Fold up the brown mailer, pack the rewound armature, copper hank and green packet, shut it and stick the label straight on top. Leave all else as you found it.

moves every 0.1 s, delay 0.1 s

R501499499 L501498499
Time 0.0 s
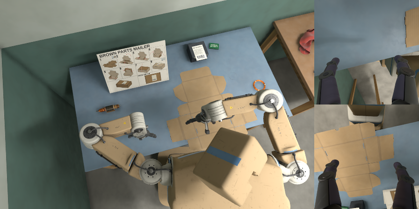C572 R563789316500600500400500498126t500426646i500574647e614702318 L481809300500600500600500502126t500575646i500426647e435726285

R501501499e499506501 L501501499
R501507499e500518503 L501507499e500509500
R502515499e500529504 L501515499e500517500
R501522498e499536504 L501521499e500522500
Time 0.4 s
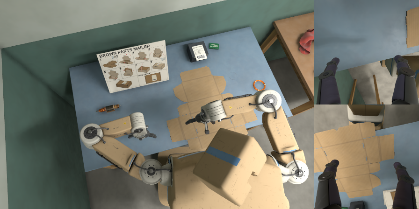C572 R563791316500600500400500498126t500426646i500574647e614705318 L481812300500600500600500502126t500575646i500426647e434727285

R501527498e499538504 L501526499e500525500
R501526498e498535503 L501525498e500526500
R501522499e499528502 L501522498e500523500
R501519499e499522501 L502518499e500520500
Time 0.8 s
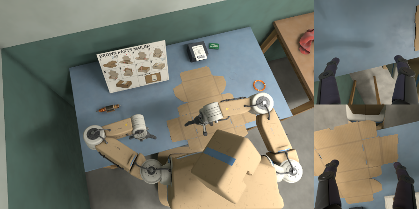C572 R563802316500600500400500498126t500426646i500574647e614720320 L481822300500600500600500502126t500575646i500426647e435737286

R501516499e499518500 L502515499e500517500
R501518498e499520500 L501518499e500520500
R501519498e499521500 L501520499e499522500
R501517499e500520500 L501517499e499521500
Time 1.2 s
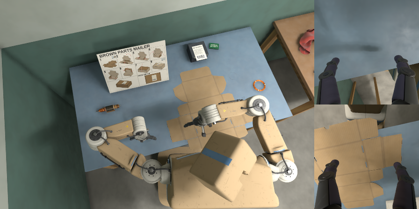C572 R563810316500600500400500498126t500426646i500574647e614728320 L481831300500600500600500502126t500575646i500426647e434745286

R501509499e500513500 L501508499e499512499
R502502499 Le500505500
hold
hold
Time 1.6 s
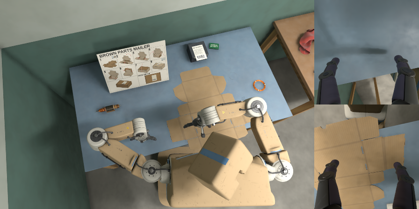C572 R563814316500600500400500498126t500426646i500574647e614734321 L481834300500600500600500502126t500575646i500426647e434751286

hold
hold
R513498503500501502500t500512500i500488500e514492503 L503494505499486499500t500488500i500512500e499491502
R525496507499502503500e530485505 L504490510498472497500e501482502
R531494509498503504500t500511499i500489499e537481504 L505487513497465497500t500489500i500511500e501478501
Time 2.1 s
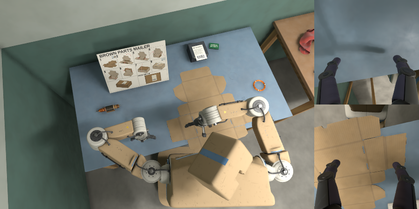C572 R566814317499600500400499499118t500432647i500567647e616733321 L482833301501600499599499515119t500568647i500433647e434750286

R531494509498503504500t500507499i500490499e536481501 L505487513496464497500t500493499i500510499e501480500
R530494508498503504500t500506500i500489500e536484500 L504487513496465496500t500494500i500511500e501486497
R530494508498503504500t500506500i500488500e538492500 L504488513496465496500t500495500i500511500
R531494508498502504500t500506500i500488500e540498500 L504488513495465496500t500494500i500512500
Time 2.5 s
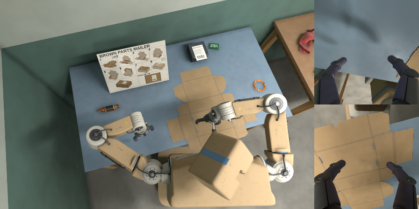C572 R578812321493600497400493503095t500443646i500554647e632725322 L483828307508600496579496562095t500558646i500446647e435742286

R531495509499502504500t500507500i500488500 L504488513495465496500t500493500i500512500
R531495509499502505500t500507500i500488500 L504487514495465496500t500492500i500512500
R530496508499502505500t500508500i500488500 L504487513494466496500t500492500i500512500
R531495508499502506500t500508500i500488500 L504487513493465496500t500492500i500512500
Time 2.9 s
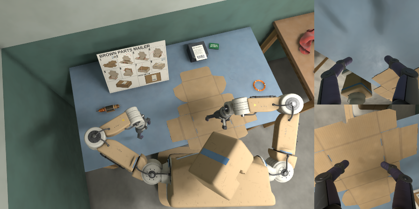C572 R590810325486599496401486506072t500451646i500540647e649725321 L485824313516599494539499592073t500549646i500460647e434741285

R530495509499503506500t500508500i500488500 L504487513493465496500t500492500i500512500
R530495509500502506500t500508500i500488500 L505487514493466495500t500492500i500512500
R530495508500502506500t500511500i500488500 L504487513493466495500t500489500i500512500
R530494508500502507500t500512500i500495500 L504487513492466495500t500488500i500507500e500497499
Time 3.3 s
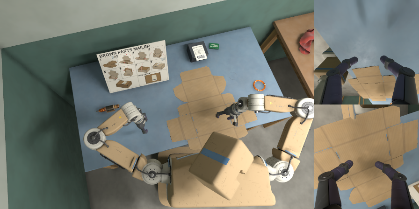C572 R603808330477597496403478510048t500461646i500526647e667727317 L487819319526596495490508599049t500539646i500473647e434740284

R530495508500502507500t500512500i500495500 L504487513492467494500t500488500i500506500e500496498
R531495509501502507500t500512500i500496500 L505487514491467494500t500488500i500504500
R531495508502502507500t500503500i500498500 L504487514490466494500t500497500
R531495508502502508500t500508498i500485496 L504487514490466493500t500492497i500515495
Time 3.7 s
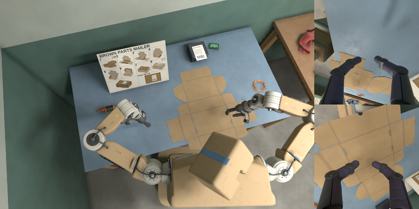C572 R615806334467594497406467512027t500476646i500519647e682731309 L488814325536593497446523581027t500524646i500481647e433739283

R530495508502502508500t500505500i500499500 L504487513490467492500t500495500i500501500
R530495508502502509500t500510497i500488495 L504487513489467492500t500491498i500511496
R530495508503501508500t500501501i500506502 L504487514488468491500t500499501i500494502
R531496509504502509500 L504487515487468491500t500500501
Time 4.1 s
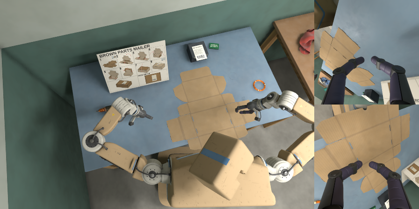C572 R627804337455589501411456514011t500484644i500511644e694735298 L490809331546589503419540544011t500517645i500489644e432740282

R530496508504502509500 L504486514487468490500
R530495508504502509500i500503501 L505486514487469490500
R528495507504502508500 L504487513487471490500
R518497505503501505500 L502492508492481493500
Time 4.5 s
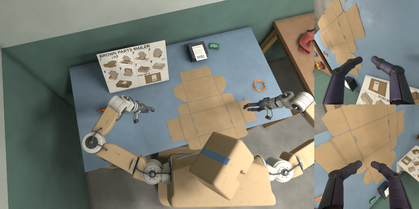C572 R639803342444583507418444513020t500481646i500518647e702740288 L492803338555583509417555497019t500518646i500483646e432742281

hold
L500498500500499499500
hold
hold
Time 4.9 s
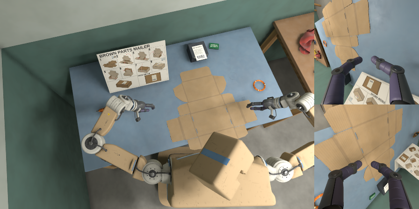C572 R642803343442581509420441512020t500481646i500518647e704741285 L492802340558581511421559484019t500518646i500483647e431743280

hold
hold
R500498498 L500498498
R500497498 L500498497
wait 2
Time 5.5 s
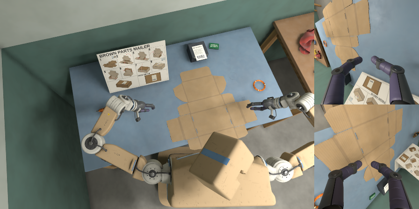C572 R642802343442581509420441512020t500481646i500518647e704741285 L492802339558581511421559485019t500518646i500483647e431743280

hold
B499497502
B496490507
R501499498 B492479514
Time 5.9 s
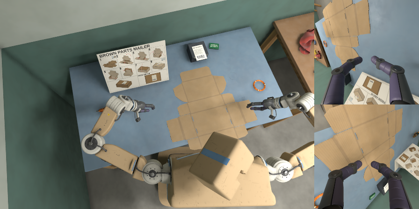C572 R642802343442581509420441512020t500481646i500518647e704741285 L492802339558581512421559484019t500518646i500483647e432743279

B488468521
B484458528
B482450533
B480445536
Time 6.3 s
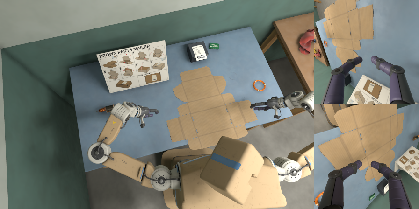C572 R649802342442581506419441508020t500481646i500518647e714741288 L500802330557581515422559480019t500518646i500483647e442742267

B479443537
R500499499 B480445536
B481448534
B484456529
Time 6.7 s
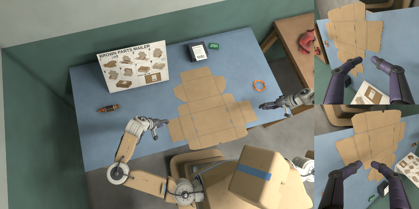C572 R661802343441581499419441499020t500481646i500518647e732741296 L514802315555581521424559472019t500518646i500483647e464743247

B487464524
B490474518
B494486510
hold
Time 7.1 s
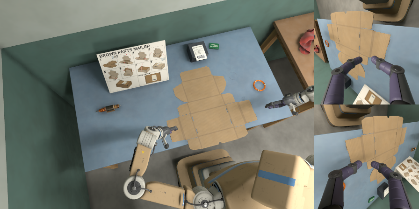C572 R670802344441581495419441493020t500481646i500518647e743741302 L525802306553581525426559467019t500518646i500483647e479743234

hold
hold
hold
hold
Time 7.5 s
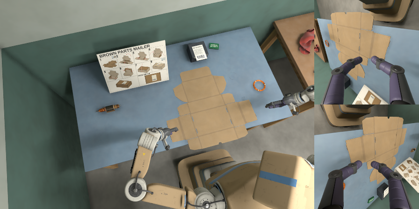C572 R670802344442581495419441493020t500481646i500518647e744741303 L525802305553581525427559466019t500518646i500483647e481743233

hold
hold
R499502500500500501500 L499502500500500499500
R497518506500499506500 L496518506502501495500
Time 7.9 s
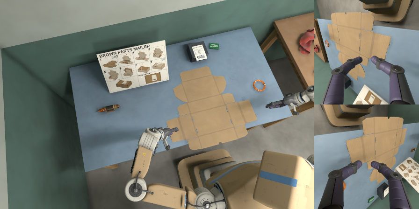C572 R670802344441581495419441493020t500481646i500518647e744741302 L526802305553581525427559466019t500518646i500483647e481743233

R496535513499498511500 L493535513504502490500
R495545518498498514500 L490546517506502487500
R494546518499499514500 L489547516506501487500
R495541513500499511500 L490541511505501491500
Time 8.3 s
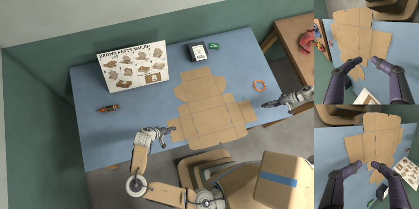C572 R668814349432573492428431493020t500481646i500518647e742747306 L524814310563573527434569471019t500518646i500483647e481749236

R498533507501500507500 L494534507504500494500
R500527503501500504500 L497528502
R501523500 L499524499
R500513499 L500513499
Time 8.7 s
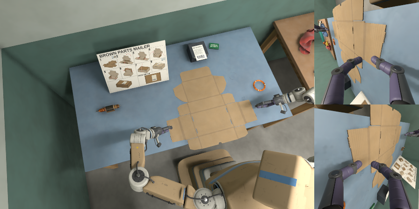C572 R666829353424564490436424492020t500481646i500518647e737756310 L521829314571564529441577475019t500518646i500483647e483757242

hold
hold
L500499499
R500499499
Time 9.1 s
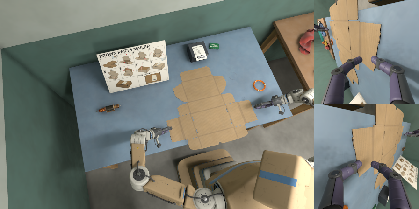C572 R666833353424564490436423492020t500481646i500518647e736757310 L521833314570564530441576475019t500518646i500483647e483759242

R500501500 L500501499
R500503499 L501503499
R501504499 L501504499
R501504499 L501504499
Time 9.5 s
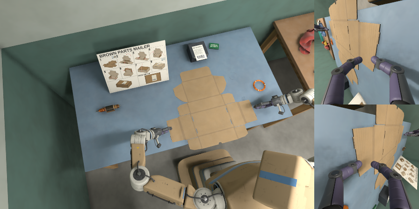C572 R666833353424564491436423492020t500481646i500518647e736758310 L521834314570565530441576475019t500518646i500483647e484759243

R500504499500501500500 L501504498
R500503499 L501504499
R500503499 L500503499501500500500
R500502499 L500502499
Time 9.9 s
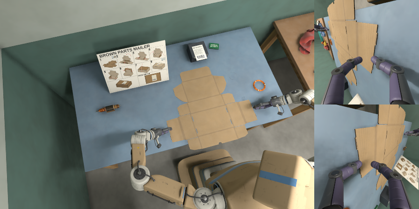C572 R666836353424564491436423493020t500481646i500518647e736759311 L521836314570565530441576475019t500518646i500483647e484760243

R500502499 L500502499
R501502499 L500502499
R500502499 L500502499
R500502499 L501501499
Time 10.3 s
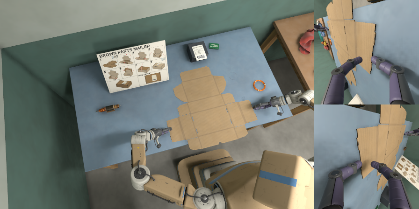C572 R666837353424564491436423493020t500481646i500518647e735760311 L521837314570564530441577475019t500518646i500483647e484761243

R500502499 L501501499
R501502499 L501502499t500501500
R500498499 L501498499
L501497499t500503501
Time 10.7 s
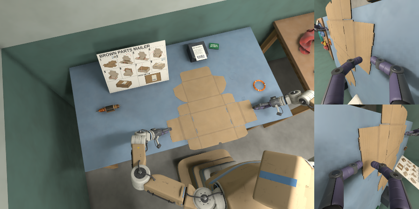C572 R666838353424564491436423492018t500483645i500518647e735760311 L521838314570564530441577475017t500516645i500483647e484762244

Lt500503501
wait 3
R501500499t500498501 L500500499
R501501498 L500501499
hold
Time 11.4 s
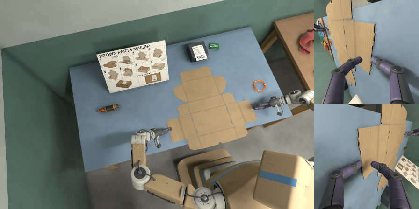C572 R666838353424564491436423492019t500482646i500518647e735760311 L521838314570564530441577475018t500518646i500483647e484762244

L501500499t500503501
R500500499t500496501 Lt500504501
hold
Lt500505501
R500498498t500495502 L501498498t500505502
R500497498500499500500 L502497498
R498498497 L504498499t500505502
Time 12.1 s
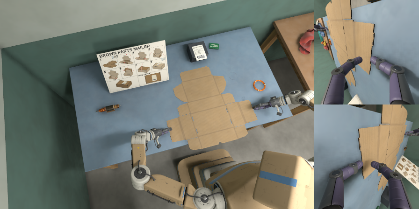C572 R666838353424564491436423492018t500483646i500518647e735760311 L521838314570564530441577475018t500517645i500483647e484762244

R495499496t500496501 L507499500
R492500496 L509500501
R492500497 L509500501
R494500497 L506500500
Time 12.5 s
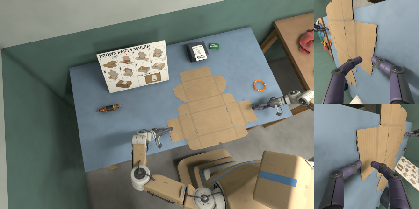C572 R665838352424564491436423492020t500481646i500518647e735760311 L523838314570564530441576475020t500519646i500483647e484762243

R496499498 L504499500499501499500
R497497498 L504497500
R497493498 L504493500500500499500
R497490498t500499500 L504490499t500501500
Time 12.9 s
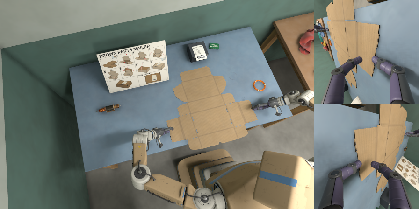C572 R664837352424565491436424492021t500480647i500518647e735760311 L523837315570565529440576475021t500521647i500483647e485761244

R497487498 L504487499
R496485498t500503499 L505486500t500496499
R495485497t500504499 L506485501t500495499
R492484497t500506499 L508484501t500493498
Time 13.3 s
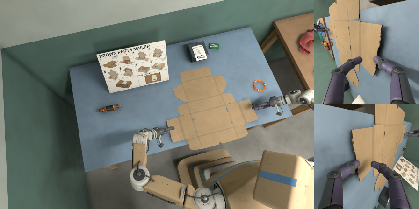C572 R663833352424565491436424492025t500476647i500518647e736758310 L524833315570565530441576474025t500525647i500483647e484760242

R490482497t500508498 L510483502t500492498
R487482496t500509498 L513482502t500491498
R485483495t500510498 L515483503t500491498
R483486495t500509498 L516486503
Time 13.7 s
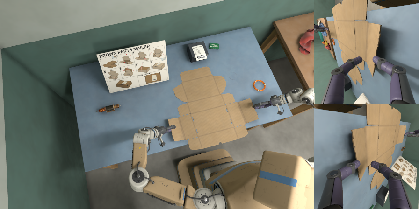C572 R661827351425565491435424492024t500477646i500518647e737756310 L526827315570565530440576474022t500521646i500483647e483757241

R483488495 L516489504
R484490495 L515491503t500499501
R487493496500500501500t500498501 L513492503t500502502
R491495497t500497502 L509495501t500504502
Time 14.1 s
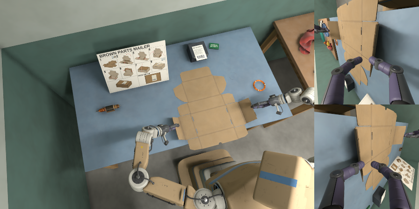C572 R656822350425565491436424492013t500488644i500518647e737754310 L531822317570565530441576474013t500513644i500483647e483756241

R497498498t500495503 L504498500t500505502
R506502500t500496502 L495502497t500504501
R513505502 L488505495
R516507503t500498500 L484508494
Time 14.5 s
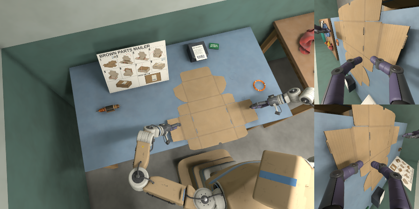C572 R655822349424565491436424492018t500483646i500518647e737755310 L533821317571564530441577475018t500517646i500483647e483756241

R517508504 L483509495
R519508504 L482508495
R518505501500499500500 L485505492500501500500
R512499485500493500500 L497499481500507500500
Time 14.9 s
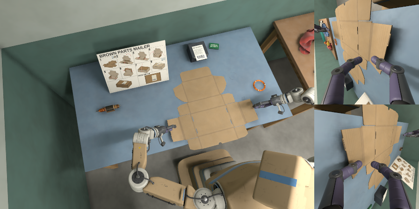C572 R662825351424564491436423492019t500482646i500518647e738756309 L526825315571564530441577475019t500518646i500483647e483757241

R502494467500487500500 L514494471500513500500
R493495457500489500500e508495494 L527495466500511501500
R486500455500494500500e510498489 L535499467500506500500e496497482
R481503453 L540503468
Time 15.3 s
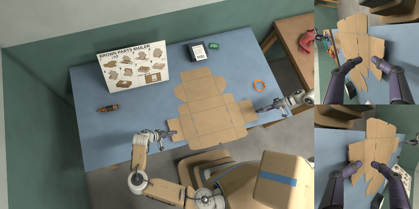C572 R664825341426564481438423484020t500481646i500518647e740754307 L529825305574564521438577483019t500518646i500482647e482756237

R479506457 L540506473
R476514463 L539514479
R476520471 L534520486
R485515483 L521514493
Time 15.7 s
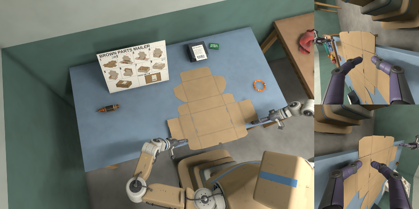C572 R655828323426564480438424483020t500481646i500518647e744756303 L546828294574564519438577484019t500518646i500483647e481757231

R495505494500501500500 L508504497
R500499498
hold
L500499499
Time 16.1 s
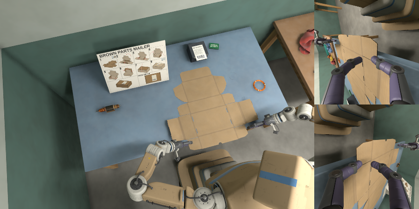C572 R651832319426564480438423483020t500481646i500518647e743759303 L551832293574564519438577484019t500518646i500483647e481760232

hold
R501499500 L500500500
R501499500
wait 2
R499504499 L501504499
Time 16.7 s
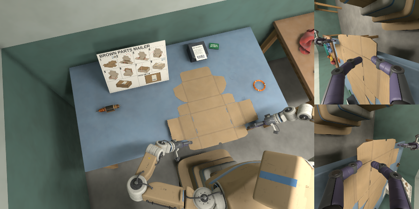C572 R651833319426564480438423483020t500481646i500518647e743759303 L551832293574564519438577484019t500518646i500483647e481760232

R498509498 L502509499
R497512497 L502511499
R497510498 L503510500
R493506497 L507507501
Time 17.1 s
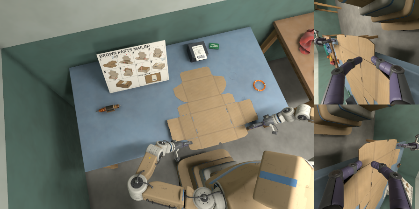C572 R650836319426564480438423483020t500481646i500518647e742760304 L551836293575564519438577484019t500518646i500483647e482761233

R490502496 L510502502
R493500497 L508499501
R496499498 L505498500
R496496498 L504496500
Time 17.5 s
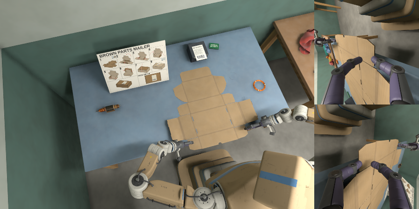C572 R648838318426565480437424484020t500481646i500518647e740762306 L554838293574564519438577483020t500519646i500483647e482763235

R496491498 L505492500t500499500
R496488498 L505488500
R496486498t500504499 L505485500t500496499
R494483497t500506499 L507483500t500495498
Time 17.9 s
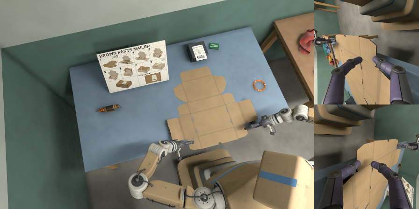C572 R648835318427565481437424483024t500477647i500518647e741761305 L554835294574565519438576483023t500523647i500483647e482762235

R492481497 L509482501t500494498
R488480496t500508498 L513480502t500492498
R484481495t500508498e495493507 L516480503t500492498
R480482494t500508498 L520482504t500493499
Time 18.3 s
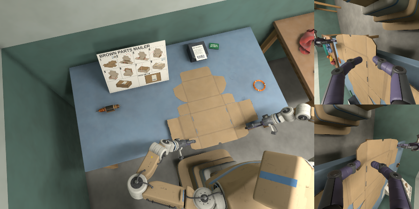C572 R646828318427566481437424484023t500478647i500518647e741758305 L556828294573565519437576483022t500521646i500483647e481759234

R477484493 L522485504t500497500
R477488493 L523488505t500501502e504498516
R476490493t500496502 L524490505t500504502
R477494493t500494503 L524494505500500500500t500506503
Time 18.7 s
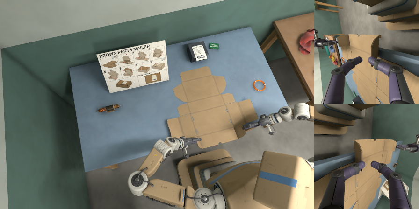C572 R638822316426565480437424483012t500489643i500518647e738756309 L564822296574564519438577484012t500511644i500483647e482758238

R477498493t500493503 L524498504t500507503
R478503493t500491503 L523503504t500509503
R478508493t500490504 L523508504t500510503
R478513493t500488504 L523513504t500512504
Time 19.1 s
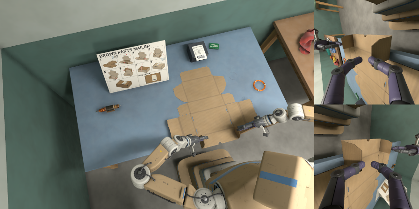C572 R628821313426564480438423483012t500489644i500518647e732758314 L574821299574564519438577484012t500511644i500483647e485760246

R477518493t500486505 L524517505t500514504
R478519493t500489503 L523519505
R481520493t500495501 L520520503
R486520494t500498500 L515520501t500501500
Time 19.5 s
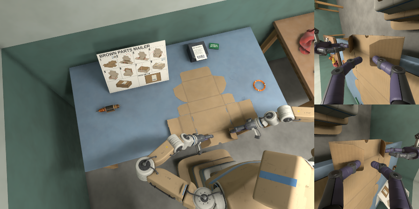C572 R619828311426564480438423483024t500477648i500518647e723764319 L583828302574564519438577484024t500523647i500482647e490766254

R490518496t500501499 L511518501t500499500
R495511498t500502499 L506512501t500498500
R499502499t500500499 L501502499t500499500
R505490501t500498501 L495489498e495490498
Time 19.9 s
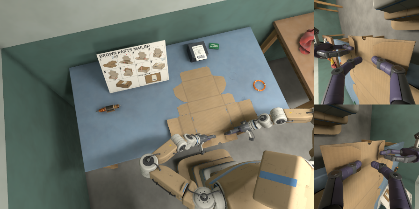C572 R614835309426564480438423483020t500481646i500518647e718769320 L588835302574564519438577484019t500519646i500482647e494771257

R512477502 L488477496
R522470505e521476495 L479470494
R529472506 L472472491
R538477510t500501500 L462477490t500499500
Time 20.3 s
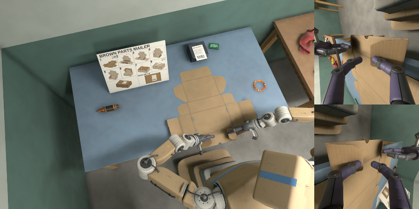C572 R619828311426564481438424483022t500479647i500518647e723764319 L583828301574564520438577483021t500520647i500482647e490765254

R545482514t500502500 L454483491t500498499
R545486522 L450487497
R541489531 L450489507
R528495541 L456494523
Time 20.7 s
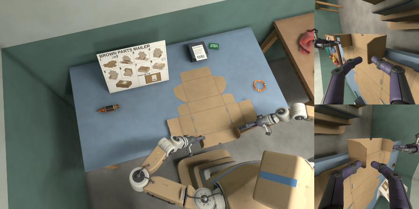C572 R636820317426564481438423483020t500481647i500518647e737756310 L565820298574564520438577484020t500519646i500482647e483758240

R513501547500499500500 L466500536500501500500
R503504552500498500500 L472505544e510497536
R498506553e467497526 L476507547500501500500
R497507551 L478507547500501501500
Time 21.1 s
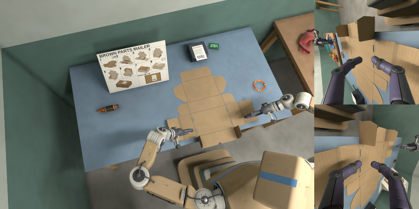C572 R643820336426564479438423483020t500481647i500518647e734755313 L550820311575564519438577484019t500519646i500482647e484756245

R496506551 L479507546
R496509550500500499500 L480509546500500501500
R494512550 L481512547
R489520545501501499500 L487520545501498501500
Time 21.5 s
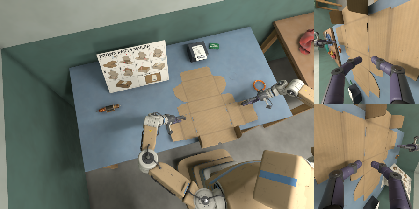C572 R641824358426564478439423483020t500481647i500518647e717755323 L540824331575564517438577484019t500519646i500482647e494756264

R486526537501503500500e433528510 L494525540501497501500e560530543
R490518520 L500518522
R496506505
R500499498502501499500 L501499498
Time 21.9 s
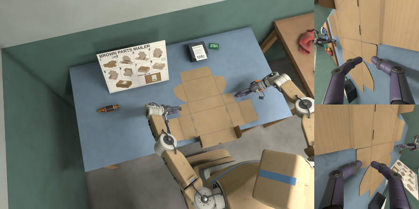C572 R637832373426564479438423484020t500481647i500518647e693762328 L536832347575564518438577483019t500519646i500482647e514764281

hold
R500499498 L502499498
L502499498
hold
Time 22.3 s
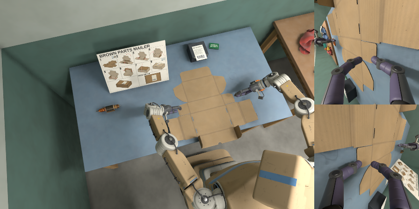C572 R637832374426565480438424483020t500481647i500518647e693762328 L536833347574564519438577483019t500519646i500482647e515764281

hold
hold
R500498496
R500497495
R501497495
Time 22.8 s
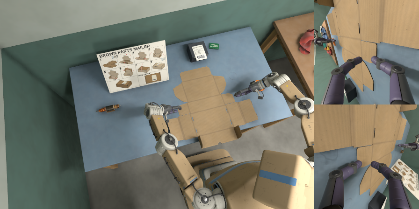C572 R636833374426565480438424483020t500481647i500518647e693762328 L536833347574564519438577483019t500519646i500482647e515764281

R501497496
hold
hold
R500504497 L502503497
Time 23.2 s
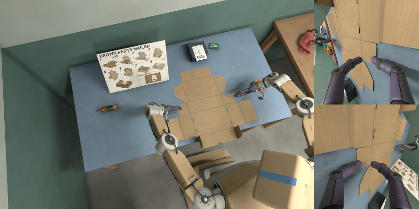C572 R636832373426565480438424483020t500481647i500518647e694761328 L536833347574564519438577483019t500519646i500482647e515764281

R498509496 L503507497
R497511496 L504510497
R497509497500501501500 L504509498
R494506496 L508506498
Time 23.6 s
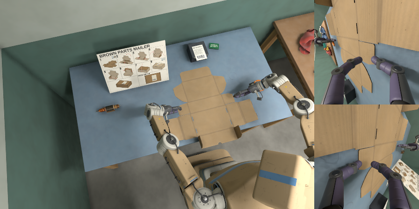C572 R636836373426565480438424483020t500481647i500518647e692764328 L537836348574564519438577483019t500519646i500482647e517767281

R491502495 L511501499501500501500
R493500495t500500499 L509499498
R495498495 L506498497
R496495496 L505495498t500500501
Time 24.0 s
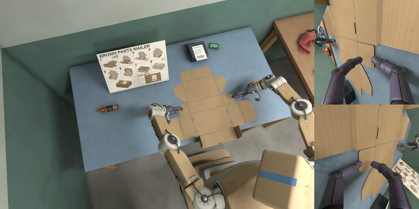C572 R634838373426564481438423484020t500481646i500518647e691766327 L539838348574565520437576484020t500519645i500482647e518768282

R496491496t500501500 L505491498500500499500
R496487495 L506487498
R496484495t500504500 L507484497t500496500
R494482495t500506499 L509482498t500495499
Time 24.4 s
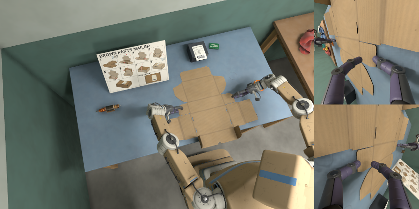C572 R633835372426565481437424484024t500477647i500518647e692764328 L539836348573565520437576483023t500523647i500482647e516765281

R491481495t500507499 L510481499t500493498
R487480493t500508499 L514479500t500492498
R484480492t500509498 L518479501t500492498
R479481491t500508498 L522481502t500493498
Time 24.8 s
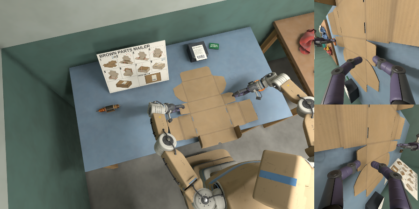C572 R631828372426565482437424484022t500479647i500518647e696758328 L541828349573565520437576483022t500521647i500482647e512759280

R477485491 L524485502
R477487491t500499501 L525487502t500501501
R477490491t500496502 L525490503t500503502
R477494491t500494503 L524494503t500505503
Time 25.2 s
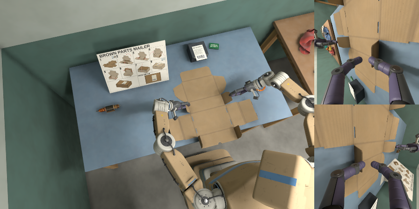C572 R623822370426564481438423484012t500489644i500518647e695755329 L550822351574565520437576484013t500512644i500482647e512756281

R477498491t500493503 L524498503t500506503
R478503491t500492503 L525503503t500508503
R478508492t500491503 L524508503t500509503
R478513491t500489503 L524513503t500511503
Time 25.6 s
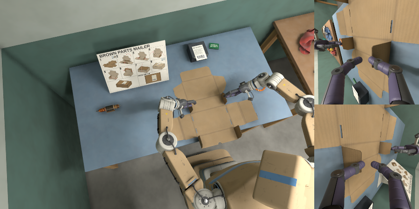C572 R613821367426564481438423483013t500488644i500518647e691756329 L559821353574564520438577484012t500512644i500482647e515756282

R477517491t500488504 L524518503t500513504
R478518493t500493502 L523519503
R481520493 L520519503
R485520493t500499500 L516520501
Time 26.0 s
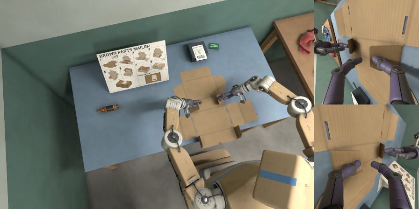C572 R604827365426564480438423484023t500478648i500518647e683760328 L569827356574564519438577484023t500522647i500482647e522761285

R490517495t500500499 L512518500t500500499
R495511496t500501499 L507511499t500498499
R500501498t500501499 L502502497
R506489499 L496489496t500502501
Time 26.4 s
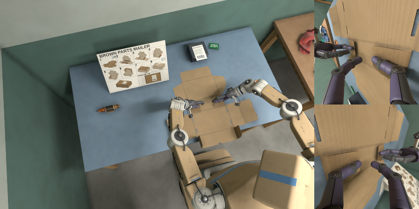C572 R599834363426564480438423484021t500480646i500518647e676765327 L573835357574564519438577484020t500519646i500482647e529766287

R513477501 L488477494t500502501
R523470503 L479470492
R528473503500501500500 L474472490500499500500
R528480504499505500500t500501500 L474480490499495500500t500499500
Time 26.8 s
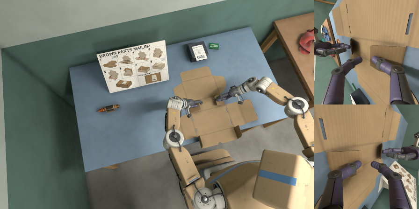C572 R604828365426564481438423484021t500480646i500518647e684761328 L568828356574564520438576484021t500520646i500482647e521761285

R526487504499510500500 L476487490499490499500
R524491503500513500500 L478491491500487499500
R523490503500513499500t500501500 L479490490500487501500
R524483501500509495500 L478483489498491504500t500499500
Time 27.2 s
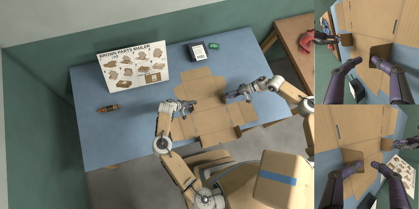C572 R615822367424564490436423492020t500481646i500518647e699758328 L558822353571564528440577476020t500519646i500482647e507760277

R523479499500504492500 L480478488496496507500
R515484498501501494500 L487483491497499506500
R507493498500500497500
hold
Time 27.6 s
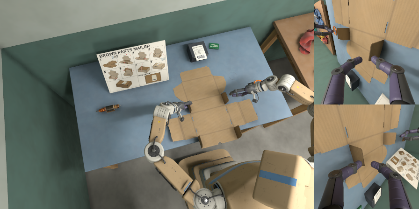C572 R623816368429570497430429497020t500481646i500518647e708753326 L550815349563570532437571468019t500518646i500482647e500755271

hold
hold
hold
R500498499 L502497498
L502497498
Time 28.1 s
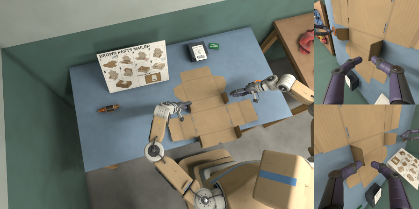C572 R624816368429571497429429497020t500481646i500518647e708753326 L550816349563571532437571468019t500518646i500482647e500755271

R500499499
R500499499
hold
hold
R501500498497502500500t500497500i500503500 L516498494499501503500
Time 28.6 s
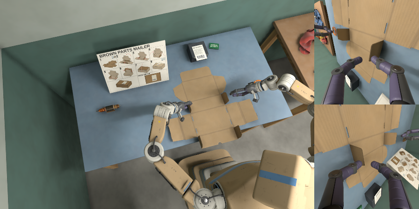C572 R623816368429571497429429497020t500481646i500518647e708753327 L550815349563571532437571468019t500518646i500482647e500755271

R501501498493505499500t500494500i500506500 L531498490498501505500t500499500
R501501498491506499500t500495500 L539498489497501506500
R501501498491506499500t500496500i500505500 L538499489497501507500t500498499i500501499
R502501498491506499500t500496500i500504500 L537498489497501507500t500499500i500501500
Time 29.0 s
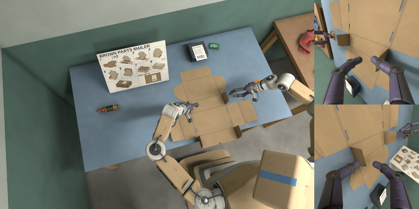C572 R624816368430571495429430508030t500476646i500523647e706753327 L562815346559576529432565467018t500518646i500482647e502754273

R501501498491507499500t500495500i500506500 L536498489497501506500t500499500
R501501498491507499500t500495500 L533500490497501506500
R501501498491506499500t500495500i500505500 L530503491498501505500t500499500
R501501498491506499500t500496500i500504500 L526504492498501505500t500500499i500501500
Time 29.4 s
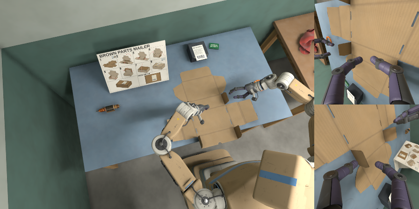C572 R624817368430571492429433524041t500471646i500528647e705754327 L576816342552582525426557465016t500516646i500483646e509753279

R501502498491506499500t500495500i500505500 L522505493498501504500t500501500
R501501498491506499500t500496500i500505500 L515504495t500501500
R501501497491506499500t500495500i500506500 L509503496
R500501497492506499500t500496500 L505502497
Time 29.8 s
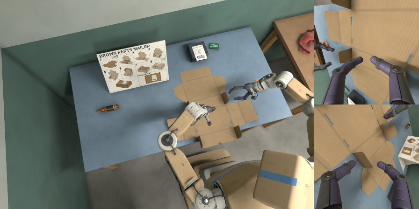C572 R625819368430571488431439539051t500465646i500533647e702755328 L584818340548585522423553465016t500517646i500484646e515753283

R500501497492506499500t500495500i500505500 L504503497
R500501498491507499500t500496500i500505500 L504503498
R500501498491507499500t500495500i500506500 L504503498
R500501497491506499500t500496500e491499501 L504503498
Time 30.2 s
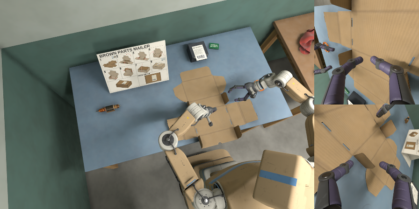C572 R625820368430570486435445553062t500460646i500539647e700756328 L586820340548585522423553465016t500517646i500484646e516754284

R500501497491506500500t500495500i500505500 L504503497e504499503
R500501498491506499500t500496500i500505500 L504503497
R500501498491506499500t500495500i500506500 L504503498
R499502497491506499500t500495500 L504505498
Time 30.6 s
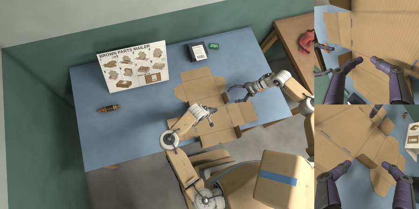C572 R625821368429569483439454565074t500455646i500545647e698756328 L588822339548585522423553465016t500517646i500484646e517754284

R499503497491507499500t500494500i500505500 L503504498
R498503497490508499500i500504500 L503504498
R498504496488509499500t500495500i500506500 L503504498
R498505496487509499500t500496500 L503505498
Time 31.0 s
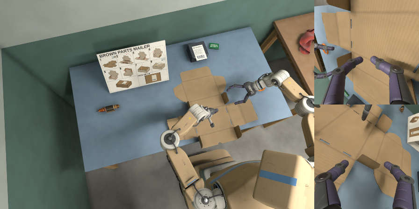C572 R624822367428567481446465577085t500448646i500550647e694757329 L590824339548585522423553465016t500517646i500484646e518756284

R497505496486510499500t500496500i500505499 L503505497
R496505496486510498500t500496500i500504499 L504505497
R496505496487509498500t500496500i500505500 L504504498
R495505496487509499500t500495500i500505500 L503504498
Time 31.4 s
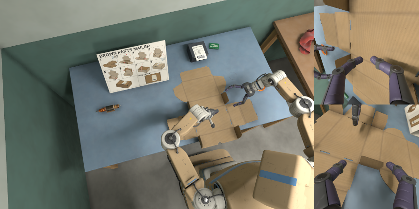C572 R623825367427564477457483589096t500443646i500556646e688760329 L591827339548585522423553465016t500517646i500484646e519758285

R495506495487510499500 L503505498
R495506495487510498500t500495500i500504500 L503505498
R495505496487509499500t500496500i500504500 L504504498
R495505496487509499500t500495500i500506500 L504504498
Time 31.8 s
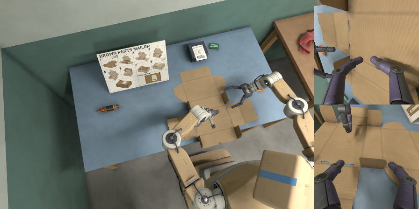C572 R621828366425561475470501595106t500438646i500561647e681762328 L593829338548585522423553465016t500517646i500484646e520759285

R495505495488509499500 L503504498
R493506495492506499500t500495500i500505500 L503505498
R490508494i500504500 L504505498
R489509494t500495500i500505500 L504504498
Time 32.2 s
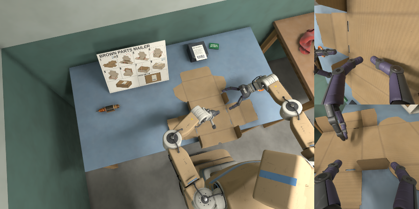C572 R618831366423559474479516597119t500432646i500567647e677766327 L594832338548585522423553465016t500517646i500484646e521761285

R489508494i500504500 L503504498
R489508494t500495500i500505500 L503505498
R490507494t500497500i500503500 L503504498
R494504496 L502502498
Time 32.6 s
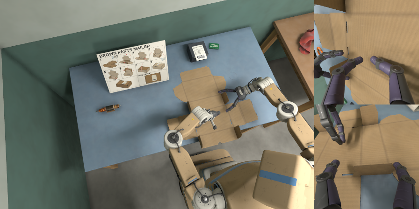C572 R613836364423559474479516596126t500426646i500573646e673769325 L595834338548585522423553465016t500517646i500484646e523763285

R498500497
hold
hold
hold
hold
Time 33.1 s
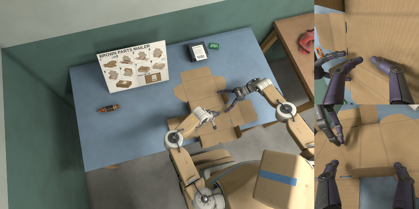C572 R612837364423559474479516597126t500425646i500574646e672770324 L596835338548585522423553465016t500517646i500484646e523763286

R501497495 L499499499
hold
hold
hold
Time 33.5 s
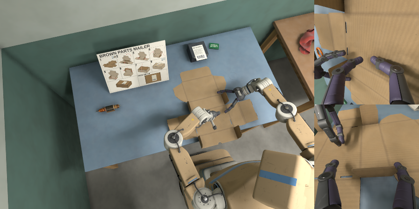C572 R612836364423559474480516597126t500425646i500574646e672770325 L596835338548585522423553465016t500517646i500484646e523763285

hold
Re506500501
Re512499502
L500500499
L500504499
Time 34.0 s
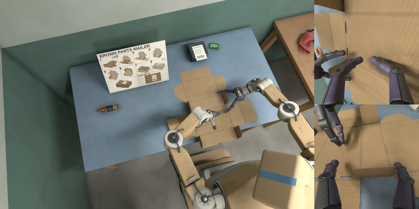C572 R612836364423559474479516597126t500425646i500574646e675769325 L596835338548585522423553465016t500517646i500484646e523763285

R501498496 L500508499
R501498495 L499510499
L500509499
R501497495 L500509498
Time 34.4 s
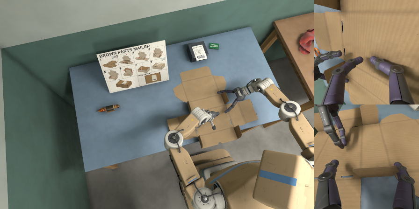C572 R612836363423559474480516597126t500425646i500574646e677769326 L595838338549585522423553465014t500515645i500484646e523765285

R501498494 L500509498
R502499491e513500502 L501508499t500506503
R500499486500503502500e525506501 Lt500510505
R499495485501506504500i500496502e538516497 Lt500513506
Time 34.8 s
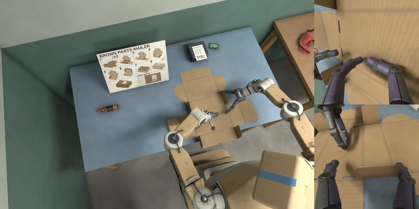C572 R612836362423559475480515597126t500425646i500578645e679769326 L595840338549584522423554465007t500507641i500484646e523766285

R499491485503507505500e545525491 L501503499500500501500t500516507
R499487486505509506500i500491504e548531484 Lt500518507
R497485486505512508500i500489505e545534477 Lt500519507
R497485485504513510500i500488505 Lt500521507
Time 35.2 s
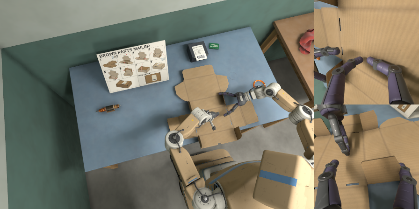C572 R611833357417554487491509599126t500425646i500580644e697777323 L596840338548585522423553465008t500509643i500484646e524766285

R497485483502512512500i500487505 Lt500522507
R498486481500511513500i500486506 Lt500523508
R498487479498509514500i500484506 Lt500524508
R499486480496507516500i500492503 Lt500525507
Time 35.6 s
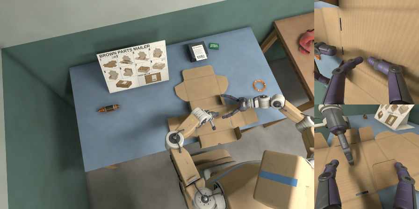C572 R610827352409540503506506600126t500425646i500572647e712789312 L596839338548585522423553465009t500510644i500484646e524766285

R500486480493503518500i500502499 Lt500526507
R502488480491499518500i500506498 Lt500527507
R503490479491496516500i500506498
R505492478491494514500 Lt500528506
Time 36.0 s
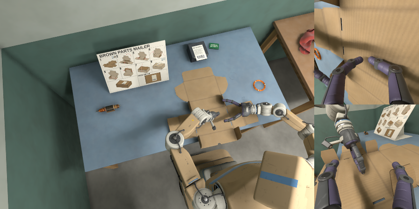C572 R611821343402519503506518598126t500426646i500571648e718797302 L596839338549584522423553465011t500512644i500484646e524766285

R506495478492491512500 Lt500528506
R507499480494490509500 Lt500529506
R507501481495490506500
R506502485496490504500
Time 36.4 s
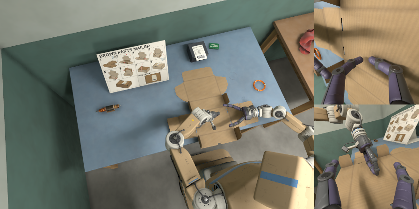C572 R614820335401504490492528596126t500425646i500574647e719799299 L596839338549584522423554465012t500513644i500484646e524766285

R505502493498490501500 Lt500529506
R503501500499492500500
hold
hold
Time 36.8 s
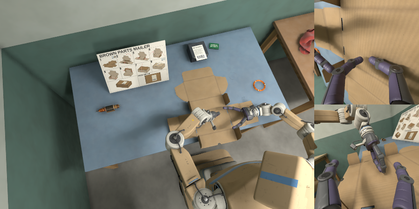C572 R616821332402501478480530593126t500425646i500574647e716797303 L596839338549584522423554465012t500513644i500484646e524766286

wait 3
Lt500529505
R498499500
R498500501
Lt500529506
hold
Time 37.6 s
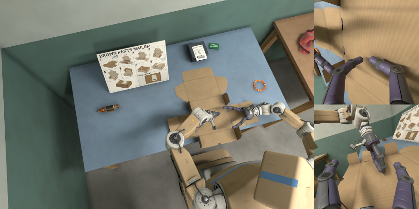C572 R615821333402501478480530593126t500425646i500574647e715796304 L596839338549584523423554465013t500514644i500484646e524766286

hold
R503488506503499493500
R507479515506498486500
R505481525507498484500
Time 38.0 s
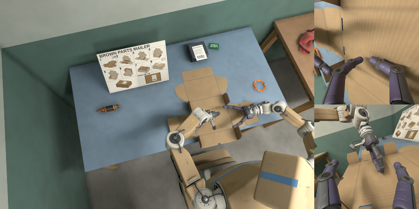C572 R616818335403508478481529594126t500425646i500574647e716795305 L596839338549584523423554465013t500514644i500484646e524766285

R499493530507498485500
R495500534507498486500 Lt500529507
R494503536506498486500
R493505536506498486500
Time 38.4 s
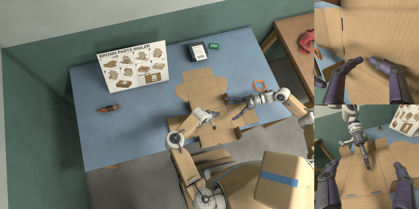C572 R616817348407530477483524596126t500425646i500574647e712783316 L596839338549584523423554465013t500514644i500484646e524766285

R493506534506498486500
R494512526506498487500 L496510497
R495518518506499489500
R496523508505499491500e476494503
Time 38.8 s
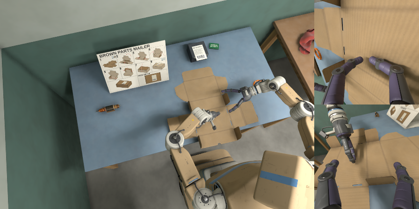C572 R614822361415547477484519597126t500425646i500574647e694769326 L596839338549584523423554465013t500514644i500484646e524766285

R497525501504500493500e485503500
R498526498503500494500e487507498 L497511497
R498526496503500494500e488508498
R499516491
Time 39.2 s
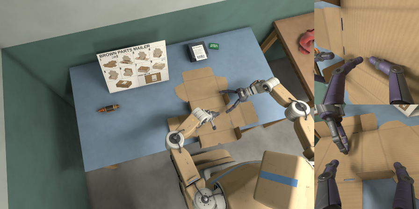C572 R613833362420556478484516598126t500425646i500574647e686769327 L596839338549584523423554465012t500513644i500484646e524766285

R500505486
R499496484502505502500
R497490484504510505500i500495502
R497486485505513508500i500491504
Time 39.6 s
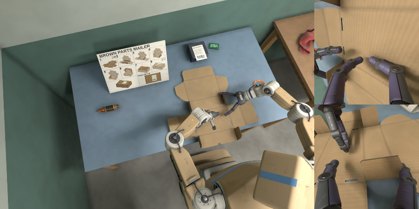C572 R613835358419557484489512599126t500425646i500582643e693774325 L596839338549584522423554465012t500513644i500484646e524766285

R496484485505513510500i500488505 Lt500531507
R496485483503512511500i500486506
R497487483501510511500i500484507
R498492487500506508500i500483507
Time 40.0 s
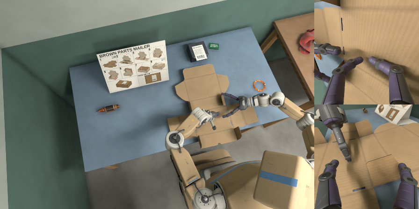C572 R611829353412547502505506600126t500425646i500577645e711785315 L596839338549584523423554465013t500513644i500484646e524766285

R499495496i500496501 Lt500527506
Ri500502499
Ri500505498
Lt500527506
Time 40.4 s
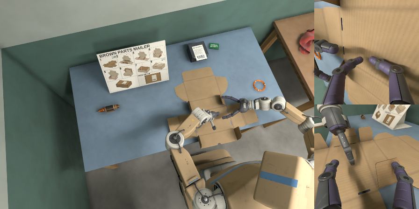C572 R611828352409542505508506599126t500426646i500570648e715789311 L596839338548585523423553465013t500514644i500484646e524766285

Ri500503499
hold
hold
R503493497i500501500 L493500497
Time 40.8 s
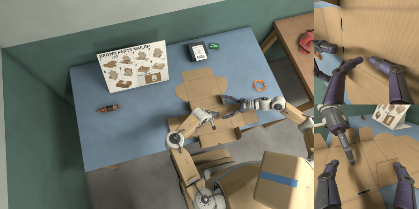C572 R611828352409542505508506599126t500425646i500573647e715789311 L596839338548585523423553465013t500514644i500484646e524766285

R507484494 L486485495499501500500
R510479491 L481472494499502500500
R509478488 L481465494500502500500t500516502i500499500
R504483480498496495500 L479463497501503503500t500492499e487472497
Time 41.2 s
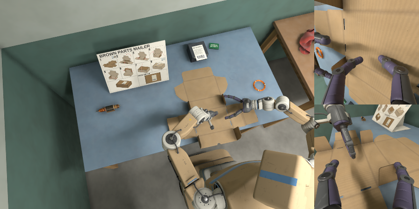C572 R614822350409542505509506599126t500425646i500574647e719788310 L591831337548585521422553466038t500539650i500484646e520762284

R498489471496491488500 L473467500501504507500t500485496
R492493463495487483500 L463472506502504513500t500480495i500506498
R488497459494486480500 L456481511503505518500t500488497i500499500
R485503458493485479500 L452485513504506522500
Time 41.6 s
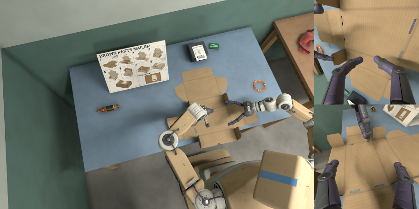C572 R613818337418557492497511599126t500425646i500574647e718782314 L578819339538590521414543471020t500522646i500486646e516750283

R482511460494485479500 L452486513504506523500
R477524463494485480500 L459497513504505520500
R472536469495487482500 L472514513503503515500
R478530479496491487500 L485518510502502509500i500499500
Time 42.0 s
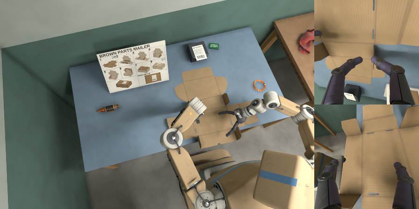C572 R606826321440575471482522596126t500425646i500574647e700777323 L559817344514596524404519480019t500519646i500483646e519740285

R490514490 L494509505
hold
hold
hold
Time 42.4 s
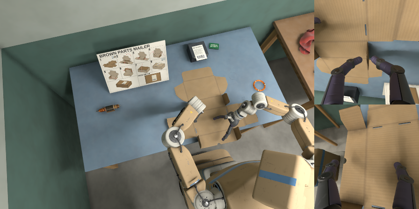C572 R601832317449579466479526594126t500425646i500574647e687777324 L557821347509596525403514482020t500519646i500482646e521742286

hold
hold
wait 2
R500505499 L501507500t500498500i500501500
R500511499 L501514502t500494498i500508497
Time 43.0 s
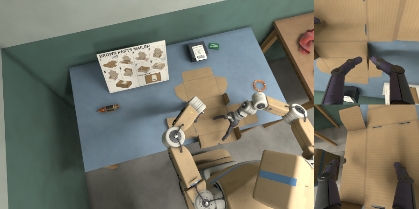C572 R601832318448579467479526594126t500425646i500574647e688777324 L557822347509596525403514482020t500519646i500482646e521742286

R500512499 L500515503t500497499i500504499
R500509499 L500510502t500492497i500513496
R500508498 L501505500t500498501i500501502
R500508498 L501501500500500500500t500500501i500500501
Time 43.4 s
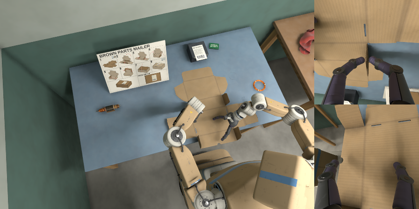C572 R601836318447579468479524595126t500425646i500573647e688778323 L557827348509596525403514482005t500512644i500490644e523746287

R500508498 Lt500494498i500508497
R501509497i500502499 Lt500497501i500503501
R501510497i500504499 Li500501502
R501510497i500504498 Lt500499499i500503499
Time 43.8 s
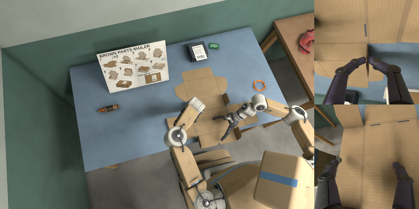C572 R601836318447579470479522595126t500425646i500572647e688779323 L557828348509597525403513482001t500510645i500492645e524746287

L500502498t500491494i500516491
Ri500505498 L500505497t500483490i500525484
Ri500506498 L501503494
L502501491t500484492i500523487
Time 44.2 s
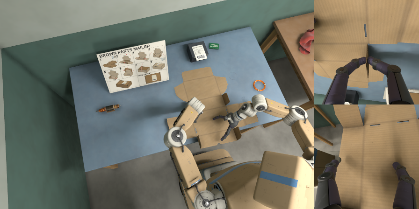C572 R601836318446579471479521596126t500425646i500571647e689779323 L557828348509596525403514481000t500508644i500494644e523746287

Ri500507498 L503501488
L503502487t500484492
Ri500508498 L503503486e495498497
L504504485e496499498
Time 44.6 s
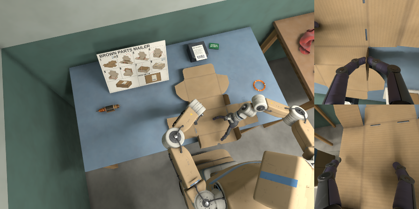C572 R601836318446579471479521596126t500425646i500571647e689779323 L558828345509596526403514481000t500508644i500494644e521746286

Ri500509497 L504506484
L504508483
Ri500510496 L504510484
L504511484
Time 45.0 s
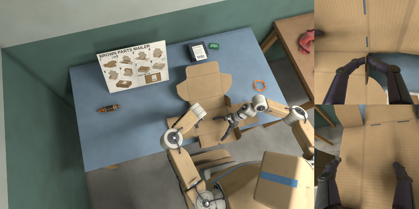C572 R601836318446579471479521596126t500425646i500572648e689779323 L560829340508596526403514481000t500507643i500494644e519746285

Ri500510496 L503513485
L502514486
Ri500510495 L502515488
Ri500511495 L501516489
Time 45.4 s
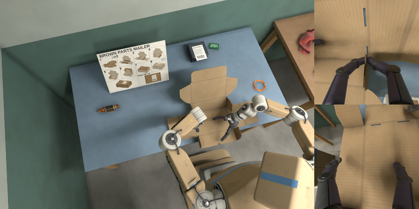C572 R601836318446579471479521596126t500425646i500572648e689779323 L561833335508596526403514481000t500507643i500494644e517749284

L501516491
L500515493
Ri500511495 L500513495
L500510497
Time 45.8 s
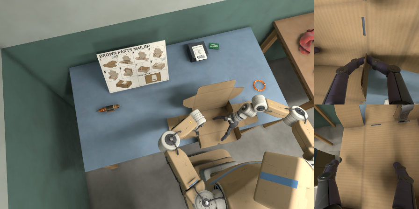C572 R601836318446579471479521596126t500425646i500573647e689779323 L562838332509596525403514481000t500507643i500494644e516752284

L500506498
Ri500512495
hold
hold
R506490502493502504500i500512494
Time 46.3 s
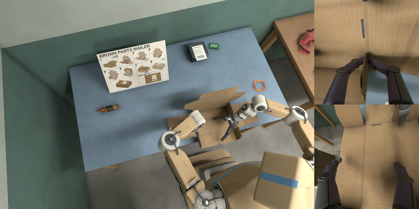C572 R601836318447579471479521595126t500425646i500573647e689779323 L562840331509596525403514481000t500507643i500494644e516753284

R512472505491504512500
R515458507491505518500i500501499
R519458508492506520500i500493503
R520466510492507524500i500491504
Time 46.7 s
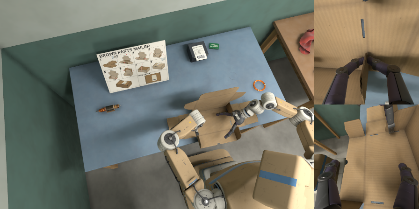C572 R605825321432566469481525595126t500425646i500583642e699781321 L562840332509596525403514482000t500507643i500494644e516753284

R521475511492508527500
R523481513492509529500i500496502
R523486514492510529500e533519468
R519495516492510530500
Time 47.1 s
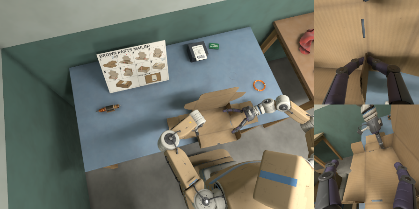C572 R614814326410533472482529594126t500426646i500575646e717787311 L562840332509596525403514482000t500507643i500494644e516753283

R513505516493510528500 Li500524486
R507512510496507519500
R502513503
R497510499
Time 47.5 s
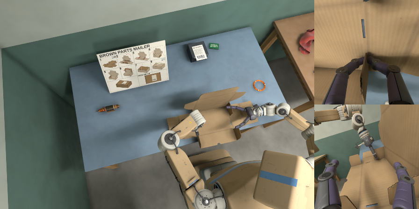C572 R618816332402502481483531594126t500426646i500574647e722795301 L562840332509596525403513481000t500507643i500494644e516753283

R495507497
R494507497
R495508497
R495509497i500503499
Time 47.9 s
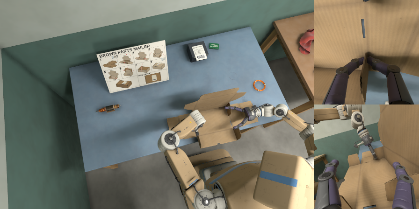C572 R616818332402501482483529594126t500426646i500571648e720797301 L562840332509596525403513481000t500507643i500494644e516753284

R496509498 L500502498
Ri500506498 Lt500486493i500525485
Ri500507497
hold
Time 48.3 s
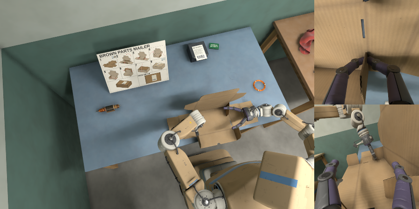C572 R615819332402502482483526595126t500426646i500570648e718797302 L562840332508596525403513481000t500507643i500493645e516753284

Ri500508496
Ri500509496 Lt500490495i500520489
Ri500510495 L499500496t500496499i500507497
R501507498 L498497495t500501500i500499500
Ri500511495 L498495494t500502500i500498500
L498492494499500500500t500501500i500501499
Ri500514494 L501485488496500499500t500502499i500499499
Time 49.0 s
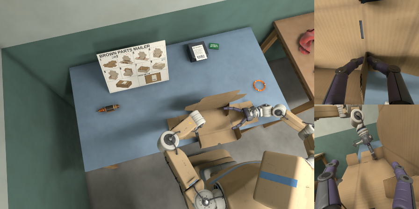C572 R615819331402502482483527595126t500426646i500569648e719797301 L561839330509596525403513482001t500509644i500491646e515753283

Ri500514494 L503478480492500498500t500505500i500495499
Ri500514493 L504474474491500498500t500507501i500492500
Ri500514493e497501501 L505472470491500498500t500507502i500492501e497475497
L505470467492500499500t500505502e495466495
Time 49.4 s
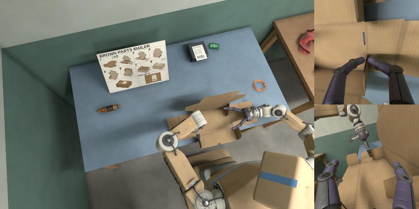C572 R615819331402502482483527595126t500426646i500572648e718797301 L562832323511598517403514480009t500513644i500487645e514748282

Ri500515493 L505470465492500499500t500504501i500497501e495464493
Ri500515492 L505472462492500499500t500502501e495471492
Ri500515492 L505477464493500499500e497474492
Ri500515492 L505493474495500499500t500496499i500506498e499487496
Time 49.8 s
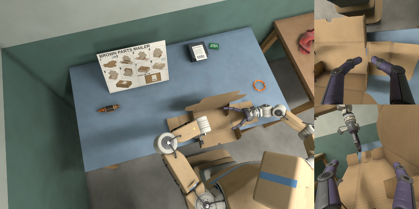C572 R615819331402502482483527595126t500425646i500572647e718797302 L565820309512599507403514479020t500518645i500482646e511735279

L505509487t500499500i500502500e500501501
L504518496t500494498i500508497
Ri500516492 L503519499t500498501i500501502
L502517500t500498499i500503499
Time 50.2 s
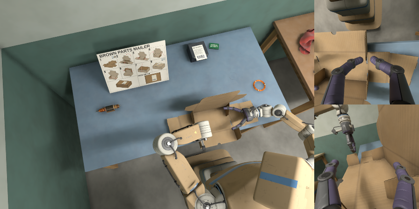C572 R615819331402502482483527595126t500425646i500572647e718797302 L566822302513599503403514478014t500516645i500485645e512734279

L502513500t500491497i500513495
Lt500498500i500503499
L501501499t500493498i500510497
Lt500505503i500493504
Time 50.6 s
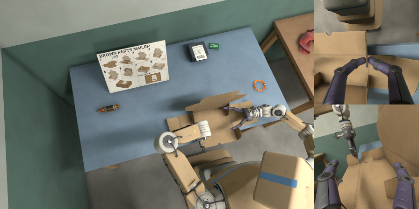C572 R614819331402502482483527595126t500425646i500574647e718797302 L567827302513599503403514478000t500510644i500493643e512738281

Lt500498500i500503500
Lt500491496i500512494
Lt500481491i500526486
Li500523487
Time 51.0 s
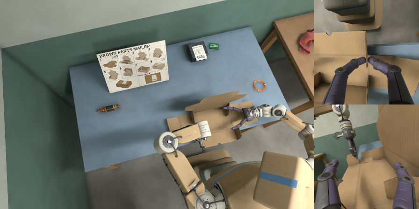C572 R615819331402502482483527595126t500425646i500574647e718797302 L567827302513599503403514478000t500509644i500493644e512738281

Lt500484492i500523487
Lt500483492i500523487
L500501500t500483491
L500504501i500524486
L500505504
Ri500514493 L499504507
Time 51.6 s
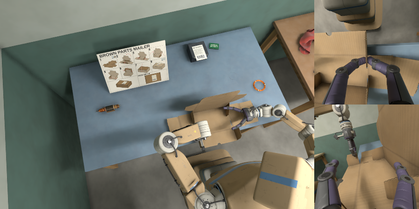C572 R615819331402502482483527595126t500425646i500574646e718797302 L567828302513599503403514478000t500507644i500494644e512738281

L499504510
L499504512
L499505513
Ri500509495 L498505512
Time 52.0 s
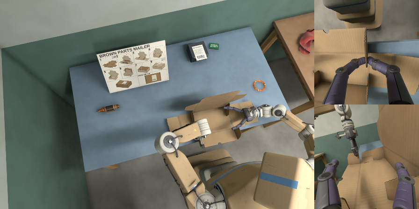C572 R615819331402502482483526595126t500425646i500579645e718797302 L567828305513599503403514478000t500507644i500494644e513739281

Ri500507496 L498507512
Ri500506497 L498509513
Ri500503498 L498510513
Ri500502499 L498510512
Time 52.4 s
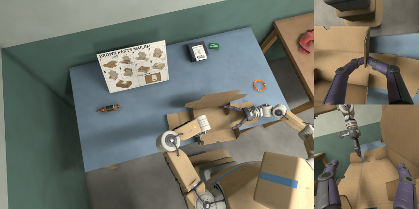C572 R615819332402502482483526595126t500425646i500581644e718797302 L566829310514599503403514478000t500506643i500493644e515739282

Ri500501499 L497514512
Ri500501499 L496515511
Ri500500499 L495517511t500490496
Ri500500499 L494518510
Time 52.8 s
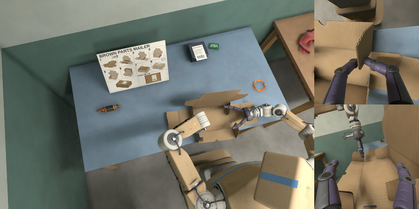C572 R615819332402502482483526595126t500425646i500578645e718797302 L566832315514599503403514479000t500500639i500488646e517741284

Ri500501500 L495519508
Ri500501500 L495519505
L497517502
L499508501t500492496i500526484
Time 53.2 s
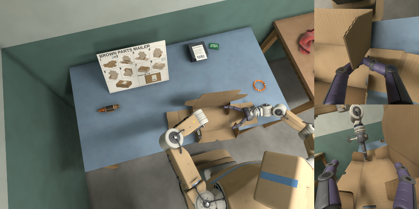C572 R615819332402502482483526595126t500426646i500575646e718797302 L565838319513599502403514478000t500499639i500493645e519745285

L500504499t500492497i500527484
Lt500507506i500503501
R500499499500500500500i500501500 L500499499t500507507
hold
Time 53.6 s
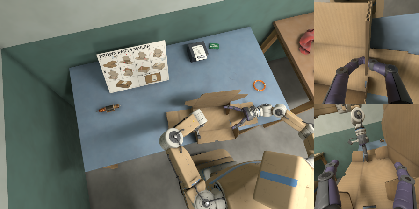C572 R615819332402502482483526595126t500426646i500575646e719797302 L564840320513599503403514478000t500500640i500492646e519747285

Lt500504502i500506497
Ri500498501 Lt500492496i500518491
Lt500485491i500529483
Lt500481490i500533480
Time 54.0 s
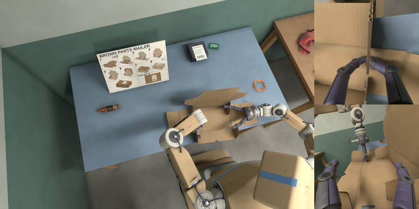C572 R615819333402503482484525596126t500426646i500576646e719797302 L565840320513599503403514478000t500505645i500493647e519747285

R499500497498500500500i500498500 Li500532480
R499504495494499500500 L498502498
R499506494492499500500 L498504499
R500507495 Lt500483490
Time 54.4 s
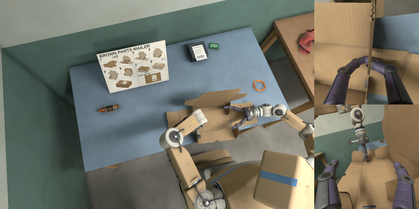C572 R615819332402502482483527595126t500426646i500573647e718797302 L565840320514599503403514478000t500503644i500494647e519747285

hold
hold
R500507496i500502500 Lt500487493i500527485
R500508496495500499500t500502501i500499501 Lt500494496i500517491
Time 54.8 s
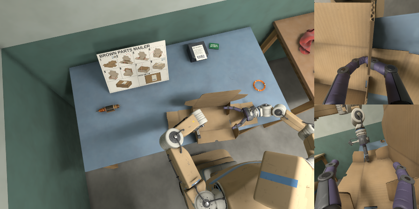C572 R615819332402501482483527595126t500426646i500572647e718797302 L565840320514599503403514478000t500503644i500494647e519747285

R500510496499501500500t500505502i500492502 Lt500501500i500507497
R500513497503502501500t500510503i500484504 Lt500503500i500504498
R501514497505502501500t500517504i500473504 Lt500501500i500506498
R501514497505502501500t500522504i500467503 Lt500492496i500517491
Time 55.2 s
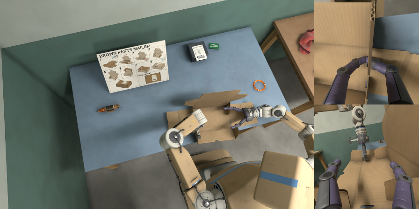C572 R615821332401501484484519597112t500433649i500562650e718798301 L565840320514599503403514478000t500505644i500494646e519747285

R501514496506502501500t500517502i500475501 Lt500484492i500528484
R500513497508501502500t500486495i500528493 Lt500482491i500531481
R500511498510500502500i500544491
R500512499509501501500t500478494i500549488
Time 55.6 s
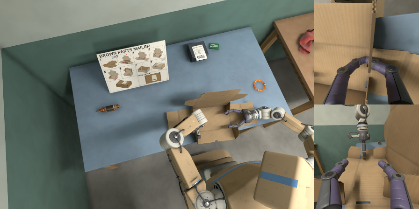C572 R615824331401501485485505599086t500440649i500543652e719799300 L565840320514599503403514478000t500504643i500494646e519747285

R499514502505505500500t500489496i500540485
R498515504501508500500t500494497i500530485 Lt500483491i500532481
R497515505500509501500i500522488
R498515505499508501500t500501500 Lt500485491i500530482
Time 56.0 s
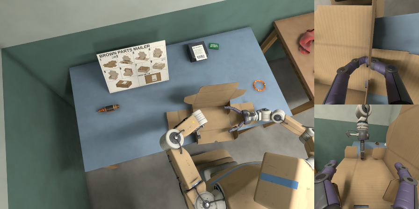C572 R613823331400503492492496600126t500423643i500577644e720799298 L565840320514599504403514478000t500503643i500494646e519747285

Ri500512493 Lt500492495i500520489
R503516503497502502500t500503502i500507496 Lt500504500i500504498
Rt500504502i500504497 Lt500510502i500494501
Rt500506503i500493503 Lt500509502i500493501
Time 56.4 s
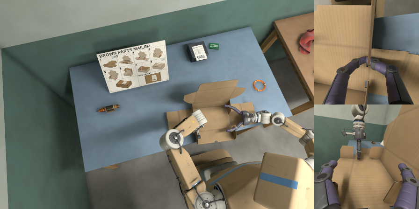C572 R612823331400504498498495600126t500424643i500582641e721801295 L565840320514599504403514478000t500506643i500493646e519747285

Rt500510504i500482507
Rt500513505i500477508 Lt500510504i500492502
Rt500511503i500483505 Lt500511504
Rt500506501i500493501 Lt500514505i500491502
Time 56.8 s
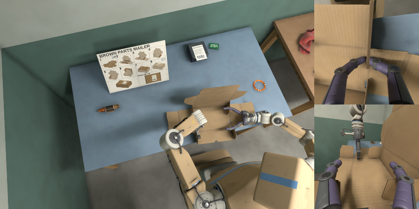C572 R612824332400504499499498600110t500434648i500560649e721802294 L565840320514599503403514478002t500507643i500489646e519747285

Rt500501500i500502500 Lt500515505i500492501
Rt500497499i500508498 L497498501500501500500t500518506i500491501
Rt500496499i500510498 L493485505500502500500t500519506i500496500
Rt500497499i500510497 L490472510500503500500t500520505
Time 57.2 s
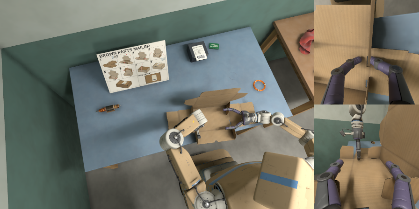C572 R612824332400504498498500600104t500435648i500555651e720802294 L564839320514599503403514479020t500516646i500480647e519747285

Rt500498499i500511497 L491464512500504500500t500504500i500501499
L492461513500504500500t500496498i500500499
Rt500499500i500510497 L491463512499504501500t500493497
Ri500510497 L487467512499503499500t500498498i500496500
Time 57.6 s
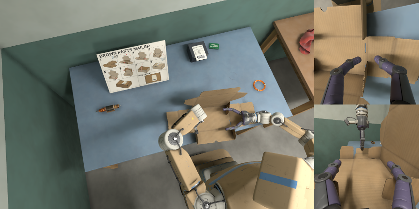C572 R612824332400504498498499600110t500431646i500558650e720802294 L560825325514599503402514484029t500525647i500480646e518739284

L482477510501499493500
L476487508501495487500t500505500i500494500
R505513502501499502500 L472496505501493484500
Ri500509497 L471499504501492483500t500506500i500494500
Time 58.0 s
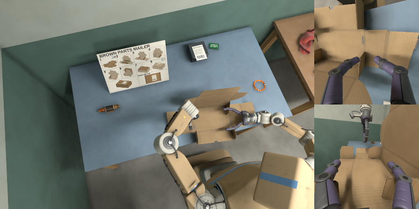C572 R612824331400504498498499600113t500430646i500560650e720802294 L552816328526596504405526482034t500526646i500475647e512735280

L471500504501492483500
L471500505502492483500t500506500i500494500
L472499505502492483500t500504500
L472500504501492483500t500506500i500493500
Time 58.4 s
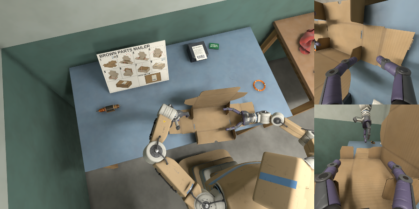C572 R612824331400503498498499600113t500430646i500560649e720802294 L540816330548587510417549473046t500532646i500469647e500741271

Rt500501500 L471500504501492483500t500504500i500495500
Rt500500501 L472501504502492483500t500506500i500493500
Rt500500501 L473502504502491483500
Rt500501500 L475508505500492485500t500507500i500492500
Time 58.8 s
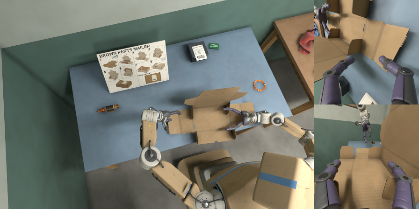C572 R612824331400503498498499600114t500429646i500560649e720802294 L528816332566573519435568465059t500538646i500463647e495747266

Rt500501500 L479523506498494489500t500515500i500484500e512521513
L486532507497496495500t500514500
L493522504
L499507502499499500500
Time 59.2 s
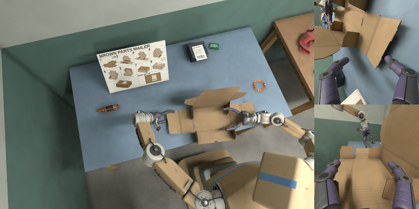C572 R612824331400503498498499600114t500429646i500560649e720802294 L520826334574564522448575459088t500553646i500448647e499755270

hold
hold
L508495501501501504500t500498500i500502500
L515491502502503508500t500495500i500505500
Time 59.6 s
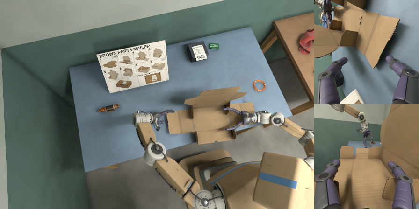C572 R612824331400503498498499600114t500429646i500560649e720802294 L520826334574564522448574458091t500554646i500446647e501757271

L518489501502504510500t500492500i500508500
L517488501502504510500t500496500i500504500
L517488501502504510500i500504500
L518489502502503510500i500505500
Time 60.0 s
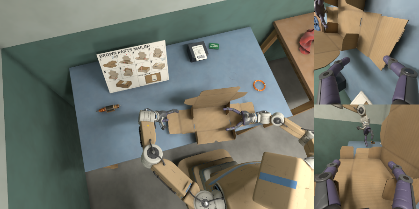C572 R612824331400503498498499600114t500429646i500560649e720802294 L526822335565573521436568464079t500548646i500452647e497751268

L518489502502503511500t500499500
L517489502502504510500t500497500i500505500
L518489502502504510500t500496500i500504500
L519489502502504510500t500491500i500505500
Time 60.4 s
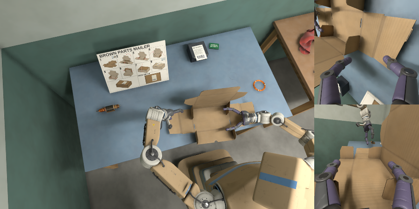C572 R612824331400503498498499600114t500429646i500560649e720802294 L533818335555581520425559469072t500546646i500457646e496747267

L518491501502503510500t500499500i500505500
L518493502502503510500t500492499i500515498
R505513502 L518495501502504510500t500495500i500504500
L517496502502504509500t500495500i500504500
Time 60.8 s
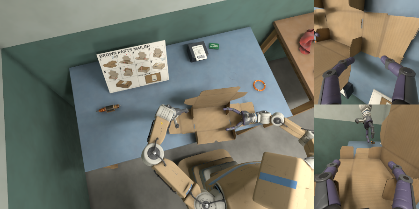C572 R612824331400503498498499600114t500429646i500560649e720802294 L540815336544588520416548475056t500540646i500467646e498742269

L516498501501503509500t500495500
L516499501501503509500i500506500
L516500501502503509500t500490498i500517497
L516502501502503509500t500495500i500504500
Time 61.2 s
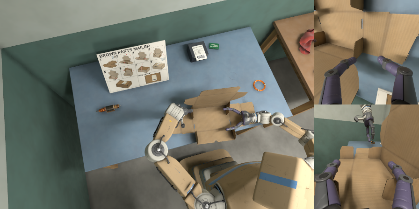C572 R612824331400503498498498600114t500429646i500560649e720802294 L546815337533592521409537480047t500533646i500470646e502739273

L516503501502503508500t500496501i500500501
L516502501502503508500t500497500i500504500
L516502501502503509500t500489497i500517495
L515502501502503509500t500495500i500503500
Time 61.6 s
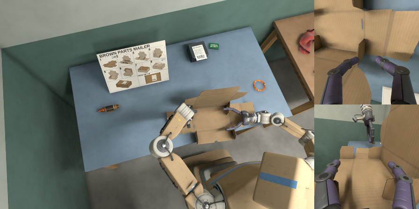C572 R612824331400503498498498600114t500429646i500560649e720802294 L552816337523595522405527485033t500527646i500477646e507738277

L515503501502503509500i500498502
L515505501502503508500t500499501i500501501
L512510503501502506500t500491497i500515495
L509515504t500496501i500502501
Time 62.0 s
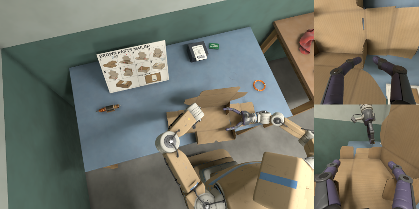C572 R612824331400503498498499600114t500429646i500560649e720802294 L557818337513596524402515490022t500521645i500482646e514736281

L506519505t500498500i500502500
L504519505500500501500t500494499i500507498
L502514504t500499500i500501500
L502508503t500495499i500507498e503502502
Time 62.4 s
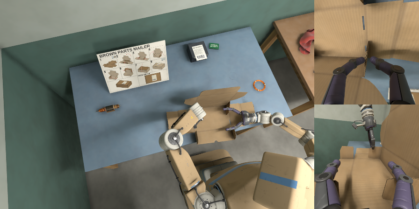C572 R612824331400503498498498600115t500429646i500560649e720802294 L559826339511597524401513490007t500514644i500491644e519741285

L501505502t500502501i500497502
L501504501t500494498i500508497
L501503501t500501501i500498502
Lt500501502i500494503
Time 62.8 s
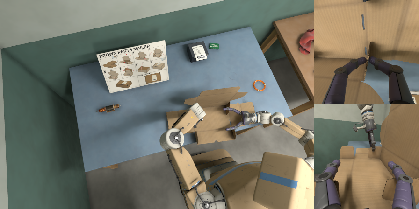C572 R612824331400503498498499600114t500429646i500560649e720802294 L559829340511597524401513490002t500512644i500494643e520742285

Lt500503502i500491503
Li500497502
Lt500497499i500505499
L501499500t500496500i500503500
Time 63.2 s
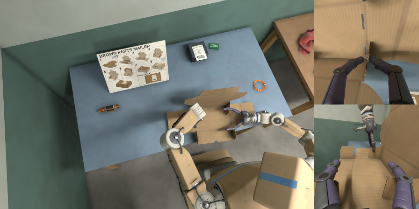C572 R612824331400503498498499600115t500429646i500560649e720802294 L559829340511597524401513490011t500514646i500487647e520742285

Lt500493498i500509496
Lt500498500i500500501
Lt500495498i500509497
Lt500499500i500502500
Lt500491496i500514493
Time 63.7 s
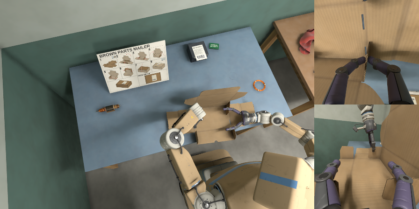C572 R612824332400503498498499600115t500429646i500560649e720802294 L559829340511597524401513490000t500509645i500493646e520742285

Lt500484491i500523486
Lt500481489i500526483
Lt500482490i500526484
L501500500
L501502500
hold
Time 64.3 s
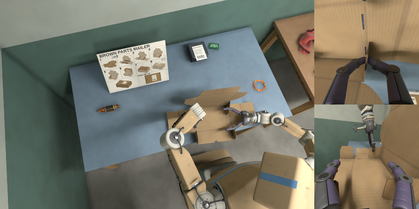C572 R612824332400503498498498600115t500429646i500560649e720802294 L559829340511597524401513490000t500508644i500494645e520742285

hold
hold
R506508500 L501501500
R506502498 L500502500
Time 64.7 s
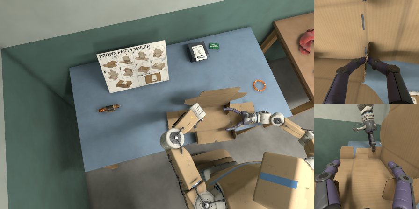C572 R612824331400503498498499600115t500429646i500560649e720802294 L559829340511596524401513490000t500507644i500494645e520742285

R507495499 L500502500
R506488501500499503500i500507498
R505485502495498503500i500505499
R504485502489497501500t500498500i500505500
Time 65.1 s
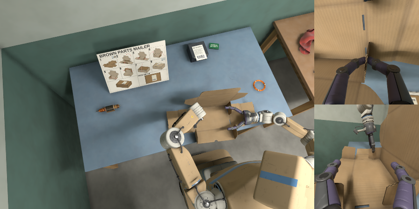C572 R614821332400503498498500600121t500430647i500568647e723801293 L560830341510597524401513490000t500507644i500494645e520742285

R504487502485496500500t500497500i500505500
R504487502484496500500t500496500i500504500
R504488502484497500500
R504490503485497499500
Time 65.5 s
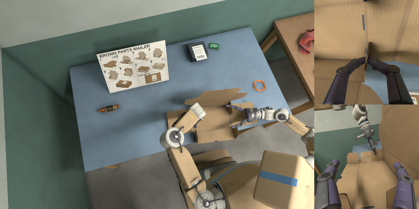C572 R616817333400502493493521597126t500426646i500574647e723799296 L560830341510597524401513490000t500507644i500494645e519742285

R502499502491498499500
R500508499
R498510498
R496508498500500500500
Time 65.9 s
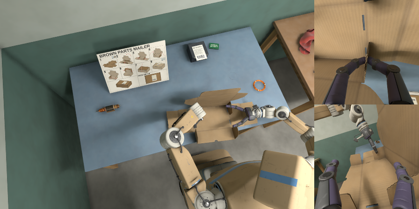C572 R617817334400502490491532594126t500425646i500574647e722799297 L560830341510597524401513490000t500507644i500494645e519742285

R494507498
R494508498
R494508498i500504498
R495509498i500505497
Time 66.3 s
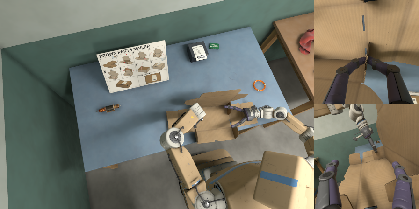C572 R615819334400501491491530595126t500425646i500570649e720799297 L560830340510597524401513490000t500507644i500494645e519742285

Ri500507497 Lt500483492i500527484
Ri500508496
Ri500510496
Ri500510495
Ri500511495 Lt500487494i500521488
Ri500512495 Lt500496498i500508497
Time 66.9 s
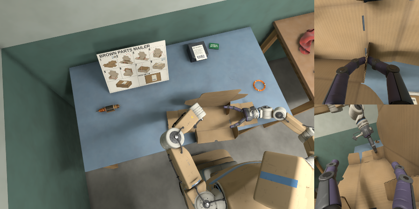C572 R614819334400502491492528596126t500426647i500569648e719800298 L559830340510597524401513490000t500508645i500494645e520743285

Ri500513495 Lt500501500i500499500
Ri500513494 Lt500503500i500497500
Ri500512494 Lt500504500i500496500
Ri500512494
Lt500501500
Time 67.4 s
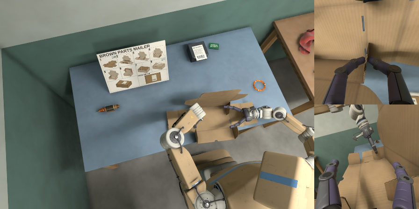C572 R614819334400502491492528596126t500425646i500572648e719800298 L559830340510597524401513490004t500511645i500490645e520743285

Ri500513494 Lt500502500i500498500
Ri500513494 L501497498t500504501i500495501
L501488492500501499500
Ri500513494 L502478485t500505501i500495501
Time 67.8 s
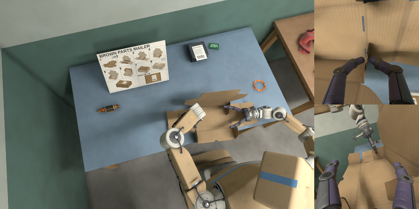C572 R613819333400502490491528596126t500425646i500574647e719800298 L560830340511597524401513490011t500514645i500487646e520743285

L502475479501501500500i500496501
Ri500512494 L503477475502501501500
Ri500510494 L504483467505500501500
L504490459508500501500t500501500e480492485
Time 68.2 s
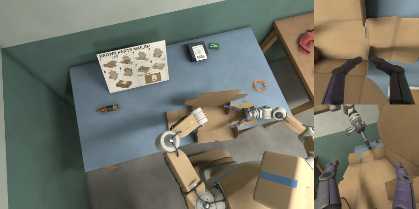C572 R613819333400502490491528596126t500425646i500575647e719800298 L561820331511596526401513492019t500518646i500483647e514737282

L504494455510500501500i500499500e482493486
L503495456510500501500
L504498459509500501500
L505503465509500501500t500499500i500502499
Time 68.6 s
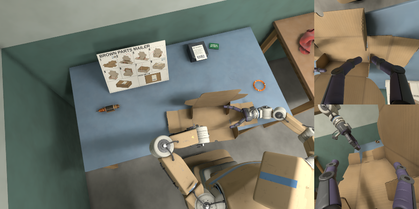C572 R613819333400502490491528596126t500425646i500573647e719800298 L562818313509591541401513493021t500519646i500482647e508734276

L504509481i500501500
L503514497i500501500
L502517505t500496499i500507498
Ri500512493 L502516507500500500500t500496500i500503500
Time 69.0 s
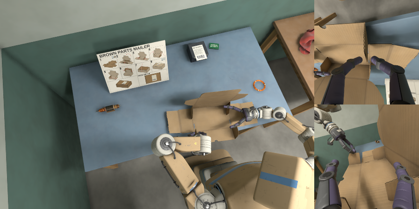C572 R613819333400502490491528596126t500425646i500573647e719800298 L563822307508588546401512494019t500518646i500483647e509737278

L502512507t500494498i500509497
Ri500513493 L502509505t500499501i500500501
L501505503t500494498i500509497
Ri500514493 Lt500502501i500497501
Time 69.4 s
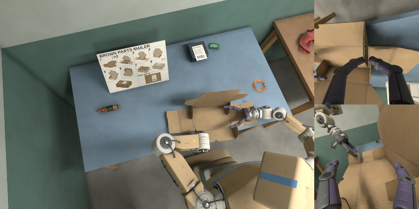C572 R613819333400502490491528596126t500425646i500572647e719800298 L564827310508588546401513494008t500513645i500489645e510743279

Ri500515493 Lt500502501i500497501
Lt500502501i500497502
Li500498501
hold
Lt500495499i500506498
Ri500513494 Lt500498500i500502500
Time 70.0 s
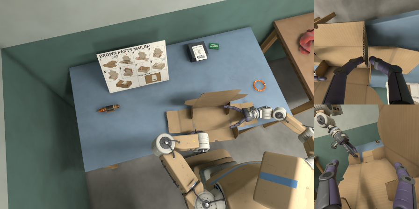C572 R613819333400502490491528596126t500425646i500574646e719800298 L564828310509588546401513494009t500513646i500487646e509744279

Lt500495498i500509497
Ri500512494 Lt500501501i500499501
Lt500494498i500508497
Lt500490495i500514493
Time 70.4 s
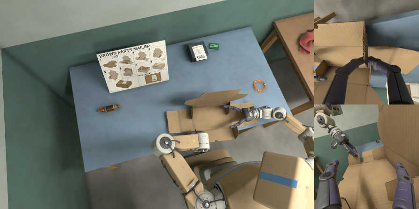C572 R613819333400502490491528596126t500425646i500575647e719800298 L564828310508588546401513494000t500509645i500493645e509744279

Ri500511494 Lt500483492i500523487
Ri500511494 Lt500483491i500525485
Ri500511494 Lt500482491i500525485
L500498499499500500500
L500497503492500499500
L500496508485500499500
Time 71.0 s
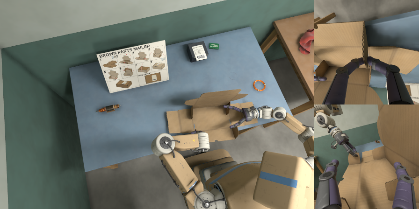C572 R613819333400502490491528596126t500425646i500574647e719800298 L564828310509589544401512494000t500507644i500494644e509743279

L500496511482500498500
Ri500511494 L500497511481501497500
L500499511480500497500
L500501511480500498500
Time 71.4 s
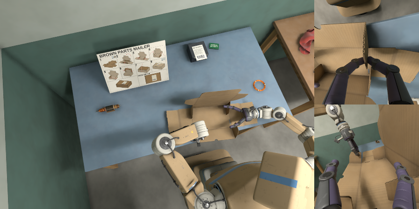C572 R613819333400502490491528596126t500425646i500574647e719800298 L563827314512597520401514491000t500507644i500494644e510741279

L501502511480500498500
L500503510482500498500
L500505510487500498500
L500506509492500499500
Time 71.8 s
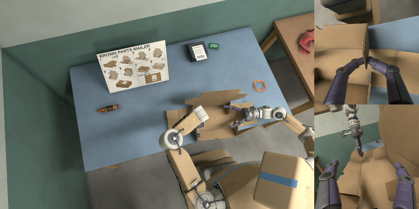C572 R613819333400502490491528596126t500425646i500574646e719800298 L563828318515599493402514487000t500507644i500494644e518741284

hold
Ri500510495
hold
hold
L499506504501501501500
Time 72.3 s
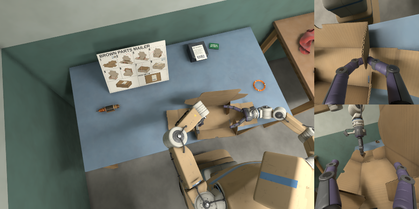C572 R614819333400502490491528596126t500425646i500574646e719800298 L564829320516598489402514487000t500507644i500493644e523742287

L498509508502501501500
L498511511503501501500
L498512510503500501500
L498514509504500501500
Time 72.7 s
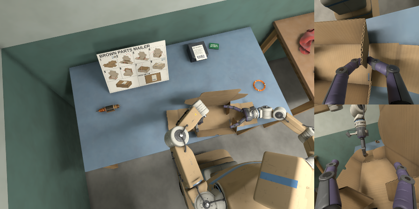C572 R614819334400502490491528596126t500425646i500574646e719800298 L563831324515598491402514488000t500507644i500493644e525743288

L498515508504500501500e502506502
L498515507505500501500
L499515506506500501500
L499515504505500501500
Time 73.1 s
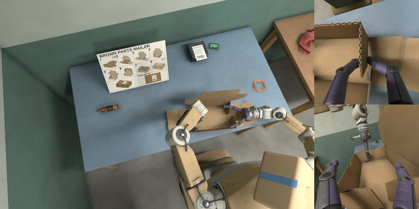C572 R614819334400502490491528596126t500425646i500574646e719800298 L563835328515599497402514489000t500507644i500493645e526744288

L499513503504500500500t500484492i500526485
Ri500510496 L499509501
hold
Ri500509496
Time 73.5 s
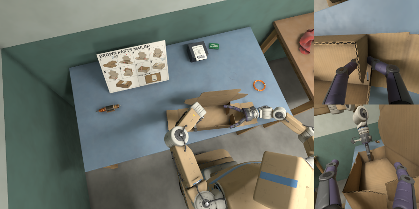C572 R614819334400502490491528596126t500425646i500576646e719800298 L562839329515599500402515490000t500507644i500493645e525747288

Ri500507496
R501508498495500500500t500501500i500501499
R502510498499499501500i500501498
R503513497503498501500i500501499
R503514497505498501500t500504502i500494502
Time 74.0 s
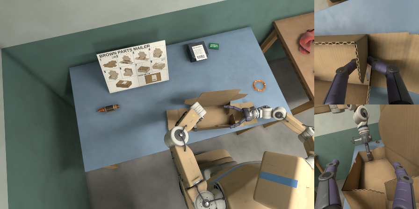C572 R614820334401502490490524597126t500426646i500570648e719800298 L562839329515599501402515490000t500507644i500493645e525747288

R503515497506498501500t500511503i500487503
R502515497507498501500t500514504i500481504
R501515496507499501500
R500515495507499501500t500491496i500514495
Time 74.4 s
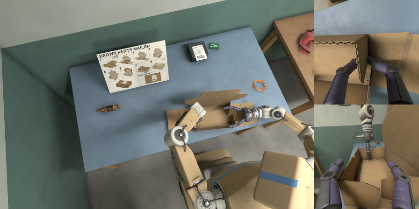C572 R615823334401502488488507599103t500438650i500557651e718799300 L563839329515599500402515490000t500507644i500493645e525747288

R500515495507500501500t500487495i500521493 Li500527484
R498514498504503501500t500488495i500524492
R497511501499507500500t500496498i500519492
R497509502495509499500t500500501i500517493e502508488
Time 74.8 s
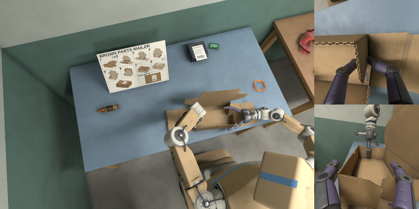C572 R614825333401501490490493599126t500426645i500568648e718799299 L562839329515599501402515490000t500507644i500493645e525747288

R498509502494508500500t500502501i500514493e502507489 Lt500488494i500521489
R499508502494506500500i500511495 Lt500496498i500508497
Lt500501500i500499500
R502508501i500507497 Lt500502500i500498500
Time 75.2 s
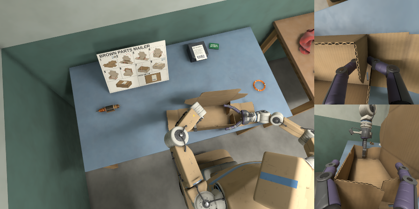C572 R612825333400502499499493600126t500427646i500577645e720801295 L562839329515599501402515490000t500507644i500493645e525747288

Ri500505497 Lt500501500i500500499
Ri500503498 L500501499t500502500i500499500
Ri500501499 Lt500503500i500498500
Ri500502499
Rt500501501i500501500 Lt500503501
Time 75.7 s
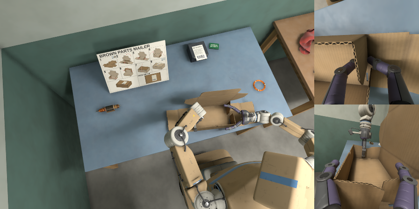C572 R612825334400502500500493600126t500427646i500576645e720802295 L562840329514599501402514490003t500509644i500490645e525748288

Ri500501500 Lt500503501
Ri500501500 L499497499t500507501i500497500
Ri500499500 L498485500t500509503i500496501
L497470501t500509502i500493501
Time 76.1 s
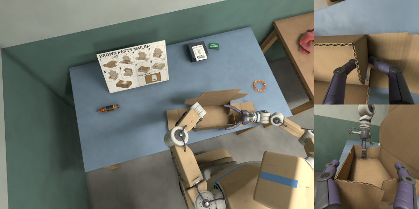C572 R612825334400502500500493600126t500427646i500576646e720802295 L562839329514599501402514490009t500514644i500488645e525747288

Ri500499500 L496461501t500504501
Ri500499500 L495460501t500504500i500493501
Rt500502500 L492463501500499500500t500502500
L489468502500498498500t500505500i500494500
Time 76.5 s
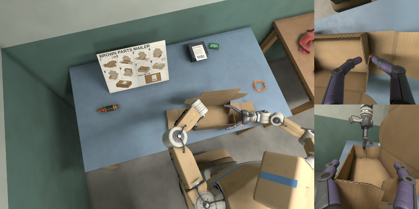C572 R612825334400502500500493600126t500427646i500573646e720802295 L560824330514599502402514490023t500521646i500481646e522739286

L482478503500496492500
Ri500500501 L476489503500494486500t500505500i500494500
L471496503501493483500t500504500
L469499503501492483500t500506500i500494500
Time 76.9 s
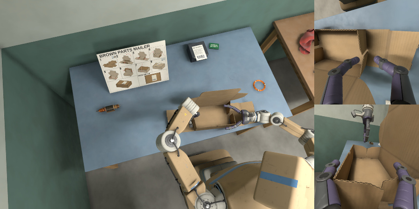C572 R612825334400502500500493600126t500428646i500573646e720802295 L553816331527596503405527483034t500526646i500475646e515736282

Rt500500501 L470499504501492483500
Ri500498501 L470499504501492484500t500505500i500494500
Ri500497501 L469500504501492484500t500504500i500495500
L470501503501492483500t500505500i500494500
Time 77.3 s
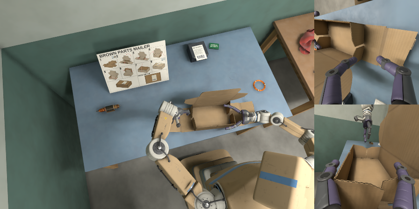C572 R612825334400502500500493600126t500427646i500574646e720802295 L541816333548587509417549474046t500532646i500469646e503742274

Ri500496501 L471500503501492483500t500505500i500495500
L470500503501492483500t500506500i500494500
L472502504502492484500i500495500e499514498
L474506504501492485500t500505500i500494500e504517504
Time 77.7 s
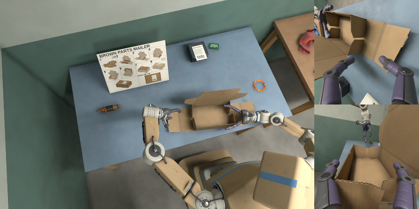C572 R612825334400502500500493600126t500427646i500572647e720801295 L528816335566573517435568466058t500538646i500463646e499747270

L479520505499494489500t500515500i500484500e516525515
Rt500502500 L484531506497496494500t500515500e527534521
L493523504t500511500
L499509501
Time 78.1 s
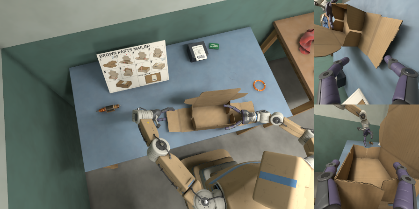C572 R612825334400502500500493600126t500428646i500572646e720802295 L520825337574564520447575460087t500553646i500449647e505757275

hold
Ri500497501
hold
Rt500500501
L502499499
L503498499
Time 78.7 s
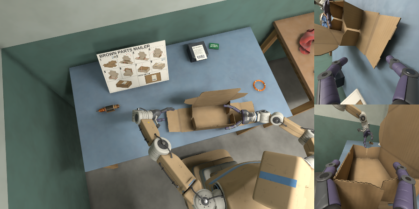C572 R612825334400502500500493600126t500428646i500572647e720802295 L520826338574564521447575460091t500554646i500447646e506759276

Rt500501500i500498501
hold
hold
L503502500t500503500i500497500
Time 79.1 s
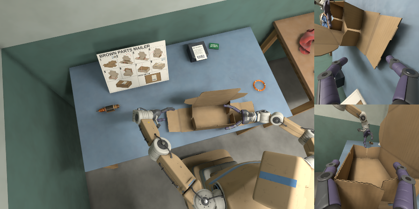C572 R612825334400502500500493600126t500427646i500572646e720802295 L520826338574564521447575460091t500554646i500447646e506759276

L505506500t500504500i500496500
L506508500t500505500i500495500
Ri500497501 L507507500t500503500
L517505502
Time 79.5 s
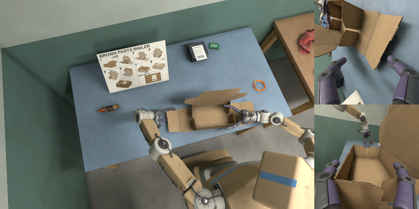C572 R612825334400502500500493600126t500427646i500573646e720802295 L521828338574564521447575460098t500558646i500443647e507761276

L527502502
L531500502
L530500502
L530500502
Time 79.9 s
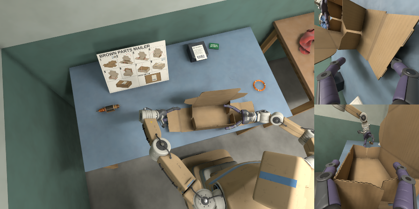C572 R612825334400502500500493600126t500427646i500572646e720802295 L530830339574564521447575460100t500558646i500441647e506761276

L530500502t500503499
L531499502
L529498502500500498500t500504499i500499500
L519489501501500491500t500503500
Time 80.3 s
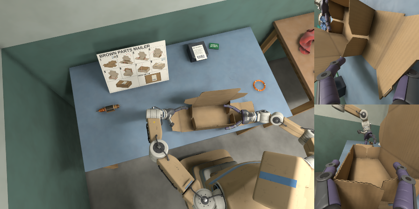C572 R612825334400502500500493600126t500427646i500572646e720802295 L542830341573565521446574460101t500559645i500441647e505762274

L510480500501499484500t500502501
Ri500496502 L503479501500498483500t500498501
L502483502499499486500i500499500
L503486502498499488500t500496501
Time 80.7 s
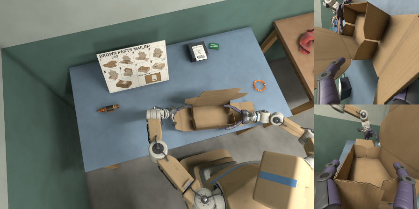C572 R612825334400502500500492600126t500427646i500572646e720802295 L546824341582552522459582459108t500565645i500441647e505764274

L504486502498499489500t500497501i500498500
L504487501497499490500t500497502
L505488502497499490500i500497500
L506489503496499490500i500498500
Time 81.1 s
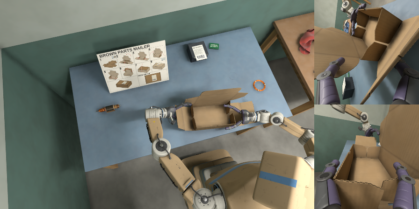C572 R612825334400502500500493600126t500427646i500573646e720802295 L547819342589540521472586456108t500564646i500439647e508765276

L507490503496499489500i500498500
Ri500496502 L509489503497499487500
L512490502499499484500i500501500
L512493500504499484500t500493501i500509502
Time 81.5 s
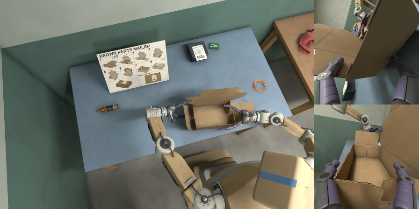C572 R612825334400502500500493600126t500427646i500573646e720802295 L550814344594526520486586451110t500564646i500438647e513767279

Ri500495502 L511496496508499486500t500492501i500510502
L510498493512499489500t500492501i500510501
L510500492514498492500t500492500i500508500
L507502491515497494500t500491501i500508500
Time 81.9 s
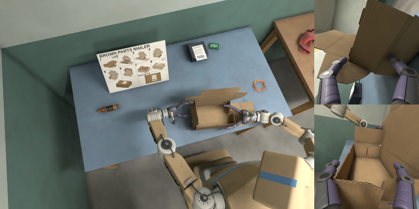C572 R612825334400502500500493600126t500427646i500573647e720802295 L554812343597506522503592460097t500560647i500446648e515774278

Ri500495501 L503503490515497497500t500491500i500508500
Ri500494501 L502503490515498500500t500488500i500511499
L504502491515498503500i500508499
L505501492515497505500t500486499i500514498
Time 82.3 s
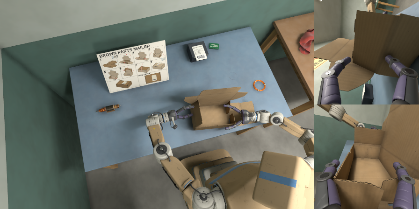C572 R612825334400502500500493600126t500427646i500571647e720802295 L555813340597497526508598481078t500551647i500456648e511779272

Ri500497501 L506501492515497508500t500488499i500511498
L506501495509499511500t500500499i500494499
Rt500501501 L507500498502500513500t500502500i500491500
Ri500498502 L508499500498500516500t500504500
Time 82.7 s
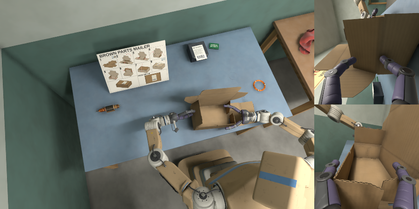C572 R612825334400502500500493600126t500427646i500571646e720802295 L557815337596503528497600499056t500540646i500467646e504780265

L509499500498500518500t500500501i500498500
Ri500498502 L508498500498500519500
L508499500498500519500
L507500500497500519500t500495500i500507500
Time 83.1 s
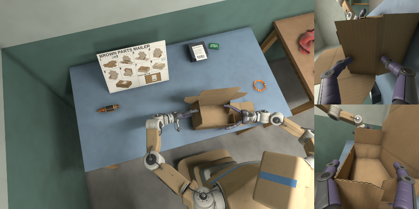C572 R612825334400502500500493600126t500427646i500573647e720802295 L559815338592527528473596497067t500542646i500459646e499776262

L507501500497500520500t500490498i500515498
L507501500498501520500t500485497i500522496
Rt500505502i500492503 L508501500498501520500t500485497i500521496
Rt500506502i500490503 L508502500498500520500t500491499i500512499
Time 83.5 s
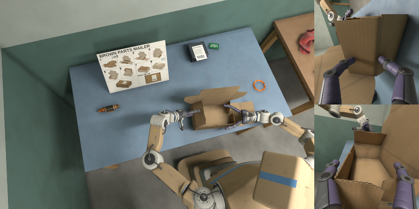C572 R612825334400502500500493600126t500427646i500574647e720802295 L561817338581552527448585494047t500534645i500470645e498770264

L508503500498500520500t500495500i500503501
L508503500497500520500t500499501i500497502
L508504500497500520500t500503501i500493502
L508505500498501519500t500505502i500490503
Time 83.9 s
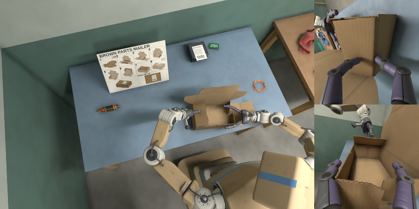C572 R612825334400502500500493600122t500431648i500570647e720802295 L563818338564573525426567491033t500527645i500478644e501764270

Rt500501500i500496502 L507506500498501520500t500503501i500491503
Rt500499499i500498501 L506506499497500520500i500492503
Rt500498500i500499501 L505507499497500520500t500499500i500498501e526480522
Rt500498500i500499501 L504509499497500519500t500495499i500506499e528479521
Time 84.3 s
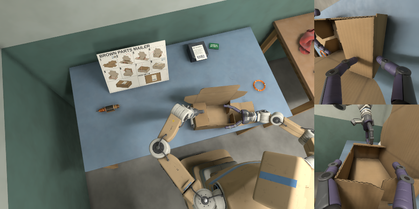C572 R612825334400502500500493600123t500431647i500571647e720802295 L564821338542588522411545490044t500531646i500470646e508758277

Rt500498500 L502511499498500518500t500491498i500514497e528481519
Ri500498501 L500512499499500514500t500490497i500516496e523486515
Rt500504501i500492503 L499512499499500510500t500497500i500508499
Rt500505501i500490503 L498512498499500505500t500497500i500507499
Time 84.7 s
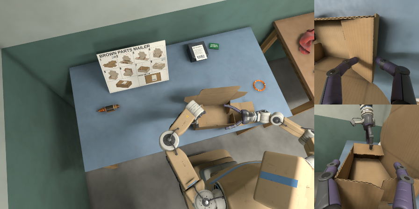C572 R612825334400502500500492600126t500428647i500574647e720801295 L565825338520596520403522489034t500525645i500475645e517750284

L498511498
Rt500504501i500491503 L497512498500500497500i500504500
L496512498501500492500i500504500
Ri500492502 L494513498501500488500
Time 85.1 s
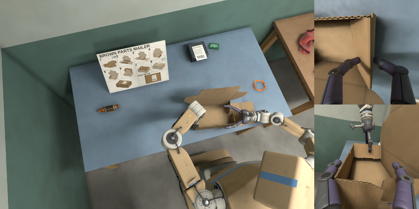C572 R612825334400502500500492600122t500432647i500570648e720802295 L564830338517597519402519489028t500524645i500479645e519751285

Rt500501500i500494501 L493513498501500486500t500496500i500506499
Rt500499500i500497501 L493511499501500488500t500496499i500508498
Rt500498499i500499500 L494510499501499491500t500495499i500510498
Ri500500501 L495507499t500496499i500512497
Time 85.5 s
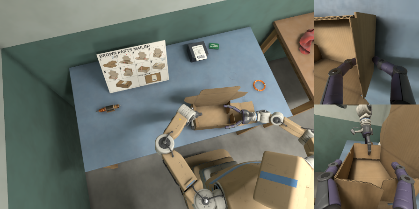C572 R612825334400502500500492600120t500433648i500569648e720802295 L563834338533592520407535490026t500520645i500478645e511758280

Rt500498499i500499500 L496505498t500496499i500514496
Rt500500499 L496504498500500499500i500516495
Rt500498500i500499500 Lt500497499i500518495
Lt500497499i500519494
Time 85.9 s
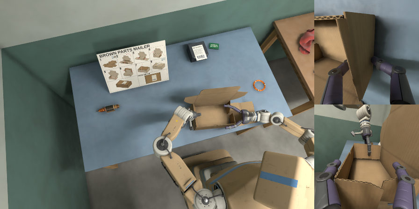C572 R612825334400502500500492600124t500430646i500571647e720802295 L562836338537591522409539490023t500517644i500477646e509760278

Rt500497500i500502500 L497504499t500496499i500520494
hold
hold
L497503498
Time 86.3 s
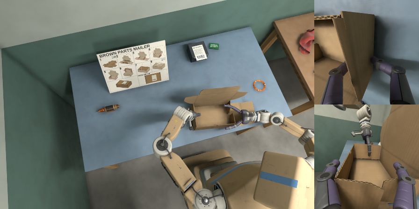C572 R612825334400502500500492600126t500427646i500574646e720802295 L562836338537590522409540490020t500516643i500479645e509760278

hold
Ri500498501 Lt500495498i500522492
Lt500492497i500525490
Ri500498501 Lt500489496i500528488
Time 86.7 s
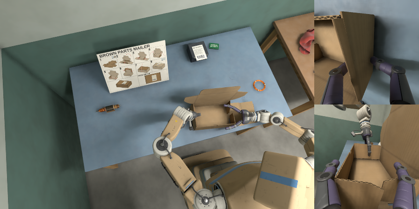C572 R612825334400502500500492600126t500427646i500574646e720802295 L562836338537590522409540490019t500515643i500480645e509760278

Ri500497501 Lt500489496i500528488
Lt500488496i500528488
Li500529487
Lt500488495i500529486
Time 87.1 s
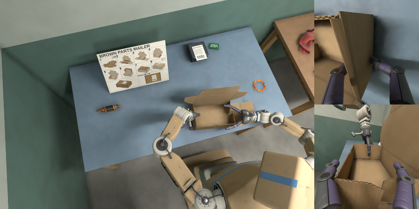C572 R612825334400502500500492600126t500427646i500573647e720802295 L562836338537591521409539490013t500513643i500483645e509760278

Lt500488494
Ri500497500 Lt500487494i500529485
hold
Rt500501500i500498500
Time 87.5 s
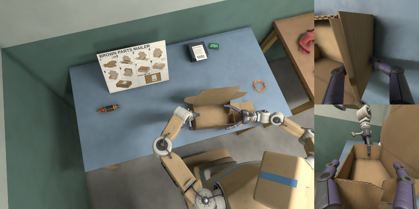C572 R612825334400502500500492600126t500427646i500572647e720802295 L561836338536591521409539490012t500512642i500484645e509760278

hold
R501507497
R501497497491500501500 Lt500489495i500528486
R501485497488500501500i500500501 L499501498500500500500
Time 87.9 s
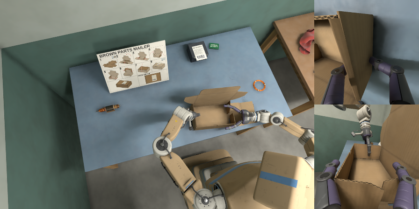C572 R612825334400502500500493600126t500428646i500571646e720802295 L561836338536591521409539490011t500512642i500485644e509760278

R499476497488500501500 Li500526487
R495472497491500501500t500501500i500498501
R485479498495499499500t500505502i500492502
R475489500499498498500t500504500i500496500
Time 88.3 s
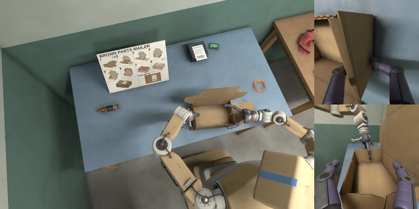C572 R612817334400502500500506600126t500428646i500571647e722801295 L561837338536591522408539490009t500512642i500486644e509760278

R467495501501498497500t500502500i500500499
R464498500502498496500t500506501i500492502
R464499500502497496500t500502499i500498499
R464499501502497496500t500503499
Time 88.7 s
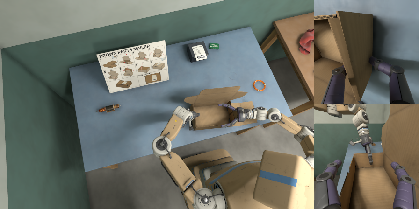C572 R600815334400506497497506600117t500433647i500566648e713802300 L561837338536591522408539490009t500512642i500486644e509760278

R465499502502498495500t500502499i500500498
R465499501502498495500t500503500i500498499
R465500500502498495500t500503500i500496500
R466500501502498496500t500503500i500495500
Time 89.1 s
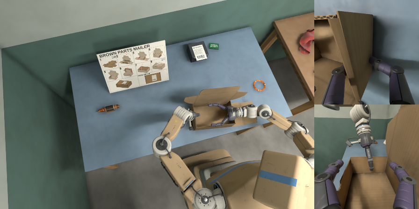C572 R585815335401512493493504600109t500437646i500562647e700801306 L561837338536591522408539490009t500512642i500486644e509760278

R466500501502497496500t500503500i500495500 Lt500490496i500524488
R467502500502498496500t500503500i500496500
R471507499501499497500
R477511498t500503500
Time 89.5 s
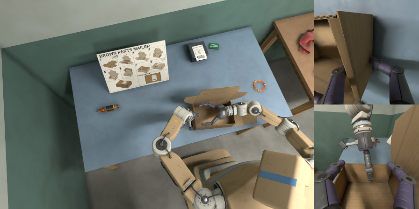C572 R570816335402518490490502599099t500441646i500557647e685797311 L561837338536591522408539490009t500512642i500486644e509760278

R487512498i500493501 Lt500488496i500526487
R497511498t500510501i500481501
R502510498t500502500i500495500
R504511498t500507500i500489500 L500501499
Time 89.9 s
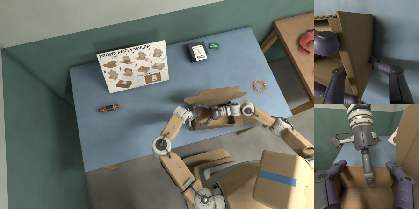C572 R564820335402518489489501599091t500445646i500553647e678796311 L561837338536591522408539490007t500512643i500487644e509760278

R505514498t500506500i500493500 L501503499
R505516498t500504500i500496500 L501504499t500486494i500524488
R504517499t500502500i500499500 L501505499
Rt500501500i500501500 L501505499
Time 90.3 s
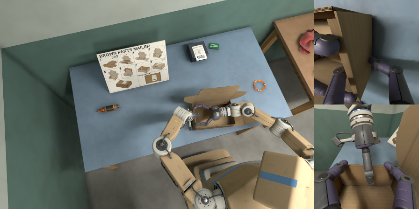C572 R564821335402516490490500599086t500447646i500549647e678797310 L561837338536591522408538490004t500510642i500489644e509760278

Rt500500501i500502500 L501505499t500489496i500526486
Ri500503500 L502506499
Rt500499500
Ri500504500
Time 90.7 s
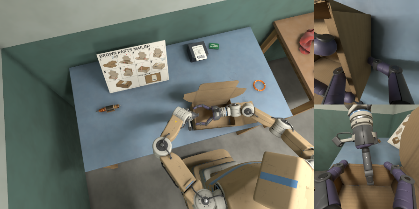C572 R565821335402516489489500599086t500447647i500549647e678797310 L561837338536591522408539490003t500509642i500489644e509761278

hold
hold
R503517498
R503519498t500498500i500505500
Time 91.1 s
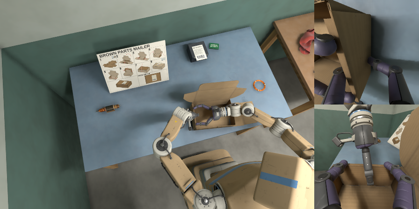C572 R565821335402516489489500599086t500447646i500549647e678797310 L561837338536591522408539490003t500509642i500489644e509761278

R503520498
hold
hold
hold
hold
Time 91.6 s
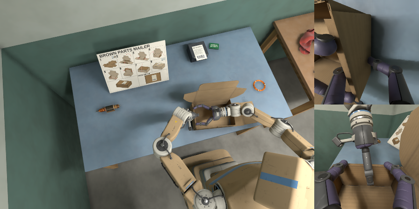C572 R565821335402515489489500599086t500446646i500549647e677797310 L561837338536591522408539490003t500509642i500489644e509761278

Lt500491497i500527485
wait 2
L502504499
L502502500499501500500t500492497i500526486
L502501500t500493498i500523488
L502499501t500496499i500517492
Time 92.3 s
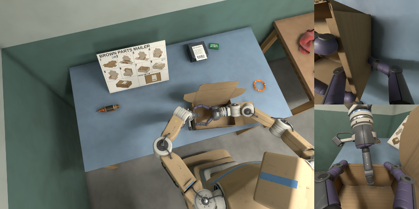C572 R565822335402515489489500599086t500446646i500549647e677797310 L561837338535591521408538490004t500509642i500489644e509760278

L501498501500500500500t500498500i500506498
L501495502t500500499i500499500
L501484502t500501500i500498500
L501470502t500499499i500500499
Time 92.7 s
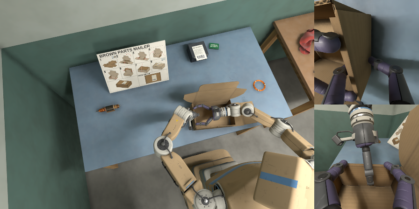C572 R565822335402514489489500599086t500446646i500549646e677797310 L561836338534592521408537490007t500512643i500488645e510760279

R503518498 L501453500t500499499i500499499
R502516497 L501445499500501500500t500499499i500499500e498468500
R500511497t500498500i500506500 L501460499e500474501
R497504497i500507500e498495504 L501483499i500498501
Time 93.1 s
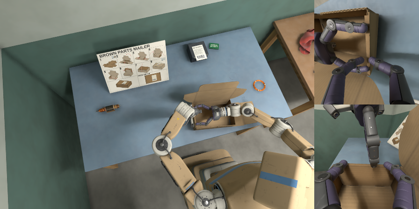C572 R564822335402515490489500599086t500446646i500549647e678797310 L561818339535591522408537491009t500512642i500487644e509750279

R497497498t500493500i500510500 Lt500503502i500497501
R500490498t500497500i500507500 L500498499499500499500t500508503i500493501
R504483499t500497500i500508500 L501495498499500495500t500509503
R509479499t500502500i500501500 L503491497499500491500t500509502i500492501
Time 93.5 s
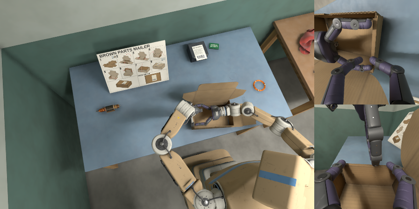C572 R563819335402519490490501599098t500442646i500556647e678796311 L561816339536591520408538490018t500517645i500482646e509747279

R514480500504499499500i500499500 L503490496498500489500t500506501
R518482501510498499500 L504490497497500488500t500507501i500493501
R524484503517496498500 L503490498497501488500t500505500
R529485504523494498500 L503490498498501488500t500506500i500494500
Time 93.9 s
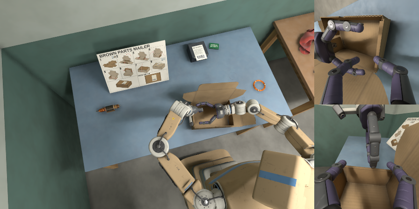C572 R569812336403521490488492599096t500443646i500556647e684794313 L562812338550585517415552489034t500526646i500475647e506749277

R531486504526493498500 L503492498498500489500
R532486503526493497500 L503493498498500488500t500505500i500495500
R532485504526494497500 L502495498498500488500t500504500i500496500
R531486504526494497500 L501497497496500489500t500505500i500494500
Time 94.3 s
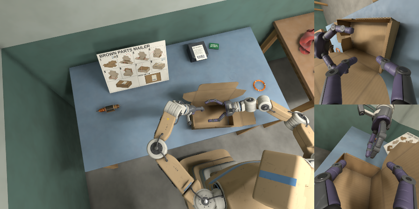C572 R582807338405529491479458588096t500444646i500556647e696788317 L563809338563576515425565488045t500531646i500470647e504751275

R532486504527493497500 L501498497490496488500t500504500
R532486504526493497500 L501499498483492488500t500505500i500494500
R531487504525493498500e527480501 L501500498480490489500t500504500
R532486504526493498500 L500500498479490489500t500505500i500495500
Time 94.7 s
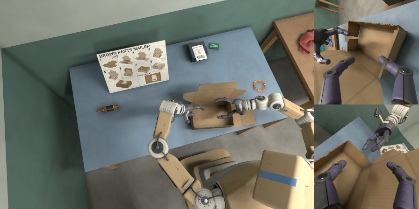C572 R595801340407535495470430565096t500444646i500556647e708781318 L564808337574566508438573471056t500537646i500464647e505754276

R532486503527493497500 L500501498478490489500t500504500i500496500e521498515
R531486503526494497500 L500501498478490489500t500505500i500495500
R531486504526494497500 L499502497478489489500i500496500
R531488504525494497500 L500503497479489489500t500505500i500494500
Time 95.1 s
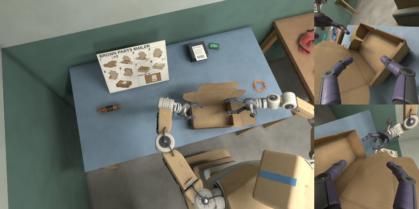C572 R608796343408540501463413531096t500444646i500556647e720774317 L563809337584555500456567441067t500542646i500459647e512754281

R533492503524494496500 L499503497479490489500
R537498503522494495500 L499503496479490489500t500505500i500495500
R545509504514496493500 L499504496478489488500t500504500i500496500
R553520504506498491500 L500504496478489488500t500505500i500495500
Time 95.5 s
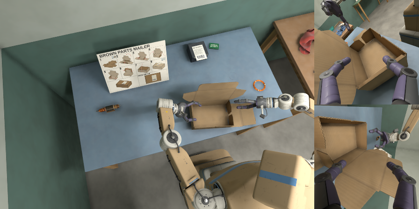C572 R623794345410544507456410498096t500444646i500556647e732768312 L563810337591541499476551417077t500547646i500453647e519757285

R556526504501499489500 L499504496479490488500t500504500i500496500
R555529504500500489500 L499504496479490489500t500505500i500495500
R554531504500500489500 L499504496479489489500i500496500
R551534503501500489500 L500505496479489489500t500504500i500496500
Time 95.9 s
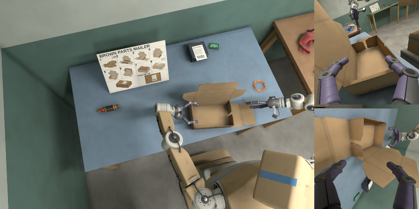C572 R646806347418556508443418495096t500444646i500556647e743763303 L563812336597526503496524403088t500553646i500448647e521764285

R541543502501500492500 L502513496482491490500i500497500
R528548501e501507497 L505519497487494492500
R515534500 L504515498493496496500
R505513499500500499500
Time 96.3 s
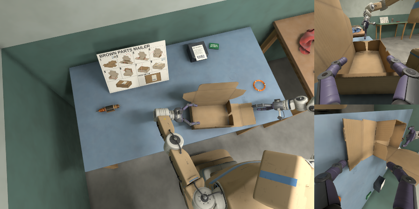C572 R662824348423563508437423494096t500444646i500556647e747763298 L564818336599514509509500400094t500556646i500445647e524772283

L500499497500499500500
hold
R499498499
hold
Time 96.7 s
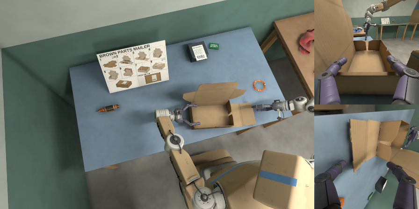C572 R662826348423563508436423494096t500444646i500556647e746763297 L564818336598514510510500401094t500556646i500445647e524774283

hold
L499498497
R499498498 L498498496
hold
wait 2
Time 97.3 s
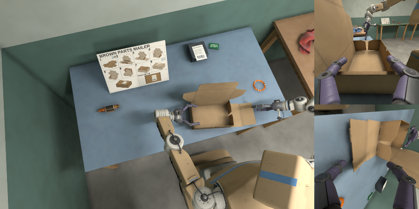C572 R662826348423563508436423494096t500444646i500556647e747763298 L564818336598514510510500401094t500556646i500445647e524774283

R497501497500501500500 L499502499500501500500
R495504496500502500500 L497505500
R494505495 L496507500500502500500
R494505495501502500500 L496507500
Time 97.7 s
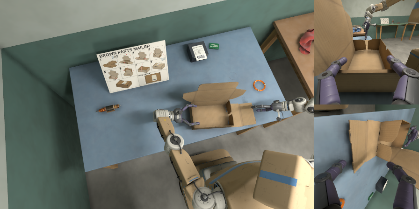C572 R661827348423563509436423495096t500444646i500556647e747764297 L563820336599514509509500400094t500556646i500445647e524775282

R494506495501502500500 L497508500500501500500
R492506495 L497508499500501500500
R483504496500501500500 L497507498
R474502497 Li500499500
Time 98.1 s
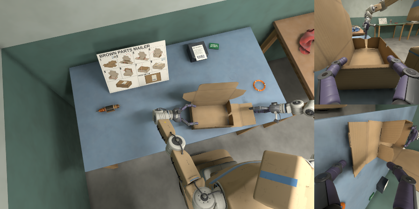C572 R659829346423563511436423496096t500444646i500556647e746765297 L562822337599514506506500400094t500557646i500445647e527779282

R469500498
R469500498 Li500498500
R469499498
R470499498
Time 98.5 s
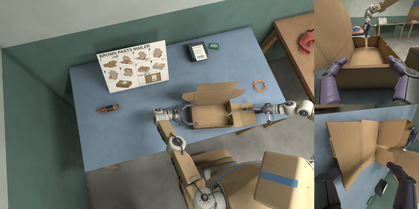C572 R648830345424564512436423497094t500445646i500556647e741770302 L562822337599514506506500400094t500557646i500446647e527779281

R470499498t500498499 Lt500498500i500497499
R471497497500500502500
R480488498500500508500 Li500496499
R491479499500500515500t500498500
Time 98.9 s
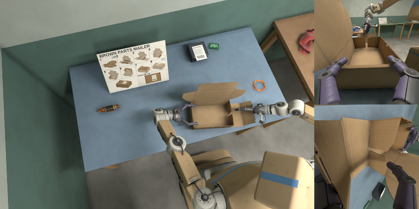C572 R636830345423563512436423497095t500444646i500556647e735774307 L562822337599514506506500400094t500557646i500446647e527779281

R498474499499501519500t500499500 Li500495499
R498474499499501520500
R494476499499500519500 Lt500497501
R490478500500500518500t500502501 Li500495500
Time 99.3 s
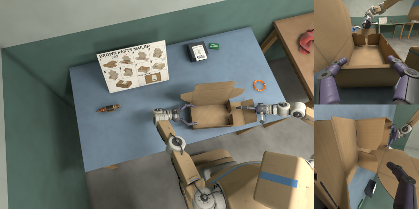C572 R633821344411544511456410499098t500441645i500556647e738775302 L561822337599514506506500400094t500557646i500446646e526779281

R488483499500500518500t500504501
R487487499499500518500 Li500495500
R487492498499500517500t500509502
R487495498499500516500t500510502
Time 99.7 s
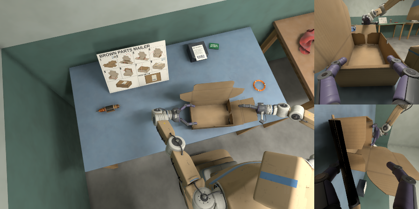C572 R630813344403521511478402500102t500438645i500556647e738780300 L561822337599515506506500400095t500556646i500444647e526779281

R490498498500500514500t500508501
R491500499500500512500t500501500
R495502499500501509500t500505501i500491501
R498503499499501507500t500510501i500483501 Li500496499
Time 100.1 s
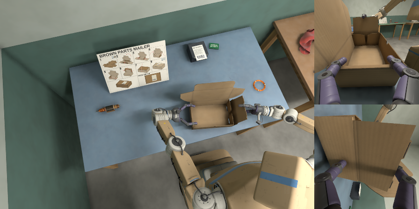C572 R626812344401503510497400500097t500443646i500557647e734787298 L561822337599515506506500400095t500556646i500444647e526779281

R499503499t500516501i500477500
R498503498
R497503499500500499500t500516499i500482498
R495503499500500496500t500515498i500484497e499495505
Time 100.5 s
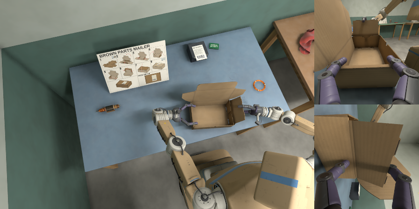C572 R626813344401497511503400501070t500453647i500539647e733790297 L562822337599514506506500400095t500556646i500445647e527779281

R494502499501500492500t500513498i500486497
R493502498501500488500t500507499i500491498
R492501498500499484500t500501500i500497500 Lt500498500
R491500498500499481500t500495501i500505502
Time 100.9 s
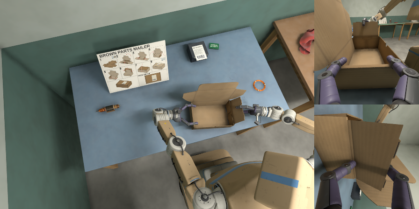C572 R625814344401507511493400500044t500468645i500529645e733786299 L562822337599514506506500400094t500556646i500445647e527780281

R492500499501500480500t500490501i500512502
R492501498501500480500t500492501i500509501
R492503498501500480500t500489502i500507500
R492504498501499480500i500501500 Lt500499500
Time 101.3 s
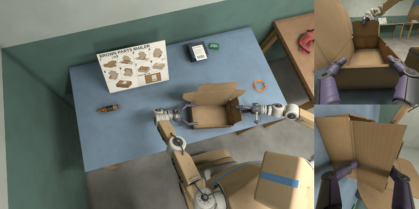C572 R622815344406533512467406499050t500470644i500537647e733779305 L562822337599514506506500400094t500555646i500444647e527780281

R492505498501499480500t500486503i500499500
R492506498500500480500i500496500 Li500496499
R492507498500500479500t500483503i500497500
R492508498501500479500t500491503i500496500
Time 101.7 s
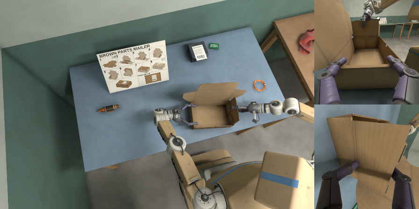C572 R620816344419557512442418497048t500473644i500538647e727773313 L562822337599514506506500400094t500555646i500444647e527780281

R492509498501499479500t500486503
R493510498501499480500t500492503i500499500
R493510498500500480500t500487504i500498500 Lt500500499
R493511498501500480500t500491504i500496500e455478518
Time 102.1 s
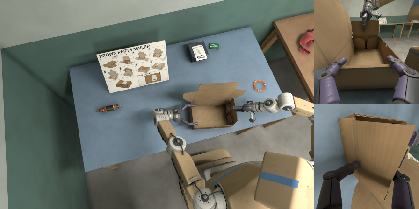C572 R618817344438577513422438495041t500477643i500534647e714766323 L562822337599514506506500400094t500555646i500444647e527780281

R493513498501500480500t500489504e454476515
R494515498501500480500t500491504i500495500e453476511
R495517498500500481500t500494504i500496499e453478507 Lt500501500i500497499
R496513499501500483500t500505500i500493498e457480503 Lt500501501
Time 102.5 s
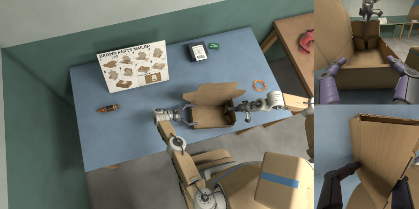C572 R618821343462591514408462494041t500473645i500531647e696755329 L562822337599514506506500400094t500555645i500444647e527780281

R499509498501500487500t500508498i500493498e468485500
R501509499501500491500t500509498i500491498e477491499
R501510499501500495500t500509498i500491498e489497499 Li500494499
R502511499i500493499e496501500 Lt500498500
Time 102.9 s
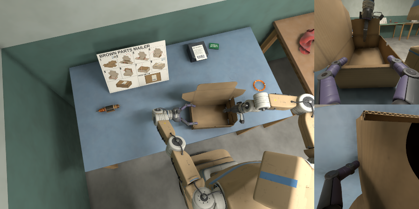C572 R617826343480597515402481494030t500477645i500523645e682749329 L561822337599514506506500400094t500557646i500446646e527779281

R502511499500500504500t500508498i500493499e509507501
R503513499500500508500t500508499i500496500
R505518499499500512500t500511497i500492498
R506522499499500513500t500508498i500497499
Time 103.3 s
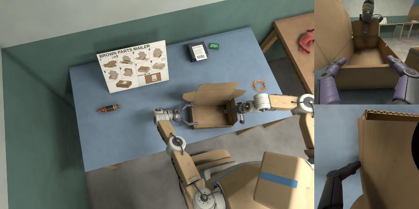C572 R618828344477596515403477494018t500480644i500515643e685749329 L562822337599514506506500400095t500555646i500444646e527779282

R506527499500500512500t500509497i500495498 Li500496500
R498500501500500498500 L499500501500500500500t500502500
Rt500501500i500501501 Li500499500
Rt500493503i500506503 Lt500503500
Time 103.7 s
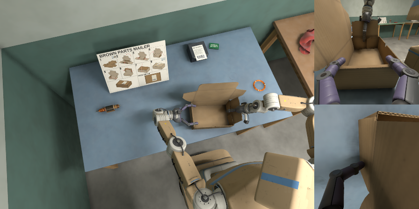C572 R621828343467593513406467494006t500489642i500512642e695752329 L562822337599515505506500400096t500554646i500441646e527779282

Rt500491503i500510504 Li500501500
Ri500508503
Lt500497500i500504501
Ri500502501 Lt500493500i500511501
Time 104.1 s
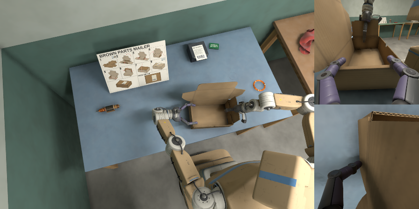C572 R619828344470594514405470495022t500480646i500518646e692751329 L561822338599515505506500400097t500556646i500442646e527779282

Lt500488500i500518501
Lt500488501i500518501
Lt500493500i500511500
Rt500501500 Lt500500501i500502500
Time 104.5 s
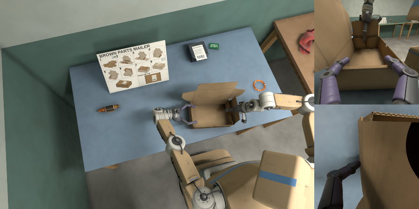C572 R619828344470594514405470495026t500478646i500520647e692751329 L561822338599514505506500400078t500549646i500454647e527779282

Lt500504500i500496500
R500500498501500501500i500499500 Lt500504500i500494500
R500496498501500503500t500505499i500493498 L502502496t500503500i500494500
R500491498502500504500t500506498i500491497 L502503496t500503500i500494500
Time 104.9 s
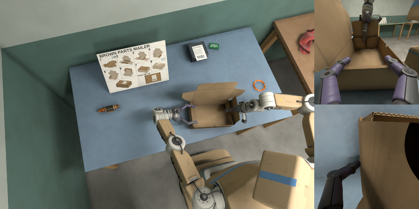C572 R619828344469594514405470495025t500478646i500520647e692751329 L561822338599514505506500400081t500551647i500454647e527779282

R499487498502500505500t500505498i500495498 L502504496e497505496
R498486499502500505500t500499500i500505501 L502505496i500494499e496506495
R498490500501500504500t500495500i500510502 Lt500503499
R497495500500500504500t500492501i500512502 Li500494499
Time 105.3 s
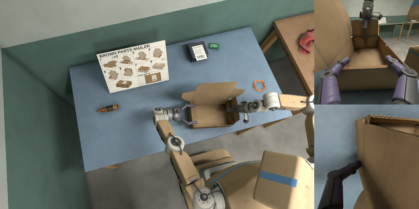C572 R619823344463592516407464494021t500479646i500516645e696751329 L561822338599514505505500400083t500552647i500452648e525779281

R497497499500500504500t500493500
R498497499500500504500t500493500i500508500
R497496499500500504500t500495500i500505500
R497497499500500504500t500494500i500506500
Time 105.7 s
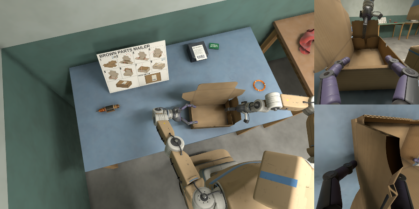C572 R618822344458590516409459494042t500469646i500527646e699752329 L562822338599515505505500400083t500552646i500452647e525779281

R498497499500500504500
R499497500500500505500t500495499i500506500
R498496499499499506500
R498496499499499507500t500495499i500506500
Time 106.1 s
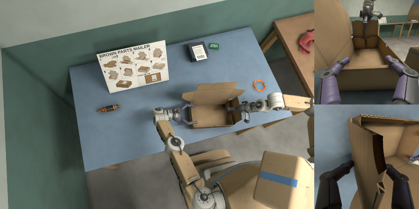C572 R617821344453587515412453494054t500462646i500533646e702753328 L562822338599515505505500400083t500552646i500452647e525779281

R498496499500500507500t500497500
R499496499500500506500t500496500i500506500
R498496499500500507500
R499496499499500507500t500496500i500506500
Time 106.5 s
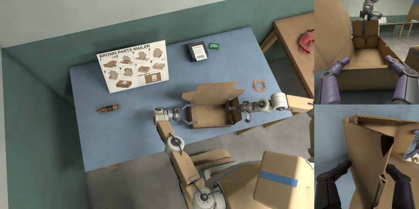C572 R616820344445582514417445494066t500456645i500539646e707755327 L562822338599515505505500400083t500552646i500452647e525779281

R499496499499500508500
R500495499500500509500t500496500i500506500
R501495499500500510500
R502495499499500511500t500496501i500506500
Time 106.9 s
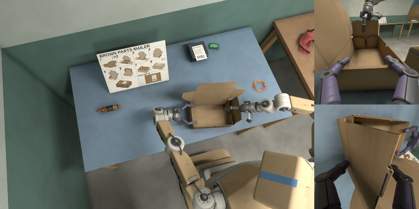C572 R616818344436575514423436495077t500450645i500544646e713759324 L562822338599515505505500400083t500552646i500452647e525779281

R502495500499500511500i500504500
R502494500500500511500t500496501i500506500
R501494499500500512500i500504500
R501495499499500512500t500497500i500505500
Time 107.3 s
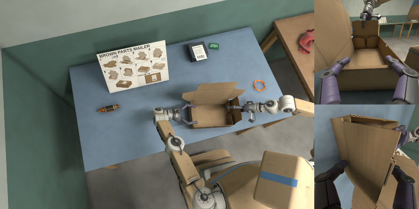C572 R617816344425565513434425496089t500445646i500550647e721763320 L562822338599515505505500400083t500552646i500452647e525779281

R503496499499499514500e517510487
R504496499499499516500t500498499i500504500
R506496499499500518500
R507496500499500519500i500503500
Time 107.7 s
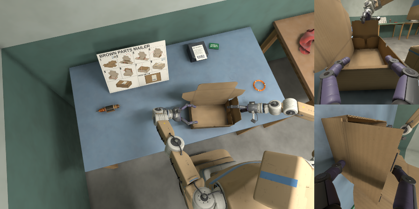C572 R618814344414549512450413497097t500441646i500554647e728767315 L562822338599515505505500400083t500552646i500452647e525779281

R508497500499500521500
R508498500499500521500t500502501i500501500
R509500500499500520500t500503501
R509501500499500520500t500505501
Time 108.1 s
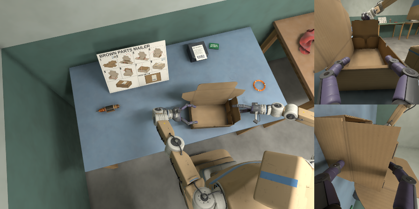C572 R621813344403523511477403498100t500439645i500556647e733775308 L562822338599515505505500400083t500552646i500452647e525779281

R508501499499500520500t500505501
R507501499499500518500
R504500499500500512500t500504500
Rt500503500
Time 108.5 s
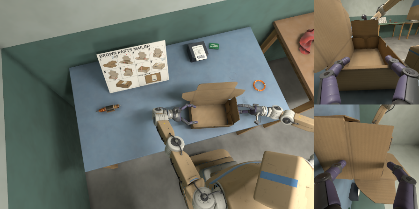C572 R625813344401498511502400500097t500443646i500556647e733783303 L562822338599515505505500400083t500552646i500452647e525779281

hold
hold
hold
Ri500499500
R499500499499500503500t500503501i500495501
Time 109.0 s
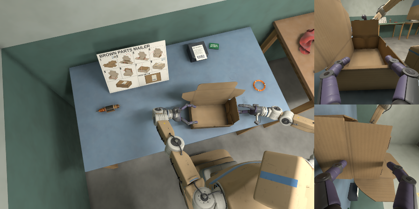C572 R625813344401496511504400499095t500445646i500556647e732785302 L562822338599515505505500400083t500552646i500452647e525779281

R499502500499501505500t500510501i500484501
R499503500499501504500t500518500i500473499
R499502499500500503500t500520499i500472497
R499502499t500523496i500470493
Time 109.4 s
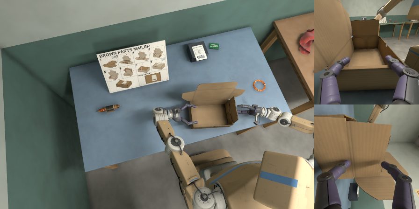C572 R625814345401491511509400501064t500457647i500537647e731787301 L562822338599515505505500400083t500552646i500452647e525779281

R498502499t500493499i500512500
R498502500t500486500i500520502
R499502499t500492501i500514503 L501505496
R499502499500500499500t500492500i500507500
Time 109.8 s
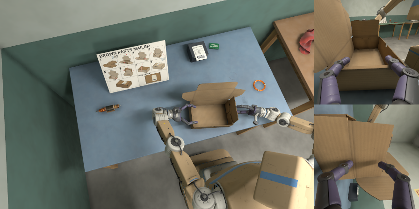C572 R625815345401490511510401500065t500457646i500539647e730789301 L562822338599515505505500400083t500552646i500452647e525779281

R498502499500500498500t500498501i500499500
R497502499500500497500t500501501i500501500
R497501499500500496500t500504500
R495499499500500492500t500504500
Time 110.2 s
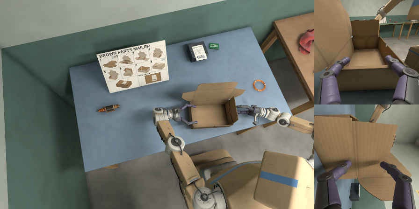C572 R625817345401493511507400500067t500457646i500540647e730788301 L562822338599515505505500400083t500552646i500452647e525779281

R494497499501500488500t500503500
R493496499501500485500t500502500
R493496499501500485500
R493496499501500485500e502479512
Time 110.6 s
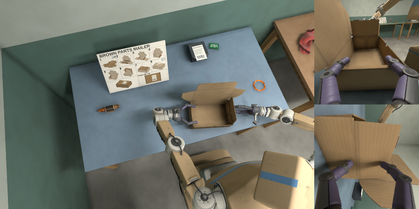C572 R623816345401510512490401499064t500460646i500540647e732783304 L562822338599515505505500400083t500552646i500452647e525779281

R494496498501500484500
R494497498501500484500
R494498499501499484500t500501500i500499500
R493499499501499482500t500504500i500493500
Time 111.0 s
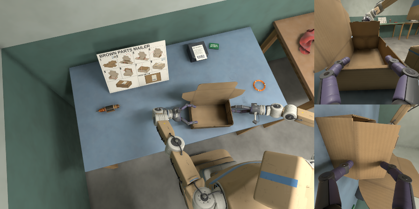C572 R621816344406531512469405498063t500460646i500540647e733775308 L562822338599515505505500400083t500552646i500452647e525779281

R493500499501500481500t500509499i500487498
R493501498501500480500t500515497i500477495
R493502498501500480500t500516497i500476495
R493502499501500480500t500507499i500490499
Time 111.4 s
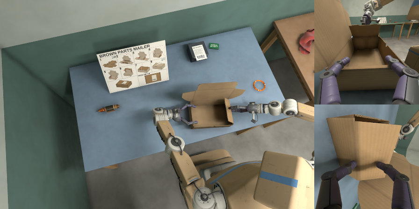C572 R619817344417554512445417496038t500471644i500526644e728768314 L562822338599515505505500400083t500552646i500452647e525779281

R492502499501500480500i500499502
R492503498500500479500t500499501i500506503
R492504498500500479500t500495502i500510503
R492505499501500480500t500492502i500512503
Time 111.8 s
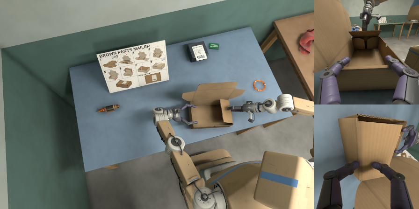C572 R618819344435575514424435495029t500475644i500520644e717761322 L562822338599515505505500400083t500552646i500452647e525779281

R493505499501500480500t500495501e454477516
R495506498501500480500i500508502
R496507498501500480500i500502501
R496509498500500480500t500506499i500491499
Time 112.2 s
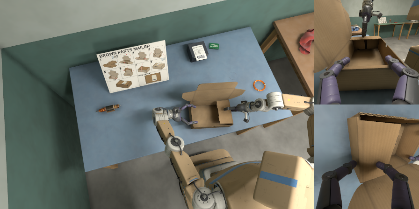C572 R616822344458589515409458494045t500469646i500531646e700752328 L562822338599515505505500400083t500552646i500452647e525779281

R497511498500500482500t500513497i500480495
R499512498501500486500t500519494i500471490
R501511498501500490500t500515496i500476492e475494498
R501511498t500514496i500483495e485497499
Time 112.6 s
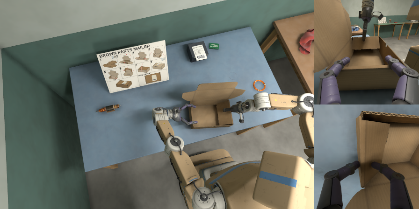C572 R617826344479596516402480494020t500479643i500515642e683748329 L561822338599515505505500400083t500552646i500452647e525779281

R500513498t500513497i500486496
R501514498499500504500t500514496i500487496
R502515498499500508500t500515496i500488497
R503517498499500512500i500483494
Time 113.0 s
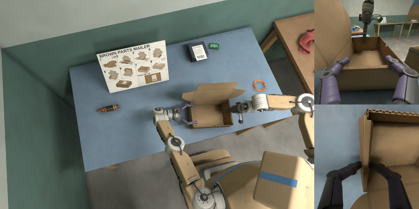C572 R618829345479596517402480494012t500483643i500511642e682747329 L562822338599515505505500400084t500552646i500451647e525779281

R504518498498500514500i500479492
R504519498498500512500t500514495i500476489
R504520498498500509500i500474488
R503518498t500513495i500470486
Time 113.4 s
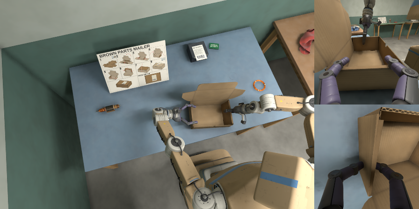C572 R619833345463592516407464494015t500488641i500519644e695753329 L562822337599515505505500400084t500551646i500450647e526779281

R502514498499500502500
Rt500510497
R501514498
hold
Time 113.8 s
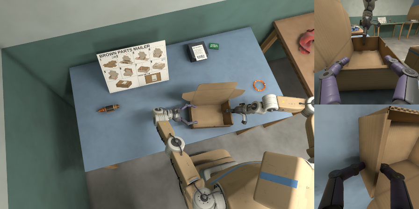C572 R619833345459590516409460494015t500490640i500521645e699756328 L562822337599515505505500400084t500550646i500450647e526779281

R501514498
hold
hold
R501507497t500510497i500463483
R501501497t500511496i500461481
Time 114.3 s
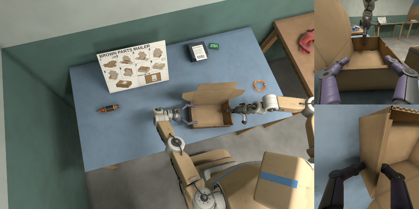C572 R619834345459590516409460494015t500491639i500522645e699756328 L562822337599515505505500400084t500550646i500450647e526779281

R500501498t500512496i500460481
Rt500513495
hold
Rt500515493i500463481
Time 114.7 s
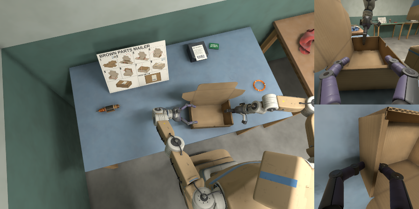C572 R619833345460590515408461494014t500489641i500520646e699755328 L562822338599515505505500400084t500551646i500451647e525779281

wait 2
R498500498500500499500
R496497498500500498500t500511495i500472487
R494494498499500498500t500504498i500490497
R492493497499500498500t500500499i500502500
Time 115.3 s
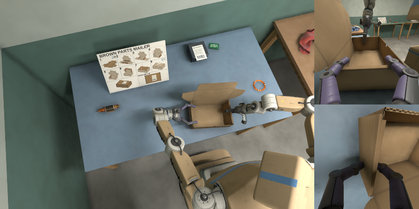C572 R619832345463591516407463494014t500488642i500519646e697755329 L562822338599515505505500400084t500552646i500451647e525779281

R492499497500500496500t500499499i500504500
R492507498501500493500t500500499i500505500
R494512498500500492500
R495513498500500493500t500494504i500497500
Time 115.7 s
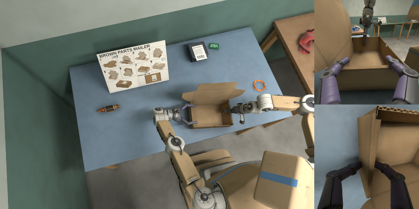C572 R618833345470594516404471494025t500482642i500524646e691753329 L562822338599515505505500400084t500552646i500451647e525779281

R497508498500500498500t500501502i500485496
R500501498500500503500t500512497i500473490
R503499498499500507500t500524490i500466484
R505499499499500509500t500524489i500472486
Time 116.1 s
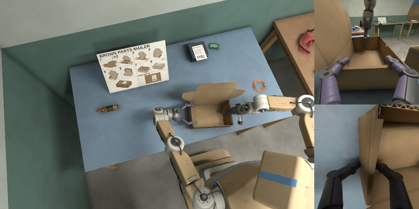C572 R617836344472595516404472494020t500480644i500517645e687754329 L561822338599515505505500400084t500552646i500451647e525779281

R505499499499500509500t500524489i500470486
R506500499500500508500i500469485
R504500499500500505500t500521490i500467483
R503500499500500503500t500519491i500465482
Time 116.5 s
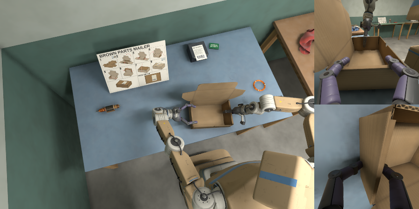C572 R619836344461591515408462494018t500485643i500520647e697757328 L561822338599515505505500400084t500552646i500451647e525779281

hold
hold
R503499500500500501500
hold
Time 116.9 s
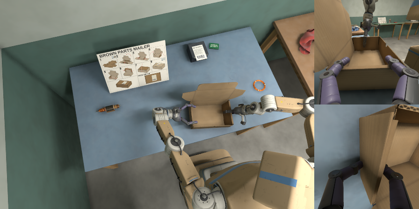C572 R619836344460590515409460494018t500485643i500520647e699758328 L561822338599515505505500400084t500552646i500451647e525779281

hold
R500497499500501499500t500520490i500462479
R498496499500501497500t500516492i500469485
R496495499500500497500t500506498i500489497
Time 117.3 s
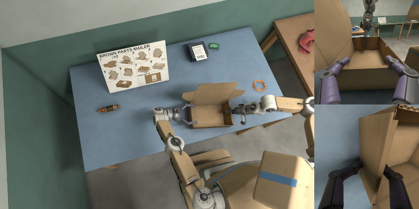C572 R619836344460590515408461494018t500485643i500520647e699758328 L561822338599515505505500400084t500552646i500451647e525779281

R495495499500500496500t500499500i500501500
R493497499500500492500t500498500i500504500e473489503
R493499499501500487500t500501499i500502500e460486503
R493501499501500484500t500501499i500502500
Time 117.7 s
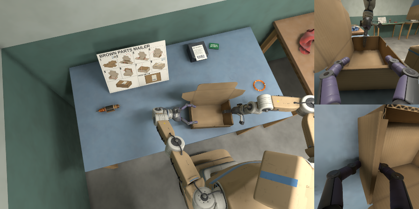C572 R617835344469594515405469494027t500479645i500523647e692755329 L562822338599515505505500400084t500552646i500451647e525779281

R494502499501500483500t500499500i500503500
R495502499501500483500t500497500
R495504499501500483500t500496501i500503500e449490489
R496505499501500483500t500496501i500502499e447489485
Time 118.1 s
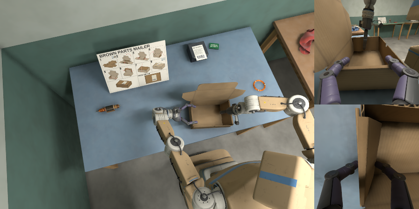C572 R616836344491598516401492494035t500475645i500527647e674751328 L561822338599515505505500400084t500552646i500451647e525779281

R498504499502500484500t500502500i500494498e450490483
R500501499502500490500t500514496i500478493e469494488
R502499499t500525491i500464485
R504498500500500500500t500529487i500461481
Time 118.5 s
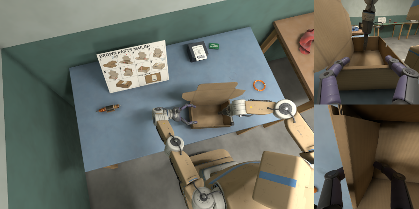C572 R616838344509598518401510494025t500476645i500519644e656747322 L561822338599515505505500400084t500552646i500451647e525779281

R504498499500500502500t500527487i500469484e506495503
R503498499500500503500t500528487i500469484e508494504
R502498499500500505500t500526488i500474486
R502498499499500506500t500525488i500481491
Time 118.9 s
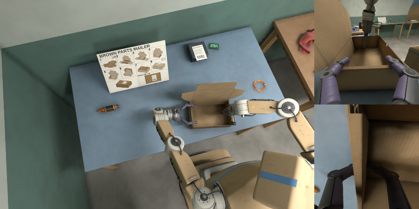C572 R618838344507598518400508494003t500485642i500505640e659745323 L561822338599515505505500400084t500552646i500451647e525779281

R502497499499500506500i500479490
R502498499500500506500i500478488
R502498499500500506500t500520490i500479489
R502498499500500505500t500517492i500482491
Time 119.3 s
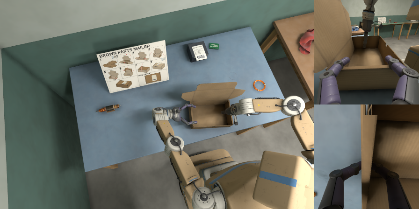C572 R618838344498598518400500494003t500488643i500507642e665745326 L561822338599515505505500400084t500552646i500451647e525779281

Rt500511495i500490496
Rt500507497i500496499
Ri500495498
Rt500510497i500491498
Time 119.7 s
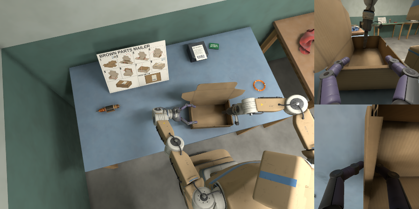C572 R619837344495598518400496494005t500487643i500509643e669745327 L561822338599515505505500400084t500552646i500451647e525779281

R500499499i500490497
hold
Rt500512495i500488495
hold
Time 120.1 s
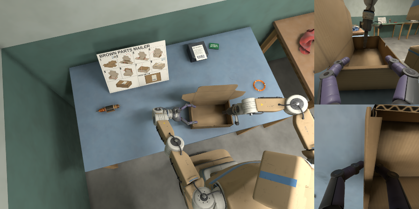C572 R619837344495598518400496494004t500488644i500509644e669745327 L561822338599515505505500400084t500552646i500451647e525779281

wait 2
Rt500511496i500490497
Rt500510496i500491497
Rt500505498i500496499
Rt500500499i500500499
R500498500t500499500i500501500
hold
Ri500501500
Rt500498499i500503499
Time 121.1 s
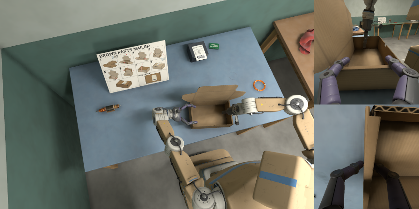C572 R618837344495598517400496494008t500486645i500511645e669745327 L561822338599515505505500400084t500552646i500451647e525779281

R501499500499500500500t500496499i500504499
Rt500496499
Rt500498500i500504501
Rt500498501i500504502
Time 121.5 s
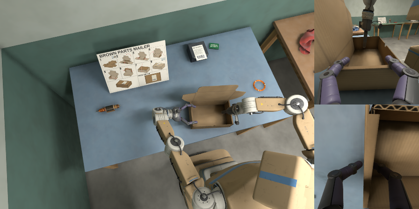C572 R619837345495599517400496494016t500482644i500514644e669745327 L561822338599515505505500400084t500552646i500451647e525779281

R501490499500500501500t500495501i500507502 L501501496
R502472499500500503500t500495501i500507501 L501495496e483493495
R503458499500500506500i500505501 L502488496e476488493
R505454497500500510500 L502482496
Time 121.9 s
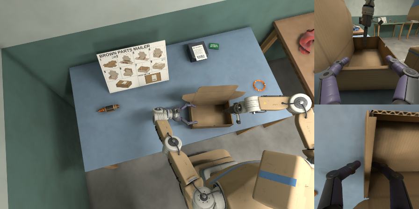C572 R619830345492598517400493494027t500477645i500521646e671742327 L561821338599515505506499400088t500554646i500449647e522777280

R510457498499500513500 L502479496t500502500i500497499
R516461500499500515500i500501500 L502480496i500498500
R515473501499500512500 L502484497i500498500
R508487500
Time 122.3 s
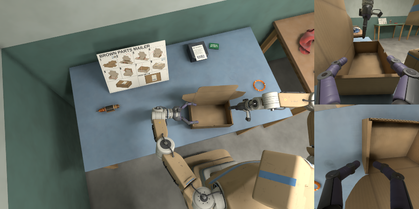C572 R623814345475595516403475494029t500477646i500523647e689734328 L562814337599514506506500400094t500556646i500445647e513772278

hold
L500499498
hold
hold
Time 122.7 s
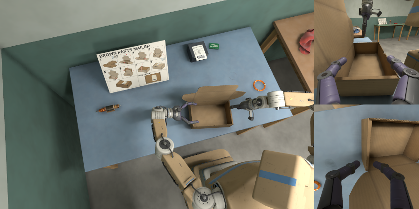C572 R623812345472595516404473494030t500477646i500523646e694733328 L561813337599514506506500400095t500556646i500444647e512771277

R502498499 L501496499
R503497499500500501500 L500495500
hold
hold
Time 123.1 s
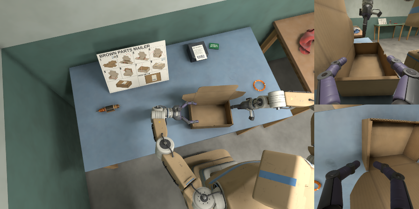C572 R624811345472595516404472494030t500477646i500523646e695733327 L561813338599514506506500400095t500556646i500444647e513770278

hold
hold
hold
R502500498 L502499498
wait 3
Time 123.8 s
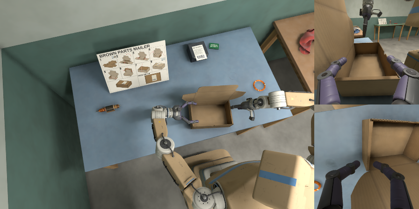C572 R624812345472595516404472494030t500477646i500523646e696733327 L561813338599514506506500400095t500556646i500444647e513770278

R501499499 L493495490507504508500
L485493481513508516500
L479492477516509520500
L479493476516509521500
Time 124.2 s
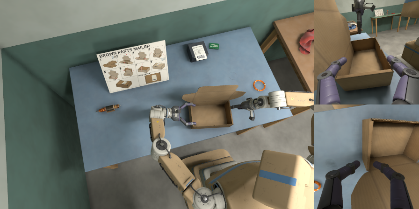C572 R624812345472595516404472494030t500477646i500523646e696734327 L557812333596528502498512401095t500556646i500444647e508765276

L479493477516510521500
L480493477516510521500
L481493477515510520500
L480493477515510521500
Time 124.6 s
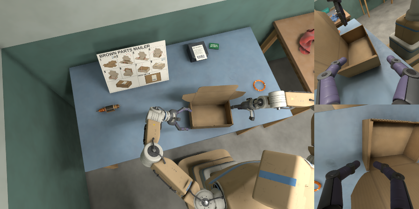C572 R624812345472595515404472494030t500477646i500523646e696734327 L548810324584554500480531407095t500556646i500444647e497749268

L480493477515510520500
L481493478515510520500
L481493478512513520500
L481493478508517520500e504477497
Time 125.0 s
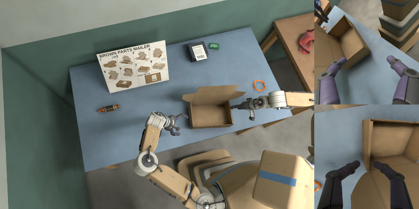C572 R624812345472595516404472494030t500477646i500523646e696734327 L539809315566575504457541420095t500556646i500444647e491736258

L482494479505519520500e507480502
L483494479504518520500e506485502
L482494479505518520500e505485500
L482493478505519521500
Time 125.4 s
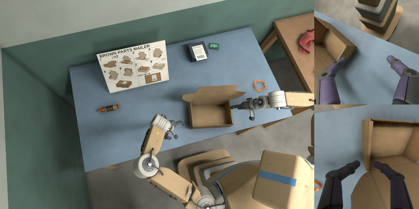C572 R624812345472595515404472494030t500477646i500523646e696734327 L530807307542590497429532437095t500556646i500444647e491728255

L482494478505519521500
L482494477505518521500
L482495478505518519500
L483495479505517518500
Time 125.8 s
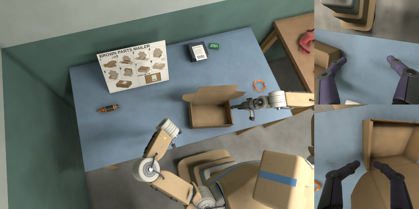C572 R624812345472595516404472494030t500477646i500523646e696733327 L521806298514599498409512461095t500556646i500444647e492721251

L490496487503511512500
L497497494
hold
hold
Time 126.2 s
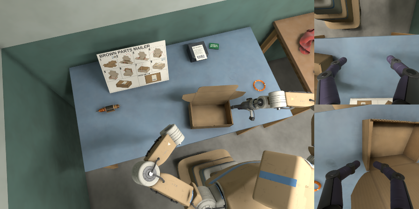C572 R624812345472595516404472494030t500477646i500523646e696733327 L517805293500600501404500474095t500556646i500444647e492718248

hold
hold
L502499499
L502499500
hold
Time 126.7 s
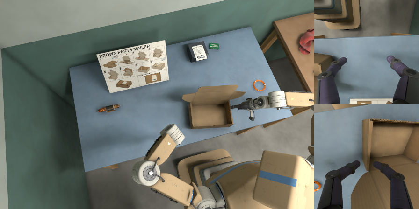C572 R624812345472595516404472494030t500477646i500523646e696733327 L517805293500600500404500474095t500556646i500444647e492718248

hold
L501499499
hold
B500502500
B502508500
B504517499
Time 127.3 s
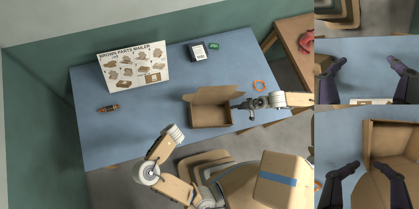C572 R624812345471595516404472494030t500477646i500523646e696733327 L517805294500600500404500474095t500556646i500444647e492718249

B505527498
L497500499500500500500 B507535498
B509544498
B510551498
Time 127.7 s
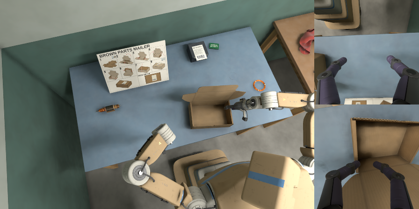C572 R612812344471595516404472495030t500477646i500523646e686734327 L505805293500600500403500474095t500556646i500444647e482718249

B511557497
B513563497
B514567496
B515571496
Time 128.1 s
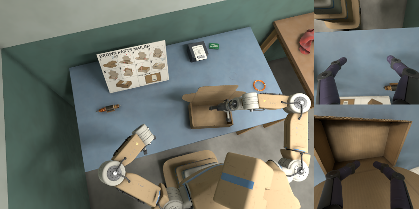C572 R588812343472595516404472495030t500477646i500523646e663734325 L481805293500600500403500475095t500556646i500444647e459718248

B515572496
B514571497
B514570497
B514567497
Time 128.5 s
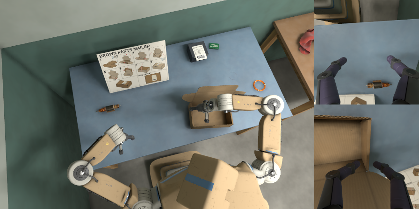C572 R559812341472595516404472496030t500477646i500523646e634734322 L450805293500600500403500476095t500556646i500444647e429718249

L502498499 B513564497
B512560497
B510553497
B509546498
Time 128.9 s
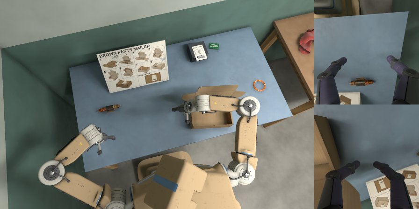C572 R533812340472595516404472497030t500477646i500523646e607734321 L424805293500600500403500477095t500556646i500444647e401718249

B508540498
B506531498
B504521499
B502511500
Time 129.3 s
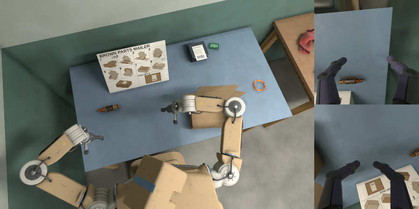C572 R518812340472595517404472498030t500477646i500523646e591734320 L409805293500600500403500477095t500556646i500444647e385718249

hold
hold
hold
hold
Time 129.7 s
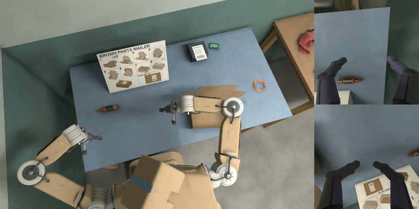C572 R517812340472595517404472498030t500477646i500523646e588734319 L408805293500600500403500477095t500556646i500444647e382718249

R511497497499499498500 L500501511500490496500t500498500i500501500
R523496496499498497500 L502502524500480492500t500492501i500509501
R529496495499497496500 L504503530500475490500t500496500i500504500
R529496495498497496500 L504503530501475490500t500491500i500513500
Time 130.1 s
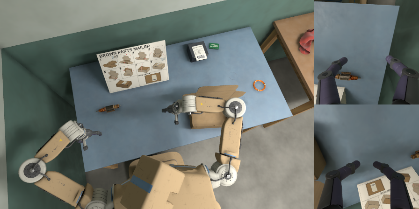C572 R523811339474595515403475496030t500477646i500523646e591733319 L408806299507600500409507460087t500552646i500448647e382719251

R528495495498497495500 L503503529501475490500t500499500i500502500
R528495495498497495500 L503502529501475490500i500502500
R528495495498497495500e514489493 L502503529501474490500t500501500
R528496494498497495500e512486492 L503503529501474490500t500499500i500506500
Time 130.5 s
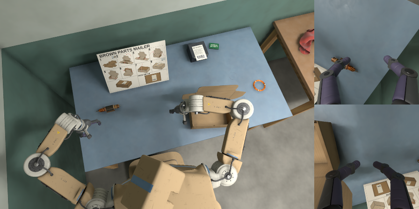C572 R534810337480597512402481492030t500477646i500523646e598731317 L410808312521598506431519430079t500549646i500453647e382724255

R527495495498497496500e512489492 L503503529500476490500t500487499i500523497
R527496495498497496500e513494493 L503503529498476489500t500495500i500504500
R528496495498497495500e512493493 L502503530496476488500t500497500
R528496495498497495500e510490492 L502503530495477487500t500499500i500493501
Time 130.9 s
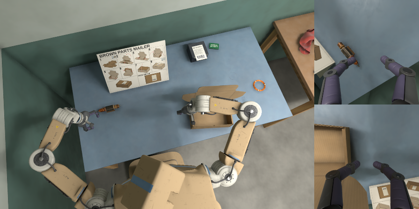C572 R546809335485599509402486489030t500477646i500523646e604727313 L411810325532594512463524410060t500542646i500465646e384730260

R528495495497497496500e509492492 L503504529494478487500t500498500
R528495495497497496500e511494492 L503504528494478487500t500496500i500502500
R528496494498497495500e509493492 L503504528494477487500t500494500i500510499
R527496494498497495500e507491492 L502504527494477487500t500496500i500504500
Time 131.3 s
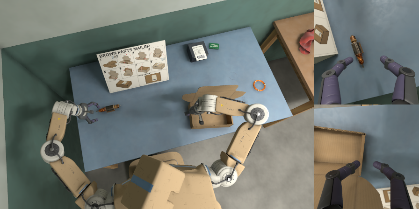C572 R557807333491599505402492485030t500477646i500523646e610723309 L412812337545588516497519402062t500540646i500461647e390736269

R527495494498497496500e508494492 L503504524494477487500t500490499i500513498
R527495495497497496500e509496493 L504506520495480489500t500500499i500498500
R527496495497497496500e508499494 L508514515498487493500t500502500
R525496495498497496500e505495493 L511519512
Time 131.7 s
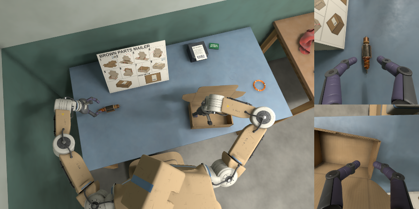C572 R569806332497600501402497480030t500477646i500523646e615721305 L413814348554581523529508405049t500534645i500468646e398744277

R516497496499498497500 L508514506
L503504501i500499500
hold
R500499498 L500499498
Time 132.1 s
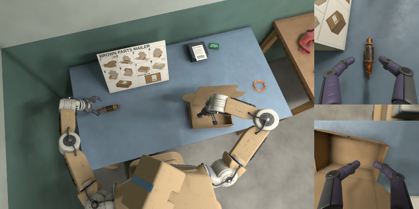C572 R574805331499600500402499478030t500477646i500523646e618719302 L416819351554580525531508405056t500537646i500464646e402749280

hold
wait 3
R499498499 L500498497
L499498496
hold
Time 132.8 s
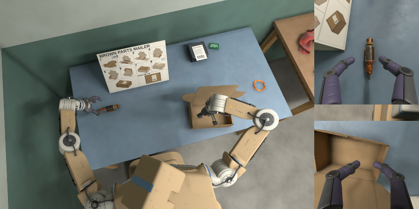C572 R574805331500600500402500478030t500477646i500523646e617719302 L416820351554580525531508405056t500537646i500464646e402749280

hold
hold
L508514499
L514529500
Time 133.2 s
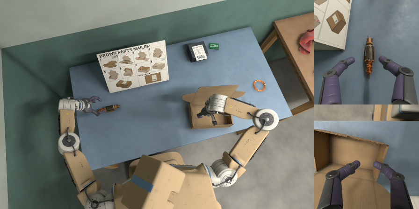C572 R574805331500600500402500478030t500477646i500523646e617719303 L415819350554580525531508405056t500537646i500464646e401749280

L517534501499499500500
L516532502
L514527501
L510518500t500494500i500506500
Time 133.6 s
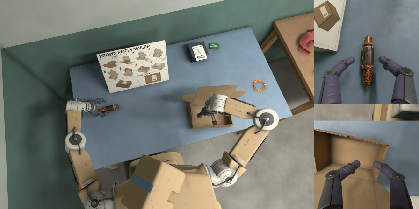C572 R574805331500600500402500478030t500477646i500523646e617719303 L421833352554581524532507405056t500537646i500464646e407758282

L505509499t500488500i500512500
L502503498t500488500i500512500
Lt500489500i500512500
Lt500492498i500512497
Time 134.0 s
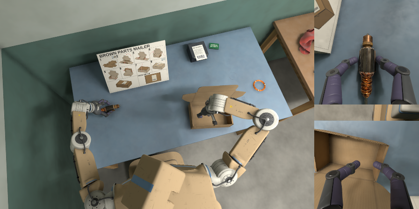C572 R574805331500600500402500478030t500477646i500523646e617719302 L424838353554581524532507405037t500527646i500473647e410762283

Lt500483494i500525490
Lt500473487i500539479
hold
Lt500471487i500540479
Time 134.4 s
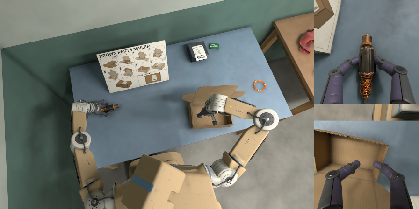C572 R574805331500600500402500478030t500477646i500523646e617719302 L424839353554581524532507406028t500522645i500478646e410762283

Lt500471487i500541478
Lt500471486i500542477
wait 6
L501487496
L501475496e488483496
L501455497t500472487i500541478
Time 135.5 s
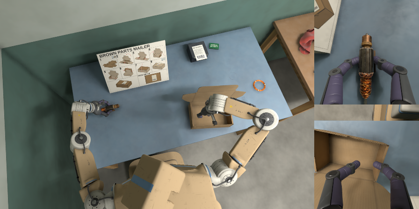C572 R574805331500600500402500478030t500477646i500523646e617719303 L424837352554581524532507406028t500522645i500477646e409761283

L502442494
L510446483502501500500
L518456472504503500500
L525468461506504500500e458507462
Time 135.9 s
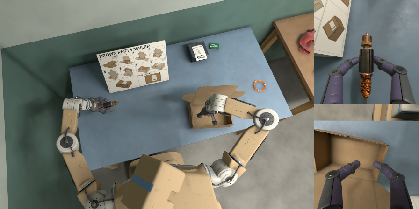C572 R574805331500600500402500478030t500477646i500523646e617719303 L425818351553581526532509406028t500522645i500477646e397749277

L531478453508504501500
R500499499 L534485448509504501500
L538487445509505501500
L531490456507505500500
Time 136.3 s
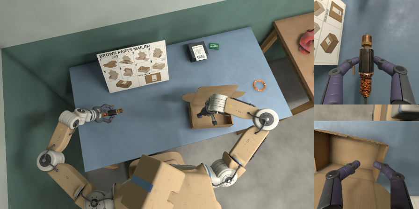C572 R574805331500600500402500478030t500477646i500523646e617719303 L437809333552579532527520406028t500522645i500477646e381753260

L517494477
hold
L501499499
hold
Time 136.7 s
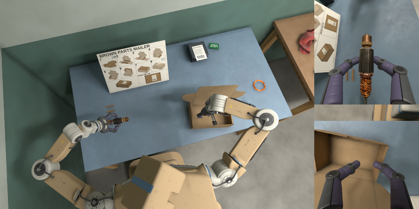C572 R574805331500600500402500478030t500477646i500523646e617719303 L445806322553577535524527407028t500522645i500478646e377755253

B500499500
B499494500
B498485500
R502499499500500500500 B497476500
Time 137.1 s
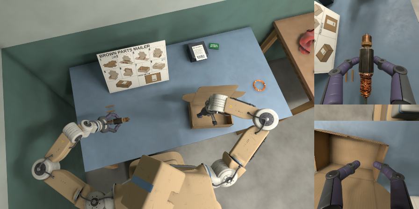C572 R574805331500600500402500478030t500477646i500523646e618719303 L445807322554577535523526406028t500522645i500478646e377755253

B497469500
L503497499 B496462499
B495455499
B494448499
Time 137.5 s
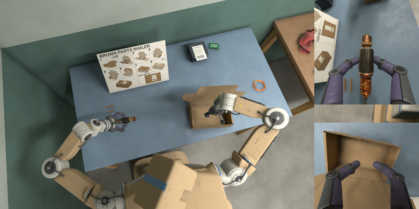C572 R587805332500600500402500478030t500477646i500523646e630719304 L458807324554577535523526406028t500522645i500478646e390755255

B493442500
B492437499
B492434499
B492430499
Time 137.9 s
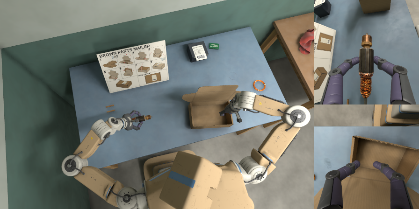C572 R610805334500600500402500478030t500477646i500523646e654719306 L482807326554577534523526406028t500522645i500478646e413755257

B491427499
B491426499
B491425499
B491425499
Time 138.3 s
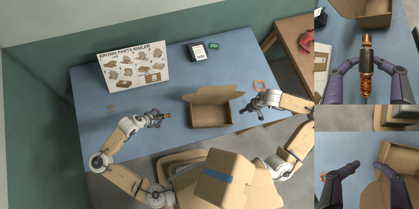C572 R640805337500600500402500478030t500477646i500523646e683719309 L511807329554577534523526406028t500522645i500478646e442755260

B492428499
R500499499 L500498499501500500500 B492431500
B492434500
B493438499
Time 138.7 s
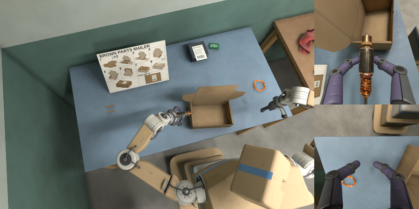C572 R671805340500600500402500479030t500477646i500523646e713719312 L542807333554577535523526406028t500522645i500478646e473755264

B493443499
B494447499
B495454500
B495462500
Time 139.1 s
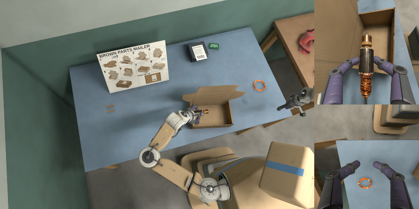C572 R695805342500600500402500479030t500477646i500523646e738719314 L566807335554577535522527406028t500522645i500478646e497755266

B496470500
B497477499
B498484500
hold
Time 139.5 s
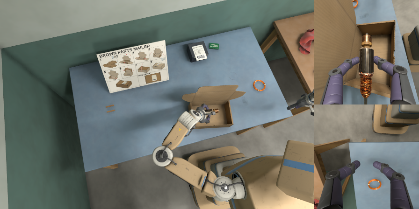C572 R709805343500600500402500479030t500477646i500523646e751719315 L580807336554577535522527406028t500522645i500478646e510755267

hold
hold
hold
hold
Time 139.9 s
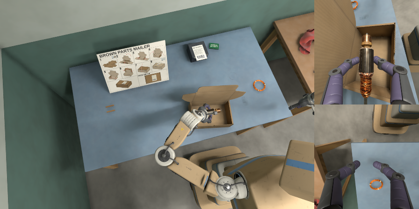C572 R710805344500600500402500479030t500477646i500523646e753719315 L581807336554576535522527406028t500522645i500478646e512755267

L500514508500499500500
L500531517500498500500
L505539517
L511536512
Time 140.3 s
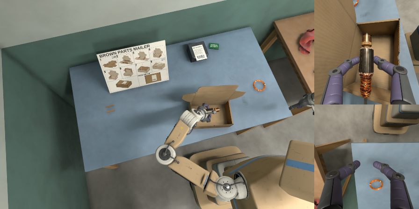C572 R710805344500600500402500479030t500477646i500523646e753719315 L581813340554576535524526406028t500522645i500478646e514758270

L515535509
L516534508
L514528507
L510521505
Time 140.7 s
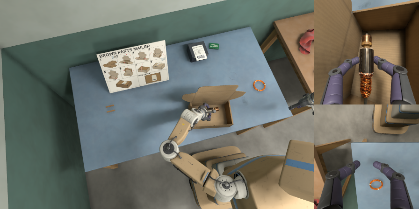C572 R710805344500600500402500479030t500477646i500523646e753719315 L587829345554577535524526406028t500522645i500478646e519767275

L507515503
L505511502
hold
hold
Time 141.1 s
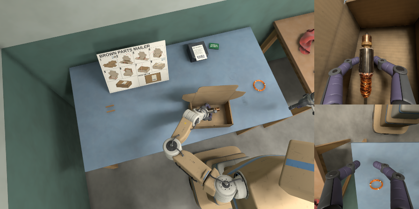C572 R710805344500600500402500479030t500477646i500523646e753719315 L590837347554577535524526407028t500522645i500478646e523771277

hold
L500498499
L500499499t500479491i500532485
Lt500493498i500512497
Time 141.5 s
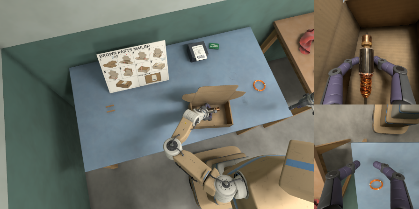C572 R710805344500600500402500479030t500477646i500523646e753719315 L590838348554576536524527407028t500522645i500478646e523772277

Lt500501500i500499500
Lt500503500i500497500
Lt500504500i500496500
hold
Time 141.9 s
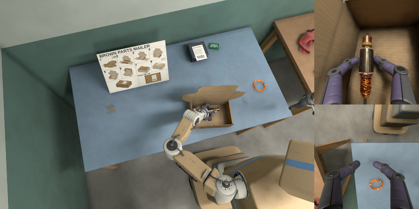C572 R710805344500600500402500479030t500477646i500523646e753719315 L590837348554576536524527407034t500525646i500475646e523772277

Li500498500
Lt500502500i500498500
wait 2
Li500499500
hold
L500498498t500501500
L497492497e497493500
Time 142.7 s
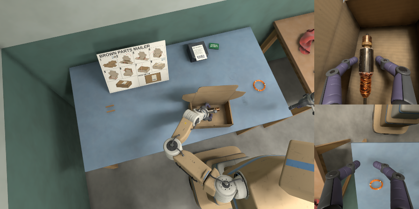C572 R710805344500600500402500479030t500477646i500523646e753719315 L590837348554576536524527407041t500529646i500471646e523772277

L494484495
L490474492
L488468490
L484462489
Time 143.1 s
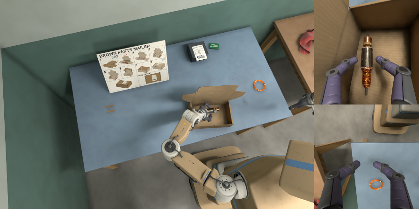C572 R710805344500600500402500479030t500477646i500523646e753719315 L587830345554576536524527407042t500530646i500471646e520768276

L483459488
L482456487
L484459488
L490474492
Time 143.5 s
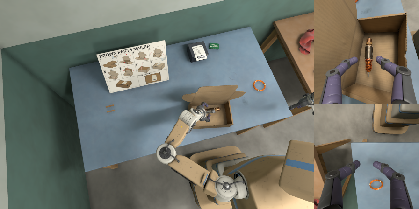C572 R710805344500600500402500479030t500477646i500523646e753719315 L580814341553576536524527407042t500530646i500471646e514760270

L496489497
hold
hold
hold
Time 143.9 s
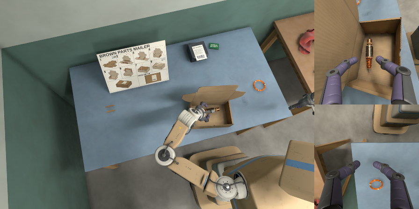C572 R710805344500600500402500479030t500477646i500523646e753719315 L578809340554576536524527407042t500530646i500471646e513757268

hold
L501499499
L502500500
hold
L501499500
hold
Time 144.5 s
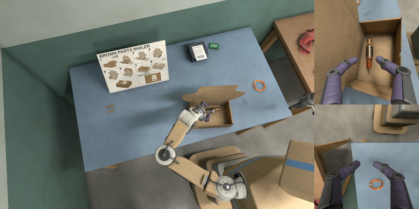C572 R710805344500600500402500479030t500477646i500523646e753719315 L579810340554576536524526407042t500530646i500471646e513757268

hold
R496500506501498500500t500497500i500503500 L495498495501505504500
R492501513502497501500t500494500i500506500 L491497491502510508500
R490502517502496501500i500505500 L488497489503513510500
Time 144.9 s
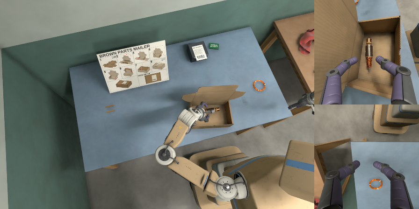C572 R709805346500600501403500477032t500475646i500524646e752719316 L577809339553578534519528406042t500530646i500471646e513756269

R490502517502496501500t500494500i500506500 L489497488503513509500
R490501517502496501500 L489497488502513510500e501487503
R491501516503496502500t500495500i500506500 L489496488502513510500
R491502517503496502500i500504500 L490496489503513510500
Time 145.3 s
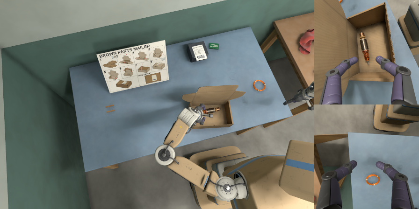C572 R705806353498600503404499472045t500469646i500531647e747720320 L572809335547584528497533406042t500530646i500471646e512752268

R491502516502496501500t500495500i500506500 L490498488502513510500
R490501516502496501500i500504500 L489497489502513510500e501487503
R490501517503496501500t500494500i500506500 L489496489502513510500e501484502
R491502517503496501500 L489496488503513510500e502483499
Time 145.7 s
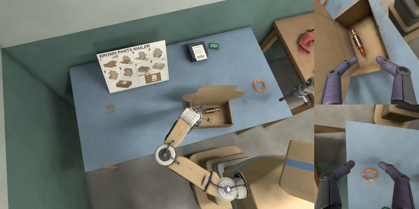C572 R701808361496600505406498466056t500463646i500536647e743721322 L568808330540589523475534410042t500530646i500471646e512748268

R491501517503496501500t500495500i500506500 L490497488503514510500e502484500
R490502517503496501500t500496500 L490497488502514509500e502483500
R491502516503496501500t500495500i500506500 L490497489501514509500e502484501
R491501516503496501500i500504500 L490497489500513508500e503483501
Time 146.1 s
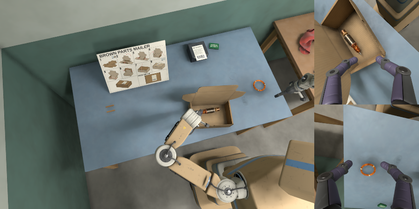C572 R696809368495600508408498461067t500458646i500542647e737722325 L563808325532593519453533418042t500530646i500471646e512741267

R491502516503496501500t500495500i500505500 L490497489500514508500e503485501
R491502517503496501500i500504500 L490497489500515508500e505483502
R491501517503496501500t500495500i500505500 L490497489499515508500e506482503
R491501516502497501500t500496500i500504500 L490497489498514507500e506484503
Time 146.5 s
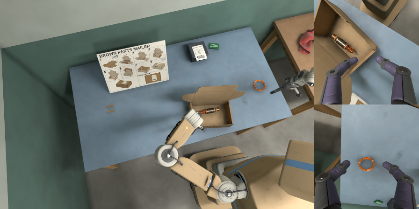C572 R692810376493599511411499455078t500452646i500547647e732723328 L558807321524596514434527430042t500530646i500471646e513734266

R490501516503496501500t500495500i500505500 L490497488498514507500e506485503
R490502517503496501500t500496500i500505500 L489497488498515507500e506484502
R491502517503496501500t500496500i500505500 L489496488498515507500e507483502
R492502515503496501500t500496500i500505500 L490497489498515507500
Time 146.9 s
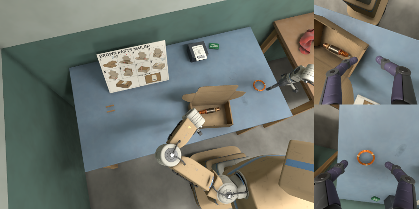C572 R688812383491599514413499450089t500447646i500552647e726725330 L553806317517598507418518445042t500530646i500471646e515727266

R493501514503496501500t500496500i500504500 L490497489499515508500
R493502512503496501500t500495500i500505500 L490497489499515508500
R494505511503497501500i500503500e488513505 L490497488498515507500e506489502
R494513511e485520507 L490497488498515507500e507486501
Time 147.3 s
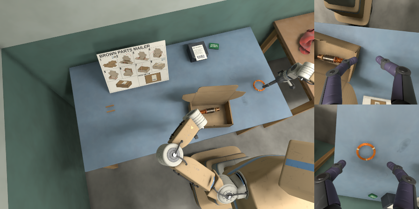C572 R684813389489598516416500445099t500442646i500558647e720727331 L549806312507600502407508464042t500530646i500471646e516723266

R494520510501499500500 L491497489498513507500e506489502
R496515506 L495498493499509505500e504494502
hold
hold
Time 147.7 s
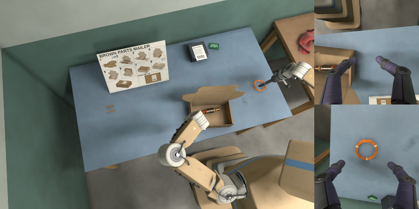C572 R682819393488598517417500444101t500440646i500558647e715734333 L545805309500600500402500479042t500530646i500471646e518719265

hold
hold
hold
R502499498
R503499498
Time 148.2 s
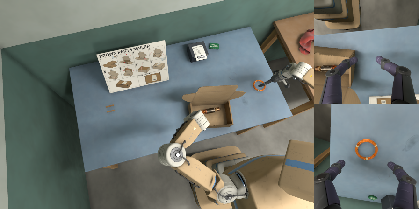C572 R682819393488598517417500444101t500440646i500558647e715734333 L545805309500600500402500479042t500530646i500471646e518719265

hold
hold
hold
R500516500
R499532502
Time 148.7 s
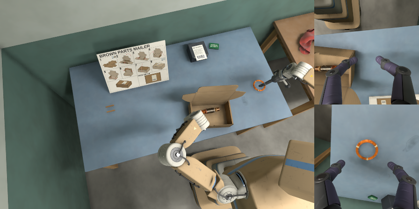C572 R683819393488598517417500444101t500440646i500558647e716734333 L545805309500600500402500479042t500530646i500471646e518719266

R498539503
R497536503
R498530502
R499522500t500509500i500495500
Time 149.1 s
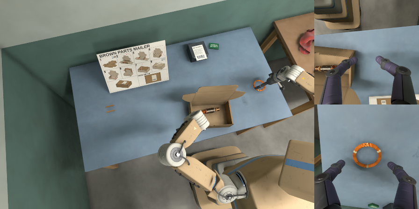C572 R682834395489598517417500444101t500440646i500558647e711745335 L545805309500600500402500479042t500530646i500471646e518719266

R500512500t500515500i500489500
R501505499t500513500i500489500
R501501498500501500500i500489500
Rt500497501
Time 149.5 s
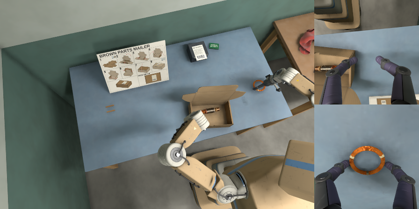C572 R681840396488598517417500444083t500452646i500552647e709750335 L545805309500600500402500479042t500530646i500471646e518719266

Rt500511500i500472497
Rt500526497i500455491
Rt500532495i500453488
Rt500536493i500450485
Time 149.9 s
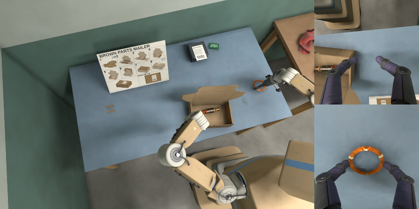C572 R681840396488598517417500445078t500451646i500546646e708750335 L545805309500600500402500479042t500530646i500471646e518719266

Rt500538491
Rt500536492
Rt500533494i500452487
Rt500531494i500454488
Rt500530495i500455489
Ri500456489
R502498498t500529495i500457490
R502490498
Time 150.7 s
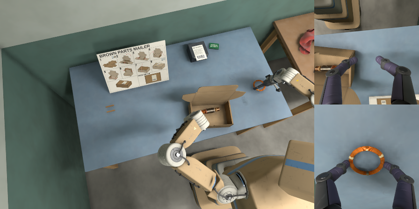C572 R681840396488598517417499445077t500453646i500546646e708750335 L545805309500600500402500479042t500530646i500471646e518719266

R502479498t500528495i500458490
R501461498
R501448497t500528496i500458491
R500445492500502500500
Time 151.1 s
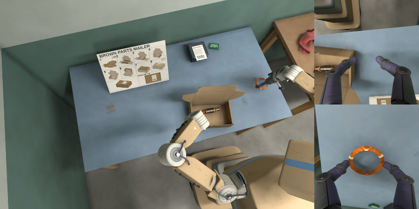C572 R681830396489598517417500445077t500452646i500546646e711745335 L545805309500600500402500479042t500530646i500471646e518719266

R500451485499506500500
R499465477498514500500
R498480472498521500500
R497490468498525500500
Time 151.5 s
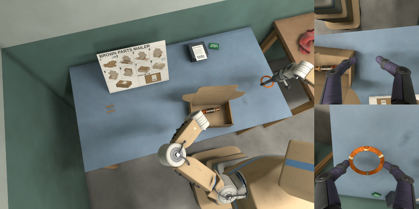C572 R681813390491598518410500457077t500452646i500546646e716732333 L545805309500600500402500479042t500530646i500471646e518719266

R497493465498526500500
R497494464498526499500e504491497
R498494464497526499500e498485496
R497495463498526500500e496482495
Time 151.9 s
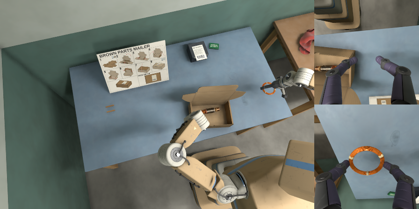C572 R680810376498598519400500492077t500452646i500546646e722729331 L545805309500600500402500479042t500530646i500471646e518719266

R497495463499526500500e494483495
R497495464500525500500e492485495
R497494464500526500500e490485495
R497494464500525499500e487484494
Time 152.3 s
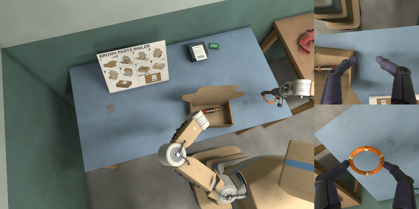C572 R678809362505598518404500528077t500452646i500546646e721721329 L545806309500600500402500479042t500530646i500471646e518719266

R497494464501526499500e484482493
R497495464501526499500e485486494
R497495466501524500500e486489495
R499497479500515500500e490494497
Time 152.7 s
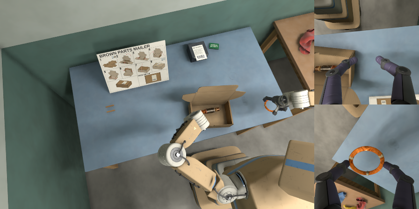C572 R677807347513598517421500561077t500452646i500546646e716714326 L545805309500600500402500479042t500530646i500471646e518719266

R500498492
hold
hold
B500500502
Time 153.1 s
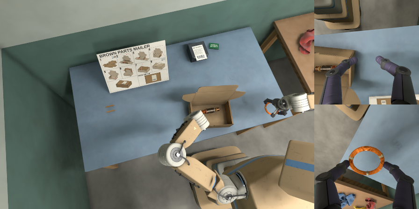C572 R677807343514598515427500568077t500452646i500546646e713712325 L545805309500600500402500479042t500530646i500471646e518719266

B500501510
B501502522
B502503534
B502505544
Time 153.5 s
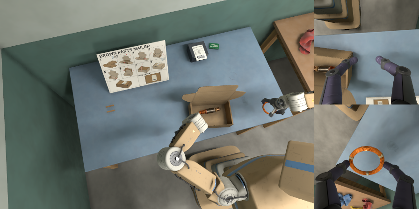C572 R672807345513598516424500565077t500452646i500546646e711712327 L542805305500600500403500475042t500530646i500471646e517719262

B502506554
B502507563
B503508571
Rt500529495 B503509575
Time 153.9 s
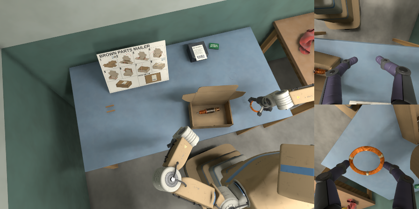C572 R652807348511598518414500552077t500452646i500546646e694712336 L530805287500600500409500459042t500530646i500471646e513719242

B503509581
B503509581
B503509581
B503509581
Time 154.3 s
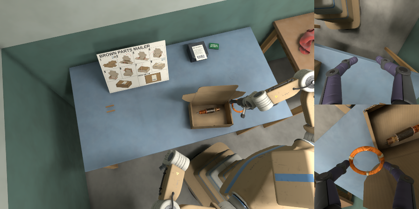C572 R623807347506598520405500531077t500453646i500546646e668712345 L519805260500600500420500439042t500530646i500471646e512719213

B503509577
Rt500530495i500457490 B503508572
B502507565
B502506555
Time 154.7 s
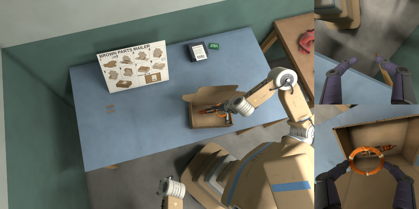C572 R597806340502598521400500509077t500453646i500547646e640712348 L514806232500600500435500424042t500530646i500471646e517719184

B502505547
B502504536
B501503525
B500502512
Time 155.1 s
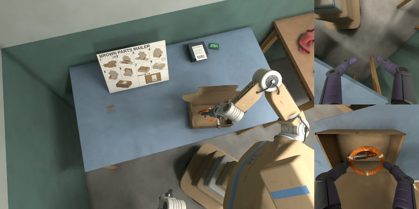C572 R583807333499598521400500497077t500453646i500547646e623712346 L514805216500600500445500416042t500530646i500471646e524719167

hold
hold
hold
hold
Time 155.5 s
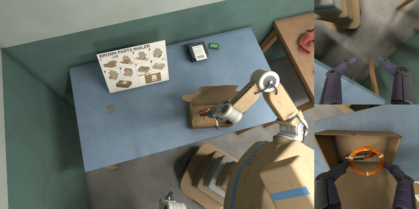C572 R582807332499598521400500496077t500453646i500547646e621712346 L514805214500600500446500416042t500530646i500471646e526719164

hold
R498516502500499500500
R495534504
R496542503500499500500
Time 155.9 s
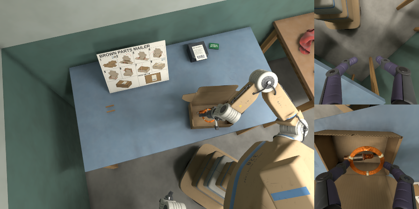C572 R581811333499598521400500495077t500453646i500547646e620714346 L514805214500600500446500416042t500530646i500471646e526719165

R499539501
R502538500
R502536500
R502532500
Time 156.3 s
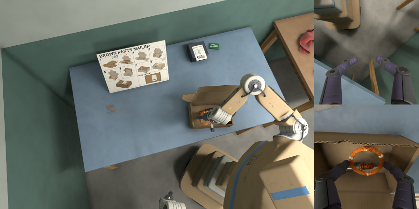C572 R580828333499598521400500494077t500453646i500547646e613726347 L514805214500600500446500416042t500530646i500471646e526719165

R502526500e495525503
R502518500e498520504
R502512500
R501506500t500528495
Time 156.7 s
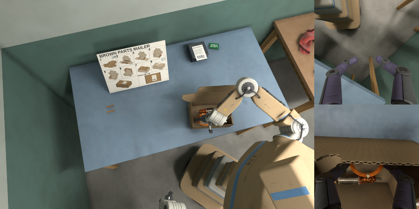C572 R580838333499598521400500494077t500453646i500546646e611736348 L514805214500600500446500416042t500530646i500471646e526719165

hold
hold
hold
Rt500527496i500458491
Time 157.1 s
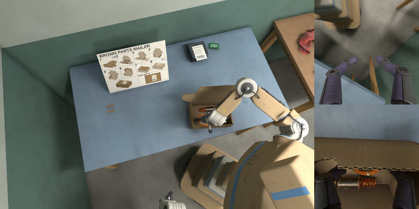C572 R580839333499598521400500494077t500453646i500546646e611737348 L514805214500600500446500416042t500530646i500471646e526719165

hold
hold
Rt500518498i500472496
Rt500504500i500493500
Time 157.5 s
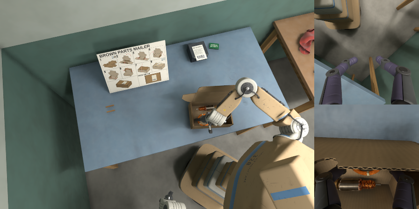C572 R580839333499598521400500494077t500453646i500546646e611737348 L514805214500600500446500416042t500530646i500471646e526719165

R501500500t500498500i500501500
Rt500497500i500504500
Rt500495500i500505500
Ri500506500
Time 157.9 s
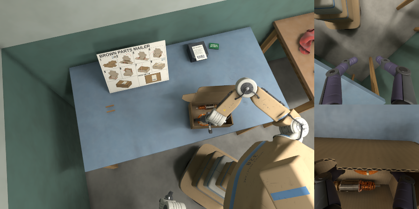C572 R580840333499598521400500494083t500449646i500549646e611738348 L514805214500600500446500416042t500530646i500471646e526719165

Ri500505500
Rt500500501i500504500
Rt500501500i500503500
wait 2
Ri500501500
hold
Ri500499500
R502496500
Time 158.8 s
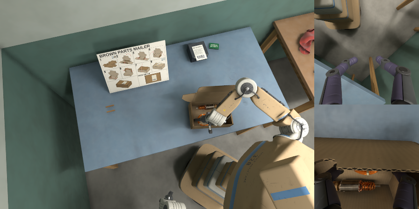C572 R580840333499598521400500494090t500447646i500554646e611738348 L514805214500600500446500416042t500530646i500471646e526719165

R502490500
R501481501i500499500
R501471501i500499500
R502464500
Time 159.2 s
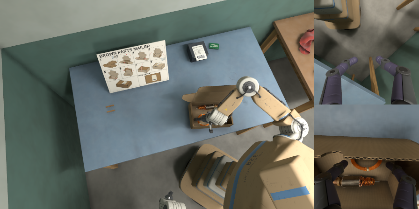C572 R580835333499598521400500494090t500447646i500554646e612735348 L514805214500600500446500416042t500530646i500471646e526719165

R501457500i500499500
R501455500e511466496
R501454501e512461491
R501460500e511467491
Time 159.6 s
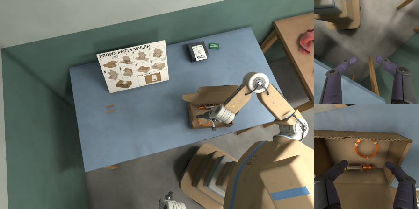C572 R580817333498598521400499494089t500447646i500553646e616723348 L514805214500600500446500416042t500530646i500471646e526719165

R502476500e506482494
hold
hold
hold
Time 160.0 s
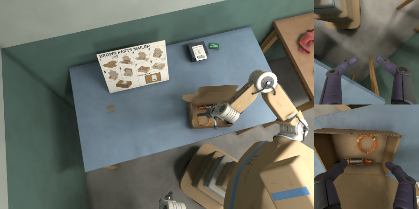C572 R580809333499598521400500494089t500447646i500553646e619714346 L514805214500600500446500416042t500530646i500471646e525719165

hold
hold
R501499500
hold
R501499500
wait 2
R500474504501493501500
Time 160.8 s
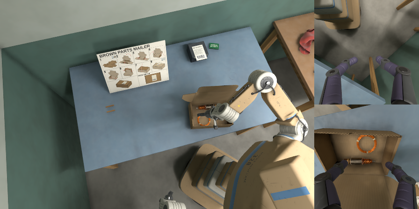C572 R580809333499598521400500494089t500447646i500553646e619714346 L514805214500600500446500416042t500530646i500471646e525719165

R499449509502485502500e525469497
R500438511503482503500e533459492
R500436511503481503500e535461490
R499437511503482502500e533468490
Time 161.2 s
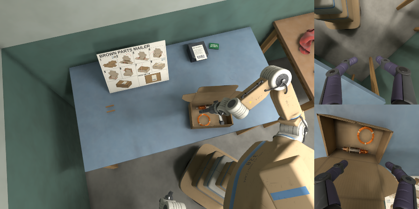C572 R579790337491597523403497474089t500447646i500553646e628704344 L514805214500600500446500416042t500530646i500471646e526719164

R498440512502482502500e530476491
R497441516503481502500
R496444523503480503500
R493460536504480503500
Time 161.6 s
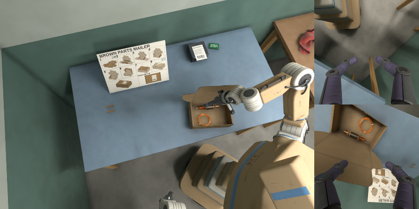C572 R577765342481596522414495449089t500447646i500553646e642692341 L514805214500600500446500416042t500530646i500471646e525719165

R489479550506481503500
R486492558507481503500
R485500561507481503500
R485508559507482503500e493521521
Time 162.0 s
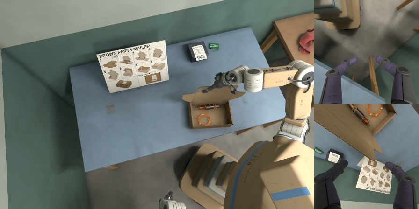C572 R571756363471593522432496427089t500447646i500553646e647692343 L514805214500600500446500416042t500530646i500471646e525719165

R487513555507485503500e491525523
R492511537505491502500
R498504514
R501500501
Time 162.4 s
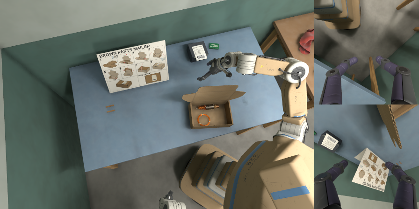C572 R566760381465591522446500416089t500447646i500553646e644700351 L514805215500600500446500416042t500530646i500471646e526719165

R501499498501500501500
hold
R501500500
hold
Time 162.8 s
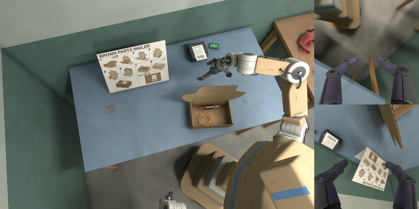C572 R566760381464590523446500416089t500447646i500553646e645700351 L514805214500600500446500416042t500530646i500471646e526719165

hold
R501499498
hold
hold
hold
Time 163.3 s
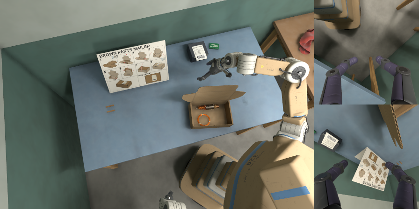C572 R566760381464590523446500416089t500447646i500553646e645700351 L514805214500600500446500416042t500530646i500471646e526719165

B501496503
B504484510
B507468518
R503501504 B510456524
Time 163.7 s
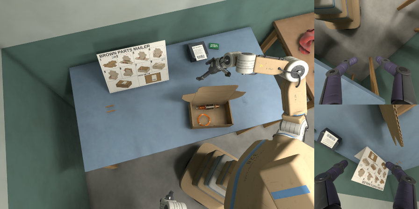C572 R564760382464590523448501415089t500447646i500553646e644700354 L515806215500600500448500415042t500530646i500471646e527719166

R504501505499500500500 B511452526
B510457524
B507468518
B503485508
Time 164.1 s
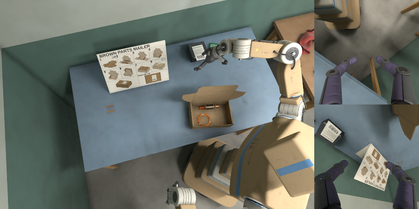C572 R561761398462591519454499411089t500447646i500553646e642700372 L524805227500600499454499411042t500530646i500471646e538719177

hold
hold
hold
R502501503
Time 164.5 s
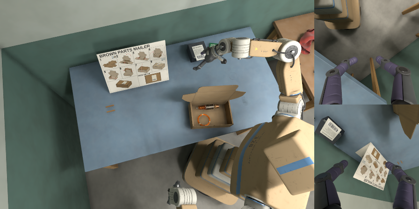C572 R560760397462591519455500411089t500447646i500553646e642700376 L525806226500600500455500411042t500530646i500471646e541719178

hold
hold
hold
R517511515501500502500i500498500e515514519
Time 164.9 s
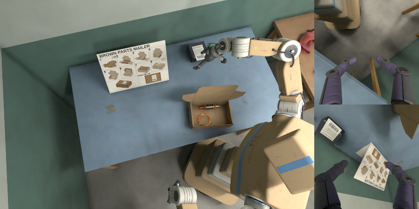C572 R560761398462591519455500411089t500447646i500553646e642700376 L525805227500600500455500411042t500530646i500471646e541719179

R533524532502500504500t500505501i500491501
R541531541502500505500t500503500i500496500e543533538
R541530541502500505500t500509500i500486500e542535532
R541531540502500504500t500502500i500500499e541537526
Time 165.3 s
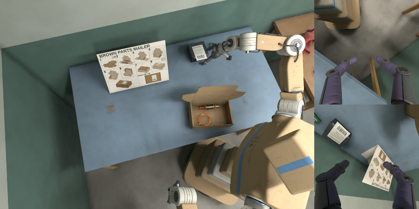C572 R572770411457588521455499411080t500451646i500547647e654708387 L525805227500600500455500411042t500530646i500471646e541719179

R540531539503500504500t500505500i500489499e540540521
R540531539503500504500t500499500i500503500e539545517
R540530539503500504500t500501500i500501500
R540530539503500505500
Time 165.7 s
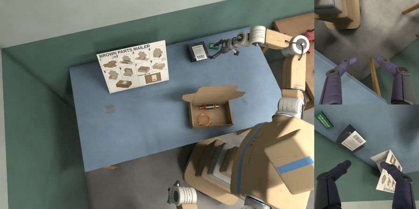C572 R589784428452585524455500411070t500455646i500541646e672726396 L525805227500600500455500411042t500530646i500471646e541719179

R540530539503500505500i500499500
R539529539503501505500t500504500i500492500
R540530539503501504500i500497500
R539529538503500504500t500509499i500488499
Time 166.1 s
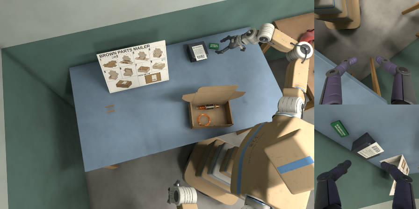C572 R604797445446580527455499411067t500457646i500540646e687741397 L525805227500600500455500411042t500530646i500471646e541719179

R539531539503500504500t500503500i500500501
R536530538503500505500i500501500
R531530535503500505500
R517529526
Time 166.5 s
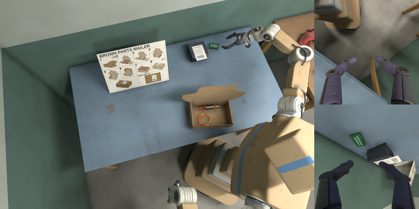C572 R620810461441576529455499410060t500461646i500538647e692748396 L525805227500600500455500411042t500530646i500471646e541719179

R501525516e480503506
R495516506e485503505
R496505500e493502502
Re497500500
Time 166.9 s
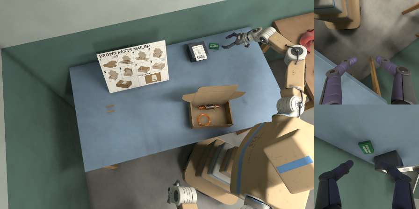C572 R622820468440575529456500410062t500461646i500539646e687749397 L525805227500600500455500411042t500530646i500471646e541720179

hold
hold
hold
hold
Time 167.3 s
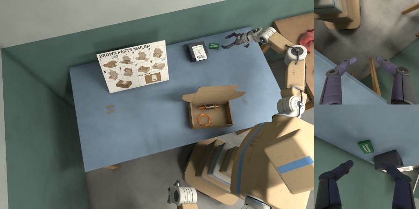C572 R621820468440575530455500411062t500461646i500539646e687749397 L525805227500600500455500411042t500530646i500471646e541719179

hold
R500497499
R500496499
hold
hold
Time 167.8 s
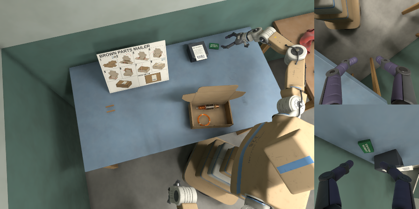C572 R621819468440575530455500410062t500461646i500539646e687749397 L525805227500600500455500411042t500530646i500471646e541719179

hold
R494511501500502500500t500498500i500502500
R488523505500503500500t500497500i500503500
R485529506501503500500
R485529506501502501500
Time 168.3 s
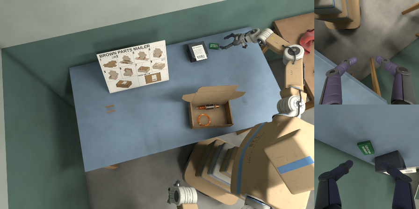C572 R619824469441575531454500411064t500459646i500540646e683750398 L525805227500600500455500411042t500530646i500471646e541719179

R486527506
R486525506
R488519505
R492513502t500506500i500494500
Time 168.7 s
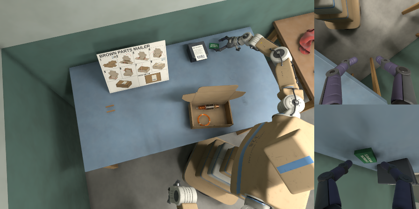C572 R613836472441574532452500412067t500458646i500541646e671758400 L525805227500600500455500411042t500530646i500471646e541719179

R497507500t500512500i500488500
R499502499t500512500i500488500
Rt500512500i500488500
R500498498t500503499i500496499
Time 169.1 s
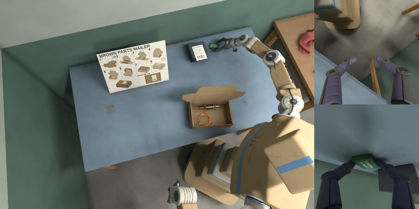C572 R611840474441574532452500412048t500468646i500533646e666763399 L525805227500600500455500411042t500530646i500471646e541719179

Rt500506498i500490498
Rt500511496i500482495
Rt500513497i500481495
R501498498t500514497i500480495
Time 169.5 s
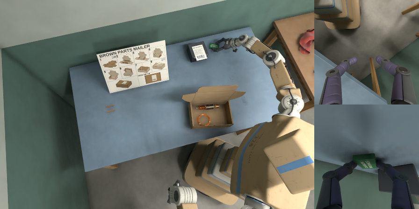C572 R610840473441574532452500412043t500471646i500530646e666763399 L525805227500600500455500411042t500530646i500471646e541719179

hold
hold
Ri500479494
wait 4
R501498498
hold
hold
R501488498
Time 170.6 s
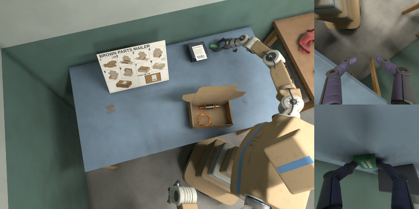C572 R611840473441574532452500412041t500472646i500530646e666763399 L525805227500600500455500411042t500530646i500471646e541719179

R501476498
R501455499
R499441497
R495435489499500499500
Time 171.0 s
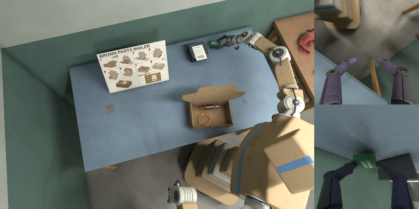C572 R611829474441574533452500412041t500472646i500530646e671756400 L525805227500600500455500411042t500530646i500471646e541719179

R489438478498500498500
R481448464498499496500
R474457453497499495500
R472463450497499495500
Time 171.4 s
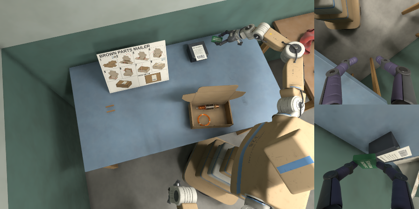C572 R605806463443576531452500412041t500472646i500530646e680744399 L525805227500600500455500411042t500530646i500471646e541719179

R471463448497499495500
R471463448497499495500
R471465448497499494500
R471465448497499494500
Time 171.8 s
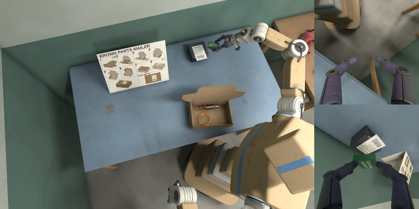C572 R594792442448581528453501412041t500472646i500530646e679738398 L525805227500600500455500411042t500530646i500471646e541719179

R471464448497499495500
R471465448496499495500e465468493
R470464447496499495500e462458486
R471464447496499495500e461455480
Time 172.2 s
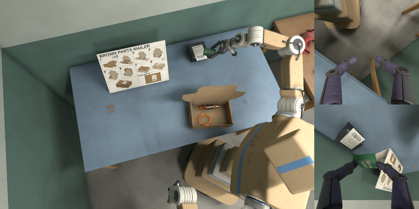C572 R582779421454586524454501411041t500472646i500530646e668727397 L525805227500600500455500411042t500530646i500471646e541719179

R472465447497499495500e462456474
R471468447497499495500e460459470
R470472447496499496500e460463466
R467487448493500499500
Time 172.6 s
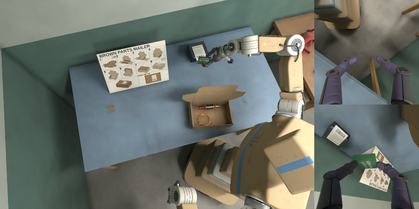C572 R570765400460589521455500411041t500472646i500530646e653709387 L525805227500600500455500411042t500530646i500471646e541719179

R466504449491502503500
R464517450489502505500
R465522453489502506500
R465525453488502507500
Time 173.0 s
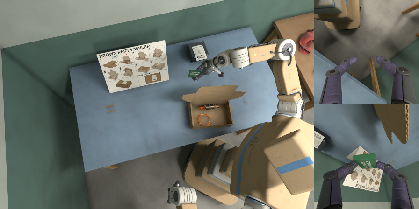C572 R555768379458590511453488413041t500472646i500530646e640705380 L525805227500600500455500411042t500530646i500471646e541719179

R465526452488502507500
R465525453488502507500
R464526452488503507500
R465525453489503507500
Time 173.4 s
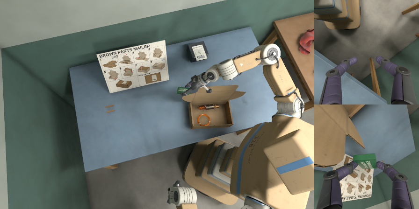C572 R540779359451587498451471418041t500472646i500530646e628713378 L525805227500600500455500411042t500530646i500471646e541719179

R465526452489503507500e469525486
R468527453488503508500e473528488
R477529457488503507500e478531492
R506525475497505501500e489515495
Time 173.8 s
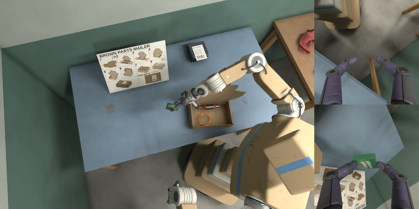C572 R526791338444582487451454426041t500472646i500530646e615723372 L524805227500600500455500411042t500530646i500471646e541719179

R537519495509507493500
R557515508515508489500
R562513514515508488500
R563513517515508488500e504482494
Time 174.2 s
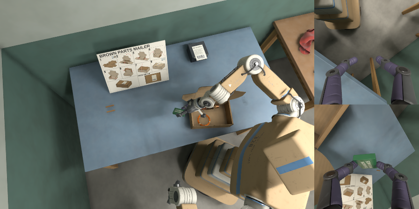C572 R541799336451587501440467427041t500472646i500530646e613724370 L525805227500600500455500411042t500530646i500471646e541719178

R562513517514507488500e502479488
R564513516515507487500e499476480
R559512515514507488500e497475474
R538507511509505492500e498483480
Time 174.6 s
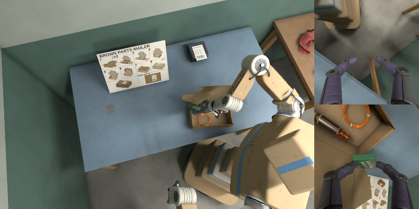C572 R566805343466591524430492429041t500472646i500530646e615715366 L525805227500600500455500411042t500530646i500471646e541719179

R517502505
R504499502501501498500
hold
hold
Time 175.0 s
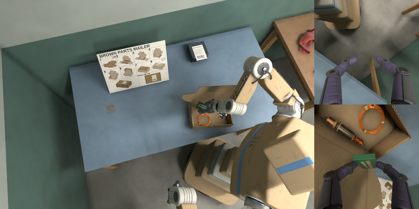C572 R573806345472591530427500432041t500472646i500530646e614710361 L524805227500600500455500411042t500530646i500471646e541719179

hold
hold
R502500501
R502501502
R502500502
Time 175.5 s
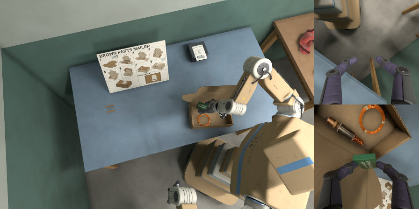C572 R573807345472591530427500432041t500472646i500530646e614710360 L525805227500600500455500411042t500530646i500471646e541719179

R502499501
hold
hold
B500501498
B501505491
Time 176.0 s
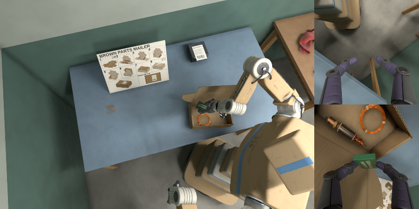C572 R573807346472591530427500432041t500472646i500530646e614711361 L525805227500600500455500411042t500530646i500471646e541719179

B502511481
B502517470
B503523459
B505529449
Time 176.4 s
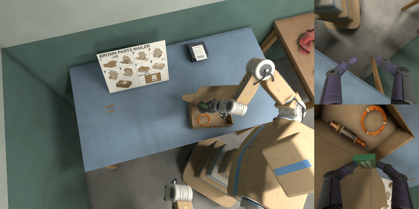C572 R576807346474591532423500437041t500472646i500530646e617711359 L519805230500600500449500414042t500530646i500471646e534719180

B506535440
B506538433
B507542426
B508545422
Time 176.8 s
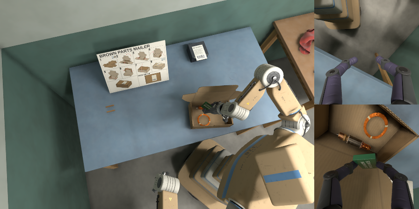C572 R582807344480591536413500451041t500472646i500530646e625711350 L507806241500600500435500424042t500530646i500471646e514719188

B509547418
B509548416
B509547418
B509547418
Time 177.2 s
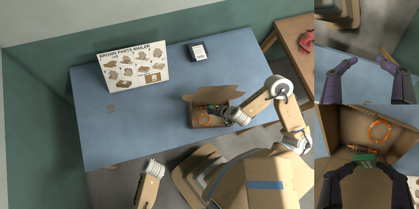C572 R591807341489591539404500473041t500472646i500530646e633711337 L493806258500600500419500442042t500530646i500471646e488719205

B508544423
B507542426
B507539432
B506535440
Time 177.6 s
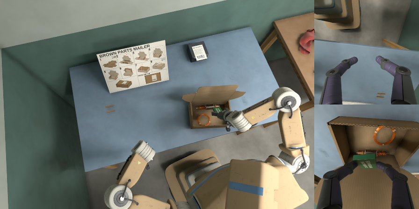C572 R597807336498591541400500495041t500472646i500530646e638711322 L484805276500600500408500461042t500530646i500471646e467719226

B505530449
B504523459
B503517469
B501511480
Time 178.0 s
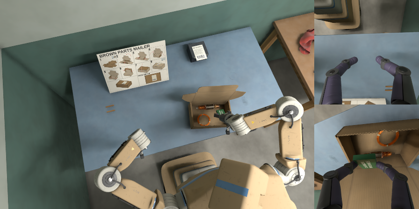C572 R601807332504591541400500509041t500472646i500530646e640711312 L480806289500600500403500474042t500530646i500471646e456719243

hold
hold
hold
hold
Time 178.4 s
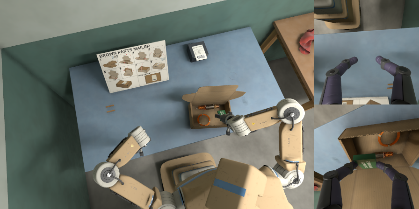C572 R602807331505591541401500511041t500472646i500530646e640711309 L480805291500600500403500477042t500530646i500471646e454719247

hold
hold
hold
hold
R499515509
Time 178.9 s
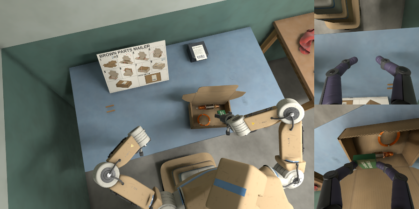C572 R601807331505591540401500511041t500472646i500530646e640711310 L480806291500600500403500477042t500530646i500471646e454719247

R497531517500501500500
R498539514
R500539505
R501538499501500501500
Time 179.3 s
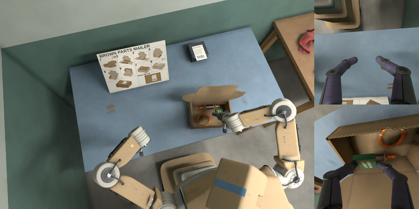C572 R600817336506592540401501512041t500472646i500530646e637719314 L480806291500600500403500477042t500530646i500471646e454719247

R502537498e489528507
R501533499e492526506
R501527499e498526506
R501520499e501523505
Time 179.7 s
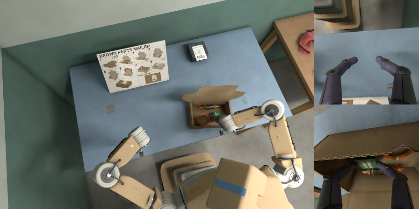C572 R600833336505591540401500512041t500472646i500530646e633731317 L480805291500600500403500477042t500530646i500471646e454719247

R502513499e503518504
R501505499e502510502
hold
R501499499
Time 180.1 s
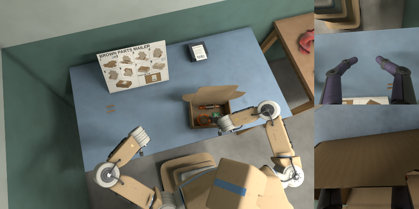C572 R600839336505591541401500512040t500472646i500528646e633738318 L480805291500600500403500477042t500530646i500471646e454719247

hold
Rt500509498i500485496
Rt500503499i500495499
Rt500499500i500501500
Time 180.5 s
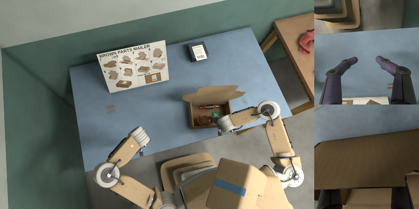C572 R600839336505591541401500512039t500472646i500528646e633738318 L480805291500600500403500477042t500530646i500471646e454719247

R501499499t500497500i500503500
Rt500495500i500505500
Rt500493500i500507500
Ri500505500
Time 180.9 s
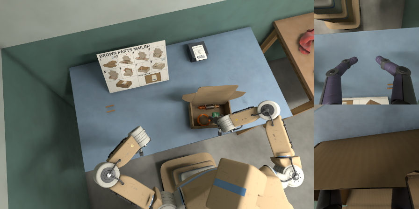C572 R600839336505591541401500512046t500469646i500531646e633738318 L480805291500600500403500477042t500530646i500471646e454719247

Rt500497500
hold
Ri500502501
hold
Ri500502501
R501498499
R501492499i500502500
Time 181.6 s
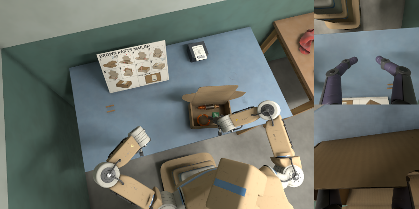C572 R600839336505591541401500512055t500464646i500535647e634738318 L480805291500600500403500477042t500530646i500471646e454719247

R501483499
R501473499i500500499
R501465499i500499500
R501459499
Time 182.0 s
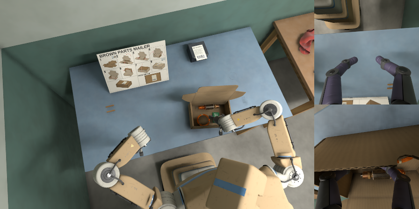C572 R600833336505591541401500512057t500464646i500537647e635734318 L480806291500600500403500477042t500530646i500471646e454719247

R501456499i500499500
R501455499e510467490
R501458499e507466487
R501472499e504477490
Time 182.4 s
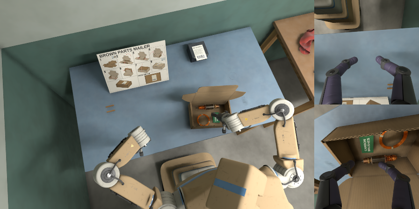C572 R600816336505591541401500512056t500464646i500536647e639721315 L480805291500600500403500477042t500530646i500471646e454719247

Re501492496
hold
hold
hold
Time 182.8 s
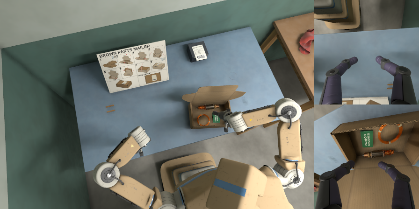C572 R600809336505591541401500512055t500464646i500536647e640715312 L480806291500600500403500477042t500530646i500471646e454719247

B500500499
B497495489
B493487472
B489480455
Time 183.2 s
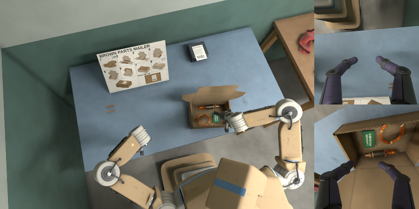C572 R603809335506591540401500514055t500464646i500536647e642715311 L482806293500600500402500479042t500530646i500471646e455719248

B487477447
B488478450
B491482461
B495491480
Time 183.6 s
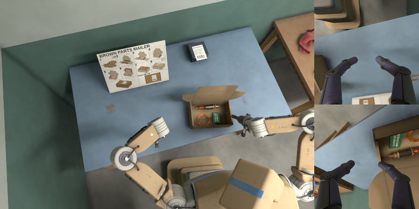C572 R630809328511591539404500528055t500464646i500536647e663715299 L504805303499600500400499493042t500530646i500471646e469719262

hold
hold
hold
hold
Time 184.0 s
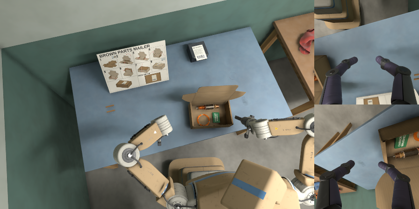C572 R632809326512591539405500530055t500464646i500536647e667715296 L506806304500600500400500495042t500530646i500471646e472719266

hold
hold
hold
R501492502498490498500 L509493506501509499500
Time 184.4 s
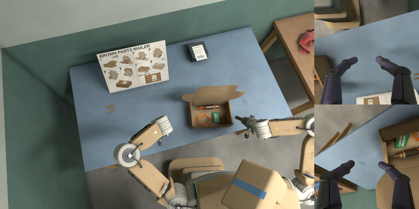C572 R633809326512591539405500530055t500464646i500536647e667715296 L506805304500600500400500495042t500530646i500471646e472719266

R502486506496480496500t500505499i500493499 L518487513503517499500t500497500i500505499
R503483508496474496500t500503500i500497500 L524483517504521498500t500500501i500501500
R503483508496474496500t500508499i500488498 L524484518504522498500t500495499i500508498
R502482508496474496500t500500501i500499500 L522484518504522498500t500499500i500500501
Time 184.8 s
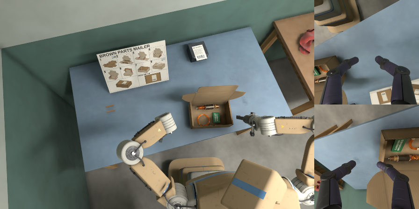C572 R633804329506593537400506502048t500467645i500532646e672713294 L513801310502600503402502518038t500529646i500474646e476717268

R502482508495474495500t500506499i500490498 L521484517504522498500
R502482508495474495500t500499501i500503501e509492493 L522484517504522498500
R502483508496475495500i500501501e506492493 L522485517504522498500i500501500
R502483508497475496500t500499501i500504502e506493494 L521485517504521499500i500500499
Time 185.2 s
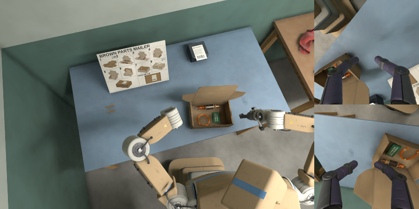C572 R633797333500595532407511466040t500470646i500526646e678710291 L522795318507600507412502548036t500527646i500474647e482713272

R502483507498474497500i500500501 L522485517504521499500i500501499
R501482507499474498500t500505499i500494499 L522484517505521500500t500499500i500500501
R502483508499474498500t500503500i500498500 L521485516506521500500t500500501i500500501
R501483508499473498500t500506499i500492498 L521485517506522499500t500495499i500507499e520491505
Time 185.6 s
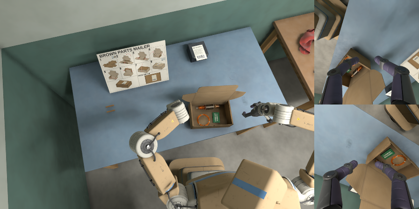C572 R633791336493596528426514434038t500472646i500526646e682707288 L530789326510599510431499573035t500527646i500475647e489710275

R501484508500474498500t500500501i500499500 L520486518506521499500t500499500i500501500
R501485509500474498500t500501500i500501500 L519486520506521500500t500499500
R501486512500473498500i500501501 L517487523506521500500i500499500
R501487519500473498500t500502500 L514490528506521500500t500499500
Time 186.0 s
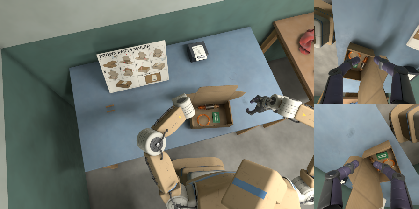C572 R634785340486596523456515411034t500474646i500524646e683705286 L539784334514598514457493590032t500525646i500477647e497707277

R500489528501474498500t500501500 L510493534506520500500t500499500i500501500
R499494539501475499500t500506499i500492498e469514518 L505496539506519500500t500496499i500506499
R498499547501476500500t500501500i500498500e458526524 L501499543506517500500t500499500i500500501
R498501534502484500500i500500501e466524519 L499501531505511500500i500499500
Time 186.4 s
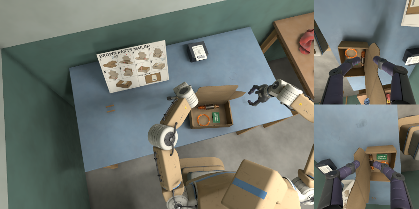C572 R633781354480597516492515401027t500477646i500521646e675707290 L542781349519597516484487598027t500523646i500479646e508708282

R498500513i500503501 L499500512
R500498499502499500500
hold
hold
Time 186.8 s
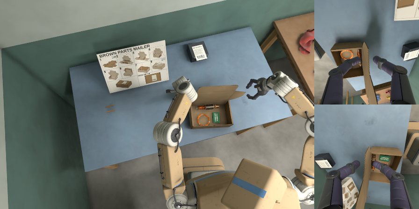C572 R633782360478596516502517401030t500476646i500523647e668712294 L542782355520596518490483598029t500523646i500477646e514711285

hold
hold
R500500499 L499500498
hold
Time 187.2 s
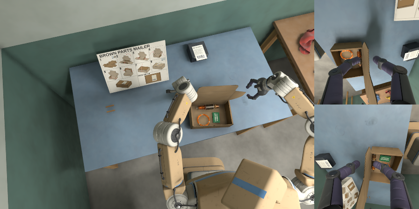C572 R633782361478596516502517401030t500476646i500523647e668712294 L542782355520596518490483598029t500523646i500477646e514711285

hold
hold
R498506499t500502499i500497499 L501507500t500499500i500501500
R497514500t500506499i500491498 L503514502t500495499i500507498
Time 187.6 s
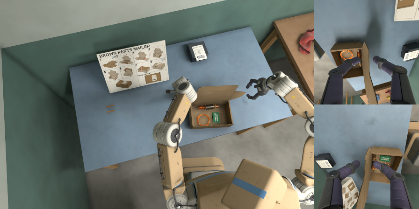C572 R633782361478596516502517401030t500476646i500523647e668712294 L542782355520596518490483598029t500523646i500477646e513711285

R496518501t500502499i500497499 L504518503t500499500i500502500
R496517502t500505499i500493498 L504517502t500495499i500508498
R496516501t500499501i500501501 L504516502t500497501i500502501
R496515500t500503500i500496499 L503515501i500503501
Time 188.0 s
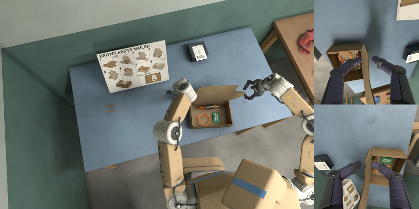C572 R631790362478596516502517401019t500481645i500517645e667716296 L543790357520596518490484598020t500519645i500483645e514715287

R497513500t500502501i500499502 L503512501t500497501i500502502
R498509500t500504500i500497501 L502510500t500498500i500501500
R499505499t500501501i500501501 L501505499t500493498i500509497
Rt500505499i500493498 Lt500497499i500505499
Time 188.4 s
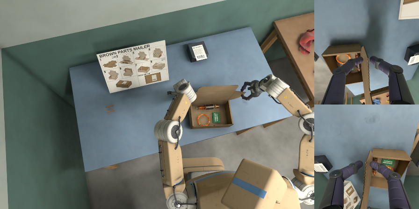C572 R630795363478596516502517401015t500484646i500515647e666720298 L544795358520596518490483598014t500516646i500485647e514719289

R500499497500500500500t500499500i500499500 Lt500500501i500500501
Rt500504499i500493498 Lt500497501i500502502
Rt500503501i500498501 L500499498i500503501
Ri500497501 Lt500494500i500505500
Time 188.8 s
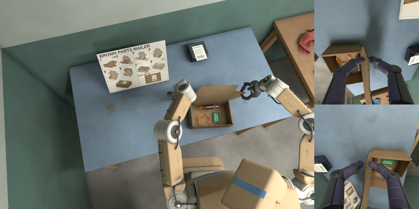C572 R630795363478596516502517401008t500486645i500511645e666720298 L544795358520596518490483598007t500512646i500488647e514719289

Rt500504500i500498501 Lt500495500i500506500
Rt500505500i500496500 Lt500498499i500504499
Rt500505500i500495500 Lt500494497i500511495
Rt500501500i500499500 Lt500489494i500517491
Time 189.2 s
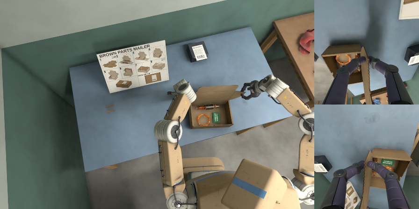C572 R630795363478596516502517401001t500491646i500509647e666720298 L544795358520596518490483598000t500509646i500492647e514719289

Rt500504497i500492496 Lt500487494i500519490
Rt500509495i500485492 Lt500487493i500519490
Rt500512494i500481490 Lt500487494
hold
Rt500512494
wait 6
R500497497 L500497497
hold
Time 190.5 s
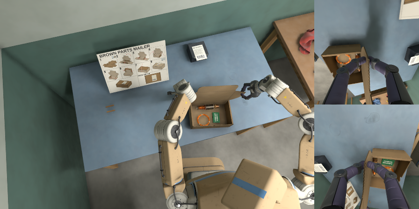C572 R630796363478596516502516401000t500492645i500507646e666720298 L544796358520596518490483598000t500507646i500493646e514719289

R501497497 L500497497
hold
hold
R500499492499508501500 L501499492500493500500
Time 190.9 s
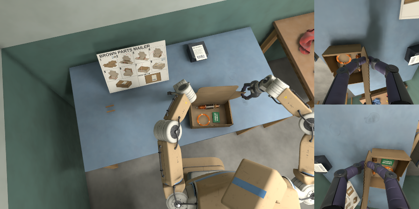C572 R630795363478596516502517401000t500492645i500507646e667720298 L544795358520596518490483598000t500507646i500493646e514719289

R499500486499515502500 L503499486499486499500
R498499482499519502500 L504499482499482497500
R498499481499519502500 L505499482499482497500
R497500482499518503500 L505500483499482497500e488505500
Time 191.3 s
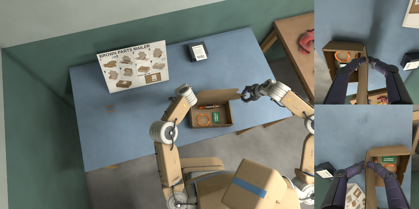C572 R630796358480596519481515403000t500492645i500507646e672719297 L545796353518596521471485594000t500507646i500493646e509717288

R496500483499518503500 L506500484499482497500
R495501484499518504500 L506500484499482496500
R494501484499518504500 L507501484500482496500
R493502485499518505500 L508502485500482495500
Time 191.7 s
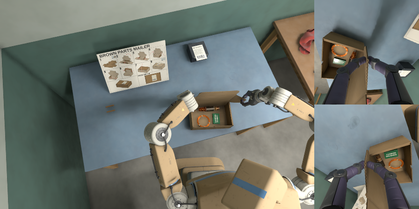C572 R629796352482595523456513411000t500492645i500506646e678719296 L546796348516596525447487584000t500507646i500493646e503718287

R492503486500518505500 L509503487500482495500
R492504487500518506500 L509504488500482494500
R492505487499517506500 L509504488500482494500
R492506487499518506500 L509505488500482494500
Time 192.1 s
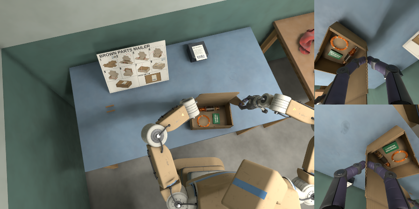C572 R627797347481594528434509426000t500492645i500506646e682721296 L549797343515594530426491567000t500507646i500493646e500720286

R492506488500518506500 L509506489500482494500
R492505489500517506500e499503501 L509505490501483494500
R492505490500517506500 L509505491501483494500
R491505491501517507500 L510505492502483493500
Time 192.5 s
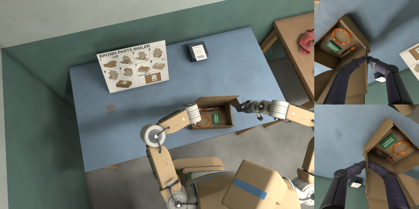C572 R624798343481592533417503445000t500493645i500506646e684722296 L552799339515592535411496546000t500507645i500493646e498722286

R491505493502517507500 L510505494502483492500e503504503
R491505494502517508500 L510505495503483492500
R490505494502517508500 L510505495503483493500
R490506494502517508500 L510505495503483493500
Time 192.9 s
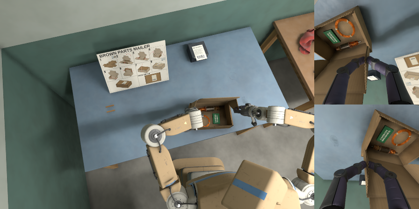C572 R620800340481589541406495467000t500493645i500507646e683723297 L556800337514589543403505523000t500507645i500493646e498723287

R491506493503517507500 L510506495503483492500
R492509491504516507500 L510509492505484493500
R492514488506514507500 L508514489507486494500
R496525484511509506500 L506524484511491495500
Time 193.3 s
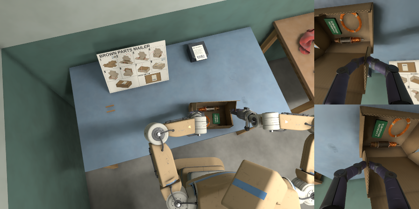C572 R617802338482585550402486489000t500493645i500507646e680725298 L560802334512585551401514500000t500507645i500493646e502725289

R498532481514504505500 L504531481514496496500
R499522486510501503500 L503522486510499498500
R499509492
hold
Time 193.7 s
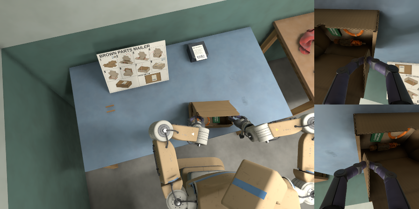C572 R616811333481575563402481493000t500493645i500507646e674732301 L561811329512576564402519497000t500507645i500493646e507732292

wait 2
Rt500508497i500486494
Rt500503499i500495498
Rt500499500i500501500
hold
Rt500498500i500502500
R500498497t500496500i500504500e499496499
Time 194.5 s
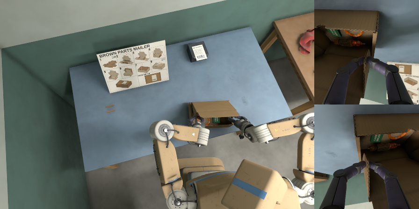C572 R616811332481576563402481493001t500491645i500508646e674732301 L561811329512576564402519497000t500507645i500493646e508732292

R502493491t500492500i500508500e496486497
R503488485t500493500e493476494
R506484483500499500500t500493500i500506500e500477493
R510483485499495498500i500506500e514480491
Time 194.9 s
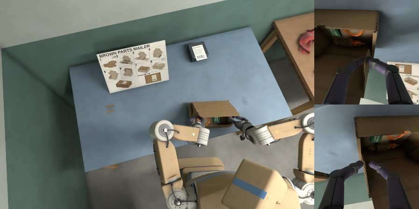C572 R617809330480575563402481492014t500483645i500514646e672727300 L561811329512576564402519497000t500507645i500493646e507732292

R519483494497487496500t500498500e549492487
R528482502495479495500t500497500i500505500e577502477
R532481507494474494500e582511470
R531480508495472494500t500496500i500505500e568512467
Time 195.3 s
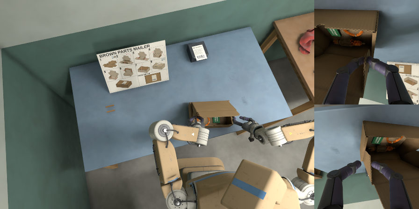C572 R624803326475579556404485477024t500479646i500520646e688722294 L561811329512576564402519497000t500507645i500493646e507732292

R525480507495473495500
R519478507495473494500t500495500i500505500
R509476506495473494500
R500475506495472494500t500495500i500505500
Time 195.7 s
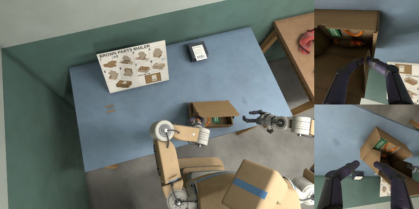C572 R634795329463585538418490443034t500475646i500525646e709725283 L561811329512576564402519497000t500507645i500493646e507732292

R491475505495473494500
R484474504495473493500t500495500i500506500
R478475504494473493500i500504500
R472479505494473493500t500495500i500505500e444475517
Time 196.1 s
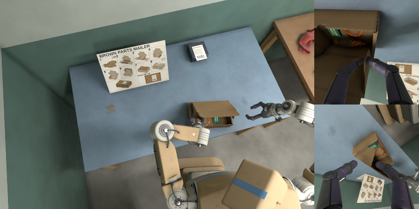C572 R632785332460590516445491417044t500469646i500530646e703719285 L561811329512576564402518497000t500507645i500493646e507732292

R460484509495473494500e427478518
R448488514495474494500t500496500i500505500e405485517
R439494517495475494500e385500512
R438498516497477495500t500497500i500503500e386516502
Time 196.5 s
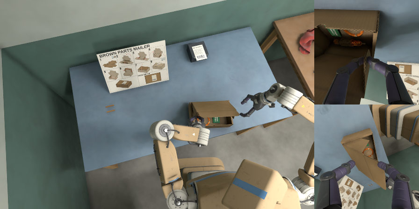C572 R617779335466594493480486403054t500464646i500535646e674710292 L561811329512576564402518497000t500507645i500493646e508732292

R454502506499483497500i500502500
R474506496500489498500
R493509490500496500500
R501510488
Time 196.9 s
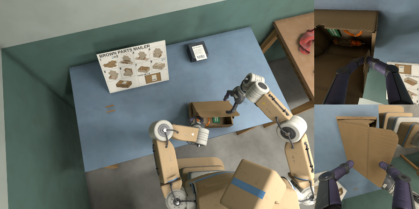C572 R598779338475595482504483402059t500462646i500537646e641715291 L561811329512576564402519497000t500507645i500493646e508732293

R502505490
hold
hold
Ri500503501
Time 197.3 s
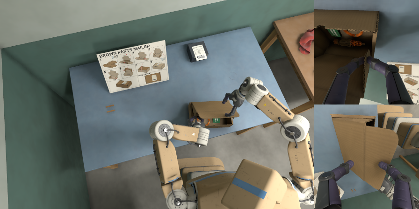C572 R598782335475595482505483402058t500462646i500536646e644714292 L561812329512576564402519497000t500507645i500493646e508732292

R501500498
Lt500492496i500515492
Ri500504501 Lt500497499i500505498
Lt500501500i500499500
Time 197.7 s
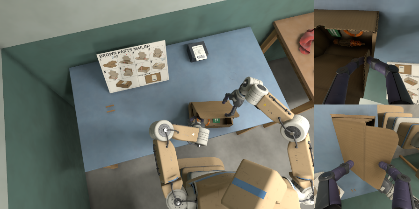C572 R597782335475595482505483402058t500462646i500537646e644714292 L561812329512576564402519497000t500507645i500493646e508732292

Lt500503500i500497500
Ri500504500 Lt500500499i500499500
Lt500501500i500498500
L501498497t500507500i500493500e499496499
L500493492t500509500e502486497
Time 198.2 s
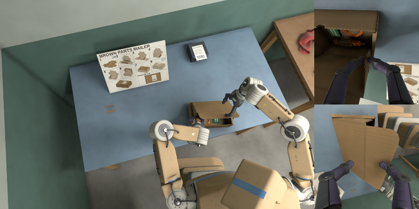C572 R597782335475595482505483402059t500462646i500538647e644714292 L561812329512576564402519497003t500510646i500491647e507732292

L499488485501501500500t500509500i500494500e506479495
L498487481501502500500t500504500e504482495
L497489481502503500500t500502500i500496500e501484495
L496496486507510499500e486501497
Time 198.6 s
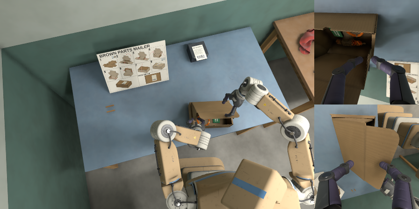C572 R597782335475595482505483402060t500462646i500538647e644714292 L560808325514575565402519498019t500520646i500484647e510725291

L496502489511516498500t500503500i500495500
L496504491512517497500
L497503493510514497500
R500499498 L499503493509513497500
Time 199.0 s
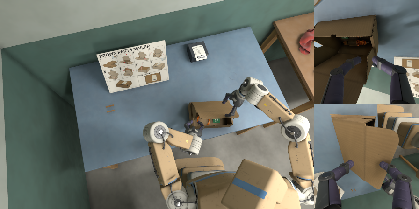C572 R598782335475595482505483402061t500462646i500539647e644714292 L559808320528566569404521519026t500522646i500479647e498730289

L500503492508512497500t500502500i500497500
L497502494509512498500
Ri500501500 L496500496510512498500i500498500
L496499497511512498500t500503500i500497500
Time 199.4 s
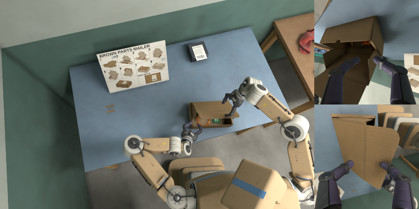C572 R597782335475595482505483402061t500462646i500539647e644714292 L559811318541558570409520536031t500524646i500477647e472756275

L496501497513515497500
L495503496515519496500t500504500i500496500
L494505496517521495500
L496505495517521495500t500503500i500496500
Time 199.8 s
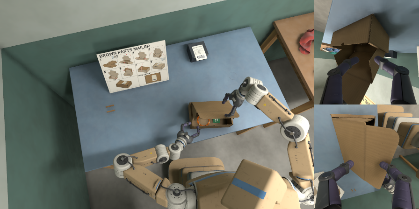C572 R597782335475595482505483402061t500462646i500539646e644714292 L557812317557546568419515557037t500527646i500474647e461769255

Ri500501501 L498506495517522496500t500503500
L500505496516521496500i500497500
Ri500500501 L509507498511515497500
L521511500i500499500
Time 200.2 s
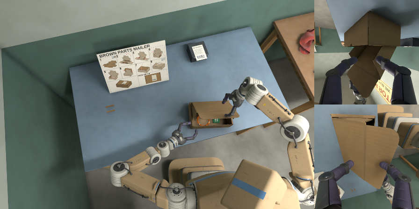C572 R597782335475595482505482402061t500462646i500539647e644714292 L556814315578528557441503580044t500531646i500470647e459770248

L527512504
L525510507500500500500
L517507510
Ri500500499 L509506511
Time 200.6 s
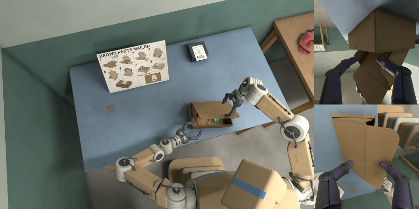C572 R597782335475595482505482402060t500462646i500538647e644714292 L565819317582524553446500584045t500531646i500469647e464777254

L503507508
L501509504
Ri500501500
L501504499
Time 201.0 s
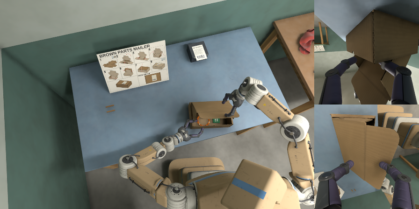C572 R597782335475595482505483402059t500462646i500537646e644714292 L567822320582524553446500584045t500531646i500469647e467780257

hold
Ri500502500 Lt500502501
R502500498
R502505493502500500500
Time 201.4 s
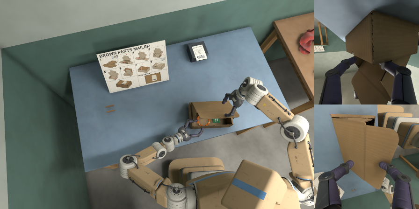C572 R597782335475595482505483402059t500462646i500537646e643714292 L567823320581524553446499584045t500530646i500469647e467780257

R502512486504500500500
R503516483505500500500i500502501
R503517484506500500500i500502501 Lt500502501
R503518487509499500500i500503501
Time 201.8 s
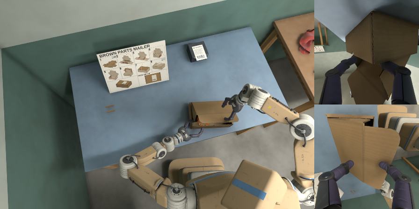C572 R598787330475596487505488401059t500461646i500537646e651713293 L567823320581524553445499584045t500531646i500469647e467780257

R502519489512499500500 Lt500503500
R502518492516500501500 Lt500503500
R502517495519500501500i500505501
R501516499520500501500i500506501
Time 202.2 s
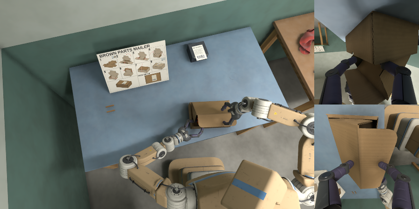C572 R598795327474596505505507400058t500461646i500536646e662714295 L567823320581524553446499584045t500531646i500469647e467780257

R501516503519500501500
R501517508516500501500i500505501
R501517512513500501500i500503501
R501516517509500500500i500501501
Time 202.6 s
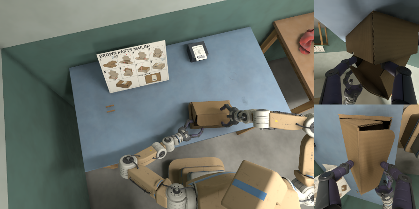C572 R598801330473592528505530405064t500461646i500542647e666715296 L567823320581524553446499584046t500532646i500469647e467780257

R500513520i500498501
R501509515
Ri500495500
R502499499i500494500
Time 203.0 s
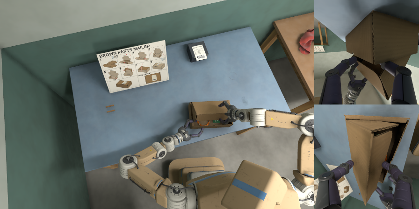C572 R597805336473591532505535406066t500461646i500544647e664719298 L567823320581524553446499584046t500532646i500469647e467780257

R502498495499500500500i500493500
R501498495i500493499
Ri500493499
Ri500494499
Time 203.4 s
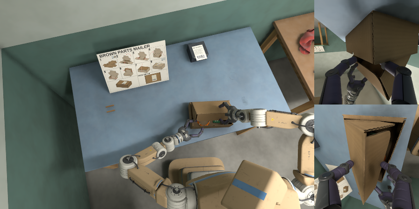C572 R597805334473591531505534406062t500461646i500540647e665719298 L567823320581524553446499584046t500532646i500469647e467780257

R502499500i500495500
Ri500495500 L500502499
L497499497
L492494495
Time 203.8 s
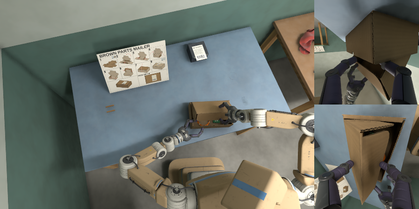C572 R598805334473591531505534406059t500461646i500538646e665719298 L567822320581524553446499584046t500532646i500469647e467780257

R501500500 L483491491
R501500499t500501500i500497500 L474490488
R501503498t500503500i500494500 L465487485t500499500
R502505497499500500500t500506500i500491499 L459483484
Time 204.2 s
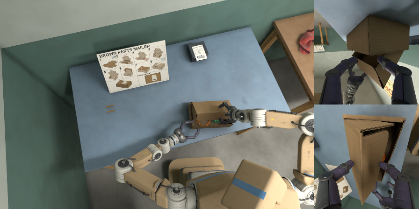C572 R597805334473591531505534406058t500462646i500537646e665719298 L558820317581525553445500584047t500533646i500469647e463776252

R502509496500500500500i500492499 L464483486t500498500
R502512495t500507499i500492499 L475487491
R502514495502501500500 L487492495
R502515496503501500500
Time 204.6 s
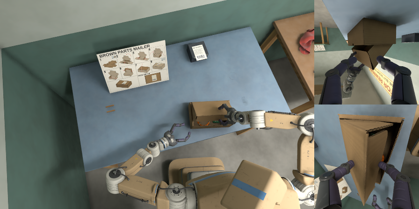C572 R598809333473591532505535406054t500464645i500535646e665721298 L545814312581525553445500584046t500532646i500469647e455766241

R502516495506500500500t500502500i500494499
R502514492507500500500i500496500
R502509488501500500500t500500501i500498500
R502504486493500500500t500499500i500501500e499498499
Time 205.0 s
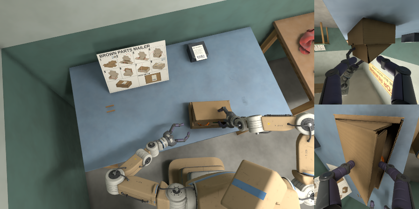C572 R598814331472588540505542410055t500464645i500536647e664723300 L544814312581524553446500584046t500531646i500469647e455766240

R502502487486500499500t500500499i500502500e500498499
R502501488482500499500t500502499
R502501489480500499500
R502502489480500499500
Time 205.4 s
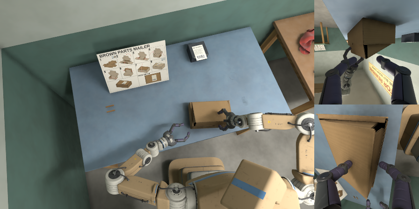C572 R598815326473594522505524403063t500458645i500537647e664723299 L544814312581524553446500584046t500531646i500469647e455766239

R501505488481500499500t500505500
R501509487482500500500t500506500
R501509490488500500500t500506500
R502507493494500500500t500506500
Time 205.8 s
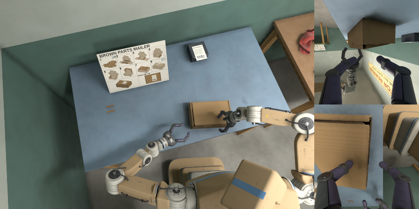C572 R598817321474597498505499400061t500461645i500538647e663727301 L544814312581524553446500584046t500531646i500469647e455766239

R502505495497500500500
R502504496
R501495497
R501483498t500501499
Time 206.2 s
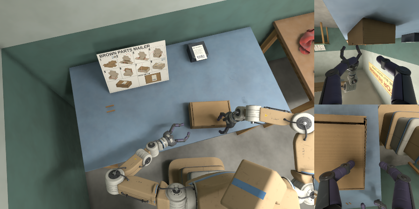C572 R599819320474596494505495400057t500464645i500538647e663729301 L544814312581524553446500584046t500531646i500469647e455766239

R501475499t500498500i500501500
R501474499t500496501
R501481499
R501491499
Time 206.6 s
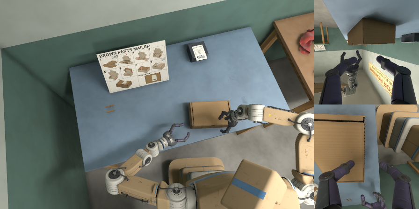C572 R598810319474596494505495400059t500462646i500538647e664724300 L544814312581524553446500584046t500531646i500469647e455766239

Rt500499500
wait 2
R501499499
R501499500
R502500500 L501499500
R502500500
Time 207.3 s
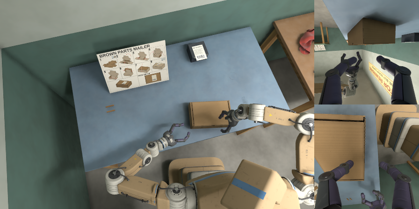C572 R598809319474596494505495400061t500461646i500538647e664723299 L544814312581524553446500584046t500531646i500469647e455766239

hold
hold
L493495497491497504500
L485493495482493508500
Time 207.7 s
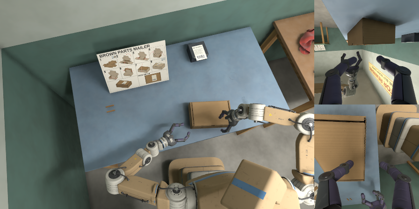C572 R599810320474596494505495400061t500461646i500538647e664723299 L544814312581524553446500584046t500531646i500469647e455766240

L480492494478491510500
L480492495478491510500
L480492495478492510500
L480492496477492510500
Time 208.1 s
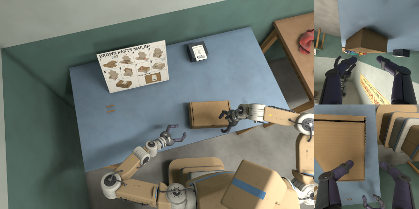C572 R599810320474596494505495400061t500461646i500538647e664723299 L537812310571548551436516575046t500531646i500469647e452757235

L480492496477491510500
L481493496477491510500e503489520
L480493495478490511500e505489525
L481492496480488512500e507489527
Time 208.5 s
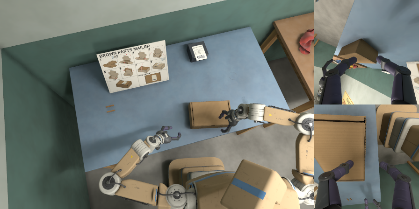C572 R599810320474596494505495400061t500461646i500538647e664723299 L527810308558571540424528559046t500531646i500469647e452752238

L481493496482486513500e508487530
L482493496483486514500
L482493495484485515500
L482493495484484515500e518476534
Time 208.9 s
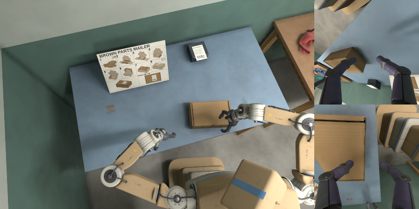C572 R599810320474596494505495400061t500461646i500538647e664723299 L518808306538588529410527536046t500531646i500469647e455747248

L482493496484484515500e519470532
L482493496484485515500e523464530
L481493495483485515500e526461528
L482493496485486514500e527462523
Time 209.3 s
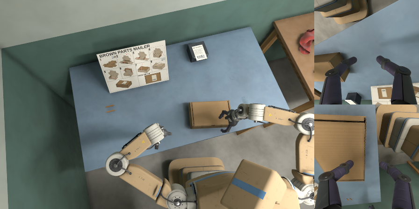C572 R599810320474596494505495400061t500461646i500538647e664723299 L509806305514598513401513509046t500531646i500469647e462736260

L488495497491490510500e519476515
hold
hold
hold
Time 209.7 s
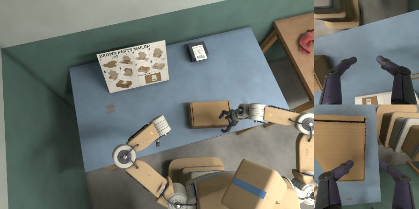C572 R599810320474596494505495400061t500461646i500538647e664723299 L504805303500600500400500494046t500531646i500469647e469726265

hold
B505496498
B513490494
L503498501499500500500 B521483491
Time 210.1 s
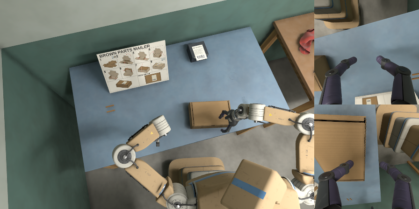C572 R599809320475597494505495400061t500461646i500538647e665723300 L504805304500600501400500495046t500531646i500469647e469726266

B528477488
B535472485
L501499498 B539469483
B541467483
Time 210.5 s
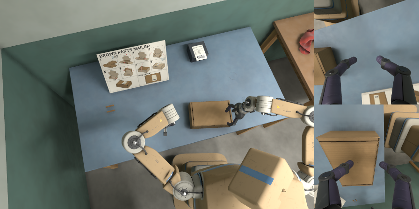C572 R611810332474596495501495400061t500461646i500538647e676723309 L516805319500600500400500498046t500531646i500469647e480725282

B539469484
B535472485
B530476487
B523481490
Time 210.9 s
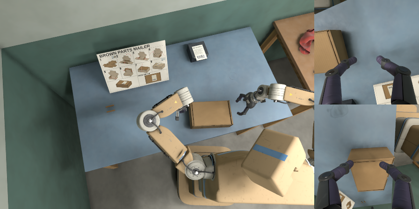C572 R628810348474596496497495400061t500461646i500538647e691723321 L532805339500600499400500503046t500531646i500469647e494726304

B515488494
hold
hold
hold
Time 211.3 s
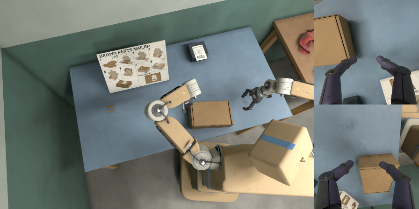C572 R636810354474596496495495400061t500461646i500538647e699723327 L540805347499600499400499505046t500531646i500469647e501726312

hold
hold
hold
hold
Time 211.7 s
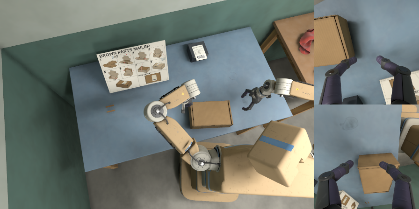C572 R636810353474596496495495400061t500461646i500538647e698723327 L539805347500600500400500505046t500531646i500469647e501726313

hold
R514498496499508499500t500502500i500497500 L509500514505491496500t500499500i500501500e503496501
R527497494497515497500t500506500i500490499 L517502530509482492500e505493502
R534497492496519496500t500505500i500493499 L522502538511478490500t500494498i500508498e504498504
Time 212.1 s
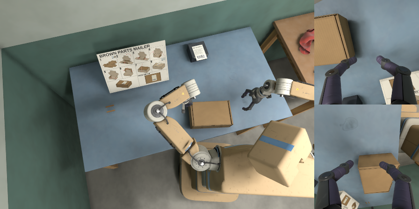C572 R637810353474597497491495401060t500461646i500538647e700723326 L540805349502600502400502500045t500531646i500469647e501725313

R534497492496520496500t500513498i500482496 L522501538512478489500t500497500i500503500e503506506
R533497492497520496500t500501500i500502500 L522502538512477488500t500492499i500510498e502511507
R532497492497519496500t500500501i500502501 L521502537512478489500t500499501i500501501e503511508
R533497492496519496500i500507502 L522503538513478489500t500495499i500508499
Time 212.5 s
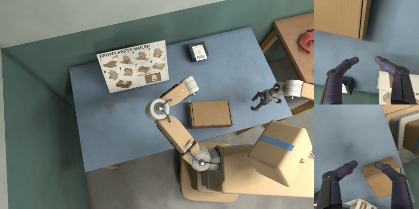C572 R651809351479598499463491407037t500471645i500525644e710722324 L549807365513597519406518471035t500526646i500474646e503726315

R533497492496519496500t500501500i500500501 L522502538513478489500t500500501i500499501
R533497492496519496500t500505499i500493499 L522502537512477488500
R533497492496518496500t500503499i500497500 L522502537512478488500t500500501i500500501
R533497493497519496500t500508499i500490498 L522503538511480485500i500499501
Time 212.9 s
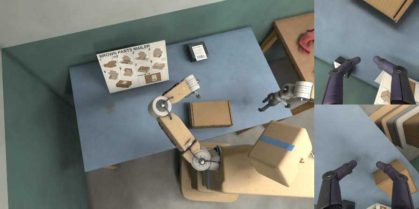C572 R664808348484599499439489421043t500470646i500529646e720722320 L558808382518590539423538448030t500524646i500478646e506731319

R533497492497519496500t500502501i500500501 L522503538509483481500t500498499i500501500e507520510
R532497492498519497500t500505499i500492498 L521503537509484479500e506522509
R532497492499519497500t500499500i500502501 L521503538509483479500i500502499e508523509
R532497492499519496500t500504499i500495499 L521503537509483479500t500495499i500507498
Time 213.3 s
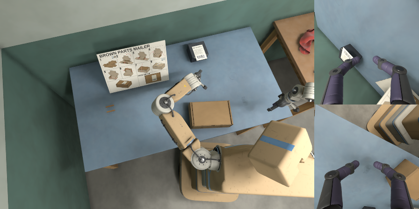C572 R678807345488599499419490442032t500475646i500524646e729722315 L566810399526579555451560437028t500522646i500478647e509738324

R533497492499520496500t500498501i500503501 L521503538509484479500t500498500i500503500
R532497493499519496500t500504500i500493499 L521503537509484479500t500493498i500511497
R532497493499519496500t500502501i500499501e512495486 L520504536509484480500t500499501i500500501
R531497492499519497500t500508498i500489497e510494486 L518507531508485481500t500495499i500507498
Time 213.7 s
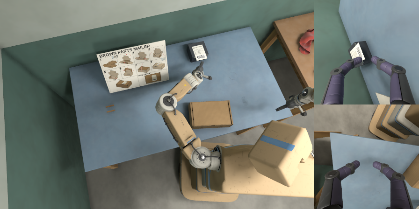C572 R692806343493600501406494467029t500476646i500522646e737722309 L575812415531564570486576437019t500519645i500483646e515749328

R531496492499519497500t500502500i500500501e510497487 L515510525507487484500t500503501i500497501
R532496492499519496500t500506498i500492498e509496487 L510518516505492490500t500502501i500497501
R530497493499519496500t500498501i500503502e507495489 L505525508
R518498495499512498500t500505499i500493498e503497494 L502518502
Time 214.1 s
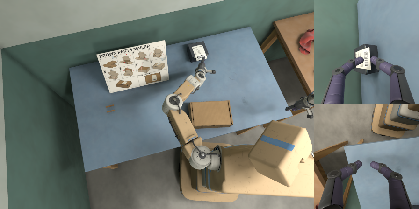C572 R705806340498600501400498494018t500482645i500516645e743720302 L581816427530551580513581443017t500518645i500484645e523760331

R506498498t500498502i500505502
Rt500498501 L499501499
R499498499 L499499499
hold
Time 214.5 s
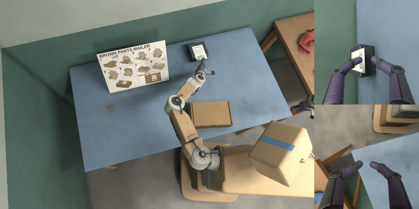C572 R710805339499600500400499505018t500482646i500516646e744719300 L582821428530550581514582444020t500519646i500482646e525764331

Ri500501500
hold
R498499499 L499498499
hold
hold
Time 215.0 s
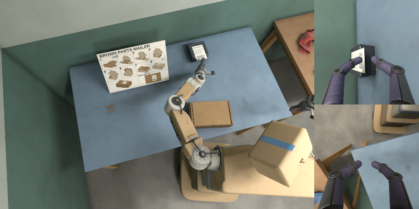C572 R710805339500600500400500504022t500480646i500519647e744719300 L582822428530550581514582444020t500519646i500482646e525764331

hold
L498502506
L496504513t500499500
L496505515t500495499i500505499
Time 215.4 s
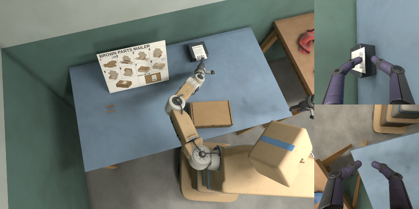C572 R710805339500600500400500504022t500480646i500519647e744719300 L581822430530550581514582444020t500519646i500482646e526764332

L496503514t500497500i500503500
L496500511501499500500t500496499i500505499
R499498498 L497498508t500501500i500499500
Lt500501500i500499501
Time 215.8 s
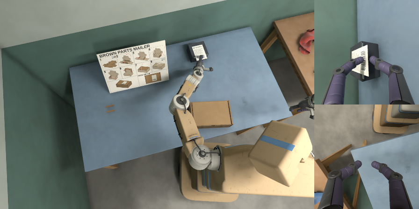C572 R710805339500600500400500504022t500480646i500519647e744719300 L580824436530549582514582445012t500515646i500486646e531766333

L499499500i500499501
hold
Lt500499500i500503499
L499498499t500494498i500509497
Lt500498500i500503499
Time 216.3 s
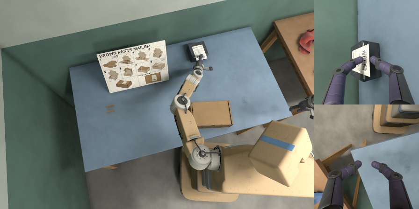C572 R710805339500600500400500504022t500480646i500519647e744719300 L579824437530549582514582445014t500516646i500485646e533767333

Lt500494498i500509497
Lt500500501i500501500
Lt500495498i500507497
Lt500501501i500498502
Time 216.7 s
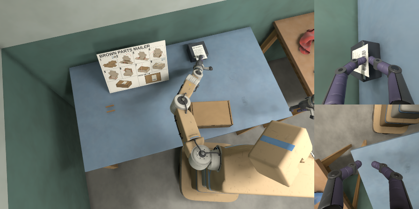C572 R710805339500600500400500504022t500480646i500519647e744719300 L579824437530549582514582445001t500511645i500493644e533767333

L500498498t500496498i500505498
Lt500492497i500512495
L499497498t500490496i500514493
L499498498i500514493
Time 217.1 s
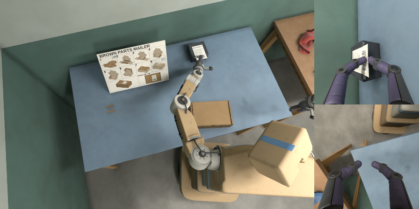C572 R710805339500600500400500504022t500480646i500519647e744719300 L579824437530549582514582445000t500509644i500493644e533767333

Li500515493
L499499498
hold
hold
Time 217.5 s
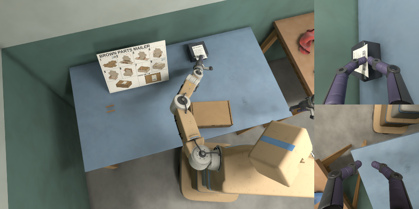C572 R710805339500600500400500504022t500480646i500519647e744719300 L579823437530549582514582445000t500508644i500493644e533767333

L500494496
L500486494e496489502
L501475490498500499500t500491496i500515493
L502464488498500499500
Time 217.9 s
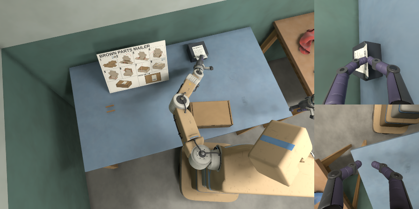C572 R710805339500600500400500504022t500480646i500519647e744719300 L580820436530550582514582445000t500508644i500496644e531765333

L503458487497500499500i500513494
L505457486497501499500
L512461478496503499500e490474498
L521469469496505500500e492476498
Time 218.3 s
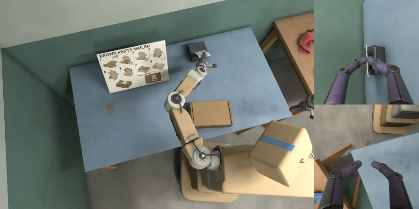C572 R710805339500600500400500504022t500480646i500519647e744719300 L581805430531552579515580442000t500508644i500496644e524755333

L529480461496507500500e496482499
L535488456495509501500e500490500
L538493453495510501500e502492502
L538492454495510500500e506490503
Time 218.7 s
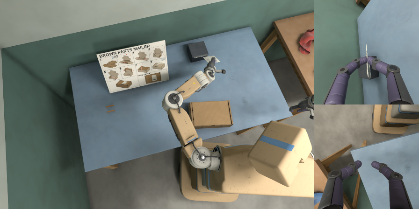C572 R710805339500600500400500504022t500480646i500519647e744720300 L594798414538557573508576436000t500508644i500496644e521748331

L539495452495511500500
L538493454495511500500
L538493453496510500500
L538494454496510500500e518491506
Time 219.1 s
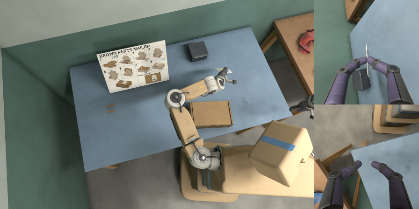C572 R710805339500600500400500504022t500480646i500519647e744719300 L610796395548561563499572431000t500508644i500496644e524744332

L538494454496511499500
L538494454496511499500
L538493453497510499500
L535494457497510499500
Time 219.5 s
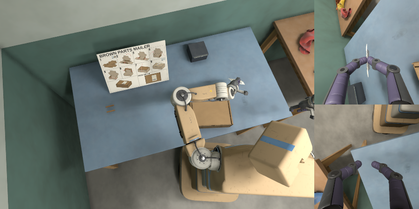C572 R710805339500600500400500504022t500480646i500519647e744719300 L627794376557564552489569428000t500508644i500496644e531741335

L521496472
L507498489
hold
L498499499500501500500
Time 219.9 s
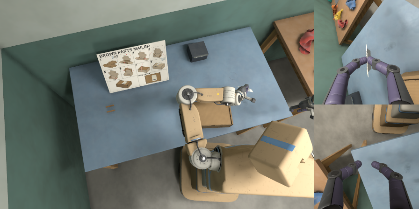C572 R710805339500600500400499504022t500480646i500519647e744719300 L635793366561564546484567428000t500508644i500496644e537740336

hold
hold
hold
hold
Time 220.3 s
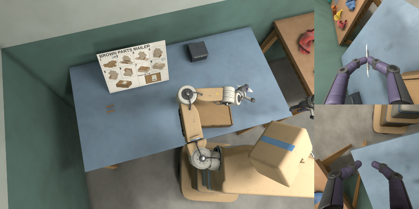C572 R710805339500600500400500504022t500480646i500519647e744719300 L635793366561564546484567428000t500508644i500496644e537740336

hold
L498499500
hold
hold
hold
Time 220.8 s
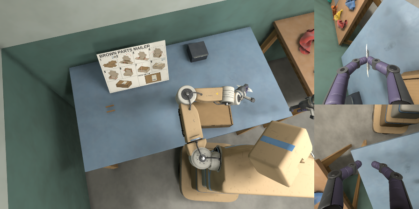C572 R710805339499600500400499504022t500480646i500519647e744719300 L634793366561564546484567428000t500508644i500496644e537740336

B498502505
L499498498 B490509518
B478517536
L495497496 B468524551
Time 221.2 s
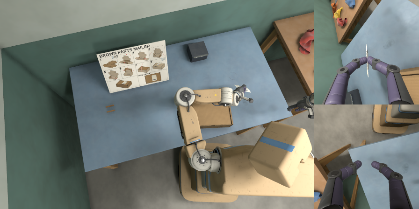C572 R706806340499600500400499501022t500480646i500519647e741719301 L629794365560565548486567427000t500508644i500496644e533740333

B462528561
B462529562
B464527558
B474520544
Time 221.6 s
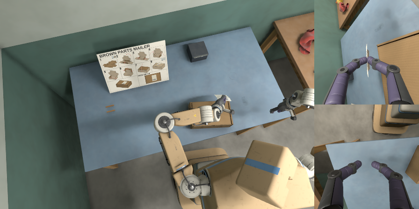C572 R677805337500600500401500484022t500480646i500519647e721719306 L597793348551564558499567426000t500508644i500496644e511740303

B484513527
R503501502500500500500
R502500501
hold
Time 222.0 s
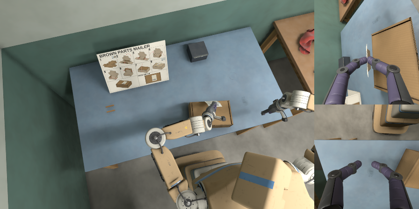C572 R667805336500600500403500478022t500480646i500519647e710719307 L587793341547564561504567426000t500508644i500496644e501741286

hold
hold
hold
hold
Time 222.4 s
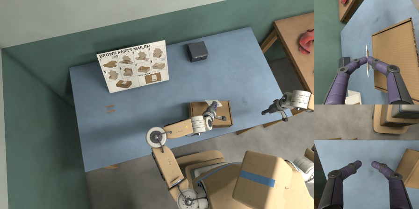C572 R667805335500600500403500478022t500480646i500519647e710719307 L587793341547564561503567426000t500508644i500496644e501740286

hold
R484499501502490504500
R469500504503481509500
R462500506503476511500 L499500499
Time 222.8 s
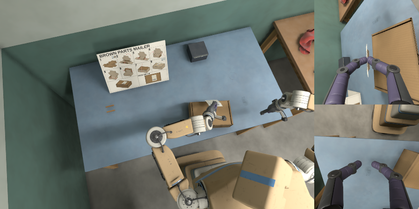C572 R664806336496600501405497469022t500480646i500519647e710719307 L587793342547564561503567426000t500508644i500496644e501740286

R462500507504476512500 L499501499
R463500506504476512500 L500501499500501501500
R462500506504476512500
R462500506504476512500e489505509 L500499499
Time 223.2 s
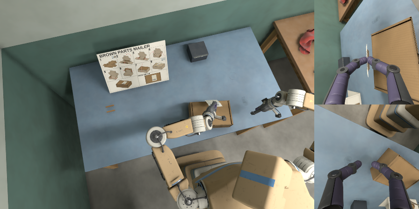C572 R648806339479598501423485439022t500480646i500519647e707722310 L587794342547565560502567426000t500508644i500496644e501741287

R462501506504476512500 L499500499
R462501506507476512500
R462500507510478512500 L499500499
R463500506511479512500 L500500499
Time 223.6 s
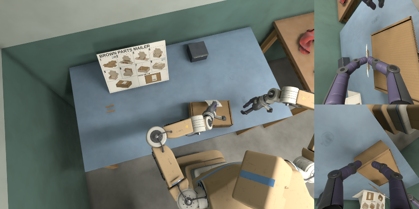C572 R632807342464593499451480415022t500480646i500519647e702724314 L587795342547565560502567426000t500508644i500496644e502741287

R462501506512479512500 L500500499500501500500
R462501506512478512500 L500500499
R462501506512479512500 L499500499
R462501507512479513500e485511509 L500500499500500501500
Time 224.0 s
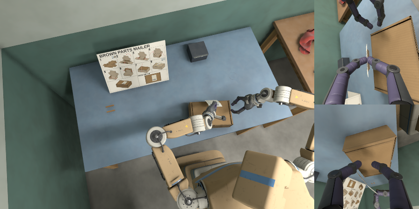C572 R616808345449586499482489402022t500480646i500519647e698729318 L587795342547565560501567426000t500508644i500496644e501741287

R465500507511480512500e483511509 L500500498
R478500504507488508500
R491499500503495504500
hold
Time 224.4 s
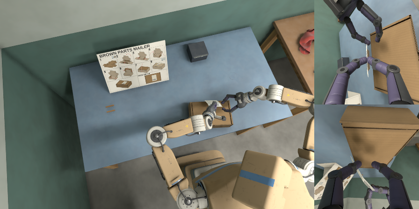C572 R604808348439579496505499400022t500480646i500519647e692733321 L587796342547565560501567426000t500508644i500496644e502741287

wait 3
R499499499
hold
R499498499 L500499499
hold
hold
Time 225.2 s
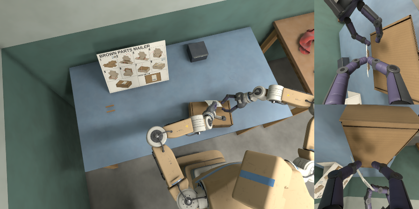C572 R604808347438579496506500400022t500480646i500519647e692733321 L588796342547565560501567426000t500508644i500496644e502741287

hold
L500507493
L500516487
L500521484
L500521484
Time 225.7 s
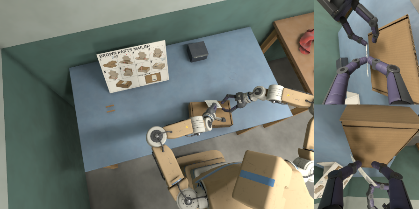C572 R604808348438579496506500400022t500480646i500519647e692733321 L588799340547565560501567426000t500508644i500496644e502744287

L500521484
L501520484
L501522483e498515499
R499500498 L500521485
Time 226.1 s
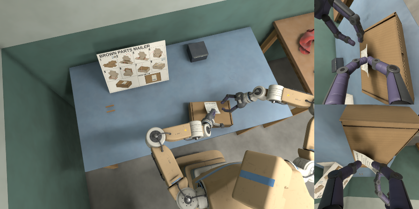C572 R604808348438579496506500400022t500480646i500519647e692733321 L588808334547565560501567426000t500508644i500496644e501751287

R492504498 L500516488
R483509498 L500511492
R473515498 L500505495
R468519497
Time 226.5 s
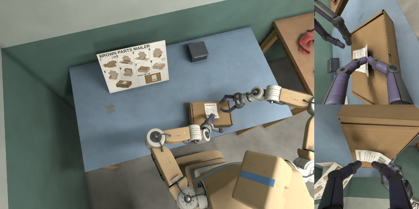C572 R601810347438579496506500400022t500480646i500519647e689734322 L588816330547565560501567426000t500508644i500496644e500756286

R473519497
R482515498 Lt500490495
R491512498
R496510498
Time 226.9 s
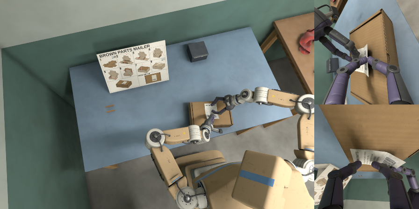C572 R590818347439579496506499400022t500480646i500519647e679740325 L588816329547565560501567426000t500508645i500496644e500757286

R500511499
R501514498500500499500
Ri500499500
R501513497t500503500i500493499
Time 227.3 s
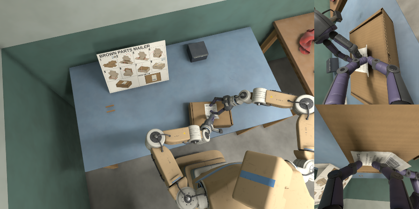C572 R589820347437578497506501400021t500482645i500520646e679742325 L588817329546565560501567426000t500508645i500496644e500757286

Rt500508498i500485496
Rt500514495i500476491
Rt500514495i500478490 L500499499
Rt500512496i500487493
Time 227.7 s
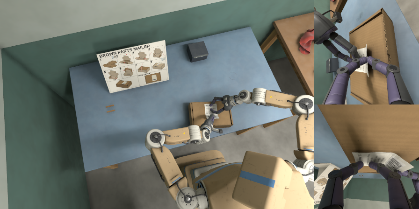C572 R588820348437578498505502400005t500486643i500508643e678742325 L588817329547565559501567426000t500508644i500495644e500757286

Rt500508498i500493497
Ri500494498
Rt500491505i500517507 Lt500491496i500512494
Rt500489506 Lt500496499i500505498
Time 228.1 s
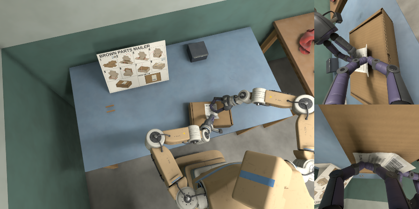C572 R588820348437578499505502400000t500489642i500502640e678742325 L588817329547565560501567426000t500507644i500495644e500757286

Rt500487506 Lt500501500i500499500
Rt500487505i500510503
Rt500487505i500509503
Rt500486505i500509503 Li500501500
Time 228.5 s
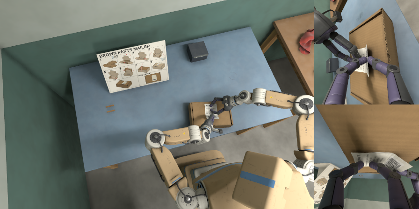C572 R588820347437578498505502400011t500486644i500513645e679742325 L588817329547565560501567426000t500509645i500494645e500757286

R500499500500500500500i500510503 L500499500t500499500
Rt500485506i500511504
Rt500487504i500508502 Lt500498499
Ri500499499 Li500502499
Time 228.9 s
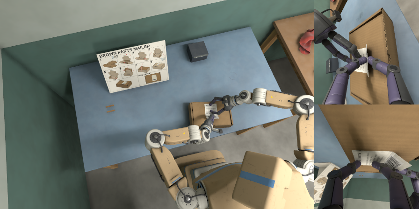C572 R588819348437578499505503400028t500477647i500521647e679742325 L588817329547565559501567426000t500509645i500494645e500758286

Rt500494502i500496499
R501506498499500499500t500495501 L499498498t500498499
R502514496497500498500t500496501 L499497497
R503517495496500497500t500496501 Lt500500499i500500499
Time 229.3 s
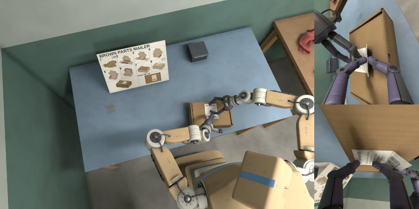C572 R588819348437577499506503400027t500476648i500520647e679742325 L588817329547565560501567426000t500509645i500494645e500757286

R503517495t500497501 L500497497
Rt500498501 Li500499499
Rt500499502 Lt500498498i500498500
Ri500499500 Lt500500498i500496501
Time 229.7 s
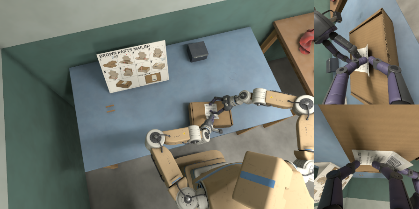C572 R588820348437577499506503400027t500476646i500520647e679742325 L588817329547565560501567426000t500511645i500495644e500757286

Rt500500502 Li500497501
Rt500501501 L499496498t500502499i500497501
Ri500498499 L499492496t500501499
Rt500501501 L500490495t500503500i500494501
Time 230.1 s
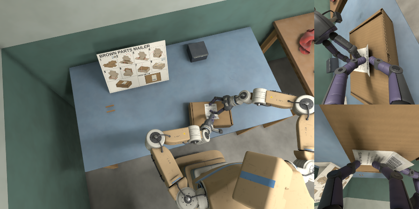C572 R588820348436577499505503400026t500477647i500520647e679742325 L588816329547565560501567426005t500513644i500491645e500757286

Rt500502501 L500488494t500503499i500494501
L501487492t500504499i500493501
L499489494t500502501i500495501
Rt500502501i500500501 L500492497
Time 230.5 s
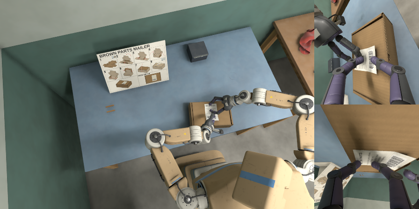C572 R588820348437577499505503400024t500478646i500519646e679742325 L588813327547565560501567426016t500518644i500485646e500754286

Rt500503501
hold
Rt500503500
Rt500503500
Rt500504500i500501500 L494493499t500502500i500497500
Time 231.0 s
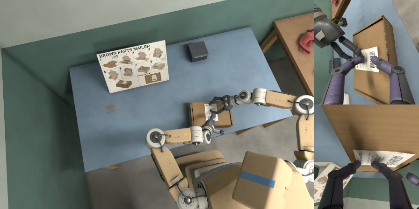C572 R588820348436577499505503400023t500479647i500519647e679742325 L588811327547565560501567426020t500519646i500483646e500752286

R504515493 L483484498
R504512493 L471479498t500503500i500496500
R503509493t500505500 L462481500
R503505493 L456483501t500503500i500497500e459488469
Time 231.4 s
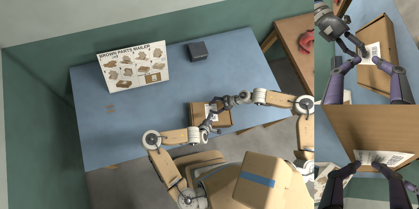C572 R588820348437577499505503400024t500479647i500519647e679742325 L581806327547565560501567426024t500521646i500480646e494749283

R503500493 L454484502e460490465
R503498491497500498500t500501499i500504500 L453486503t500504500i500496500
R503498487 L450491506
R502498483t500491499i500509500 L447494508t500504500i500495500
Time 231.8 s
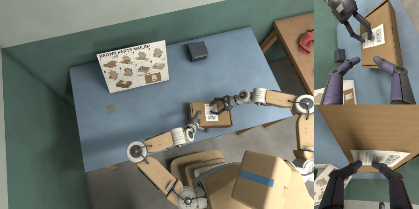C572 R589819347438579497505500400022t500482647i500520647e679741325 L562800328547565560501567426031t500524646i500477646e478745268

R502499482t500491500i500507500 L446496508t500503500
R501501486t500493500 L457497506
R501503492 L480498503
R502505497
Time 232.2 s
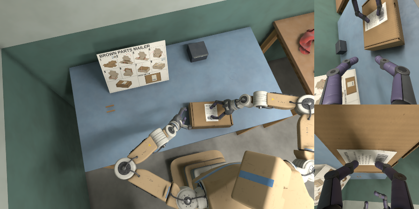C572 R589819340439579497505500400039t500472646i500528647e681741325 L541798331547565560501567426039t500528646i500472646e468747252

R502508499 L502499500
R502509499
hold
R502505498t500498501
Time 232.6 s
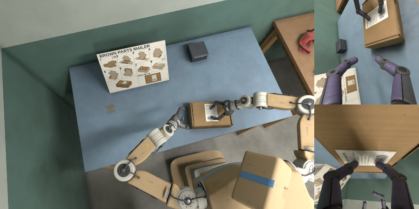C572 R589820340438578498505501400039t500473645i500529647e681742325 L540798331547565560501567426040t500528646i500472646e468747251

R502499498t500497501
R502496494t500504499i500492498
R502496488t500517495i500474491e501495500
R502497483t500523492i500468487e500494499
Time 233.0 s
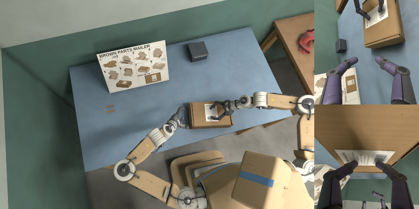C572 R589820339439579497505500400039t500472646i500527646e681741325 L540798331547565559501567426040t500528646i500472646e468747251

R502498481t500528488i500463480e501497499
R503502485t500494505i500511507e502503500 Le501499502
R501502493
R501506497t500490505
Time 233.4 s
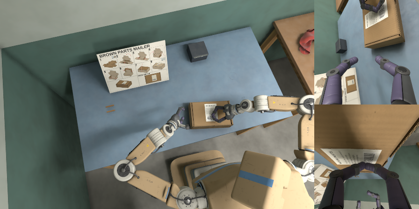C572 R589819333439579497505500400000t500490641i500503638e682740324 L540798331547565560501567426040t500528646i500472646e468747251

R501508499
R502507499
R502507499t500496502
R502503499t500495502
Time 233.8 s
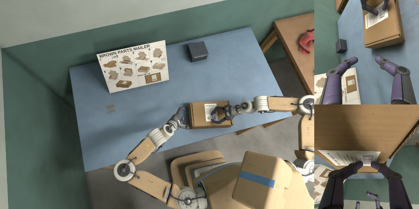C572 R589820333438578497505500400017t500484645i500517646e682741325 L540798331547565560501567426040t500528646i500472646e468746251

R502498499i500503500
R502495499t500494502i500503500
Rt500494502i500501500
Rt500499500
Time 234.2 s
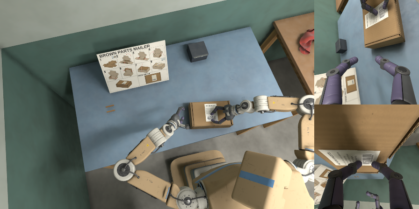C572 R589820333439579496505500400023t500480646i500520646e682740325 L540798331547565559501567426040t500528646i500472646e468747251

Rt500502499i500499500
R501498499
Rt500502500
hold
R502498500 L503499499
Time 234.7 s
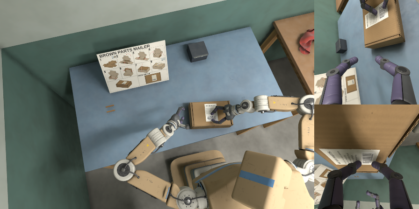C572 R590819333439579496505499400023t500480646i500519646e683740324 L540798331547565560501567426040t500528646i500472646e468746251

hold
hold
hold
R494498498
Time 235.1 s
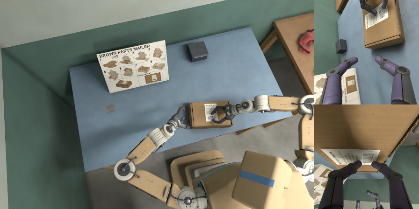C572 R590819333439579496505499400022t500480646i500519646e683740324 L541798331547565560501567426040t500528646i500472646e468746252

R486498497
R482498497
R484499498
R491505498
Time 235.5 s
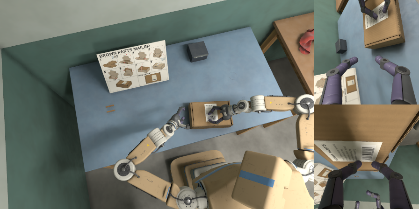C572 R584819332439579496505499400022t500480646i500519646e678740325 L540798331547565560501567426040t500528646i500472646e468746252

R497510499
R501508499
R502506498
R502500498t500498501
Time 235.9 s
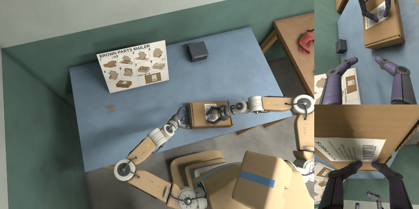C572 R582820333438578497505500400020t500482645i500519646e676742325 L541798331547565560501567426040t500528646i500472646e468746252

R502494500
R501493514t500498501
R500495529
R500498537
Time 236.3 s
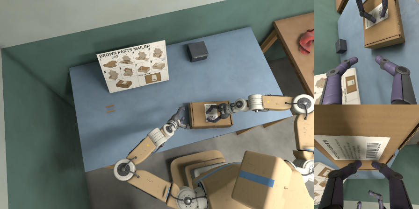C572 R582819336439579496505499400023t500480646i500519646e676741325 L540798331547565560501567426040t500528646i500472646e468747252

R500500534t500501500
R500505521
R501510508
R502509500t500499500
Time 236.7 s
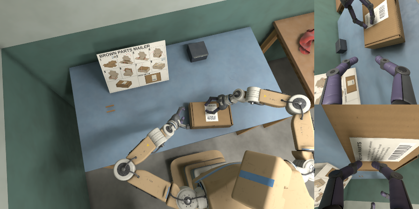C572 R581820348438579496506499400020t500483645i500519646e671743326 L540798331547565560501567426040t500528646i500472646e468746252

R502507498t500497501
R502501498t500496501e496496500
R505496498t500495502e501493500
R517495499t500495502
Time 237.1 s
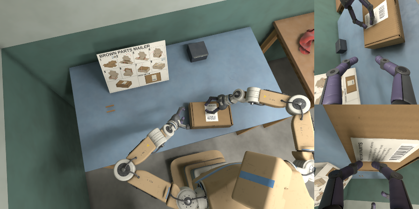C572 R581820348439579497506500400020t500482645i500519646e671743326 L540799331547565560501567426040t500528646i500472646e468747252

R529495499500500500500
R537496500t500500501
R536500500t500502499
R522506500t500502499
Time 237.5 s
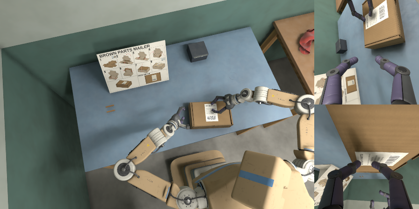C572 R593818349439579497505500400024t500479647i500519646e680741325 L541798331547565560501567426040t500528646i500472646e468747252

R508510499
R502509499
R502507497
R502501497
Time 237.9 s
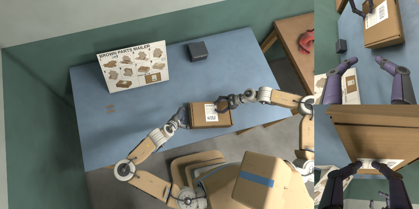C572 R596820349438578498506501400021t500482645i500519646e685742324 L540798331547565560501567426040t500528646i500472646e468747252

R502496495t500499501
R503495483
R503495469
R502497461e510495497
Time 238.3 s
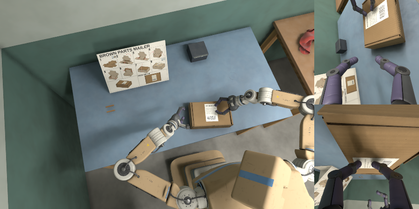C572 R597819345439579497505500400022t500480646i500519646e686741324 L540798331547565559501567426040t500528646i500472646e468747252

R502499462
R501506475
R501510490
R501509498
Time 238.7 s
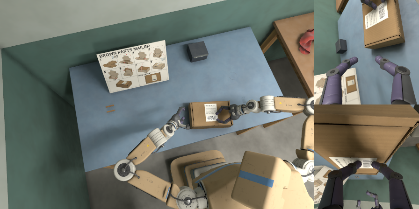C572 R597820333439579497505500400022t500481646i500519646e690740323 L541798331547565560501567426040t500528646i500472646e468747252

R502505498
R502499498
R504491498t500496501i500503500
R516478499t500496501
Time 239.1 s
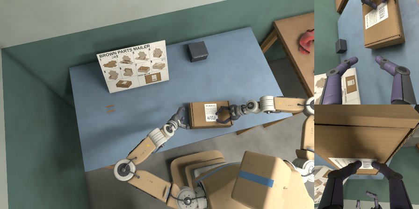C572 R597820333439579497505500400022t500481646i500519646e690740323 L540798331547565560501567426040t500528646i500472646e468747252

R530467499t500495500i500505500
R540465496t500497500i500503500
R544470495t500496500i500504500e540483478
R548477493
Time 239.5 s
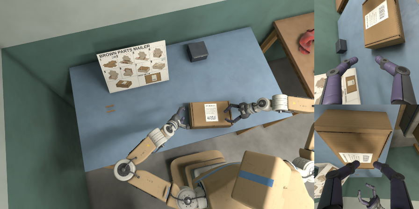C572 R610808332439579497505500400031t500476646i500523646e701734318 L541798331547565560501567426040t500528646i500472646e468747252

R550484491t500496500i500504500
R551489489
R547490489
R530493492
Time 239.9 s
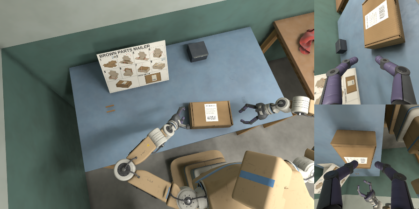C572 R630802329438579497505500400039t500472646i500527647e719732306 L541798331547565560501567426040t500528646i500472646e468747252

R512496496
hold
R500499500
hold
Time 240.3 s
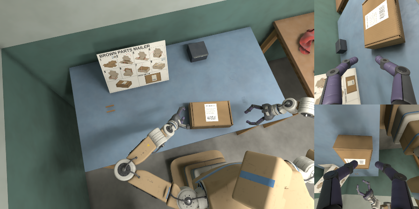C572 R635801328439579497505500400040t500471646i500528647e725734300 L541798331547565560501567426040t500528646i500472646e468747252

hold
hold
hold
hold
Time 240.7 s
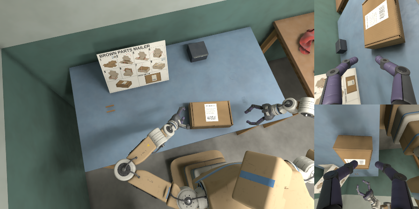C572 R635801328439579496505500400040t500471646i500528647e725734300 L541798331547565560501567426040t500528646i500472646e468747252

hold
hold
hold
hold
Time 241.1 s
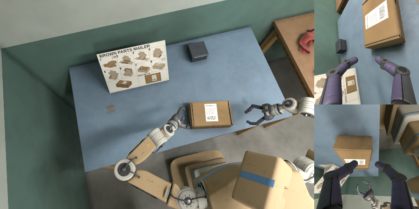C572 R635801328439579496505500400040t500471646i500528647e725734300 L541798331547565560501567426040t500528646i500472646e468747252

done
